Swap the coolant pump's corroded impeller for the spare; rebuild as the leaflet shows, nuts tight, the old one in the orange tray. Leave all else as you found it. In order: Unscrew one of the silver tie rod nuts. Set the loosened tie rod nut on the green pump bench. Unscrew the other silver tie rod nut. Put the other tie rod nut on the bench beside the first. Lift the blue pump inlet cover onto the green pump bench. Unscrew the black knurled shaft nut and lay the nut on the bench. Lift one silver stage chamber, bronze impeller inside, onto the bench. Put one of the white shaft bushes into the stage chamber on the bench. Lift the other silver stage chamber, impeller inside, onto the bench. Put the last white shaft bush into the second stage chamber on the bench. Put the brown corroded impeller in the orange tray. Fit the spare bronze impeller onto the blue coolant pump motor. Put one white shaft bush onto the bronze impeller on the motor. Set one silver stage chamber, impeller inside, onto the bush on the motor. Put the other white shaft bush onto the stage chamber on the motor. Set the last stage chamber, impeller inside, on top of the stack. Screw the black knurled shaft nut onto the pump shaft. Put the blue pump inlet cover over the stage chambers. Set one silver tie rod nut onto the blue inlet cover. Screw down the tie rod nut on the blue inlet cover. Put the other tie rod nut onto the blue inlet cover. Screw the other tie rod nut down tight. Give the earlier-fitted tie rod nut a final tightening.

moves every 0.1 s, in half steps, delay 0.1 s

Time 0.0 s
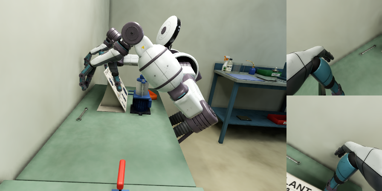C518 R421558559500600500400500496119t521486652i530630654m506630655e445555662 L461554428500600501600500504119t521513652i530370654m506370654e569576421

hold
R500496500 L500496500
R500488500e503492499 L500488500e500492500
R502478501e505482498 L502478501e499482502
R502466501e507470499 L503468499e499472502
R503458499e507462499 L503460499e502462501
R501448498e508456497 L500450500e501452498
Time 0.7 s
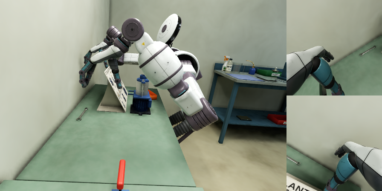C518 R421554559500600500400500496119t521487652i530630654m506630655e446552662 L461550428500600501600500504119t521513652i530370654m506370654e569572421

R501442498e507452494 L500440500499500502500e501444498
R500442500e507454494 L500440500e501444498
R500446500499500502500e506454496 L502444501e501446498
R500454500e505460498 L500454500e501454498
R500462500e505466498 L500464500e502462501
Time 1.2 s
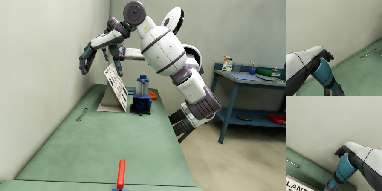C518 R421540559500600500400500496119t521487652i530630654m506630655e448540660 L462536428499600500600501504119t521513652i530370654m506370654e569559421

R500456500e506462496 L500458500e502458501
R500450500e506456496 L500452500e502452501
R502452501e507456499 L500452500e503452499
R502454501e506458496 L500454500e503454499
R499456502e506460496 L500456500e503456499
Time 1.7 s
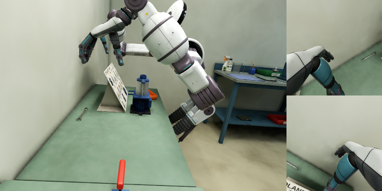C518 R421528559499600499400499496119t521487652i530630654m506630655e449530660 L462525428499600500600501504119t521513652i530370654m506370654e569547421

R498456499e506462496 L500456500e502456501
R498456499e508460497 L500456500e502456501
R500452500e509456495 L503450499e504452502
R502452501e511456496 L503452499e504452500
R502448501e510458493 L502450501e504450500
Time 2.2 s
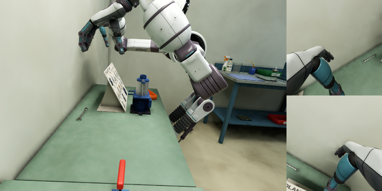C518 R421517559499600499400499496119t521487652i530630654m506630655e451520659 L462514428499600500600501504119t521513652i530370654m506370654e570536421

R500456500e511462496 L500456500e504454502
R500454500e511462494 L500452500e506452501
R500456500e514462493 L500454500e506452501
R500454500e515462492 L500454500e508450502
R500456500e517464492 L501456498e508452502
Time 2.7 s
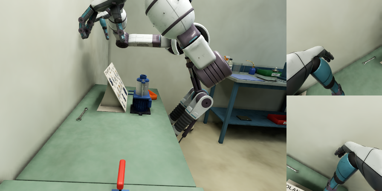C518 R421505559499600499400499496119t521487652i530630654m506630655e454510658 L462502428499600500600501504119t521513652i530370654m506370654e571523421

R501462498e519470491 L499462497e510454502
R500472500e522474495 L498470499e509458504
R498486499e522486495 L497484501e509470504
R497498501501500498500e513500495 L497496501501500498500e505484503
R497508501e505510494 L498504499
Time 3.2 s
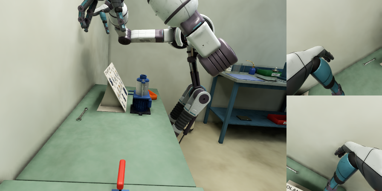C518 R421496559499600499400499496119t521487652i530630654m506630655e459503656 L462493428499600500600501504119t521513652i530370654m506370654e573512422

hold
hold
hold
hold
hold
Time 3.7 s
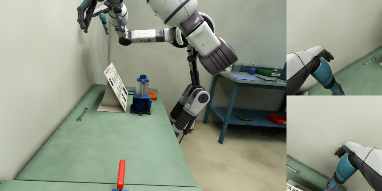C518 R421498559501600500400501496119t521487652i530630654m506630655e460504656 L461494428500600501600500504119t521513652i530370654m506370654e573511422

Ri499500500m500492500
Ri496500500m500468494
Ri493500499m501439471
Ri493500499m502437446 L500498500
Rm502462453
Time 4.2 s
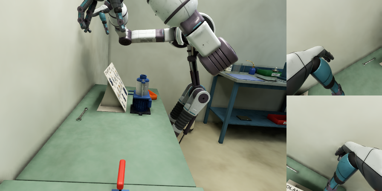C518 R421497559500600500400500496104t521486652i526629653m506593646e460504656 L461494428500600501600500504119t521513652i530370654m506370654e573511422

hold
Rm501497491
Rm501499493
hold
hold
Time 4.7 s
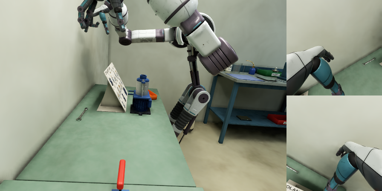C518 R421497559500600500400500496085t521486652i522629653m508554596e460504656 L461494428500600501600500504119t521513652i530370654m506370654e573511422

hold
hold
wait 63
B499501500
B495504500
B489509500
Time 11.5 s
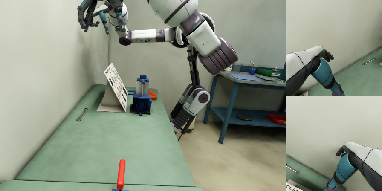C518 R421497559500600500400500496085t521486652i522629653m509554593e460504656 L461494428500600501600500504119t521513652i530370654m506370654e573511422

B481515500
B474522500
B468527500
B463531500
B459534500
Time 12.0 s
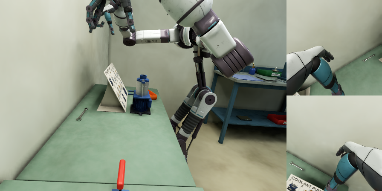C518 R433497550500600500400500496085t521486652i522629653m509554593e470504648 L473493419500600501600500504119t521513652i530370654m506370654e583511414

B455537499
B453538499
B452539499
B453539500
B454538500
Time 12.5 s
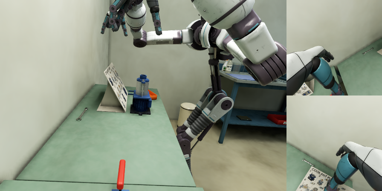C518 R457497533500600500400500496085t521486652i522629653m509554593e493504631 L497494401500600501600500504119t521513652i530370654m506370654e606511397

B456536500
B460533500
B465530500
B470525500
B475520500
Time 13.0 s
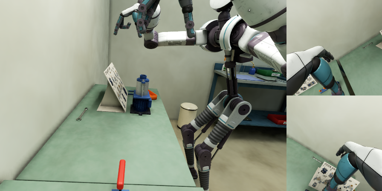C518 R478497516500600500400500496085t521486652i522629653m509554593e515504614 L518493385500600501600500504119t521513652i530370654m506370654e628511380

R495502502 B482514500
B490509500
hold
hold
hold
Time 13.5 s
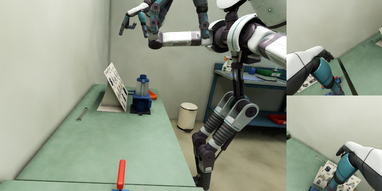C518 R485497511500600500400500496085t521486652i522629653m509554593e523504608 L525494380499600501600500504119t521513652i530370654m506370654e636511374

hold
hold
hold
hold
hold
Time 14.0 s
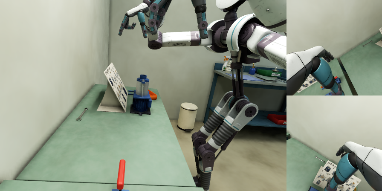C518 R484497511500600500400500496085t521486652i522629653m509554593e523504608 L525493380500600501600500504119t521513652i530370654m506370654e636511374

hold
hold
hold
hold
hold
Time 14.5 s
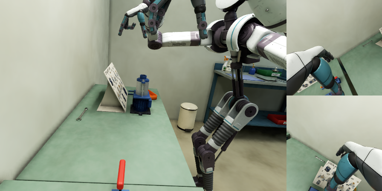C518 R484497511500600500400500496085t521486652i522629653m509554593e523504608 L524494380500600501600500504119t521513652i530370654m506370654e636511374

hold
hold
hold
hold
hold
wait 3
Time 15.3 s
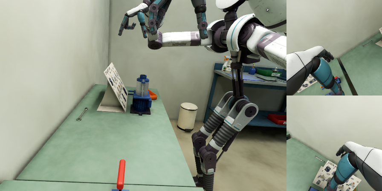C518 R484497511500600500400500496085t521486652i522629653m509554593e523504608 L524494380500600501600500504119t521513652i530370654m506370654e636511374

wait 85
R503510508t500502501i500491502e501492521
R508524517t500506501i500487502e502484543
R513540530t500509501i500486501e506478567
R517554539t500511501i500489500e511476580
R521566549t500511501i500490500e518468599
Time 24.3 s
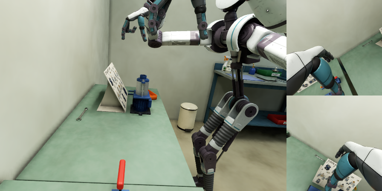C518 R486503515500600500400500496071t521493653i522614655m509554593e524502615 L524494380500600501600500504119t521513652i530370654m506370654e636511374

R526578558i500490498e526462609
R530588564t500504499i501489492e530478606
R531588565t500506499i502490486e534512593
R531594565t500509500i503491484e535544580
R528590564t500508498i502492489e540552576
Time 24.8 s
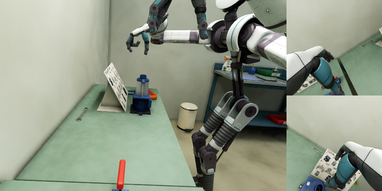C518 R493523530500600500400500496049t522506653i523596643m509554593e530497640 L524494380500600501600500504119t521513652i530370654m506370654e636512374

R530592564t500509492i501491495e543550573
R530592564t502511484i501490499e548550573
R530588563t502511482i501490500e549544569
R528584559t502510488i501495500e549540565
R525572551t500509495i500497500
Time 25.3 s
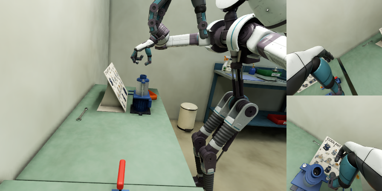C518 R500546546500600500400500496024t524523636i526581635m509554593e541509658 L524494380500600501600500504119t521513652i530370654m506370654e636511374

R520560542t500509499
R514544531
R510530520i500499500
R504514511t500503500
hold
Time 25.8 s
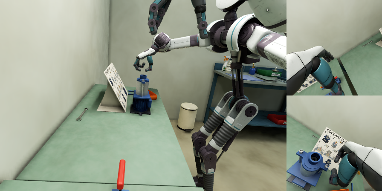C518 R504558554500600500400500496013t524534634i526579635m509554593e550516668 L524494380500600501600500504119t521513652i530370654m506370654e636511374

Rt500500499
Rt500502498i500497498m500500499
Rt500501500i500500499m500501500
Rt500501500i500499500
Rt500503499i500497499m500500498
Rt501507497i501493497m500499496
Rt500501501i500502501m500500501
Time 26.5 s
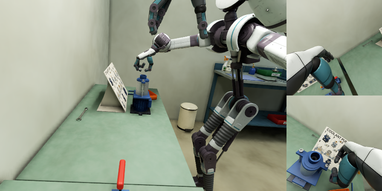C518 R504558554500600500400500496007t524538632i527576634m509555591e550516669 L524494380500600501600500504119t521513652i530370654m506370654e636511374

hold
hold
R501500489500500504500
R504502478498500508500t500499500
R505512471499500511500
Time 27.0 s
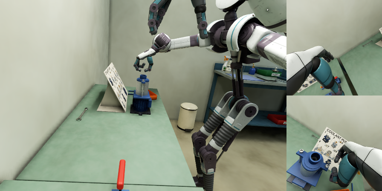C518 R504558553499600500400499496008t524538634i526579635m509555593e550516668 L524494380500600501600500504119t521513652i530370654m506370654e636511374

R504522473500500509500e490514480
R501528483e493512486
R502526492
R500524500499500502500
R498520499
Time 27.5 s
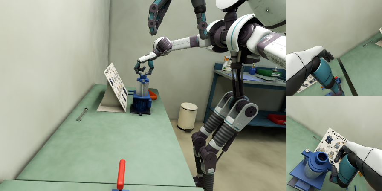C518 R504563548494600500400494496009t524537634i526579635m509555593e548519664 L524494380500600501600500504119t521513652i530370654m506370654e636511374

R490514484
R479506475
R480500506
R492500545e526484543
R519500553
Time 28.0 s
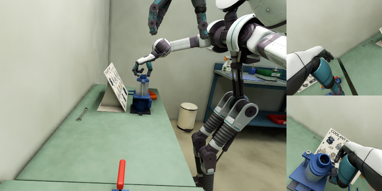C518 R502566547493600500400493496013t528534635i526579635m509555593e547522662 L524494379500600501600500504119t521513652i530370654m506370654e636511374

R537498530t496505498
R537502477
R514500441t500501500
R480500444e464504448
R459502474e480492476
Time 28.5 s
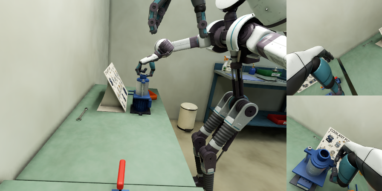C518 R507565546493600499400493496009t524538633i526581636m509555593e549522664 L524493381500600500600500504119t521513652i530370654m506370654e636511374

R461498526e510484522
R487498562e533486553
R521500558e536492552
R539502534t493501499
R535502481t494502499
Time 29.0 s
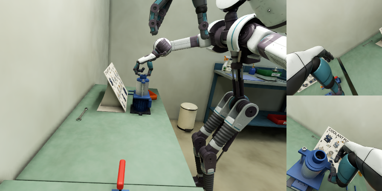C518 R504565552493600500400493496010t526537634i526579636m509555593e550520667 L525494380500600501600500504119t521513652i530370654m506370654e636511374

R514502442t498500500
R480500444t499500500
R460502473e480494476
R462498524e510482522
R485498561e533482553
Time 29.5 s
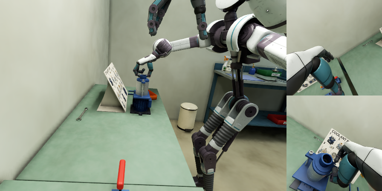C518 R502566544493600500400493496009t524538633i526579636m509555593e546522660 L524494379500600501600500504119t521513652i530370654m506370654e636511374

R521500558e536494550
R541502535t493501500e523502531
R535504481t495502499e492510485
R514502442
R478500443t500500499
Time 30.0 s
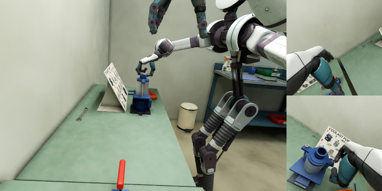C518 R507565550493600499400493496011t524537633i526581636m509555593e551521667 L524493381500600500600500504119t521513652i530370654m506370654e636511374

R460500473
R462498524t501500500
R487498560e531482552
R522500557e534486551
R539502534t493501500
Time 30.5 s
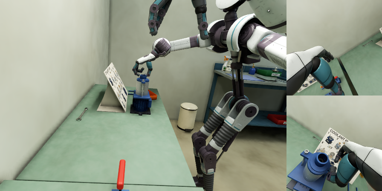C518 R502565549493600500400493496012t532535634i526579636m509555593e548521664 L525494379500600501600500504119t521513652i530370654m506370654e636511374

R535504481t495502500
R514502442
R478500443t499500500
R461500471i501496499e480494473
R462498524e508482521
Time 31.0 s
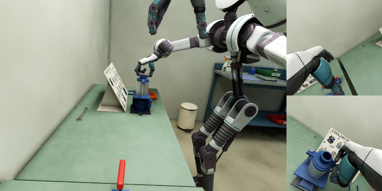C518 R505566545493600499400493496009t523537634i526580636m509555593e547523661 L524494380500600501600500504119t521513652i530370654m506370654e636511374

R487498562
R521500558
R539502534t493501500
R533502480t496502499
R514502442e465510446
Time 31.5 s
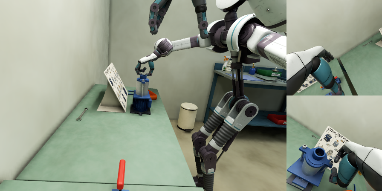C518 R507565553493600499400493496010t525537634i527579636m509555593e551521668 L524493381500600501600500504119t521513652i530370654m506370654e636511374

R480500442t500501500e464502448
R461502471e480494473
R462498524i500499499e510488520
R487498562e533486553
R520498558
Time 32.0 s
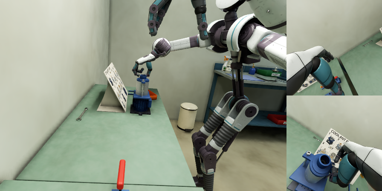C518 R502565546493600500400493496010t529537634i526579635m509555593e547521662 L524494379500600501600500504119t521513652i530370654m506370654e636511374

R539502534t493502499
R536502479t495502498
R514502441t499500499e465512446
R478500443e463502447
R459502470e480496473
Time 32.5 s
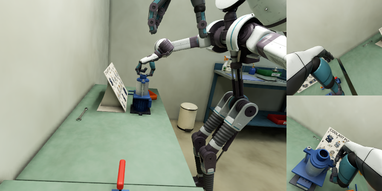C518 R507565547493600499400493496010t524538633i526581636m509555593e549522664 L524493381500600500600500504119t521513652i530370654m506370654e636511374

R462500524i500499500e510490520
R487498560e534486551
R521500558e536492550
R539502534e522500528
R537502477t497502500e489512482
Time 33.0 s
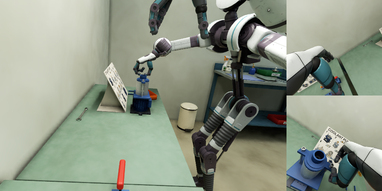C518 R504565552493600500400493496010t525536633i526579635m509555593e550520667 L525493380500600501600500504119t521513652i530370654m506370654e636511374

R514500441t499501500e465514446
R479498442e465506446
R460500473e481496474
R463500527e510490520
R487500562e533488553
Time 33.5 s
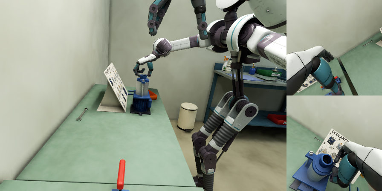C518 R502565544493600500400493496009t524537633i526579635m509555593e546521660 L524494379500600501600500504119t521513652i530370654m506370654e636511374

R520500558e536492550
R538500528
R536500475
R520500439
R504500444
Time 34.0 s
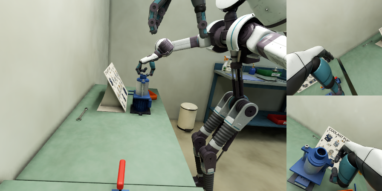C518 R507565550493600499400493496010t524537633i526581636m509555593e551521667 L524493381500600501600500504119t521513652i530370654m506370654e636511374

hold
hold
hold
hold
hold
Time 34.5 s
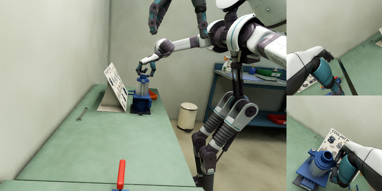C518 R508565545493600499400493496009t524537633i526579635m509555593e547523661 L524493380500600501600500504119t521513652i530370654m506370654e636511374

hold
R498502495
hold
hold
hold
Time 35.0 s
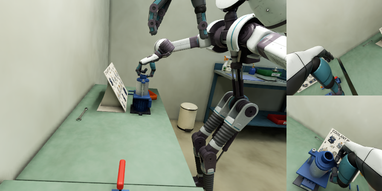C518 R508565544493600499400493496009t524537633i526579635m509555593e546523660 L524494380500600501600500504119t521513652i530370654m506370654e636511374

hold
hold
R476500500e495490497
R454500503e496486500
R457498531e512484526
R482500558e534486551
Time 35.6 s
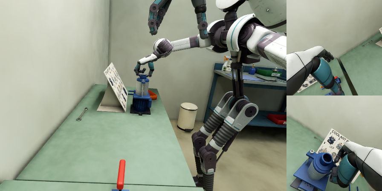C518 R503565544493600500400493496009t524537633i526579635m509555593e546521660 L524494380500600501600500504119t521513652i530370654m506370654e636511374

R509500557
R517500543t493502500
R515500520t495504499
Rt499501500
hold
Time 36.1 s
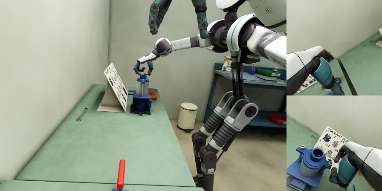C518 R504565554493600499400493496009t524537634i526579635m509555593e552520669 L524493381500600501600500504119t521513652i530370654m506370654e636511374

hold
hold
hold
hold
hold
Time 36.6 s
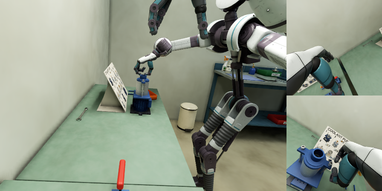C518 R504565553493600499400493496009t524538634i526579635m509555593e552520669 L524494380500600501600500504119t521513652i530370654m506370654e636511374

hold
hold
R500500500
hold
hold
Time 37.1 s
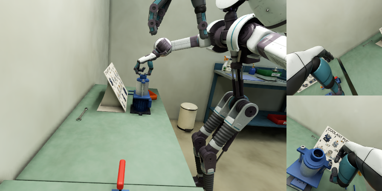C518 R504565553493600499400493496009t524538634i526579635m509555593e552520669 L524494380500600501600500504119t521513652i530370654m506370654e636511374

R501500503
R501500503
hold
hold
R501500498500506500500
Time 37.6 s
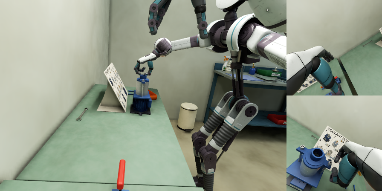C518 R504565554493600499400493496009t524538634i526579635m509555593e552520669 L524494380500600501600500504119t521513652i530370654m506370654e636511374

R502500496500514500500
R502502492500522500500
R501504487500530500500
R502506486502538501500e467520443
R505506485503542499500e462522434
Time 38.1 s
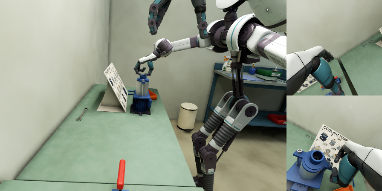C518 R504565552493600500401493513009t524538634i526579635m509555593e549522664 L524494380500600501600500504119t521513652i530370654m506370654e636511374

R503504484503540499500e466518436
R504504486502536501500e468506445
R502502492502526501500e474488461
R503504495502518501500e479484475
hold
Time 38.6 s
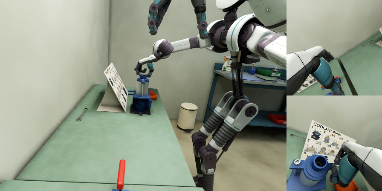C518 R505566549494600502409493541009t524538634i526579635m509555593e542525651 L524494380500600501600500504119t521513652i530370654m506370654e636511374

hold
R500500500501500498500
hold
hold
Rt500503500i500497500
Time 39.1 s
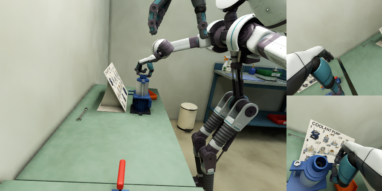C518 R505566549494600503410493543009t524538634i526579635m509555593e540524649 L524494380500600501600500504119t521513652i530370654m506370654e636511374

Rt501504500i501495500
Ri501495500
Rt500503500i500495500
Rt500503500i500495500
Rt500499500i500499500
Rt501502498i501497498m500500499
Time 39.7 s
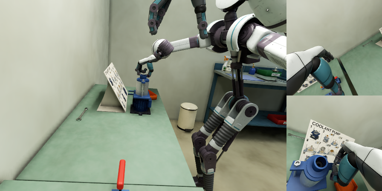C518 R505566549494600503410493543001t524542634i527573636m509555593e540524649 L524494380500600501600500504119t521513652i530370654m506370654e636511374

Rt501506496i502493496m500499496
R500500500t501510495i502490495
Rm500500496
Rt501510496i501490495m500500496
Rm500500496
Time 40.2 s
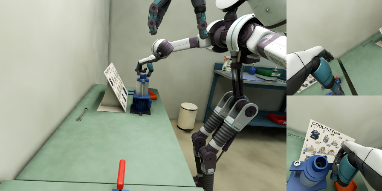C518 R505566549494600503410493543000t524543632i528571635m509554589e540524649 L524494380500600501600500504119t521513652i530370654m506370654e636511374

Rm500500496
Rm500500496
hold
Rm500500496
hold
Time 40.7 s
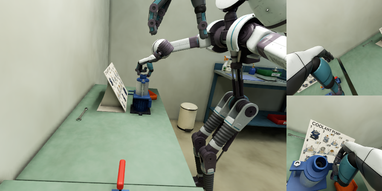C518 R505566549494600503410493543000t524543632i527571635m509554583e540524649 L524494380500600501600500504119t521513652i530370654m506370654e636511374

hold
R501500498m500501498
hold
hold
hold
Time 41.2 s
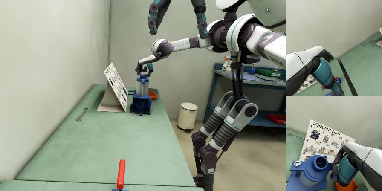C518 R505566549494600503410493543000t524544632i527571635m509555579e540524649 L524494380500600501600500504119t521513652i530370654m506370654e636511374

Re497488501
R500496500e493478501
Re493472501
R502496501e493474501
R500494500e493472501
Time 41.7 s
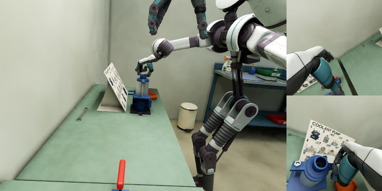C518 R505566549494600503410493543000t524544632i527571635m509555578e539520649 L524494380500600501600500504119t521513652i530370654m506370654e636511374

R502496501e491472500
R500488500e491470500
R500482500e491466500
R500476500e491462500
R500476500e491464500
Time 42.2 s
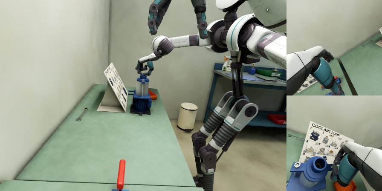C518 R505563549494600503410493543000t524544632i527571635m509555578e537513650 L524494380500600501600500504119t521513652i530370654m506370654e636511374

R500484500e496478500
Re498490499
hold
hold
hold
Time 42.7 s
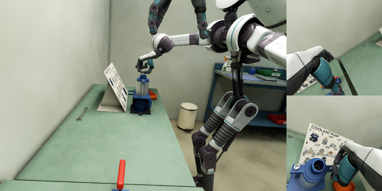C518 R505560549494600503410493543000t524544632i527571635m509555578e536508650 L524494380500600501600500504119t521513652i530370654m506370654e636511374

R501486494t503507497i502492496e492474494
R501476483500498500500t503506498i501493497e483448485
R504466462500494500500t502505499i501494498e473422468
R507472442500490500500t501504499e467412447
R509478418500488500500i501495498e463398423
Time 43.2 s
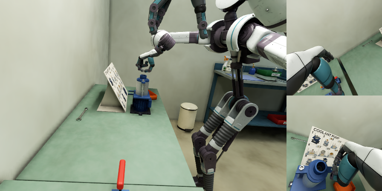C518 R506556544494600503409493541000t525543633i527571635m509555578e533500647 L524493380500600501600500504119t521513652i530370654m506370654e636511374

R511492399501486498500t501504498e462418405
R512502389501484498500i501496498e467458396
R514514385500482500500e472496399
R512526389498482499500e477516403
R512538393497482501500t501504499e482524410
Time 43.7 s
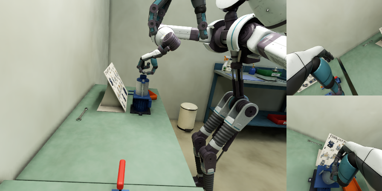C518 R509556518493600503404493529000t525542633i527571635m509555578e524485623 L524494380500600501600500504119t521513652i530370654m506370654e636511374

R512558402498484499500e487538414
R511570410497486501500e493544420
R510584416497486501500e497552426
R508586420497486501500e502560430
R509586423499488502500e506574434
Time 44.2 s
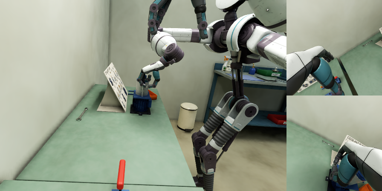C518 R511572495494600502401494516001t525542633i527571635m509555578e521493601 L524494380500600501600500504119t521513652i530370654m506370654e636511374

R509586423499488502500e511572434
R510588421497488501500e513562433
R508586420497488501500e516552432
R508586420497488501500e521576439
R510586421497486501500e535612452
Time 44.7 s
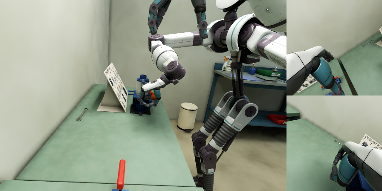C518 R514593475494600501400494506001t525542633i527571635m509555578e524509583 L524494380500600501600500504119t521513652i530370654m506370654e636511374

R509586423497486501500e548640463
R509582429497488503500e560642466
R507578448497492503500e562630476
R504570469e558610489
R500554487499498502500e548588500
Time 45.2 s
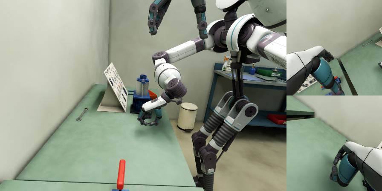C518 R516613458494600500400494497001t525542633i527571635m509555578e536538572 L524494380500600501600500504119t521513652i530370654m506370654e636511374

R501544498e541572506
R499534502e533552511
R498528504e524536509
R500516500e515522505
R502508501e506510505
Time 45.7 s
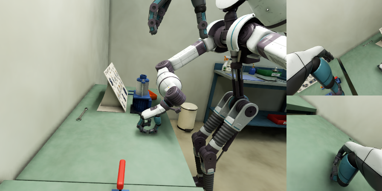C518 R516623457494600500400494496001t525542633i527571635m509555578e545554572 L524493380500600501600500504119t521513652i530370654m506370654e636511374

R500500500499500502500
hold
hold
Rt500502499i500498499
Rt499500500i500499500e507512503
Rt500499500i500501500
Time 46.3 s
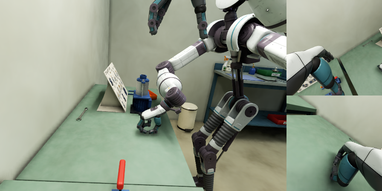C518 R516623457493600500400493496001t525542633i527571635m509555578e546555572 L524494380500600501600500504119t521513652i530370654m506370654e636511374

hold
Rt501498500i500501499
Ri500501500
Rt500494500i499505500m500500501
Rt500491501i499508500m500499507
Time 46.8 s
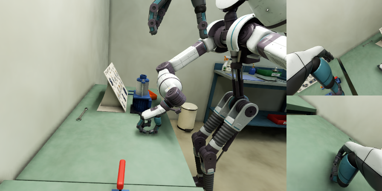C518 R516623457493600500400493496004t525540633i527573635m509555578e547557573 L524494380500600501600500504119t521513652i530370654m506370654e636511374

Rt499492501m500498509
Rt499494500m500499509
Rm500500507
Rm500501505
Rt500500499
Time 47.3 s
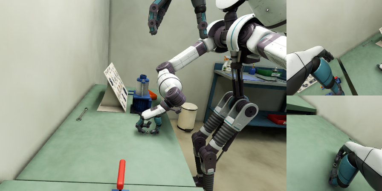C518 R516623457493600500400493496015t524531633i526581635m509554589e547557573 L524494380500600501600500504119t521513652i530370654m506370654e636511374

Rt500501499
R500494500e510512502
R500482500t500503501m500500501e511514505
R502472501t500504501
R500470500t500503501
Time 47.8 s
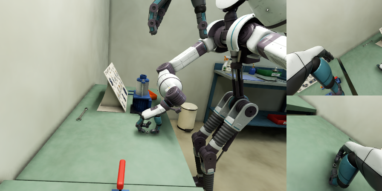C518 R516622457493600500400493496015t524533632i526581635m509554592e548558573 L524494380500600501600500504119t521513652i530370654m506370654e636511374

R500478500
hold
R500496500
hold
hold
R498490510t500502500i500498500
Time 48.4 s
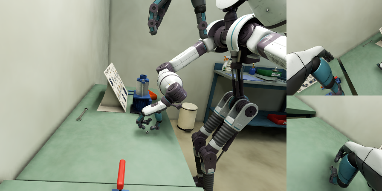C518 R516617457493600500400493496012t524535633i526581635m509554593e548558573 L524494380500600501600500504119t521513652i530370654m506370654e636511374

R497478521t500501499i500498499m500500499
R494460537499500497500t500499500i500499500m499500500
R493446549t500499500e477480549
R488430563t500501500i500498500m500500499e470470561
R488420574501500498500t500501500i500499500m501500500e469468567
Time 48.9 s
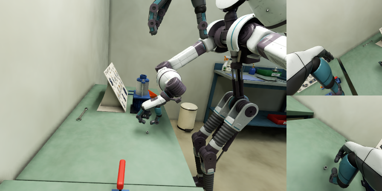C518 R515610463494600499400494496011t524536633i526579635m508554593e545556580 L524494380500600501600500504119t521513652i530370654m506370654e636511374

R488416578502500496500t500501500e473468573
R487412580502500496500t500501500i500501500m500500501e475466572
R486410582502500496500e478462571
R488412583503500495500e481462570
R486412582e481460569
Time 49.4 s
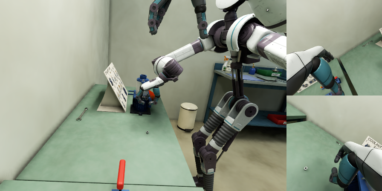C518 R512588482495600499400495496009t524537633i526579635m509554593e538548598 L524494380500600501600500504119t521513652i530370654m506370654e636511374

R485410579502502496500e484458568
R487412580502500496500e487458567
R486410582502500496500e489456567
R486420586503500495500e493460572
R486428588e499462572
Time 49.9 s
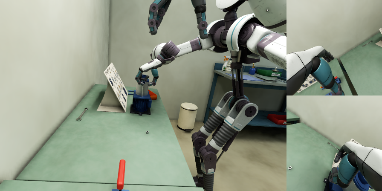C518 R509566502497600499400497496009t524537633i526579635m509554593e535538616 L524494380500600501600500504119t521513652i530370654m506370654e636511374

R486446582502500496500e507470571
R488466574e511478567
R492490556502500496500
R493502539
R496504518
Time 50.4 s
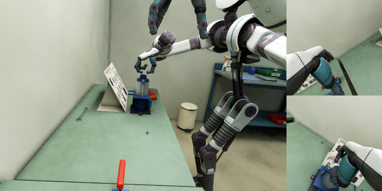C518 R506555522499600500400499496009t524537633i526579635m509554593e536531633 L524494380500600501600500504119t521513652i530370654m506370654e636511374

R497502505
hold
hold
hold
hold
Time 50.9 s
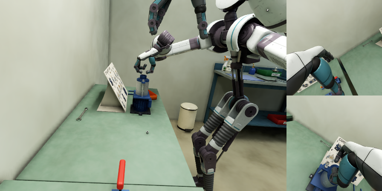C518 R506555524500600500400500496009t524537633i526579635m509554593e537532636 L524494380500600501600500504119t521513652i530370654m506370654e636511374

hold
R501506489498500504500
R503512479499500506500
R504524473500500509500
R503532475499500511500
R500538485
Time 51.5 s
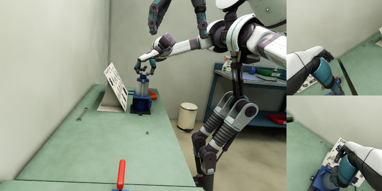C518 R506558520496600500400496496009t524537633i526579635m509554593e537533633 L524494380500600501600500504119t521513652i530370654m506370654e636511374

R501532494
R500526500e505506503
R498522499
R485512484
R476508476
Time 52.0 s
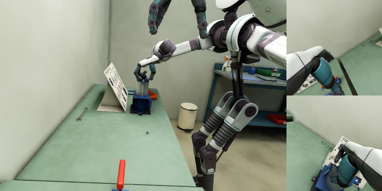C518 R506565518493600499400493496009t524537633i526579635m509554593e538536632 L524493380500600501600500504119t521513652i530370654m506370654e636511374

R478500505
R492500547t500501500e514492546
R521500554e517496550
R546502534t495503499e511504525
R543502483t497503499e497512474
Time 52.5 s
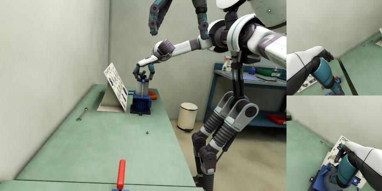C518 R505565522493600500400493496010t525536634i526579635m509554593e539536636 L525494380500600501600500504119t521513652i530370654m506370654e636511374

R517500444t499501500e483508441
R476500443t499500500e482498448
R453504469i501495499e489492477
R455500525e503488526
R482498562e517492559
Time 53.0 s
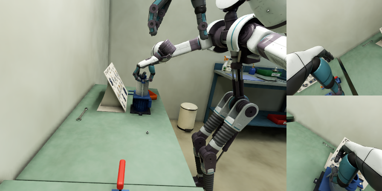C518 R503566514494600500400494496009t524538633i526579635m509554593e537537629 L524494379500600501600500504119t521513652i530370654m506370654e636511374

R526498558e520500551
R547500533e515508525
R542502480t496503499e498512477
R515502443t499501500e483508441
R478502443e481498447
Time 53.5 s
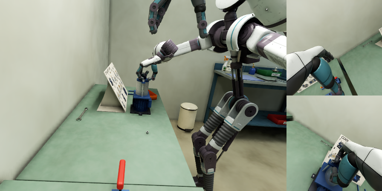C518 R509565521493600499400493497010t524538633i526581636m509554593e540537635 L524493381500600500600500504119t521513652i530370654m506370654e636511374

R453504467e488492474
R456500524502500501500e503488526
R483498560e518490557
R524498557e519500553
R546502534t495501499e514508526
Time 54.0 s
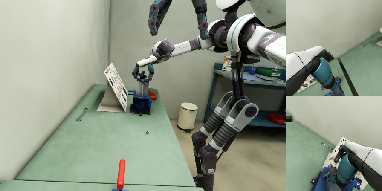C518 R503565519493600500400493496012t530534634i526579635m509554593e538536632 L525494379500600501600500504119t521513652i530370654m506370654e636511374

R542504480t497502499e497512479
R516500441e482508443
R476500443e480498449
R453504467e489492477
R456498524e504488529
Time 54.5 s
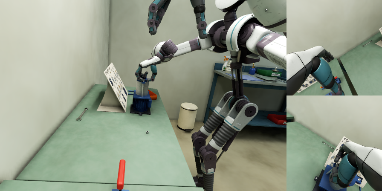C518 R506566515493600500400493496009t524537633i526579636m509554593e537537629 L524494380500600501600500504119t521513652i530370654m506370654e636511374

R483496560e517492559
R525500560e519502553
R546504534t495501500e514510526
R542502480t497502499e498512477
R516502441e483508441
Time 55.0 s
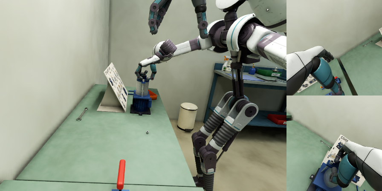C518 R508565523493600499400493496009t525537633i526579635m509554593e540536636 L524493381500600501600500504119t521513652i530370654m506370654e636511374

R476500443e482498450
R454504466e487492476
R457500522e503488528
R483498560e517492559
R523498559e521500554
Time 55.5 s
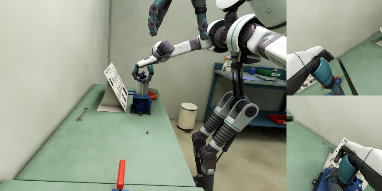C518 R503565516493600500400493496010t528536633i526579635m509554593e537536630 L524494379500600501600500504119t521513652i530370654m506370654e636511374

R546500534t495502500e514508526
R543502478t497502500e498512477
R516502441t499501500e483508441
R476500443e480498449
R453504469e487492476
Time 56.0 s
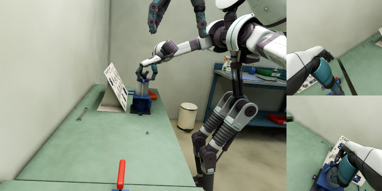C518 R508565517493600499400493497010t524538633i526582637m509554593e539537632 L524493381500600500600500504119t521513652i530370654m506370654e636511374

R456498524e503488528
R483496560e517490559
R526500558e521502554
R547502533t495502499e514510526
R544502476t498502499e497512474
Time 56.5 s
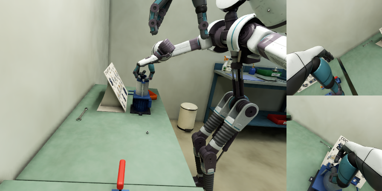C518 R506565523493600500400493496009t525537634i526579635m509554593e539536635 L525493380500600501600500504119t521513652i530370654m506370654e636511374

R516502441e483508441
R476500443t499500500e482498450
R454504472e488492479
R455498525e503488528
R483498560e517492559
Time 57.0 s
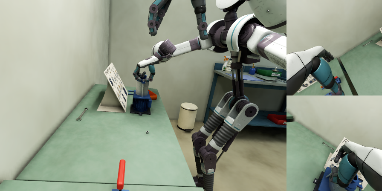C518 R503565514493600500400493496009t524538633i526579635m509554593e537537628 L524494379500600501600500504119t521513652i530370654m506370654e636511374

R524498557e521502554
R547502533t495502499e514508526
R544502476t498502499e497512474
R517502440e483508441
R476500443e482498448
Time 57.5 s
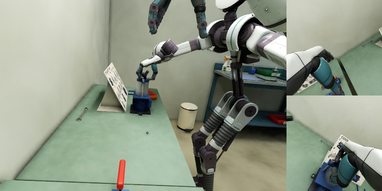C518 R509565521492600499400492497011t525537633i525582637m509554593e540537635 L524493381500600500600500504119t521513652i530370654m506370654e636511374

R455504473i501495498e490492480
R456498528e504488529
R483498560e517492559
R524500557e519502553
R547502533e512510526
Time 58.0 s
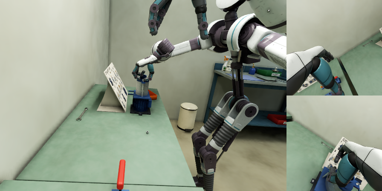C518 R503565520493600500400493496012t528534634i526579635m509554593e538536632 L525494379500600501600500504119t521513652i530370654m506370654e636511374

R544502476e496512476
R521500439e483508441
R506500443
hold
R504500495
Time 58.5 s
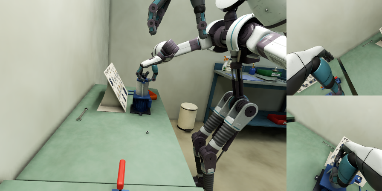C518 R509565515493600500400493496009t524537633i526580635m509554593e538537629 L524494380500600501600500504119t521513652i530370654m506370654e636511374

R501496503
hold
hold
hold
R497502497
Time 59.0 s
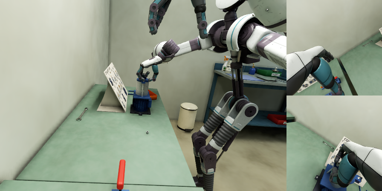C518 R510565515493600500400493496009t524537633i526579635m509554593e538537628 L524494380500600501600500504119t521513652i530370654m506370654e636511374

hold
R500500500
hold
hold
hold
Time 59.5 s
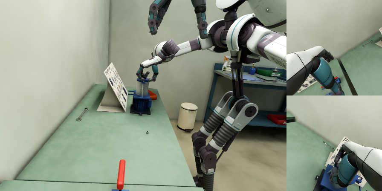C518 R510565514493600500400493496009t524537633i526579635m509554593e537538628 L524494380500600501600500504119t521513652i530370654m506370654e636511374

R470500499
R446500503
R450500532e504486535
R480500557e514490560
R509498557e518496557
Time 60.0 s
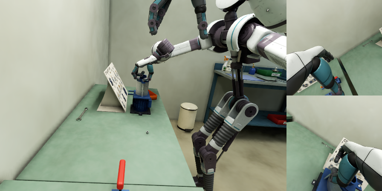C518 R502565517493600500400493496010t529536633i526579635m509554593e537536630 L524494380500600501600500504119t521513652i530370654m506370654e636511374

R522500543t494502499e515502538
R518500524t494504498
Rt498501500
hold
hold
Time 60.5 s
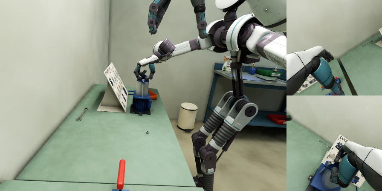C518 R505565524493600499400493496008t524538633i526579635m509554593e540536638 L524493381500600501600500504119t521513652i530370654m506370654e636511374

hold
hold
hold
hold
hold
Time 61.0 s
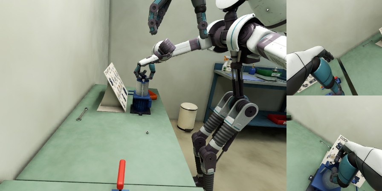C518 R505565524493600500400493496009t524538633i526579635m509554593e540536637 L524493380500600501600500504119t521513652i530370654m506370654e636511374

hold
hold
hold
hold
R501500503
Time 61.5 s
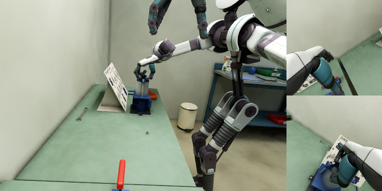C518 R505565523493600500400493496009t524538633i526579635m509554593e540536637 L524494380500600501600500504119t521513652i530370654m506370654e636511374

hold
hold
hold
R501500498500494500500
R500500496500488500500
R499502493500478500500
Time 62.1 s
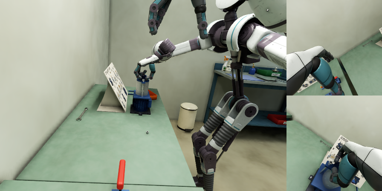C518 R506565524493600500400493493009t524538633i526579635m509554593e540536638 L524494380500600501600500504119t521513652i530370654m506370654e636511374

R500504491500470500500
R501506489498464499500
R500504487498460499500e508484535
R499504488498462499500e507482532
R499504488498466499500
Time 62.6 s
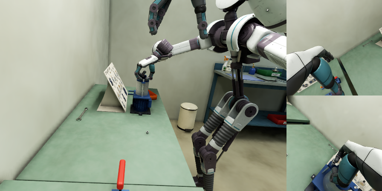C518 R505565521493600498406493466009t524538633i526579635m509554593e541534644 L524494380500600501600500504119t521513652i530370654m506370654e636511374

R499504493498474499500
R500502496498482499500
R501500498
hold
hold
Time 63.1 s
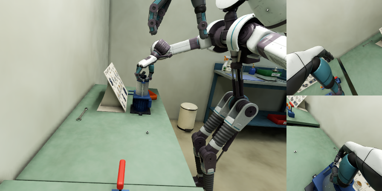C518 R505566519494600497413493451009t524538633i526579635m509554593e542531648 L524494380500600501600500504119t521513652i530370654m506370654e636511374

Rt500503500i500497500
Rt500504500i500496500
Ri500496501
Rt500503500i500496501
Rt500503500i500499500
Rt500503500i500501499
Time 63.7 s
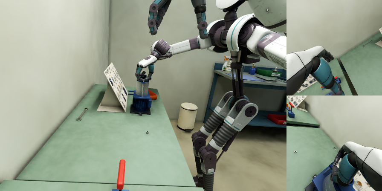C518 R505566519494600496413493451002t524542633i526574636m509554593e543531648 L524494380500600501600500504119t521513652i530370654m506370654e636511374

Rt500504500i500501499
Rt500499500i500499500
Rt501502498i501494498m500500498
Rt502506496i502490496m500499496
Rt502510495i502489495
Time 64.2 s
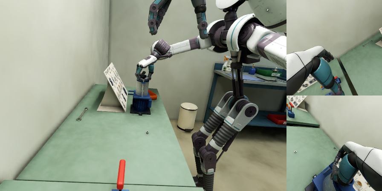C518 R505566519494600496413493451000t524544633i527574635m509554592e543531648 L524494380500600501600500504119t521513652i530370654m506370654e636511374

Rm500500496
Ri502490495m500500496
Rt501509496m500500496
Rm500500496
Rm500500496
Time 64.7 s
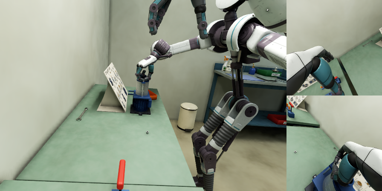C518 R505566519494600496413493451000t524545632i527573635m509554585e543531648 L524494380500600501600500504119t521513652i530370654m506370654e636511374

hold
Rm500500496
hold
R500498500
R500496500m500502499
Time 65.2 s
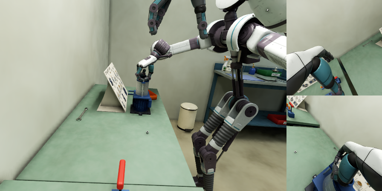C518 R505566519494600496413493451000t524545632i528573635m509554580e543531648 L524494380500600501600500504119t521513652i530370654m506370654e636511374

R502494501
hold
R500496500
R500490500
R500480500
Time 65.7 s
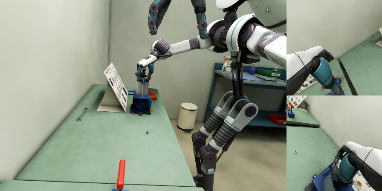C518 R505565519494600496413493451000t524545632i528572635m509556579e542531648 L524494380500600501600500504119t521513652i530370654m506370654e636511374

R500474500
R500474500
R500484500
hold
hold
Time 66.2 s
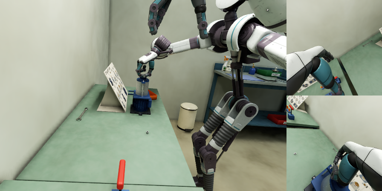C518 R505560519494600496413493451000t524545632i528572635m509556579e541529647 L524494380500600501600500504119t521513652i530370654m506370654e636511374

R503492488t502508497i501491496
R507486475500504500500t502506498i501493497e482492472
R511490452500508500500t502505498i501494497e474498446
R517506435502512501500t502504498e473510426
R519532421502514501500i500495498e476528409
R522554415502516501500t501504499e484540402
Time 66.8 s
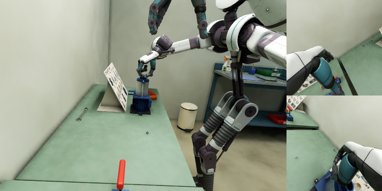C518 R507559511494600497411493456000t524544633i527572635m509556579e537529638 L524493380500600501600500504119t521513652i530370654m506370654e636511374

R523572412500516500500t501504499i501496498e493550402
R523572412499516502500i501496498e500550401
R523576412499516502500e505550399
R524576410499516502500e510550399
R524576410499516502500e514546398
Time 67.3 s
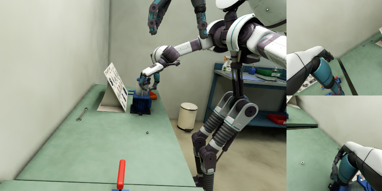C518 R513575490494600498405494468000t525544633i527573635m509556579e535540613 L524494380500600501600500504119t521513652i530370654m506370654e636511374

R524574410499516502500e520544399
R523574412501516503500i500497498e525542399
R523576412499516502500t500503498e529540399
R523576412499516502500
R523574412499516502500t501503499
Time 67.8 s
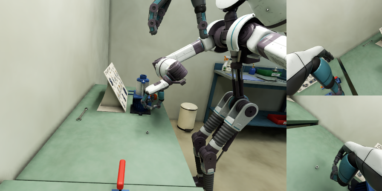C518 R519594467494600499402494482000t525544633i527573635m509556579e541551587 L524494380500600501600500504119t521513652i530370654m506370654e636511374

R523572413499516502500e542530400
R520572419499514502500e543524407
R515568439499510502500e539522430
R510564460499506502500e532522455
R503554484e520518481
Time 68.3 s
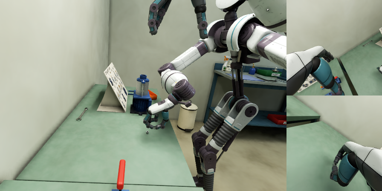C518 R524612447494600500400494494000t525544633i527573635m509556579e551558564 L524494380500600501600500504119t521513652i530370654m506370654e636511374

R500542496e513514495
R499530502e510510502
R502526501e508508502
R500516500e504506502
Re500502500
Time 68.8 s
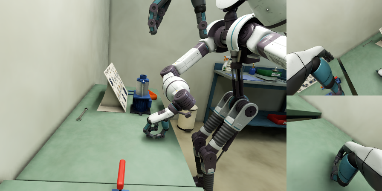C518 R524622445493600500400493496000t525544633i527573635m509556579e555561561 L524493380500600501600500504119t521513652i530370654m506370654e636511374

hold
hold
hold
Rt500502499i500498499
Rt501500500i500499500
Rt500499500i500501500
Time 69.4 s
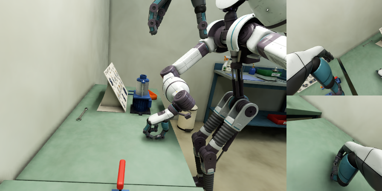C518 R524623445493600500400493495000t525544633i527573635m509556579e555562561 L524494380500600501600500504119t521513652i530370654m506370654e636511374

Rt500499500
Rt500499500i500501500
Rt500499500i500501500
Rt500495500i499505500m500500501
Rt500494500i499506500m500499506
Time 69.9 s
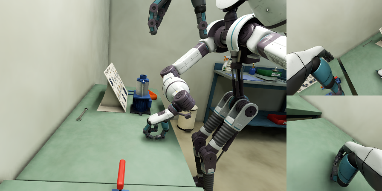C518 R524623445493600500400493495003t525542633i527575635m509556579e555562561 L524494380500600501600500504119t521513652i530370654m506370654e636511374

Rm500498509
Rm500498509
Rm500500507
Rt499500500m500501505
hold
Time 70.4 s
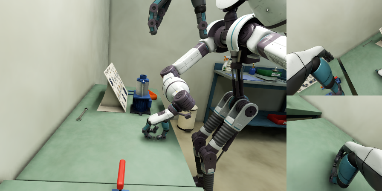C518 R524623445493600500400493495011t525536633i526580635m509554590e555562561 L524494380500600501600500504119t521513652i530370654m506370654e636511374

hold
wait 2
R500494500
R500482500
R500472500
R500470500
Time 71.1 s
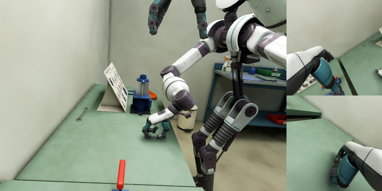C518 R524621445493600500400493495011t524536633i526581635m509555593e554561561 L524494380500600501600500504119t521513652i530370654m506370654e636511374

R502478501
R500488500
hold
hold
hold
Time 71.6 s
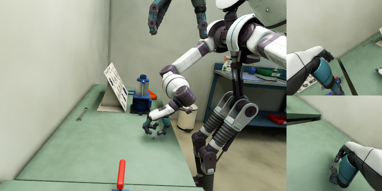C518 R524617445493600500400493495011t524536633i526581635m509555593e553560562 L524494380500600501600500504119t521513652i530370654m506370654e636511374

Rt500499502i499502503
Rt501491510i498512512
Rt501476519i496529519
Rt501464517i497540513
Rt498463508i499532504
Rt497476500i500515499
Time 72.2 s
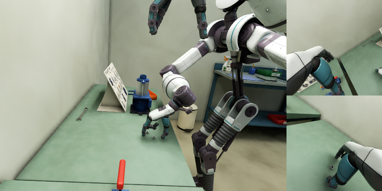C518 R524617445493600500400493495061t525505653i521618655m509555593e553560561 L524494380500600501600500504119t521513652i530370654m506370654e636511374

Ri500506498
Rt499495499i500503499
hold
Ri500501500
hold
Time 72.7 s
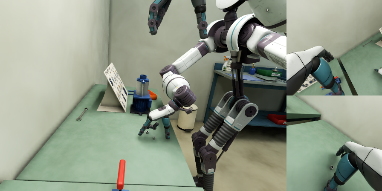C518 R524617445493600500400493495086t522486652i522630653m509555593e553560561 L524494380500600501600500504119t521513652i530370654m506370654e636511374

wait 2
R498492510t500507501i500497501
R496480522t500511501i500493502e485492522
R492466540t500513501i500491502e478490538
R488456554499502497500t500511500i500490501e474488552
R483444569t499510500i500490500e470486565
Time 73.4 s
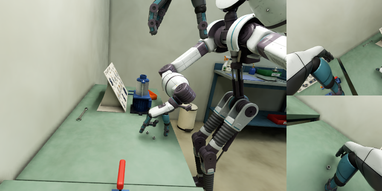C518 R524613449493600500400493495071t522497653i522623655m509555593e551559566 L524494380500600501600500504119t521513652i530370654m506370654e636511374

R480432581t499510500i500490500e467480575
R481428588502500496500t499511500i499490500e468478582
R480426590t500511500i500490500e471476581
R480426590t500510500i500490500e472474580
R480426590502500496500t500502500i500490500e475472579
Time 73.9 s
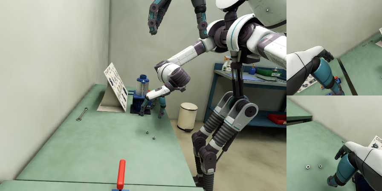C518 R519597469494600499400494496046t521514653i521606655m509555593e543555585 L524494380500600501600500504119t521513652i530370654m506370654e636511374

R480424590t500502500i500496500e478468580
R480424590502500496500t500502500i500495500e481468579
R480424590t500503500e484466578
R479426592502500496500t500501500e486466577
R479424592502500496500t500505499i500493499m500500498e491462577
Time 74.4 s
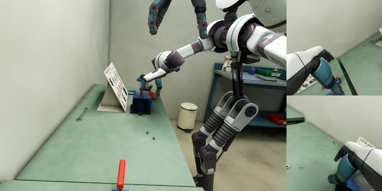C518 R515578491496600499400496496035t521520653i521596655m509555593e538548605 L524494380500600501600500504119t521513652i530370654m506370654e636512374

R479426592t500499500i500499500m500500501e493462576
R479428594502500496500t500501500i500501500m500500501e497462578
R480432596t500499500e502462580
R479440598502500496500e509464586
R479454598502500496500e517468587
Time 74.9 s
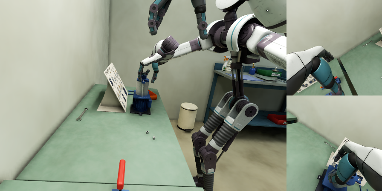C518 R510560514498600499400498496033t521521653i522594655m509555593e537539626 L524494380500600501600500504119t521513652i530370654m506370654e636512374

R480468590
R483476576
R487486556502500496500
R489490537
R496496518
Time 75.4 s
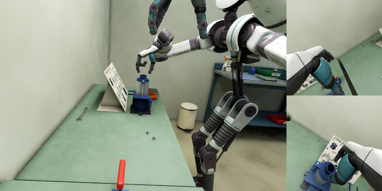C518 R506551535499600499400499496033t521521653i522594655m509555593e542533645 L524494380500600501600500504119t521513652i530370654m506370654e636511374

hold
hold
hold
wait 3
R500502491
R499508482
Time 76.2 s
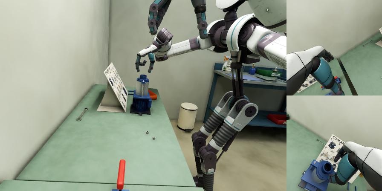C518 R505551537500600500400500496033t521521653i522594655m509555593e543533647 L524494380500600501600500504119t521513652i530370654m506370654e636511374

R499520478
R499530482e499510488
R500534491
R501530498
R502524501
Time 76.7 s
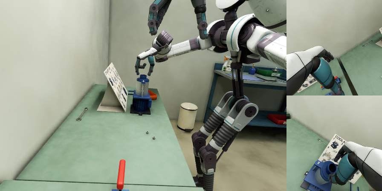C518 R505556533500600500400500496033t521521653i522594655m509555593e542535644 L524494380500600501600500504119t521513652i530370654m506370654e636511374

R500518500
R500510500
R500504500
hold
hold
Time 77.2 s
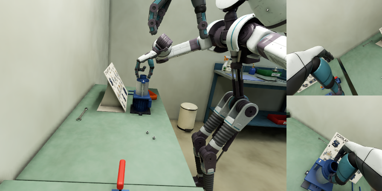C518 R505560533500600500400500496033t521521653i522594655m509555593e544537644 L524494380500600501600500504119t521513652i530370654m506370654e636511374

Rt500504500i500496500
Rt500505500i500495500
Rt500505500i500495500
Rt500504500i501495500
Rt500503500i501494500
Rt500503500i500499500
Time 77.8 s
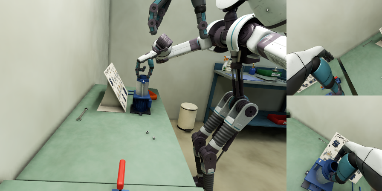C518 R505560533500600500400500496025t521526653i522589655m509555593e544537644 L524494380500600501600500504119t521513652i530370654m506370654e636511374

Rt500504500i500494499m500500499
Rt501515497i502483496m500500496
Rt502525493i504473492
Rt503528492i505471491m500500496
Rt502526493i504473492m500500496
Rt502519496i503480495m500500496
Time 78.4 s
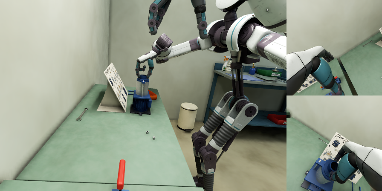C518 R505560533500600500400500496021t521529653i522587655m509555588e544537644 L524494380500600501600500504119t521513652i530370654m506370654e636511374

Rt501512498i502486497m500500496
Rm500500496
Rm500500496
R500498500m500500496
R500488500
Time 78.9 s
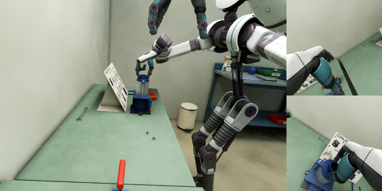C518 R505560533500600500400500496022t521528653i522587655m509555582e544537644 L524494380500600501600500504119t521513652i530370654m506370654e636511374

R501474498m500501498
R501456498t502515497i502485497
R501446494t502518496i503482496e482472487
R496446470t502521495i503479495e471472462
R492458437t502524494i503476494e455458440
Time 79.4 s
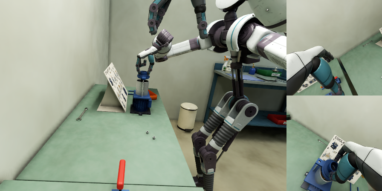C518 R505552532500600500400500496023t521528653i523586655m509556579e541534643 L524493380500600501600500504119t521513652i530370654m506370654e636511374

R489478405t503527493i504474493e447452416
R487490386t503530492i505471491e451462400
R488498380e464484387
R488504382e473496386
R490522388499500502500e476484399
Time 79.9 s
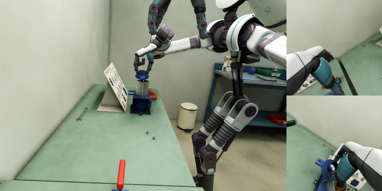C518 R502548507501600500400501496022t521528653i523586655m509556579e531526621 L524494380500600501600500504119t521513652i530370654m506370654e636511374

R490542394e474456418
R488562406e481456432
R488578417e495490436
R493590424e505530436
R493590424e512542435
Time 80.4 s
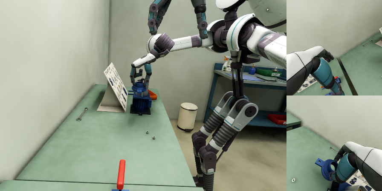C518 R499563483501600501400501496022t521528653i523586655m509556579e526520600 L524494380500600501600500504119t521513652i530370654m506370654e636511374

R493590424e516542432
R491590423e520540432
R492592426e523540431
R492590426e527540429
R492588426e527536427
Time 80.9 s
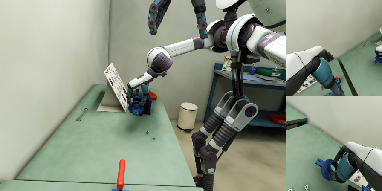C518 R497586464501600501400501496022t521528653i523586655m509556579e530530582 L524494380500600501600500504119t521513652i530370654m506370654e636511374

R494586431e535548430
R496578447
R498570466
R498554486
R501542498
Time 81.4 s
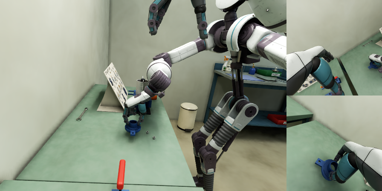C518 R496606450501600501400501496022t521528653i523586655m509556579e538539565 L524494380500600501600500504119t521513652i530370654m506370654e636511374

R499530502
R502524501
R502514501
hold
hold
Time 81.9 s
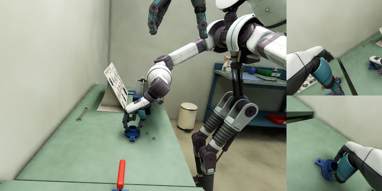C518 R496612450500600500400500496022t521528653i523586655m509556579e540543565 L524494380500600501600500504119t521513652i530370654m506370654e636511374

hold
R500502500t503522494i503478494
R500500500t501508499i501492499
Rt500499500i500501500
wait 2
Rt500499500i500500499
R500492500t500497500i500502500
R500484500t500494500i499507500m500499504
R500474500t500494500i498508500m500500507e490484502
R500472500t500497500i499504500m500500507
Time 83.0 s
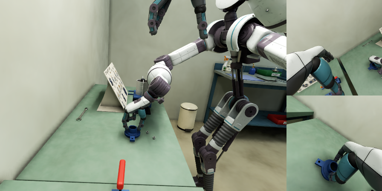C518 R496611450500600500400500496029t521524653i523591655m509556580e540543565 L524494380500600501600500504119t521513652i530370654m506370654e636511374

R500474500m500500507
R500480500m500499506
R500488500t500501500m500499505
hold
Rm500500502
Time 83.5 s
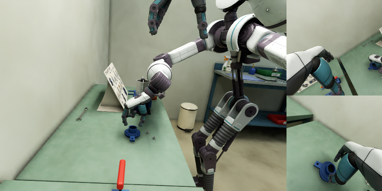C518 R496605450500600500400500496034t521521653i522595655m509554591e539540565 L524494380500600501600500504119t521513652i530370654m506370654e636511374

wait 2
R502490510500504500500t500504500i500495500
R502478523500506500500t501507500i501492500
R504462539500512500500t500510500i501490500
R506452554500516500500t500504500i501494500e483486541
R510440569500520500500t500504500i501495500e481484551
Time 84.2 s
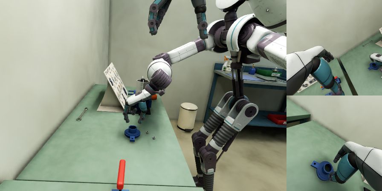C518 R496601454500600500400500500023t522528653i522588655m509554593e537540569 L524494380500600501600500504119t521513652i530370654m506370654e636511374

R511430580500522500500t500500499i500499500e471464557
R512424587501526498500t501507498i501492498m500500499e468450560
R512420589503526499500t500501500i500499500m499500500e471450557
R513422590503526497500i500498500e478462556
R513422590503528497500t500507499i501492498m500500498e472440555
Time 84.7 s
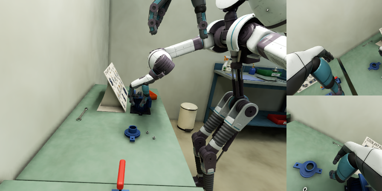C518 R499584474499600498402499520013t522534652i524580654m509554592e531532584 L524493380500600501600500504119t521513652i530370654m506370654e636511374

R511420591503528499500t499500500i499502500m501500500e465402557
R511420591503528499500t499500501i499504501m500500501e464374558
R513420592503526497500e469366556
R513422592503526497500e478364558
R513434596502528496500e487366560
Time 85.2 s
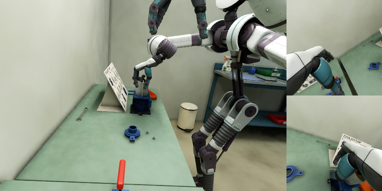C518 R502564496498600499409499541015t521533653i523582655m508554593e523509599 L524494380500600501600500504119t521513652i530370654m506370654e636511374

R514448603502532496500e497368563
R515472611502534496500e505378564
R514488612503534497500e512386561
R513498601503530497500e515400553
R510500584502524496500e517410539
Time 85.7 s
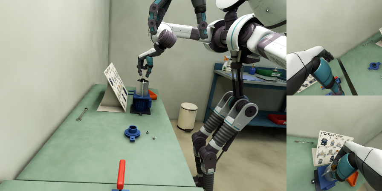C518 R506554521499600499423500564015t521533654i523582655m508554593e523478615 L524494380500600501600500504119t521513652i530370654m506370654e636511374

R506504558502518496500e514430522
R504506539501512498500e510460511
R502506519503506499500
hold
hold
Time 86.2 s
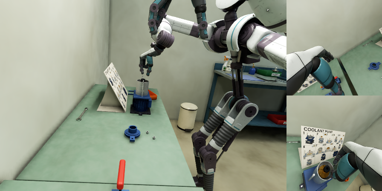C518 R508555535499600499432500574015t521533654i523582655m508554593e526464622 L524494380500600501600500504119t521513652i530370654m506370654e636511374

hold
hold
hold
hold
R494504495
R488508488
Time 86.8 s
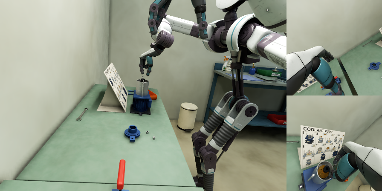C518 R508555535500600500433500574015t521533654i523582655m508554593e526464622 L524494380500600501600500504119t521513652i530370654m506370654e636511374

R485520484
R487528485
R493532492
R498528499
R501524503
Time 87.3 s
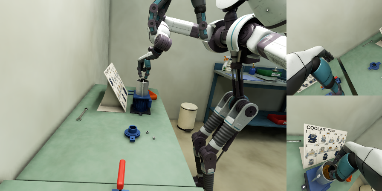C518 R505561532500600500433500574015t521533654i523582655m508554593e525468618 L524494380500600501600500504119t521513652i530370654m506370654e636511374

R497518501
R479510497e499502497
R469504496e500496496
R492502516t502502499e503494517
R530502536e506496534
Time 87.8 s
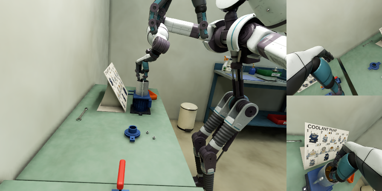C518 R502564532500600500432500574019t520529654i523582655m508554593e524470617 L525494380500600501600500504119t521513652i530370654m506370654e636511374

R549502523t500506498e503500517
R542500491t497508498e497502483
R504498458t498505499e492504456
R464500448t499500501e492504456
R447500476e497502483
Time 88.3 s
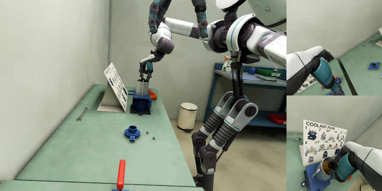C518 R508564532499600500433500574015t521535652i522587656m508554593e524470617 L525493381500600500600500504119t521513652i530370654m506370654e636511374

R458500514i501495499e504496520
R498500547e509496548
R536498554e510494549
R553500524e503498521
R541500488t495507498e497502483
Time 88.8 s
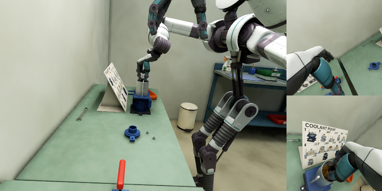C518 R506564536500600500433500574020t524528655i523582655m508554593e525470620 L524494380500600501600500504119t521513652i530370654m506370654e636511374

R501502454e491504454
R463502447e491504454
R447502477e497502483
R460500515t500499500e503498517
R498498547e509494546
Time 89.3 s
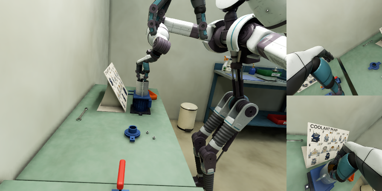C518 R502564529500600501433500574014t521534653i523583655m508554593e524470614 L524494379500600501600500504119t521513652i530370654m506370654e636511374

R537500553e510496551
R553500523e504498520
R541502488t494508499e496504485
R501500454e491504458
R464502448t500501500e491504454
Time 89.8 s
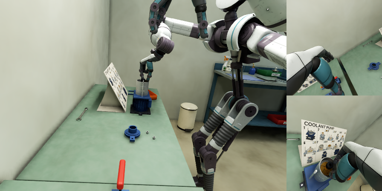C518 R509563534499600500432500574015t521533653i523582655m508554593e525470620 L525493381500600501600500504119t521513652i530370654m506370654e636511374

R449500476e497500483
R460500515e503496517
R498500547e509494546
R535498554e510494549
R553500524e504498520
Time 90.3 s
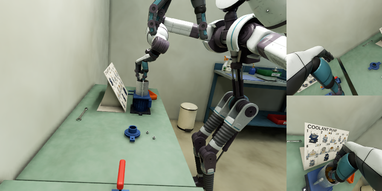C518 R503563533500600500432500574020t526528654i523582655m508554593e524470618 L524494380500600501600500504119t521513652i530370654m506370654e636511374

R541502488t495508499e496504485
R501500454e490504456
R463500447t500501500e491504454
R449502476e497502483
R460498515e505496518
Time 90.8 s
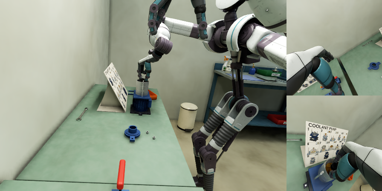C518 R505564529500600500433500574015t521534653i523585655m508554593e524470615 L524494380500600501600500504119t521513652i530370654m506370654e636511374

R500500547e509496546
R537500553e509496548
R553500524e503498517
R541502488t494507499e496504485
R500498453t498504499e492504456
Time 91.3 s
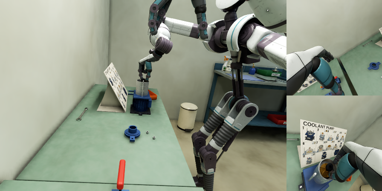C518 R508564536500600500433500574017t522532654i523583655m508554593e525470621 L525494381500600501600500504119t521513652i530370654m506370654e636511374

R464502448t500501500e491504454
R448502478e497502483
R460500515e503498517
R498498547e509494546
R537500553e509496546
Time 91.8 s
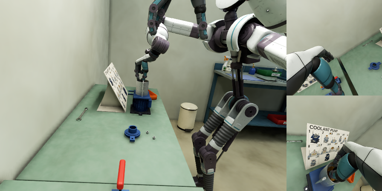C518 R501564531500600501433500574015t521533653i523583655m508554593e524470616 L524494379500600501600500504119t521513652i530370654m506370654e636511374

R553500523e503498517
R541502488t494508498e497502483
R501500454t498504499e492504456
R463500447t500501500e491504452
R448502478e496504485
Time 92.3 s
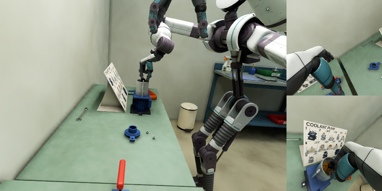C518 R508563531499600500433500574016t521534653i522587655m508554593e524470617 L524493380500600501600500504119t521513652i530370654m506370654e636511374

R460500515t501499500e502498519
R498498547e509494546
R537500553e510494549
R553500524e504498520
R543502489t494508499e496504480
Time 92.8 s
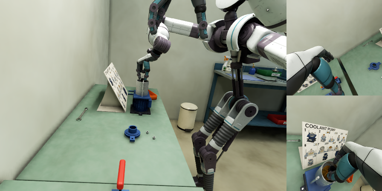C518 R506563536500600500433500574021t525527654i523583655m508554593e525469620 L524493380500600501600500504119t521513652i530370654m506370654e636511374

R501500454e490504456
R463500447t500501500e491504454
R447502477e497502483
R460500515e504496520
R500498548e509494546
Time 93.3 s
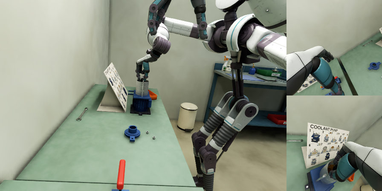C518 R502564529500600501433500574015t521533653i523583655m508554593e524470614 L524494379500600501600500504119t521513652i530370654m506370654e636511374

R537498553e510496549
R553500523e503500517
R541502488t494508499e497502483
R501502454e490504456
R466500445t500501500e491504454
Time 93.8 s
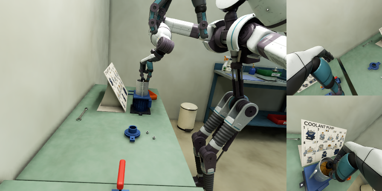C518 R510563534499600500432500574015t521533653i523583655m508554593e525470620 L525493381500600501600500504119t521513652i530370654m506370654e636511374

R463502461e494504466
R482500481
hold
hold
hold
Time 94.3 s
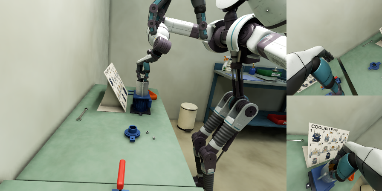C518 R504563527500600500433500574015t522534653i523583655m508554593e523470613 L524494380500600501600500504119t521513652i530370654m506370654e636511374

R483500517
R474500532
R499500550
R536500550
R553500523e503496517
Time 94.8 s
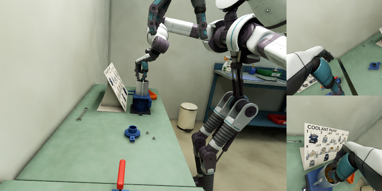C518 R503563533500600500432500574020t527529654i523583655m508554593e524470618 L524494380500600501600500504119t521513652i530370654m506370654e636511374

R543502489t493508498e496498480
R502500457e492500456
R464500448t499501500e491504452
R447500477e497500483
R458502514t501499500e503498517
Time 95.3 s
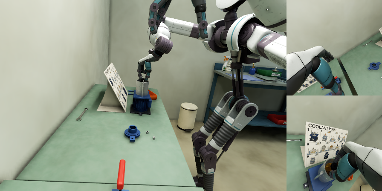C518 R505563529500600500433500574016t521534653i523586655m508554593e524470615 L524493380500600501600500504119t521513652i530370654m506370654e636511374

R498500547e509496546
R534496555e511494552
R539496540e508494535
R518494519t494509499
R496496485t497508499
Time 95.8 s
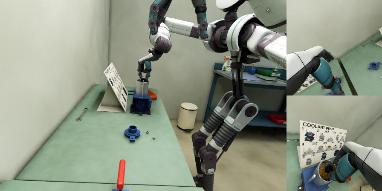C518 R507563537499600500432500574018t522530653i523583655m508554593e525469622 L525493380500600501600500504119t521513652i530370654m506370654e636511374

R490500465t498505499
R491504467
R497504483t504503500
R499508497
R501508503t503502500
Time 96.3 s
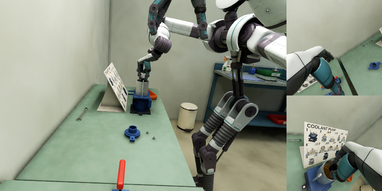C518 R505563532500600500433500574013t519535653i523583655m508554593e524470618 L524494380500600501600500504119t521513652i530370654m506370654e636511374

Rt503501500
R500504500t502501500
hold
Rt501501500
Rt501500500
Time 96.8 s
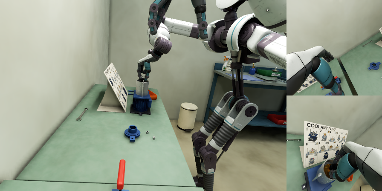C518 R505564532500600500433500574014t522534653i523583655m508554593e524471618 L524494380500600501600500504119t521513652i530370654m506370654e636511374

R499500502t500499500i500496500
Ri500495500
Ri500495500
Ri501495500
Rt500504499i501496499
Rt501513497i502489496m500500497
Rt502520495i503482494m500499496
Rt502521494i503481493
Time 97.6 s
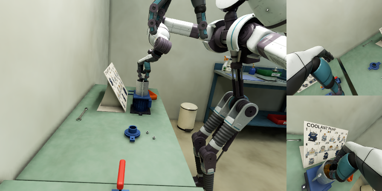C518 R505564533500600500433500574011t522534653i524577655m508554593e524471618 L524494380500600501600500504119t521513652i530370654m506370654e636511374

Ri503481493m500500496
Rm500500496
Rm500500496
Rm500500496
hold
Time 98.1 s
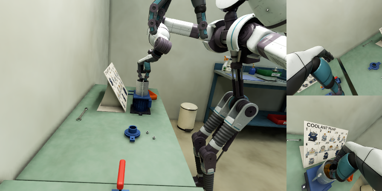C518 R505564533500600500433500574009t522536653i524577654m508554586e524471618 L524494380500600501600500504119t521513652i530370654m506370654e636511374

R500500500500494500500m500500496
R498500499500458500500e509480528
R498500499500418500500m500501497
R499498502498396499500e529462589
R498500504498390499500
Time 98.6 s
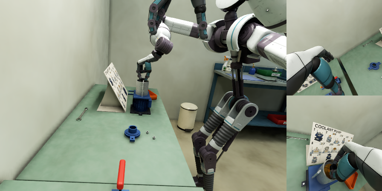C518 R505564532500600501415500553009t521536653i524577654m508554581e526468623 L524494380500600501600500504119t521513652i530370654m506370654e636511374

R499500502498388499500i503480494m500501499e543476608
R499500502498390499500
R499500502498392499500e547478594
R498500504499394497500
R498500504497408497500
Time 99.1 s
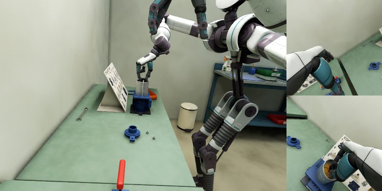C518 R505564532500600501407500463010t522536653i524577655m508556579e535461646 L524494380500600501600500504119t521513652i530370654m506370654e636511374

R498502504497424497500e523456522
R500502504497432497500
R500502504499442497500
R498502504499456497500e505424452
R497502505499466497500e500438453
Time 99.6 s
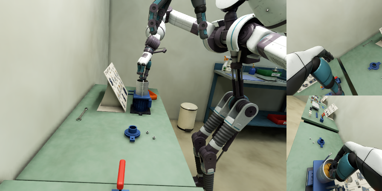C518 R505564532499600501451500413010t523537653i523578655m508556579e540448649 L524494380500600501600500504119t521513652i530370654m506370654e636511374

R496502505501470498500e499478482
R498504504501470498500
R498502504501470498500e493584552
R498502504501470498500
R498502504501466498500
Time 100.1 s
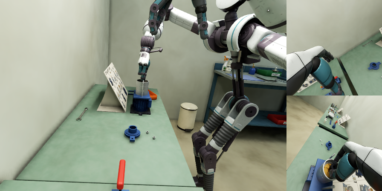C518 R505563532499600500476500403010t523536653i523578655m508556579e540449648 L524494380500600501600500504119t521513652i530370654m506370654e636511374

R499502502501452498500
R499502502501440498500
R499502502499438497500
R499502502499458497500
Rt499518495
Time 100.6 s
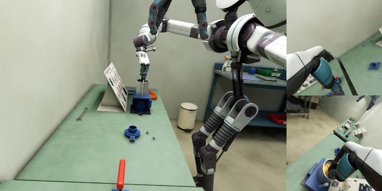C518 R505563532499600500518500402010t523537653i523578655m508556579e537472655 L524494380500600501600500504119t521513652i530370654m506370654e636511374

R499500502503496499500
Re496494494
hold
R497502501501500498500
hold
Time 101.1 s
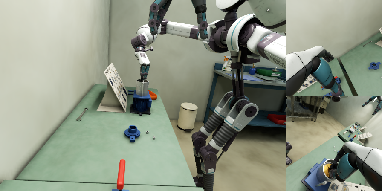C518 R505563532499600500526500403010t522536653i523578655m508556579e536475654 L524494380500600501600500504119t521513652i530370654m506370654e636511374

hold
R499502502503460499500e485524475
R499502502503420499500
R498502499501396498500e458546419
R498502499501392498500t502518495i504478492
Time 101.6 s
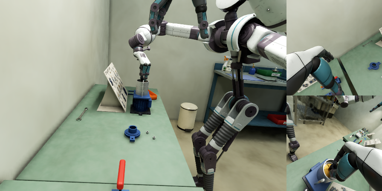C518 R505563532499600500550500413010t521537653i523578655m508556579e534480650 L525493380500600501600500504119t521513652i530370654m506370654e636511374

R498502499503388499500e457514392
R498502499504388500500
R498500499504388500500e468494388
R498500499504394500500
R498496499504428500500e484484429
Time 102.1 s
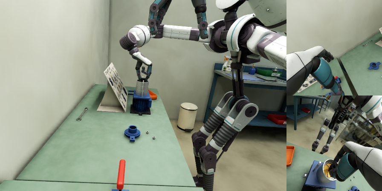C518 R505564532500600498599500489010t522536653i524577655m508556579e525485627 L524494380500600501600500504119t521513652i530370654m506370654e636511374

R498494499504468500500
R497492501
hold
hold
hold
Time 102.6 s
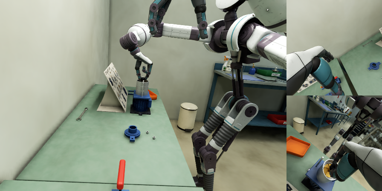C518 R505562532500600499598500521010t521536653i524577655m508556579e523482618 L524494380500600501600500504119t521513652i530370654m506370654e636511374

hold
R500486500
R500474500
R500456500
R503452499500504500500
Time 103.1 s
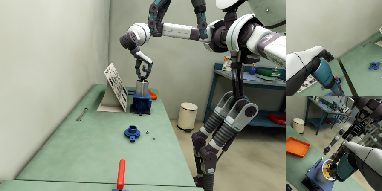C518 R505560532500600500598500521010t521536653i524577655m508556579e523481618 L524494380500600501600500504119t521513652i530370654m506370654e636511374

R508458493500518500500e503476508
R515474483500534500500e504484515
R518488475500550500500t503519494i503479493e506490525
R522496471500562500500e506502534
R523500469498570499500e510502544
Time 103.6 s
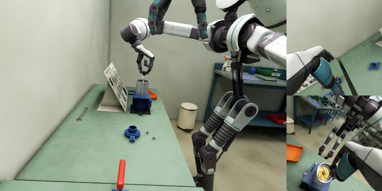C518 R508552529499600500600501501010t521536653i524577655m508556579e524477622 L524494380500600501600500504119t521513652i530370654m506370654e636511374

R527500466498572499500e514498551
R529500467498574499500e516494551
R529500465497574501500e518488552
R528504464496574500500e518480550
R528504464496574500500
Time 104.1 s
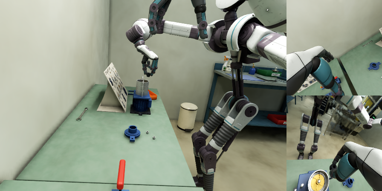C518 R514552521500600502582501443010t522536653i524577655m508556579e527475632 L524494380500600501600500504119t521513652i530370654m506370654e636511374

R527516466496576500500
R527526466497574501500e515456525
R527540466497572501500e511438501
R524546467497568503500e508412468
R521542474497552503500e507412457
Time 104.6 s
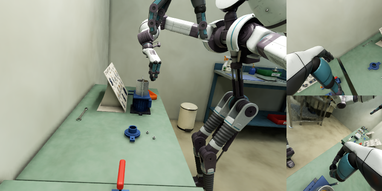C518 R520557512501600502532502405010t522536653i524577655m508556579e531464637 L524494380500600501600500504119t521513652i530370654m506370654e636511374

R515530483497534503500e506426454
R510522489497522501500e506436454
R505518494497520501500t504520494i502480493e507436446
R505520494499520502500e510426430
R508520493499518502500e513426424
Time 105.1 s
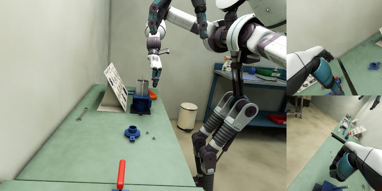C518 R524565507501600500501500400010t522536653i524577655m508556579e532446625 L524494380500600501600500504119t521513652i530370654m506370654e636511374

R515518492501514498500e502478463
R513520491501516498500e483558527
R507528490500526500500e471622568
R503534488498536504500
R508538482498542504500
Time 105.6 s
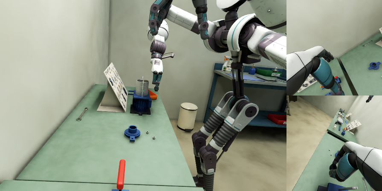C518 R527570505501600501484501401010t523536653i523577655m508556579e530450623 L525494379500600501600500504119t521513652i530370654m506370654e636512374

R514544475498546504500
R523562469499556502500e481648493
R528578464499568502500e483658466
R527590460499574502500t501520494e487658439
R526592463498572504500e496658428
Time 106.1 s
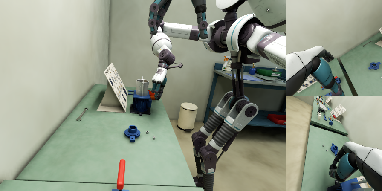C518 R530584499501600500443501418010t524536653i523577655m508556579e525485625 L524494380500600501600500504119t521513652i530370654m506370654e636511374

R526586468500566504500e506650426
R523580473501556503500e512628431
R519572478501540503500e514594441
R513568486501526503500e514566456
R507556494
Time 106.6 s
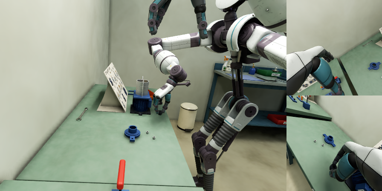C518 R535605492501600499410501457010t523536653i523577655m508556579e526518610 L524493380500600501600500504119t521513652i530370654m506370654e636511374

R502542501
R502532501
R500524500
R500514500
hold
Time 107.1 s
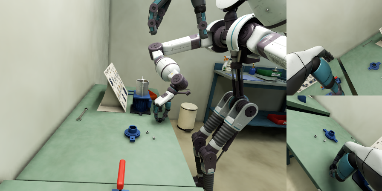C518 R536615491500600500408500462010t523536653i523577655m508556579e528526607 L524494380500600501600500504119t521513652i530370654m506370654e636511374

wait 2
Rt501513497i502487496
R500500500t500503499i500497499
Rt500499500i500501500
hold
Rt500499500
R500498500i500501500
R502490501t500497500i499503500e495488497
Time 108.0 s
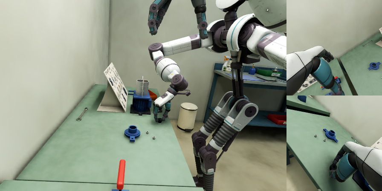C518 R536616491500600500408500462014t523534653i523579655m508556579e529526607 L524494380500600501600500504119t521513652i530370654m506370654e636511374

R502478501t500496500i499504500
R500472500t500497500
R498472499t499500500i500502500m500498504
Rm500498509
R500492500i500501500m500498509
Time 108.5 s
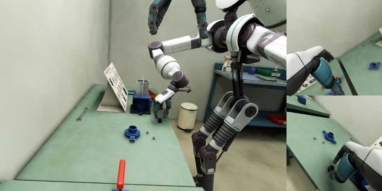C518 R536610491500600500408500462018t522531653i523584655m508554581e527523607 L524494380500600501600500504119t521513652i530370654m506370654e636511374

Rm500501505
Rm500500503
Rm500500503
R499494502500502500500t500497500i500503500m500500503
R495482506t500493500i499507500m500501503
R492462512500502500500t500490500i499510499e494472513
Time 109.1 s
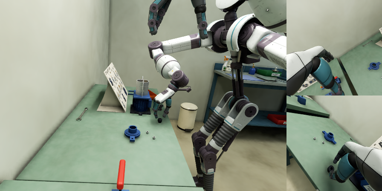C518 R536610491500600500407500462018t522531653i523585655m509554591e527522607 L524494380500600501600500504119t521513652i530370654m506370654e636511374

R487444518500504500500t500489500i499511499e491458520
R482426525500506500500t500489500i499511500e490448526
R479412532501508498500t500489500i500511500e490444535
R473398538503508499500t500489500i500511500e491434542
R473392540500508500500t500488500i500511500e495430544
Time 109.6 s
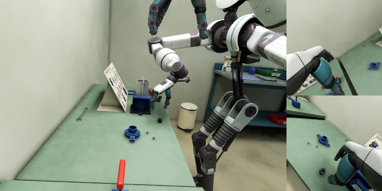C518 R533595496500600499406500466043t521515653i521602655m509554593e525513613 L524494380500600501600500504119t521513652i530370654m506370654e636511374

R473392540500508500500t500488500i500510500e498428543
R473394538501510498500i500507500e500430542
R472392538503510499500e503430541
R471390539502510501500e507430543
R464408549502510501500e511440552
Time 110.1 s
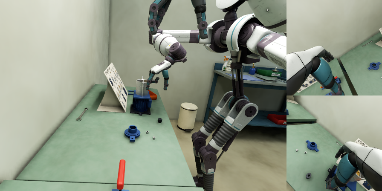C518 R526568506500600499404500473065t521500653i521616654m509554593e525495625 L524493380500600501600500504119t521513652i530370654m506370654e636511374

R453438568501514498500e520458567
R442470583501518498500e526478578
R436488591500520500500e531490581
R441504585500520500500e529500571
R451512572502516501500e526504558
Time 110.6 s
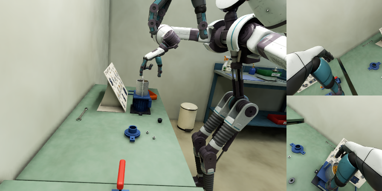C518 R514554523500600499401500486066t521499653i521616654m509554593e530486642 L524494380500600501600500504119t521513652i530370654m506370654e636512374

R464518554502512501500e519508540
R474514537502508501500
R486512520500506500500
R494506508
hold
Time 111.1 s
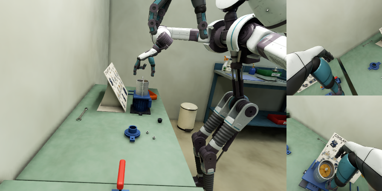C518 R505557536500600500400500496066t521499653i521616654m509554593e535488652 L524494380500600501600500504119t521513652i530370654m506370654e636511374

hold
hold
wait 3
R501504489
R501512478
R499530478
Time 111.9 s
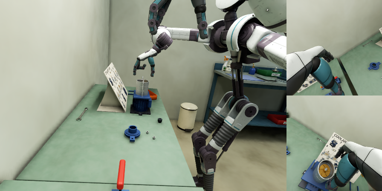C518 R505557536500600500400500496066t521499653i521616654m509554593e535488651 L524494380500600501600500504119t521513652i530370654m506370654e636511374

R498544486e493522481
R499546493e496520489
R501538498
R502530501
R502522501
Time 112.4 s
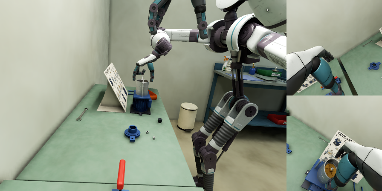C518 R505566532500600500400500496066t521499653i521616654m509554593e533493647 L524494380500600501600500504119t521513652i530370654m506370654e636511374

R500514500
hold
hold
hold
Rt500504500i500496500
Rt500506500i500494500
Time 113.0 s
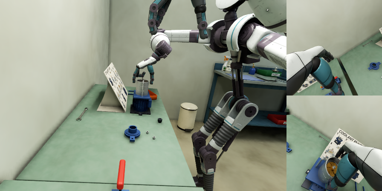C518 R505569532500600500400500496065t521499653i521616654m509554593e533495647 L524494380500600501600500504119t521513652i530370654m506370654e636511374

Rt500506500i500494500
Rt500506500i500494500
Rt500505500i500494500
Rt500505500i500494500
Rt500508500i500492500m500500499
Rt501517500i502483500m500499496
Rt501525499i502475499
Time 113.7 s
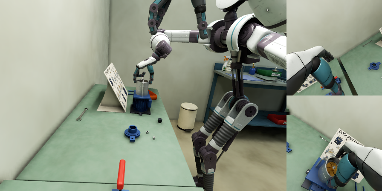C518 R505569532500600500400500496053t521507653i521607654m509554592e533495647 L524494380500600501600500504119t521513652i530370654m506370654e636511374

Rm500500496
Rt501526498i502474498m500500496
Rm500500496
Rm500500496
hold
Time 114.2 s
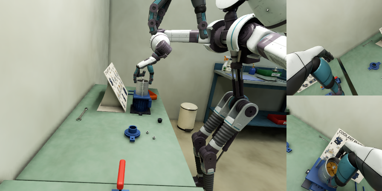C518 R505569532500600500400500496051t521508653i521606655m509554585e533495647 L524494380500600501600500504119t521513652i530370654m506370654e636511374

Rm500500496
R500498500
R500488500m500501497
R500474500
R500456500
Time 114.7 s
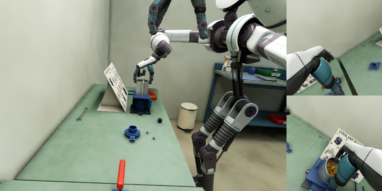C518 R505568532500600500400500496052t522508653i521606655m509555580e533495647 L524494380500600501600500504119t521513652i530370654m506370654e636511374

R501444498m500501499e499464502
R502428492e495452496
R503418479e491450482
R506434445e476466447
R508460411e464480411
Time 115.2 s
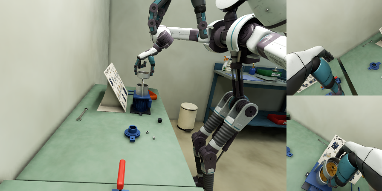C518 R506553530500600499400500496052t521508653i521606655m509556579e532487647 L524494380500600501600500504119t521513652i530370654m506370654e636511374

R511486386e459494384
R510496379e464502378
R510516388e470514385
R511540406e478526400
R508574435e488546426
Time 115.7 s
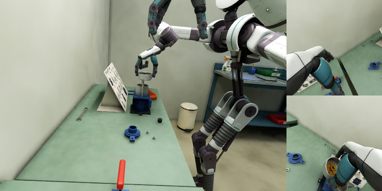C518 R508552503501600500400501496052t521508653i521606655m509556579e524485621 L524494380500600501600500504119t521513652i530370654m506370654e636511374

R504594458e495556449
R503614470e500568462
R505616471e503570464
R504614469e506568463
R505614471e509568462
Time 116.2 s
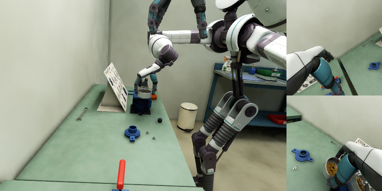C518 R509577492501600500400501496052t521508653i521606655m509556579e522499606 L524493380500600501600500504119t521513652i530370654m506370654e636511374

R505614471e509570462
R504608473e512564464
R503596479e512558470
R501580487e511548481
R502558496e509536491
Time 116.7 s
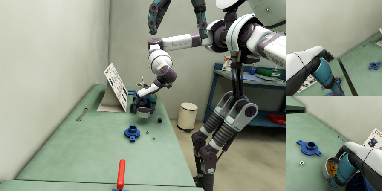C518 R509604485501600500400501496052t522508653i521606655m509556579e525515596 L524494380500600501600500504119t521513652i530370654m506370654e636511374

R502542501e508524497
R501530503e505516498
R501524503
R500512500
R500502500
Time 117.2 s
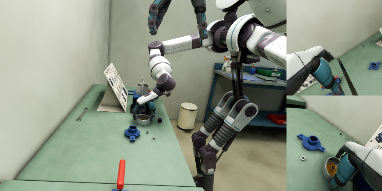C518 R510614485500600500400500496052t521508653i521606655m509556579e527522595 L524494380500600501600500504119t521513652i530370654m506370654e636511374

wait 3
R500502500t500513500i501487500
R500500500t500499500i500499500
Ri500501500
hold
Rt500499500i500501500
R500498500
R500492500t500495500i500504500m500500501
R500484500t500493500i500509500m500499506
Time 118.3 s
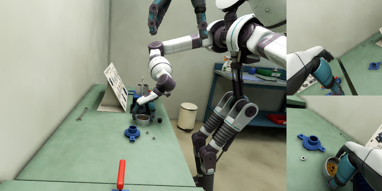C518 R509614485500600500400500496056t521506653i521609655m509556579e527522595 L524494380500600501600500504119t521513652i530370654m506370654e636511374

R500474500i500507500m500498509
R500472500m500498509
R500474500m500500507e495480502
R500480500m500501505
hold
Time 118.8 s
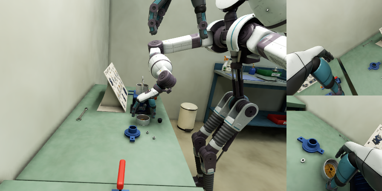C518 R510609485500600500400500496066t521499653i521617655m509554590e526520595 L524494380500600501600500504119t521513652i530370654m506370654e636511374

R500496500
hold
hold
hold
R499488506t500504500i501497500
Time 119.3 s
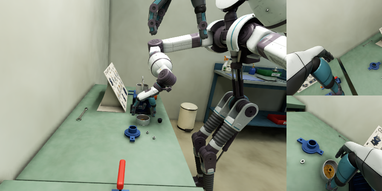C518 R509607485500600500400500496067t521499653i521617655m509555593e525518595 L524494380500600501600500504119t521513652i530370654m506370654e636511374

R499472513t500507500i501493500
R497450521t500510500i500491500
R499434526t500511500i500490500e490456531
R497414534t500511500i500489500e489442539
R495402540t500511500i500489500e490436546
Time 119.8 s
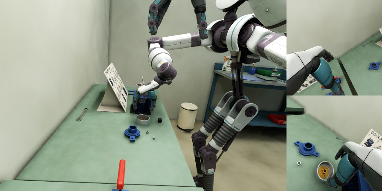C518 R509596489500600499400500496049t522511653i521605655m509555593e524513600 L524494380500600501600500504119t521513652i530370654m506370654e636511374

R496394542t500510500i500489500e493434552
R496392547t500509500i501490500e497432554
R495398559t500509500i501489500e503434565
R493408572t500509500i501489500e509440577
R492418584t500509500i501490500e514446588
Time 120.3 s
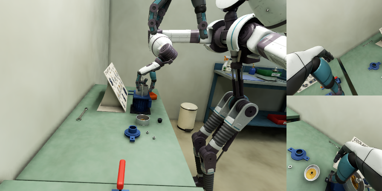C518 R508571502500600499400500496025t522526653i522588655m509555593e523497614 L524494380500600501600500504119t521513652i530370654m506370654e636511374

R490426592t500510500i500495500e520450595
R491444600t500503500i500496500e527462603
R490458601t500504500i500498500e535470605
R491478595t500502499i501496499e538482595
R493490581t501510497i502490497m500500497e534490578
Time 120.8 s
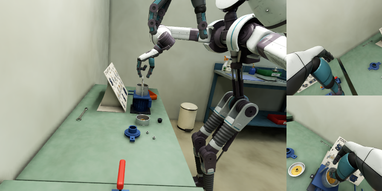C518 R506556525499600499400499496012t522535653i523580655m509555593e529486638 L524494380500600501600500504119t521513652i530370654m506370654e636512374

R495500557t499500500i500501500m500500501
R496498538t500504499i500497499m500500499
R496498518t501509498i501492498m500500497
Rt501514496i502487496
Rt500509498i501492498m500500496
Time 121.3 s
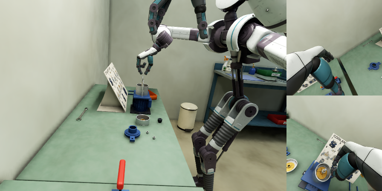C518 R505555536500600499400500496000t522545651i525570652m509555590e535485652 L524494380500600501600500504119t521513652i530370654m506370654e636511374

R500500500t499489503i498512503m500499504
Ri498513504
hold
Rm500501501
hold
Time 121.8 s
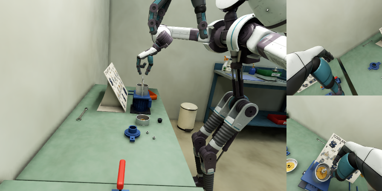C518 R505555536500600500400500496009t522537653i523579655m509554593e535485652 L524494380500600501600500504119t521513652i530370654m506370654e636511374

hold
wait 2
R500508491
R501520483
R500538480
R500550485e491524481
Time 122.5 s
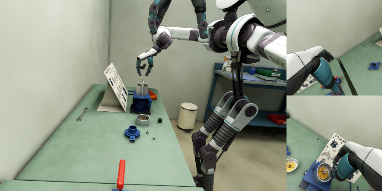C518 R505557534500600500400500496010t522536653i523579655m509555593e534486650 L524494380500600501600500504119t521513652i530370654m506370654e636511374

R500560491e493528486
R500558496e498530490
R502552501e500530496
R499538502
R500530500
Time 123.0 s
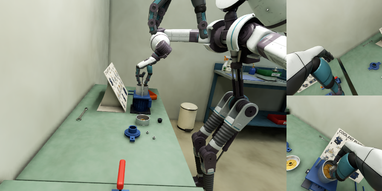C518 R505571533500600500400500496010t522536653i523579655m509555593e533493647 L524493380500600501600500504119t521513652i530370654m506370654e636511374

R500522500
R500512500
hold
R500500500
hold
hold
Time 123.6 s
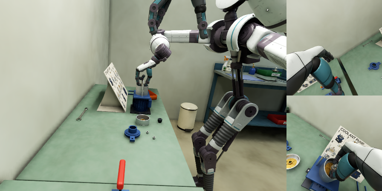C518 R505575533500600500400500496010t522536653i523579655m509555593e533496647 L524494380500600501600500504119t521513652i530370654m506370654e636511374

Rt499503500i500496500
Rt500505500i501495500
Rt500505500i501494500
Rt500504500i501495500
Rt500501499i500498499
Rt500505498i500495498m500500498
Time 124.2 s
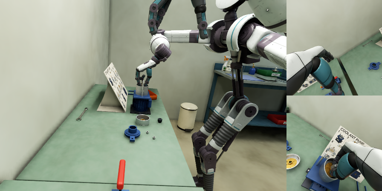C518 R505575533500600500400500496004t521540654i524574656m509555593e533497647 L524494380500600501600500504119t521513652i530370654m506370654e636511374

Rt501509497i501492497m500499496
Ri501491498
Rm500500496
Ri501492497m500500496
Rm500500496
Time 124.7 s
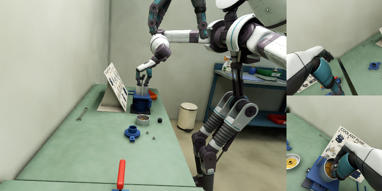C518 R505575533500600500400500496003t521541653i524573655m509554588e533497647 L524494380500600501600500504119t521513652i530370654m506370654e636511374

Rm500500496
hold
R500498500i501492498m500500496
R500488500
R500476500m500501497
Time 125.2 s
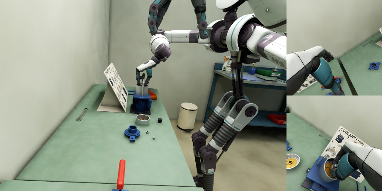C518 R505575533500600500400500496003t521541653i524573654m509554582e533497647 L524494380500600501600500504119t521513652i530370654m506370654e636511374

R500462500
R500452500e499468502
R501436498e497456501
R500426491e496454494
R503434464e485464466
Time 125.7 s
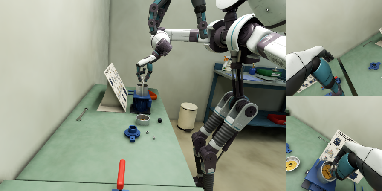C518 R505564533500600499400500496003t521541653i524573655m509555580e533490648 L524494380500600501600500504119t521513652i530370654m506370654e636511374

R505448432e472472432
R510474403e461488403
R507494391e463500390
R508532402e470522398
R507566424e481542418
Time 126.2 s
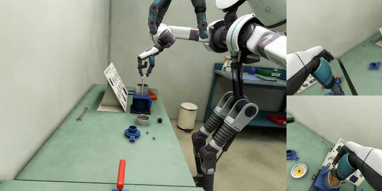C518 R507554516500600500400500496003t521541653i524573655m509555580e526485631 L524494380500600501600500504119t521513652i530370654m506370654e636511374

R507594446e487560437
R505604456e492564446
R505610460e496568452
R504608458e500568452
R503606460e504566453
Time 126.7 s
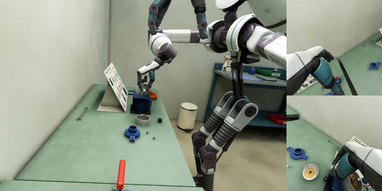C518 R508575501501600500400501496003t521541653i524573655m509555580e523498614 L524494380500600501600500504119t521513652i530370654m506370654e636511374

R505602460e506562454
R504590467e508556460
R503574475e508546468
R501552483
R501536489
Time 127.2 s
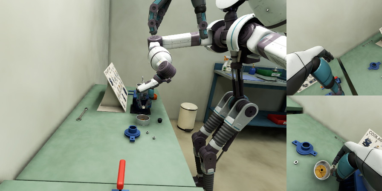C518 R509598491501600500400501496003t521541653i524573655m509555580e524512602 L524494380500600501600500504119t521513652i530370654m506370654e636511374

R502518492
hold
hold
hold
hold
hold
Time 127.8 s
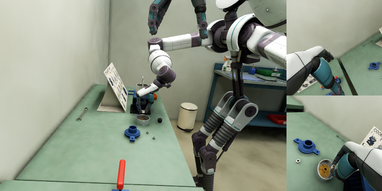C518 R509603489500600500400500496003t521541653i524573655m509555580e525516600 L524494380500600501600500504119t521513652i530370654m506370654e636511374

hold
R501508494
R500516485
R500526480
R500530480
R501532487e504514482
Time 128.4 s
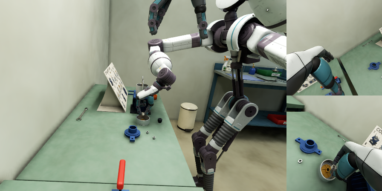C518 R509607487500600500400500496003t521541653i524573655m509555580e526518598 L524494380500600501600500504119t521513652i530370654m506370654e636511374

R503528495
R499522502
R502518501
R500510500
hold
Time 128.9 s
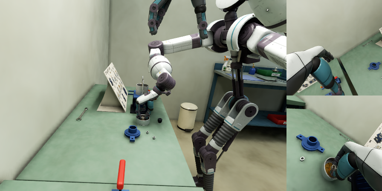C518 R509613486500600500400500496003t521541653i524573655m509555580e527521595 L524494380500600501600500504119t521513652i530370654m506370654e636511374

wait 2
Rt501504499i501496499
Rt499500500i500499500
Rt500499500i500501500
hold
Rt501499500i500501500
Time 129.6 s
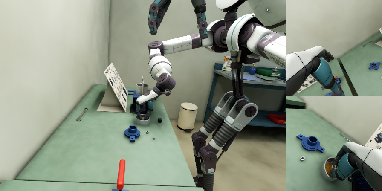C518 R509613486500600500400500496005t521539653i524574655m509555580e527522595 L524494380500600501600500504119t521513652i530370654m506370654e636511374

Ri500501500
Rt500498500i499502500
hold
Ri500503500m500500502
hold
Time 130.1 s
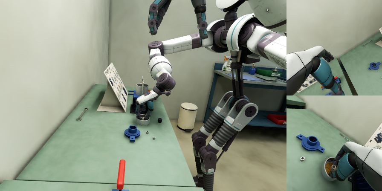C518 R509613486500600500400500496008t521537653i524577655m509555580e527522595 L524494380500600501600500504119t521513652i530370654m506370654e636511374

Ri500502500m500499509
Rm500499505
hold
Rm500500503
R500496500m500500503
R500488500
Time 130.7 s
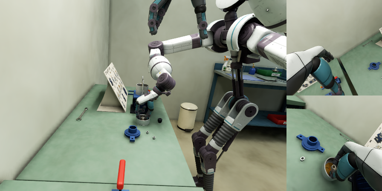C518 R509613486500600500400500496009t521537653i524579655m509554587e527522595 L524494380500600501600500504119t521513652i530370654m506370654e636511374

R500480500m500500503
R500476500
R500476500m500500503
R499478502e493482501
R499486502
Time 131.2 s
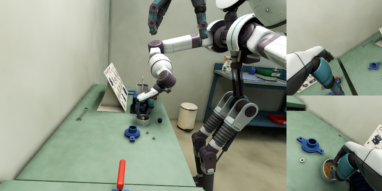C518 R509608485500600500400500496009t521537653i524579655m509554592e526520596 L524494380500600501600500504119t521513652i530370654m506370654e636511374

hold
R500498500
hold
hold
R500488504t500498501i499502500
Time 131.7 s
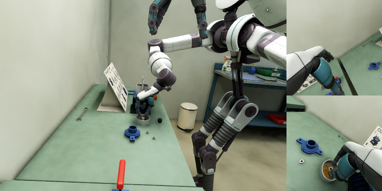C518 R509606486500600500400500496009t521537653i524579655m509554593e525518596 L524494380500600501600500504119t521513652i530370654m506370654e636511374

R499472511t500494501i499506500
R498452519t501491500i499509500
R497436525t501490500i499510500e492458532
R497416534t500489500i499511500e490442540
R495402540t500489500i499511500e492434547
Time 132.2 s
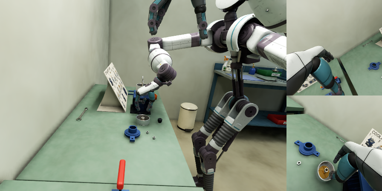C518 R509598489500600499400500496022t522528653i522588655m509554593e524513601 L524494380500600501600500504119t521513652i530370654m506370654e636511374

R498396543t500489500i500511500e494436550
R496394547t500489500i500511500e497434554
R495400559t500488500i500511500e501436564
R493408572t500488500i500510500e507440576
R492418584t500489500i500510500e514446588
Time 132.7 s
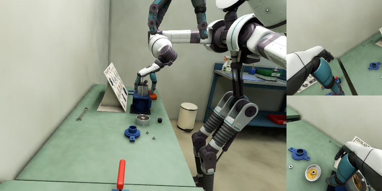C518 R508573500499600499400499496048t521511654i522606655m509554593e523497614 L524494380500600501600500504119t521513652i530370654m506370654e636511374

R491426591t500492500i500507500e522450596
R492444598e530462602
R492466602e536474603
R494484594e536486594
R494496579e533494577
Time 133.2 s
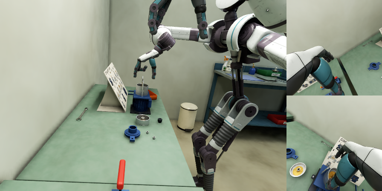C518 R506556523499600499400499496066t521499654i522616655m509554593e529486639 L524494380500600501600500504119t521513652i530370654m506370654e636511374

R494506555e526500554
R494508537
R499508517
R499506506
hold
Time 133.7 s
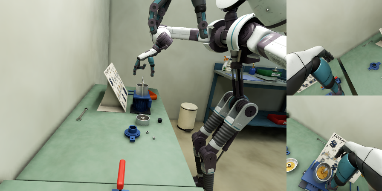C518 R505557536500600499400500496066t521499654i522616655m509554593e535486652 L524494380500600501600500504119t521513652i530370654m506370654e636511374

hold
hold
hold
hold
R501504489
R499514478
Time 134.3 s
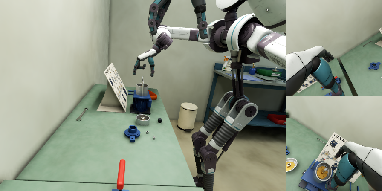C518 R505557536500600500400500496066t521499654i522616655m509554593e535486652 L524494380500600501600500504119t521513652i530370654m506370654e636511374

R500532476
R499550484
R501562494e494532489
R500562500e497530492
R499554502e500526496
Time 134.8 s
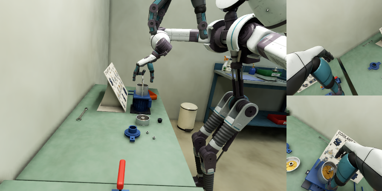C518 R505568532500600500400500496066t521499654i522616655m509554593e533492647 L524494380500600501600500504119t521513652i530370654m506370654e636511374

R500540500
R500532500
R502526501
R500512500
R500504500
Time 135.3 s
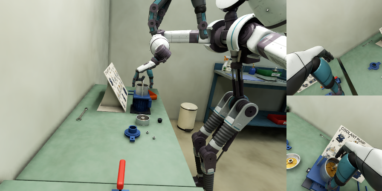C518 R505577532500600500400500496066t521499654i522616655m509554593e533497646 L524494380500600501600500504119t521513652i530370654m506370654e636511374

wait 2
Rt500502500i500499500
Rt500503500i500497500
Rt500503500
Rt500503500i500498500
Rt500503500i500498500
Rt500503500i500498500
Rt500503500i500498500
Rt500503500i500498500
Rt500498500i500498500
Ri500498500
Ri500498500
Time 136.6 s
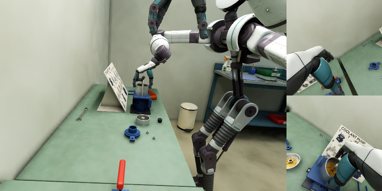C518 R505577532500600500400500496058t521504654i522609655m509554593e533498646 L524494380500600501600500504119t521513652i530370654m506370654e636511374

Rt500498500i500497500
hold
Rt500498500i500498500
Ri500502500
Rt500505500i500496500m500500499
Rt501514501i501487500m500500496
Rt501522500i502479499
Rt501521499i502478498m500500496
Rt501523499i502477498m500500496
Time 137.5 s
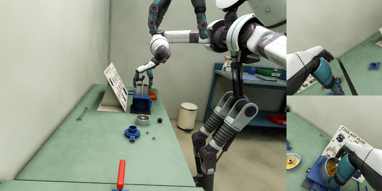C518 R505577532500600500400500496053t522506654i522605655m509554589e533498646 L524494380500600501600500504119t521513652i530370654m506370654e636511374

Ri502477498m500500496
Rm500500496
Rm500500496
hold
Rm500500496
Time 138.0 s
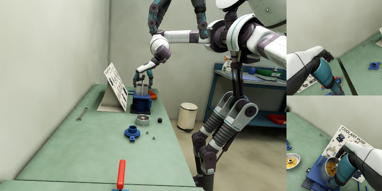C518 R505577532500600500400500496053t522507654i522605655m509554583e533498646 L524494380500600501600500504119t521513652i530370654m506370654e636511374

R500498500
R500488500
R500474500m500501499
R500458500e497472501
R500446500
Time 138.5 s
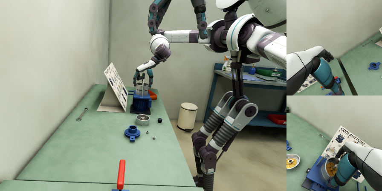C518 R505574532500600500400500496053t522507654i522605655m509555579e533497647 L524494380500600501600500504119t521513652i530370654m506370654e636511374

R500430500
R501418498e501454503
R503410493e498446495
R509416480e492450483
R524440449e479468451
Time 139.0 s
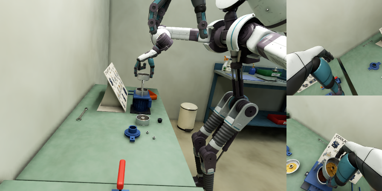C518 R505556532500600499400500496053t522507654i522605655m509555579e533487647 L524493380500600501600500504119t521513652i530370654m506370654e636511374

R536466418e465484413
R546490396e459496388
R548504392e463506381
R546524396e470518385
R544544406e478532391
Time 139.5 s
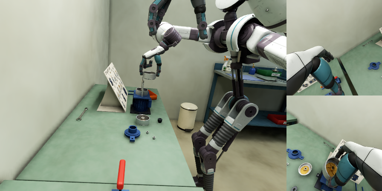C518 R515551510500600500400500496053t521507654i522605655m509555579e525483627 L524494380500600501600500504119t521513652i530370654m506370654e636511374

R540566419e485546400
R534580427e490554412
R531588433e496560419
R530588435e501558421
R530588435e505560423
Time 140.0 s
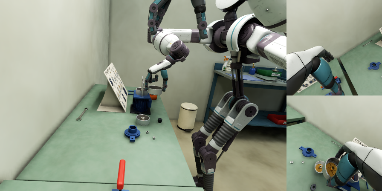C518 R524570491500600500400500496053t522507654i522605655m509555579e522495603 L524494380500600501600500504119t521513652i530370654m506370654e636511374

R530590435e509562425
R530590435e513562424
R529588436e518560427
R529586436e525582437
R528582440e539618454
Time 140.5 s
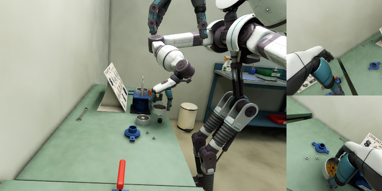C518 R531593474501600501400501496053t522507654i522605655m509555579e524510583 L524494380500600501600500504119t521513652i530370654m506370654e636511374

R522576457e545634479
R514566475e547622498
R504552491e541598510
R503540499e535578514
R499528502e526556514
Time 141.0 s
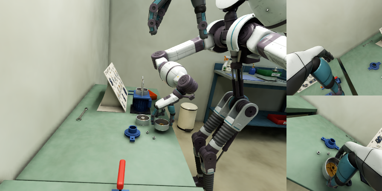C518 R535610466501600501400501496053t522507654i522605655m509555579e535538577 L524494380500600501600500504119t521513652i530370654m506370654e636511374

R499522502e521540512
R500512500
hold
hold
hold
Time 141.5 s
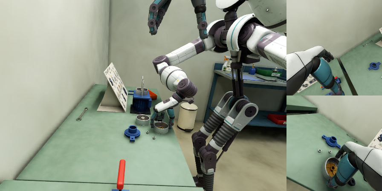C518 R535614466500600500400500496053t522507654i522605655m509555579e539547579 L524494380500600501600500504119t521513652i530370654m506370654e636511374

R499500502t501517500i501483499
Rt500506500i500494500e505510504
R500500500t500499500i500501500e509518504
Re507516503
R500500500t500499500
Ri500501500
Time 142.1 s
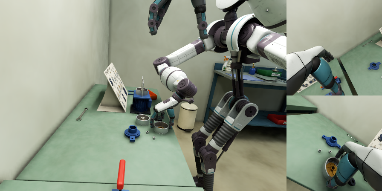C518 R535614466500600500400500496056t522505654i522607655m509555579e540549580 L524494380500600501600500504119t521513652i530370654m506370654e636511374

Rt500497500i500503500
Rt500493500i500509500m500499504
Rt500493500i500509500m500499508
Rt500497500m500498509
Rt500501500m500500508
Rm500501506
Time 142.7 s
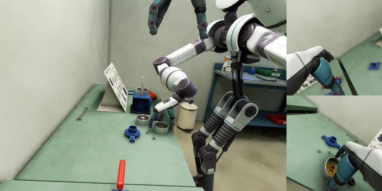C518 R535614466500600500400500496067t522497654i522617655m509553588e540549580 L524494380500600501600500504119t521513652i530370654m506370654e636511374

hold
hold
R500498500
R500492500e504506502
R500482500e506510505
R500476500
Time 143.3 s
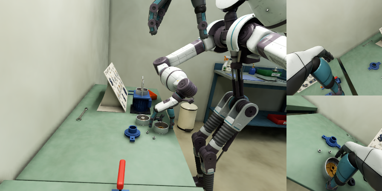C518 R535614466500600500400500496066t522499654i522617655m509555592e540549580 L524494380500600501600500504119t521513652i530370654m506370654e636511374

R500472500
R500476500
R500480500m500500501
hold
hold
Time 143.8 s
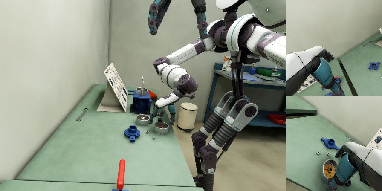C518 R535608466500600500400500496066t522499654i522617655m509555592e540549580 L524494380500600501600500504119t521513652i530370654m506370654e636511374

hold
R497488507
R492476518t500503500i500496500
R486462531t500506500i500493500
R482452543t500509500i500490500e481474542
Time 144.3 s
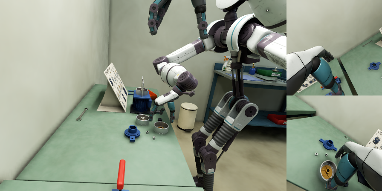C518 R534604468500600500400500496063t522501654i522614655m509555593e540548581 L524494380500600501600500504119t521513652i530370654m506370654e636511374

R477436553t500509499i500490499e476464553
R473424563t500509499i500490499e474458561
R472418566t499509500i499490500e476458566
R472416571t500509500i500490500e478456567
R470414570t500510500i501489500e480454568
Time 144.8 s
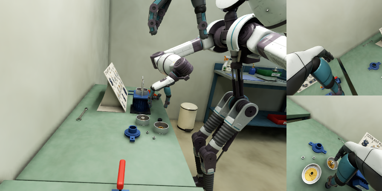C518 R528587483500600499400500496041t521515653i521598654m509555593e534540595 L524494380500600501600500504119t521513652i530370654m506370654e636511374

R470414570t500510500i501489500e482454567
R470414570t500510500i501489500e485452566
R469414572t500509500i501490500e489450567
R469414572t500510500i500496500e489444567
R468416573t500505500e486416573
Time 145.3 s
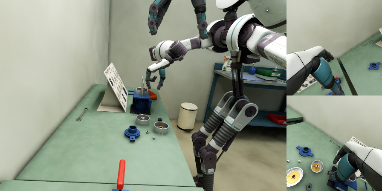C518 R520565500500600499400500496018t521530653i523581655m509555593e530529612 L524494380500600501600500504119t521513652i530370654m506370654e636511374

R464438582t500504499i501494499m500500499e495420586
R460460592t499500500i500499500m499500500e512444598
R459488598t500503500i500499500e526478605
R457496597t501507499i501496499m500500499e532488601
R462502586t500501500i500501500m500499500e534490588
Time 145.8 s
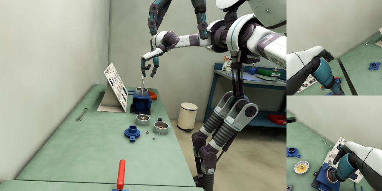C518 R511554522500600500400500496011t521535653i523579654m508555593e531514635 L524494380500600501600500504119t521513652i530370654m506370654e636512374

R470506570t500502500i500499500e533494572
R479504550t501508498i501493498m500500498e525494551
R487504534t500501500i500501500m500501500
R492502516t499497501i499504501m500500501
hold
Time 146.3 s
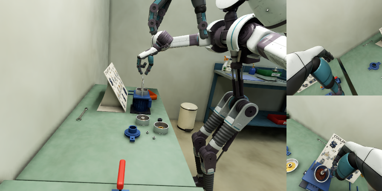C518 R505555536500600500400500496003t522541652i524575653m508555592e538513651 L524494380500600501600500504119t521513652i530370654m506370654e636511374

hold
Rt500499500
hold
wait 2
R500510491
R500522485
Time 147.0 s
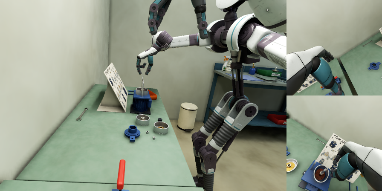C518 R505555536500600500400500496009t521537653i523579655m508554593e538513652 L524494380500600501600500504119t521513652i530370654m506370654e636511374

R500540480
R500552485
R500562491e505528494
R501564498e509528500
R501566503e512530503
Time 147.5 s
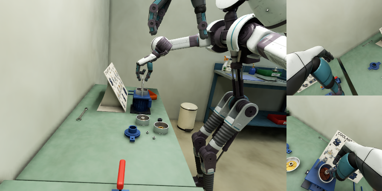C518 R505567533500600500400500496009t521537653i523579655m508554593e538518649 L524494380500600501600500504119t521513652i530370654m506370654e636511374

R502562501e512532503
R500552500e510526502
R498540499e506518501
R500532500
R502526501
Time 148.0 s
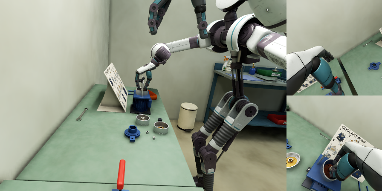C518 R505580533500600500400500496009t521537653i523579655m508554593e540525649 L524494380500600501600500504119t521513652i530370654m506370654e636511374

hold
R500504500
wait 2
Rt500504500i500498500
Rt500505500i500496500
Rt500505500
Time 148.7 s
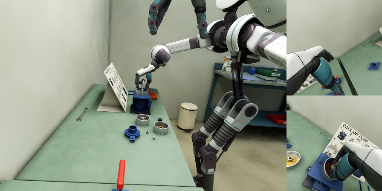C518 R505582533500600500400500496008t521538653i523579655m508554593e541526649 L524494380500600501600500504119t521513652i530370654m506370654e636511374

Rt500502500i501496500
Rt500499500i500496500
Rt500503499i500498499m500500499
Rt501507498i501496498m500500497
Rt501511497i501493498m500499496
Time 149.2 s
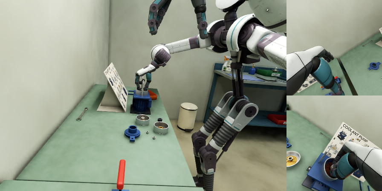C518 R505582533500600500400500496004t521540654i524575655m508554593e541526649 L524494380500600501600500504119t521513652i530370654m506370654e636511374

Rm500500496
Rt501507498i501496499m500500496
Rm500500496
Rm500500496
Ri500495498m500500496
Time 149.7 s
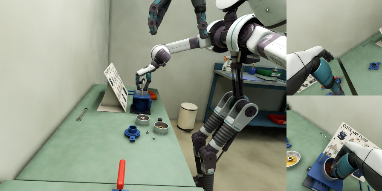C518 R505582533500600500400500496003t521542653i524575655m508554587e541526649 L524494380500600501600500504119t521513652i530370654m506370654e636511374

R499498497t501508498i500493498m500500496
R499488497t501509498m500500496
R498474499t501508498m500500496
R500460500t501509498i501493498m500500497
R500450500m500501497
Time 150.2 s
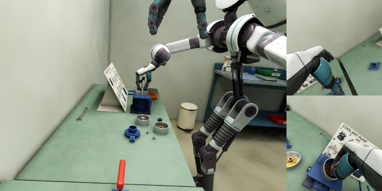C518 R505580533500600500400500496003t521541653i524574654m508555581e541526649 L524494380500600501600500504119t521513652i530370654m506370654e636511374

R500436500e487464499
R499424497e484456497
R500414496e482454492
R505418489e481460484
R519434460t502506498i501496499e472472456
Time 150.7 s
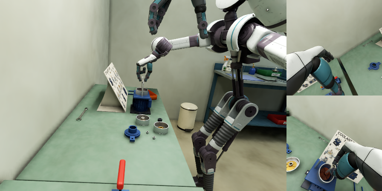C518 R505564533500600499400500496003t521542653i524574654m509556579e538517649 L524494380500600501600500504119t521513652i530370654m506370654e636511374

R535458430t501505499m500500501e463486423
R546486406t501504499i500497499m500500502e459504399
R550506397t501503499m500499503e465514391
R547530398t501504499m500499503e474526391
R545548408t501505499i501495499e485534400
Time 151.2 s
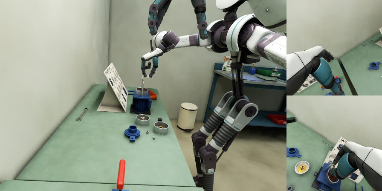C518 R513555516500600500400500496003t522542653i524576655m509555580e530515631 L524494380500600501600500504119t521513652i530370654m506370654e636511374

R541572420t501506499i501494499m500501500e496546414
R535580428t501507498i501493498m500501498e502548424
R532586431t501508498i501492498e506550430
R534590432m500500498e510554432
R535586430e514552432
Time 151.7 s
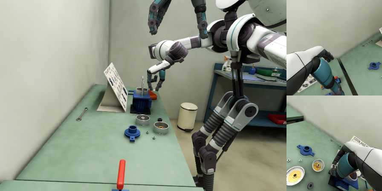C518 R523572496500600500400500496003t522542653i524575655m509556580e528526609 L524494380500600501600500504119t521513652i530370654m506370654e636511374

R535586430e519548431
R533584434i501492497e520548434
R531582437e522546438
R527572446e521540446
R521556455
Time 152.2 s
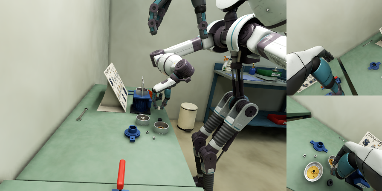C518 R531593479501600501400501496003t522542653i524575654m509555579e533538591 L524494380500600501600500504119t521513652i530370654m506370654e636511374

R517540468
R513528477
R505514489
Rt501506498i501495499
Rt500503499i500498500m500500501
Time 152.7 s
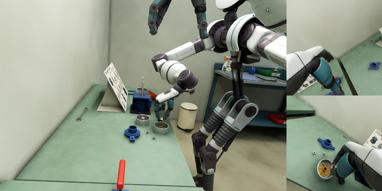C518 R535603471500600500400500496003t522542653i524575654m509555579e536544583 L524494380500600501600500504119t521513652i530370654m506370654e636511374

Rm500500502
Ri500496499m500500503
hold
hold
R499508493
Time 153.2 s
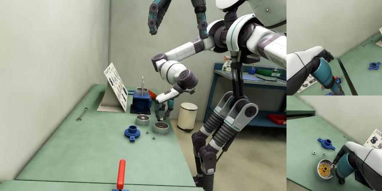C518 R535603471500600500400500496003t522542653i524576655m509555582e536543583 L524494380500600501600500504119t521513652i530370654m506370654e636511374

R500516487m500499502
R500526480
R499532482e508508484
R499532488
R498526495
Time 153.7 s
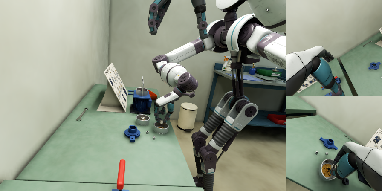C518 R535608467501600500400501496003t521542653i524576655m509554584e538545580 L524494380500600501600500504119t521513652i530370654m506370654e636511374

R501522498
R500518500
hold
R500504500
hold
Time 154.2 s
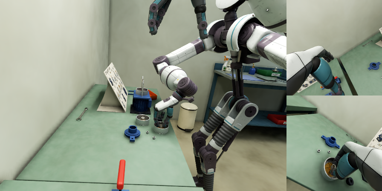C518 R535613467500600500400500496003t521542653i524576655m509554584e539547580 L524494380500600501600500504119t521513652i530370654m506370654e636511374

hold
hold
Rt500502500i500498500
Rt499500500i500499500
Rt500499500i500501500
hold
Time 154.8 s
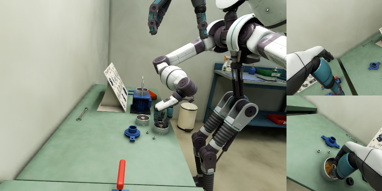C518 R535613467500600500400500496003t521541653i524576655m509554584e539547580 L524494380500600501600500504119t521513652i530370654m506370654e636511374

Rt501499500i500501500
Ri500502500
Rt500498500
Rt500497500m500500501
Rm500500503
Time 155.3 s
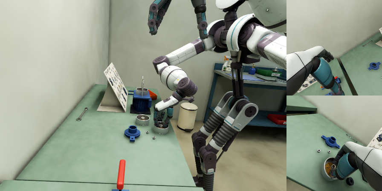C518 R535613467500600500400500496006t522540653i524578655m509554584e539547580 L524494380500600501600500504119t521513652i530370654m506370654e636511374

Rm500501504
Rm500502504
Rm500500503
Rm500500503
hold
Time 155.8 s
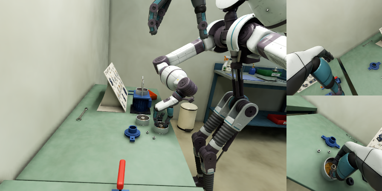C518 R535613467500600500400500496009t521537653i524579655m509555589e539547580 L524494380500600501600500504119t521513652i530370654m506370654e636511374

Rm500500502
Rm500500502
hold
Rm500499501
hold
R500498500
R500488500
R500476500
R500462500e489480499
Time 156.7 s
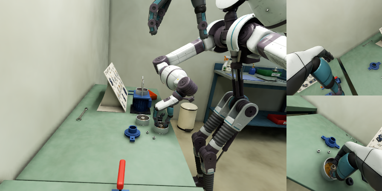C518 R535611467500600500400500496009t521537653i524579655m509554593e539547580 L524494380500600501600500504119t521513652i530370654m506370654e636511374

R499454502e486476502
R494438513500498500500e482470511
R489430528e478468527
R478420547500496500500e473458549
R470420565e473454567
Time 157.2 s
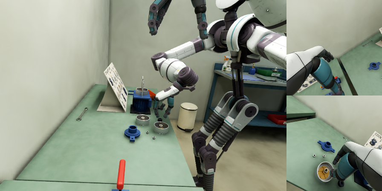C518 R534597470500600500400500495009t522537653i524579655m509554593e535541583 L524494380500600501600500504119t521513652i530370654m506370654e636511374

R465420574501496498500e475452579
R466422577501494498500e477452582
R467422575503494499500e482452582
R467422575503494499500e486450582
R465420574501494498500e491448582
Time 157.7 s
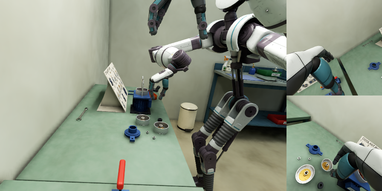C518 R526577489500600500400500491009t522537653i524579655m509554593e529530602 L524494380500600501600500504119t521513652i530370654m506370654e636512374

R465422576e494448585
R464424578500496500500
R463426580502494501500
R461442588503492499500
R458456595501494498500e521462607
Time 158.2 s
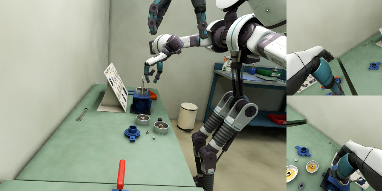C518 R517558508499600500401499486009t522537653i524579655m509554593e529517623 L524494380500600501600500504119t521513652i530370654m506370654e636511374

R456478599501494498500e532472612
R458490595500494500500e539480606
R461500583500494500500e541488592
R468504569500496500500e536492574
R478506547500496500500e527496552
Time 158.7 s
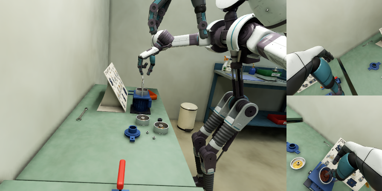C518 R507554531500600500402500480009t522537653i524579655m509554593e536511649 L524494380500600501600500504119t521513652i530370654m506370654e636511374

R486508531
R492506516
hold
hold
hold
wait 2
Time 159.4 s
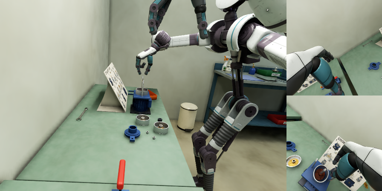C518 R504555536500600500402500479009t522537653i524579655m509554593e541511657 L524494380500600501600500504119t521513652i530370654m506370654e636511374

hold
R502508492500494500500
R505520485500486500500
R505540480501484498500
R503556484500486500500
R502570490e509534500
R502574496e512534503
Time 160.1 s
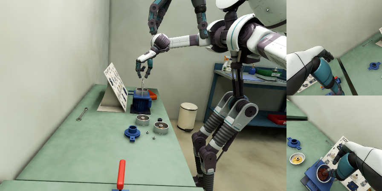C518 R505562533500600500405500470009t522537653i524579655m509554593e541514656 L524494380500600501600500504119t521513652i530370654m506370654e636511374

R500574500498500499500e513536501
R502572501e514536502
R502562501
R500546500
R500536500
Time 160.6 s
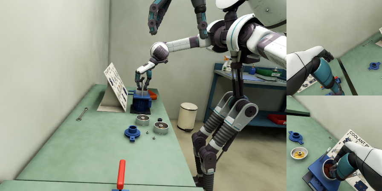C518 R505579533501600500405501469009t522537653i524579655m509554593e544523656 L524494380500600501600500504119t521513652i530370654m506370654e636511374

R500528500
R501516498
Rm500501500
Ri499503500
hold
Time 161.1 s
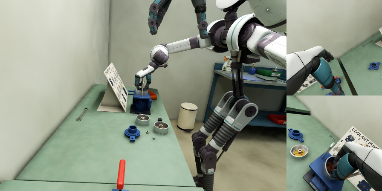C518 R505585533500600500405500469008t522537653i524577655m509554592e545526656 L524493380500600501600500504119t521513652i530370654m506370654e636511374

Rt500499500m499500501
Rt500503500m500500501
Rt500505500i500502501
hold
Rt500502499i500499500m500499500
Rt501507498i501492498m500499497
Rt501513496i502487496m500499496
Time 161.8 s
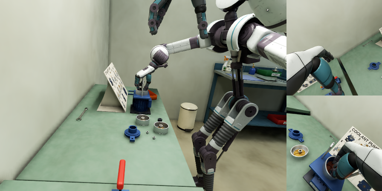C518 R505585533500600499405500469006t522540653i524577655m509555593e545526656 L524494380500600501600500504119t521513652i530370654m506370654e636511374

Rt501515495i502486495
Rt501517495i502486495m500500496
Rm500500496
Rm500500496
Rt502516495m500500496
R501498498
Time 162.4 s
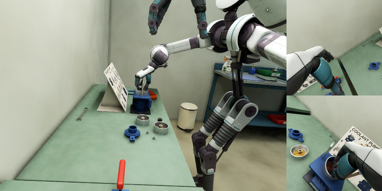C518 R505585533501600499405500469004t521541653i524575654m509555587e545526656 L524494380500600501600500504119t521513652i530370654m506370654e636511374

R501490498m500500496
R501476498
R501460498i502486496m500500496e489476499
R501448498e487468500
R500436500m500500496e487464500
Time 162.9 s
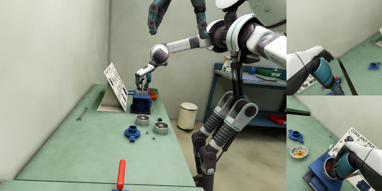C518 R505581533501600499405500469004t521541653i524576654m509555583e545524656 L524494380500600501600500504119t521513652i530370654m506370654e636511374

R498424499t502513496i502487496m500501497e487462500
R498416499t502515496i502485496e486456498
R499416502i502486495e487456500
R501418516e496454514
R505428537e509458533
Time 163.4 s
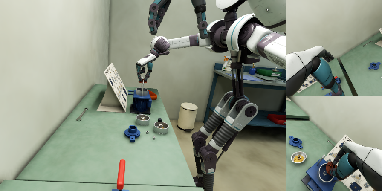C518 R505563533500600499405500469004t521541653i524576655m509556578e541515656 L524493380500600501600500504119t521513652i530370654m506370654e636511374

R507450570e534466564
R514478594e557480586
R515504611e577488600
R516518613e586492599
R515536606e590498592
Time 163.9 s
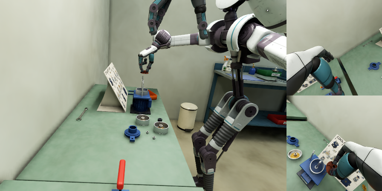C518 R508553550500600500405500469004t521541653i524576654m509556578e551508673 L524494380500600501600500504119t521513652i530370654m506370654e636511374

R514552597e588506581
R512568587e585510568
R510576584e582510560
R511582580e580508555
R513582581
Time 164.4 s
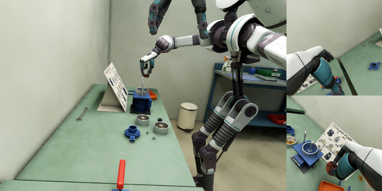C518 R511566574500600500405500469004t521541653i524576654m509556578e573509692 L524494380500600501600500504119t521513652i530370654m506370654e636511374

R513580581
R511580580
R510578578
R510574573
R510564564
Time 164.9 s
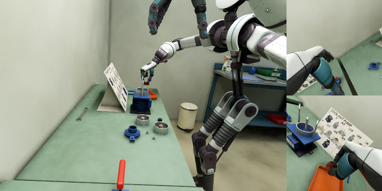C518 R514587594500600500405500469004t521541653i524576654m509556578e591510703 L524494380500600501600500504119t521513652i530370654m506370654e636511374

R509552553
R506536538
R503524526
R501512512
hold
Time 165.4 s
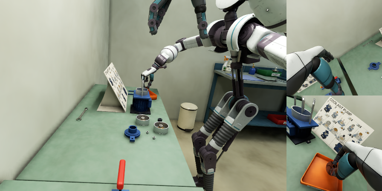C518 R516599606500600500405500469004t521541653i524576654m509556578e601509707 L524494380500600501600500504119t521513652i530370654m506370654e636511374

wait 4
R500500500
hold
hold
R503514495e491502496
R504528491t503515496
R504548491
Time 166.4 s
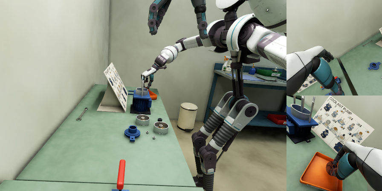C518 R516600607500600500405500469004t521541653i524576654m509556578e600509707 L524494380500600501600500504119t521513652i530370654m506370654e636511374

R503558495
R503558497
R500544500
R500532500
R500526500
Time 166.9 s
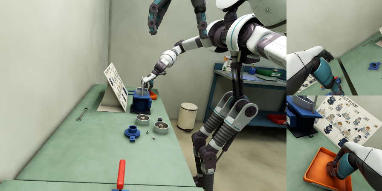C518 R516613605500600500405500469004t522541653i524576654m509556578e598515704 L524494380500600501600500504119t521513652i530370654m506370654e636511374

hold
R500506500
Rt501516495
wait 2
R500504500t501508498i501493498
R500500500t501500500i500499500
Rt500499500i500501500
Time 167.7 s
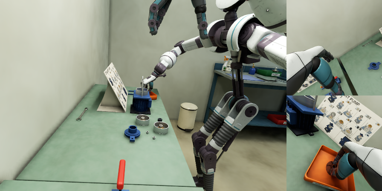C518 R516615605500600500405500469005t521541653i524576654m509556578e597517704 L524494380500600501600500504119t521513652i530370654m506370654e636511374

Rt500499500
Ri500501500
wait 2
R500490500
R500476500
R499460502e503476508
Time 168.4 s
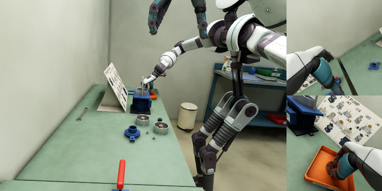C518 R516614605500600500405500469007t521539653i524578654m509556578e598517704 L524494380500600501600500504119t521513652i530370654m506370654e636511374

R499450502t500499500m500500502
R497434501t500498500m500499506
R491424505m500496507
R473424520500502500500m500500506
R449430538501504498500m500500504
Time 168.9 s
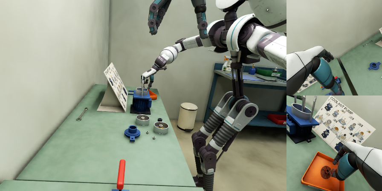C518 R515599606500600500405500469008t521538653i524578654m509553585e599510706 L524494380500600501600500504119t521513652i530370654m506370654e636511374

R427440552501508498500m500500503
R415450560500508500500m500500503
R413456563500508500500m500500503e489478499
R412456565500508500500i499501500m500500503e486478498
R413454563500510500500m500500503e480482495
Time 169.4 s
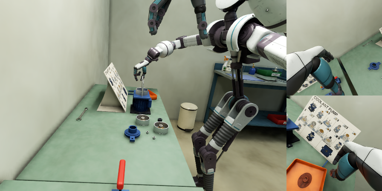C518 R497585620500600500403500475008t521538653i524578654m509554590e599504707 L524494380500600501600500504119t521513652i530370654m506370654e636511374

R413460563500510500500
R411474563500508500500m500501502
R411490564502508501500
R413518563502508501500i500499500
R417540561501508503500
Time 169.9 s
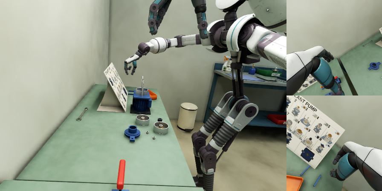C518 R475579636501600500402501482009t521538653i523579655m509554593e593502705 L524494380500600501600500504119t521513652i530370654m506370654e636511374

R417556561501510503500e458520476
R417556561501510503500
R417556561501508503500
R419556560502508501500
R420556558502508501500
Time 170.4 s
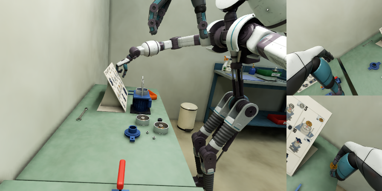C518 R454591651501600499401501489008t521538653i523579655m509555593e582507699 L524494380500600501600500504119t521513652i530370654m506370654e636511374

R424554555501508503500
R433548548501508503500
R446538541e460518464
R462526529502504501500
R476518520
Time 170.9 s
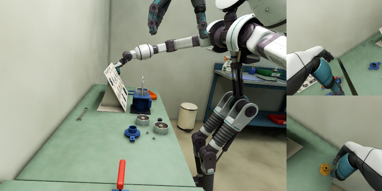C518 R437602663501600499400501495008t521538653i523579655m509555593e569514689 L524493380500600501600500504119t521513652i530370654m506370654e636511374

R489512510
R496506505
R500500500501502503500
hold
hold
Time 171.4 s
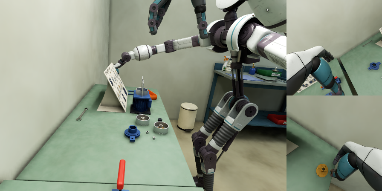C518 R434604665500600499400500496008t521538653i523579655m509555593e567515686 L524494380500600501600500504119t521513652i530370654m506370654e636511374

hold
hold
R501510494500494500500
R503518484500486500500
R505530471500478500500
R504534467500474500500
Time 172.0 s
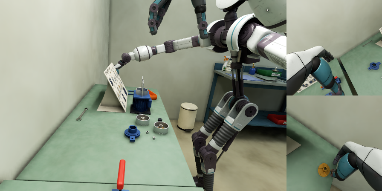C518 R435607663500600500400500490008t521538653i523579655m509555593e567516685 L524494380500600501600500504119t521513652i530370654m506370654e636511374

R504540473500480500500
R503540488500490500500
R502534496
R500526500
hold
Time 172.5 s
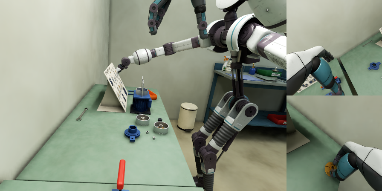C518 R435615659500600500402500479009t521537653i523579655m509555593e565521682 L524494380500600501600500504119t521513652i530370654m506370654e636511374

R500506500
hold
Ri500501501
hold
Rt500504500i500498500
Rt500505500i500495500
Rt500501500
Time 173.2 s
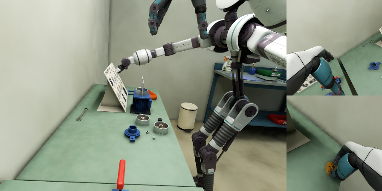C518 R435616659499600500402499479008t521538654i523578655m509554593e565522682 L524494380500600501600500504119t521513652i530370654m506370654e636511374

Ri501494500
Rt500500499i501493499
Rt501503499i501497499
Rt501510498i501492498m500500498
Rt502516496i502487496m500499496
Rt502520495i503483494
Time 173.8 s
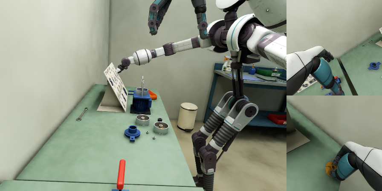C518 R435616658499600500402499479006t521538653i524574655m509555592e565522682 L524494380500600501600500504119t521513652i530370654m506370654e636511374

Ri503483494m500500496
Rm500500496
Ri503483494m500500496
Rm500500496
hold
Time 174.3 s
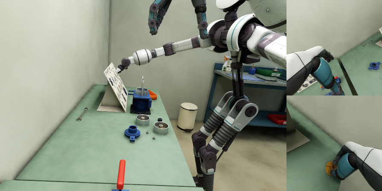C518 R435616659499600500402499479004t521539654i524573655m509554585e565522682 L524494380500600501600500504119t521513652i530370654m506370654e636511374

Rm500500496
R501504498
R501494498m500500497
R501478498m500501498
R501454498e504470515
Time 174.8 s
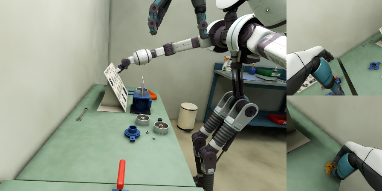C518 R436616658500600500402500479004t521540653i525573655m509554580e565522682 L524494380500600501600500504119t521513652i530370654m506370654e636511374

R503432493
R512416479
R520404467
R524394458
R525390456e520450527
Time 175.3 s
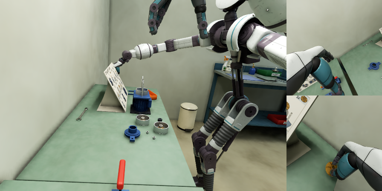C518 R438596654499600500402499479004t520540653i525573655m509555580e568514688 L524494380500600501600500504119t521513652i530370654m506370654e636511374

R526390455e516450523
R524388454t504518495m500501499e513454519
R526392455e510462516
R526390455e509462513
R526388455e507462510
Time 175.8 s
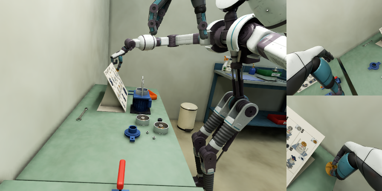C518 R445569642499600500402499479005t520540653i525573655m509556579e573503694 L524494380500600501600500504119t521513652i530370654m506370654e636511374

R525390450e502464505
R532404440
R539422425
R548456410
R553484399t505518495
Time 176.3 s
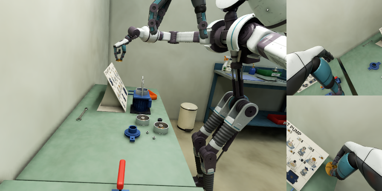C518 R453546627500600500402500479005t520540653i525573655m509556579e574495696 L524494380500600501600500504119t521513652i530370654m506370654e636511374

R558502395e485498491
R559504393e480498486
R559504393e475500482
R559508393e471506478
R559512393e466508473
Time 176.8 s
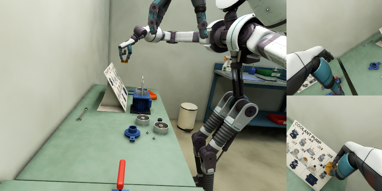C518 R467546601500600500402500479005t522540654i525573655m509556579e570494693 L524493380500600501600500504119t521513652i530370654m506370654e636511374

R559512393e462510469
R559508393e456510462
R560512394e453512458
R559510393e449512452
R559510393e446512446
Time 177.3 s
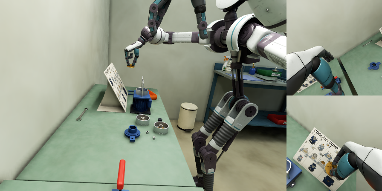C518 R482549574500600500402500479005t522540654i525573655m509556579e561497685 L524494380500600501600500504119t521513652i530370654m506370654e636511374

R559510393e443514438
R559510393e443516434
R557508396e443514427
R555510400e445514424
R549510413e451514429
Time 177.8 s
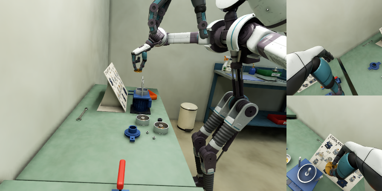C518 R497551548500600500402500479005t522540654i525573655m509556579e547501669 L524494380500600501600500504119t521513652i530370654m506370654e636511374

R541510426e461512438
R529508447e473510454
R519506465e482506467
R509504485
R504502495
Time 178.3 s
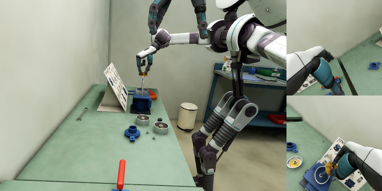C518 R505554533501600500402501479005t522540654i525573655m509556579e538503655 L524494380500600501600500504119t521513652i530370654m506370654e636511374

hold
hold
hold
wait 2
R500510500
R501520498
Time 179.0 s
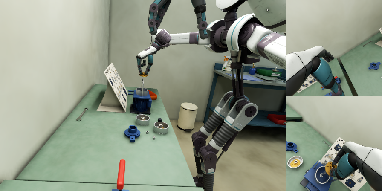C518 R505554533501600500402501479005t522540654i525573655m509556579e538503654 L524494380500600501600500504119t521513652i530370654m506370654e636511374

R501534498
R499540497
R500540500
R500534500
R500526500e502508501
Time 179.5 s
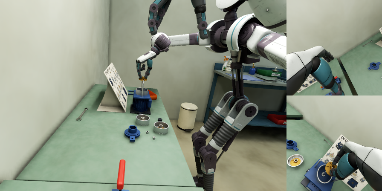C518 R505561533501600500402501479005t522540654i525573655m509556579e538508654 L524494380500600501600500504119t521513652i530370654m506370654e636511374

R500520500
R500510500
hold
R500500500
hold
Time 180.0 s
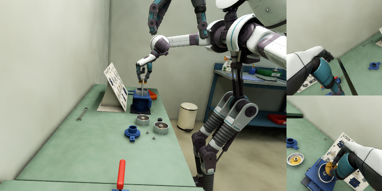C518 R505566533501600500402501479005t522540654i525573655m509556579e539510654 L524494380500600501600500504119t521513652i530370654m506370654e636511374

hold
R500510500
R500524500
R500540500
R500548500
R501554498e505526498
R501556498e505524498
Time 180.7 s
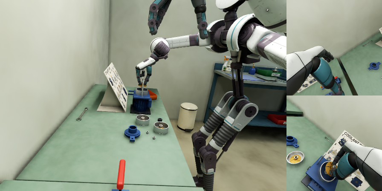C518 R505573533501600500402501479005t522540654i525573655m509556579e540514654 L524494380500600501600500504119t521513652i530370654m506370654e636511374

R501550498
R501538498
R500528500
R500524500
R501516498
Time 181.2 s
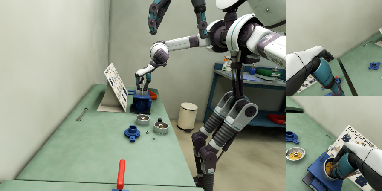C518 R505583533501600500402501479005t521540654i525573655m509556578e541519654 L524493380500600501600500504119t521513652i530370654m506370654e636511374

hold
R501504498
hold
hold
Rt502509498i501492498
Rt501500500i500499500
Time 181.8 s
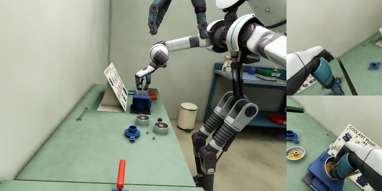C518 R505585533501600500402500479005t522539654i525573655m509556578e541520654 L524494380500600501600500504119t521513652i530370654m506370654e636511374

Rt500499500i500501500
hold
Rt500499500i500501500
R501504498i500502500
Rt500496500i499506500m500500501
Rt500494499i498509499m500500503
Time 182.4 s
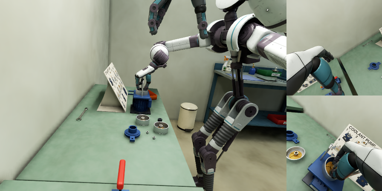C518 R505585533501600500402500479008t521537654i525575655m509556578e541520654 L524494380500600501600500504119t521513652i530370654m506370654e636511374

Ri498510499m500498511
Ri498511500m500498514
Rt501493501i498512502m500500511
Rt501494501m500501509
Rt501501500i499503501m500500501
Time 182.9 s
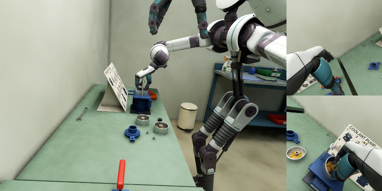C518 R505585533500600499402500478007t521538652i524576653m509554591e542521654 L525493380500600501600500504119t521513652i530370654m506370654e636511374

Rt501506499i500497499m500499496
R496500498t501508499i500496499m500499496
R496496498t500501500i499503500m500499496
R498492499t500499501i499505501m500500496
R498486499t500498500
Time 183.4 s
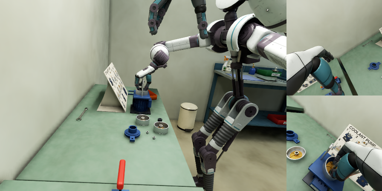C518 R505585533501600500402500479005t522539652i524575653m509554591e541521654 L524494380500600501600500504119t521513652i530370654m506370654e636511374

R498478499t500498500i499506501m500500496
R498470499t500499500i500502501e492478498
R498456499t500497501i500502501m500499505e491470500
R498440499m500500507e489464499
R500430500e491464500
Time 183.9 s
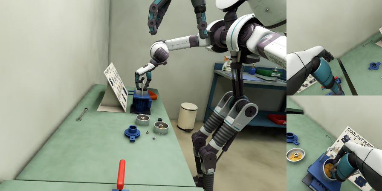C518 R505579533501600500402500479010t521536653i523580655m509554588e540517654 L524494380500600501600500504119t521513652i530370654m506370654e636511374

R500428500m500501501e491462500
R500438500e491466500
R500454500
R502474501
hold
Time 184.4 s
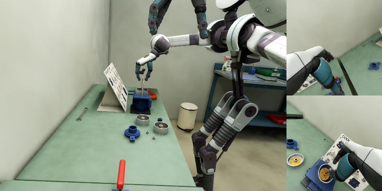C518 R505564533500600500402500479013t521534653i523581655m509554593e538509654 L524494380500600501600500504119t521513652i530370654m506370654e636511374

hold
hold
hold
R501486494t500502500i500498500
R505472489t500503499i500497499
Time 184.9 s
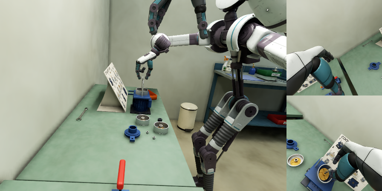C518 R505562533501600500402501479013t521534653i523581655m509554593e538508654 L524494380500600501600500504119t521513652i530370654m506370654e636511374

R513458473500502500500t501508498i501492498m500500497
R522460457500504500500t500501500i500499500m499500500e473480454
R533472429500506500500t500505499i500495499m500500499e461488422
R543492407502508501500t500509498i501491498m500500496e456502396
R549516395502508501500t500498501i500503501m500500501e459520380
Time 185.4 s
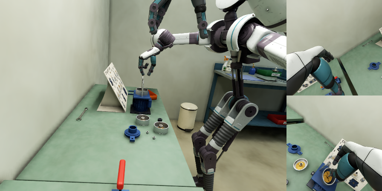C518 R510554522501600499402500482003t522541652i524575654m509554591e533505645 L524493380500600501600500504119t521513652i530370654m506370654e636511374

R550534397500508500500i499507502e467530381
R545558408500506500500e479542393
R541576417500506500500e488552402
R537582425499506502500e498554409
R536586426499506502500t500499500e503558413
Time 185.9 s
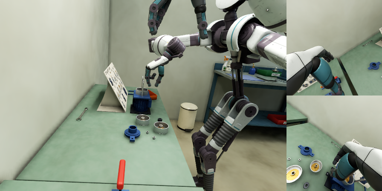C518 R521566499501600500401501488009t522538653i523579655m508554593e526513617 L524494380500600501600500504119t521513652i530370654m506370654e636511374

R536588426499506502500e508558416
R536590426500506500500e513558416
R536586426500506500500e516554417
R535582430499504502500e521552422
R530572439499504502500e520548432
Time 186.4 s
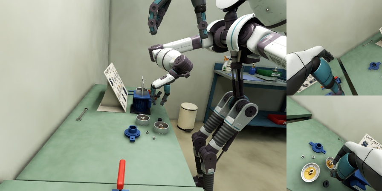C518 R530588480501600501400501494009t522537653i523579655m508554593e528527595 L524494380500600501600500504119t521513652i530370654m506370654e636511374

R525558450497504501500e518538447
R519542465
R511526476
R505514489
hold
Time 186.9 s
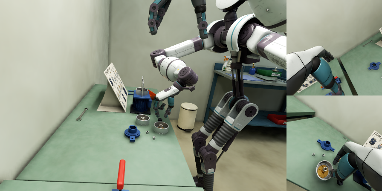C518 R535600470500600500400500496009t522537653i523579655m508554593e533536583 L524494380500600501600500504119t521513652i530370654m506370654e636511374

hold
hold
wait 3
R499510493
R498520486
R499536482
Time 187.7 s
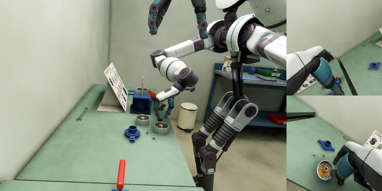C518 R535601470500600500400500496009t522537653i523579655m508554593e533536582 L524494380500600501600500504119t521513652i530370654m506370654e636511374

R499542484e521536488
R501542489e529550496
R500536496e524542500
R500528500
R500522500
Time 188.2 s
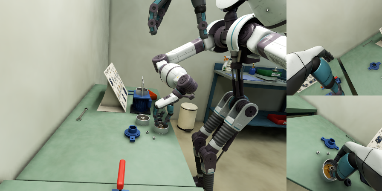C518 R535610467501600500400501496009t522537653i523579655m508554593e538545580 L524494380500600501600500504119t521513652i530370654m506370654e636511374

R500512500
hold
hold
hold
Rt500502500i500498500
Rt500505500i501494500
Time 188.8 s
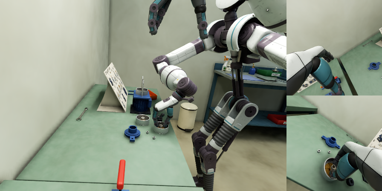C518 R535613467500600500400500496009t522537653i523579655m508554593e539546580 L524494380500600501600500504119t521513652i530370654m506370654e636511374

hold
Rt500505500i501494500
Rt500502499i500497499
Rt500505498i500494498m500500498
R500502500t501509497i501491497m500499496
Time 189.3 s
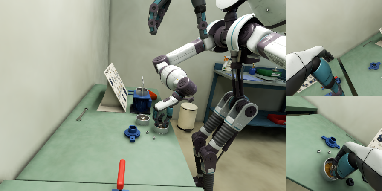C518 R535613467500600500400500496004t521540653i524574655m508554593e539546580 L524494380500600501600500504119t521513652i530370654m506370654e636511374

hold
Rt501510498i501491497m500500496
Rm500500496
Rm500500496
Rm500500496
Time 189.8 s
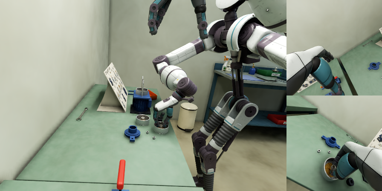C518 R535613467500600500400500496002t521541653i524573655m508554586e539547580 L524494380500600501600500504119t521513652i530370654m506370654e636511374

hold
Rm500500496
R500494500
R500482500m500501497
R500470500
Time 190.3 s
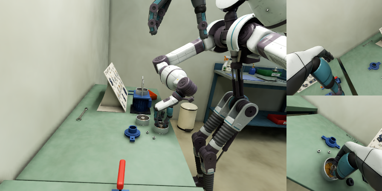C518 R535612467500600500400500495002t521541653i524574655m509554581e539546580 L524494380500600501600500504119t521513652i530370654m506370654e636511374

R500460500
R497448507m500501499e485476504
R491436520e479466517
R481428540e475462535
R473424558e475460554
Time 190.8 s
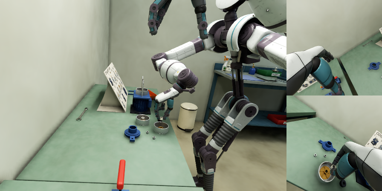C518 R534600469500600499400500496003t521541653i524574655m509556579e536542582 L524494380500600501600500504119t521513652i530370654m506370654e636511374

R470422570e476458566
R466420573e479456570
R467420571e481456570
R467422571503502499500e483454569
R466420573e485452570
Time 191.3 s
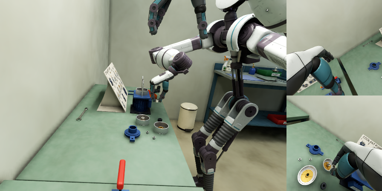C518 R526580486500600499400500495003t521541653i524574655m509556579e530532598 L524494380500600501600500504119t521513652i530370654m506370654e636511374

R466420573e490452570
R466420573e493452572
R467420571e496450571
R465428576e501454578
R463446584e510464588
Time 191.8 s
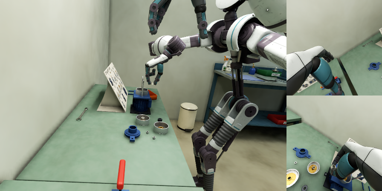C518 R518560504500600499400500496003t521541653i524574655m509556579e528519616 L524493380500600501600500504119t521513652i530370654m506370654e636511374

R460466592e519474597
R457484593e527482599
R460498587e530490591
R465502574e528492577
R477504555e523496559
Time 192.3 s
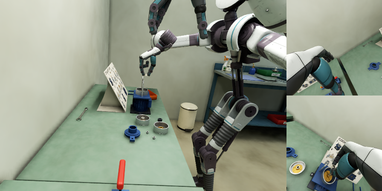C518 R508554526500600500400500496003t521541653i524574655m509556579e533513639 L524494380500600501600500504119t521513652i530370654m506370654e636511374

R483506536e517498539
R490506522
hold
hold
hold
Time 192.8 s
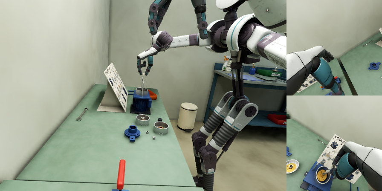C518 R505555533500600500400500496003t521541653i524574655m509556579e537513649 L524494380500600501600500504119t521513652i530370654m506370654e636511374

hold
Rt502509497
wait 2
R500510500
R500522500
R500536500
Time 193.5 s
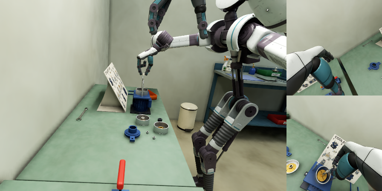C518 R505555533500600500400500496003t522541653i524574655m509556579e537513649 L524494380500600501600500504119t521513652i530370654m506370654e636511374

R500542500
R498540499
R500534500
R500528500e505508504
R500524500
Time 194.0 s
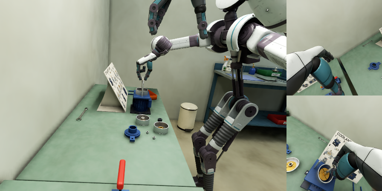C518 R505564533500600500400500496003t522541653i524574655m509556579e538518649 L524494380500600501600500504119t521513652i530370654m506370654e636511374

R500512500
R500506500
hold
hold
hold
R500512500
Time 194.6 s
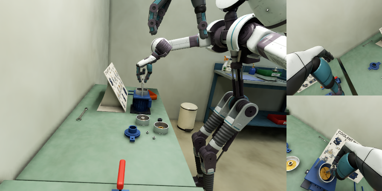C518 R505568533500600500400500496003t522541653i524574655m509556579e539519649 L524494380500600501600500504119t521513652i530370654m506370654e636511374

R500526500
R500544500
R500554500
R500552500e508522502
R500542500e505514503
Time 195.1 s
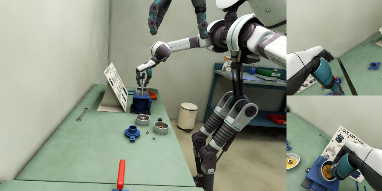C518 R505576533500600500400500496003t522541653i524573655m509556579e540523649 L524494380500600501600500504119t521513652i530370654m506370654e636511374

R500532500
R500526500
R500514500
hold
R500504500
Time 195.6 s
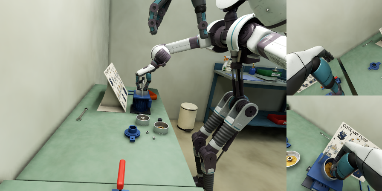C518 R505582533500600500400500496003t522541653i524573655m509556579e541526649 L524493380500600501600500504119t521513652i530370654m506370654e636511374

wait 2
R500502500t501505499i501496499
R500500500t500499500i500499500
Ri500501500
hold
Rt500499500i500501500
R500498500i500501500
R500490500t500498500i499503500
R498480499
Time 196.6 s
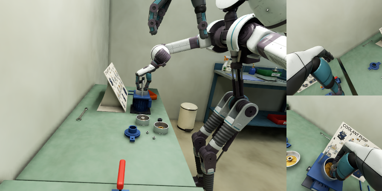C518 R505582533500600500400500496007t522538653i524575655m509556579e541526649 L524494380500600501600500504119t521513652i530370654m506370654e636511374

R498470499
R500462500i500501500m500500502
R502450501i500501500m500498505e488472501
R500442500i500501500m500496507e487466500
R500440500i500501500m500500506e487466499
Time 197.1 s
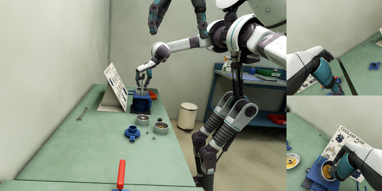C518 R505574533500600500400500496009t521537653i523578655m509555581e540523649 L524494380500600501600500504119t521513652i530370654m506370654e636511374

R500444500m500500505e492472498
R500458500m500500504e494478499
R498470499m500499504
R500488500m500500503
Rm500501502
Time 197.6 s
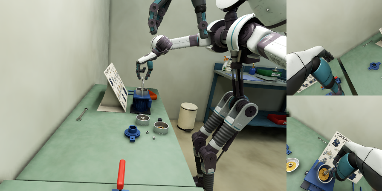C518 R505562533500600500400500496009t521537653i523579655m509553590e538516649 L524494380500600501600500504119t521513652i530370654m506370654e636511374

Rm500501502
Rm500501502
hold
R502492496t500496500i499504500
R504480491t500493500i499507500
R511470476t500490500i499510500
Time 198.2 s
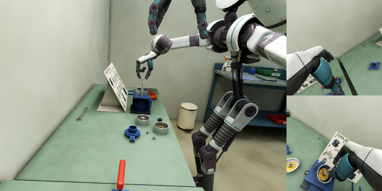C518 R505561533500600500400500496012t521535653i523581655m509554593e538516649 L524494380500600501600500504119t521513652i530370654m506370654e636511374

R520466456t500489500i499511500
R530468435t500489500i499511500e468490432
R540478413t500489500i499511500e461494407
R548500401t500489500i499511499e465506395
R549526399t500488500i500511500e473524393
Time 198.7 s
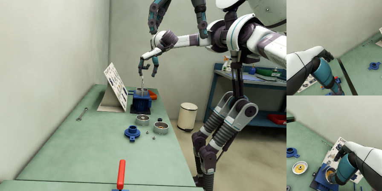C518 R512554518500600500400500496038t521518653i521598655m509554593e531514636 L524494380500600501600500504119t521513652i530370654m506370654e636511374

R543550407t500488500i500511500e485536400
R541572417t500488500i500510500e494546413
R537584425t500490500i500509500e502550424
R535588428e507552428
R535588428e511554428
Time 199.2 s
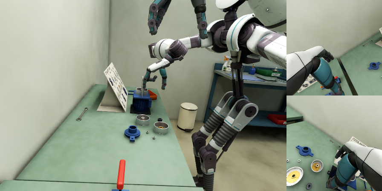C518 R522569497500600501400500496064t521501653i521615655m509554593e528523612 L524494380500600501600500504119t521513652i530370654m506370654e636511374

R536588426e516552428
R536586426e518550429
R535586430e521548430
R531580437e521546439
R525566446e520536448
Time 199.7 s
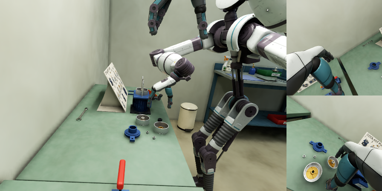C518 R531591479501600501400501496066t521499653i521617655m509554593e532536593 L524494380500600501600500504119t521513652i530370654m506370654e636511374

R519550458
R514536469
R508520482
R505510494
hold
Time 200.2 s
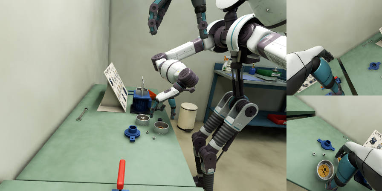C518 R535601470500600501400500496066t521499653i521617655m509554593e536542583 L524494380500600501600500504119t521513652i530370654m506370654e636511374

hold
hold
hold
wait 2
R499506488
R499514479
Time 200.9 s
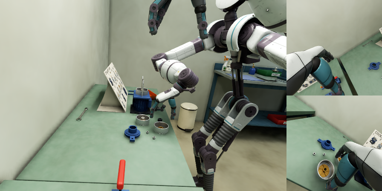C518 R535601470500600500400500496066t521499653i521617655m509554593e536543583 L524494380500600501600500504119t521513652i530370654m506370654e636511374

R500532476
R500544485e519532491
R502546492e529548500
R501538498e524542505
R500530500
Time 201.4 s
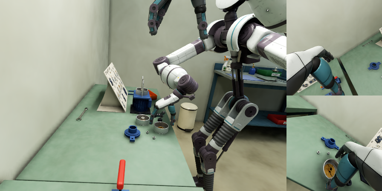C518 R535610466501600501400501496066t521499653i521617655m509554593e540548580 L524494380500600501600500504119t521513652i530370654m506370654e636511374

R500524500
R500514500
R500506500
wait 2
Rt500504500i500497500
Rt500505500i500496500
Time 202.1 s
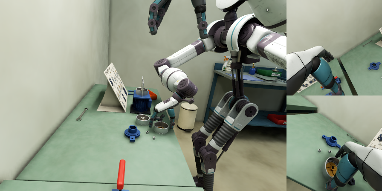C518 R535614466500600500400500496066t521499653i521617655m509554593e542552580 L524494380500600501600500504119t521513652i530370654m506370654e636511374

Rt500505500i500496500
Rt500505500i500496500
Rt500505500i500496500
Rt500505500i500496500
Rt500500501i500496500
Rt500499500i500496500
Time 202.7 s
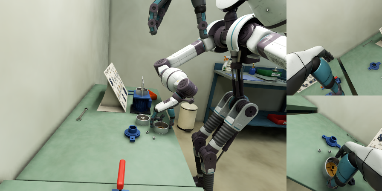C518 R535614466500600500400500496055t521507653i521609655m509554593e542552580 L524494380500600501600500504119t521513652i530370654m506370654e636511374

Rt500505500
Rt501516499i501489500m500500497
Rt501524499i502480500m500499496
Rt501526499i502477499m500499496
Rt501526498i502475498m500500496
Rm500500496
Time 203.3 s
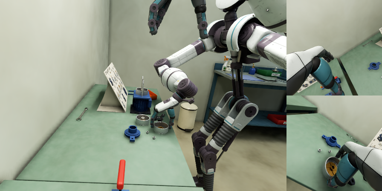C518 R535614466500600500400500496051t521509653i521607655m509554589e542552580 L524494380500600501600500504119t521513652i530370654m506370654e636511374

Rm500500496
Rm500500496
hold
R500498500m500500496
R500488500
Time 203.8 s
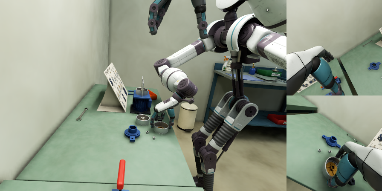C518 R535614466500600500400500496051t521509653i521607655m509554583e542552580 L524494380500600501600500504119t521513652i530370654m506370654e636511374

R500474500
R499454502m500501498
R497442507e483474508
R489428524e476466522
R481418542e473462540
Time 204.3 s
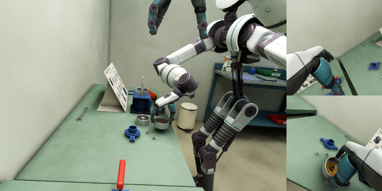C518 R535605467500600500400500496052t521509653i521607655m509555579e541550581 L524494380500600501600500504119t521513652i530370654m506370654e636511374

R473412558500500500500e472460555
R473410563e472458560
R472408564e474454561
R472410564e477454560
R471408564e478452558
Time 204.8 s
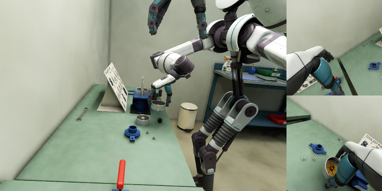C518 R528584481500600499400500496052t521509653i521607655m509555579e534540593 L524494380500600501600500504119t521513652i530370654m506370654e636511374

R471408564e472430560
R471408564e461386561
R467406566e463370565
R468412569e481400570
R467420575e497436578
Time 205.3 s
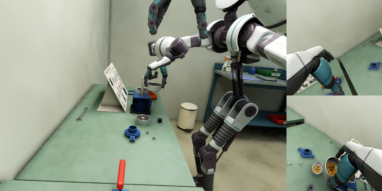C518 R521562497499600499400499496052t521509653i521607655m509555579e526519609 L524494380500600501600500504119t521513652i530370654m506370654e636511374

R460436585e507456589
R458458595e515468600
R455478598e525480604
R456488594e531486600
R462496582e533490586
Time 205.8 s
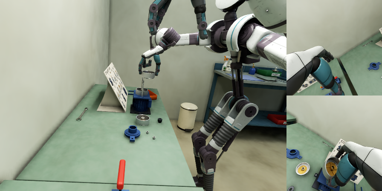C518 R511550519500600499400500496052t521509653i521607655m509555579e529508632 L524494380500600501600500504119t521513652i530370654m506370654e636512374

R472500566e530494569
R480502548e521496549
R488506532e513500533
R493506515
R496498505
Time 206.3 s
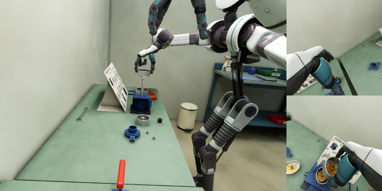C518 R505552533500600500400500496052t521509653i521607655m509555579e535507648 L524494380500600501600500504119t521513652i530370654m506370654e636512374

hold
hold
hold
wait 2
R500510500
R502524501
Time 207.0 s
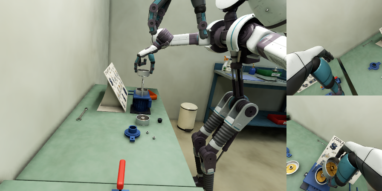C518 R505552533500600500400500496052t521509653i521607655m509555579e535507649 L524494380500600501600500504119t521513652i530370654m506370654e636511374

R502538501
R502542501
R500536500
R502526501e505510503
R502514501e504502502
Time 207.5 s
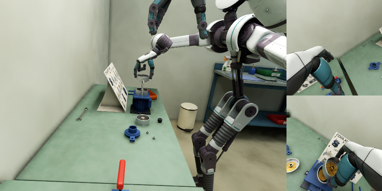C518 R505561533500600500400500496052t521509653i521607655m509555579e537513649 L524494380500600501600500504119t521513652i530370654m506370654e636511374

R500510500e502502501
R500512500e502506501
R500514500t500526497i503475498m500501500e502508501
R500518500e504510502
R502528501e504516502
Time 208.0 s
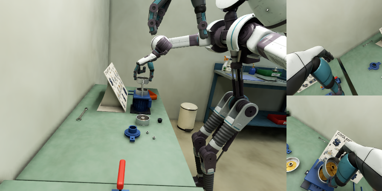C518 R505565533500600500400500496052t521509653i521607655m509555579e537514649 L524494380500600501600500504119t521513652i530370654m506370654e636511374

R500538500e506520501
R500544500e506522501
R501538498e506518501
R503528499e504514500
R501518498e502510501
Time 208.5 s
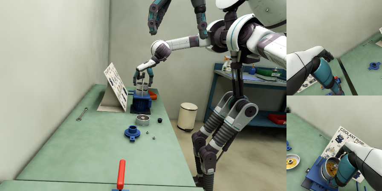C518 R505575533500600500400500496052t520509653i522607655m509556579e539519649 L524494380500600501600500504119t521513652i530370654m506370654e636511374

R500512500e502506501
R500510500e502506501
Re502500501
Rt502526498i502476498
hold
hold
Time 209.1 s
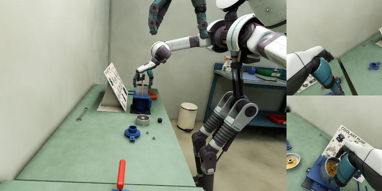C518 R505577533500600500400500496052t520509653i522606655m509556579e539520649 L524494380500600501600500504119t521513652i530370654m506370654e636511374

Rt501513500i501488500
R499500502t501500500i500499500
Rt500499500i500501500
hold
Rt499500500i500501500
R500498500
R500490500t500496500i500505500m500500501
R500478500t501491500i500508500m500499506
R500466500t501493500m500498509
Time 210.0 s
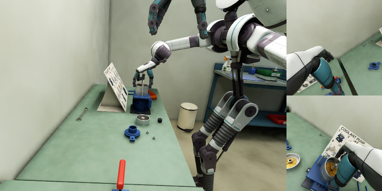C518 R505576533500600500400500496059t520504653i522612655m509556580e539520649 L524494380500600501600500504119t521513652i530370654m506370654e636511374

R500458500m500498509
R500450500t501500500m500500507e491472500
R500446500m500501505e489468499
R500454500e491472500
R500468500
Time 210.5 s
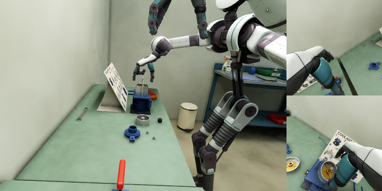C518 R505564533500600499400500496066t521499653i522617655m509554592e537515649 L524494380500600501600500504119t521513652i530370654m506370654e636511374

R500484500
hold
hold
R500488496t500503500i500498500
R501476487t500507500i500495500
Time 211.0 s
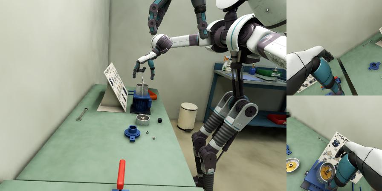C518 R505561533500600500400500496066t521499653i522617655m509555593e537512649 L524494380500600501600500504119t521513652i530370654m506370654e636511374

R503470470t500510500i500492500
R505478452t500511500i500490500
R507492428t500511500i500490500e467498428
R508508411t500511500i500489500e466504412
R510536408t500511500i500489500e472520408
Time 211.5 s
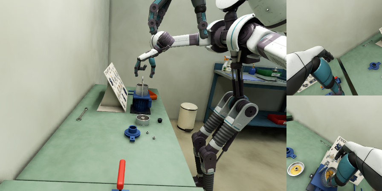C518 R506557522500600500400500496045t521514653i522603655m509555593e532511640 L524494380500600501600500504119t521513652i530370654m506370654e636511374

R509558414t500510500i500489500e482534415
R509576423t500509500i501490500e491544423
R508582431t500509500i501490500e497548430
R506590439t500509500i501489500e504550440
R507596446t500509500i500495500e508554449
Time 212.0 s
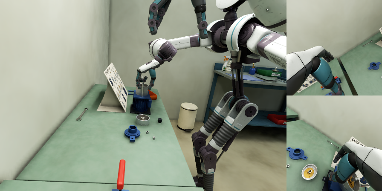C518 R508573502500600500400500496021t521529653i523586655m509555593e528519619 L524494380500600501600500504119t521513652i530370654m506370654e636511374

R504594453t500502500i500495500e511550457
R504592462t500503500e512548464
R503580470t500501500e512542470
R502566477t501509498i502491498m500500498e511534476
R503548484t500501500i500499500m500500501
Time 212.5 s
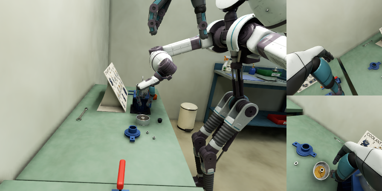C518 R509594491500600500400500496012t522535653i523580655m509555593e530531607 L524494380500600501600500504119t521513652i530370654m506370654e636511374

R501532487t500504499i501496499m500499500
R501516494t499498501i499504501m500500501
hold
hold
hold
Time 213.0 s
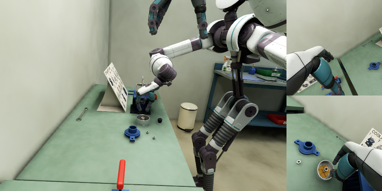C518 R509600489500600500400500496009t521537653i523579655m509555593e532535605 L524494380500600501600500504119t521513652i530370654m506370654e636511374

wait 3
R501510494
R500520487
R499534482
R498540486e506516483
R500542491e506514487
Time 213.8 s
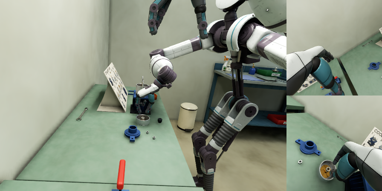C518 R509604487500600500400500496010t521537653i523579655m509555593e532537603 L524494380500600501600500504119t521513652i530370654m506370654e636511374

R500536496
R500528500
R501522503
R500512500
hold
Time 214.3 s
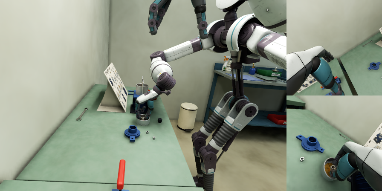C518 R509612486500600500400500496010t521537653i523579655m509555593e534540601 L524494380500600501600500504119t521513652i530370654m506370654e636511374

hold
hold
Rt500502500i500498500
Rt500506500i501495500
Ri501495500
Rt500505500i501495500
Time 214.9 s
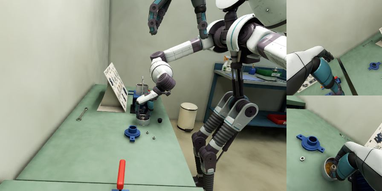C518 R509613486500600500400500496007t521539653i524577655m509555593e534541601 L524494380500600501600500504119t521513652i530370654m506370654e636511374

Rt500501499i500498499
Rt501505498i501494498m500500498
Rt501508497i501491497m500499496
Rt501509497
Rm500500496
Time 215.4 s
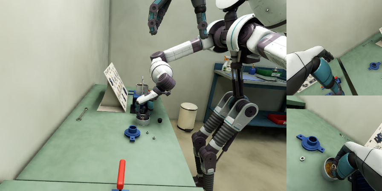C518 R509613486500600500400500496003t521541653i524574655m509554591e534541601 L524494380500600501600500504119t521513652i530370654m506370654e636511374

Rt501508498m500500496
Rm500500496
Rm500500496
hold
Rm500500496
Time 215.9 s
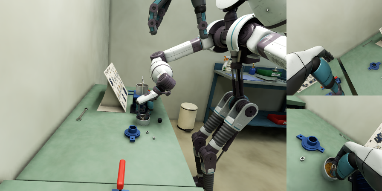C518 R509613486500600500400500496002t521542653i524574655m509554585e534541601 L524494380500600501600500504119t521513652i530370654m506370654e636511374

R500492500
R500482500m500500497
R499466502m500501498
R499456502e488476503
R499438506e485466508
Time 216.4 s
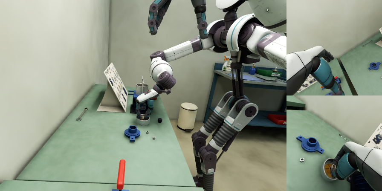C518 R509610486500600500400500496002t521542653i524574655m509555580e534540601 L524494380500600501600500504119t521513652i530370654m506370654e636511374

R499422513e483460517
R497406525e483454527
R497398536e483448536
R495392544e482444543
R497390545e484442543
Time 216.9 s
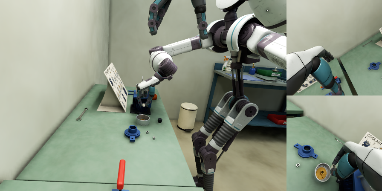C518 R509590490499600499400499496003t521542653i524574655m509555579e530529607 L524494380500600501600500504119t521513652i530370654m506370654e636511374

R495392548e486444544
R494390550e490442546
R494400561e496446556
R494412574e503450570
R493436591e512462587
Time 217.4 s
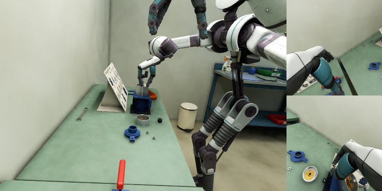C518 R508563503499600499400499496003t521542653i524574655m509555579e527515619 L524494380500600501600500504119t521513652i530370654m506370654e636511374

R491464604e524476601
R489486605e532486601
R490496592e535492591
R494502570
R497508545
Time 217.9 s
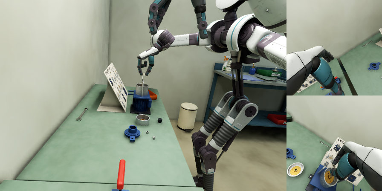C518 R506553526499600499400499496003t521542653i524574655m509555579e533509643 L524493380500600501600500504119t521513652i530370654m506370654e636511374

R498508523
R498506510
hold
hold
hold
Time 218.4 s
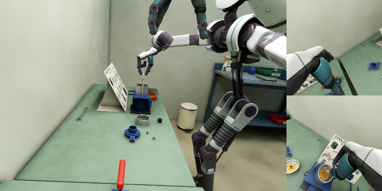C518 R505555533500600500400500496003t521542653i524574655m509555579e536510649 L524494380500600501600500504119t521513652i530370654m506370654e636511374

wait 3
R500510500
R500522500
R499536502
R499540502
R499538502e504514502
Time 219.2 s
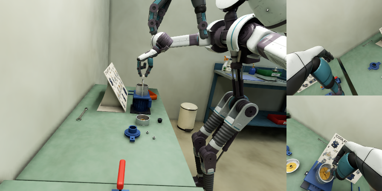C518 R505559533500600500400500496003t521542653i524574655m509555579e537512649 L524494380500600501600500504119t521513652i530370654m506370654e636511374

R500532500e504510502
R500528500
R500522500
R500514500
hold
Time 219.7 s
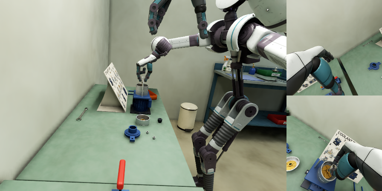C518 R505567533500600500400500496003t521542653i524574655m509555579e538516650 L524494380500600501600500504119t521513652i530370654m506370654e636511374

R500500500
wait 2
R500510500
R500522500
R500530500
R500530500
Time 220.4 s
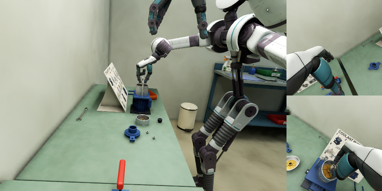C518 R505569533500600500400500496003t521542653i524574655m509555579e538517650 L524494380500600501600500504119t521513652i530370654m506370654e636511374

R500526500
R500522500
R499512502e500498500
hold
hold
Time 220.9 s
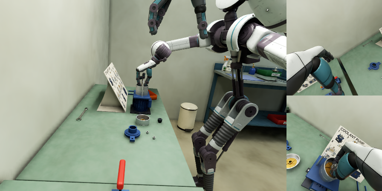C518 R505575533500600500400500496003t521541653i524574655m509555579e539520650 L524494380500600501600500504119t521513652i530370654m506370654e636511374

R500502500
hold
Rt501504499i501496499
Rt501500500i500500501
R500500500t500499500i500501500
hold
Rt500499500i500501499
Rt500499500
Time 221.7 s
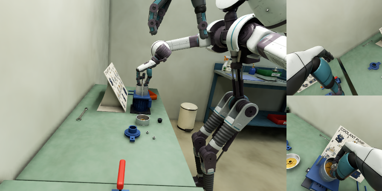C518 R505575533500600500400500496005t522540653i524575655m509555579e539520650 L524494380500600501600500504119t521513652i530370654m506370654e636511374

Rt500498500i500502500
hold
Ri499502500m500500502
Rm500499506
Rt500499500m500499505
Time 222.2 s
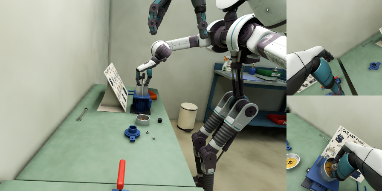C518 R505575533500600500400500496008t522538653i524578655m509555580e539520650 L524494380500600501600500504119t521513652i530370654m506370654e636511374

Ri500501500m500499508
R500494500m500500506
R500486500m500500506
R500476500
R500468500m499500503
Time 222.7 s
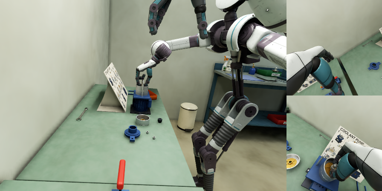C518 R505574533500600500400500496009t521537653i523579655m509554590e539519650 L524494380500600501600500504119t521513652i530370654m506370654e636511374

R500462500
R500456500
R500460500m500501500e492474498
R498466499
R498480499
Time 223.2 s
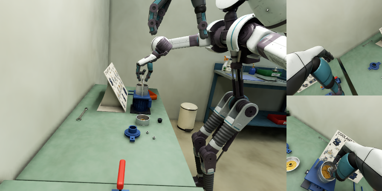C518 R505564533500600500400500496009t521537653i523579655m508554593e538515650 L524494380500600501600500504119t521513652i530370654m506370654e636511374

R500492500
hold
hold
hold
R500488496t500495500i499504500
R501476487t500492500i499508500
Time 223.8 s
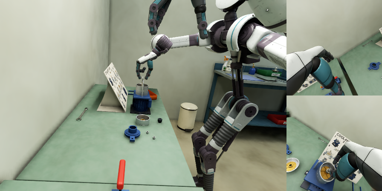C518 R505562533500600500400500496010t521537653i523579655m508555593e537513650 L524494380500600501600500504119t521513652i530370654m506370654e636511374

R503468470t500489500i499510500
R505474452t500489500i499511500
R508490426t500489500i499511500e468496426
R509510409t500489500i499511500e465506409
R508538407t500489500i499511500e473522406
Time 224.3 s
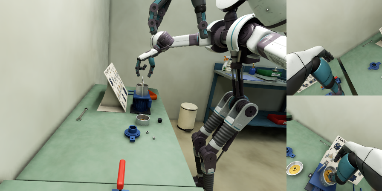C518 R506556524500600499400500496031t521523653i522594655m508555593e532512640 L524493380500600501600500504119t521513652i530370654m506370654e636511374

R507562413t500489500i500511500e483538413
R508574420t500489500i500511500e492544421
R509580427t500488500i500511500e496546428
R508590440t500490500i500509500e503550442
R505598452e508552453
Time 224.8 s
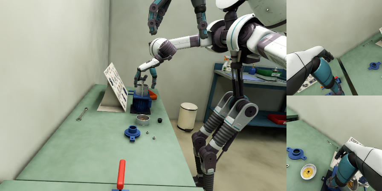C518 R508571503501600500400501496058t521505653i521612655m508555593e528520619 L524494380500600501600500504119t521513652i530370654m506370654e636511374

R503600460e513552462
R503596464e514550465
R504582469e513544471
R503568475e511536476
R501548483
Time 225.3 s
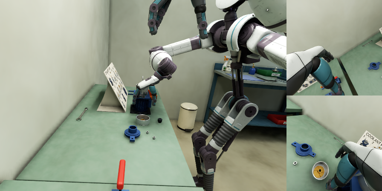C518 R509594492501600500400501496067t521499653i521617655m508555593e531532608 L524494380500600501600500504119t521513652i530370654m506370654e636511374

R501534489
R501516494
hold
hold
hold
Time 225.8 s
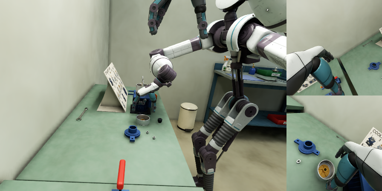C518 R509601489500600500400500496067t521499653i521617655m508555593e532536605 L524494380500600501600500504119t521513652i530370654m506370654e636511374

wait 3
R501506489
R500514480
R501530478
R500542485e508516482
R500546491e508516488
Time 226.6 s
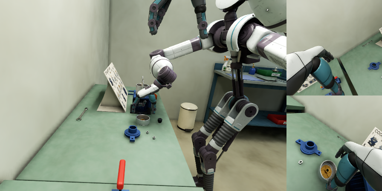C518 R509604486500600500400500496067t521499653i521617655m508555593e533538602 L524494380500600501600500504119t521513652i530370654m506370654e636511374

R499538497
R499530502
R501522503
R500514500
hold
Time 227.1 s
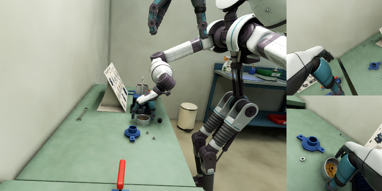C518 R509613485500600500400500496067t521499653i521617655m508555593e535541601 L524494380500600501600500504119t521513652i530370654m506370654e636511374

hold
hold
Rt500503500i500499500
Rt500506500i500496500
Rt500506500
Rt500506500i500496500
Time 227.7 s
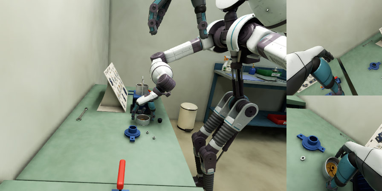C518 R509614485500600500400500496061t521503653i521614655m508555593e535542600 L524494380500600501600500504119t521513652i530370654m506370654e636511374

Rt500505500i500496500
Rt500505500i500496500
Rt500500501i500496500
Rt500499500i500496500
Rt500501500i500501500
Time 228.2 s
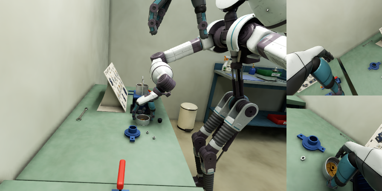C518 R509614485500600500400500496055t521506653i521609655m508555593e535542600 L524494380500600501600500504119t521513652i530370654m506370654e636511374

Rt500511500i500493500m500500499
Rt501520500i501484500m500499496
Rt501526499i502477499
Ri502477499m500500496
Rt501525498i502476498m500500496
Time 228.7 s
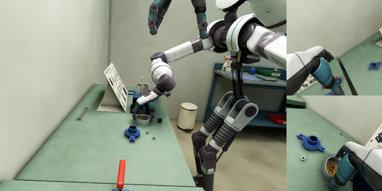C518 R509614485500600500400500496051t521509654i521607655m508554589e535542600 L524494380500600501600500504119t521513652i530370654m506370654e636511374

Rm500500496
Rm500500496
Rm501500496
hold
R500492500m500500496
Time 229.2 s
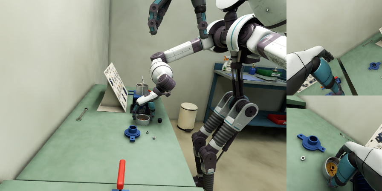C518 R509614485500600500400500496051t521509654i521607655m509554583e535542600 L524494380500600501600500504119t521513652i530370654m506370654e636511374

R500482500
R500464500e490480502
R501446503m500502499e487470505
R501424507e484464510
R500410515e483460518
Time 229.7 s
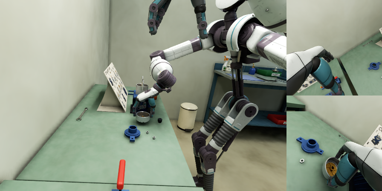C518 R509607486500600500400500496051t521509654i521606655m509555579e533539601 L524494380500600501600500504119t521513652i530370654m506370654e636511374

R498398523e480452524
R495392529e480446528
R497386530e482444529
R497384530e483444527
R497386530e484442526
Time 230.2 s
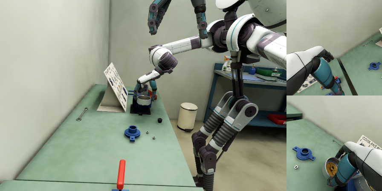C518 R509581492500600499400500496051t521509654i521606655m509556579e529527607 L524494380500600501600500504119t521513652i530370654m506370654e636511374

R497386530e485442524
R496386531e486440525
R496388538e489442528
R494410555e498452547
R492448584e511472580
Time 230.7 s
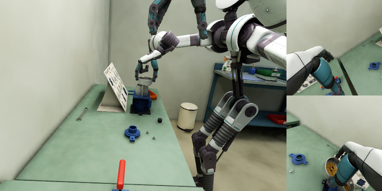C518 R508554500499600499400499496051t521509654i521606655m509556579e526514615 L524494380500600501600500504119t521513652i530370654m506370654e636511374

R491482606e523488603
R490496612501500498500e530494611
R490498601e532494601
R492496584e531492585
R496500562e526496563
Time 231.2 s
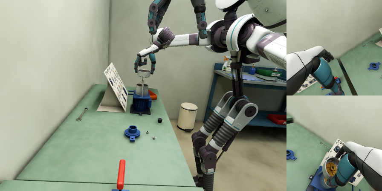C518 R505550525500600499400500496051t521509654i521606655m509556579e531510638 L524493380500600501600500504119t521513652i530370654m506370654e636512374

R496504542e520498542
R498506523e512500526
R499504511
hold
hold
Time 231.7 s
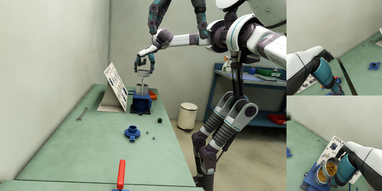C518 R505551533500600500400500496051t521509654i521606655m509556579e536510649 L524494380500600501600500504119t521513652i530370654m506370654e636511374

R500496500
R500496500
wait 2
R500510500
R499524502
R499540502
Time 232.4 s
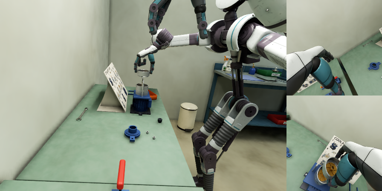C518 R505553533500600500400500496051t521509654i521606655m509556579e536510649 L524494380500600501600500504119t521513652i530370654m506370654e636511374

R499542502
R499534502
R500524500e505508504
R502516501e501504503
R502512501e502504501
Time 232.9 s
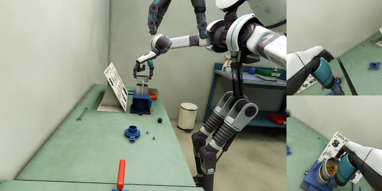C518 R504562533500600500400500496051t521509654i521606655m509556579e537515649 L524494380500600501600500504119t521513652i530370654m506370654e636511374

R502512501e502508501
R498510499e502504501
R501514498e503506499
R501512498e501508498
R501514498e501508498
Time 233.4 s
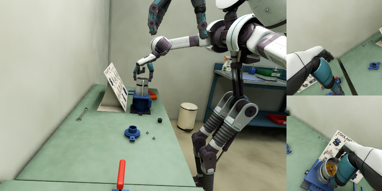C518 R504565533500600500400500496051t521509653i521606655m509556579e538517649 L524494380500600501600500504119t521513652i530370654m506370654e636511374

R501518498e503510499
R501514498e503506499
R500514500e502506501
Re502508501
R497506501
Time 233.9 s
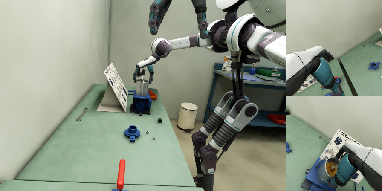C518 R505569533500600500400500496052t521509653i521605654m509556579e538518649 L525494380500600501600500504119t521513652i530370654m506370654e636511374

hold
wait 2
Rt500513500i502489500
R497502501t500499500i500499500
R497500501i500501500
hold
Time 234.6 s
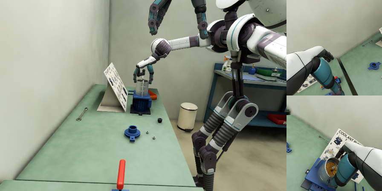C518 R505569533500600500400500496054t521506653i521606654m509556579e539519649 L524494380500600501600500504119t521513652i530370654m506370654e636511374

Rt500501500i500501500
Rt499500500i500501500
R500492500t500496500i500506500m500500501
R500482500t500492500i500509500m500499506
R500472500i500508500m500500507
R500470500t500497500m500500507
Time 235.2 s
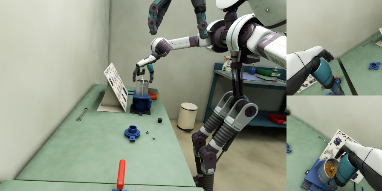C518 R505567533500600500400500496065t521500653i521614655m509555583e538518649 L524494380500600501600500504119t521513652i530370654m506370654e636511374

R500472500m500500507e494480499
R500476500t500501500m500499506
R500486500m500499505
hold
hold
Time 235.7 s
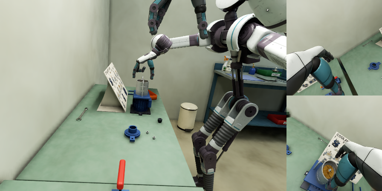C518 R505561533500600500400500496066t521499653i521617655m509554593e537515649 L524494380500600501600500504119t521513652i530370654m506370654e636511374

hold
R504486495t500503500i500497500
R509474491t500507500i500493500
R520464476t500509500i500490500
R531468462t500511500i500489500
R548474443t500511500i500489500e470492437
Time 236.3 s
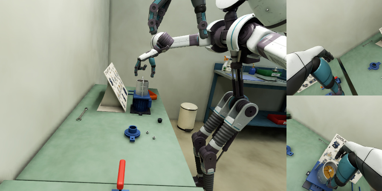C518 R507556530500600500400500496054t521507653i521608655m509554593e536513647 L524494380500600501600500504119t521513652i530370654m506370654e636511374

R560486427t500510500i500490500e467498419
R569496417t500510500i501490500e465500404
R570508416t500509500i501490500e466480403
R558542432t500509500i501489500e475492420
R541574450t500509500i500495500e491522443
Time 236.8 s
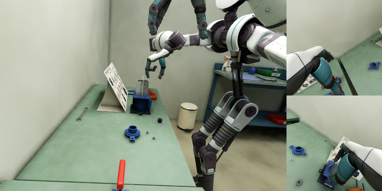C518 R523555511500600500400500496030t521522653i522591655m509554593e528512627 L524494380500600501600500504119t521513652i530370654m506370654e636511374

R532602464t500508500i500495500e503558460
R528604469t501503499i501494499m500500499e510560465
R528604469t500499500i500499500m499500500e513560466
R528604469t500501500i500500501m499500500e515560467
R528602469t501508499i501494499m500500499e515558467
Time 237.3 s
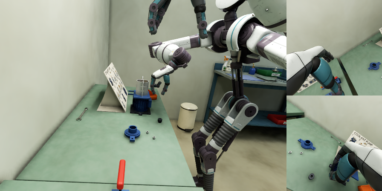C518 R530579502500600500400500496020t521529653i523584654m508554593e528522615 L524493380500600501600500504119t521513652i530370654m506370654e636511374

R524596472t500501500i500499500m501500500e516554470
R523582475t500499500i500501500e514546474
R517566482t499497501m500500501
R514546484
R507532490
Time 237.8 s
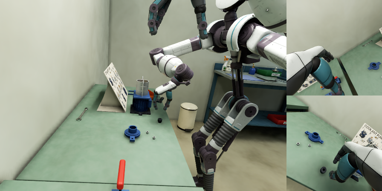C518 R536600496500600500400500496018t521531653i523584655m509554593e532535607 L524494380500600501600500504119t521513652i530370654m506370654e636511374

R504516495
R503506499
R500500500
hold
hold
hold
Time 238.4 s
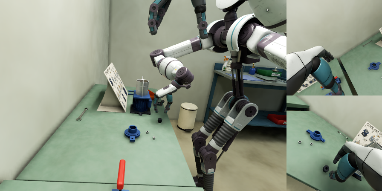C518 R537603495500600500400500496018t521531654i523584655m509554593e533538606 L524494380500600501600500504119t521513652i530370654m506370654e636511374

hold
R499508493
R498520486
R498534481e504512482
R497540483e506514483
R498540490e507514490
R500534496e508514497
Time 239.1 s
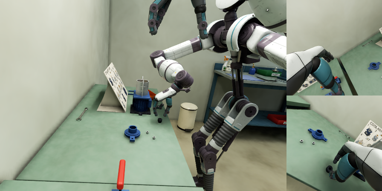C518 R536609492500600500400500496018t521531654i523584655m509554593e534540603 L524494380500600501600500504119t521513652i530370654m506370654e636511374

R500526500e506510501
R500520500
R502514501
R500506500
hold
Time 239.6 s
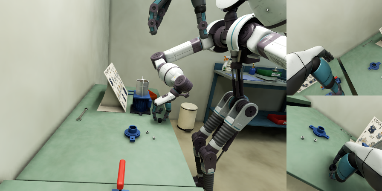C518 R536616492500600500400500496018t521531654i523584655m509554593e536543602 L524494380500600501600500504119t521513652i530370654m506370654e636511374

hold
Rt500506500i500497500
Rt500507500i500495500
Rt500507500i500495500
Rt500500499i500495500
Rt501508498i501493498m500500499
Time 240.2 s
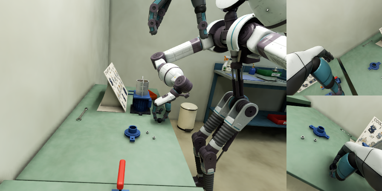C518 R536616492500600500400500496012t521536654i523581655m509554593e536543603 L524494380500600501600500504119t521513652i530370654m506370654e636511374

Rt501516495i502486495m500499496
Rt502523493i503481493
Rm500500496
Rm500500496
Rm500500496
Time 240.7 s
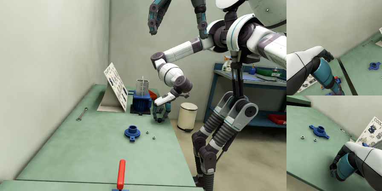C518 R536616492500600500400500496008t520538653i523579654m509554589e536543603 L524494380500600501600500504119t521513652i530370654m506370654e636511374

Rt504520494m500500496
hold
Rm500500496
R500498500
R500488500m500500496
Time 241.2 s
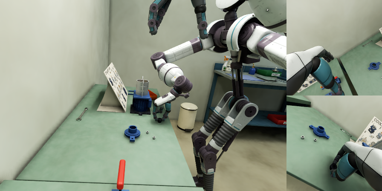C518 R536616492500600500400500496009t520538653i523579654m509554583e536543603 L524494380500600501600500504119t521513652i530370654m506370654e636511374

R500474500
R499456502500498500500m500501498
R496440505500496500500e482466509
R485424517500486500500e475446530
R477412531500478500500e473430554
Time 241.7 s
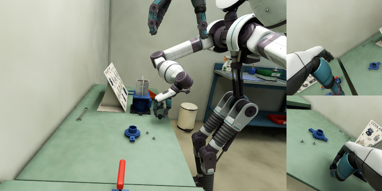C518 R536608492500600500400500495009t520538653i523579654m509555579e534539604 L524494380500600501600500504119t521513652i530370654m506370654e636511374

R471406539501470498500e477420573
R467398542501468498500e483412580
R466398544500466500500e487410584
R466396546500466500500e494410590
R466400546501466498500e502414591
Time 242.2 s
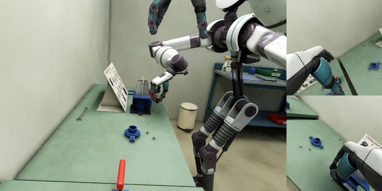C518 R529584501499600500404500471009t520538653i523579654m509555579e529519620 L524493380500600501600500504119t521513652i530370654m506370654e636511374

R464396545501464498500e509412590
R466398546499464497500e516416589
R462402549499462497500t505521494m500501500e524422591
R455420559499456497500e536432598
R447444566501448498500e546446601
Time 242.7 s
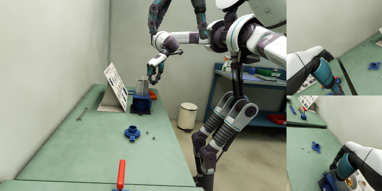C518 R521559512500600500418500443009t521538653i523579654m509555579e531499642 L524494380500600501600500504119t521513652i530370654m506370654e636512374

R445474571499446497500e549466593
R447488568499448497500
R455502559499456497500
R464502545498464499500
R472506531498474499500
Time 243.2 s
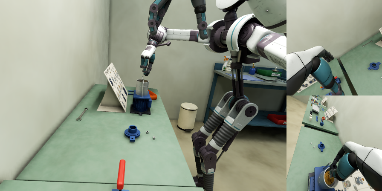C518 R509552528500600501449500414010t522538653i523579654m509556579e541490662 L524494380500600501600500504119t521513652i530370654m506370654e636512374

R481508522498484499500
R490506511
R496502505501498498500
hold
hold
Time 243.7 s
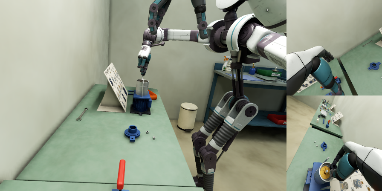C518 R504553533500600500461500408010t522538653i523579654m509556579e544491666 L524494380500600501600500504119t521513652i530370654m506370654e636511374

hold
hold
hold
R502510501
R502522501
R503536499e499512497
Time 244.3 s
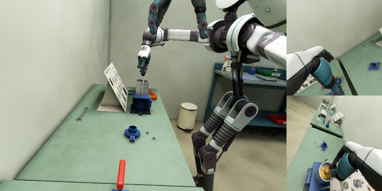C518 R505554533500600500461500408010t522538653i523579654m509556579e544491666 L524494380500600501600500504119t521513652i530370654m506370654e636511374

R500538500
R500536500
R500528500
R500520500
R500516500
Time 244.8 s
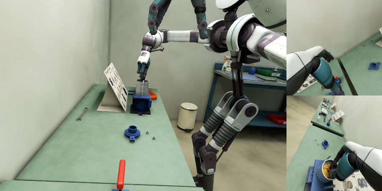C518 R505562533501600500461500408010t522538653i523579654m509556579e544494666 L524494380500600501600500504119t521513652i530370654m506370654e636511374

R500512500
hold
hold
hold
R500504500500528500500e505538503
R500504500500558500500e507562499
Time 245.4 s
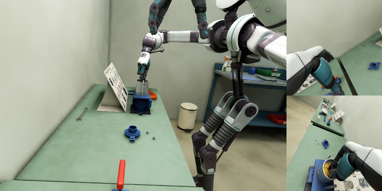C518 R505564533500600500461500408010t523537653i523579654m509556579e544496665 L524494380500600501600500504119t521513652i530370654m506370654e636511374

R499504502500580500500t502521494
R499502502499586502500
R500502500501590503500
R500502500501594503500e469532439
R500502500502596501500
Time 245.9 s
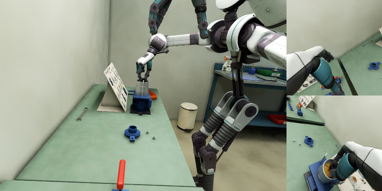C518 R505564533501600499415500448010t522537653i523579654m509556579e543508662 L524494380500600501600500504119t521513652i530370654m506370654e636511374

R500502500502598501500e456528409
R500502500504598502500e454526399
R503502499504598502500e448488394
R503502499504598502500e446448393
R501500498504598500500e449422395
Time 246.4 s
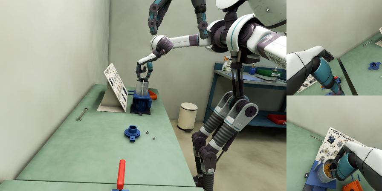C518 R506564533501600497404502528010t521537653i523579654m509556579e533513642 L524494380500600501600500504119t521513652i530370654m506370654e636511374

R500500500504584500500e460424411
R500500500504550500500
Re489478475
hold
hold
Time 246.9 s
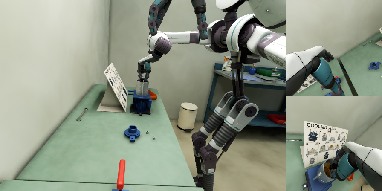C518 R506564533500600499433501574009t520538653i523579654m509556579e526500625 L524494380500600501600500504119t521513652i530370654m506370654e636511374

R499502502t504518495i503485496
Rt501508498i501493498
Rt499500500i499500500
Rt499499500i499500500
Rt500499500i500501500
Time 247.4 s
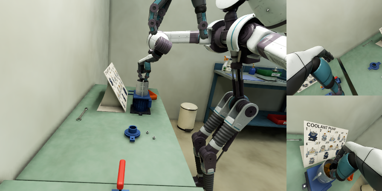C518 R506564533500600499433500574011t521536653i523580654m509556579e525499625 L524494380500600501600500504119t521513652i530370654m506370654e636511374

hold
Ri500501500
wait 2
R498496499e499488497
R497494501e497472497
R501494518i500499500e499456511
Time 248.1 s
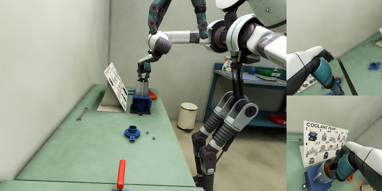C518 R506564533500600499433500574014t520534653i523581654m509556579e525499625 L524494380500600501600500504119t521513652i530370654m506370654e636511374

R503498532t500501499e502448523
R480498510e497434497
R461498475501500498500t499505499i500499500e489422457
R476498451t502508499e487418432
R508500455t506512499e493420435
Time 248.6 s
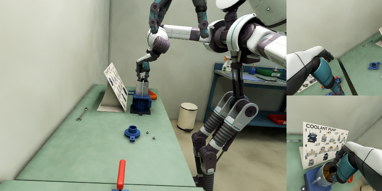C518 R502563533500600500432500574021t516527654i523580654m509556579e524485623 L525493381500600501600500504119t521513652i530370654m506370654e636511374

R542500491t504510498e501430470
R552500531t502499500i500501500m500499506e507458514
R528500555500500500500t500496501i499500500m500499507e509484546
R494500550i500493499m500499506e508496544
R457498511e502498510
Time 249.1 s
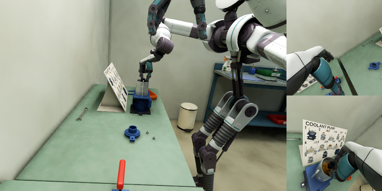C518 R508564535499600500433500574014t521535653i523583655m509555585e524471620 L524494380500600501600500504119t521513652i530370654m506370654e636511374

R447500467i500500499m500499504e494502475
R471500443i500501500m500500503e490504451
R506502450t510508499m500500503e492506456
R544504492t506506499e498504490
R553498533t501501500m500500503e505498527
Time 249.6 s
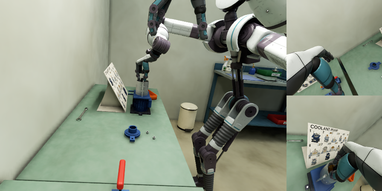C518 R504564528500600500433500574015t522533653i523582655m509554589e524472615 L524494379500600501600500504119t521513652i530370654m506370654e636511374

R527498556e510496551
R492500547i499494499e508496544
R455500508e502498510
R445502466m500500501e493504472
R472500445i500501500e491504454
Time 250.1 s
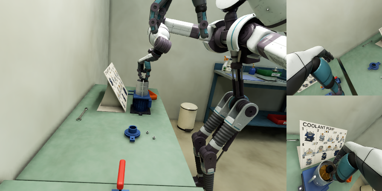C518 R505563536500600500432500574020t515528654i523582655m509554592e525471622 L525493381500600501600500504119t521513652i530370654m506370654e636511374

R508504453t508509499e492506456
R544502492t504506499e498502490
R554500532t501501500e504498524
R526498554i500499500e510494551
R490500546t499499500i500494499e510496544
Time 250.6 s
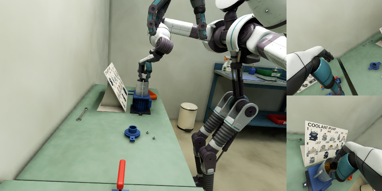C518 R509564533500600500433500574016t522534653i523587655m509554592e524472617 L524494380500600501600500504119t521513652i530370654m506370654e636511374

R454500509e502498510
R446502468i500499500e493502472
R472502445e489506453
R507500451t508509500e492504456
R544502492t504506500e498500490
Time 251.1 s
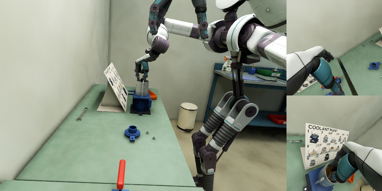C518 R502563530500600500433500574017t520531653i523583655m509554592e524472617 L524494380500600501600500504119t521513652i530370654m506370654e636511374

R553500533t501502500
R527498556t499500500
R492498547
R455500508
R445502466e494500471
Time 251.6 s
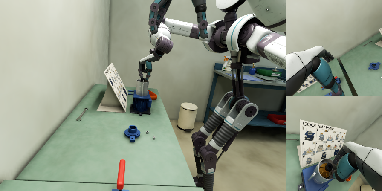C518 R507563537500600500433500574015t521533653i523583655m509554592e525471622 L525493381500600501600500504119t521513652i530370654m506370654e636511374

R472502445e490500449
R507502452t509508500e492500455
R544504492t505506499e498502490
R553500533t501502500e505498527
R527498556t499500500
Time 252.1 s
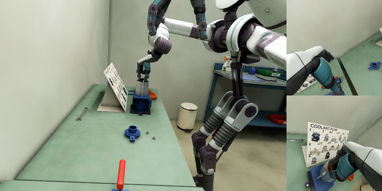C518 R506564529500600500433500574016t523534653i523587656m509554592e523472615 L524494379500600501600500504119t521513652i530370654m506370654e636511374

R492498547t499499500
R455500508
R445502466
R472502445e490502451
R507502452t509509500e491500454
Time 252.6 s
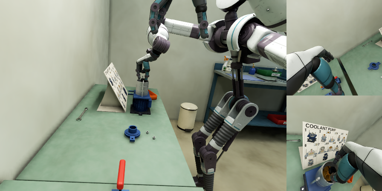C518 R502563533500600500432500574022t516526654i523583655m509554592e525472620 L525493380500600501600500504119t521513652i530370654m506370654e636511374

R544500492e499498488
R554498532t501500500e505498527
R526498554e510494549
R492502547t499498500e508496544
R455498508e502496510
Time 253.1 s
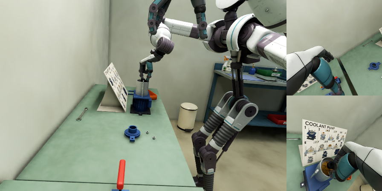C518 R509564535500600500433500574015t522534653i523584655m509554592e524472620 L524494380500600501600500504119t521513652i530370654m506370654e636511374

R447502467e493502472
R472502445e490506451
R508504453t508509500e492506456
R544500492e498502490
R554500532t501501500e505498527
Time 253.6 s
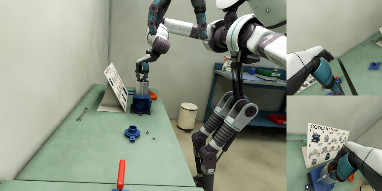C518 R504564528500600500433500574013t522535653i523583655m509554592e524472615 L524494379500600501600500504119t521513652i530370654m506370654e636511374

R526500554e509496548
R490500546t499499500
R456500510
R446500468
R472500445
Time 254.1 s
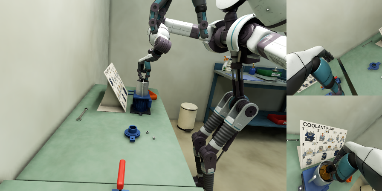C518 R505563536500600500432500574020t515528654i523583655m509554592e525472622 L525493381500600501600500504119t521513652i530370654m506370654e636511374

R509502451t508509499e492502455
R544502492t504506499e499496488
R551498533t501501500e506494525
R526502554e509498548
R492500547t499499500e508496544
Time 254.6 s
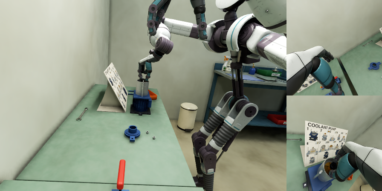C518 R509564533500600500433500574015t522534653i523586656m509554592e524472617 L524494380500600501600500504119t521513652i530370654m506370654e636511374

R455500508t499499500e502498510
R446500468e495502473
R472500445e491504454
R504504449t509509500e491506454
R519504469t505507499
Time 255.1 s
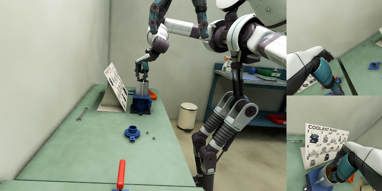C518 R502564530500600500433500574017t520531654i523583655m509554592e524472617 L524494380500600501600500504119t521513652i530370654m506370654e636511374

Rt502501500
hold
R502500501t499498500
hold
Rt499499500
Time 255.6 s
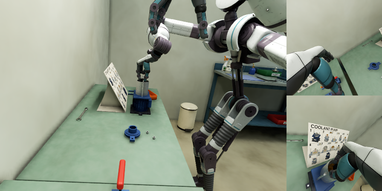C518 R504564528500600500433500574014t522534653i523583655m509554592e523472613 L524493380500600501600500504119t521513652i530370654m506370654e636511374

hold
R499500497
hold
hold
R500500500
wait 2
R525500523
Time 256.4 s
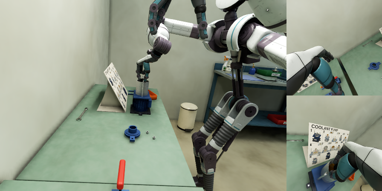C518 R504564527500600500433500574015t521533653i523583655m509554592e523472613 L524494380500600501600500504119t521513652i530370654m506370654e636511374

R542500544
R525500556
R492500547i499494499e509492542
R456498510e503492508
R448500469e494498471
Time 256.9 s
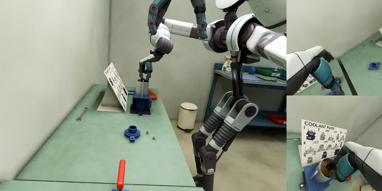C518 R507564536500600500433500574015t521533653i523583655m509554592e525472622 L524493380500600501600500504119t521513652i530370654m506370654e636511374

R474502446e490506451
R507504451t510509500e491506454
R542504491
R552500531t501501500
R526500554
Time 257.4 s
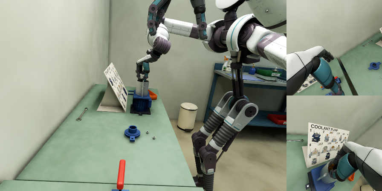C518 R505564528500600500433500574011t522537653i523583655m509554592e523472615 L524494379500600501600500504119t521513652i530370654m506370654e636511374

R494500550t499498500
R457498511e503494508
R447500467e494496471
R472502445e490502451
R507504451t510508500e492508456
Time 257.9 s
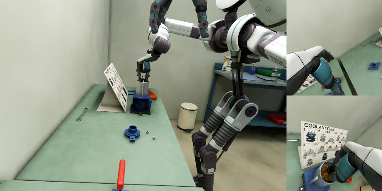C518 R503563534500600500432500574022t512526653i523583655m509554592e525471620 L525493381500600500600500504119t521513652i530370654m506370654e636511374

R542504491e498502490
R554498532
R528500555t500497501
R493500548t499498500
R455500508
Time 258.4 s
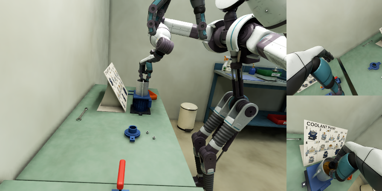C518 R509564534500600500432500574014t522534653i523585655m509554592e524472619 L524494380500600501600500504119t521513652i530370654m506370654e636511374

R447502467e494500471
R472502445e490500449
R507500451t510508500e492500455
R544502492e498502490
R553500533t502501500e505498527
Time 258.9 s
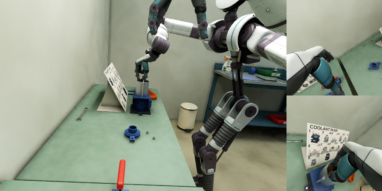C518 R503564528500600500433500574015t520533653i523583655m509554592e524472615 L524494380500600501600500504119t521513652i530370654m506370654e636511374

R528500555t500498501e509496548
R492500547e508496544
R456500508t499499500e502500510
R446500468e495502473
R472502447i500501500e491504452
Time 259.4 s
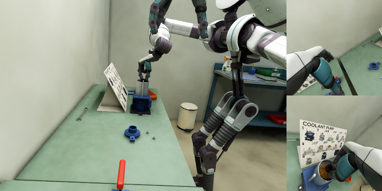C518 R506564536500600500433500574018t518530654i523582655m509554592e525472622 L525493381500600501600500504119t521513652i530370654m506370654e636511374

R507502451t510508500e492506456
R543502489t505506499e498502490
R555498528t502501500e503498526
R543496535t500497501e504496529
R524496520i499494499
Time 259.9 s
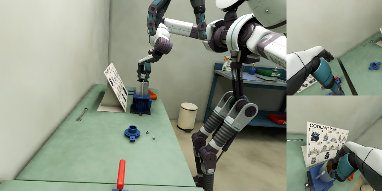C518 R507564530499600500433500574016t523535653i523589656m509554592e524472617 L524494380500600501600500504119t521513652i530370654m506370654e636511374

R487490500t499499500i500494499
R463494494
R466500493
hold
R499502502i500501500
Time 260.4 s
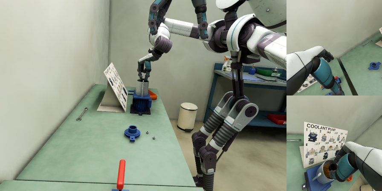C518 R505563532500600500433500574014t522534653i523581655m509554592e524471618 L524494380500600501600500504119t521513652i530370654m506370654e636511374

hold
hold
Ri500501500
hold
hold
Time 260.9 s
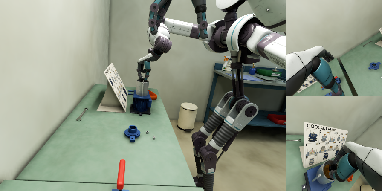C518 R505563532500600500433500574014t522534653i523582655m509554592e524472618 L524493380500600501600500504119t521513652i530370654m506370654e636511374

hold
hold
hold
hold
R500490500
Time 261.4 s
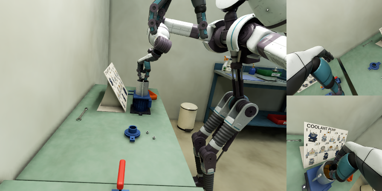C518 R505563532500600500433500574014t522534653i523583655m509554592e524472618 L524494380500600501600500504119t521513652i530370654m506370654e636511374

R501480503
R506468507
R512468512e507474514
R514472513e508466512
R512480512e507464508
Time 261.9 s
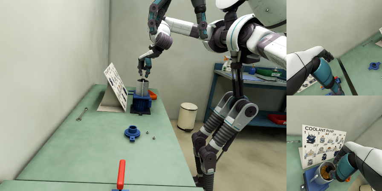C518 R507557534500600500433500574014t522534653i523583655m509554592e525469620 L524494380500600501600500504119t521513652i530370654m506370654e636511374

R507490508e505478504
Re503488503
R500502500
hold
hold
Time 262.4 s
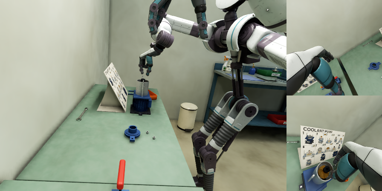C518 R508555535500600500433500574014t522534653i523583655m509554592e526463621 L524494380500600501600500504119t521513652i530370654m506370654e636511374

hold
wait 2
R499496488500496500500t500497500i500502500
R497492474500492500500t500494500i499506500
R493492453500486500500t500491500i499509500
R491496434500480500500t500490500i499510500
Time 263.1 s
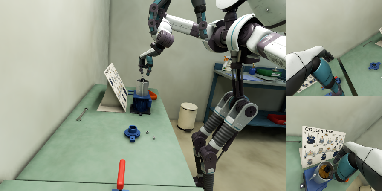C518 R508554533500600500431500572018t521531653i523585655m509554592e526463620 L524494380500600501600500504119t521513652i530370654m506370654e636511374

R487500414500474500500i499506500e491496439
R485504400500470500500e492496428
R485516394499468502500t500499500e491506423
R485532394497468501500e491520425
R486550401497468501500e492532428
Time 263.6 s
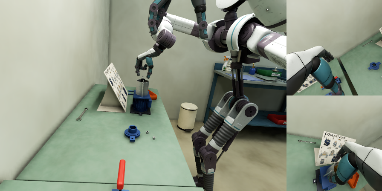C518 R504555512500600501417500555032t521521653i522594655m509554592e524463604 L524493380500600501600500504119t521513652i530370654m506370654e636511374

R486560407497470501500e494540431
R486570412497472501500e496548432
R487574414497472501500e498548437
R489576414497472501500e500558438
R488572413497474501500e500588452
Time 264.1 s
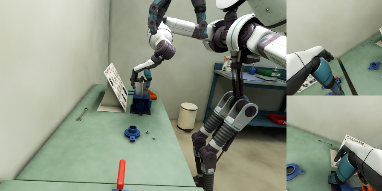C518 R501570489501600501406501533032t521521653i522594655m509554592e522473586 L524494380500600501600500504119t521513652i530370654m506370654e636511374

R488574413497474501500e502628463
R489576415497474501500e508650473
R488572417497474503500e517648473
R488568422497476503500e527640471
R492562432497478503500e531626472
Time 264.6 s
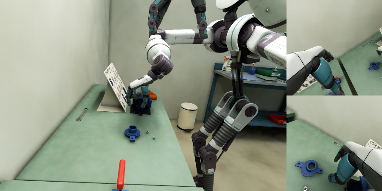C518 R498588467501600501401501511032t521521653i522594655m509554592e524502575 L524494380500600501600500504119t521513652i530370654m506370654e636511374

R493550444498482504500e531604477
R494536460498486504500e525574483
R497526474497492501500e518548489
R494512489e510522498
R500506496
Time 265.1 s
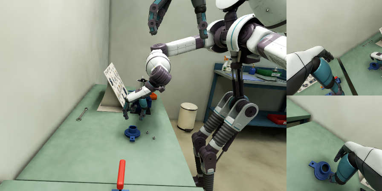C518 R496599454501600501400501497032t521521653i522594655m509554592e531524568 L524494380500600501600500504119t521513652i530370654m506370654e636511374

hold
hold
hold
hold
hold
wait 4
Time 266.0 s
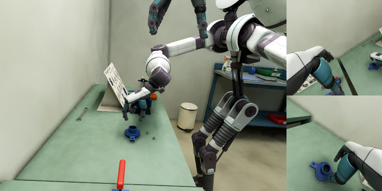C518 R496600454500600500400500496032t521521653i522594655m509554592e531526568 L524494380500600501600500504119t521513652i530370654m506370654e636511374

R501500487500498500500e509518491
R500504476e519536482
R502524477500498500500e527556480
R500544487e530560487
R500554496e525552494
R499544497
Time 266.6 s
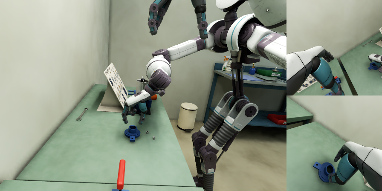C518 R496604450501600500400501495032t521521653i522594655m509554592e536535565 L524494380500600501600500504119t521513652i530370654m506370654e636511374

R500532500
R502524501
R502516501
hold
hold
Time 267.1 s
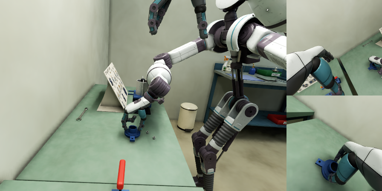C518 R496612450500600500400500495032t521521653i522594655m509554592e539540564 L524494380500600501600500504119t521513652i530370654m506370654e636511374

hold
Rt500504500i500497500
Rt500505500i500495500
Rt500505500
Rt500504500i501495500
Rt500504500i501495500
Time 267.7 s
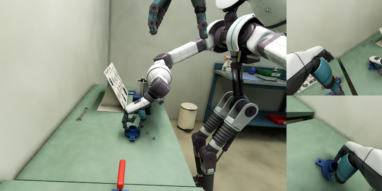C518 R496612450500600500400500495026t521526653i522590655m509554592e539540564 L524494380500600501600500504119t521513652i530370654m506370654e636511374

Rt500499500
Rt500505499i500495499
Rt501517496i502485496m500500497
Rt503528493i504475493m500499496
Rt503529492i504473492m500500496
Rt503529492i504473492m500500496
Rm500500496
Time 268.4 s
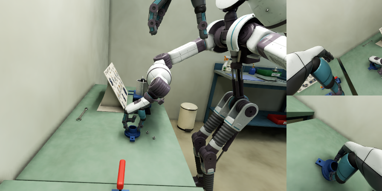C518 R496612450500600500400500495021t521528653i523586654m509554589e539540564 L524494380500600501600500504119t521513652i530370654m506370654e636511374

Rm500500496
Rm500500496
hold
Rm500500496
hold
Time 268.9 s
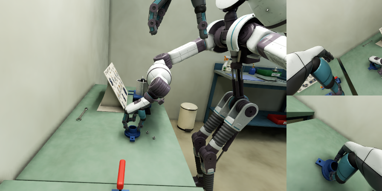C518 R496612450500600500400500495021t521528653i522586654m509554583e539540564 L524494380500600501600500504119t521513652i530370654m506370654e636511374

hold
Rm500502499
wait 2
R500486500
R500470500
R500448504e485474508
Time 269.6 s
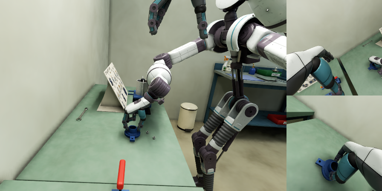C518 R496612450500600500400500495022t521528653i522586654m509556579e539540565 L524494380500600501600500504119t521513652i530370654m506370654e636511374

R503432512e480468519
R504418535e473466540
R506412558e471468564
R506408573e469464576
R506404578e471460577
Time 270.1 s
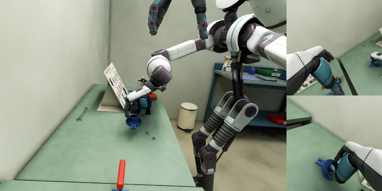C518 R497596456500600500400500495022t521529653i522586654m509556579e533533572 L524494380500600501600500504119t521513652i530370654m506370654e636511374

R508404579e474460576
R510404578e477460573
R509402577e480456572
R508402579e483456569
R508404579e488454569
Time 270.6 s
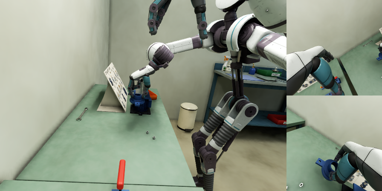C518 R499572475499600499400499495022t521529653i522586654m509556579e527524592 L524494380500600501600500504119t521513652i530370654m506370654e636512374

R509406581e490456570
R510414588e495458577
R511430600e501468589
R511452609e511478600
R512474618e519490610
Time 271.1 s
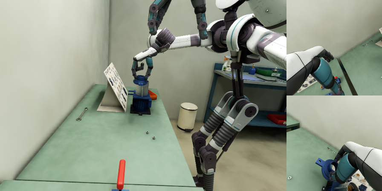C518 R501551496499600499400499495022t521529653i522586654m509556579e526514612 L524494380500600501600500504119t521513652i530370654m506370654e636511374

R512490620e527496614
R512496618501502498500e532496612
R510500602e534498597
R510502584e533498581
R506508558e527500556
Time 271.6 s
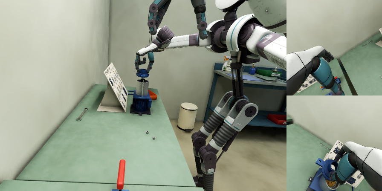C518 R504548524499600499400499496022t521529653i522586654m509556579e532513639 L524494380500600501600500504119t521513652i530370654m506370654e636512374

R505512537e519502535
R501510516
hold
R500498500
hold
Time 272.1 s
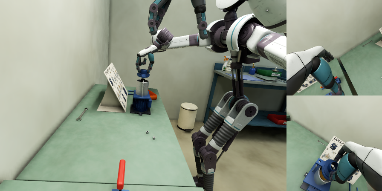C518 R505551533500600499400500496022t521529653i522586654m509556579e537514648 L524494380500600501600500504119t521513652i530370654m506370654e636511374

hold
hold
hold
R500506500
R500514500500498500500
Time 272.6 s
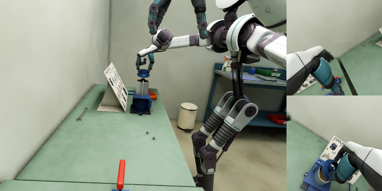C518 R505551533500600500400500496022t522529653i522586654m509556579e537514648 L524494380500600501600500504119t521513652i530370654m506370654e636511374

R502518501
R502514501
R503512499
R501512498
R498506499
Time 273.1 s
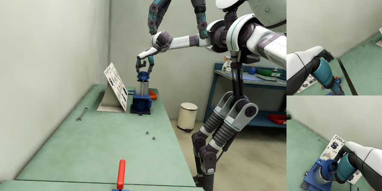C518 R505555533500600500400500495022t522529653i522586654m509556579e538517648 L524494380500600501600500504119t521513652i530370654m506370654e636511374

hold
R498496499
R501496498
hold
R503498497
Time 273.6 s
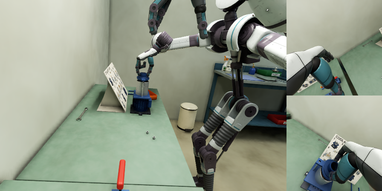C518 R505556533500600500400500495022t521529653i522586654m509556579e538517648 L524494380500600501600500504119t521513652i530370654m506370654e636511374

hold
R504498500
R504498502
R503498503
hold
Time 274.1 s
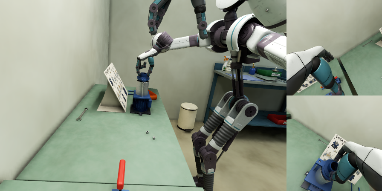C518 R505556533500600500400500495022t521529653i522586654m509556579e538518648 L524494380500600501600500504119t521513652i530370654m506370654e636511374

R500498504
hold
R499498502
R497496501
R496496500
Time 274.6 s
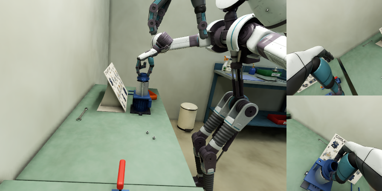C518 R505557533500600500400500495022t522529653i522586654m509556579e538518649 L524494380500600501600500504119t521513652i530370654m506370654e636511374

R496496498
R499498497
R501498498
R503498499
R503502499
R503506499
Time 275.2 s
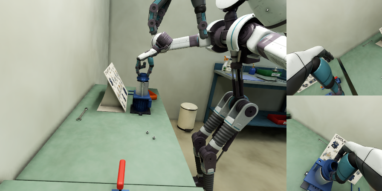C518 R505557533500600500400500495022t522529653i522586654m509556579e538518649 L524494380500600501600500504119t521513652i530370654m506370654e636511374

hold
Re499494502
hold
hold
hold
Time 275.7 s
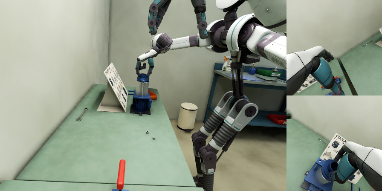C518 R505558533500600500400500495022t522529653i522586654m509556579e538518649 L524494380500600501600500504119t521513652i530370654m506370654e636511374

R500502500
R500508500
R500512500
R500508500
R500504500
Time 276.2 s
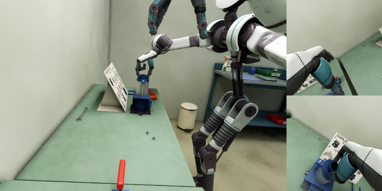C518 R505560533500600500400500495022t522529653i522586654m509556579e538519649 L524494380500600501600500504119t521513652i530370654m506370654e636511374

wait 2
R500502500
hold
R500504500t502515497i502486497
R500502500t499500500i500499500
R500500500t500499500i500501500
hold
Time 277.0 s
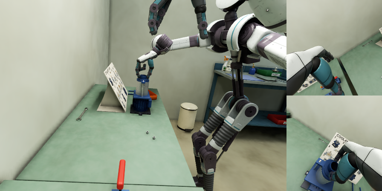C518 R505560533500600499400500495024t522527653i522588655m509556579e539519649 L524494380500600501600500504119t521513652i530370654m506370654e636511374

Rt500499500i500500499
Ri500501500
R502496501t500495500i499504500m500500501
R500488500t500494500i499507501m500499506
R500478500t500496500i499505500m500498509
R500474500i500502500m500498509
R500474500m500500507e494482499
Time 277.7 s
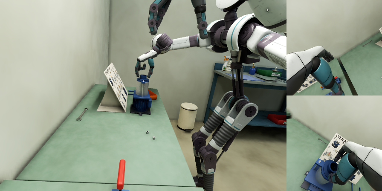C518 R505558533500600499400500495033t521521653i521595655m509555585e538518649 L524494380500600501600500504119t521513652i530370654m506370654e636511374

R500476500e494482499
R500482500m499501503
hold
Rm500500501
hold
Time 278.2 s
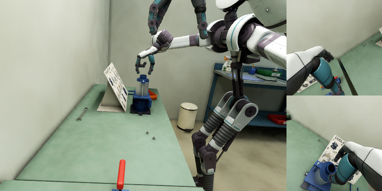C518 R505553533500600500400500495033t521521653i522595655m508555593e537515648 L524494380500600501600500504119t521513652i530370654m506370654e636511374

hold
Rt500499500i500502500
Rt500492502i499510502
Rt500480502i499522501
Rt500474500i500525499
Rt500475497i501523497
hold
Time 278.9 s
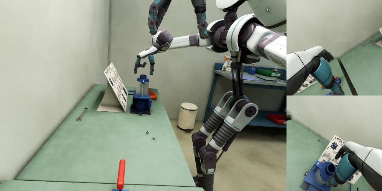C518 R505553533500600500400500495063t521502655i521616656m509554593e537515648 L524494380500600501600500504119t521513652i530370654m506370654e636511374

hold
hold
hold
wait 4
R501506487i500493502
R504512473t500504501i499489502
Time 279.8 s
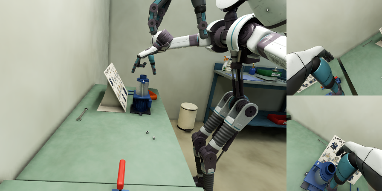C518 R505553533500600500400500495085t521487652i522629653m509554593e537515648 L524494380500600501600500504119t521513652i530370654m506370654e636511374

R507522452t500507501i499487501
R510530436t500510501i500488500e478518439
R512542417t500510500i500490500e475524420
R512550407t500510500i500490500e477530408
R516558399t500510500i500490494e482536401
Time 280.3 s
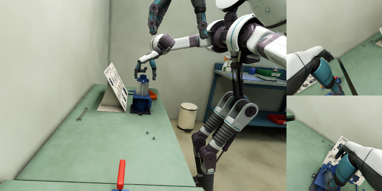C518 R507560518500600500400500495062t521499653i521609655m509554593e533519636 L524494380500600501600500504119t521513652i530370654m506370654e636511374

R516562399t500511500i502489488e486538401
R517566402t500510498i503491484e494540404
R514570407t501510491i503491487e498542409
R514576412t502511484i502491493e505542414
R513582416499502502500t502509483i501491498e510544416
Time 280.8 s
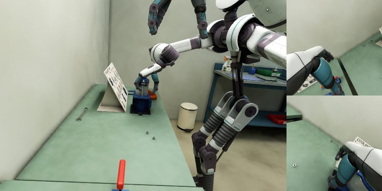C518 R511577494501600500400501495036t522516648i525591636m509554593e530529612 L524494380500600501600500504119t521513652i530370654m506370654e636511374

R512584417t501508488e516542419
R512584417t501508495i501495500e518542423
R513582420t500510499i500496500e520540423
R513582424t500508500e522540429
R509570434t500503500e522532438
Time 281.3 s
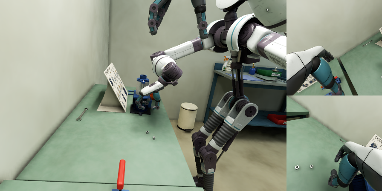C518 R514598473501600501400501496017t524531634i526582636m509554593e534539591 L524494380500600501600500504119t521513652i530370654m506370654e636511374

R507558446t500501500
R505538460t500502500
R505528476t500500499i500498499e519530478
R501514487t501503498i501495498m500500498
Rt500501500i500500499m499500500
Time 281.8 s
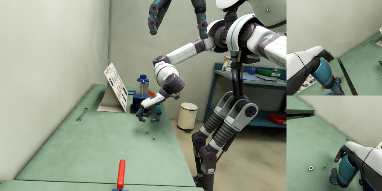C518 R516609462500600500400500496012t524534633i526580635m509554593e539546578 L524494380500600501600500504119t521513652i530370654m506370654e636511374

Rm500500501
Ri500503501m500500501
Ri500501501
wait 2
R501512494499500502500
R501524487500500504500
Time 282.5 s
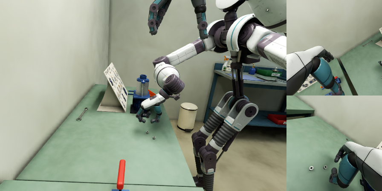C518 R516609462500600500400500496012t524535633i526581635m509554593e539547578 L524494380500600501600500504119t521513652i530370654m506370654e636511374

R504538478500500509500e526532477
R504542473499502511500e537546473
R506542478498502508500e534542478
R502536490e520528490
R499528497e517520497
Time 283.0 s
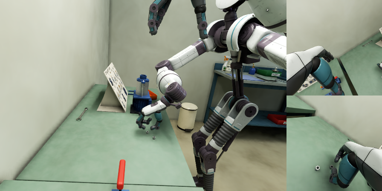C518 R516618457495600500400495497012t524535633i526581635m509554593e545555573 L524494380500600501600500504119t521513652i530370654m506370654e636511374

R500526500e518524499
R500514500e513516501
Re504508500
hold
hold
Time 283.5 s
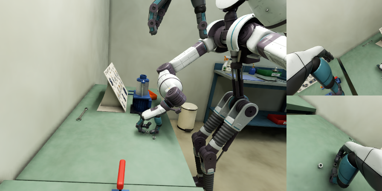C518 R516623457494600500400494497012t524536633i526581635m509554593e548559573 L524494380500600501600500504119t521513652i530370654m506370654e636511374

hold
Rt500503500i500496500
Rt500505500i500495500
Ri500495500
Ri501495500
Rt500502500i501495500
Rt500502500i501495500
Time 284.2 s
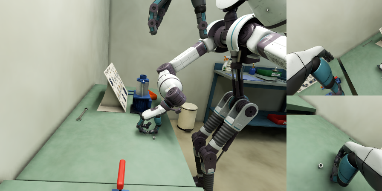C518 R516623457494600500400494497004t524540633i527575636m509554593e549559573 L524494380500600501600500504119t521513652i530370654m506370654e636511374

Rt500503500i500495500
Rt500500499i500499499
Rt500502498i500497498m500500497
Rt501503498i501497497m500499496
Rt501505498i501496498m500500496
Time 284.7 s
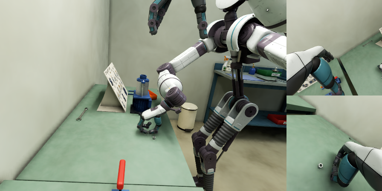C518 R516623457494600500400494497002t524541633i527571635m509554592e549559573 L524494380500600501600500504119t521513652i530370654m506370654e636511374

Rm500500496
Rm500500496
Rm500500496
Rm500500496
R500498500
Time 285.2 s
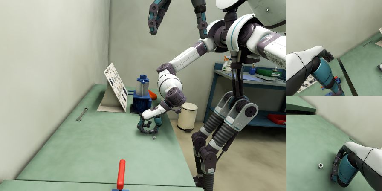C518 R516623457494600500400494497000t524542633i527571635m509554585e549559573 L524494380500600501600500504119t521513652i530370654m506370654e636511374

R500488500m500500496
R500474500
R500454504
R499442513500498500500m500501498
R495430535502494501500e469470543
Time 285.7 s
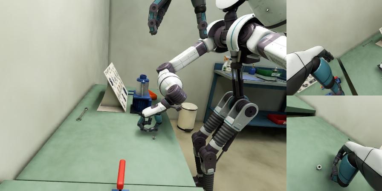C518 R516618457493600499400493497000t524542633i527571635m509554580e548558573 L524494380500600501600500504119t521513652i530370654m506370654e636511374

R490426559502490501500e464464569
R487420576500488500500e461462588
R488418583501486498500e467462595
R490416584501486498500e470460594
R488414583501486498500e474456594
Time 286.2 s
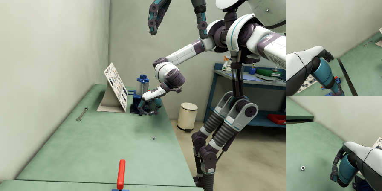C518 R514599471492600499401492489001t524542633i527571635m509555579e539550590 L524494380500600501600500504119t521513652i530370654m506370654e636512374

R488416583501486498500e478454591
R488414583501486498500e482452591
R488414583501486498500e487448591
R488414583501488498500e491448591
R487414584502488496500e496446589
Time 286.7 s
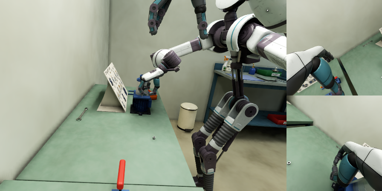C518 R511577491493600498403492477001t524542633i527571635m509555579e534538613 L524494380500600501600500504119t521513652i530370654m506370654e636512374

R487416584502486496500e502446591
R486424588501484498500e509448599
R486434597501484498500e520452609
R485454608501484498500e535460620
R483468613500482500500e549464628
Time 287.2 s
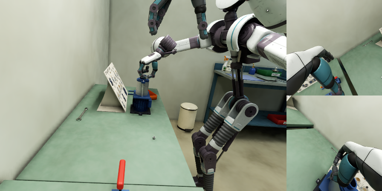C518 R509558513494600497407493465001t524542633i527571635m509555579e536526638 L524494380500600501600500504119t521513652i530370654m506370654e636512374

R484488616501480498500e562472628
R484498611501482498500e568476620
R486504597501484498500e566478601
R490510579498488499500e559484582
R492512556498490499500e545492556
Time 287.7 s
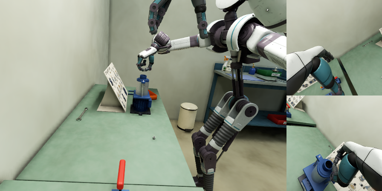C518 R505554540494600497413493451001t524542633i527571635m509555579e550519667 L524493380500600501600500504119t521513652i530370654m506370654e636512374

R495514535
R497510516
R497504505
hold
hold
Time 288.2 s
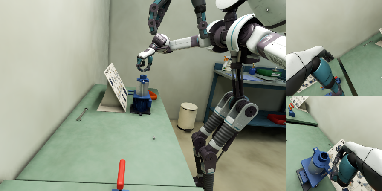C518 R504556548494600496416493447001t524542633i527571635m509555579e557518676 L524494380500600501600500504119t521513652i530370654m506370654e636511374

hold
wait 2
R500510500
R498522499
R497532501
R497534501
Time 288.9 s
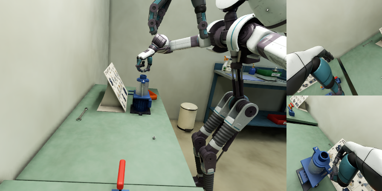C518 R504558548494600496415493447001t524542633i527571635m509555579e557519676 L524494380500600501600500504119t521513652i530370654m506370654e636511374

R497530501
R500524500
R498514499
hold
R498502499
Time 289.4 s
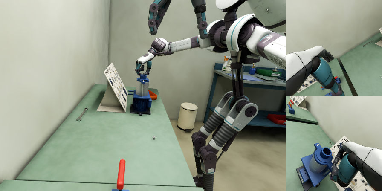C518 R503565548494600496415493447001t524542632i527571635m509555579e558522676 L524494380500600501600500504119t521513652i530370654m506370654e636511374

hold
R501504498
hold
R502504501
R499502502
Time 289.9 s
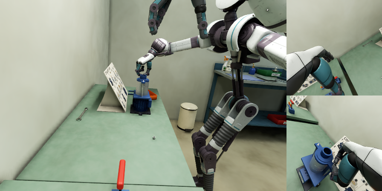C518 R503566548494600496415493447001t524541633i527570635m509555579e559523676 L524494380500600501600500504119t521513652i530370654m506370654e636511374

hold
R497502503
R497504501
R496504500
R498504499
R498504499500504500500
R500504500500526500500e490508484
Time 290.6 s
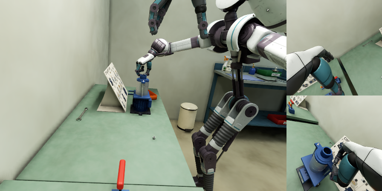C518 R503566549494600496415493447001t525541632i528570635m509555579e559523676 L524494380500600501600500504119t521513652i530370654m506370654e636511374

R501504503500550500500
R501504503500566500500
R502504501502570501500
R502504501502572501500e458534425
R502504501503572499500
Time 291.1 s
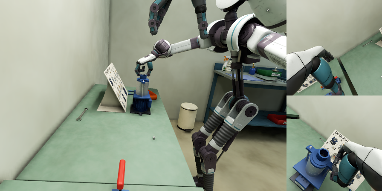C518 R504566549493600498402493484001t524541632i528570635m509555579e554529667 L524494380500600501600500504119t521513652i530370654m506370654e636511374

R503502499503570499500
R503504499503566499500e458520419
R502502501504544500500
R500502500
hold
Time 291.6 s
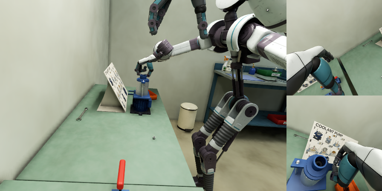C518 R504566549494600501407494537001t524541632i528570635m509555579e545534651 L524494380500600501600500504119t521513652i530370654m506370654e636511374

hold
hold
Rt501502500i500498500
Rt499500500i500499500
Rt500499500i500501500
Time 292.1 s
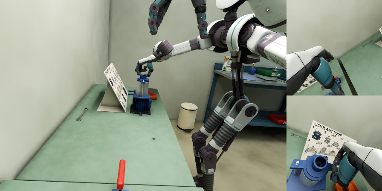C518 R504566549494600503408493538001t524541632i527570635m509555579e545534649 L524494380500600501600500504119t521513652i530370654m506370654e636511374

hold
Rt500499500i500502500
Rt500499500
Rt500495500i499505500
Rt501495500
Rt500497500i499504500m500499503
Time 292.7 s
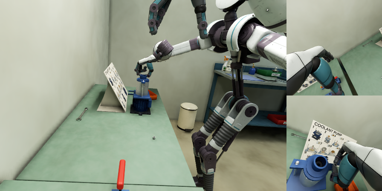C518 R504566549494600503408493538006t524538633i527573635m509555579e545534649 L524494380500600501600500504119t521513652i530370654m506370654e636511374

Rt500501500i499503500m500500507
Ri500502500m500498509
Rm500499509
Ri500501500m500500507
hold
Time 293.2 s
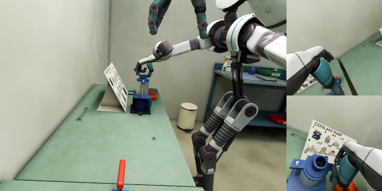C518 R504566549494600503408493538009t524537633i526578635m509553588e545534649 L524494380500600501600500504119t521513652i530370654m506370654e636511374

Rt501501501
Rm500500501
R499500502500496500500
R500498504500488500500
R500496509500480500500
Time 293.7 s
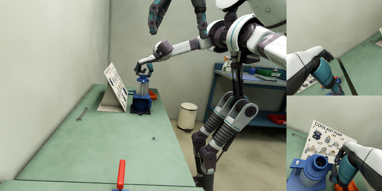C518 R504566550494600503407493537008t525538633i526579635m509554593e545534650 L524494380500600501600500504119t521513652i530370654m506370654e636511374

R499496511500474500500e517476545
R500494513498466499500e521472554
R500494515498462499500e527472561
R500496513498464499500e529478557
R499494511497470501500
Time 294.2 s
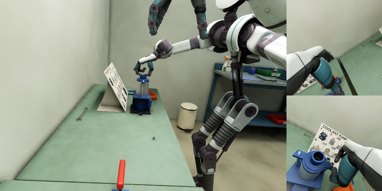C518 R504565552493600501401493511008t525538633i526579635m509554593e549529660 L524494380500600501600500504119t521513652i530370654m506370654e636512374

R501496507498478499500
R502500505498484499500
hold
R499500502
R500500500500500500500
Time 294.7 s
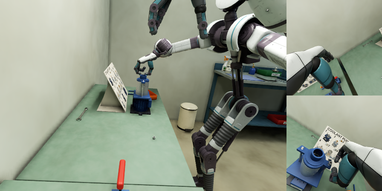C518 R504564554493600500400493496008t525538633i526579635m509554593e553526668 L524494380500600501600500504119t521513652i530370654m506370654e636511374

hold
R500500500
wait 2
R501502489
R499502479
R499502473
R497500479
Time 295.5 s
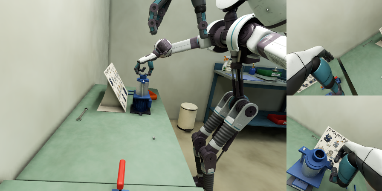C518 R504565551493600500400493496008t525538633i526579635m509554593e552527666 L524494380500600501600500504119t521513652i530370654m506370654e636511374

R485500500
R472500518
R477500494e491494491
R493500457e472502461
R526502448t502504498e475510460
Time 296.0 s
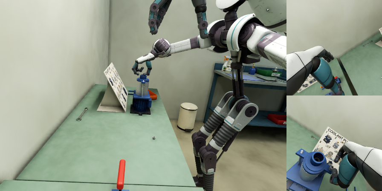C518 R501565550493600500400493496012t519534634i526579635m509554593e551527665 L525493381500600501600500504119t521513652i530370654m506370654e636511374

R548502472t508505497e494512484
R539502520t504504498e520500527
R512498559t501500500e536488556
R474500556e525484545
R452502526t499499501
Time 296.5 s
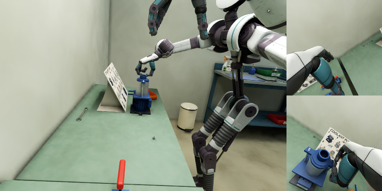C518 R507565551493600500400493496009t525538633i526581636m509554593e551527664 L524494379500600501600500504119t521513652i530370654m506370654e636511374

R456500471
R486500436
R528502445
R555502472t509502500e494510484
R547502513e515498520
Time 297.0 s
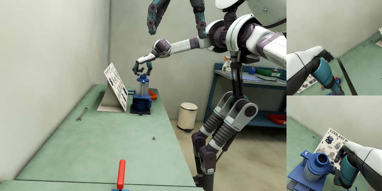C518 R504565546494600499400494496010t518536634i526579635m509554593e549528661 L524494381500600501600500504119t521513652i530370654m506370654e636511374

R513500552t505501499e533486553
R472502551t502500500e526486543
R449502529e507490514
R457500478i500498500e477500469
R488500441t499500500i500499500e465510446
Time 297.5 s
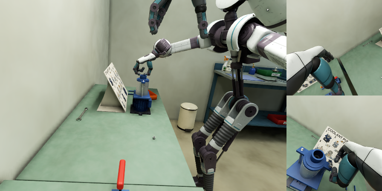C518 R501565553493600499400493496009t525538633i526579635m509554593e552526666 L524493381500600501600500504119t521513652i530370654m506370654e636511374

R531502444e475516458
R555502468e494514484
R549502509t515501501e515504520
R514498551t505501500
R473500554t501500500
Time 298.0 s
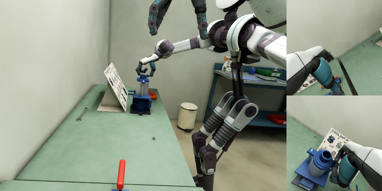C518 R508565546493600499400493495009t525537633i527580636m509554593e550528662 L525494379500600501600500504119t521513652i530370654m506370654e636511374

R448504536t499500500
R458502481
R488502441e463508447
R529500443e473508459
R555500468
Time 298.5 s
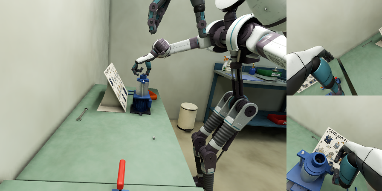C518 R501565548494600500400494497010t512536632i526579635m509554593e550527663 L524493382500600500600500504119t521513652i530370654m506370654e636511374

R548500511t512503500
R515500553t504501500
R473500554t501500500
R448504536e505484518
R458502481e477496474
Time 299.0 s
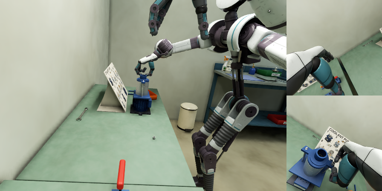C518 R504565552493600500400493496009t525538633i526579635m509554593e553527666 L525494379500600501600500504119t521513652i530370654m506370654e636511373

R486500440e464508446
R529498443e476514456
R555500468e494512484
R549500509t512501500e517504521
R516500551t504501500e532490550
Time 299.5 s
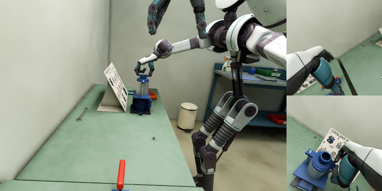C518 R507565545493600499400493496009t523537633i526579635m509554593e549528661 L524494380500600501600500504119t521513652i530370654m506370654e636511374

R473500554t501500500
R450502532
R457500478
R486500440
R529502443e475510458
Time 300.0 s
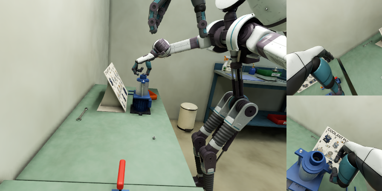C518 R500565551494600500400494496010t519536633i526579635m509554593e551527665 L524493382500600500600500504119t521513652i530370654m506370654e636511374

R554502470t509501500e493508486
R548500511t512502500e515500520
R516500551t504501500e534492551
R472500551500500500500t501500500e526484543
R449502534e508488517
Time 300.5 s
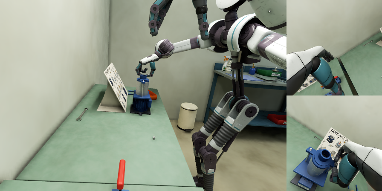C518 R507565549493600500400493495009t524538633i526581636m509554593e551528664 L525494378500600501600500504119t521513652i530370654m506370654e636511373

R458502481e478502472
R485498447e465508451
R515496478e492502488
R529494527e525494536
R526492539t510501500
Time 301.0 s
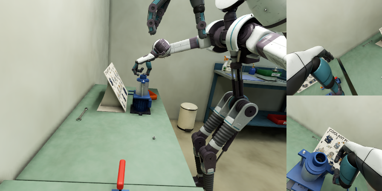C518 R502565550494600500400493496009t518537633i526579635m509554593e550527663 L523494380500600501600500504119t521513652i530370654m506370654e636511374

Rt505501500
Rt501500500
hold
R498502499t499500500
Rt499500500
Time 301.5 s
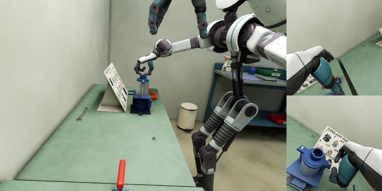C518 R504564554493600499400493496009t525537633i526579635m509554593e553526668 L524494380500600501600500504119t521513652i530370654m506370654e636511374

hold
R502500501
hold
hold
hold
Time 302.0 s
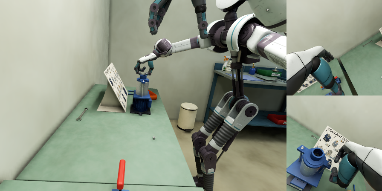C518 R504564554493600499400493496008t524538633i526579635m509554593e553526668 L524494380500600501600500504119t521513652i530370654m506370654e636511374

R500488500
R500474500
R500458500
R501452494
R504456467e469482468
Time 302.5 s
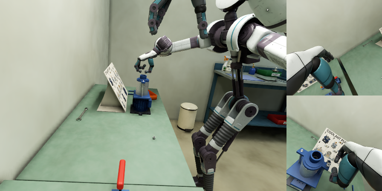C518 R504559554493600499400493496008t524538633i526579635m509554593e553524668 L524494380500600501600500504119t521513652i530370654m506370654e636511374

R512470435501500498500e450492437
R515486406e439504408
R520500390502500496500e439516390
R522502382e443518381
R521508384501500498500e451518378
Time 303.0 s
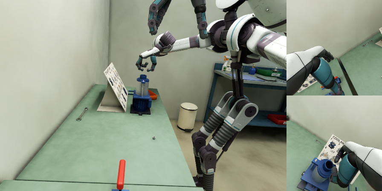C518 R508554534495600500400495496008t524538633i526579635m509554593e541523651 L524494380500600501600500504119t521513652i530370654m506370654e636511374

R522520387e460522382
R520532390501500498500e471524387
R520548395499500497500e482532397
R517560402e493534406
R519572407e500540414
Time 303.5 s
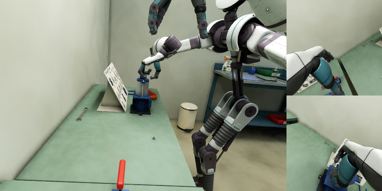C518 R513561507497600500400497496008t524538633i526579635m509554593e532529622 L524494380500600501600500504119t521513652i530370654m506370654e636511374

R517574411e506540417
R517578411498500499500e509540418
R517576411e511538419
R517576411498500499500e516538419
R516576413e517536420
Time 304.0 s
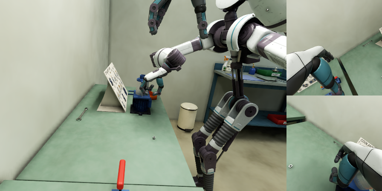C518 R517580484498600500400498496008t524538633i526579635m509554593e533538600 L524494380500600501600500504119t521513652i530370654m506370654e636511374

R514576412498500499500e522534420
R516576413e526532420
R516574413498498499500e528530420
R516572417e529528423
R514564427e528526434
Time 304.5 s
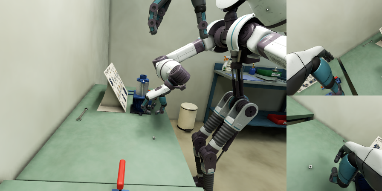C518 R521599462500600501400500496008t524538633i526579635m509554593e539546579 L524494380500600501600500504119t521513652i530370654m506370654e636511374

R510552441498500499500e525520446
R506536459e519512463
R504526473e513510477
R501512487
hold
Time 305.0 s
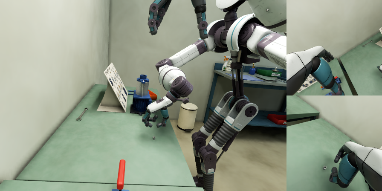C518 R523609450500600501400501496008t524538633i526579635m509554593e544550566 L524494380500600501600500504119t521513652i530370654m506370654e636511374

hold
hold
hold
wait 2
R501512494499498502500
R502524486499498506500
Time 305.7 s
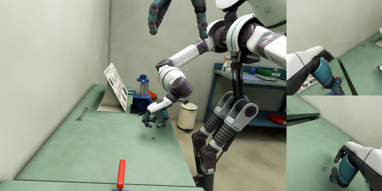C518 R523609450500600500400500496008t524538633i526579635m509554593e545551566 L524494380500600501600500504119t521513652i530370654m506370654e636511374

R506538478500496509500e524526482
R507542475499496511500e534538483
R507544481498496508500e534540489
R502536490e530536496
R499528497e528534502
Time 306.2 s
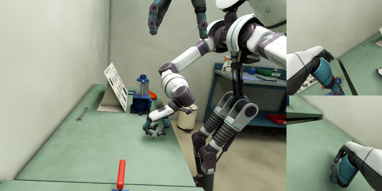C518 R524619445494600500400494493008t524538633i526579635m509554593e550557562 L524494380500600501600500504119t521513652i530370654m506370654e636511374

R500524500e525530503
R500514500e514518502
hold
hold
hold
hold
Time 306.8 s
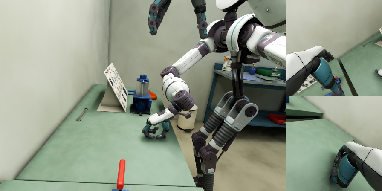C518 R524623445493600499400493493008t524538633i526579635m509554593e555563562 L524494380500600501600500504119t521513652i530370654m506370654e636511374

Rt499503500i500497500
Rt500504500i501495500
Rt500504500
Rt500503500i500495500
Rt500503500i500495500
Rt500499500i499500500
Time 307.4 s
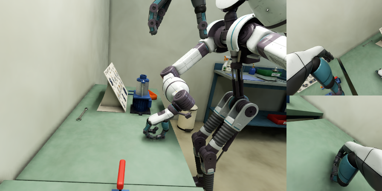C518 R524623445493600499400493493001t524542633i527573635m509554593e555563562 L524494380500600501600500504119t521513652i530370654m506370654e636511374

Rt500500499i500499499m500500499
Rt501502498i501497498m500500496
hold
Rt501504499i501496499m500500496
Rt500504499m500500496
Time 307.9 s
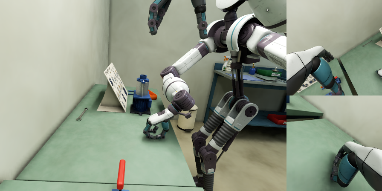C518 R524623445493600499400493493001t524542632i527572635m509554589e555563562 L524494380500600501600500504119t521513652i530370654m506370654e636511374

Rm500500496
Ri500496498m500500496
R500498500m500500496
R500488500t501504499m500500496
R499472502
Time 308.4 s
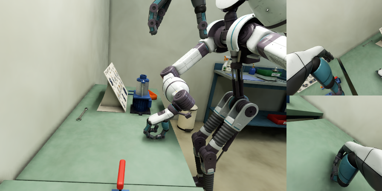C518 R524623445493600499400493493000t524542633i527571635m509554582e555563562 L524494380500600501600500504119t521513652i530370654m506370654e636511374

R499454506500498500500m500501497
R494440517500496500500
R489432543500492500500e464476549
R481430569500488500500e456470576
R476428586503484499500e454468595
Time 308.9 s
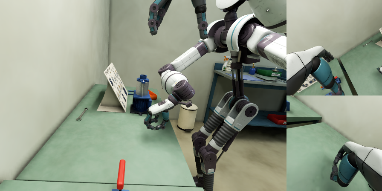C518 R523609450493600499401493489000t524542633i527571635m509555579e551560567 L524494380500600501600500504119t521513652i530370654m506370654e636511374

R475424592501484498500e457468601
R475424592501484498500e460466605
R476422590501484498500e465462605
R476422590501482498500e470456603
R475422592501482498500e475454605
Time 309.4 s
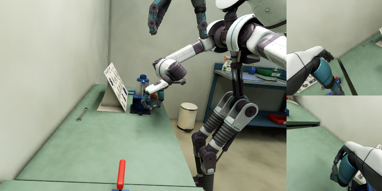C518 R517590472493600498404493475000t524542633i527571635m509555579e540551592 L524494380500600501600500504119t521513652i530370654m506370654e636512374

R474424594501482498500e482452604
R474422594501484498500e485450603
R477422593501484498500e490448601
R476422590501484498500e497446602
R476424590501482498500
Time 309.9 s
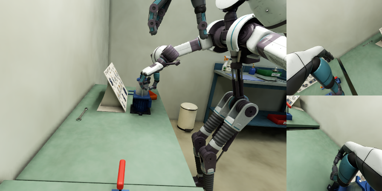C518 R511571495493600497408492461000t524542633i527571635m509555579e536539618 L524494380500600501600500504119t521513652i530370654m506370654e636512374

R474430589501482498500
R477450584501484498500
R479466574501486498500
R485484557501490498500e517476563
R489492539501494498500
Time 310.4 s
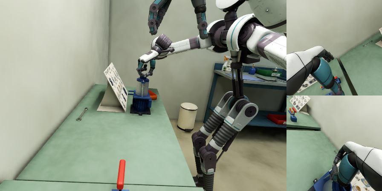C518 R506557515494600496415493448000t524542633i527571635m509555579e539529642 L524494380500600501600500504119t521513652i530370654m506370654e636512374

R495498520
hold
hold
hold
hold
hold
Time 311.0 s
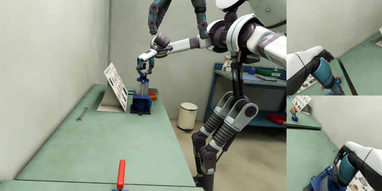C518 R505556519494600496415493447000t524542633i527571635m509555579e541527648 L524494380500600501600500504119t521513652i530370654m506370654e636511374

hold
R498510499
R496520498
R495532497
R495532497
R496530498
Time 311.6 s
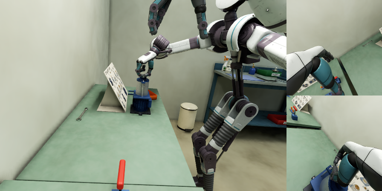C518 R504561519494600497415493447000t524542633i527571635m509555579e541529648 L524494380500600501600500504119t521513652i530370654m506370654e636511374

R498522499
R498514499
R498508499
hold
R501506498
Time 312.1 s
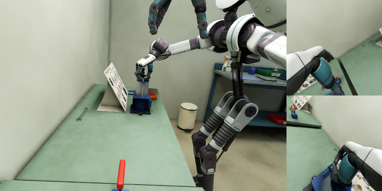C518 R504564518494600496415493447000t524543633i527571635m509555579e542531647 L524493380500600501600500504119t521513652i530370654m506370654e636511374

R503506499
hold
R504506502
R501508503
hold
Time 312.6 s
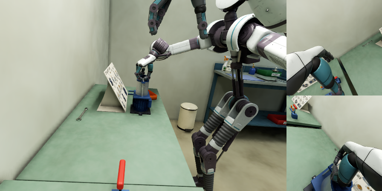C518 R504565519494600496415493447000t524543632i527571635m509555579e542532647 L524494380500600501600500504119t521513652i530370654m506370654e636511374

R497506501
R498504499
hold
R499504497
R501504498500504500500
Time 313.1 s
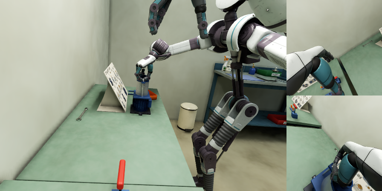C518 R504566519494600496415493447000t524543632i527571635m509555579e543532648 L524493380500600501600500504119t521513652i530370654m506370654e636511374

R501504498500526500500e494508480
R502504501500550500500
R503504499500566500500
R503504499502570501500e481532423
R503502497502570501500
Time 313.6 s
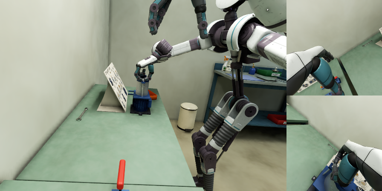C518 R504566519494600497403494478000t524542632i527571635m509555579e541536641 L524494380500600501600500504119t521513652i530370654m506370654e636511374

R503502499504568502500
R503502499504556502500e486518425
R501502498504544502500e479490446
R499502497502536501500e458432467
R499502497502532501500e443386476
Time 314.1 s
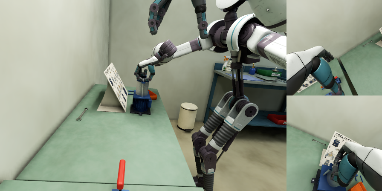C518 R505566520493600500404493526000t523542632i527571635m509555579e538540624 L524494380500600501600500504119t521513652i530370654m506370654e636511374

R497500501504524500500e453396483
R497498501503512499500
hold
hold
Rm500501500
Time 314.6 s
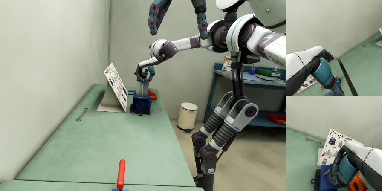C518 R505566519493600502408493538001t524542633i527570635m509555579e530524621 L524494380500600501600500504119t521513652i530370654m506370654e636511374

R497500501t501502500i500499500
Rt499500500i500501500m500499500
Rt500499500m500499500
hold
Rt501499500i500501500
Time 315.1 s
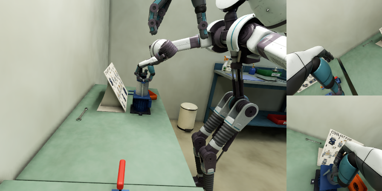C518 R505566519493600502408493538003t523540634i527571635m509555579e530524621 L524494380500600501600500504119t521513652i530370654m506370654e636511374

Rt500498500i499502500
Rt500495500i499506500m500500502
Rt500496499i499506500m500499507
Rm500500507
Rt501501500i500502500m500500508
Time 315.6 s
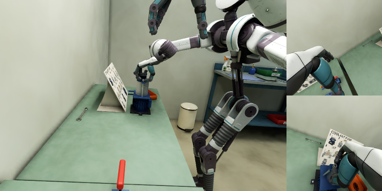C518 R505566519493600502408493538010t524535633i526577635m509554584e530524621 L524494380500600501600500504119t521513652i530370654m506370654e636511374

Rt501502500m500500507
Rm500500506
hold
Rt500501500
hold
Re499490502
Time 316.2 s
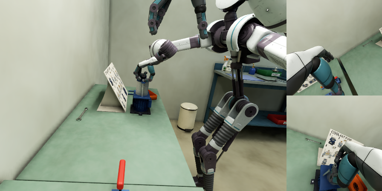C518 R505566519493600502408493538009t524537633i526579635m509554593e530524621 L524494380500600501600500504119t521513652i530370654m506370654e636511374

R501500503500494500500e496478509
R499498506500486500500e494464522
R499498511500478500500e495456535
R499494513500472500500e501458545
R500492513500466500500e508468554
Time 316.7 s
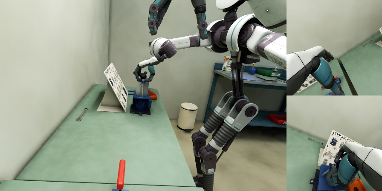C518 R505566520493600502404492528009t524537633i526579635m509554593e529518625 L524494380500600501600500504119t521513652i530370654m506370654e636511374

R502494514499462497500e512478559
R500496513499464497500e513482557
R499496511498470499500
R498496508498480499500
R500498504498486499500
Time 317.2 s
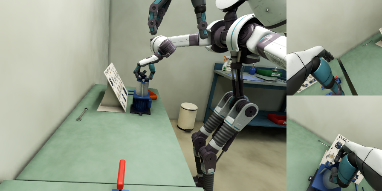C518 R505564523493600500400493500009t524537633i526579635m509554593e531512637 L524494380500600501600500504119t521513652i530370654m506370654e636511374

R502500501
hold
hold
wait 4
R501500489
R499502479
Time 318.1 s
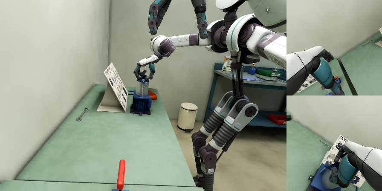C518 R505564524493600499400493496009t524537633i526579635m509554593e532511640 L524494380500600501600500504119t521513652i530370654m506370654e636511374

R499502473
R498502477
R485500500
R473500516e504488515
R477498494
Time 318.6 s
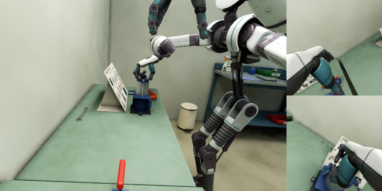C518 R504565519493600500400493496009t524537633i526579635m509554593e531512636 L524494380500600501600500504119t521513652i530370654m506370654e636511374

R493498457
R522502453t501506497
R541502477t503506497e493506477
R537502524e509498524
R514500560t500500501e519492555
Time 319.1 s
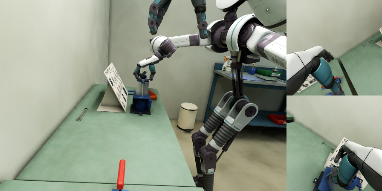C518 R506565515493600499400493496008t524538633i526579635m509554593e529513631 L524494380500600501600500504119t521513652i530370654m506370654e636511374

R475498554e517490550
R452502522t500499500e504494520
R456500471e489498471
R486502436e480504442
R528502445t501500500e484508449
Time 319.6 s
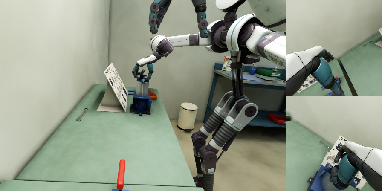C518 R502565522493600499400493496009t523538633i526579635m509554593e531511637 L524493381500600500600500504119t521513652i530370654m506370654e636511374

R555502472t509501501e493512472
R550502510t514501501e506508511
R516502547t507501500e518498548
R472500551t502500500e518490548
R449502529e507492523
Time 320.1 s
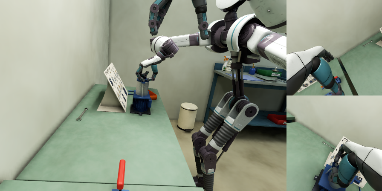C518 R508565518493600500400493495010t524538633i527582636m509554593e530512635 L525494378500600501600500504119t521513652i530370654m506370654e636511373

R456500480t499500500e488498473
R488502441e480504442
R529500443e484508449
R555500468e495508473
R549502509t513501500e505506513
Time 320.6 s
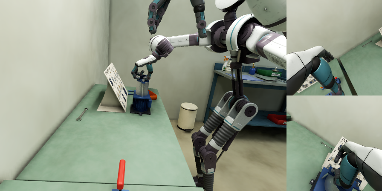C518 R502565518494600500400494496009t511537632i526579635m509554593e530511634 L524493381500600500600500503119t521513652i530370654m506370654e636511374

R514500551t506501500e517496550
R471502553t501500500e517492550
R450502532e507492523
R458500481e490498473
R488500441e480504442
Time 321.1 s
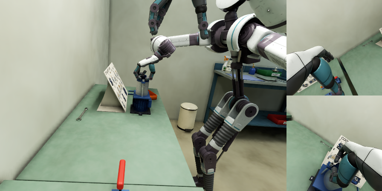C518 R504565522493600499400493496009t525538633i526579635m509554593e532511639 L524493380500600501600500504119t521513652i530370654m506370654e636511374

R529500443e484508449
R555500468e493510472
R550502510t513501500e506508511
R514500551t505501500e518496548
R471500553t501501500e517490550
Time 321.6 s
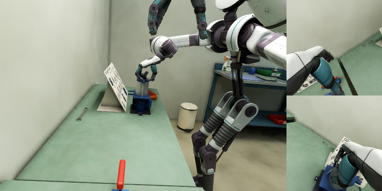C518 R509565516493600499400493495009t523537633i526579635m509554593e530512633 L524494380500600501600500504119t521513652i530370654m506370654e636511374

R447502533e507490523
R458500481e490498473
R488500441e480504442
R531502444e484510449
R555502468e495512473
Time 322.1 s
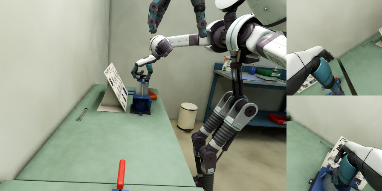C518 R501565519494600499400494496010t516537633i526579635m509554593e530511635 L524493382500600500600500504119t521513652i530370654m506370654e636511374

R549504509t513501501e506508511
R514500551t505501500e518496548
R473502554t501500500e517492550
R450502532e507490523
R456500480e490496473
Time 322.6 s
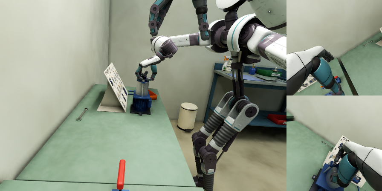C518 R507565521493600500400493495009t525538633i526580635m509554593e531511638 L525494379500600501600500504119t521513652i530370654m506370654e636512373

R488500441e480504442
R529500443e484508449
R555502468e493512472
R549504509t512501500e506508511
R514502551t505501499e517496550
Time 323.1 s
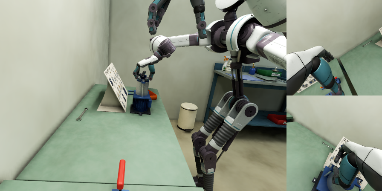C518 R506565516494600499400494495009t521537634i526579635m509554593e530512632 L524494381500600501600500504119t521513652i530370654m506370654e636511374

R471500553t501500500
R449500534
R458498481
R488500441e480500442
R529502443e484504449
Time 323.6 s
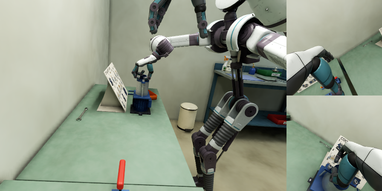C518 R501565522494600499400493496009t524537633i526579635m509554593e531511637 L524493381500600500600500504119t521513652i530370654m506370654e636511374

R552504469e493508472
R549506509t513501501e506508511
R516502551t505501500e517498550
R471498553t501500500e517490550
R447500537i499497499e508490526
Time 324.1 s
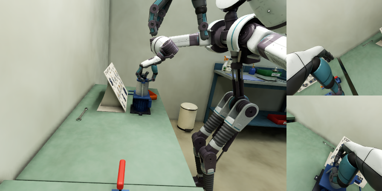C518 R509565517493600499400493494010t524538633i527582636m509554593e530512635 L525494378500600501600500504119t521513652i530370654m506370654e636511373

R457498482t499500500e489496475
R488500441e480504442
R529502443e484510449
R554504470e495510473
R551506508t513500501e506508511
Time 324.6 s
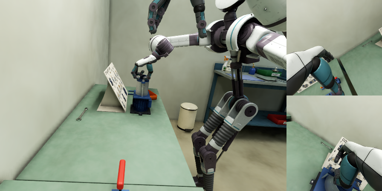C518 R502565518494600500400494496007t511539632i526579635m509554593e530511634 L524493381500600500600500503119t521514652i530370654m506370654e636511374

R526500539t515497502e515500540
R476498546t504499500e515492544
R451502524t500499500e505492518
R455502477e489496471
R480500442e480502442
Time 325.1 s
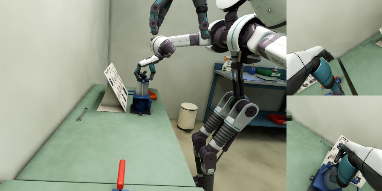C518 R504565522493600499400493496009t526538633i526579635m509554593e532511639 L525493380500600501600500504119t521513652i530370654m506370654e636511374

R500500443
Rt509502500
Rt513503500
Rt516503500
Rt519504500
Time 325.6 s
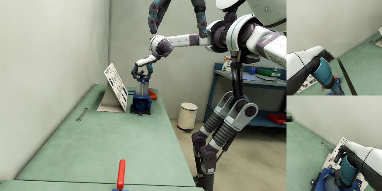C518 R501565517494600499400494495010t509536633i526579635m509554593e530511633 L524493381500600500600500504119t521513652i530370654m506370654e636511374

R516506479t521504499
R543506478t523505499
R554506494t525504499
R543502522e510500527
R499500546t505499500e515488544
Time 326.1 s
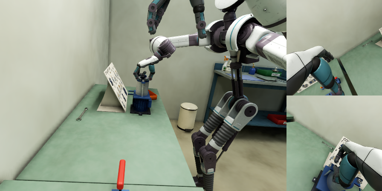C518 R507566517494600498400494495006t526540632i526579635m509554593e530513633 L524494381500600501600500504119t521513652i530370654m506370654e636511374

R461500537t494497501e511486534
R451504501t492497501i500497499e496496494
R467500456t494498501i500499500e482500452
R497498459t497502500
R514494509t502504498
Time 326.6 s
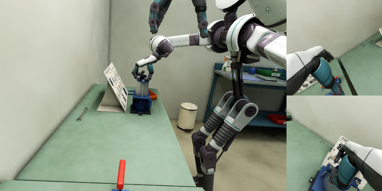C518 R502565520494600499400494495012t522534635i526579635m509554593e531511636 L525493381500600500600500504119t521513652i530370654m506370654e636511374

R519496544t505506497
R514500542
Rt501501500
Rt500499501
hold
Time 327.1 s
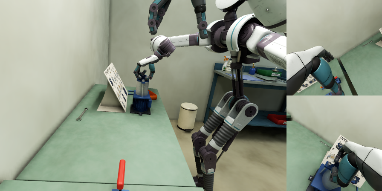C518 R505564524493600499400493496007t524539633i526579635m509554593e532511640 L524493381500600501600500504119t521513652i530370654m506370654e636511374

Rt500499500
hold
hold
hold
hold
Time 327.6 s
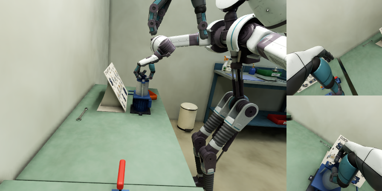C518 R505564524493600499400493496009t524538633i526579635m509554593e532511640 L524494380500600501600500504119t521513652i530370654m506370654e636511374

R500502496500494500500
R500502491500486500500e502490510
R501504489500476500500e506486516
R500506487500468500500e507488523
R500510487500464500500e509494524
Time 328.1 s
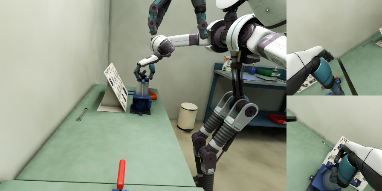C518 R505565522493600499401493487009t524538633i526579635m509554593e533510642 L524494380500600501600500504119t521513652i530370654m506370654e636511374

R500508487500464500500e509496524
R499504488498472499500e508494521
R500504491498480499500
hold
hold
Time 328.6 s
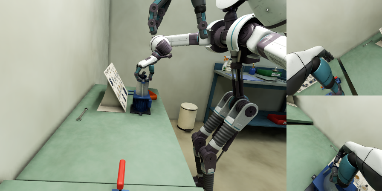C518 R505567519494600498408493462009t524538633i526579635m509554593e534508646 L524494380500600501600500504119t521513652i530370654m506370654e636511374

R500500500498498499500
hold
R500500500500500500500
Rt500503500i500496500
Rt500505500i501495500
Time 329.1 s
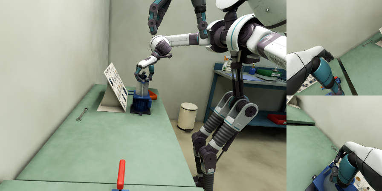C518 R505566519494600497408493461008t524538633i526579635m509554593e534508647 L524494380500600501600500504119t521513652i530370654m506370654e636511374

Ri501495500
Rt500503500i501495500
Rt500502500i500495500
Rt500502498i500496498
Rt501511494i502488493m500500497
Rt502519489i504481487m500499496
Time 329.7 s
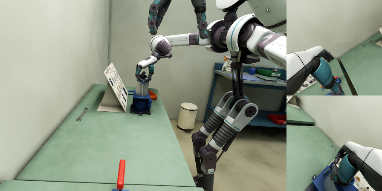C518 R505566519494600497408493461001t524542633i527572636m509554593e534508647 L524494380500600501600500504119t521513652i530370654m506370654e636511374

Rt503521489i504480487m500500496
Rt503523488i504478486m500500496
Ri504478486m500500496
Rm500500496
Rm500500496
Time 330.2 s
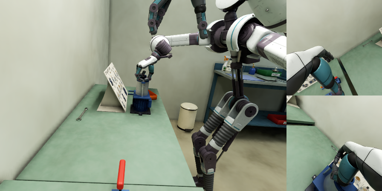C518 R505567519494600497408493461000t525544632i528571635m509554586e534508647 L524494380500600501600500504119t521513652i530370654m506370654e636511374

R500500500500504500500
R502500501500524500500m500500496
R502500501500546500500
R503502499500560500500e478522437
R504502500502562501500m500501498
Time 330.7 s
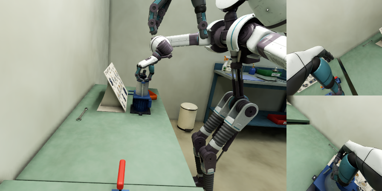C518 R505567519494600498403494475000t523544633i527571635m509554580e533510642 L524494380500600501600500504119t521513652i530370654m506370654e636511374

R503502499502564501500
R502502501502564501500e482524421
R503502499502564501500e475490420
R502502501502560501500e471456425
R502502501502540501500e480460449
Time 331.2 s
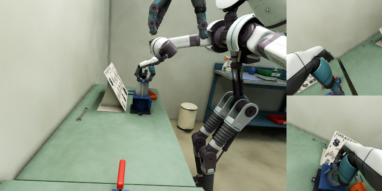C518 R506567519494600501404494528000t521544633i527572636m509555579e528514625 L524494380500600501600500504119t521513652i530370654m506370654e636511374

R501502503502518501500
hold
Rt509522487
R499502502
Rt504512494i502488493e497494497
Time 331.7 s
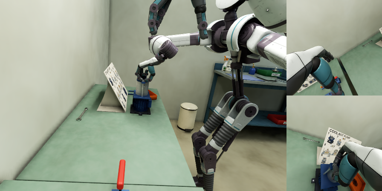C518 R506567519494600502411494544000t521544633i527572636m509555579e526509619 L524494380500600501600500504119t521513652i530370654m506370654e636511374

Rt499500500i500499500e495482496
R500500500i500501500
Rt499499500
Rt500499500i500501500
Rt500498500i500501500
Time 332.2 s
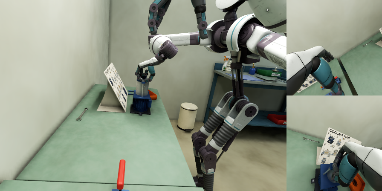C518 R506567519494600503411493545001t520543633i527573636m509555578e525507618 L524494380500600501600500504119t521513652i530370654m506370654e636511374

Rt500495500i499505500m500500501
Rt502494500i499507499m500500503
Rt503497500m500499511
Ri500502499
Rt502500500i500499500m500498511
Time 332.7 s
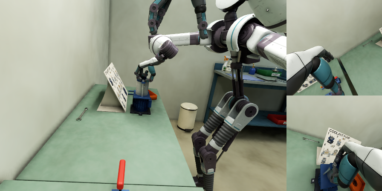C518 R506567519494600503411493545009t523537633i526580635m509554586e525507618 L524494380500600501600500504119t521513652i530370654m506370654e636511374

R499498502m500501508
R499488502m500501503e498480499
R500478500e495460497
R498464499e491440496
R501458503e492426498
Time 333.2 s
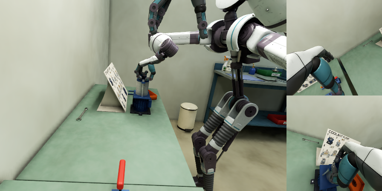C518 R506564519494600503411493545009t524537633i526579635m509555594e524503618 L524493380500600501600500504119t521513652i530370654m506370654e636511374

R498450519501494498500e497402521
R497450540501484498500e510390551
R495470573500470496500e525416602
R495486597499460493500e544454642
R493500609498456490500e560490660
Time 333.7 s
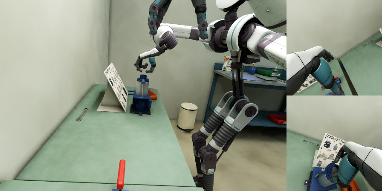C518 R506554528495600502405494531009t524537633i526579635m509555593e525481627 L524494379500600501600500504119t521513652i530370654m506370654e636511374

R493500605497458492500e572508659
R495506588498464495500
R496510571498470495500
R497512549497478497500
R498510532499486497500
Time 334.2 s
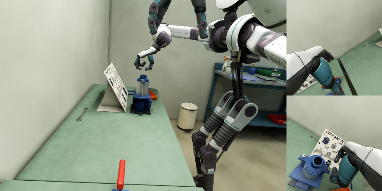C518 R505555551499600501400499500009t524537633i526579635m509555593e541481661 L524493380500600501600500504119t521513652i530370654m506370654e636512374

R499506517
hold
hold
hold
hold
hold
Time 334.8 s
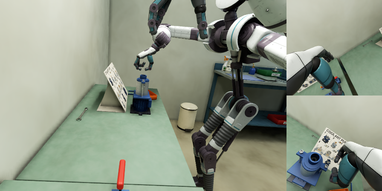C518 R504556554500600500400500496009t524537633i526579635m509555593e545482668 L524494380500600501600500504119t521513652i530370654m506370654e636511374

hold
R501504489498500504500
R501510478498500508500
R502520472499500511500
R501528474500500509500e481516474
R501534483499500506500e487516481
R501532494
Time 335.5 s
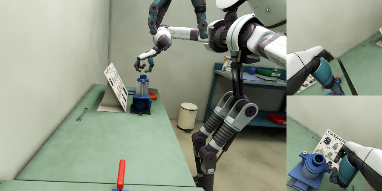C518 R504559549494600500400494496009t524537633i526579635m509555593e542485664 L524494380500600501600500504119t521513652i530370654m506370654e636511374

R500526500
R498520504
R485512517
R474506523
R477500492e492496490
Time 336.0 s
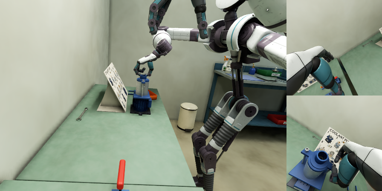C518 R503565549493600499400493496009t524537633i526579635m509555593e542489663 L524494380500600501600500504119t521513652i530370654m506370654e636511374

R495500454e470498455
R526500448t503503499e470502455
R547500469t509503500e488504479
R544502509t511503499e511504518
R514498551t503501500e534496551
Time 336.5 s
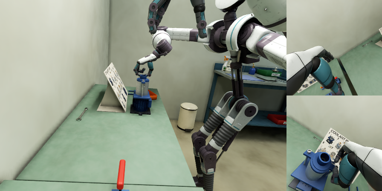C518 R505566545493600499400493496009t522537633i526579635m509555593e539489659 L524494381500600500600500504119t521513652i530370654m506370654e636511374

R476498553t500499500e530494545
R447500539e513494519
R458500491e486498478
R485502447e464502446
R527500442
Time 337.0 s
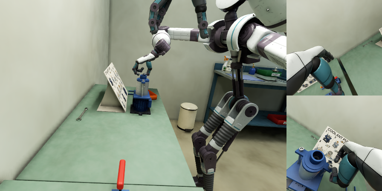C518 R501565552493600499400493496009t524537633i526579635m509555593e542488664 L524493381500600501600500504119t521513652i530370654m506370654e636511374

R554500465t508501501
R552500507t515498502
R525496540502500501500t513498501e528494539
R478498547t502500500e526488539
R449502534t498500500e509490513
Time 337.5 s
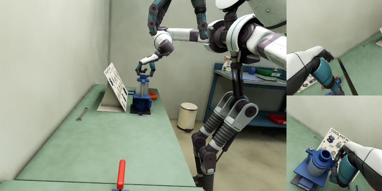C518 R507565547493600499400493495010t526538633i527582637m509555593e541489663 L525494379500600501600500504119t521513652i530370654m506370654e636511373

R458504485i500498499e481500474
R482500450e466502449
R513494477e492498488
R528492524t507502500e525496536
R526492539t510502500
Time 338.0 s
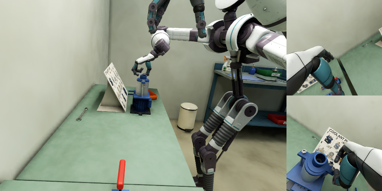C518 R501565549494600500400494496010t515536633i526579635m509555593e541488662 L524493381500600500600500504119t521513652i530370654m506370654e636511374

hold
Rt501500500
Rt499500500
hold
hold
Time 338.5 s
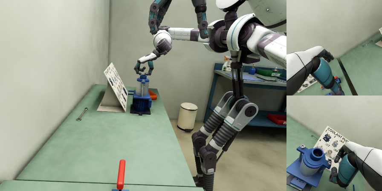C518 R504564554493600500400493496009t525538633i526579635m509555593e545487667 L524493380500600501600500504119t521513652i530370654m506370654e636511374

hold
hold
hold
hold
hold
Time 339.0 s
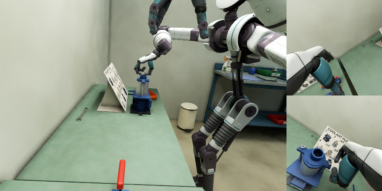C518 R505564553493600500400493496009t524538633i526579635m509555593e544487667 L524493380500600501600500504119t521513652i530370654m506370654e636511374

R499502497500494500500
R499502497500488500500
R500502496500480500500
R501502494500474500500
R500504491500466500500e516492523
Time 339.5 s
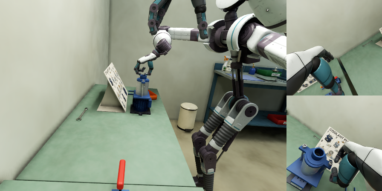C518 R504565553493600500401493489009t524538633i526579635m509555593e546487669 L524494380500600501600500504119t521513652i530370654m506370654e636511374

R498506490498460499500e520490524
R498506490498458499500e521490525
R498504490498458499500e520490523
R499504493498462499500e516488518
R499506493498470499500
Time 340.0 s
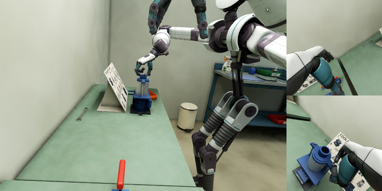C518 R504566550494600498410493457009t524538633i526579635m509555593e549485673 L524493380500600501600500504119t521513652i530370654m506370654e636511374

R499504493498478499500
R498500495498486499500
R500502500498492499500
hold
hold
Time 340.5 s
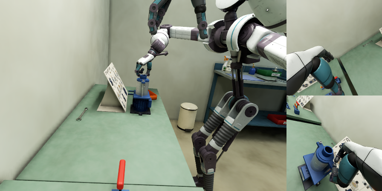C518 R504566548494600496419493442008t524538633i526579635m509555593e551483675 L524494380500600501600500504119t521513652i530370654m506370654e636511374

hold
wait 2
Rt500503500i500497500
Rt500504500i500496500
Rt500504500i500496500
Rt500503500i500496500
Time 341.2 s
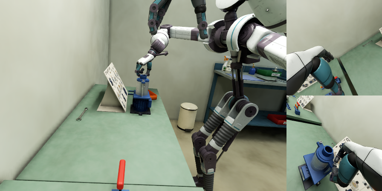C518 R504566549495600495419493441005t524540633i526576635m509555593e551483676 L524494380500600501600500504119t521513652i530370654m506370654e636511374

Rt500503500i500501500
Rt500503500i500501500
Rt500503500
Rt501502499i501496499m500500499
Rt502510494i502488494m500500496
Rt503518489i504481489
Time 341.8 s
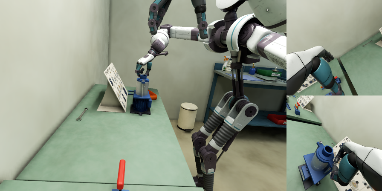C518 R504566549495600495419493441000t524544633i527575635m509555593e551483676 L524494380500600501600500504119t521513652i530370654m506370654e636511374

Rt503521488i504480488m500500496
Ri504480488m500500496
Rt503521488i504479488m500500496
Rm500500496
Rm500500496
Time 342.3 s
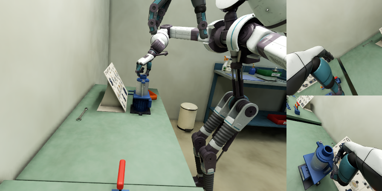C518 R504567549495600495419493442000t525546632i528573635m509555586e551483676 L524494380500600501600500504119t521513652i530370654m506370654e636511374

R501500498500504500500
R503500499502524501500m500500496
R503502499502546501500e477520474
R503502497500558500500
R503502499500562500500m500501498e462520449
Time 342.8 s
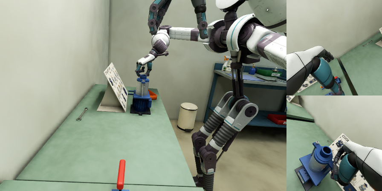C518 R504567549494600497409493459000t523546632i528573635m509555580e549486673 L524494380500600501600500504119t521513652i530370654m506370654e636511374

R503502499500564500500
R503502499502564501500e453518434
R503502499502564501500
R501502498502560501500t509521488e458518430
R500502500502542501500
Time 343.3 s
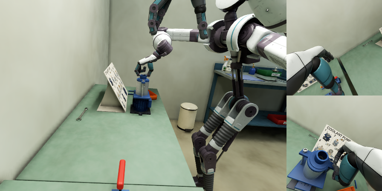C518 R505567549494600500401494512000t519546632i529573635m509556579e540491660 L524494380500600501600500504119t521513652i530370654m506370654e636511374

hold
hold
Rt510523487i503480488
hold
Rt505512494i501489494
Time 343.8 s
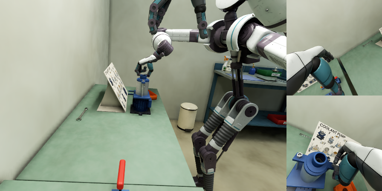C518 R505567550494600501403494525000t519547632i528570634m509556579e537492655 L524493380500600501600500504119t521513652i530370654m506370654e636511374

Rt500499500i501500500
Ri501501500
Rt501498500
Rt501498500i500501500
Rt501498500
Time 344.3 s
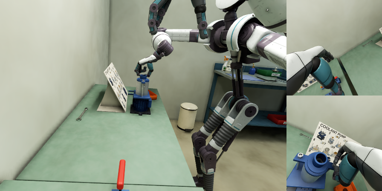C518 R505567549494600501403494524000t518545632i528572635m509556579e537492655 L524494380500600501600500504119t521513652i530370654m506370654e636511374

Rt501494500i500505499m500500501
Rt504492501i499507500m500499506
Rt505492501i498507500m500498509
Rt506494501i499503501m500498509
R500500500i499500501m500500507
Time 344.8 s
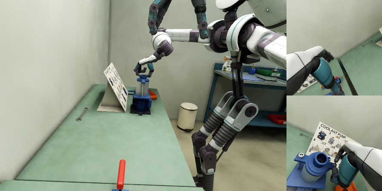C518 R505567549494600501403494524010t523537633i526580635m509554586e536492654 L524494380500600501600500504119t521513652i530370654m506370654e636511374

Rt502500500i500499500m500501505
Rt499502500
hold
Rt499502500
Rm500500501
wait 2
R500490500
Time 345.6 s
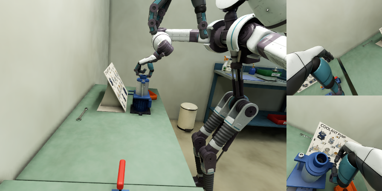C518 R505567549494600501403494524010t524537633i526579635m509555593e536492654 L524494380500600501600500504119t521513652i530370654m506370654e636511374

R500478500
R498470504500496500500
R498470508501490498500
R498476514500480496500e522474539
R496482518499472493500
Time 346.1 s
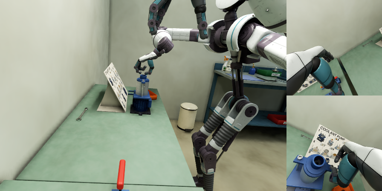C518 R505561550494600501402494520009t524537633i526579635m509555593e537490656 L524494380500600501600500504119t521513652i530370654m506370654e636511374

R494486522499470493500
R495488520497474492500
R495490515498480495500
R498494510498486495500
R498498504499492497500
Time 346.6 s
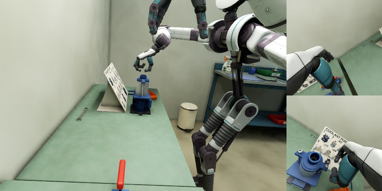C518 R504558554499600500400499498009t524537633i526579635m509555593e544485667 L524494380500600501600500504119t521513652i530370654m506370654e636511374

hold
hold
hold
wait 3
R500490500t500496500i499504500
R500478500t500492501i499508500
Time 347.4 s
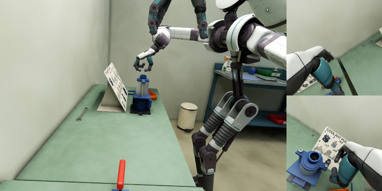C518 R504558554500600500400500496009t524537633i526579635m509555593e546485669 L524494380500600501600500504119t521513652i530370654m506370654e636511374

R499464502t500490500i499510500e502474501
R500460504t499489502i498510502
R505452518t498489507i497510507
R514448537t497489513i497511513
R521444560t498491515i498510516
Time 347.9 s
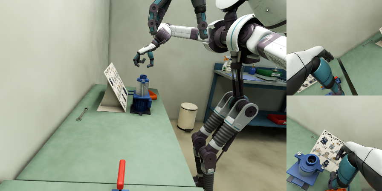C518 R504548557500600500400500496033t523522638i523595641m509555593e547480671 L524494380500600501600500504119t521513652i530370654m506370654e636511374

R526448578t500491511i499510511e568474567
R528452583t502493506i500506505e576478573
R527454581e579480567
R523464568t500498501
R517464554t499498500
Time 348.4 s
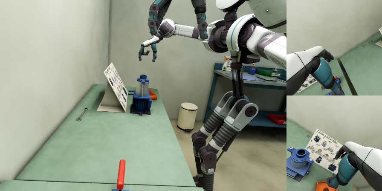C518 R511536575500600499400500496051t523510653i522608654m509555593e564475687 L524494380500600501600500504119t521513652i530370654m506370654e636512374

R511478538t498498500
R508484526
hold
R500498504
hold
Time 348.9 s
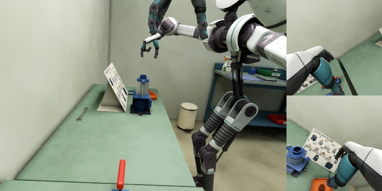C518 R513531583500600499400500496053t521508653i522608654m509555593e574474695 L524494380500600501600500504119t521513652i530370654m506370654e636511374

R500500500
hold
hold
hold
hold
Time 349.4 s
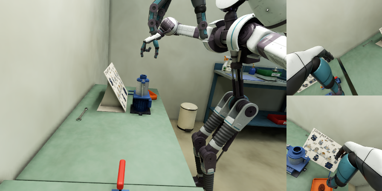C518 R513531583500600500400500496053t521508653i522608654m509555593e574474695 L524494380500600501600500504119t521513652i530370654m506370654e636511374

hold
hold
hold
hold
hold
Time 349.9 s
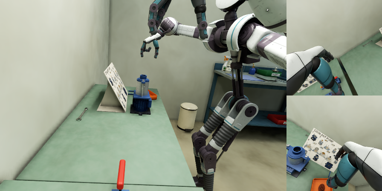C518 R513531583500600500400500496053t521508653i522608654m509555593e574474695 L524494380500600501600500504119t521513652i530370654m506370654e636511374

done
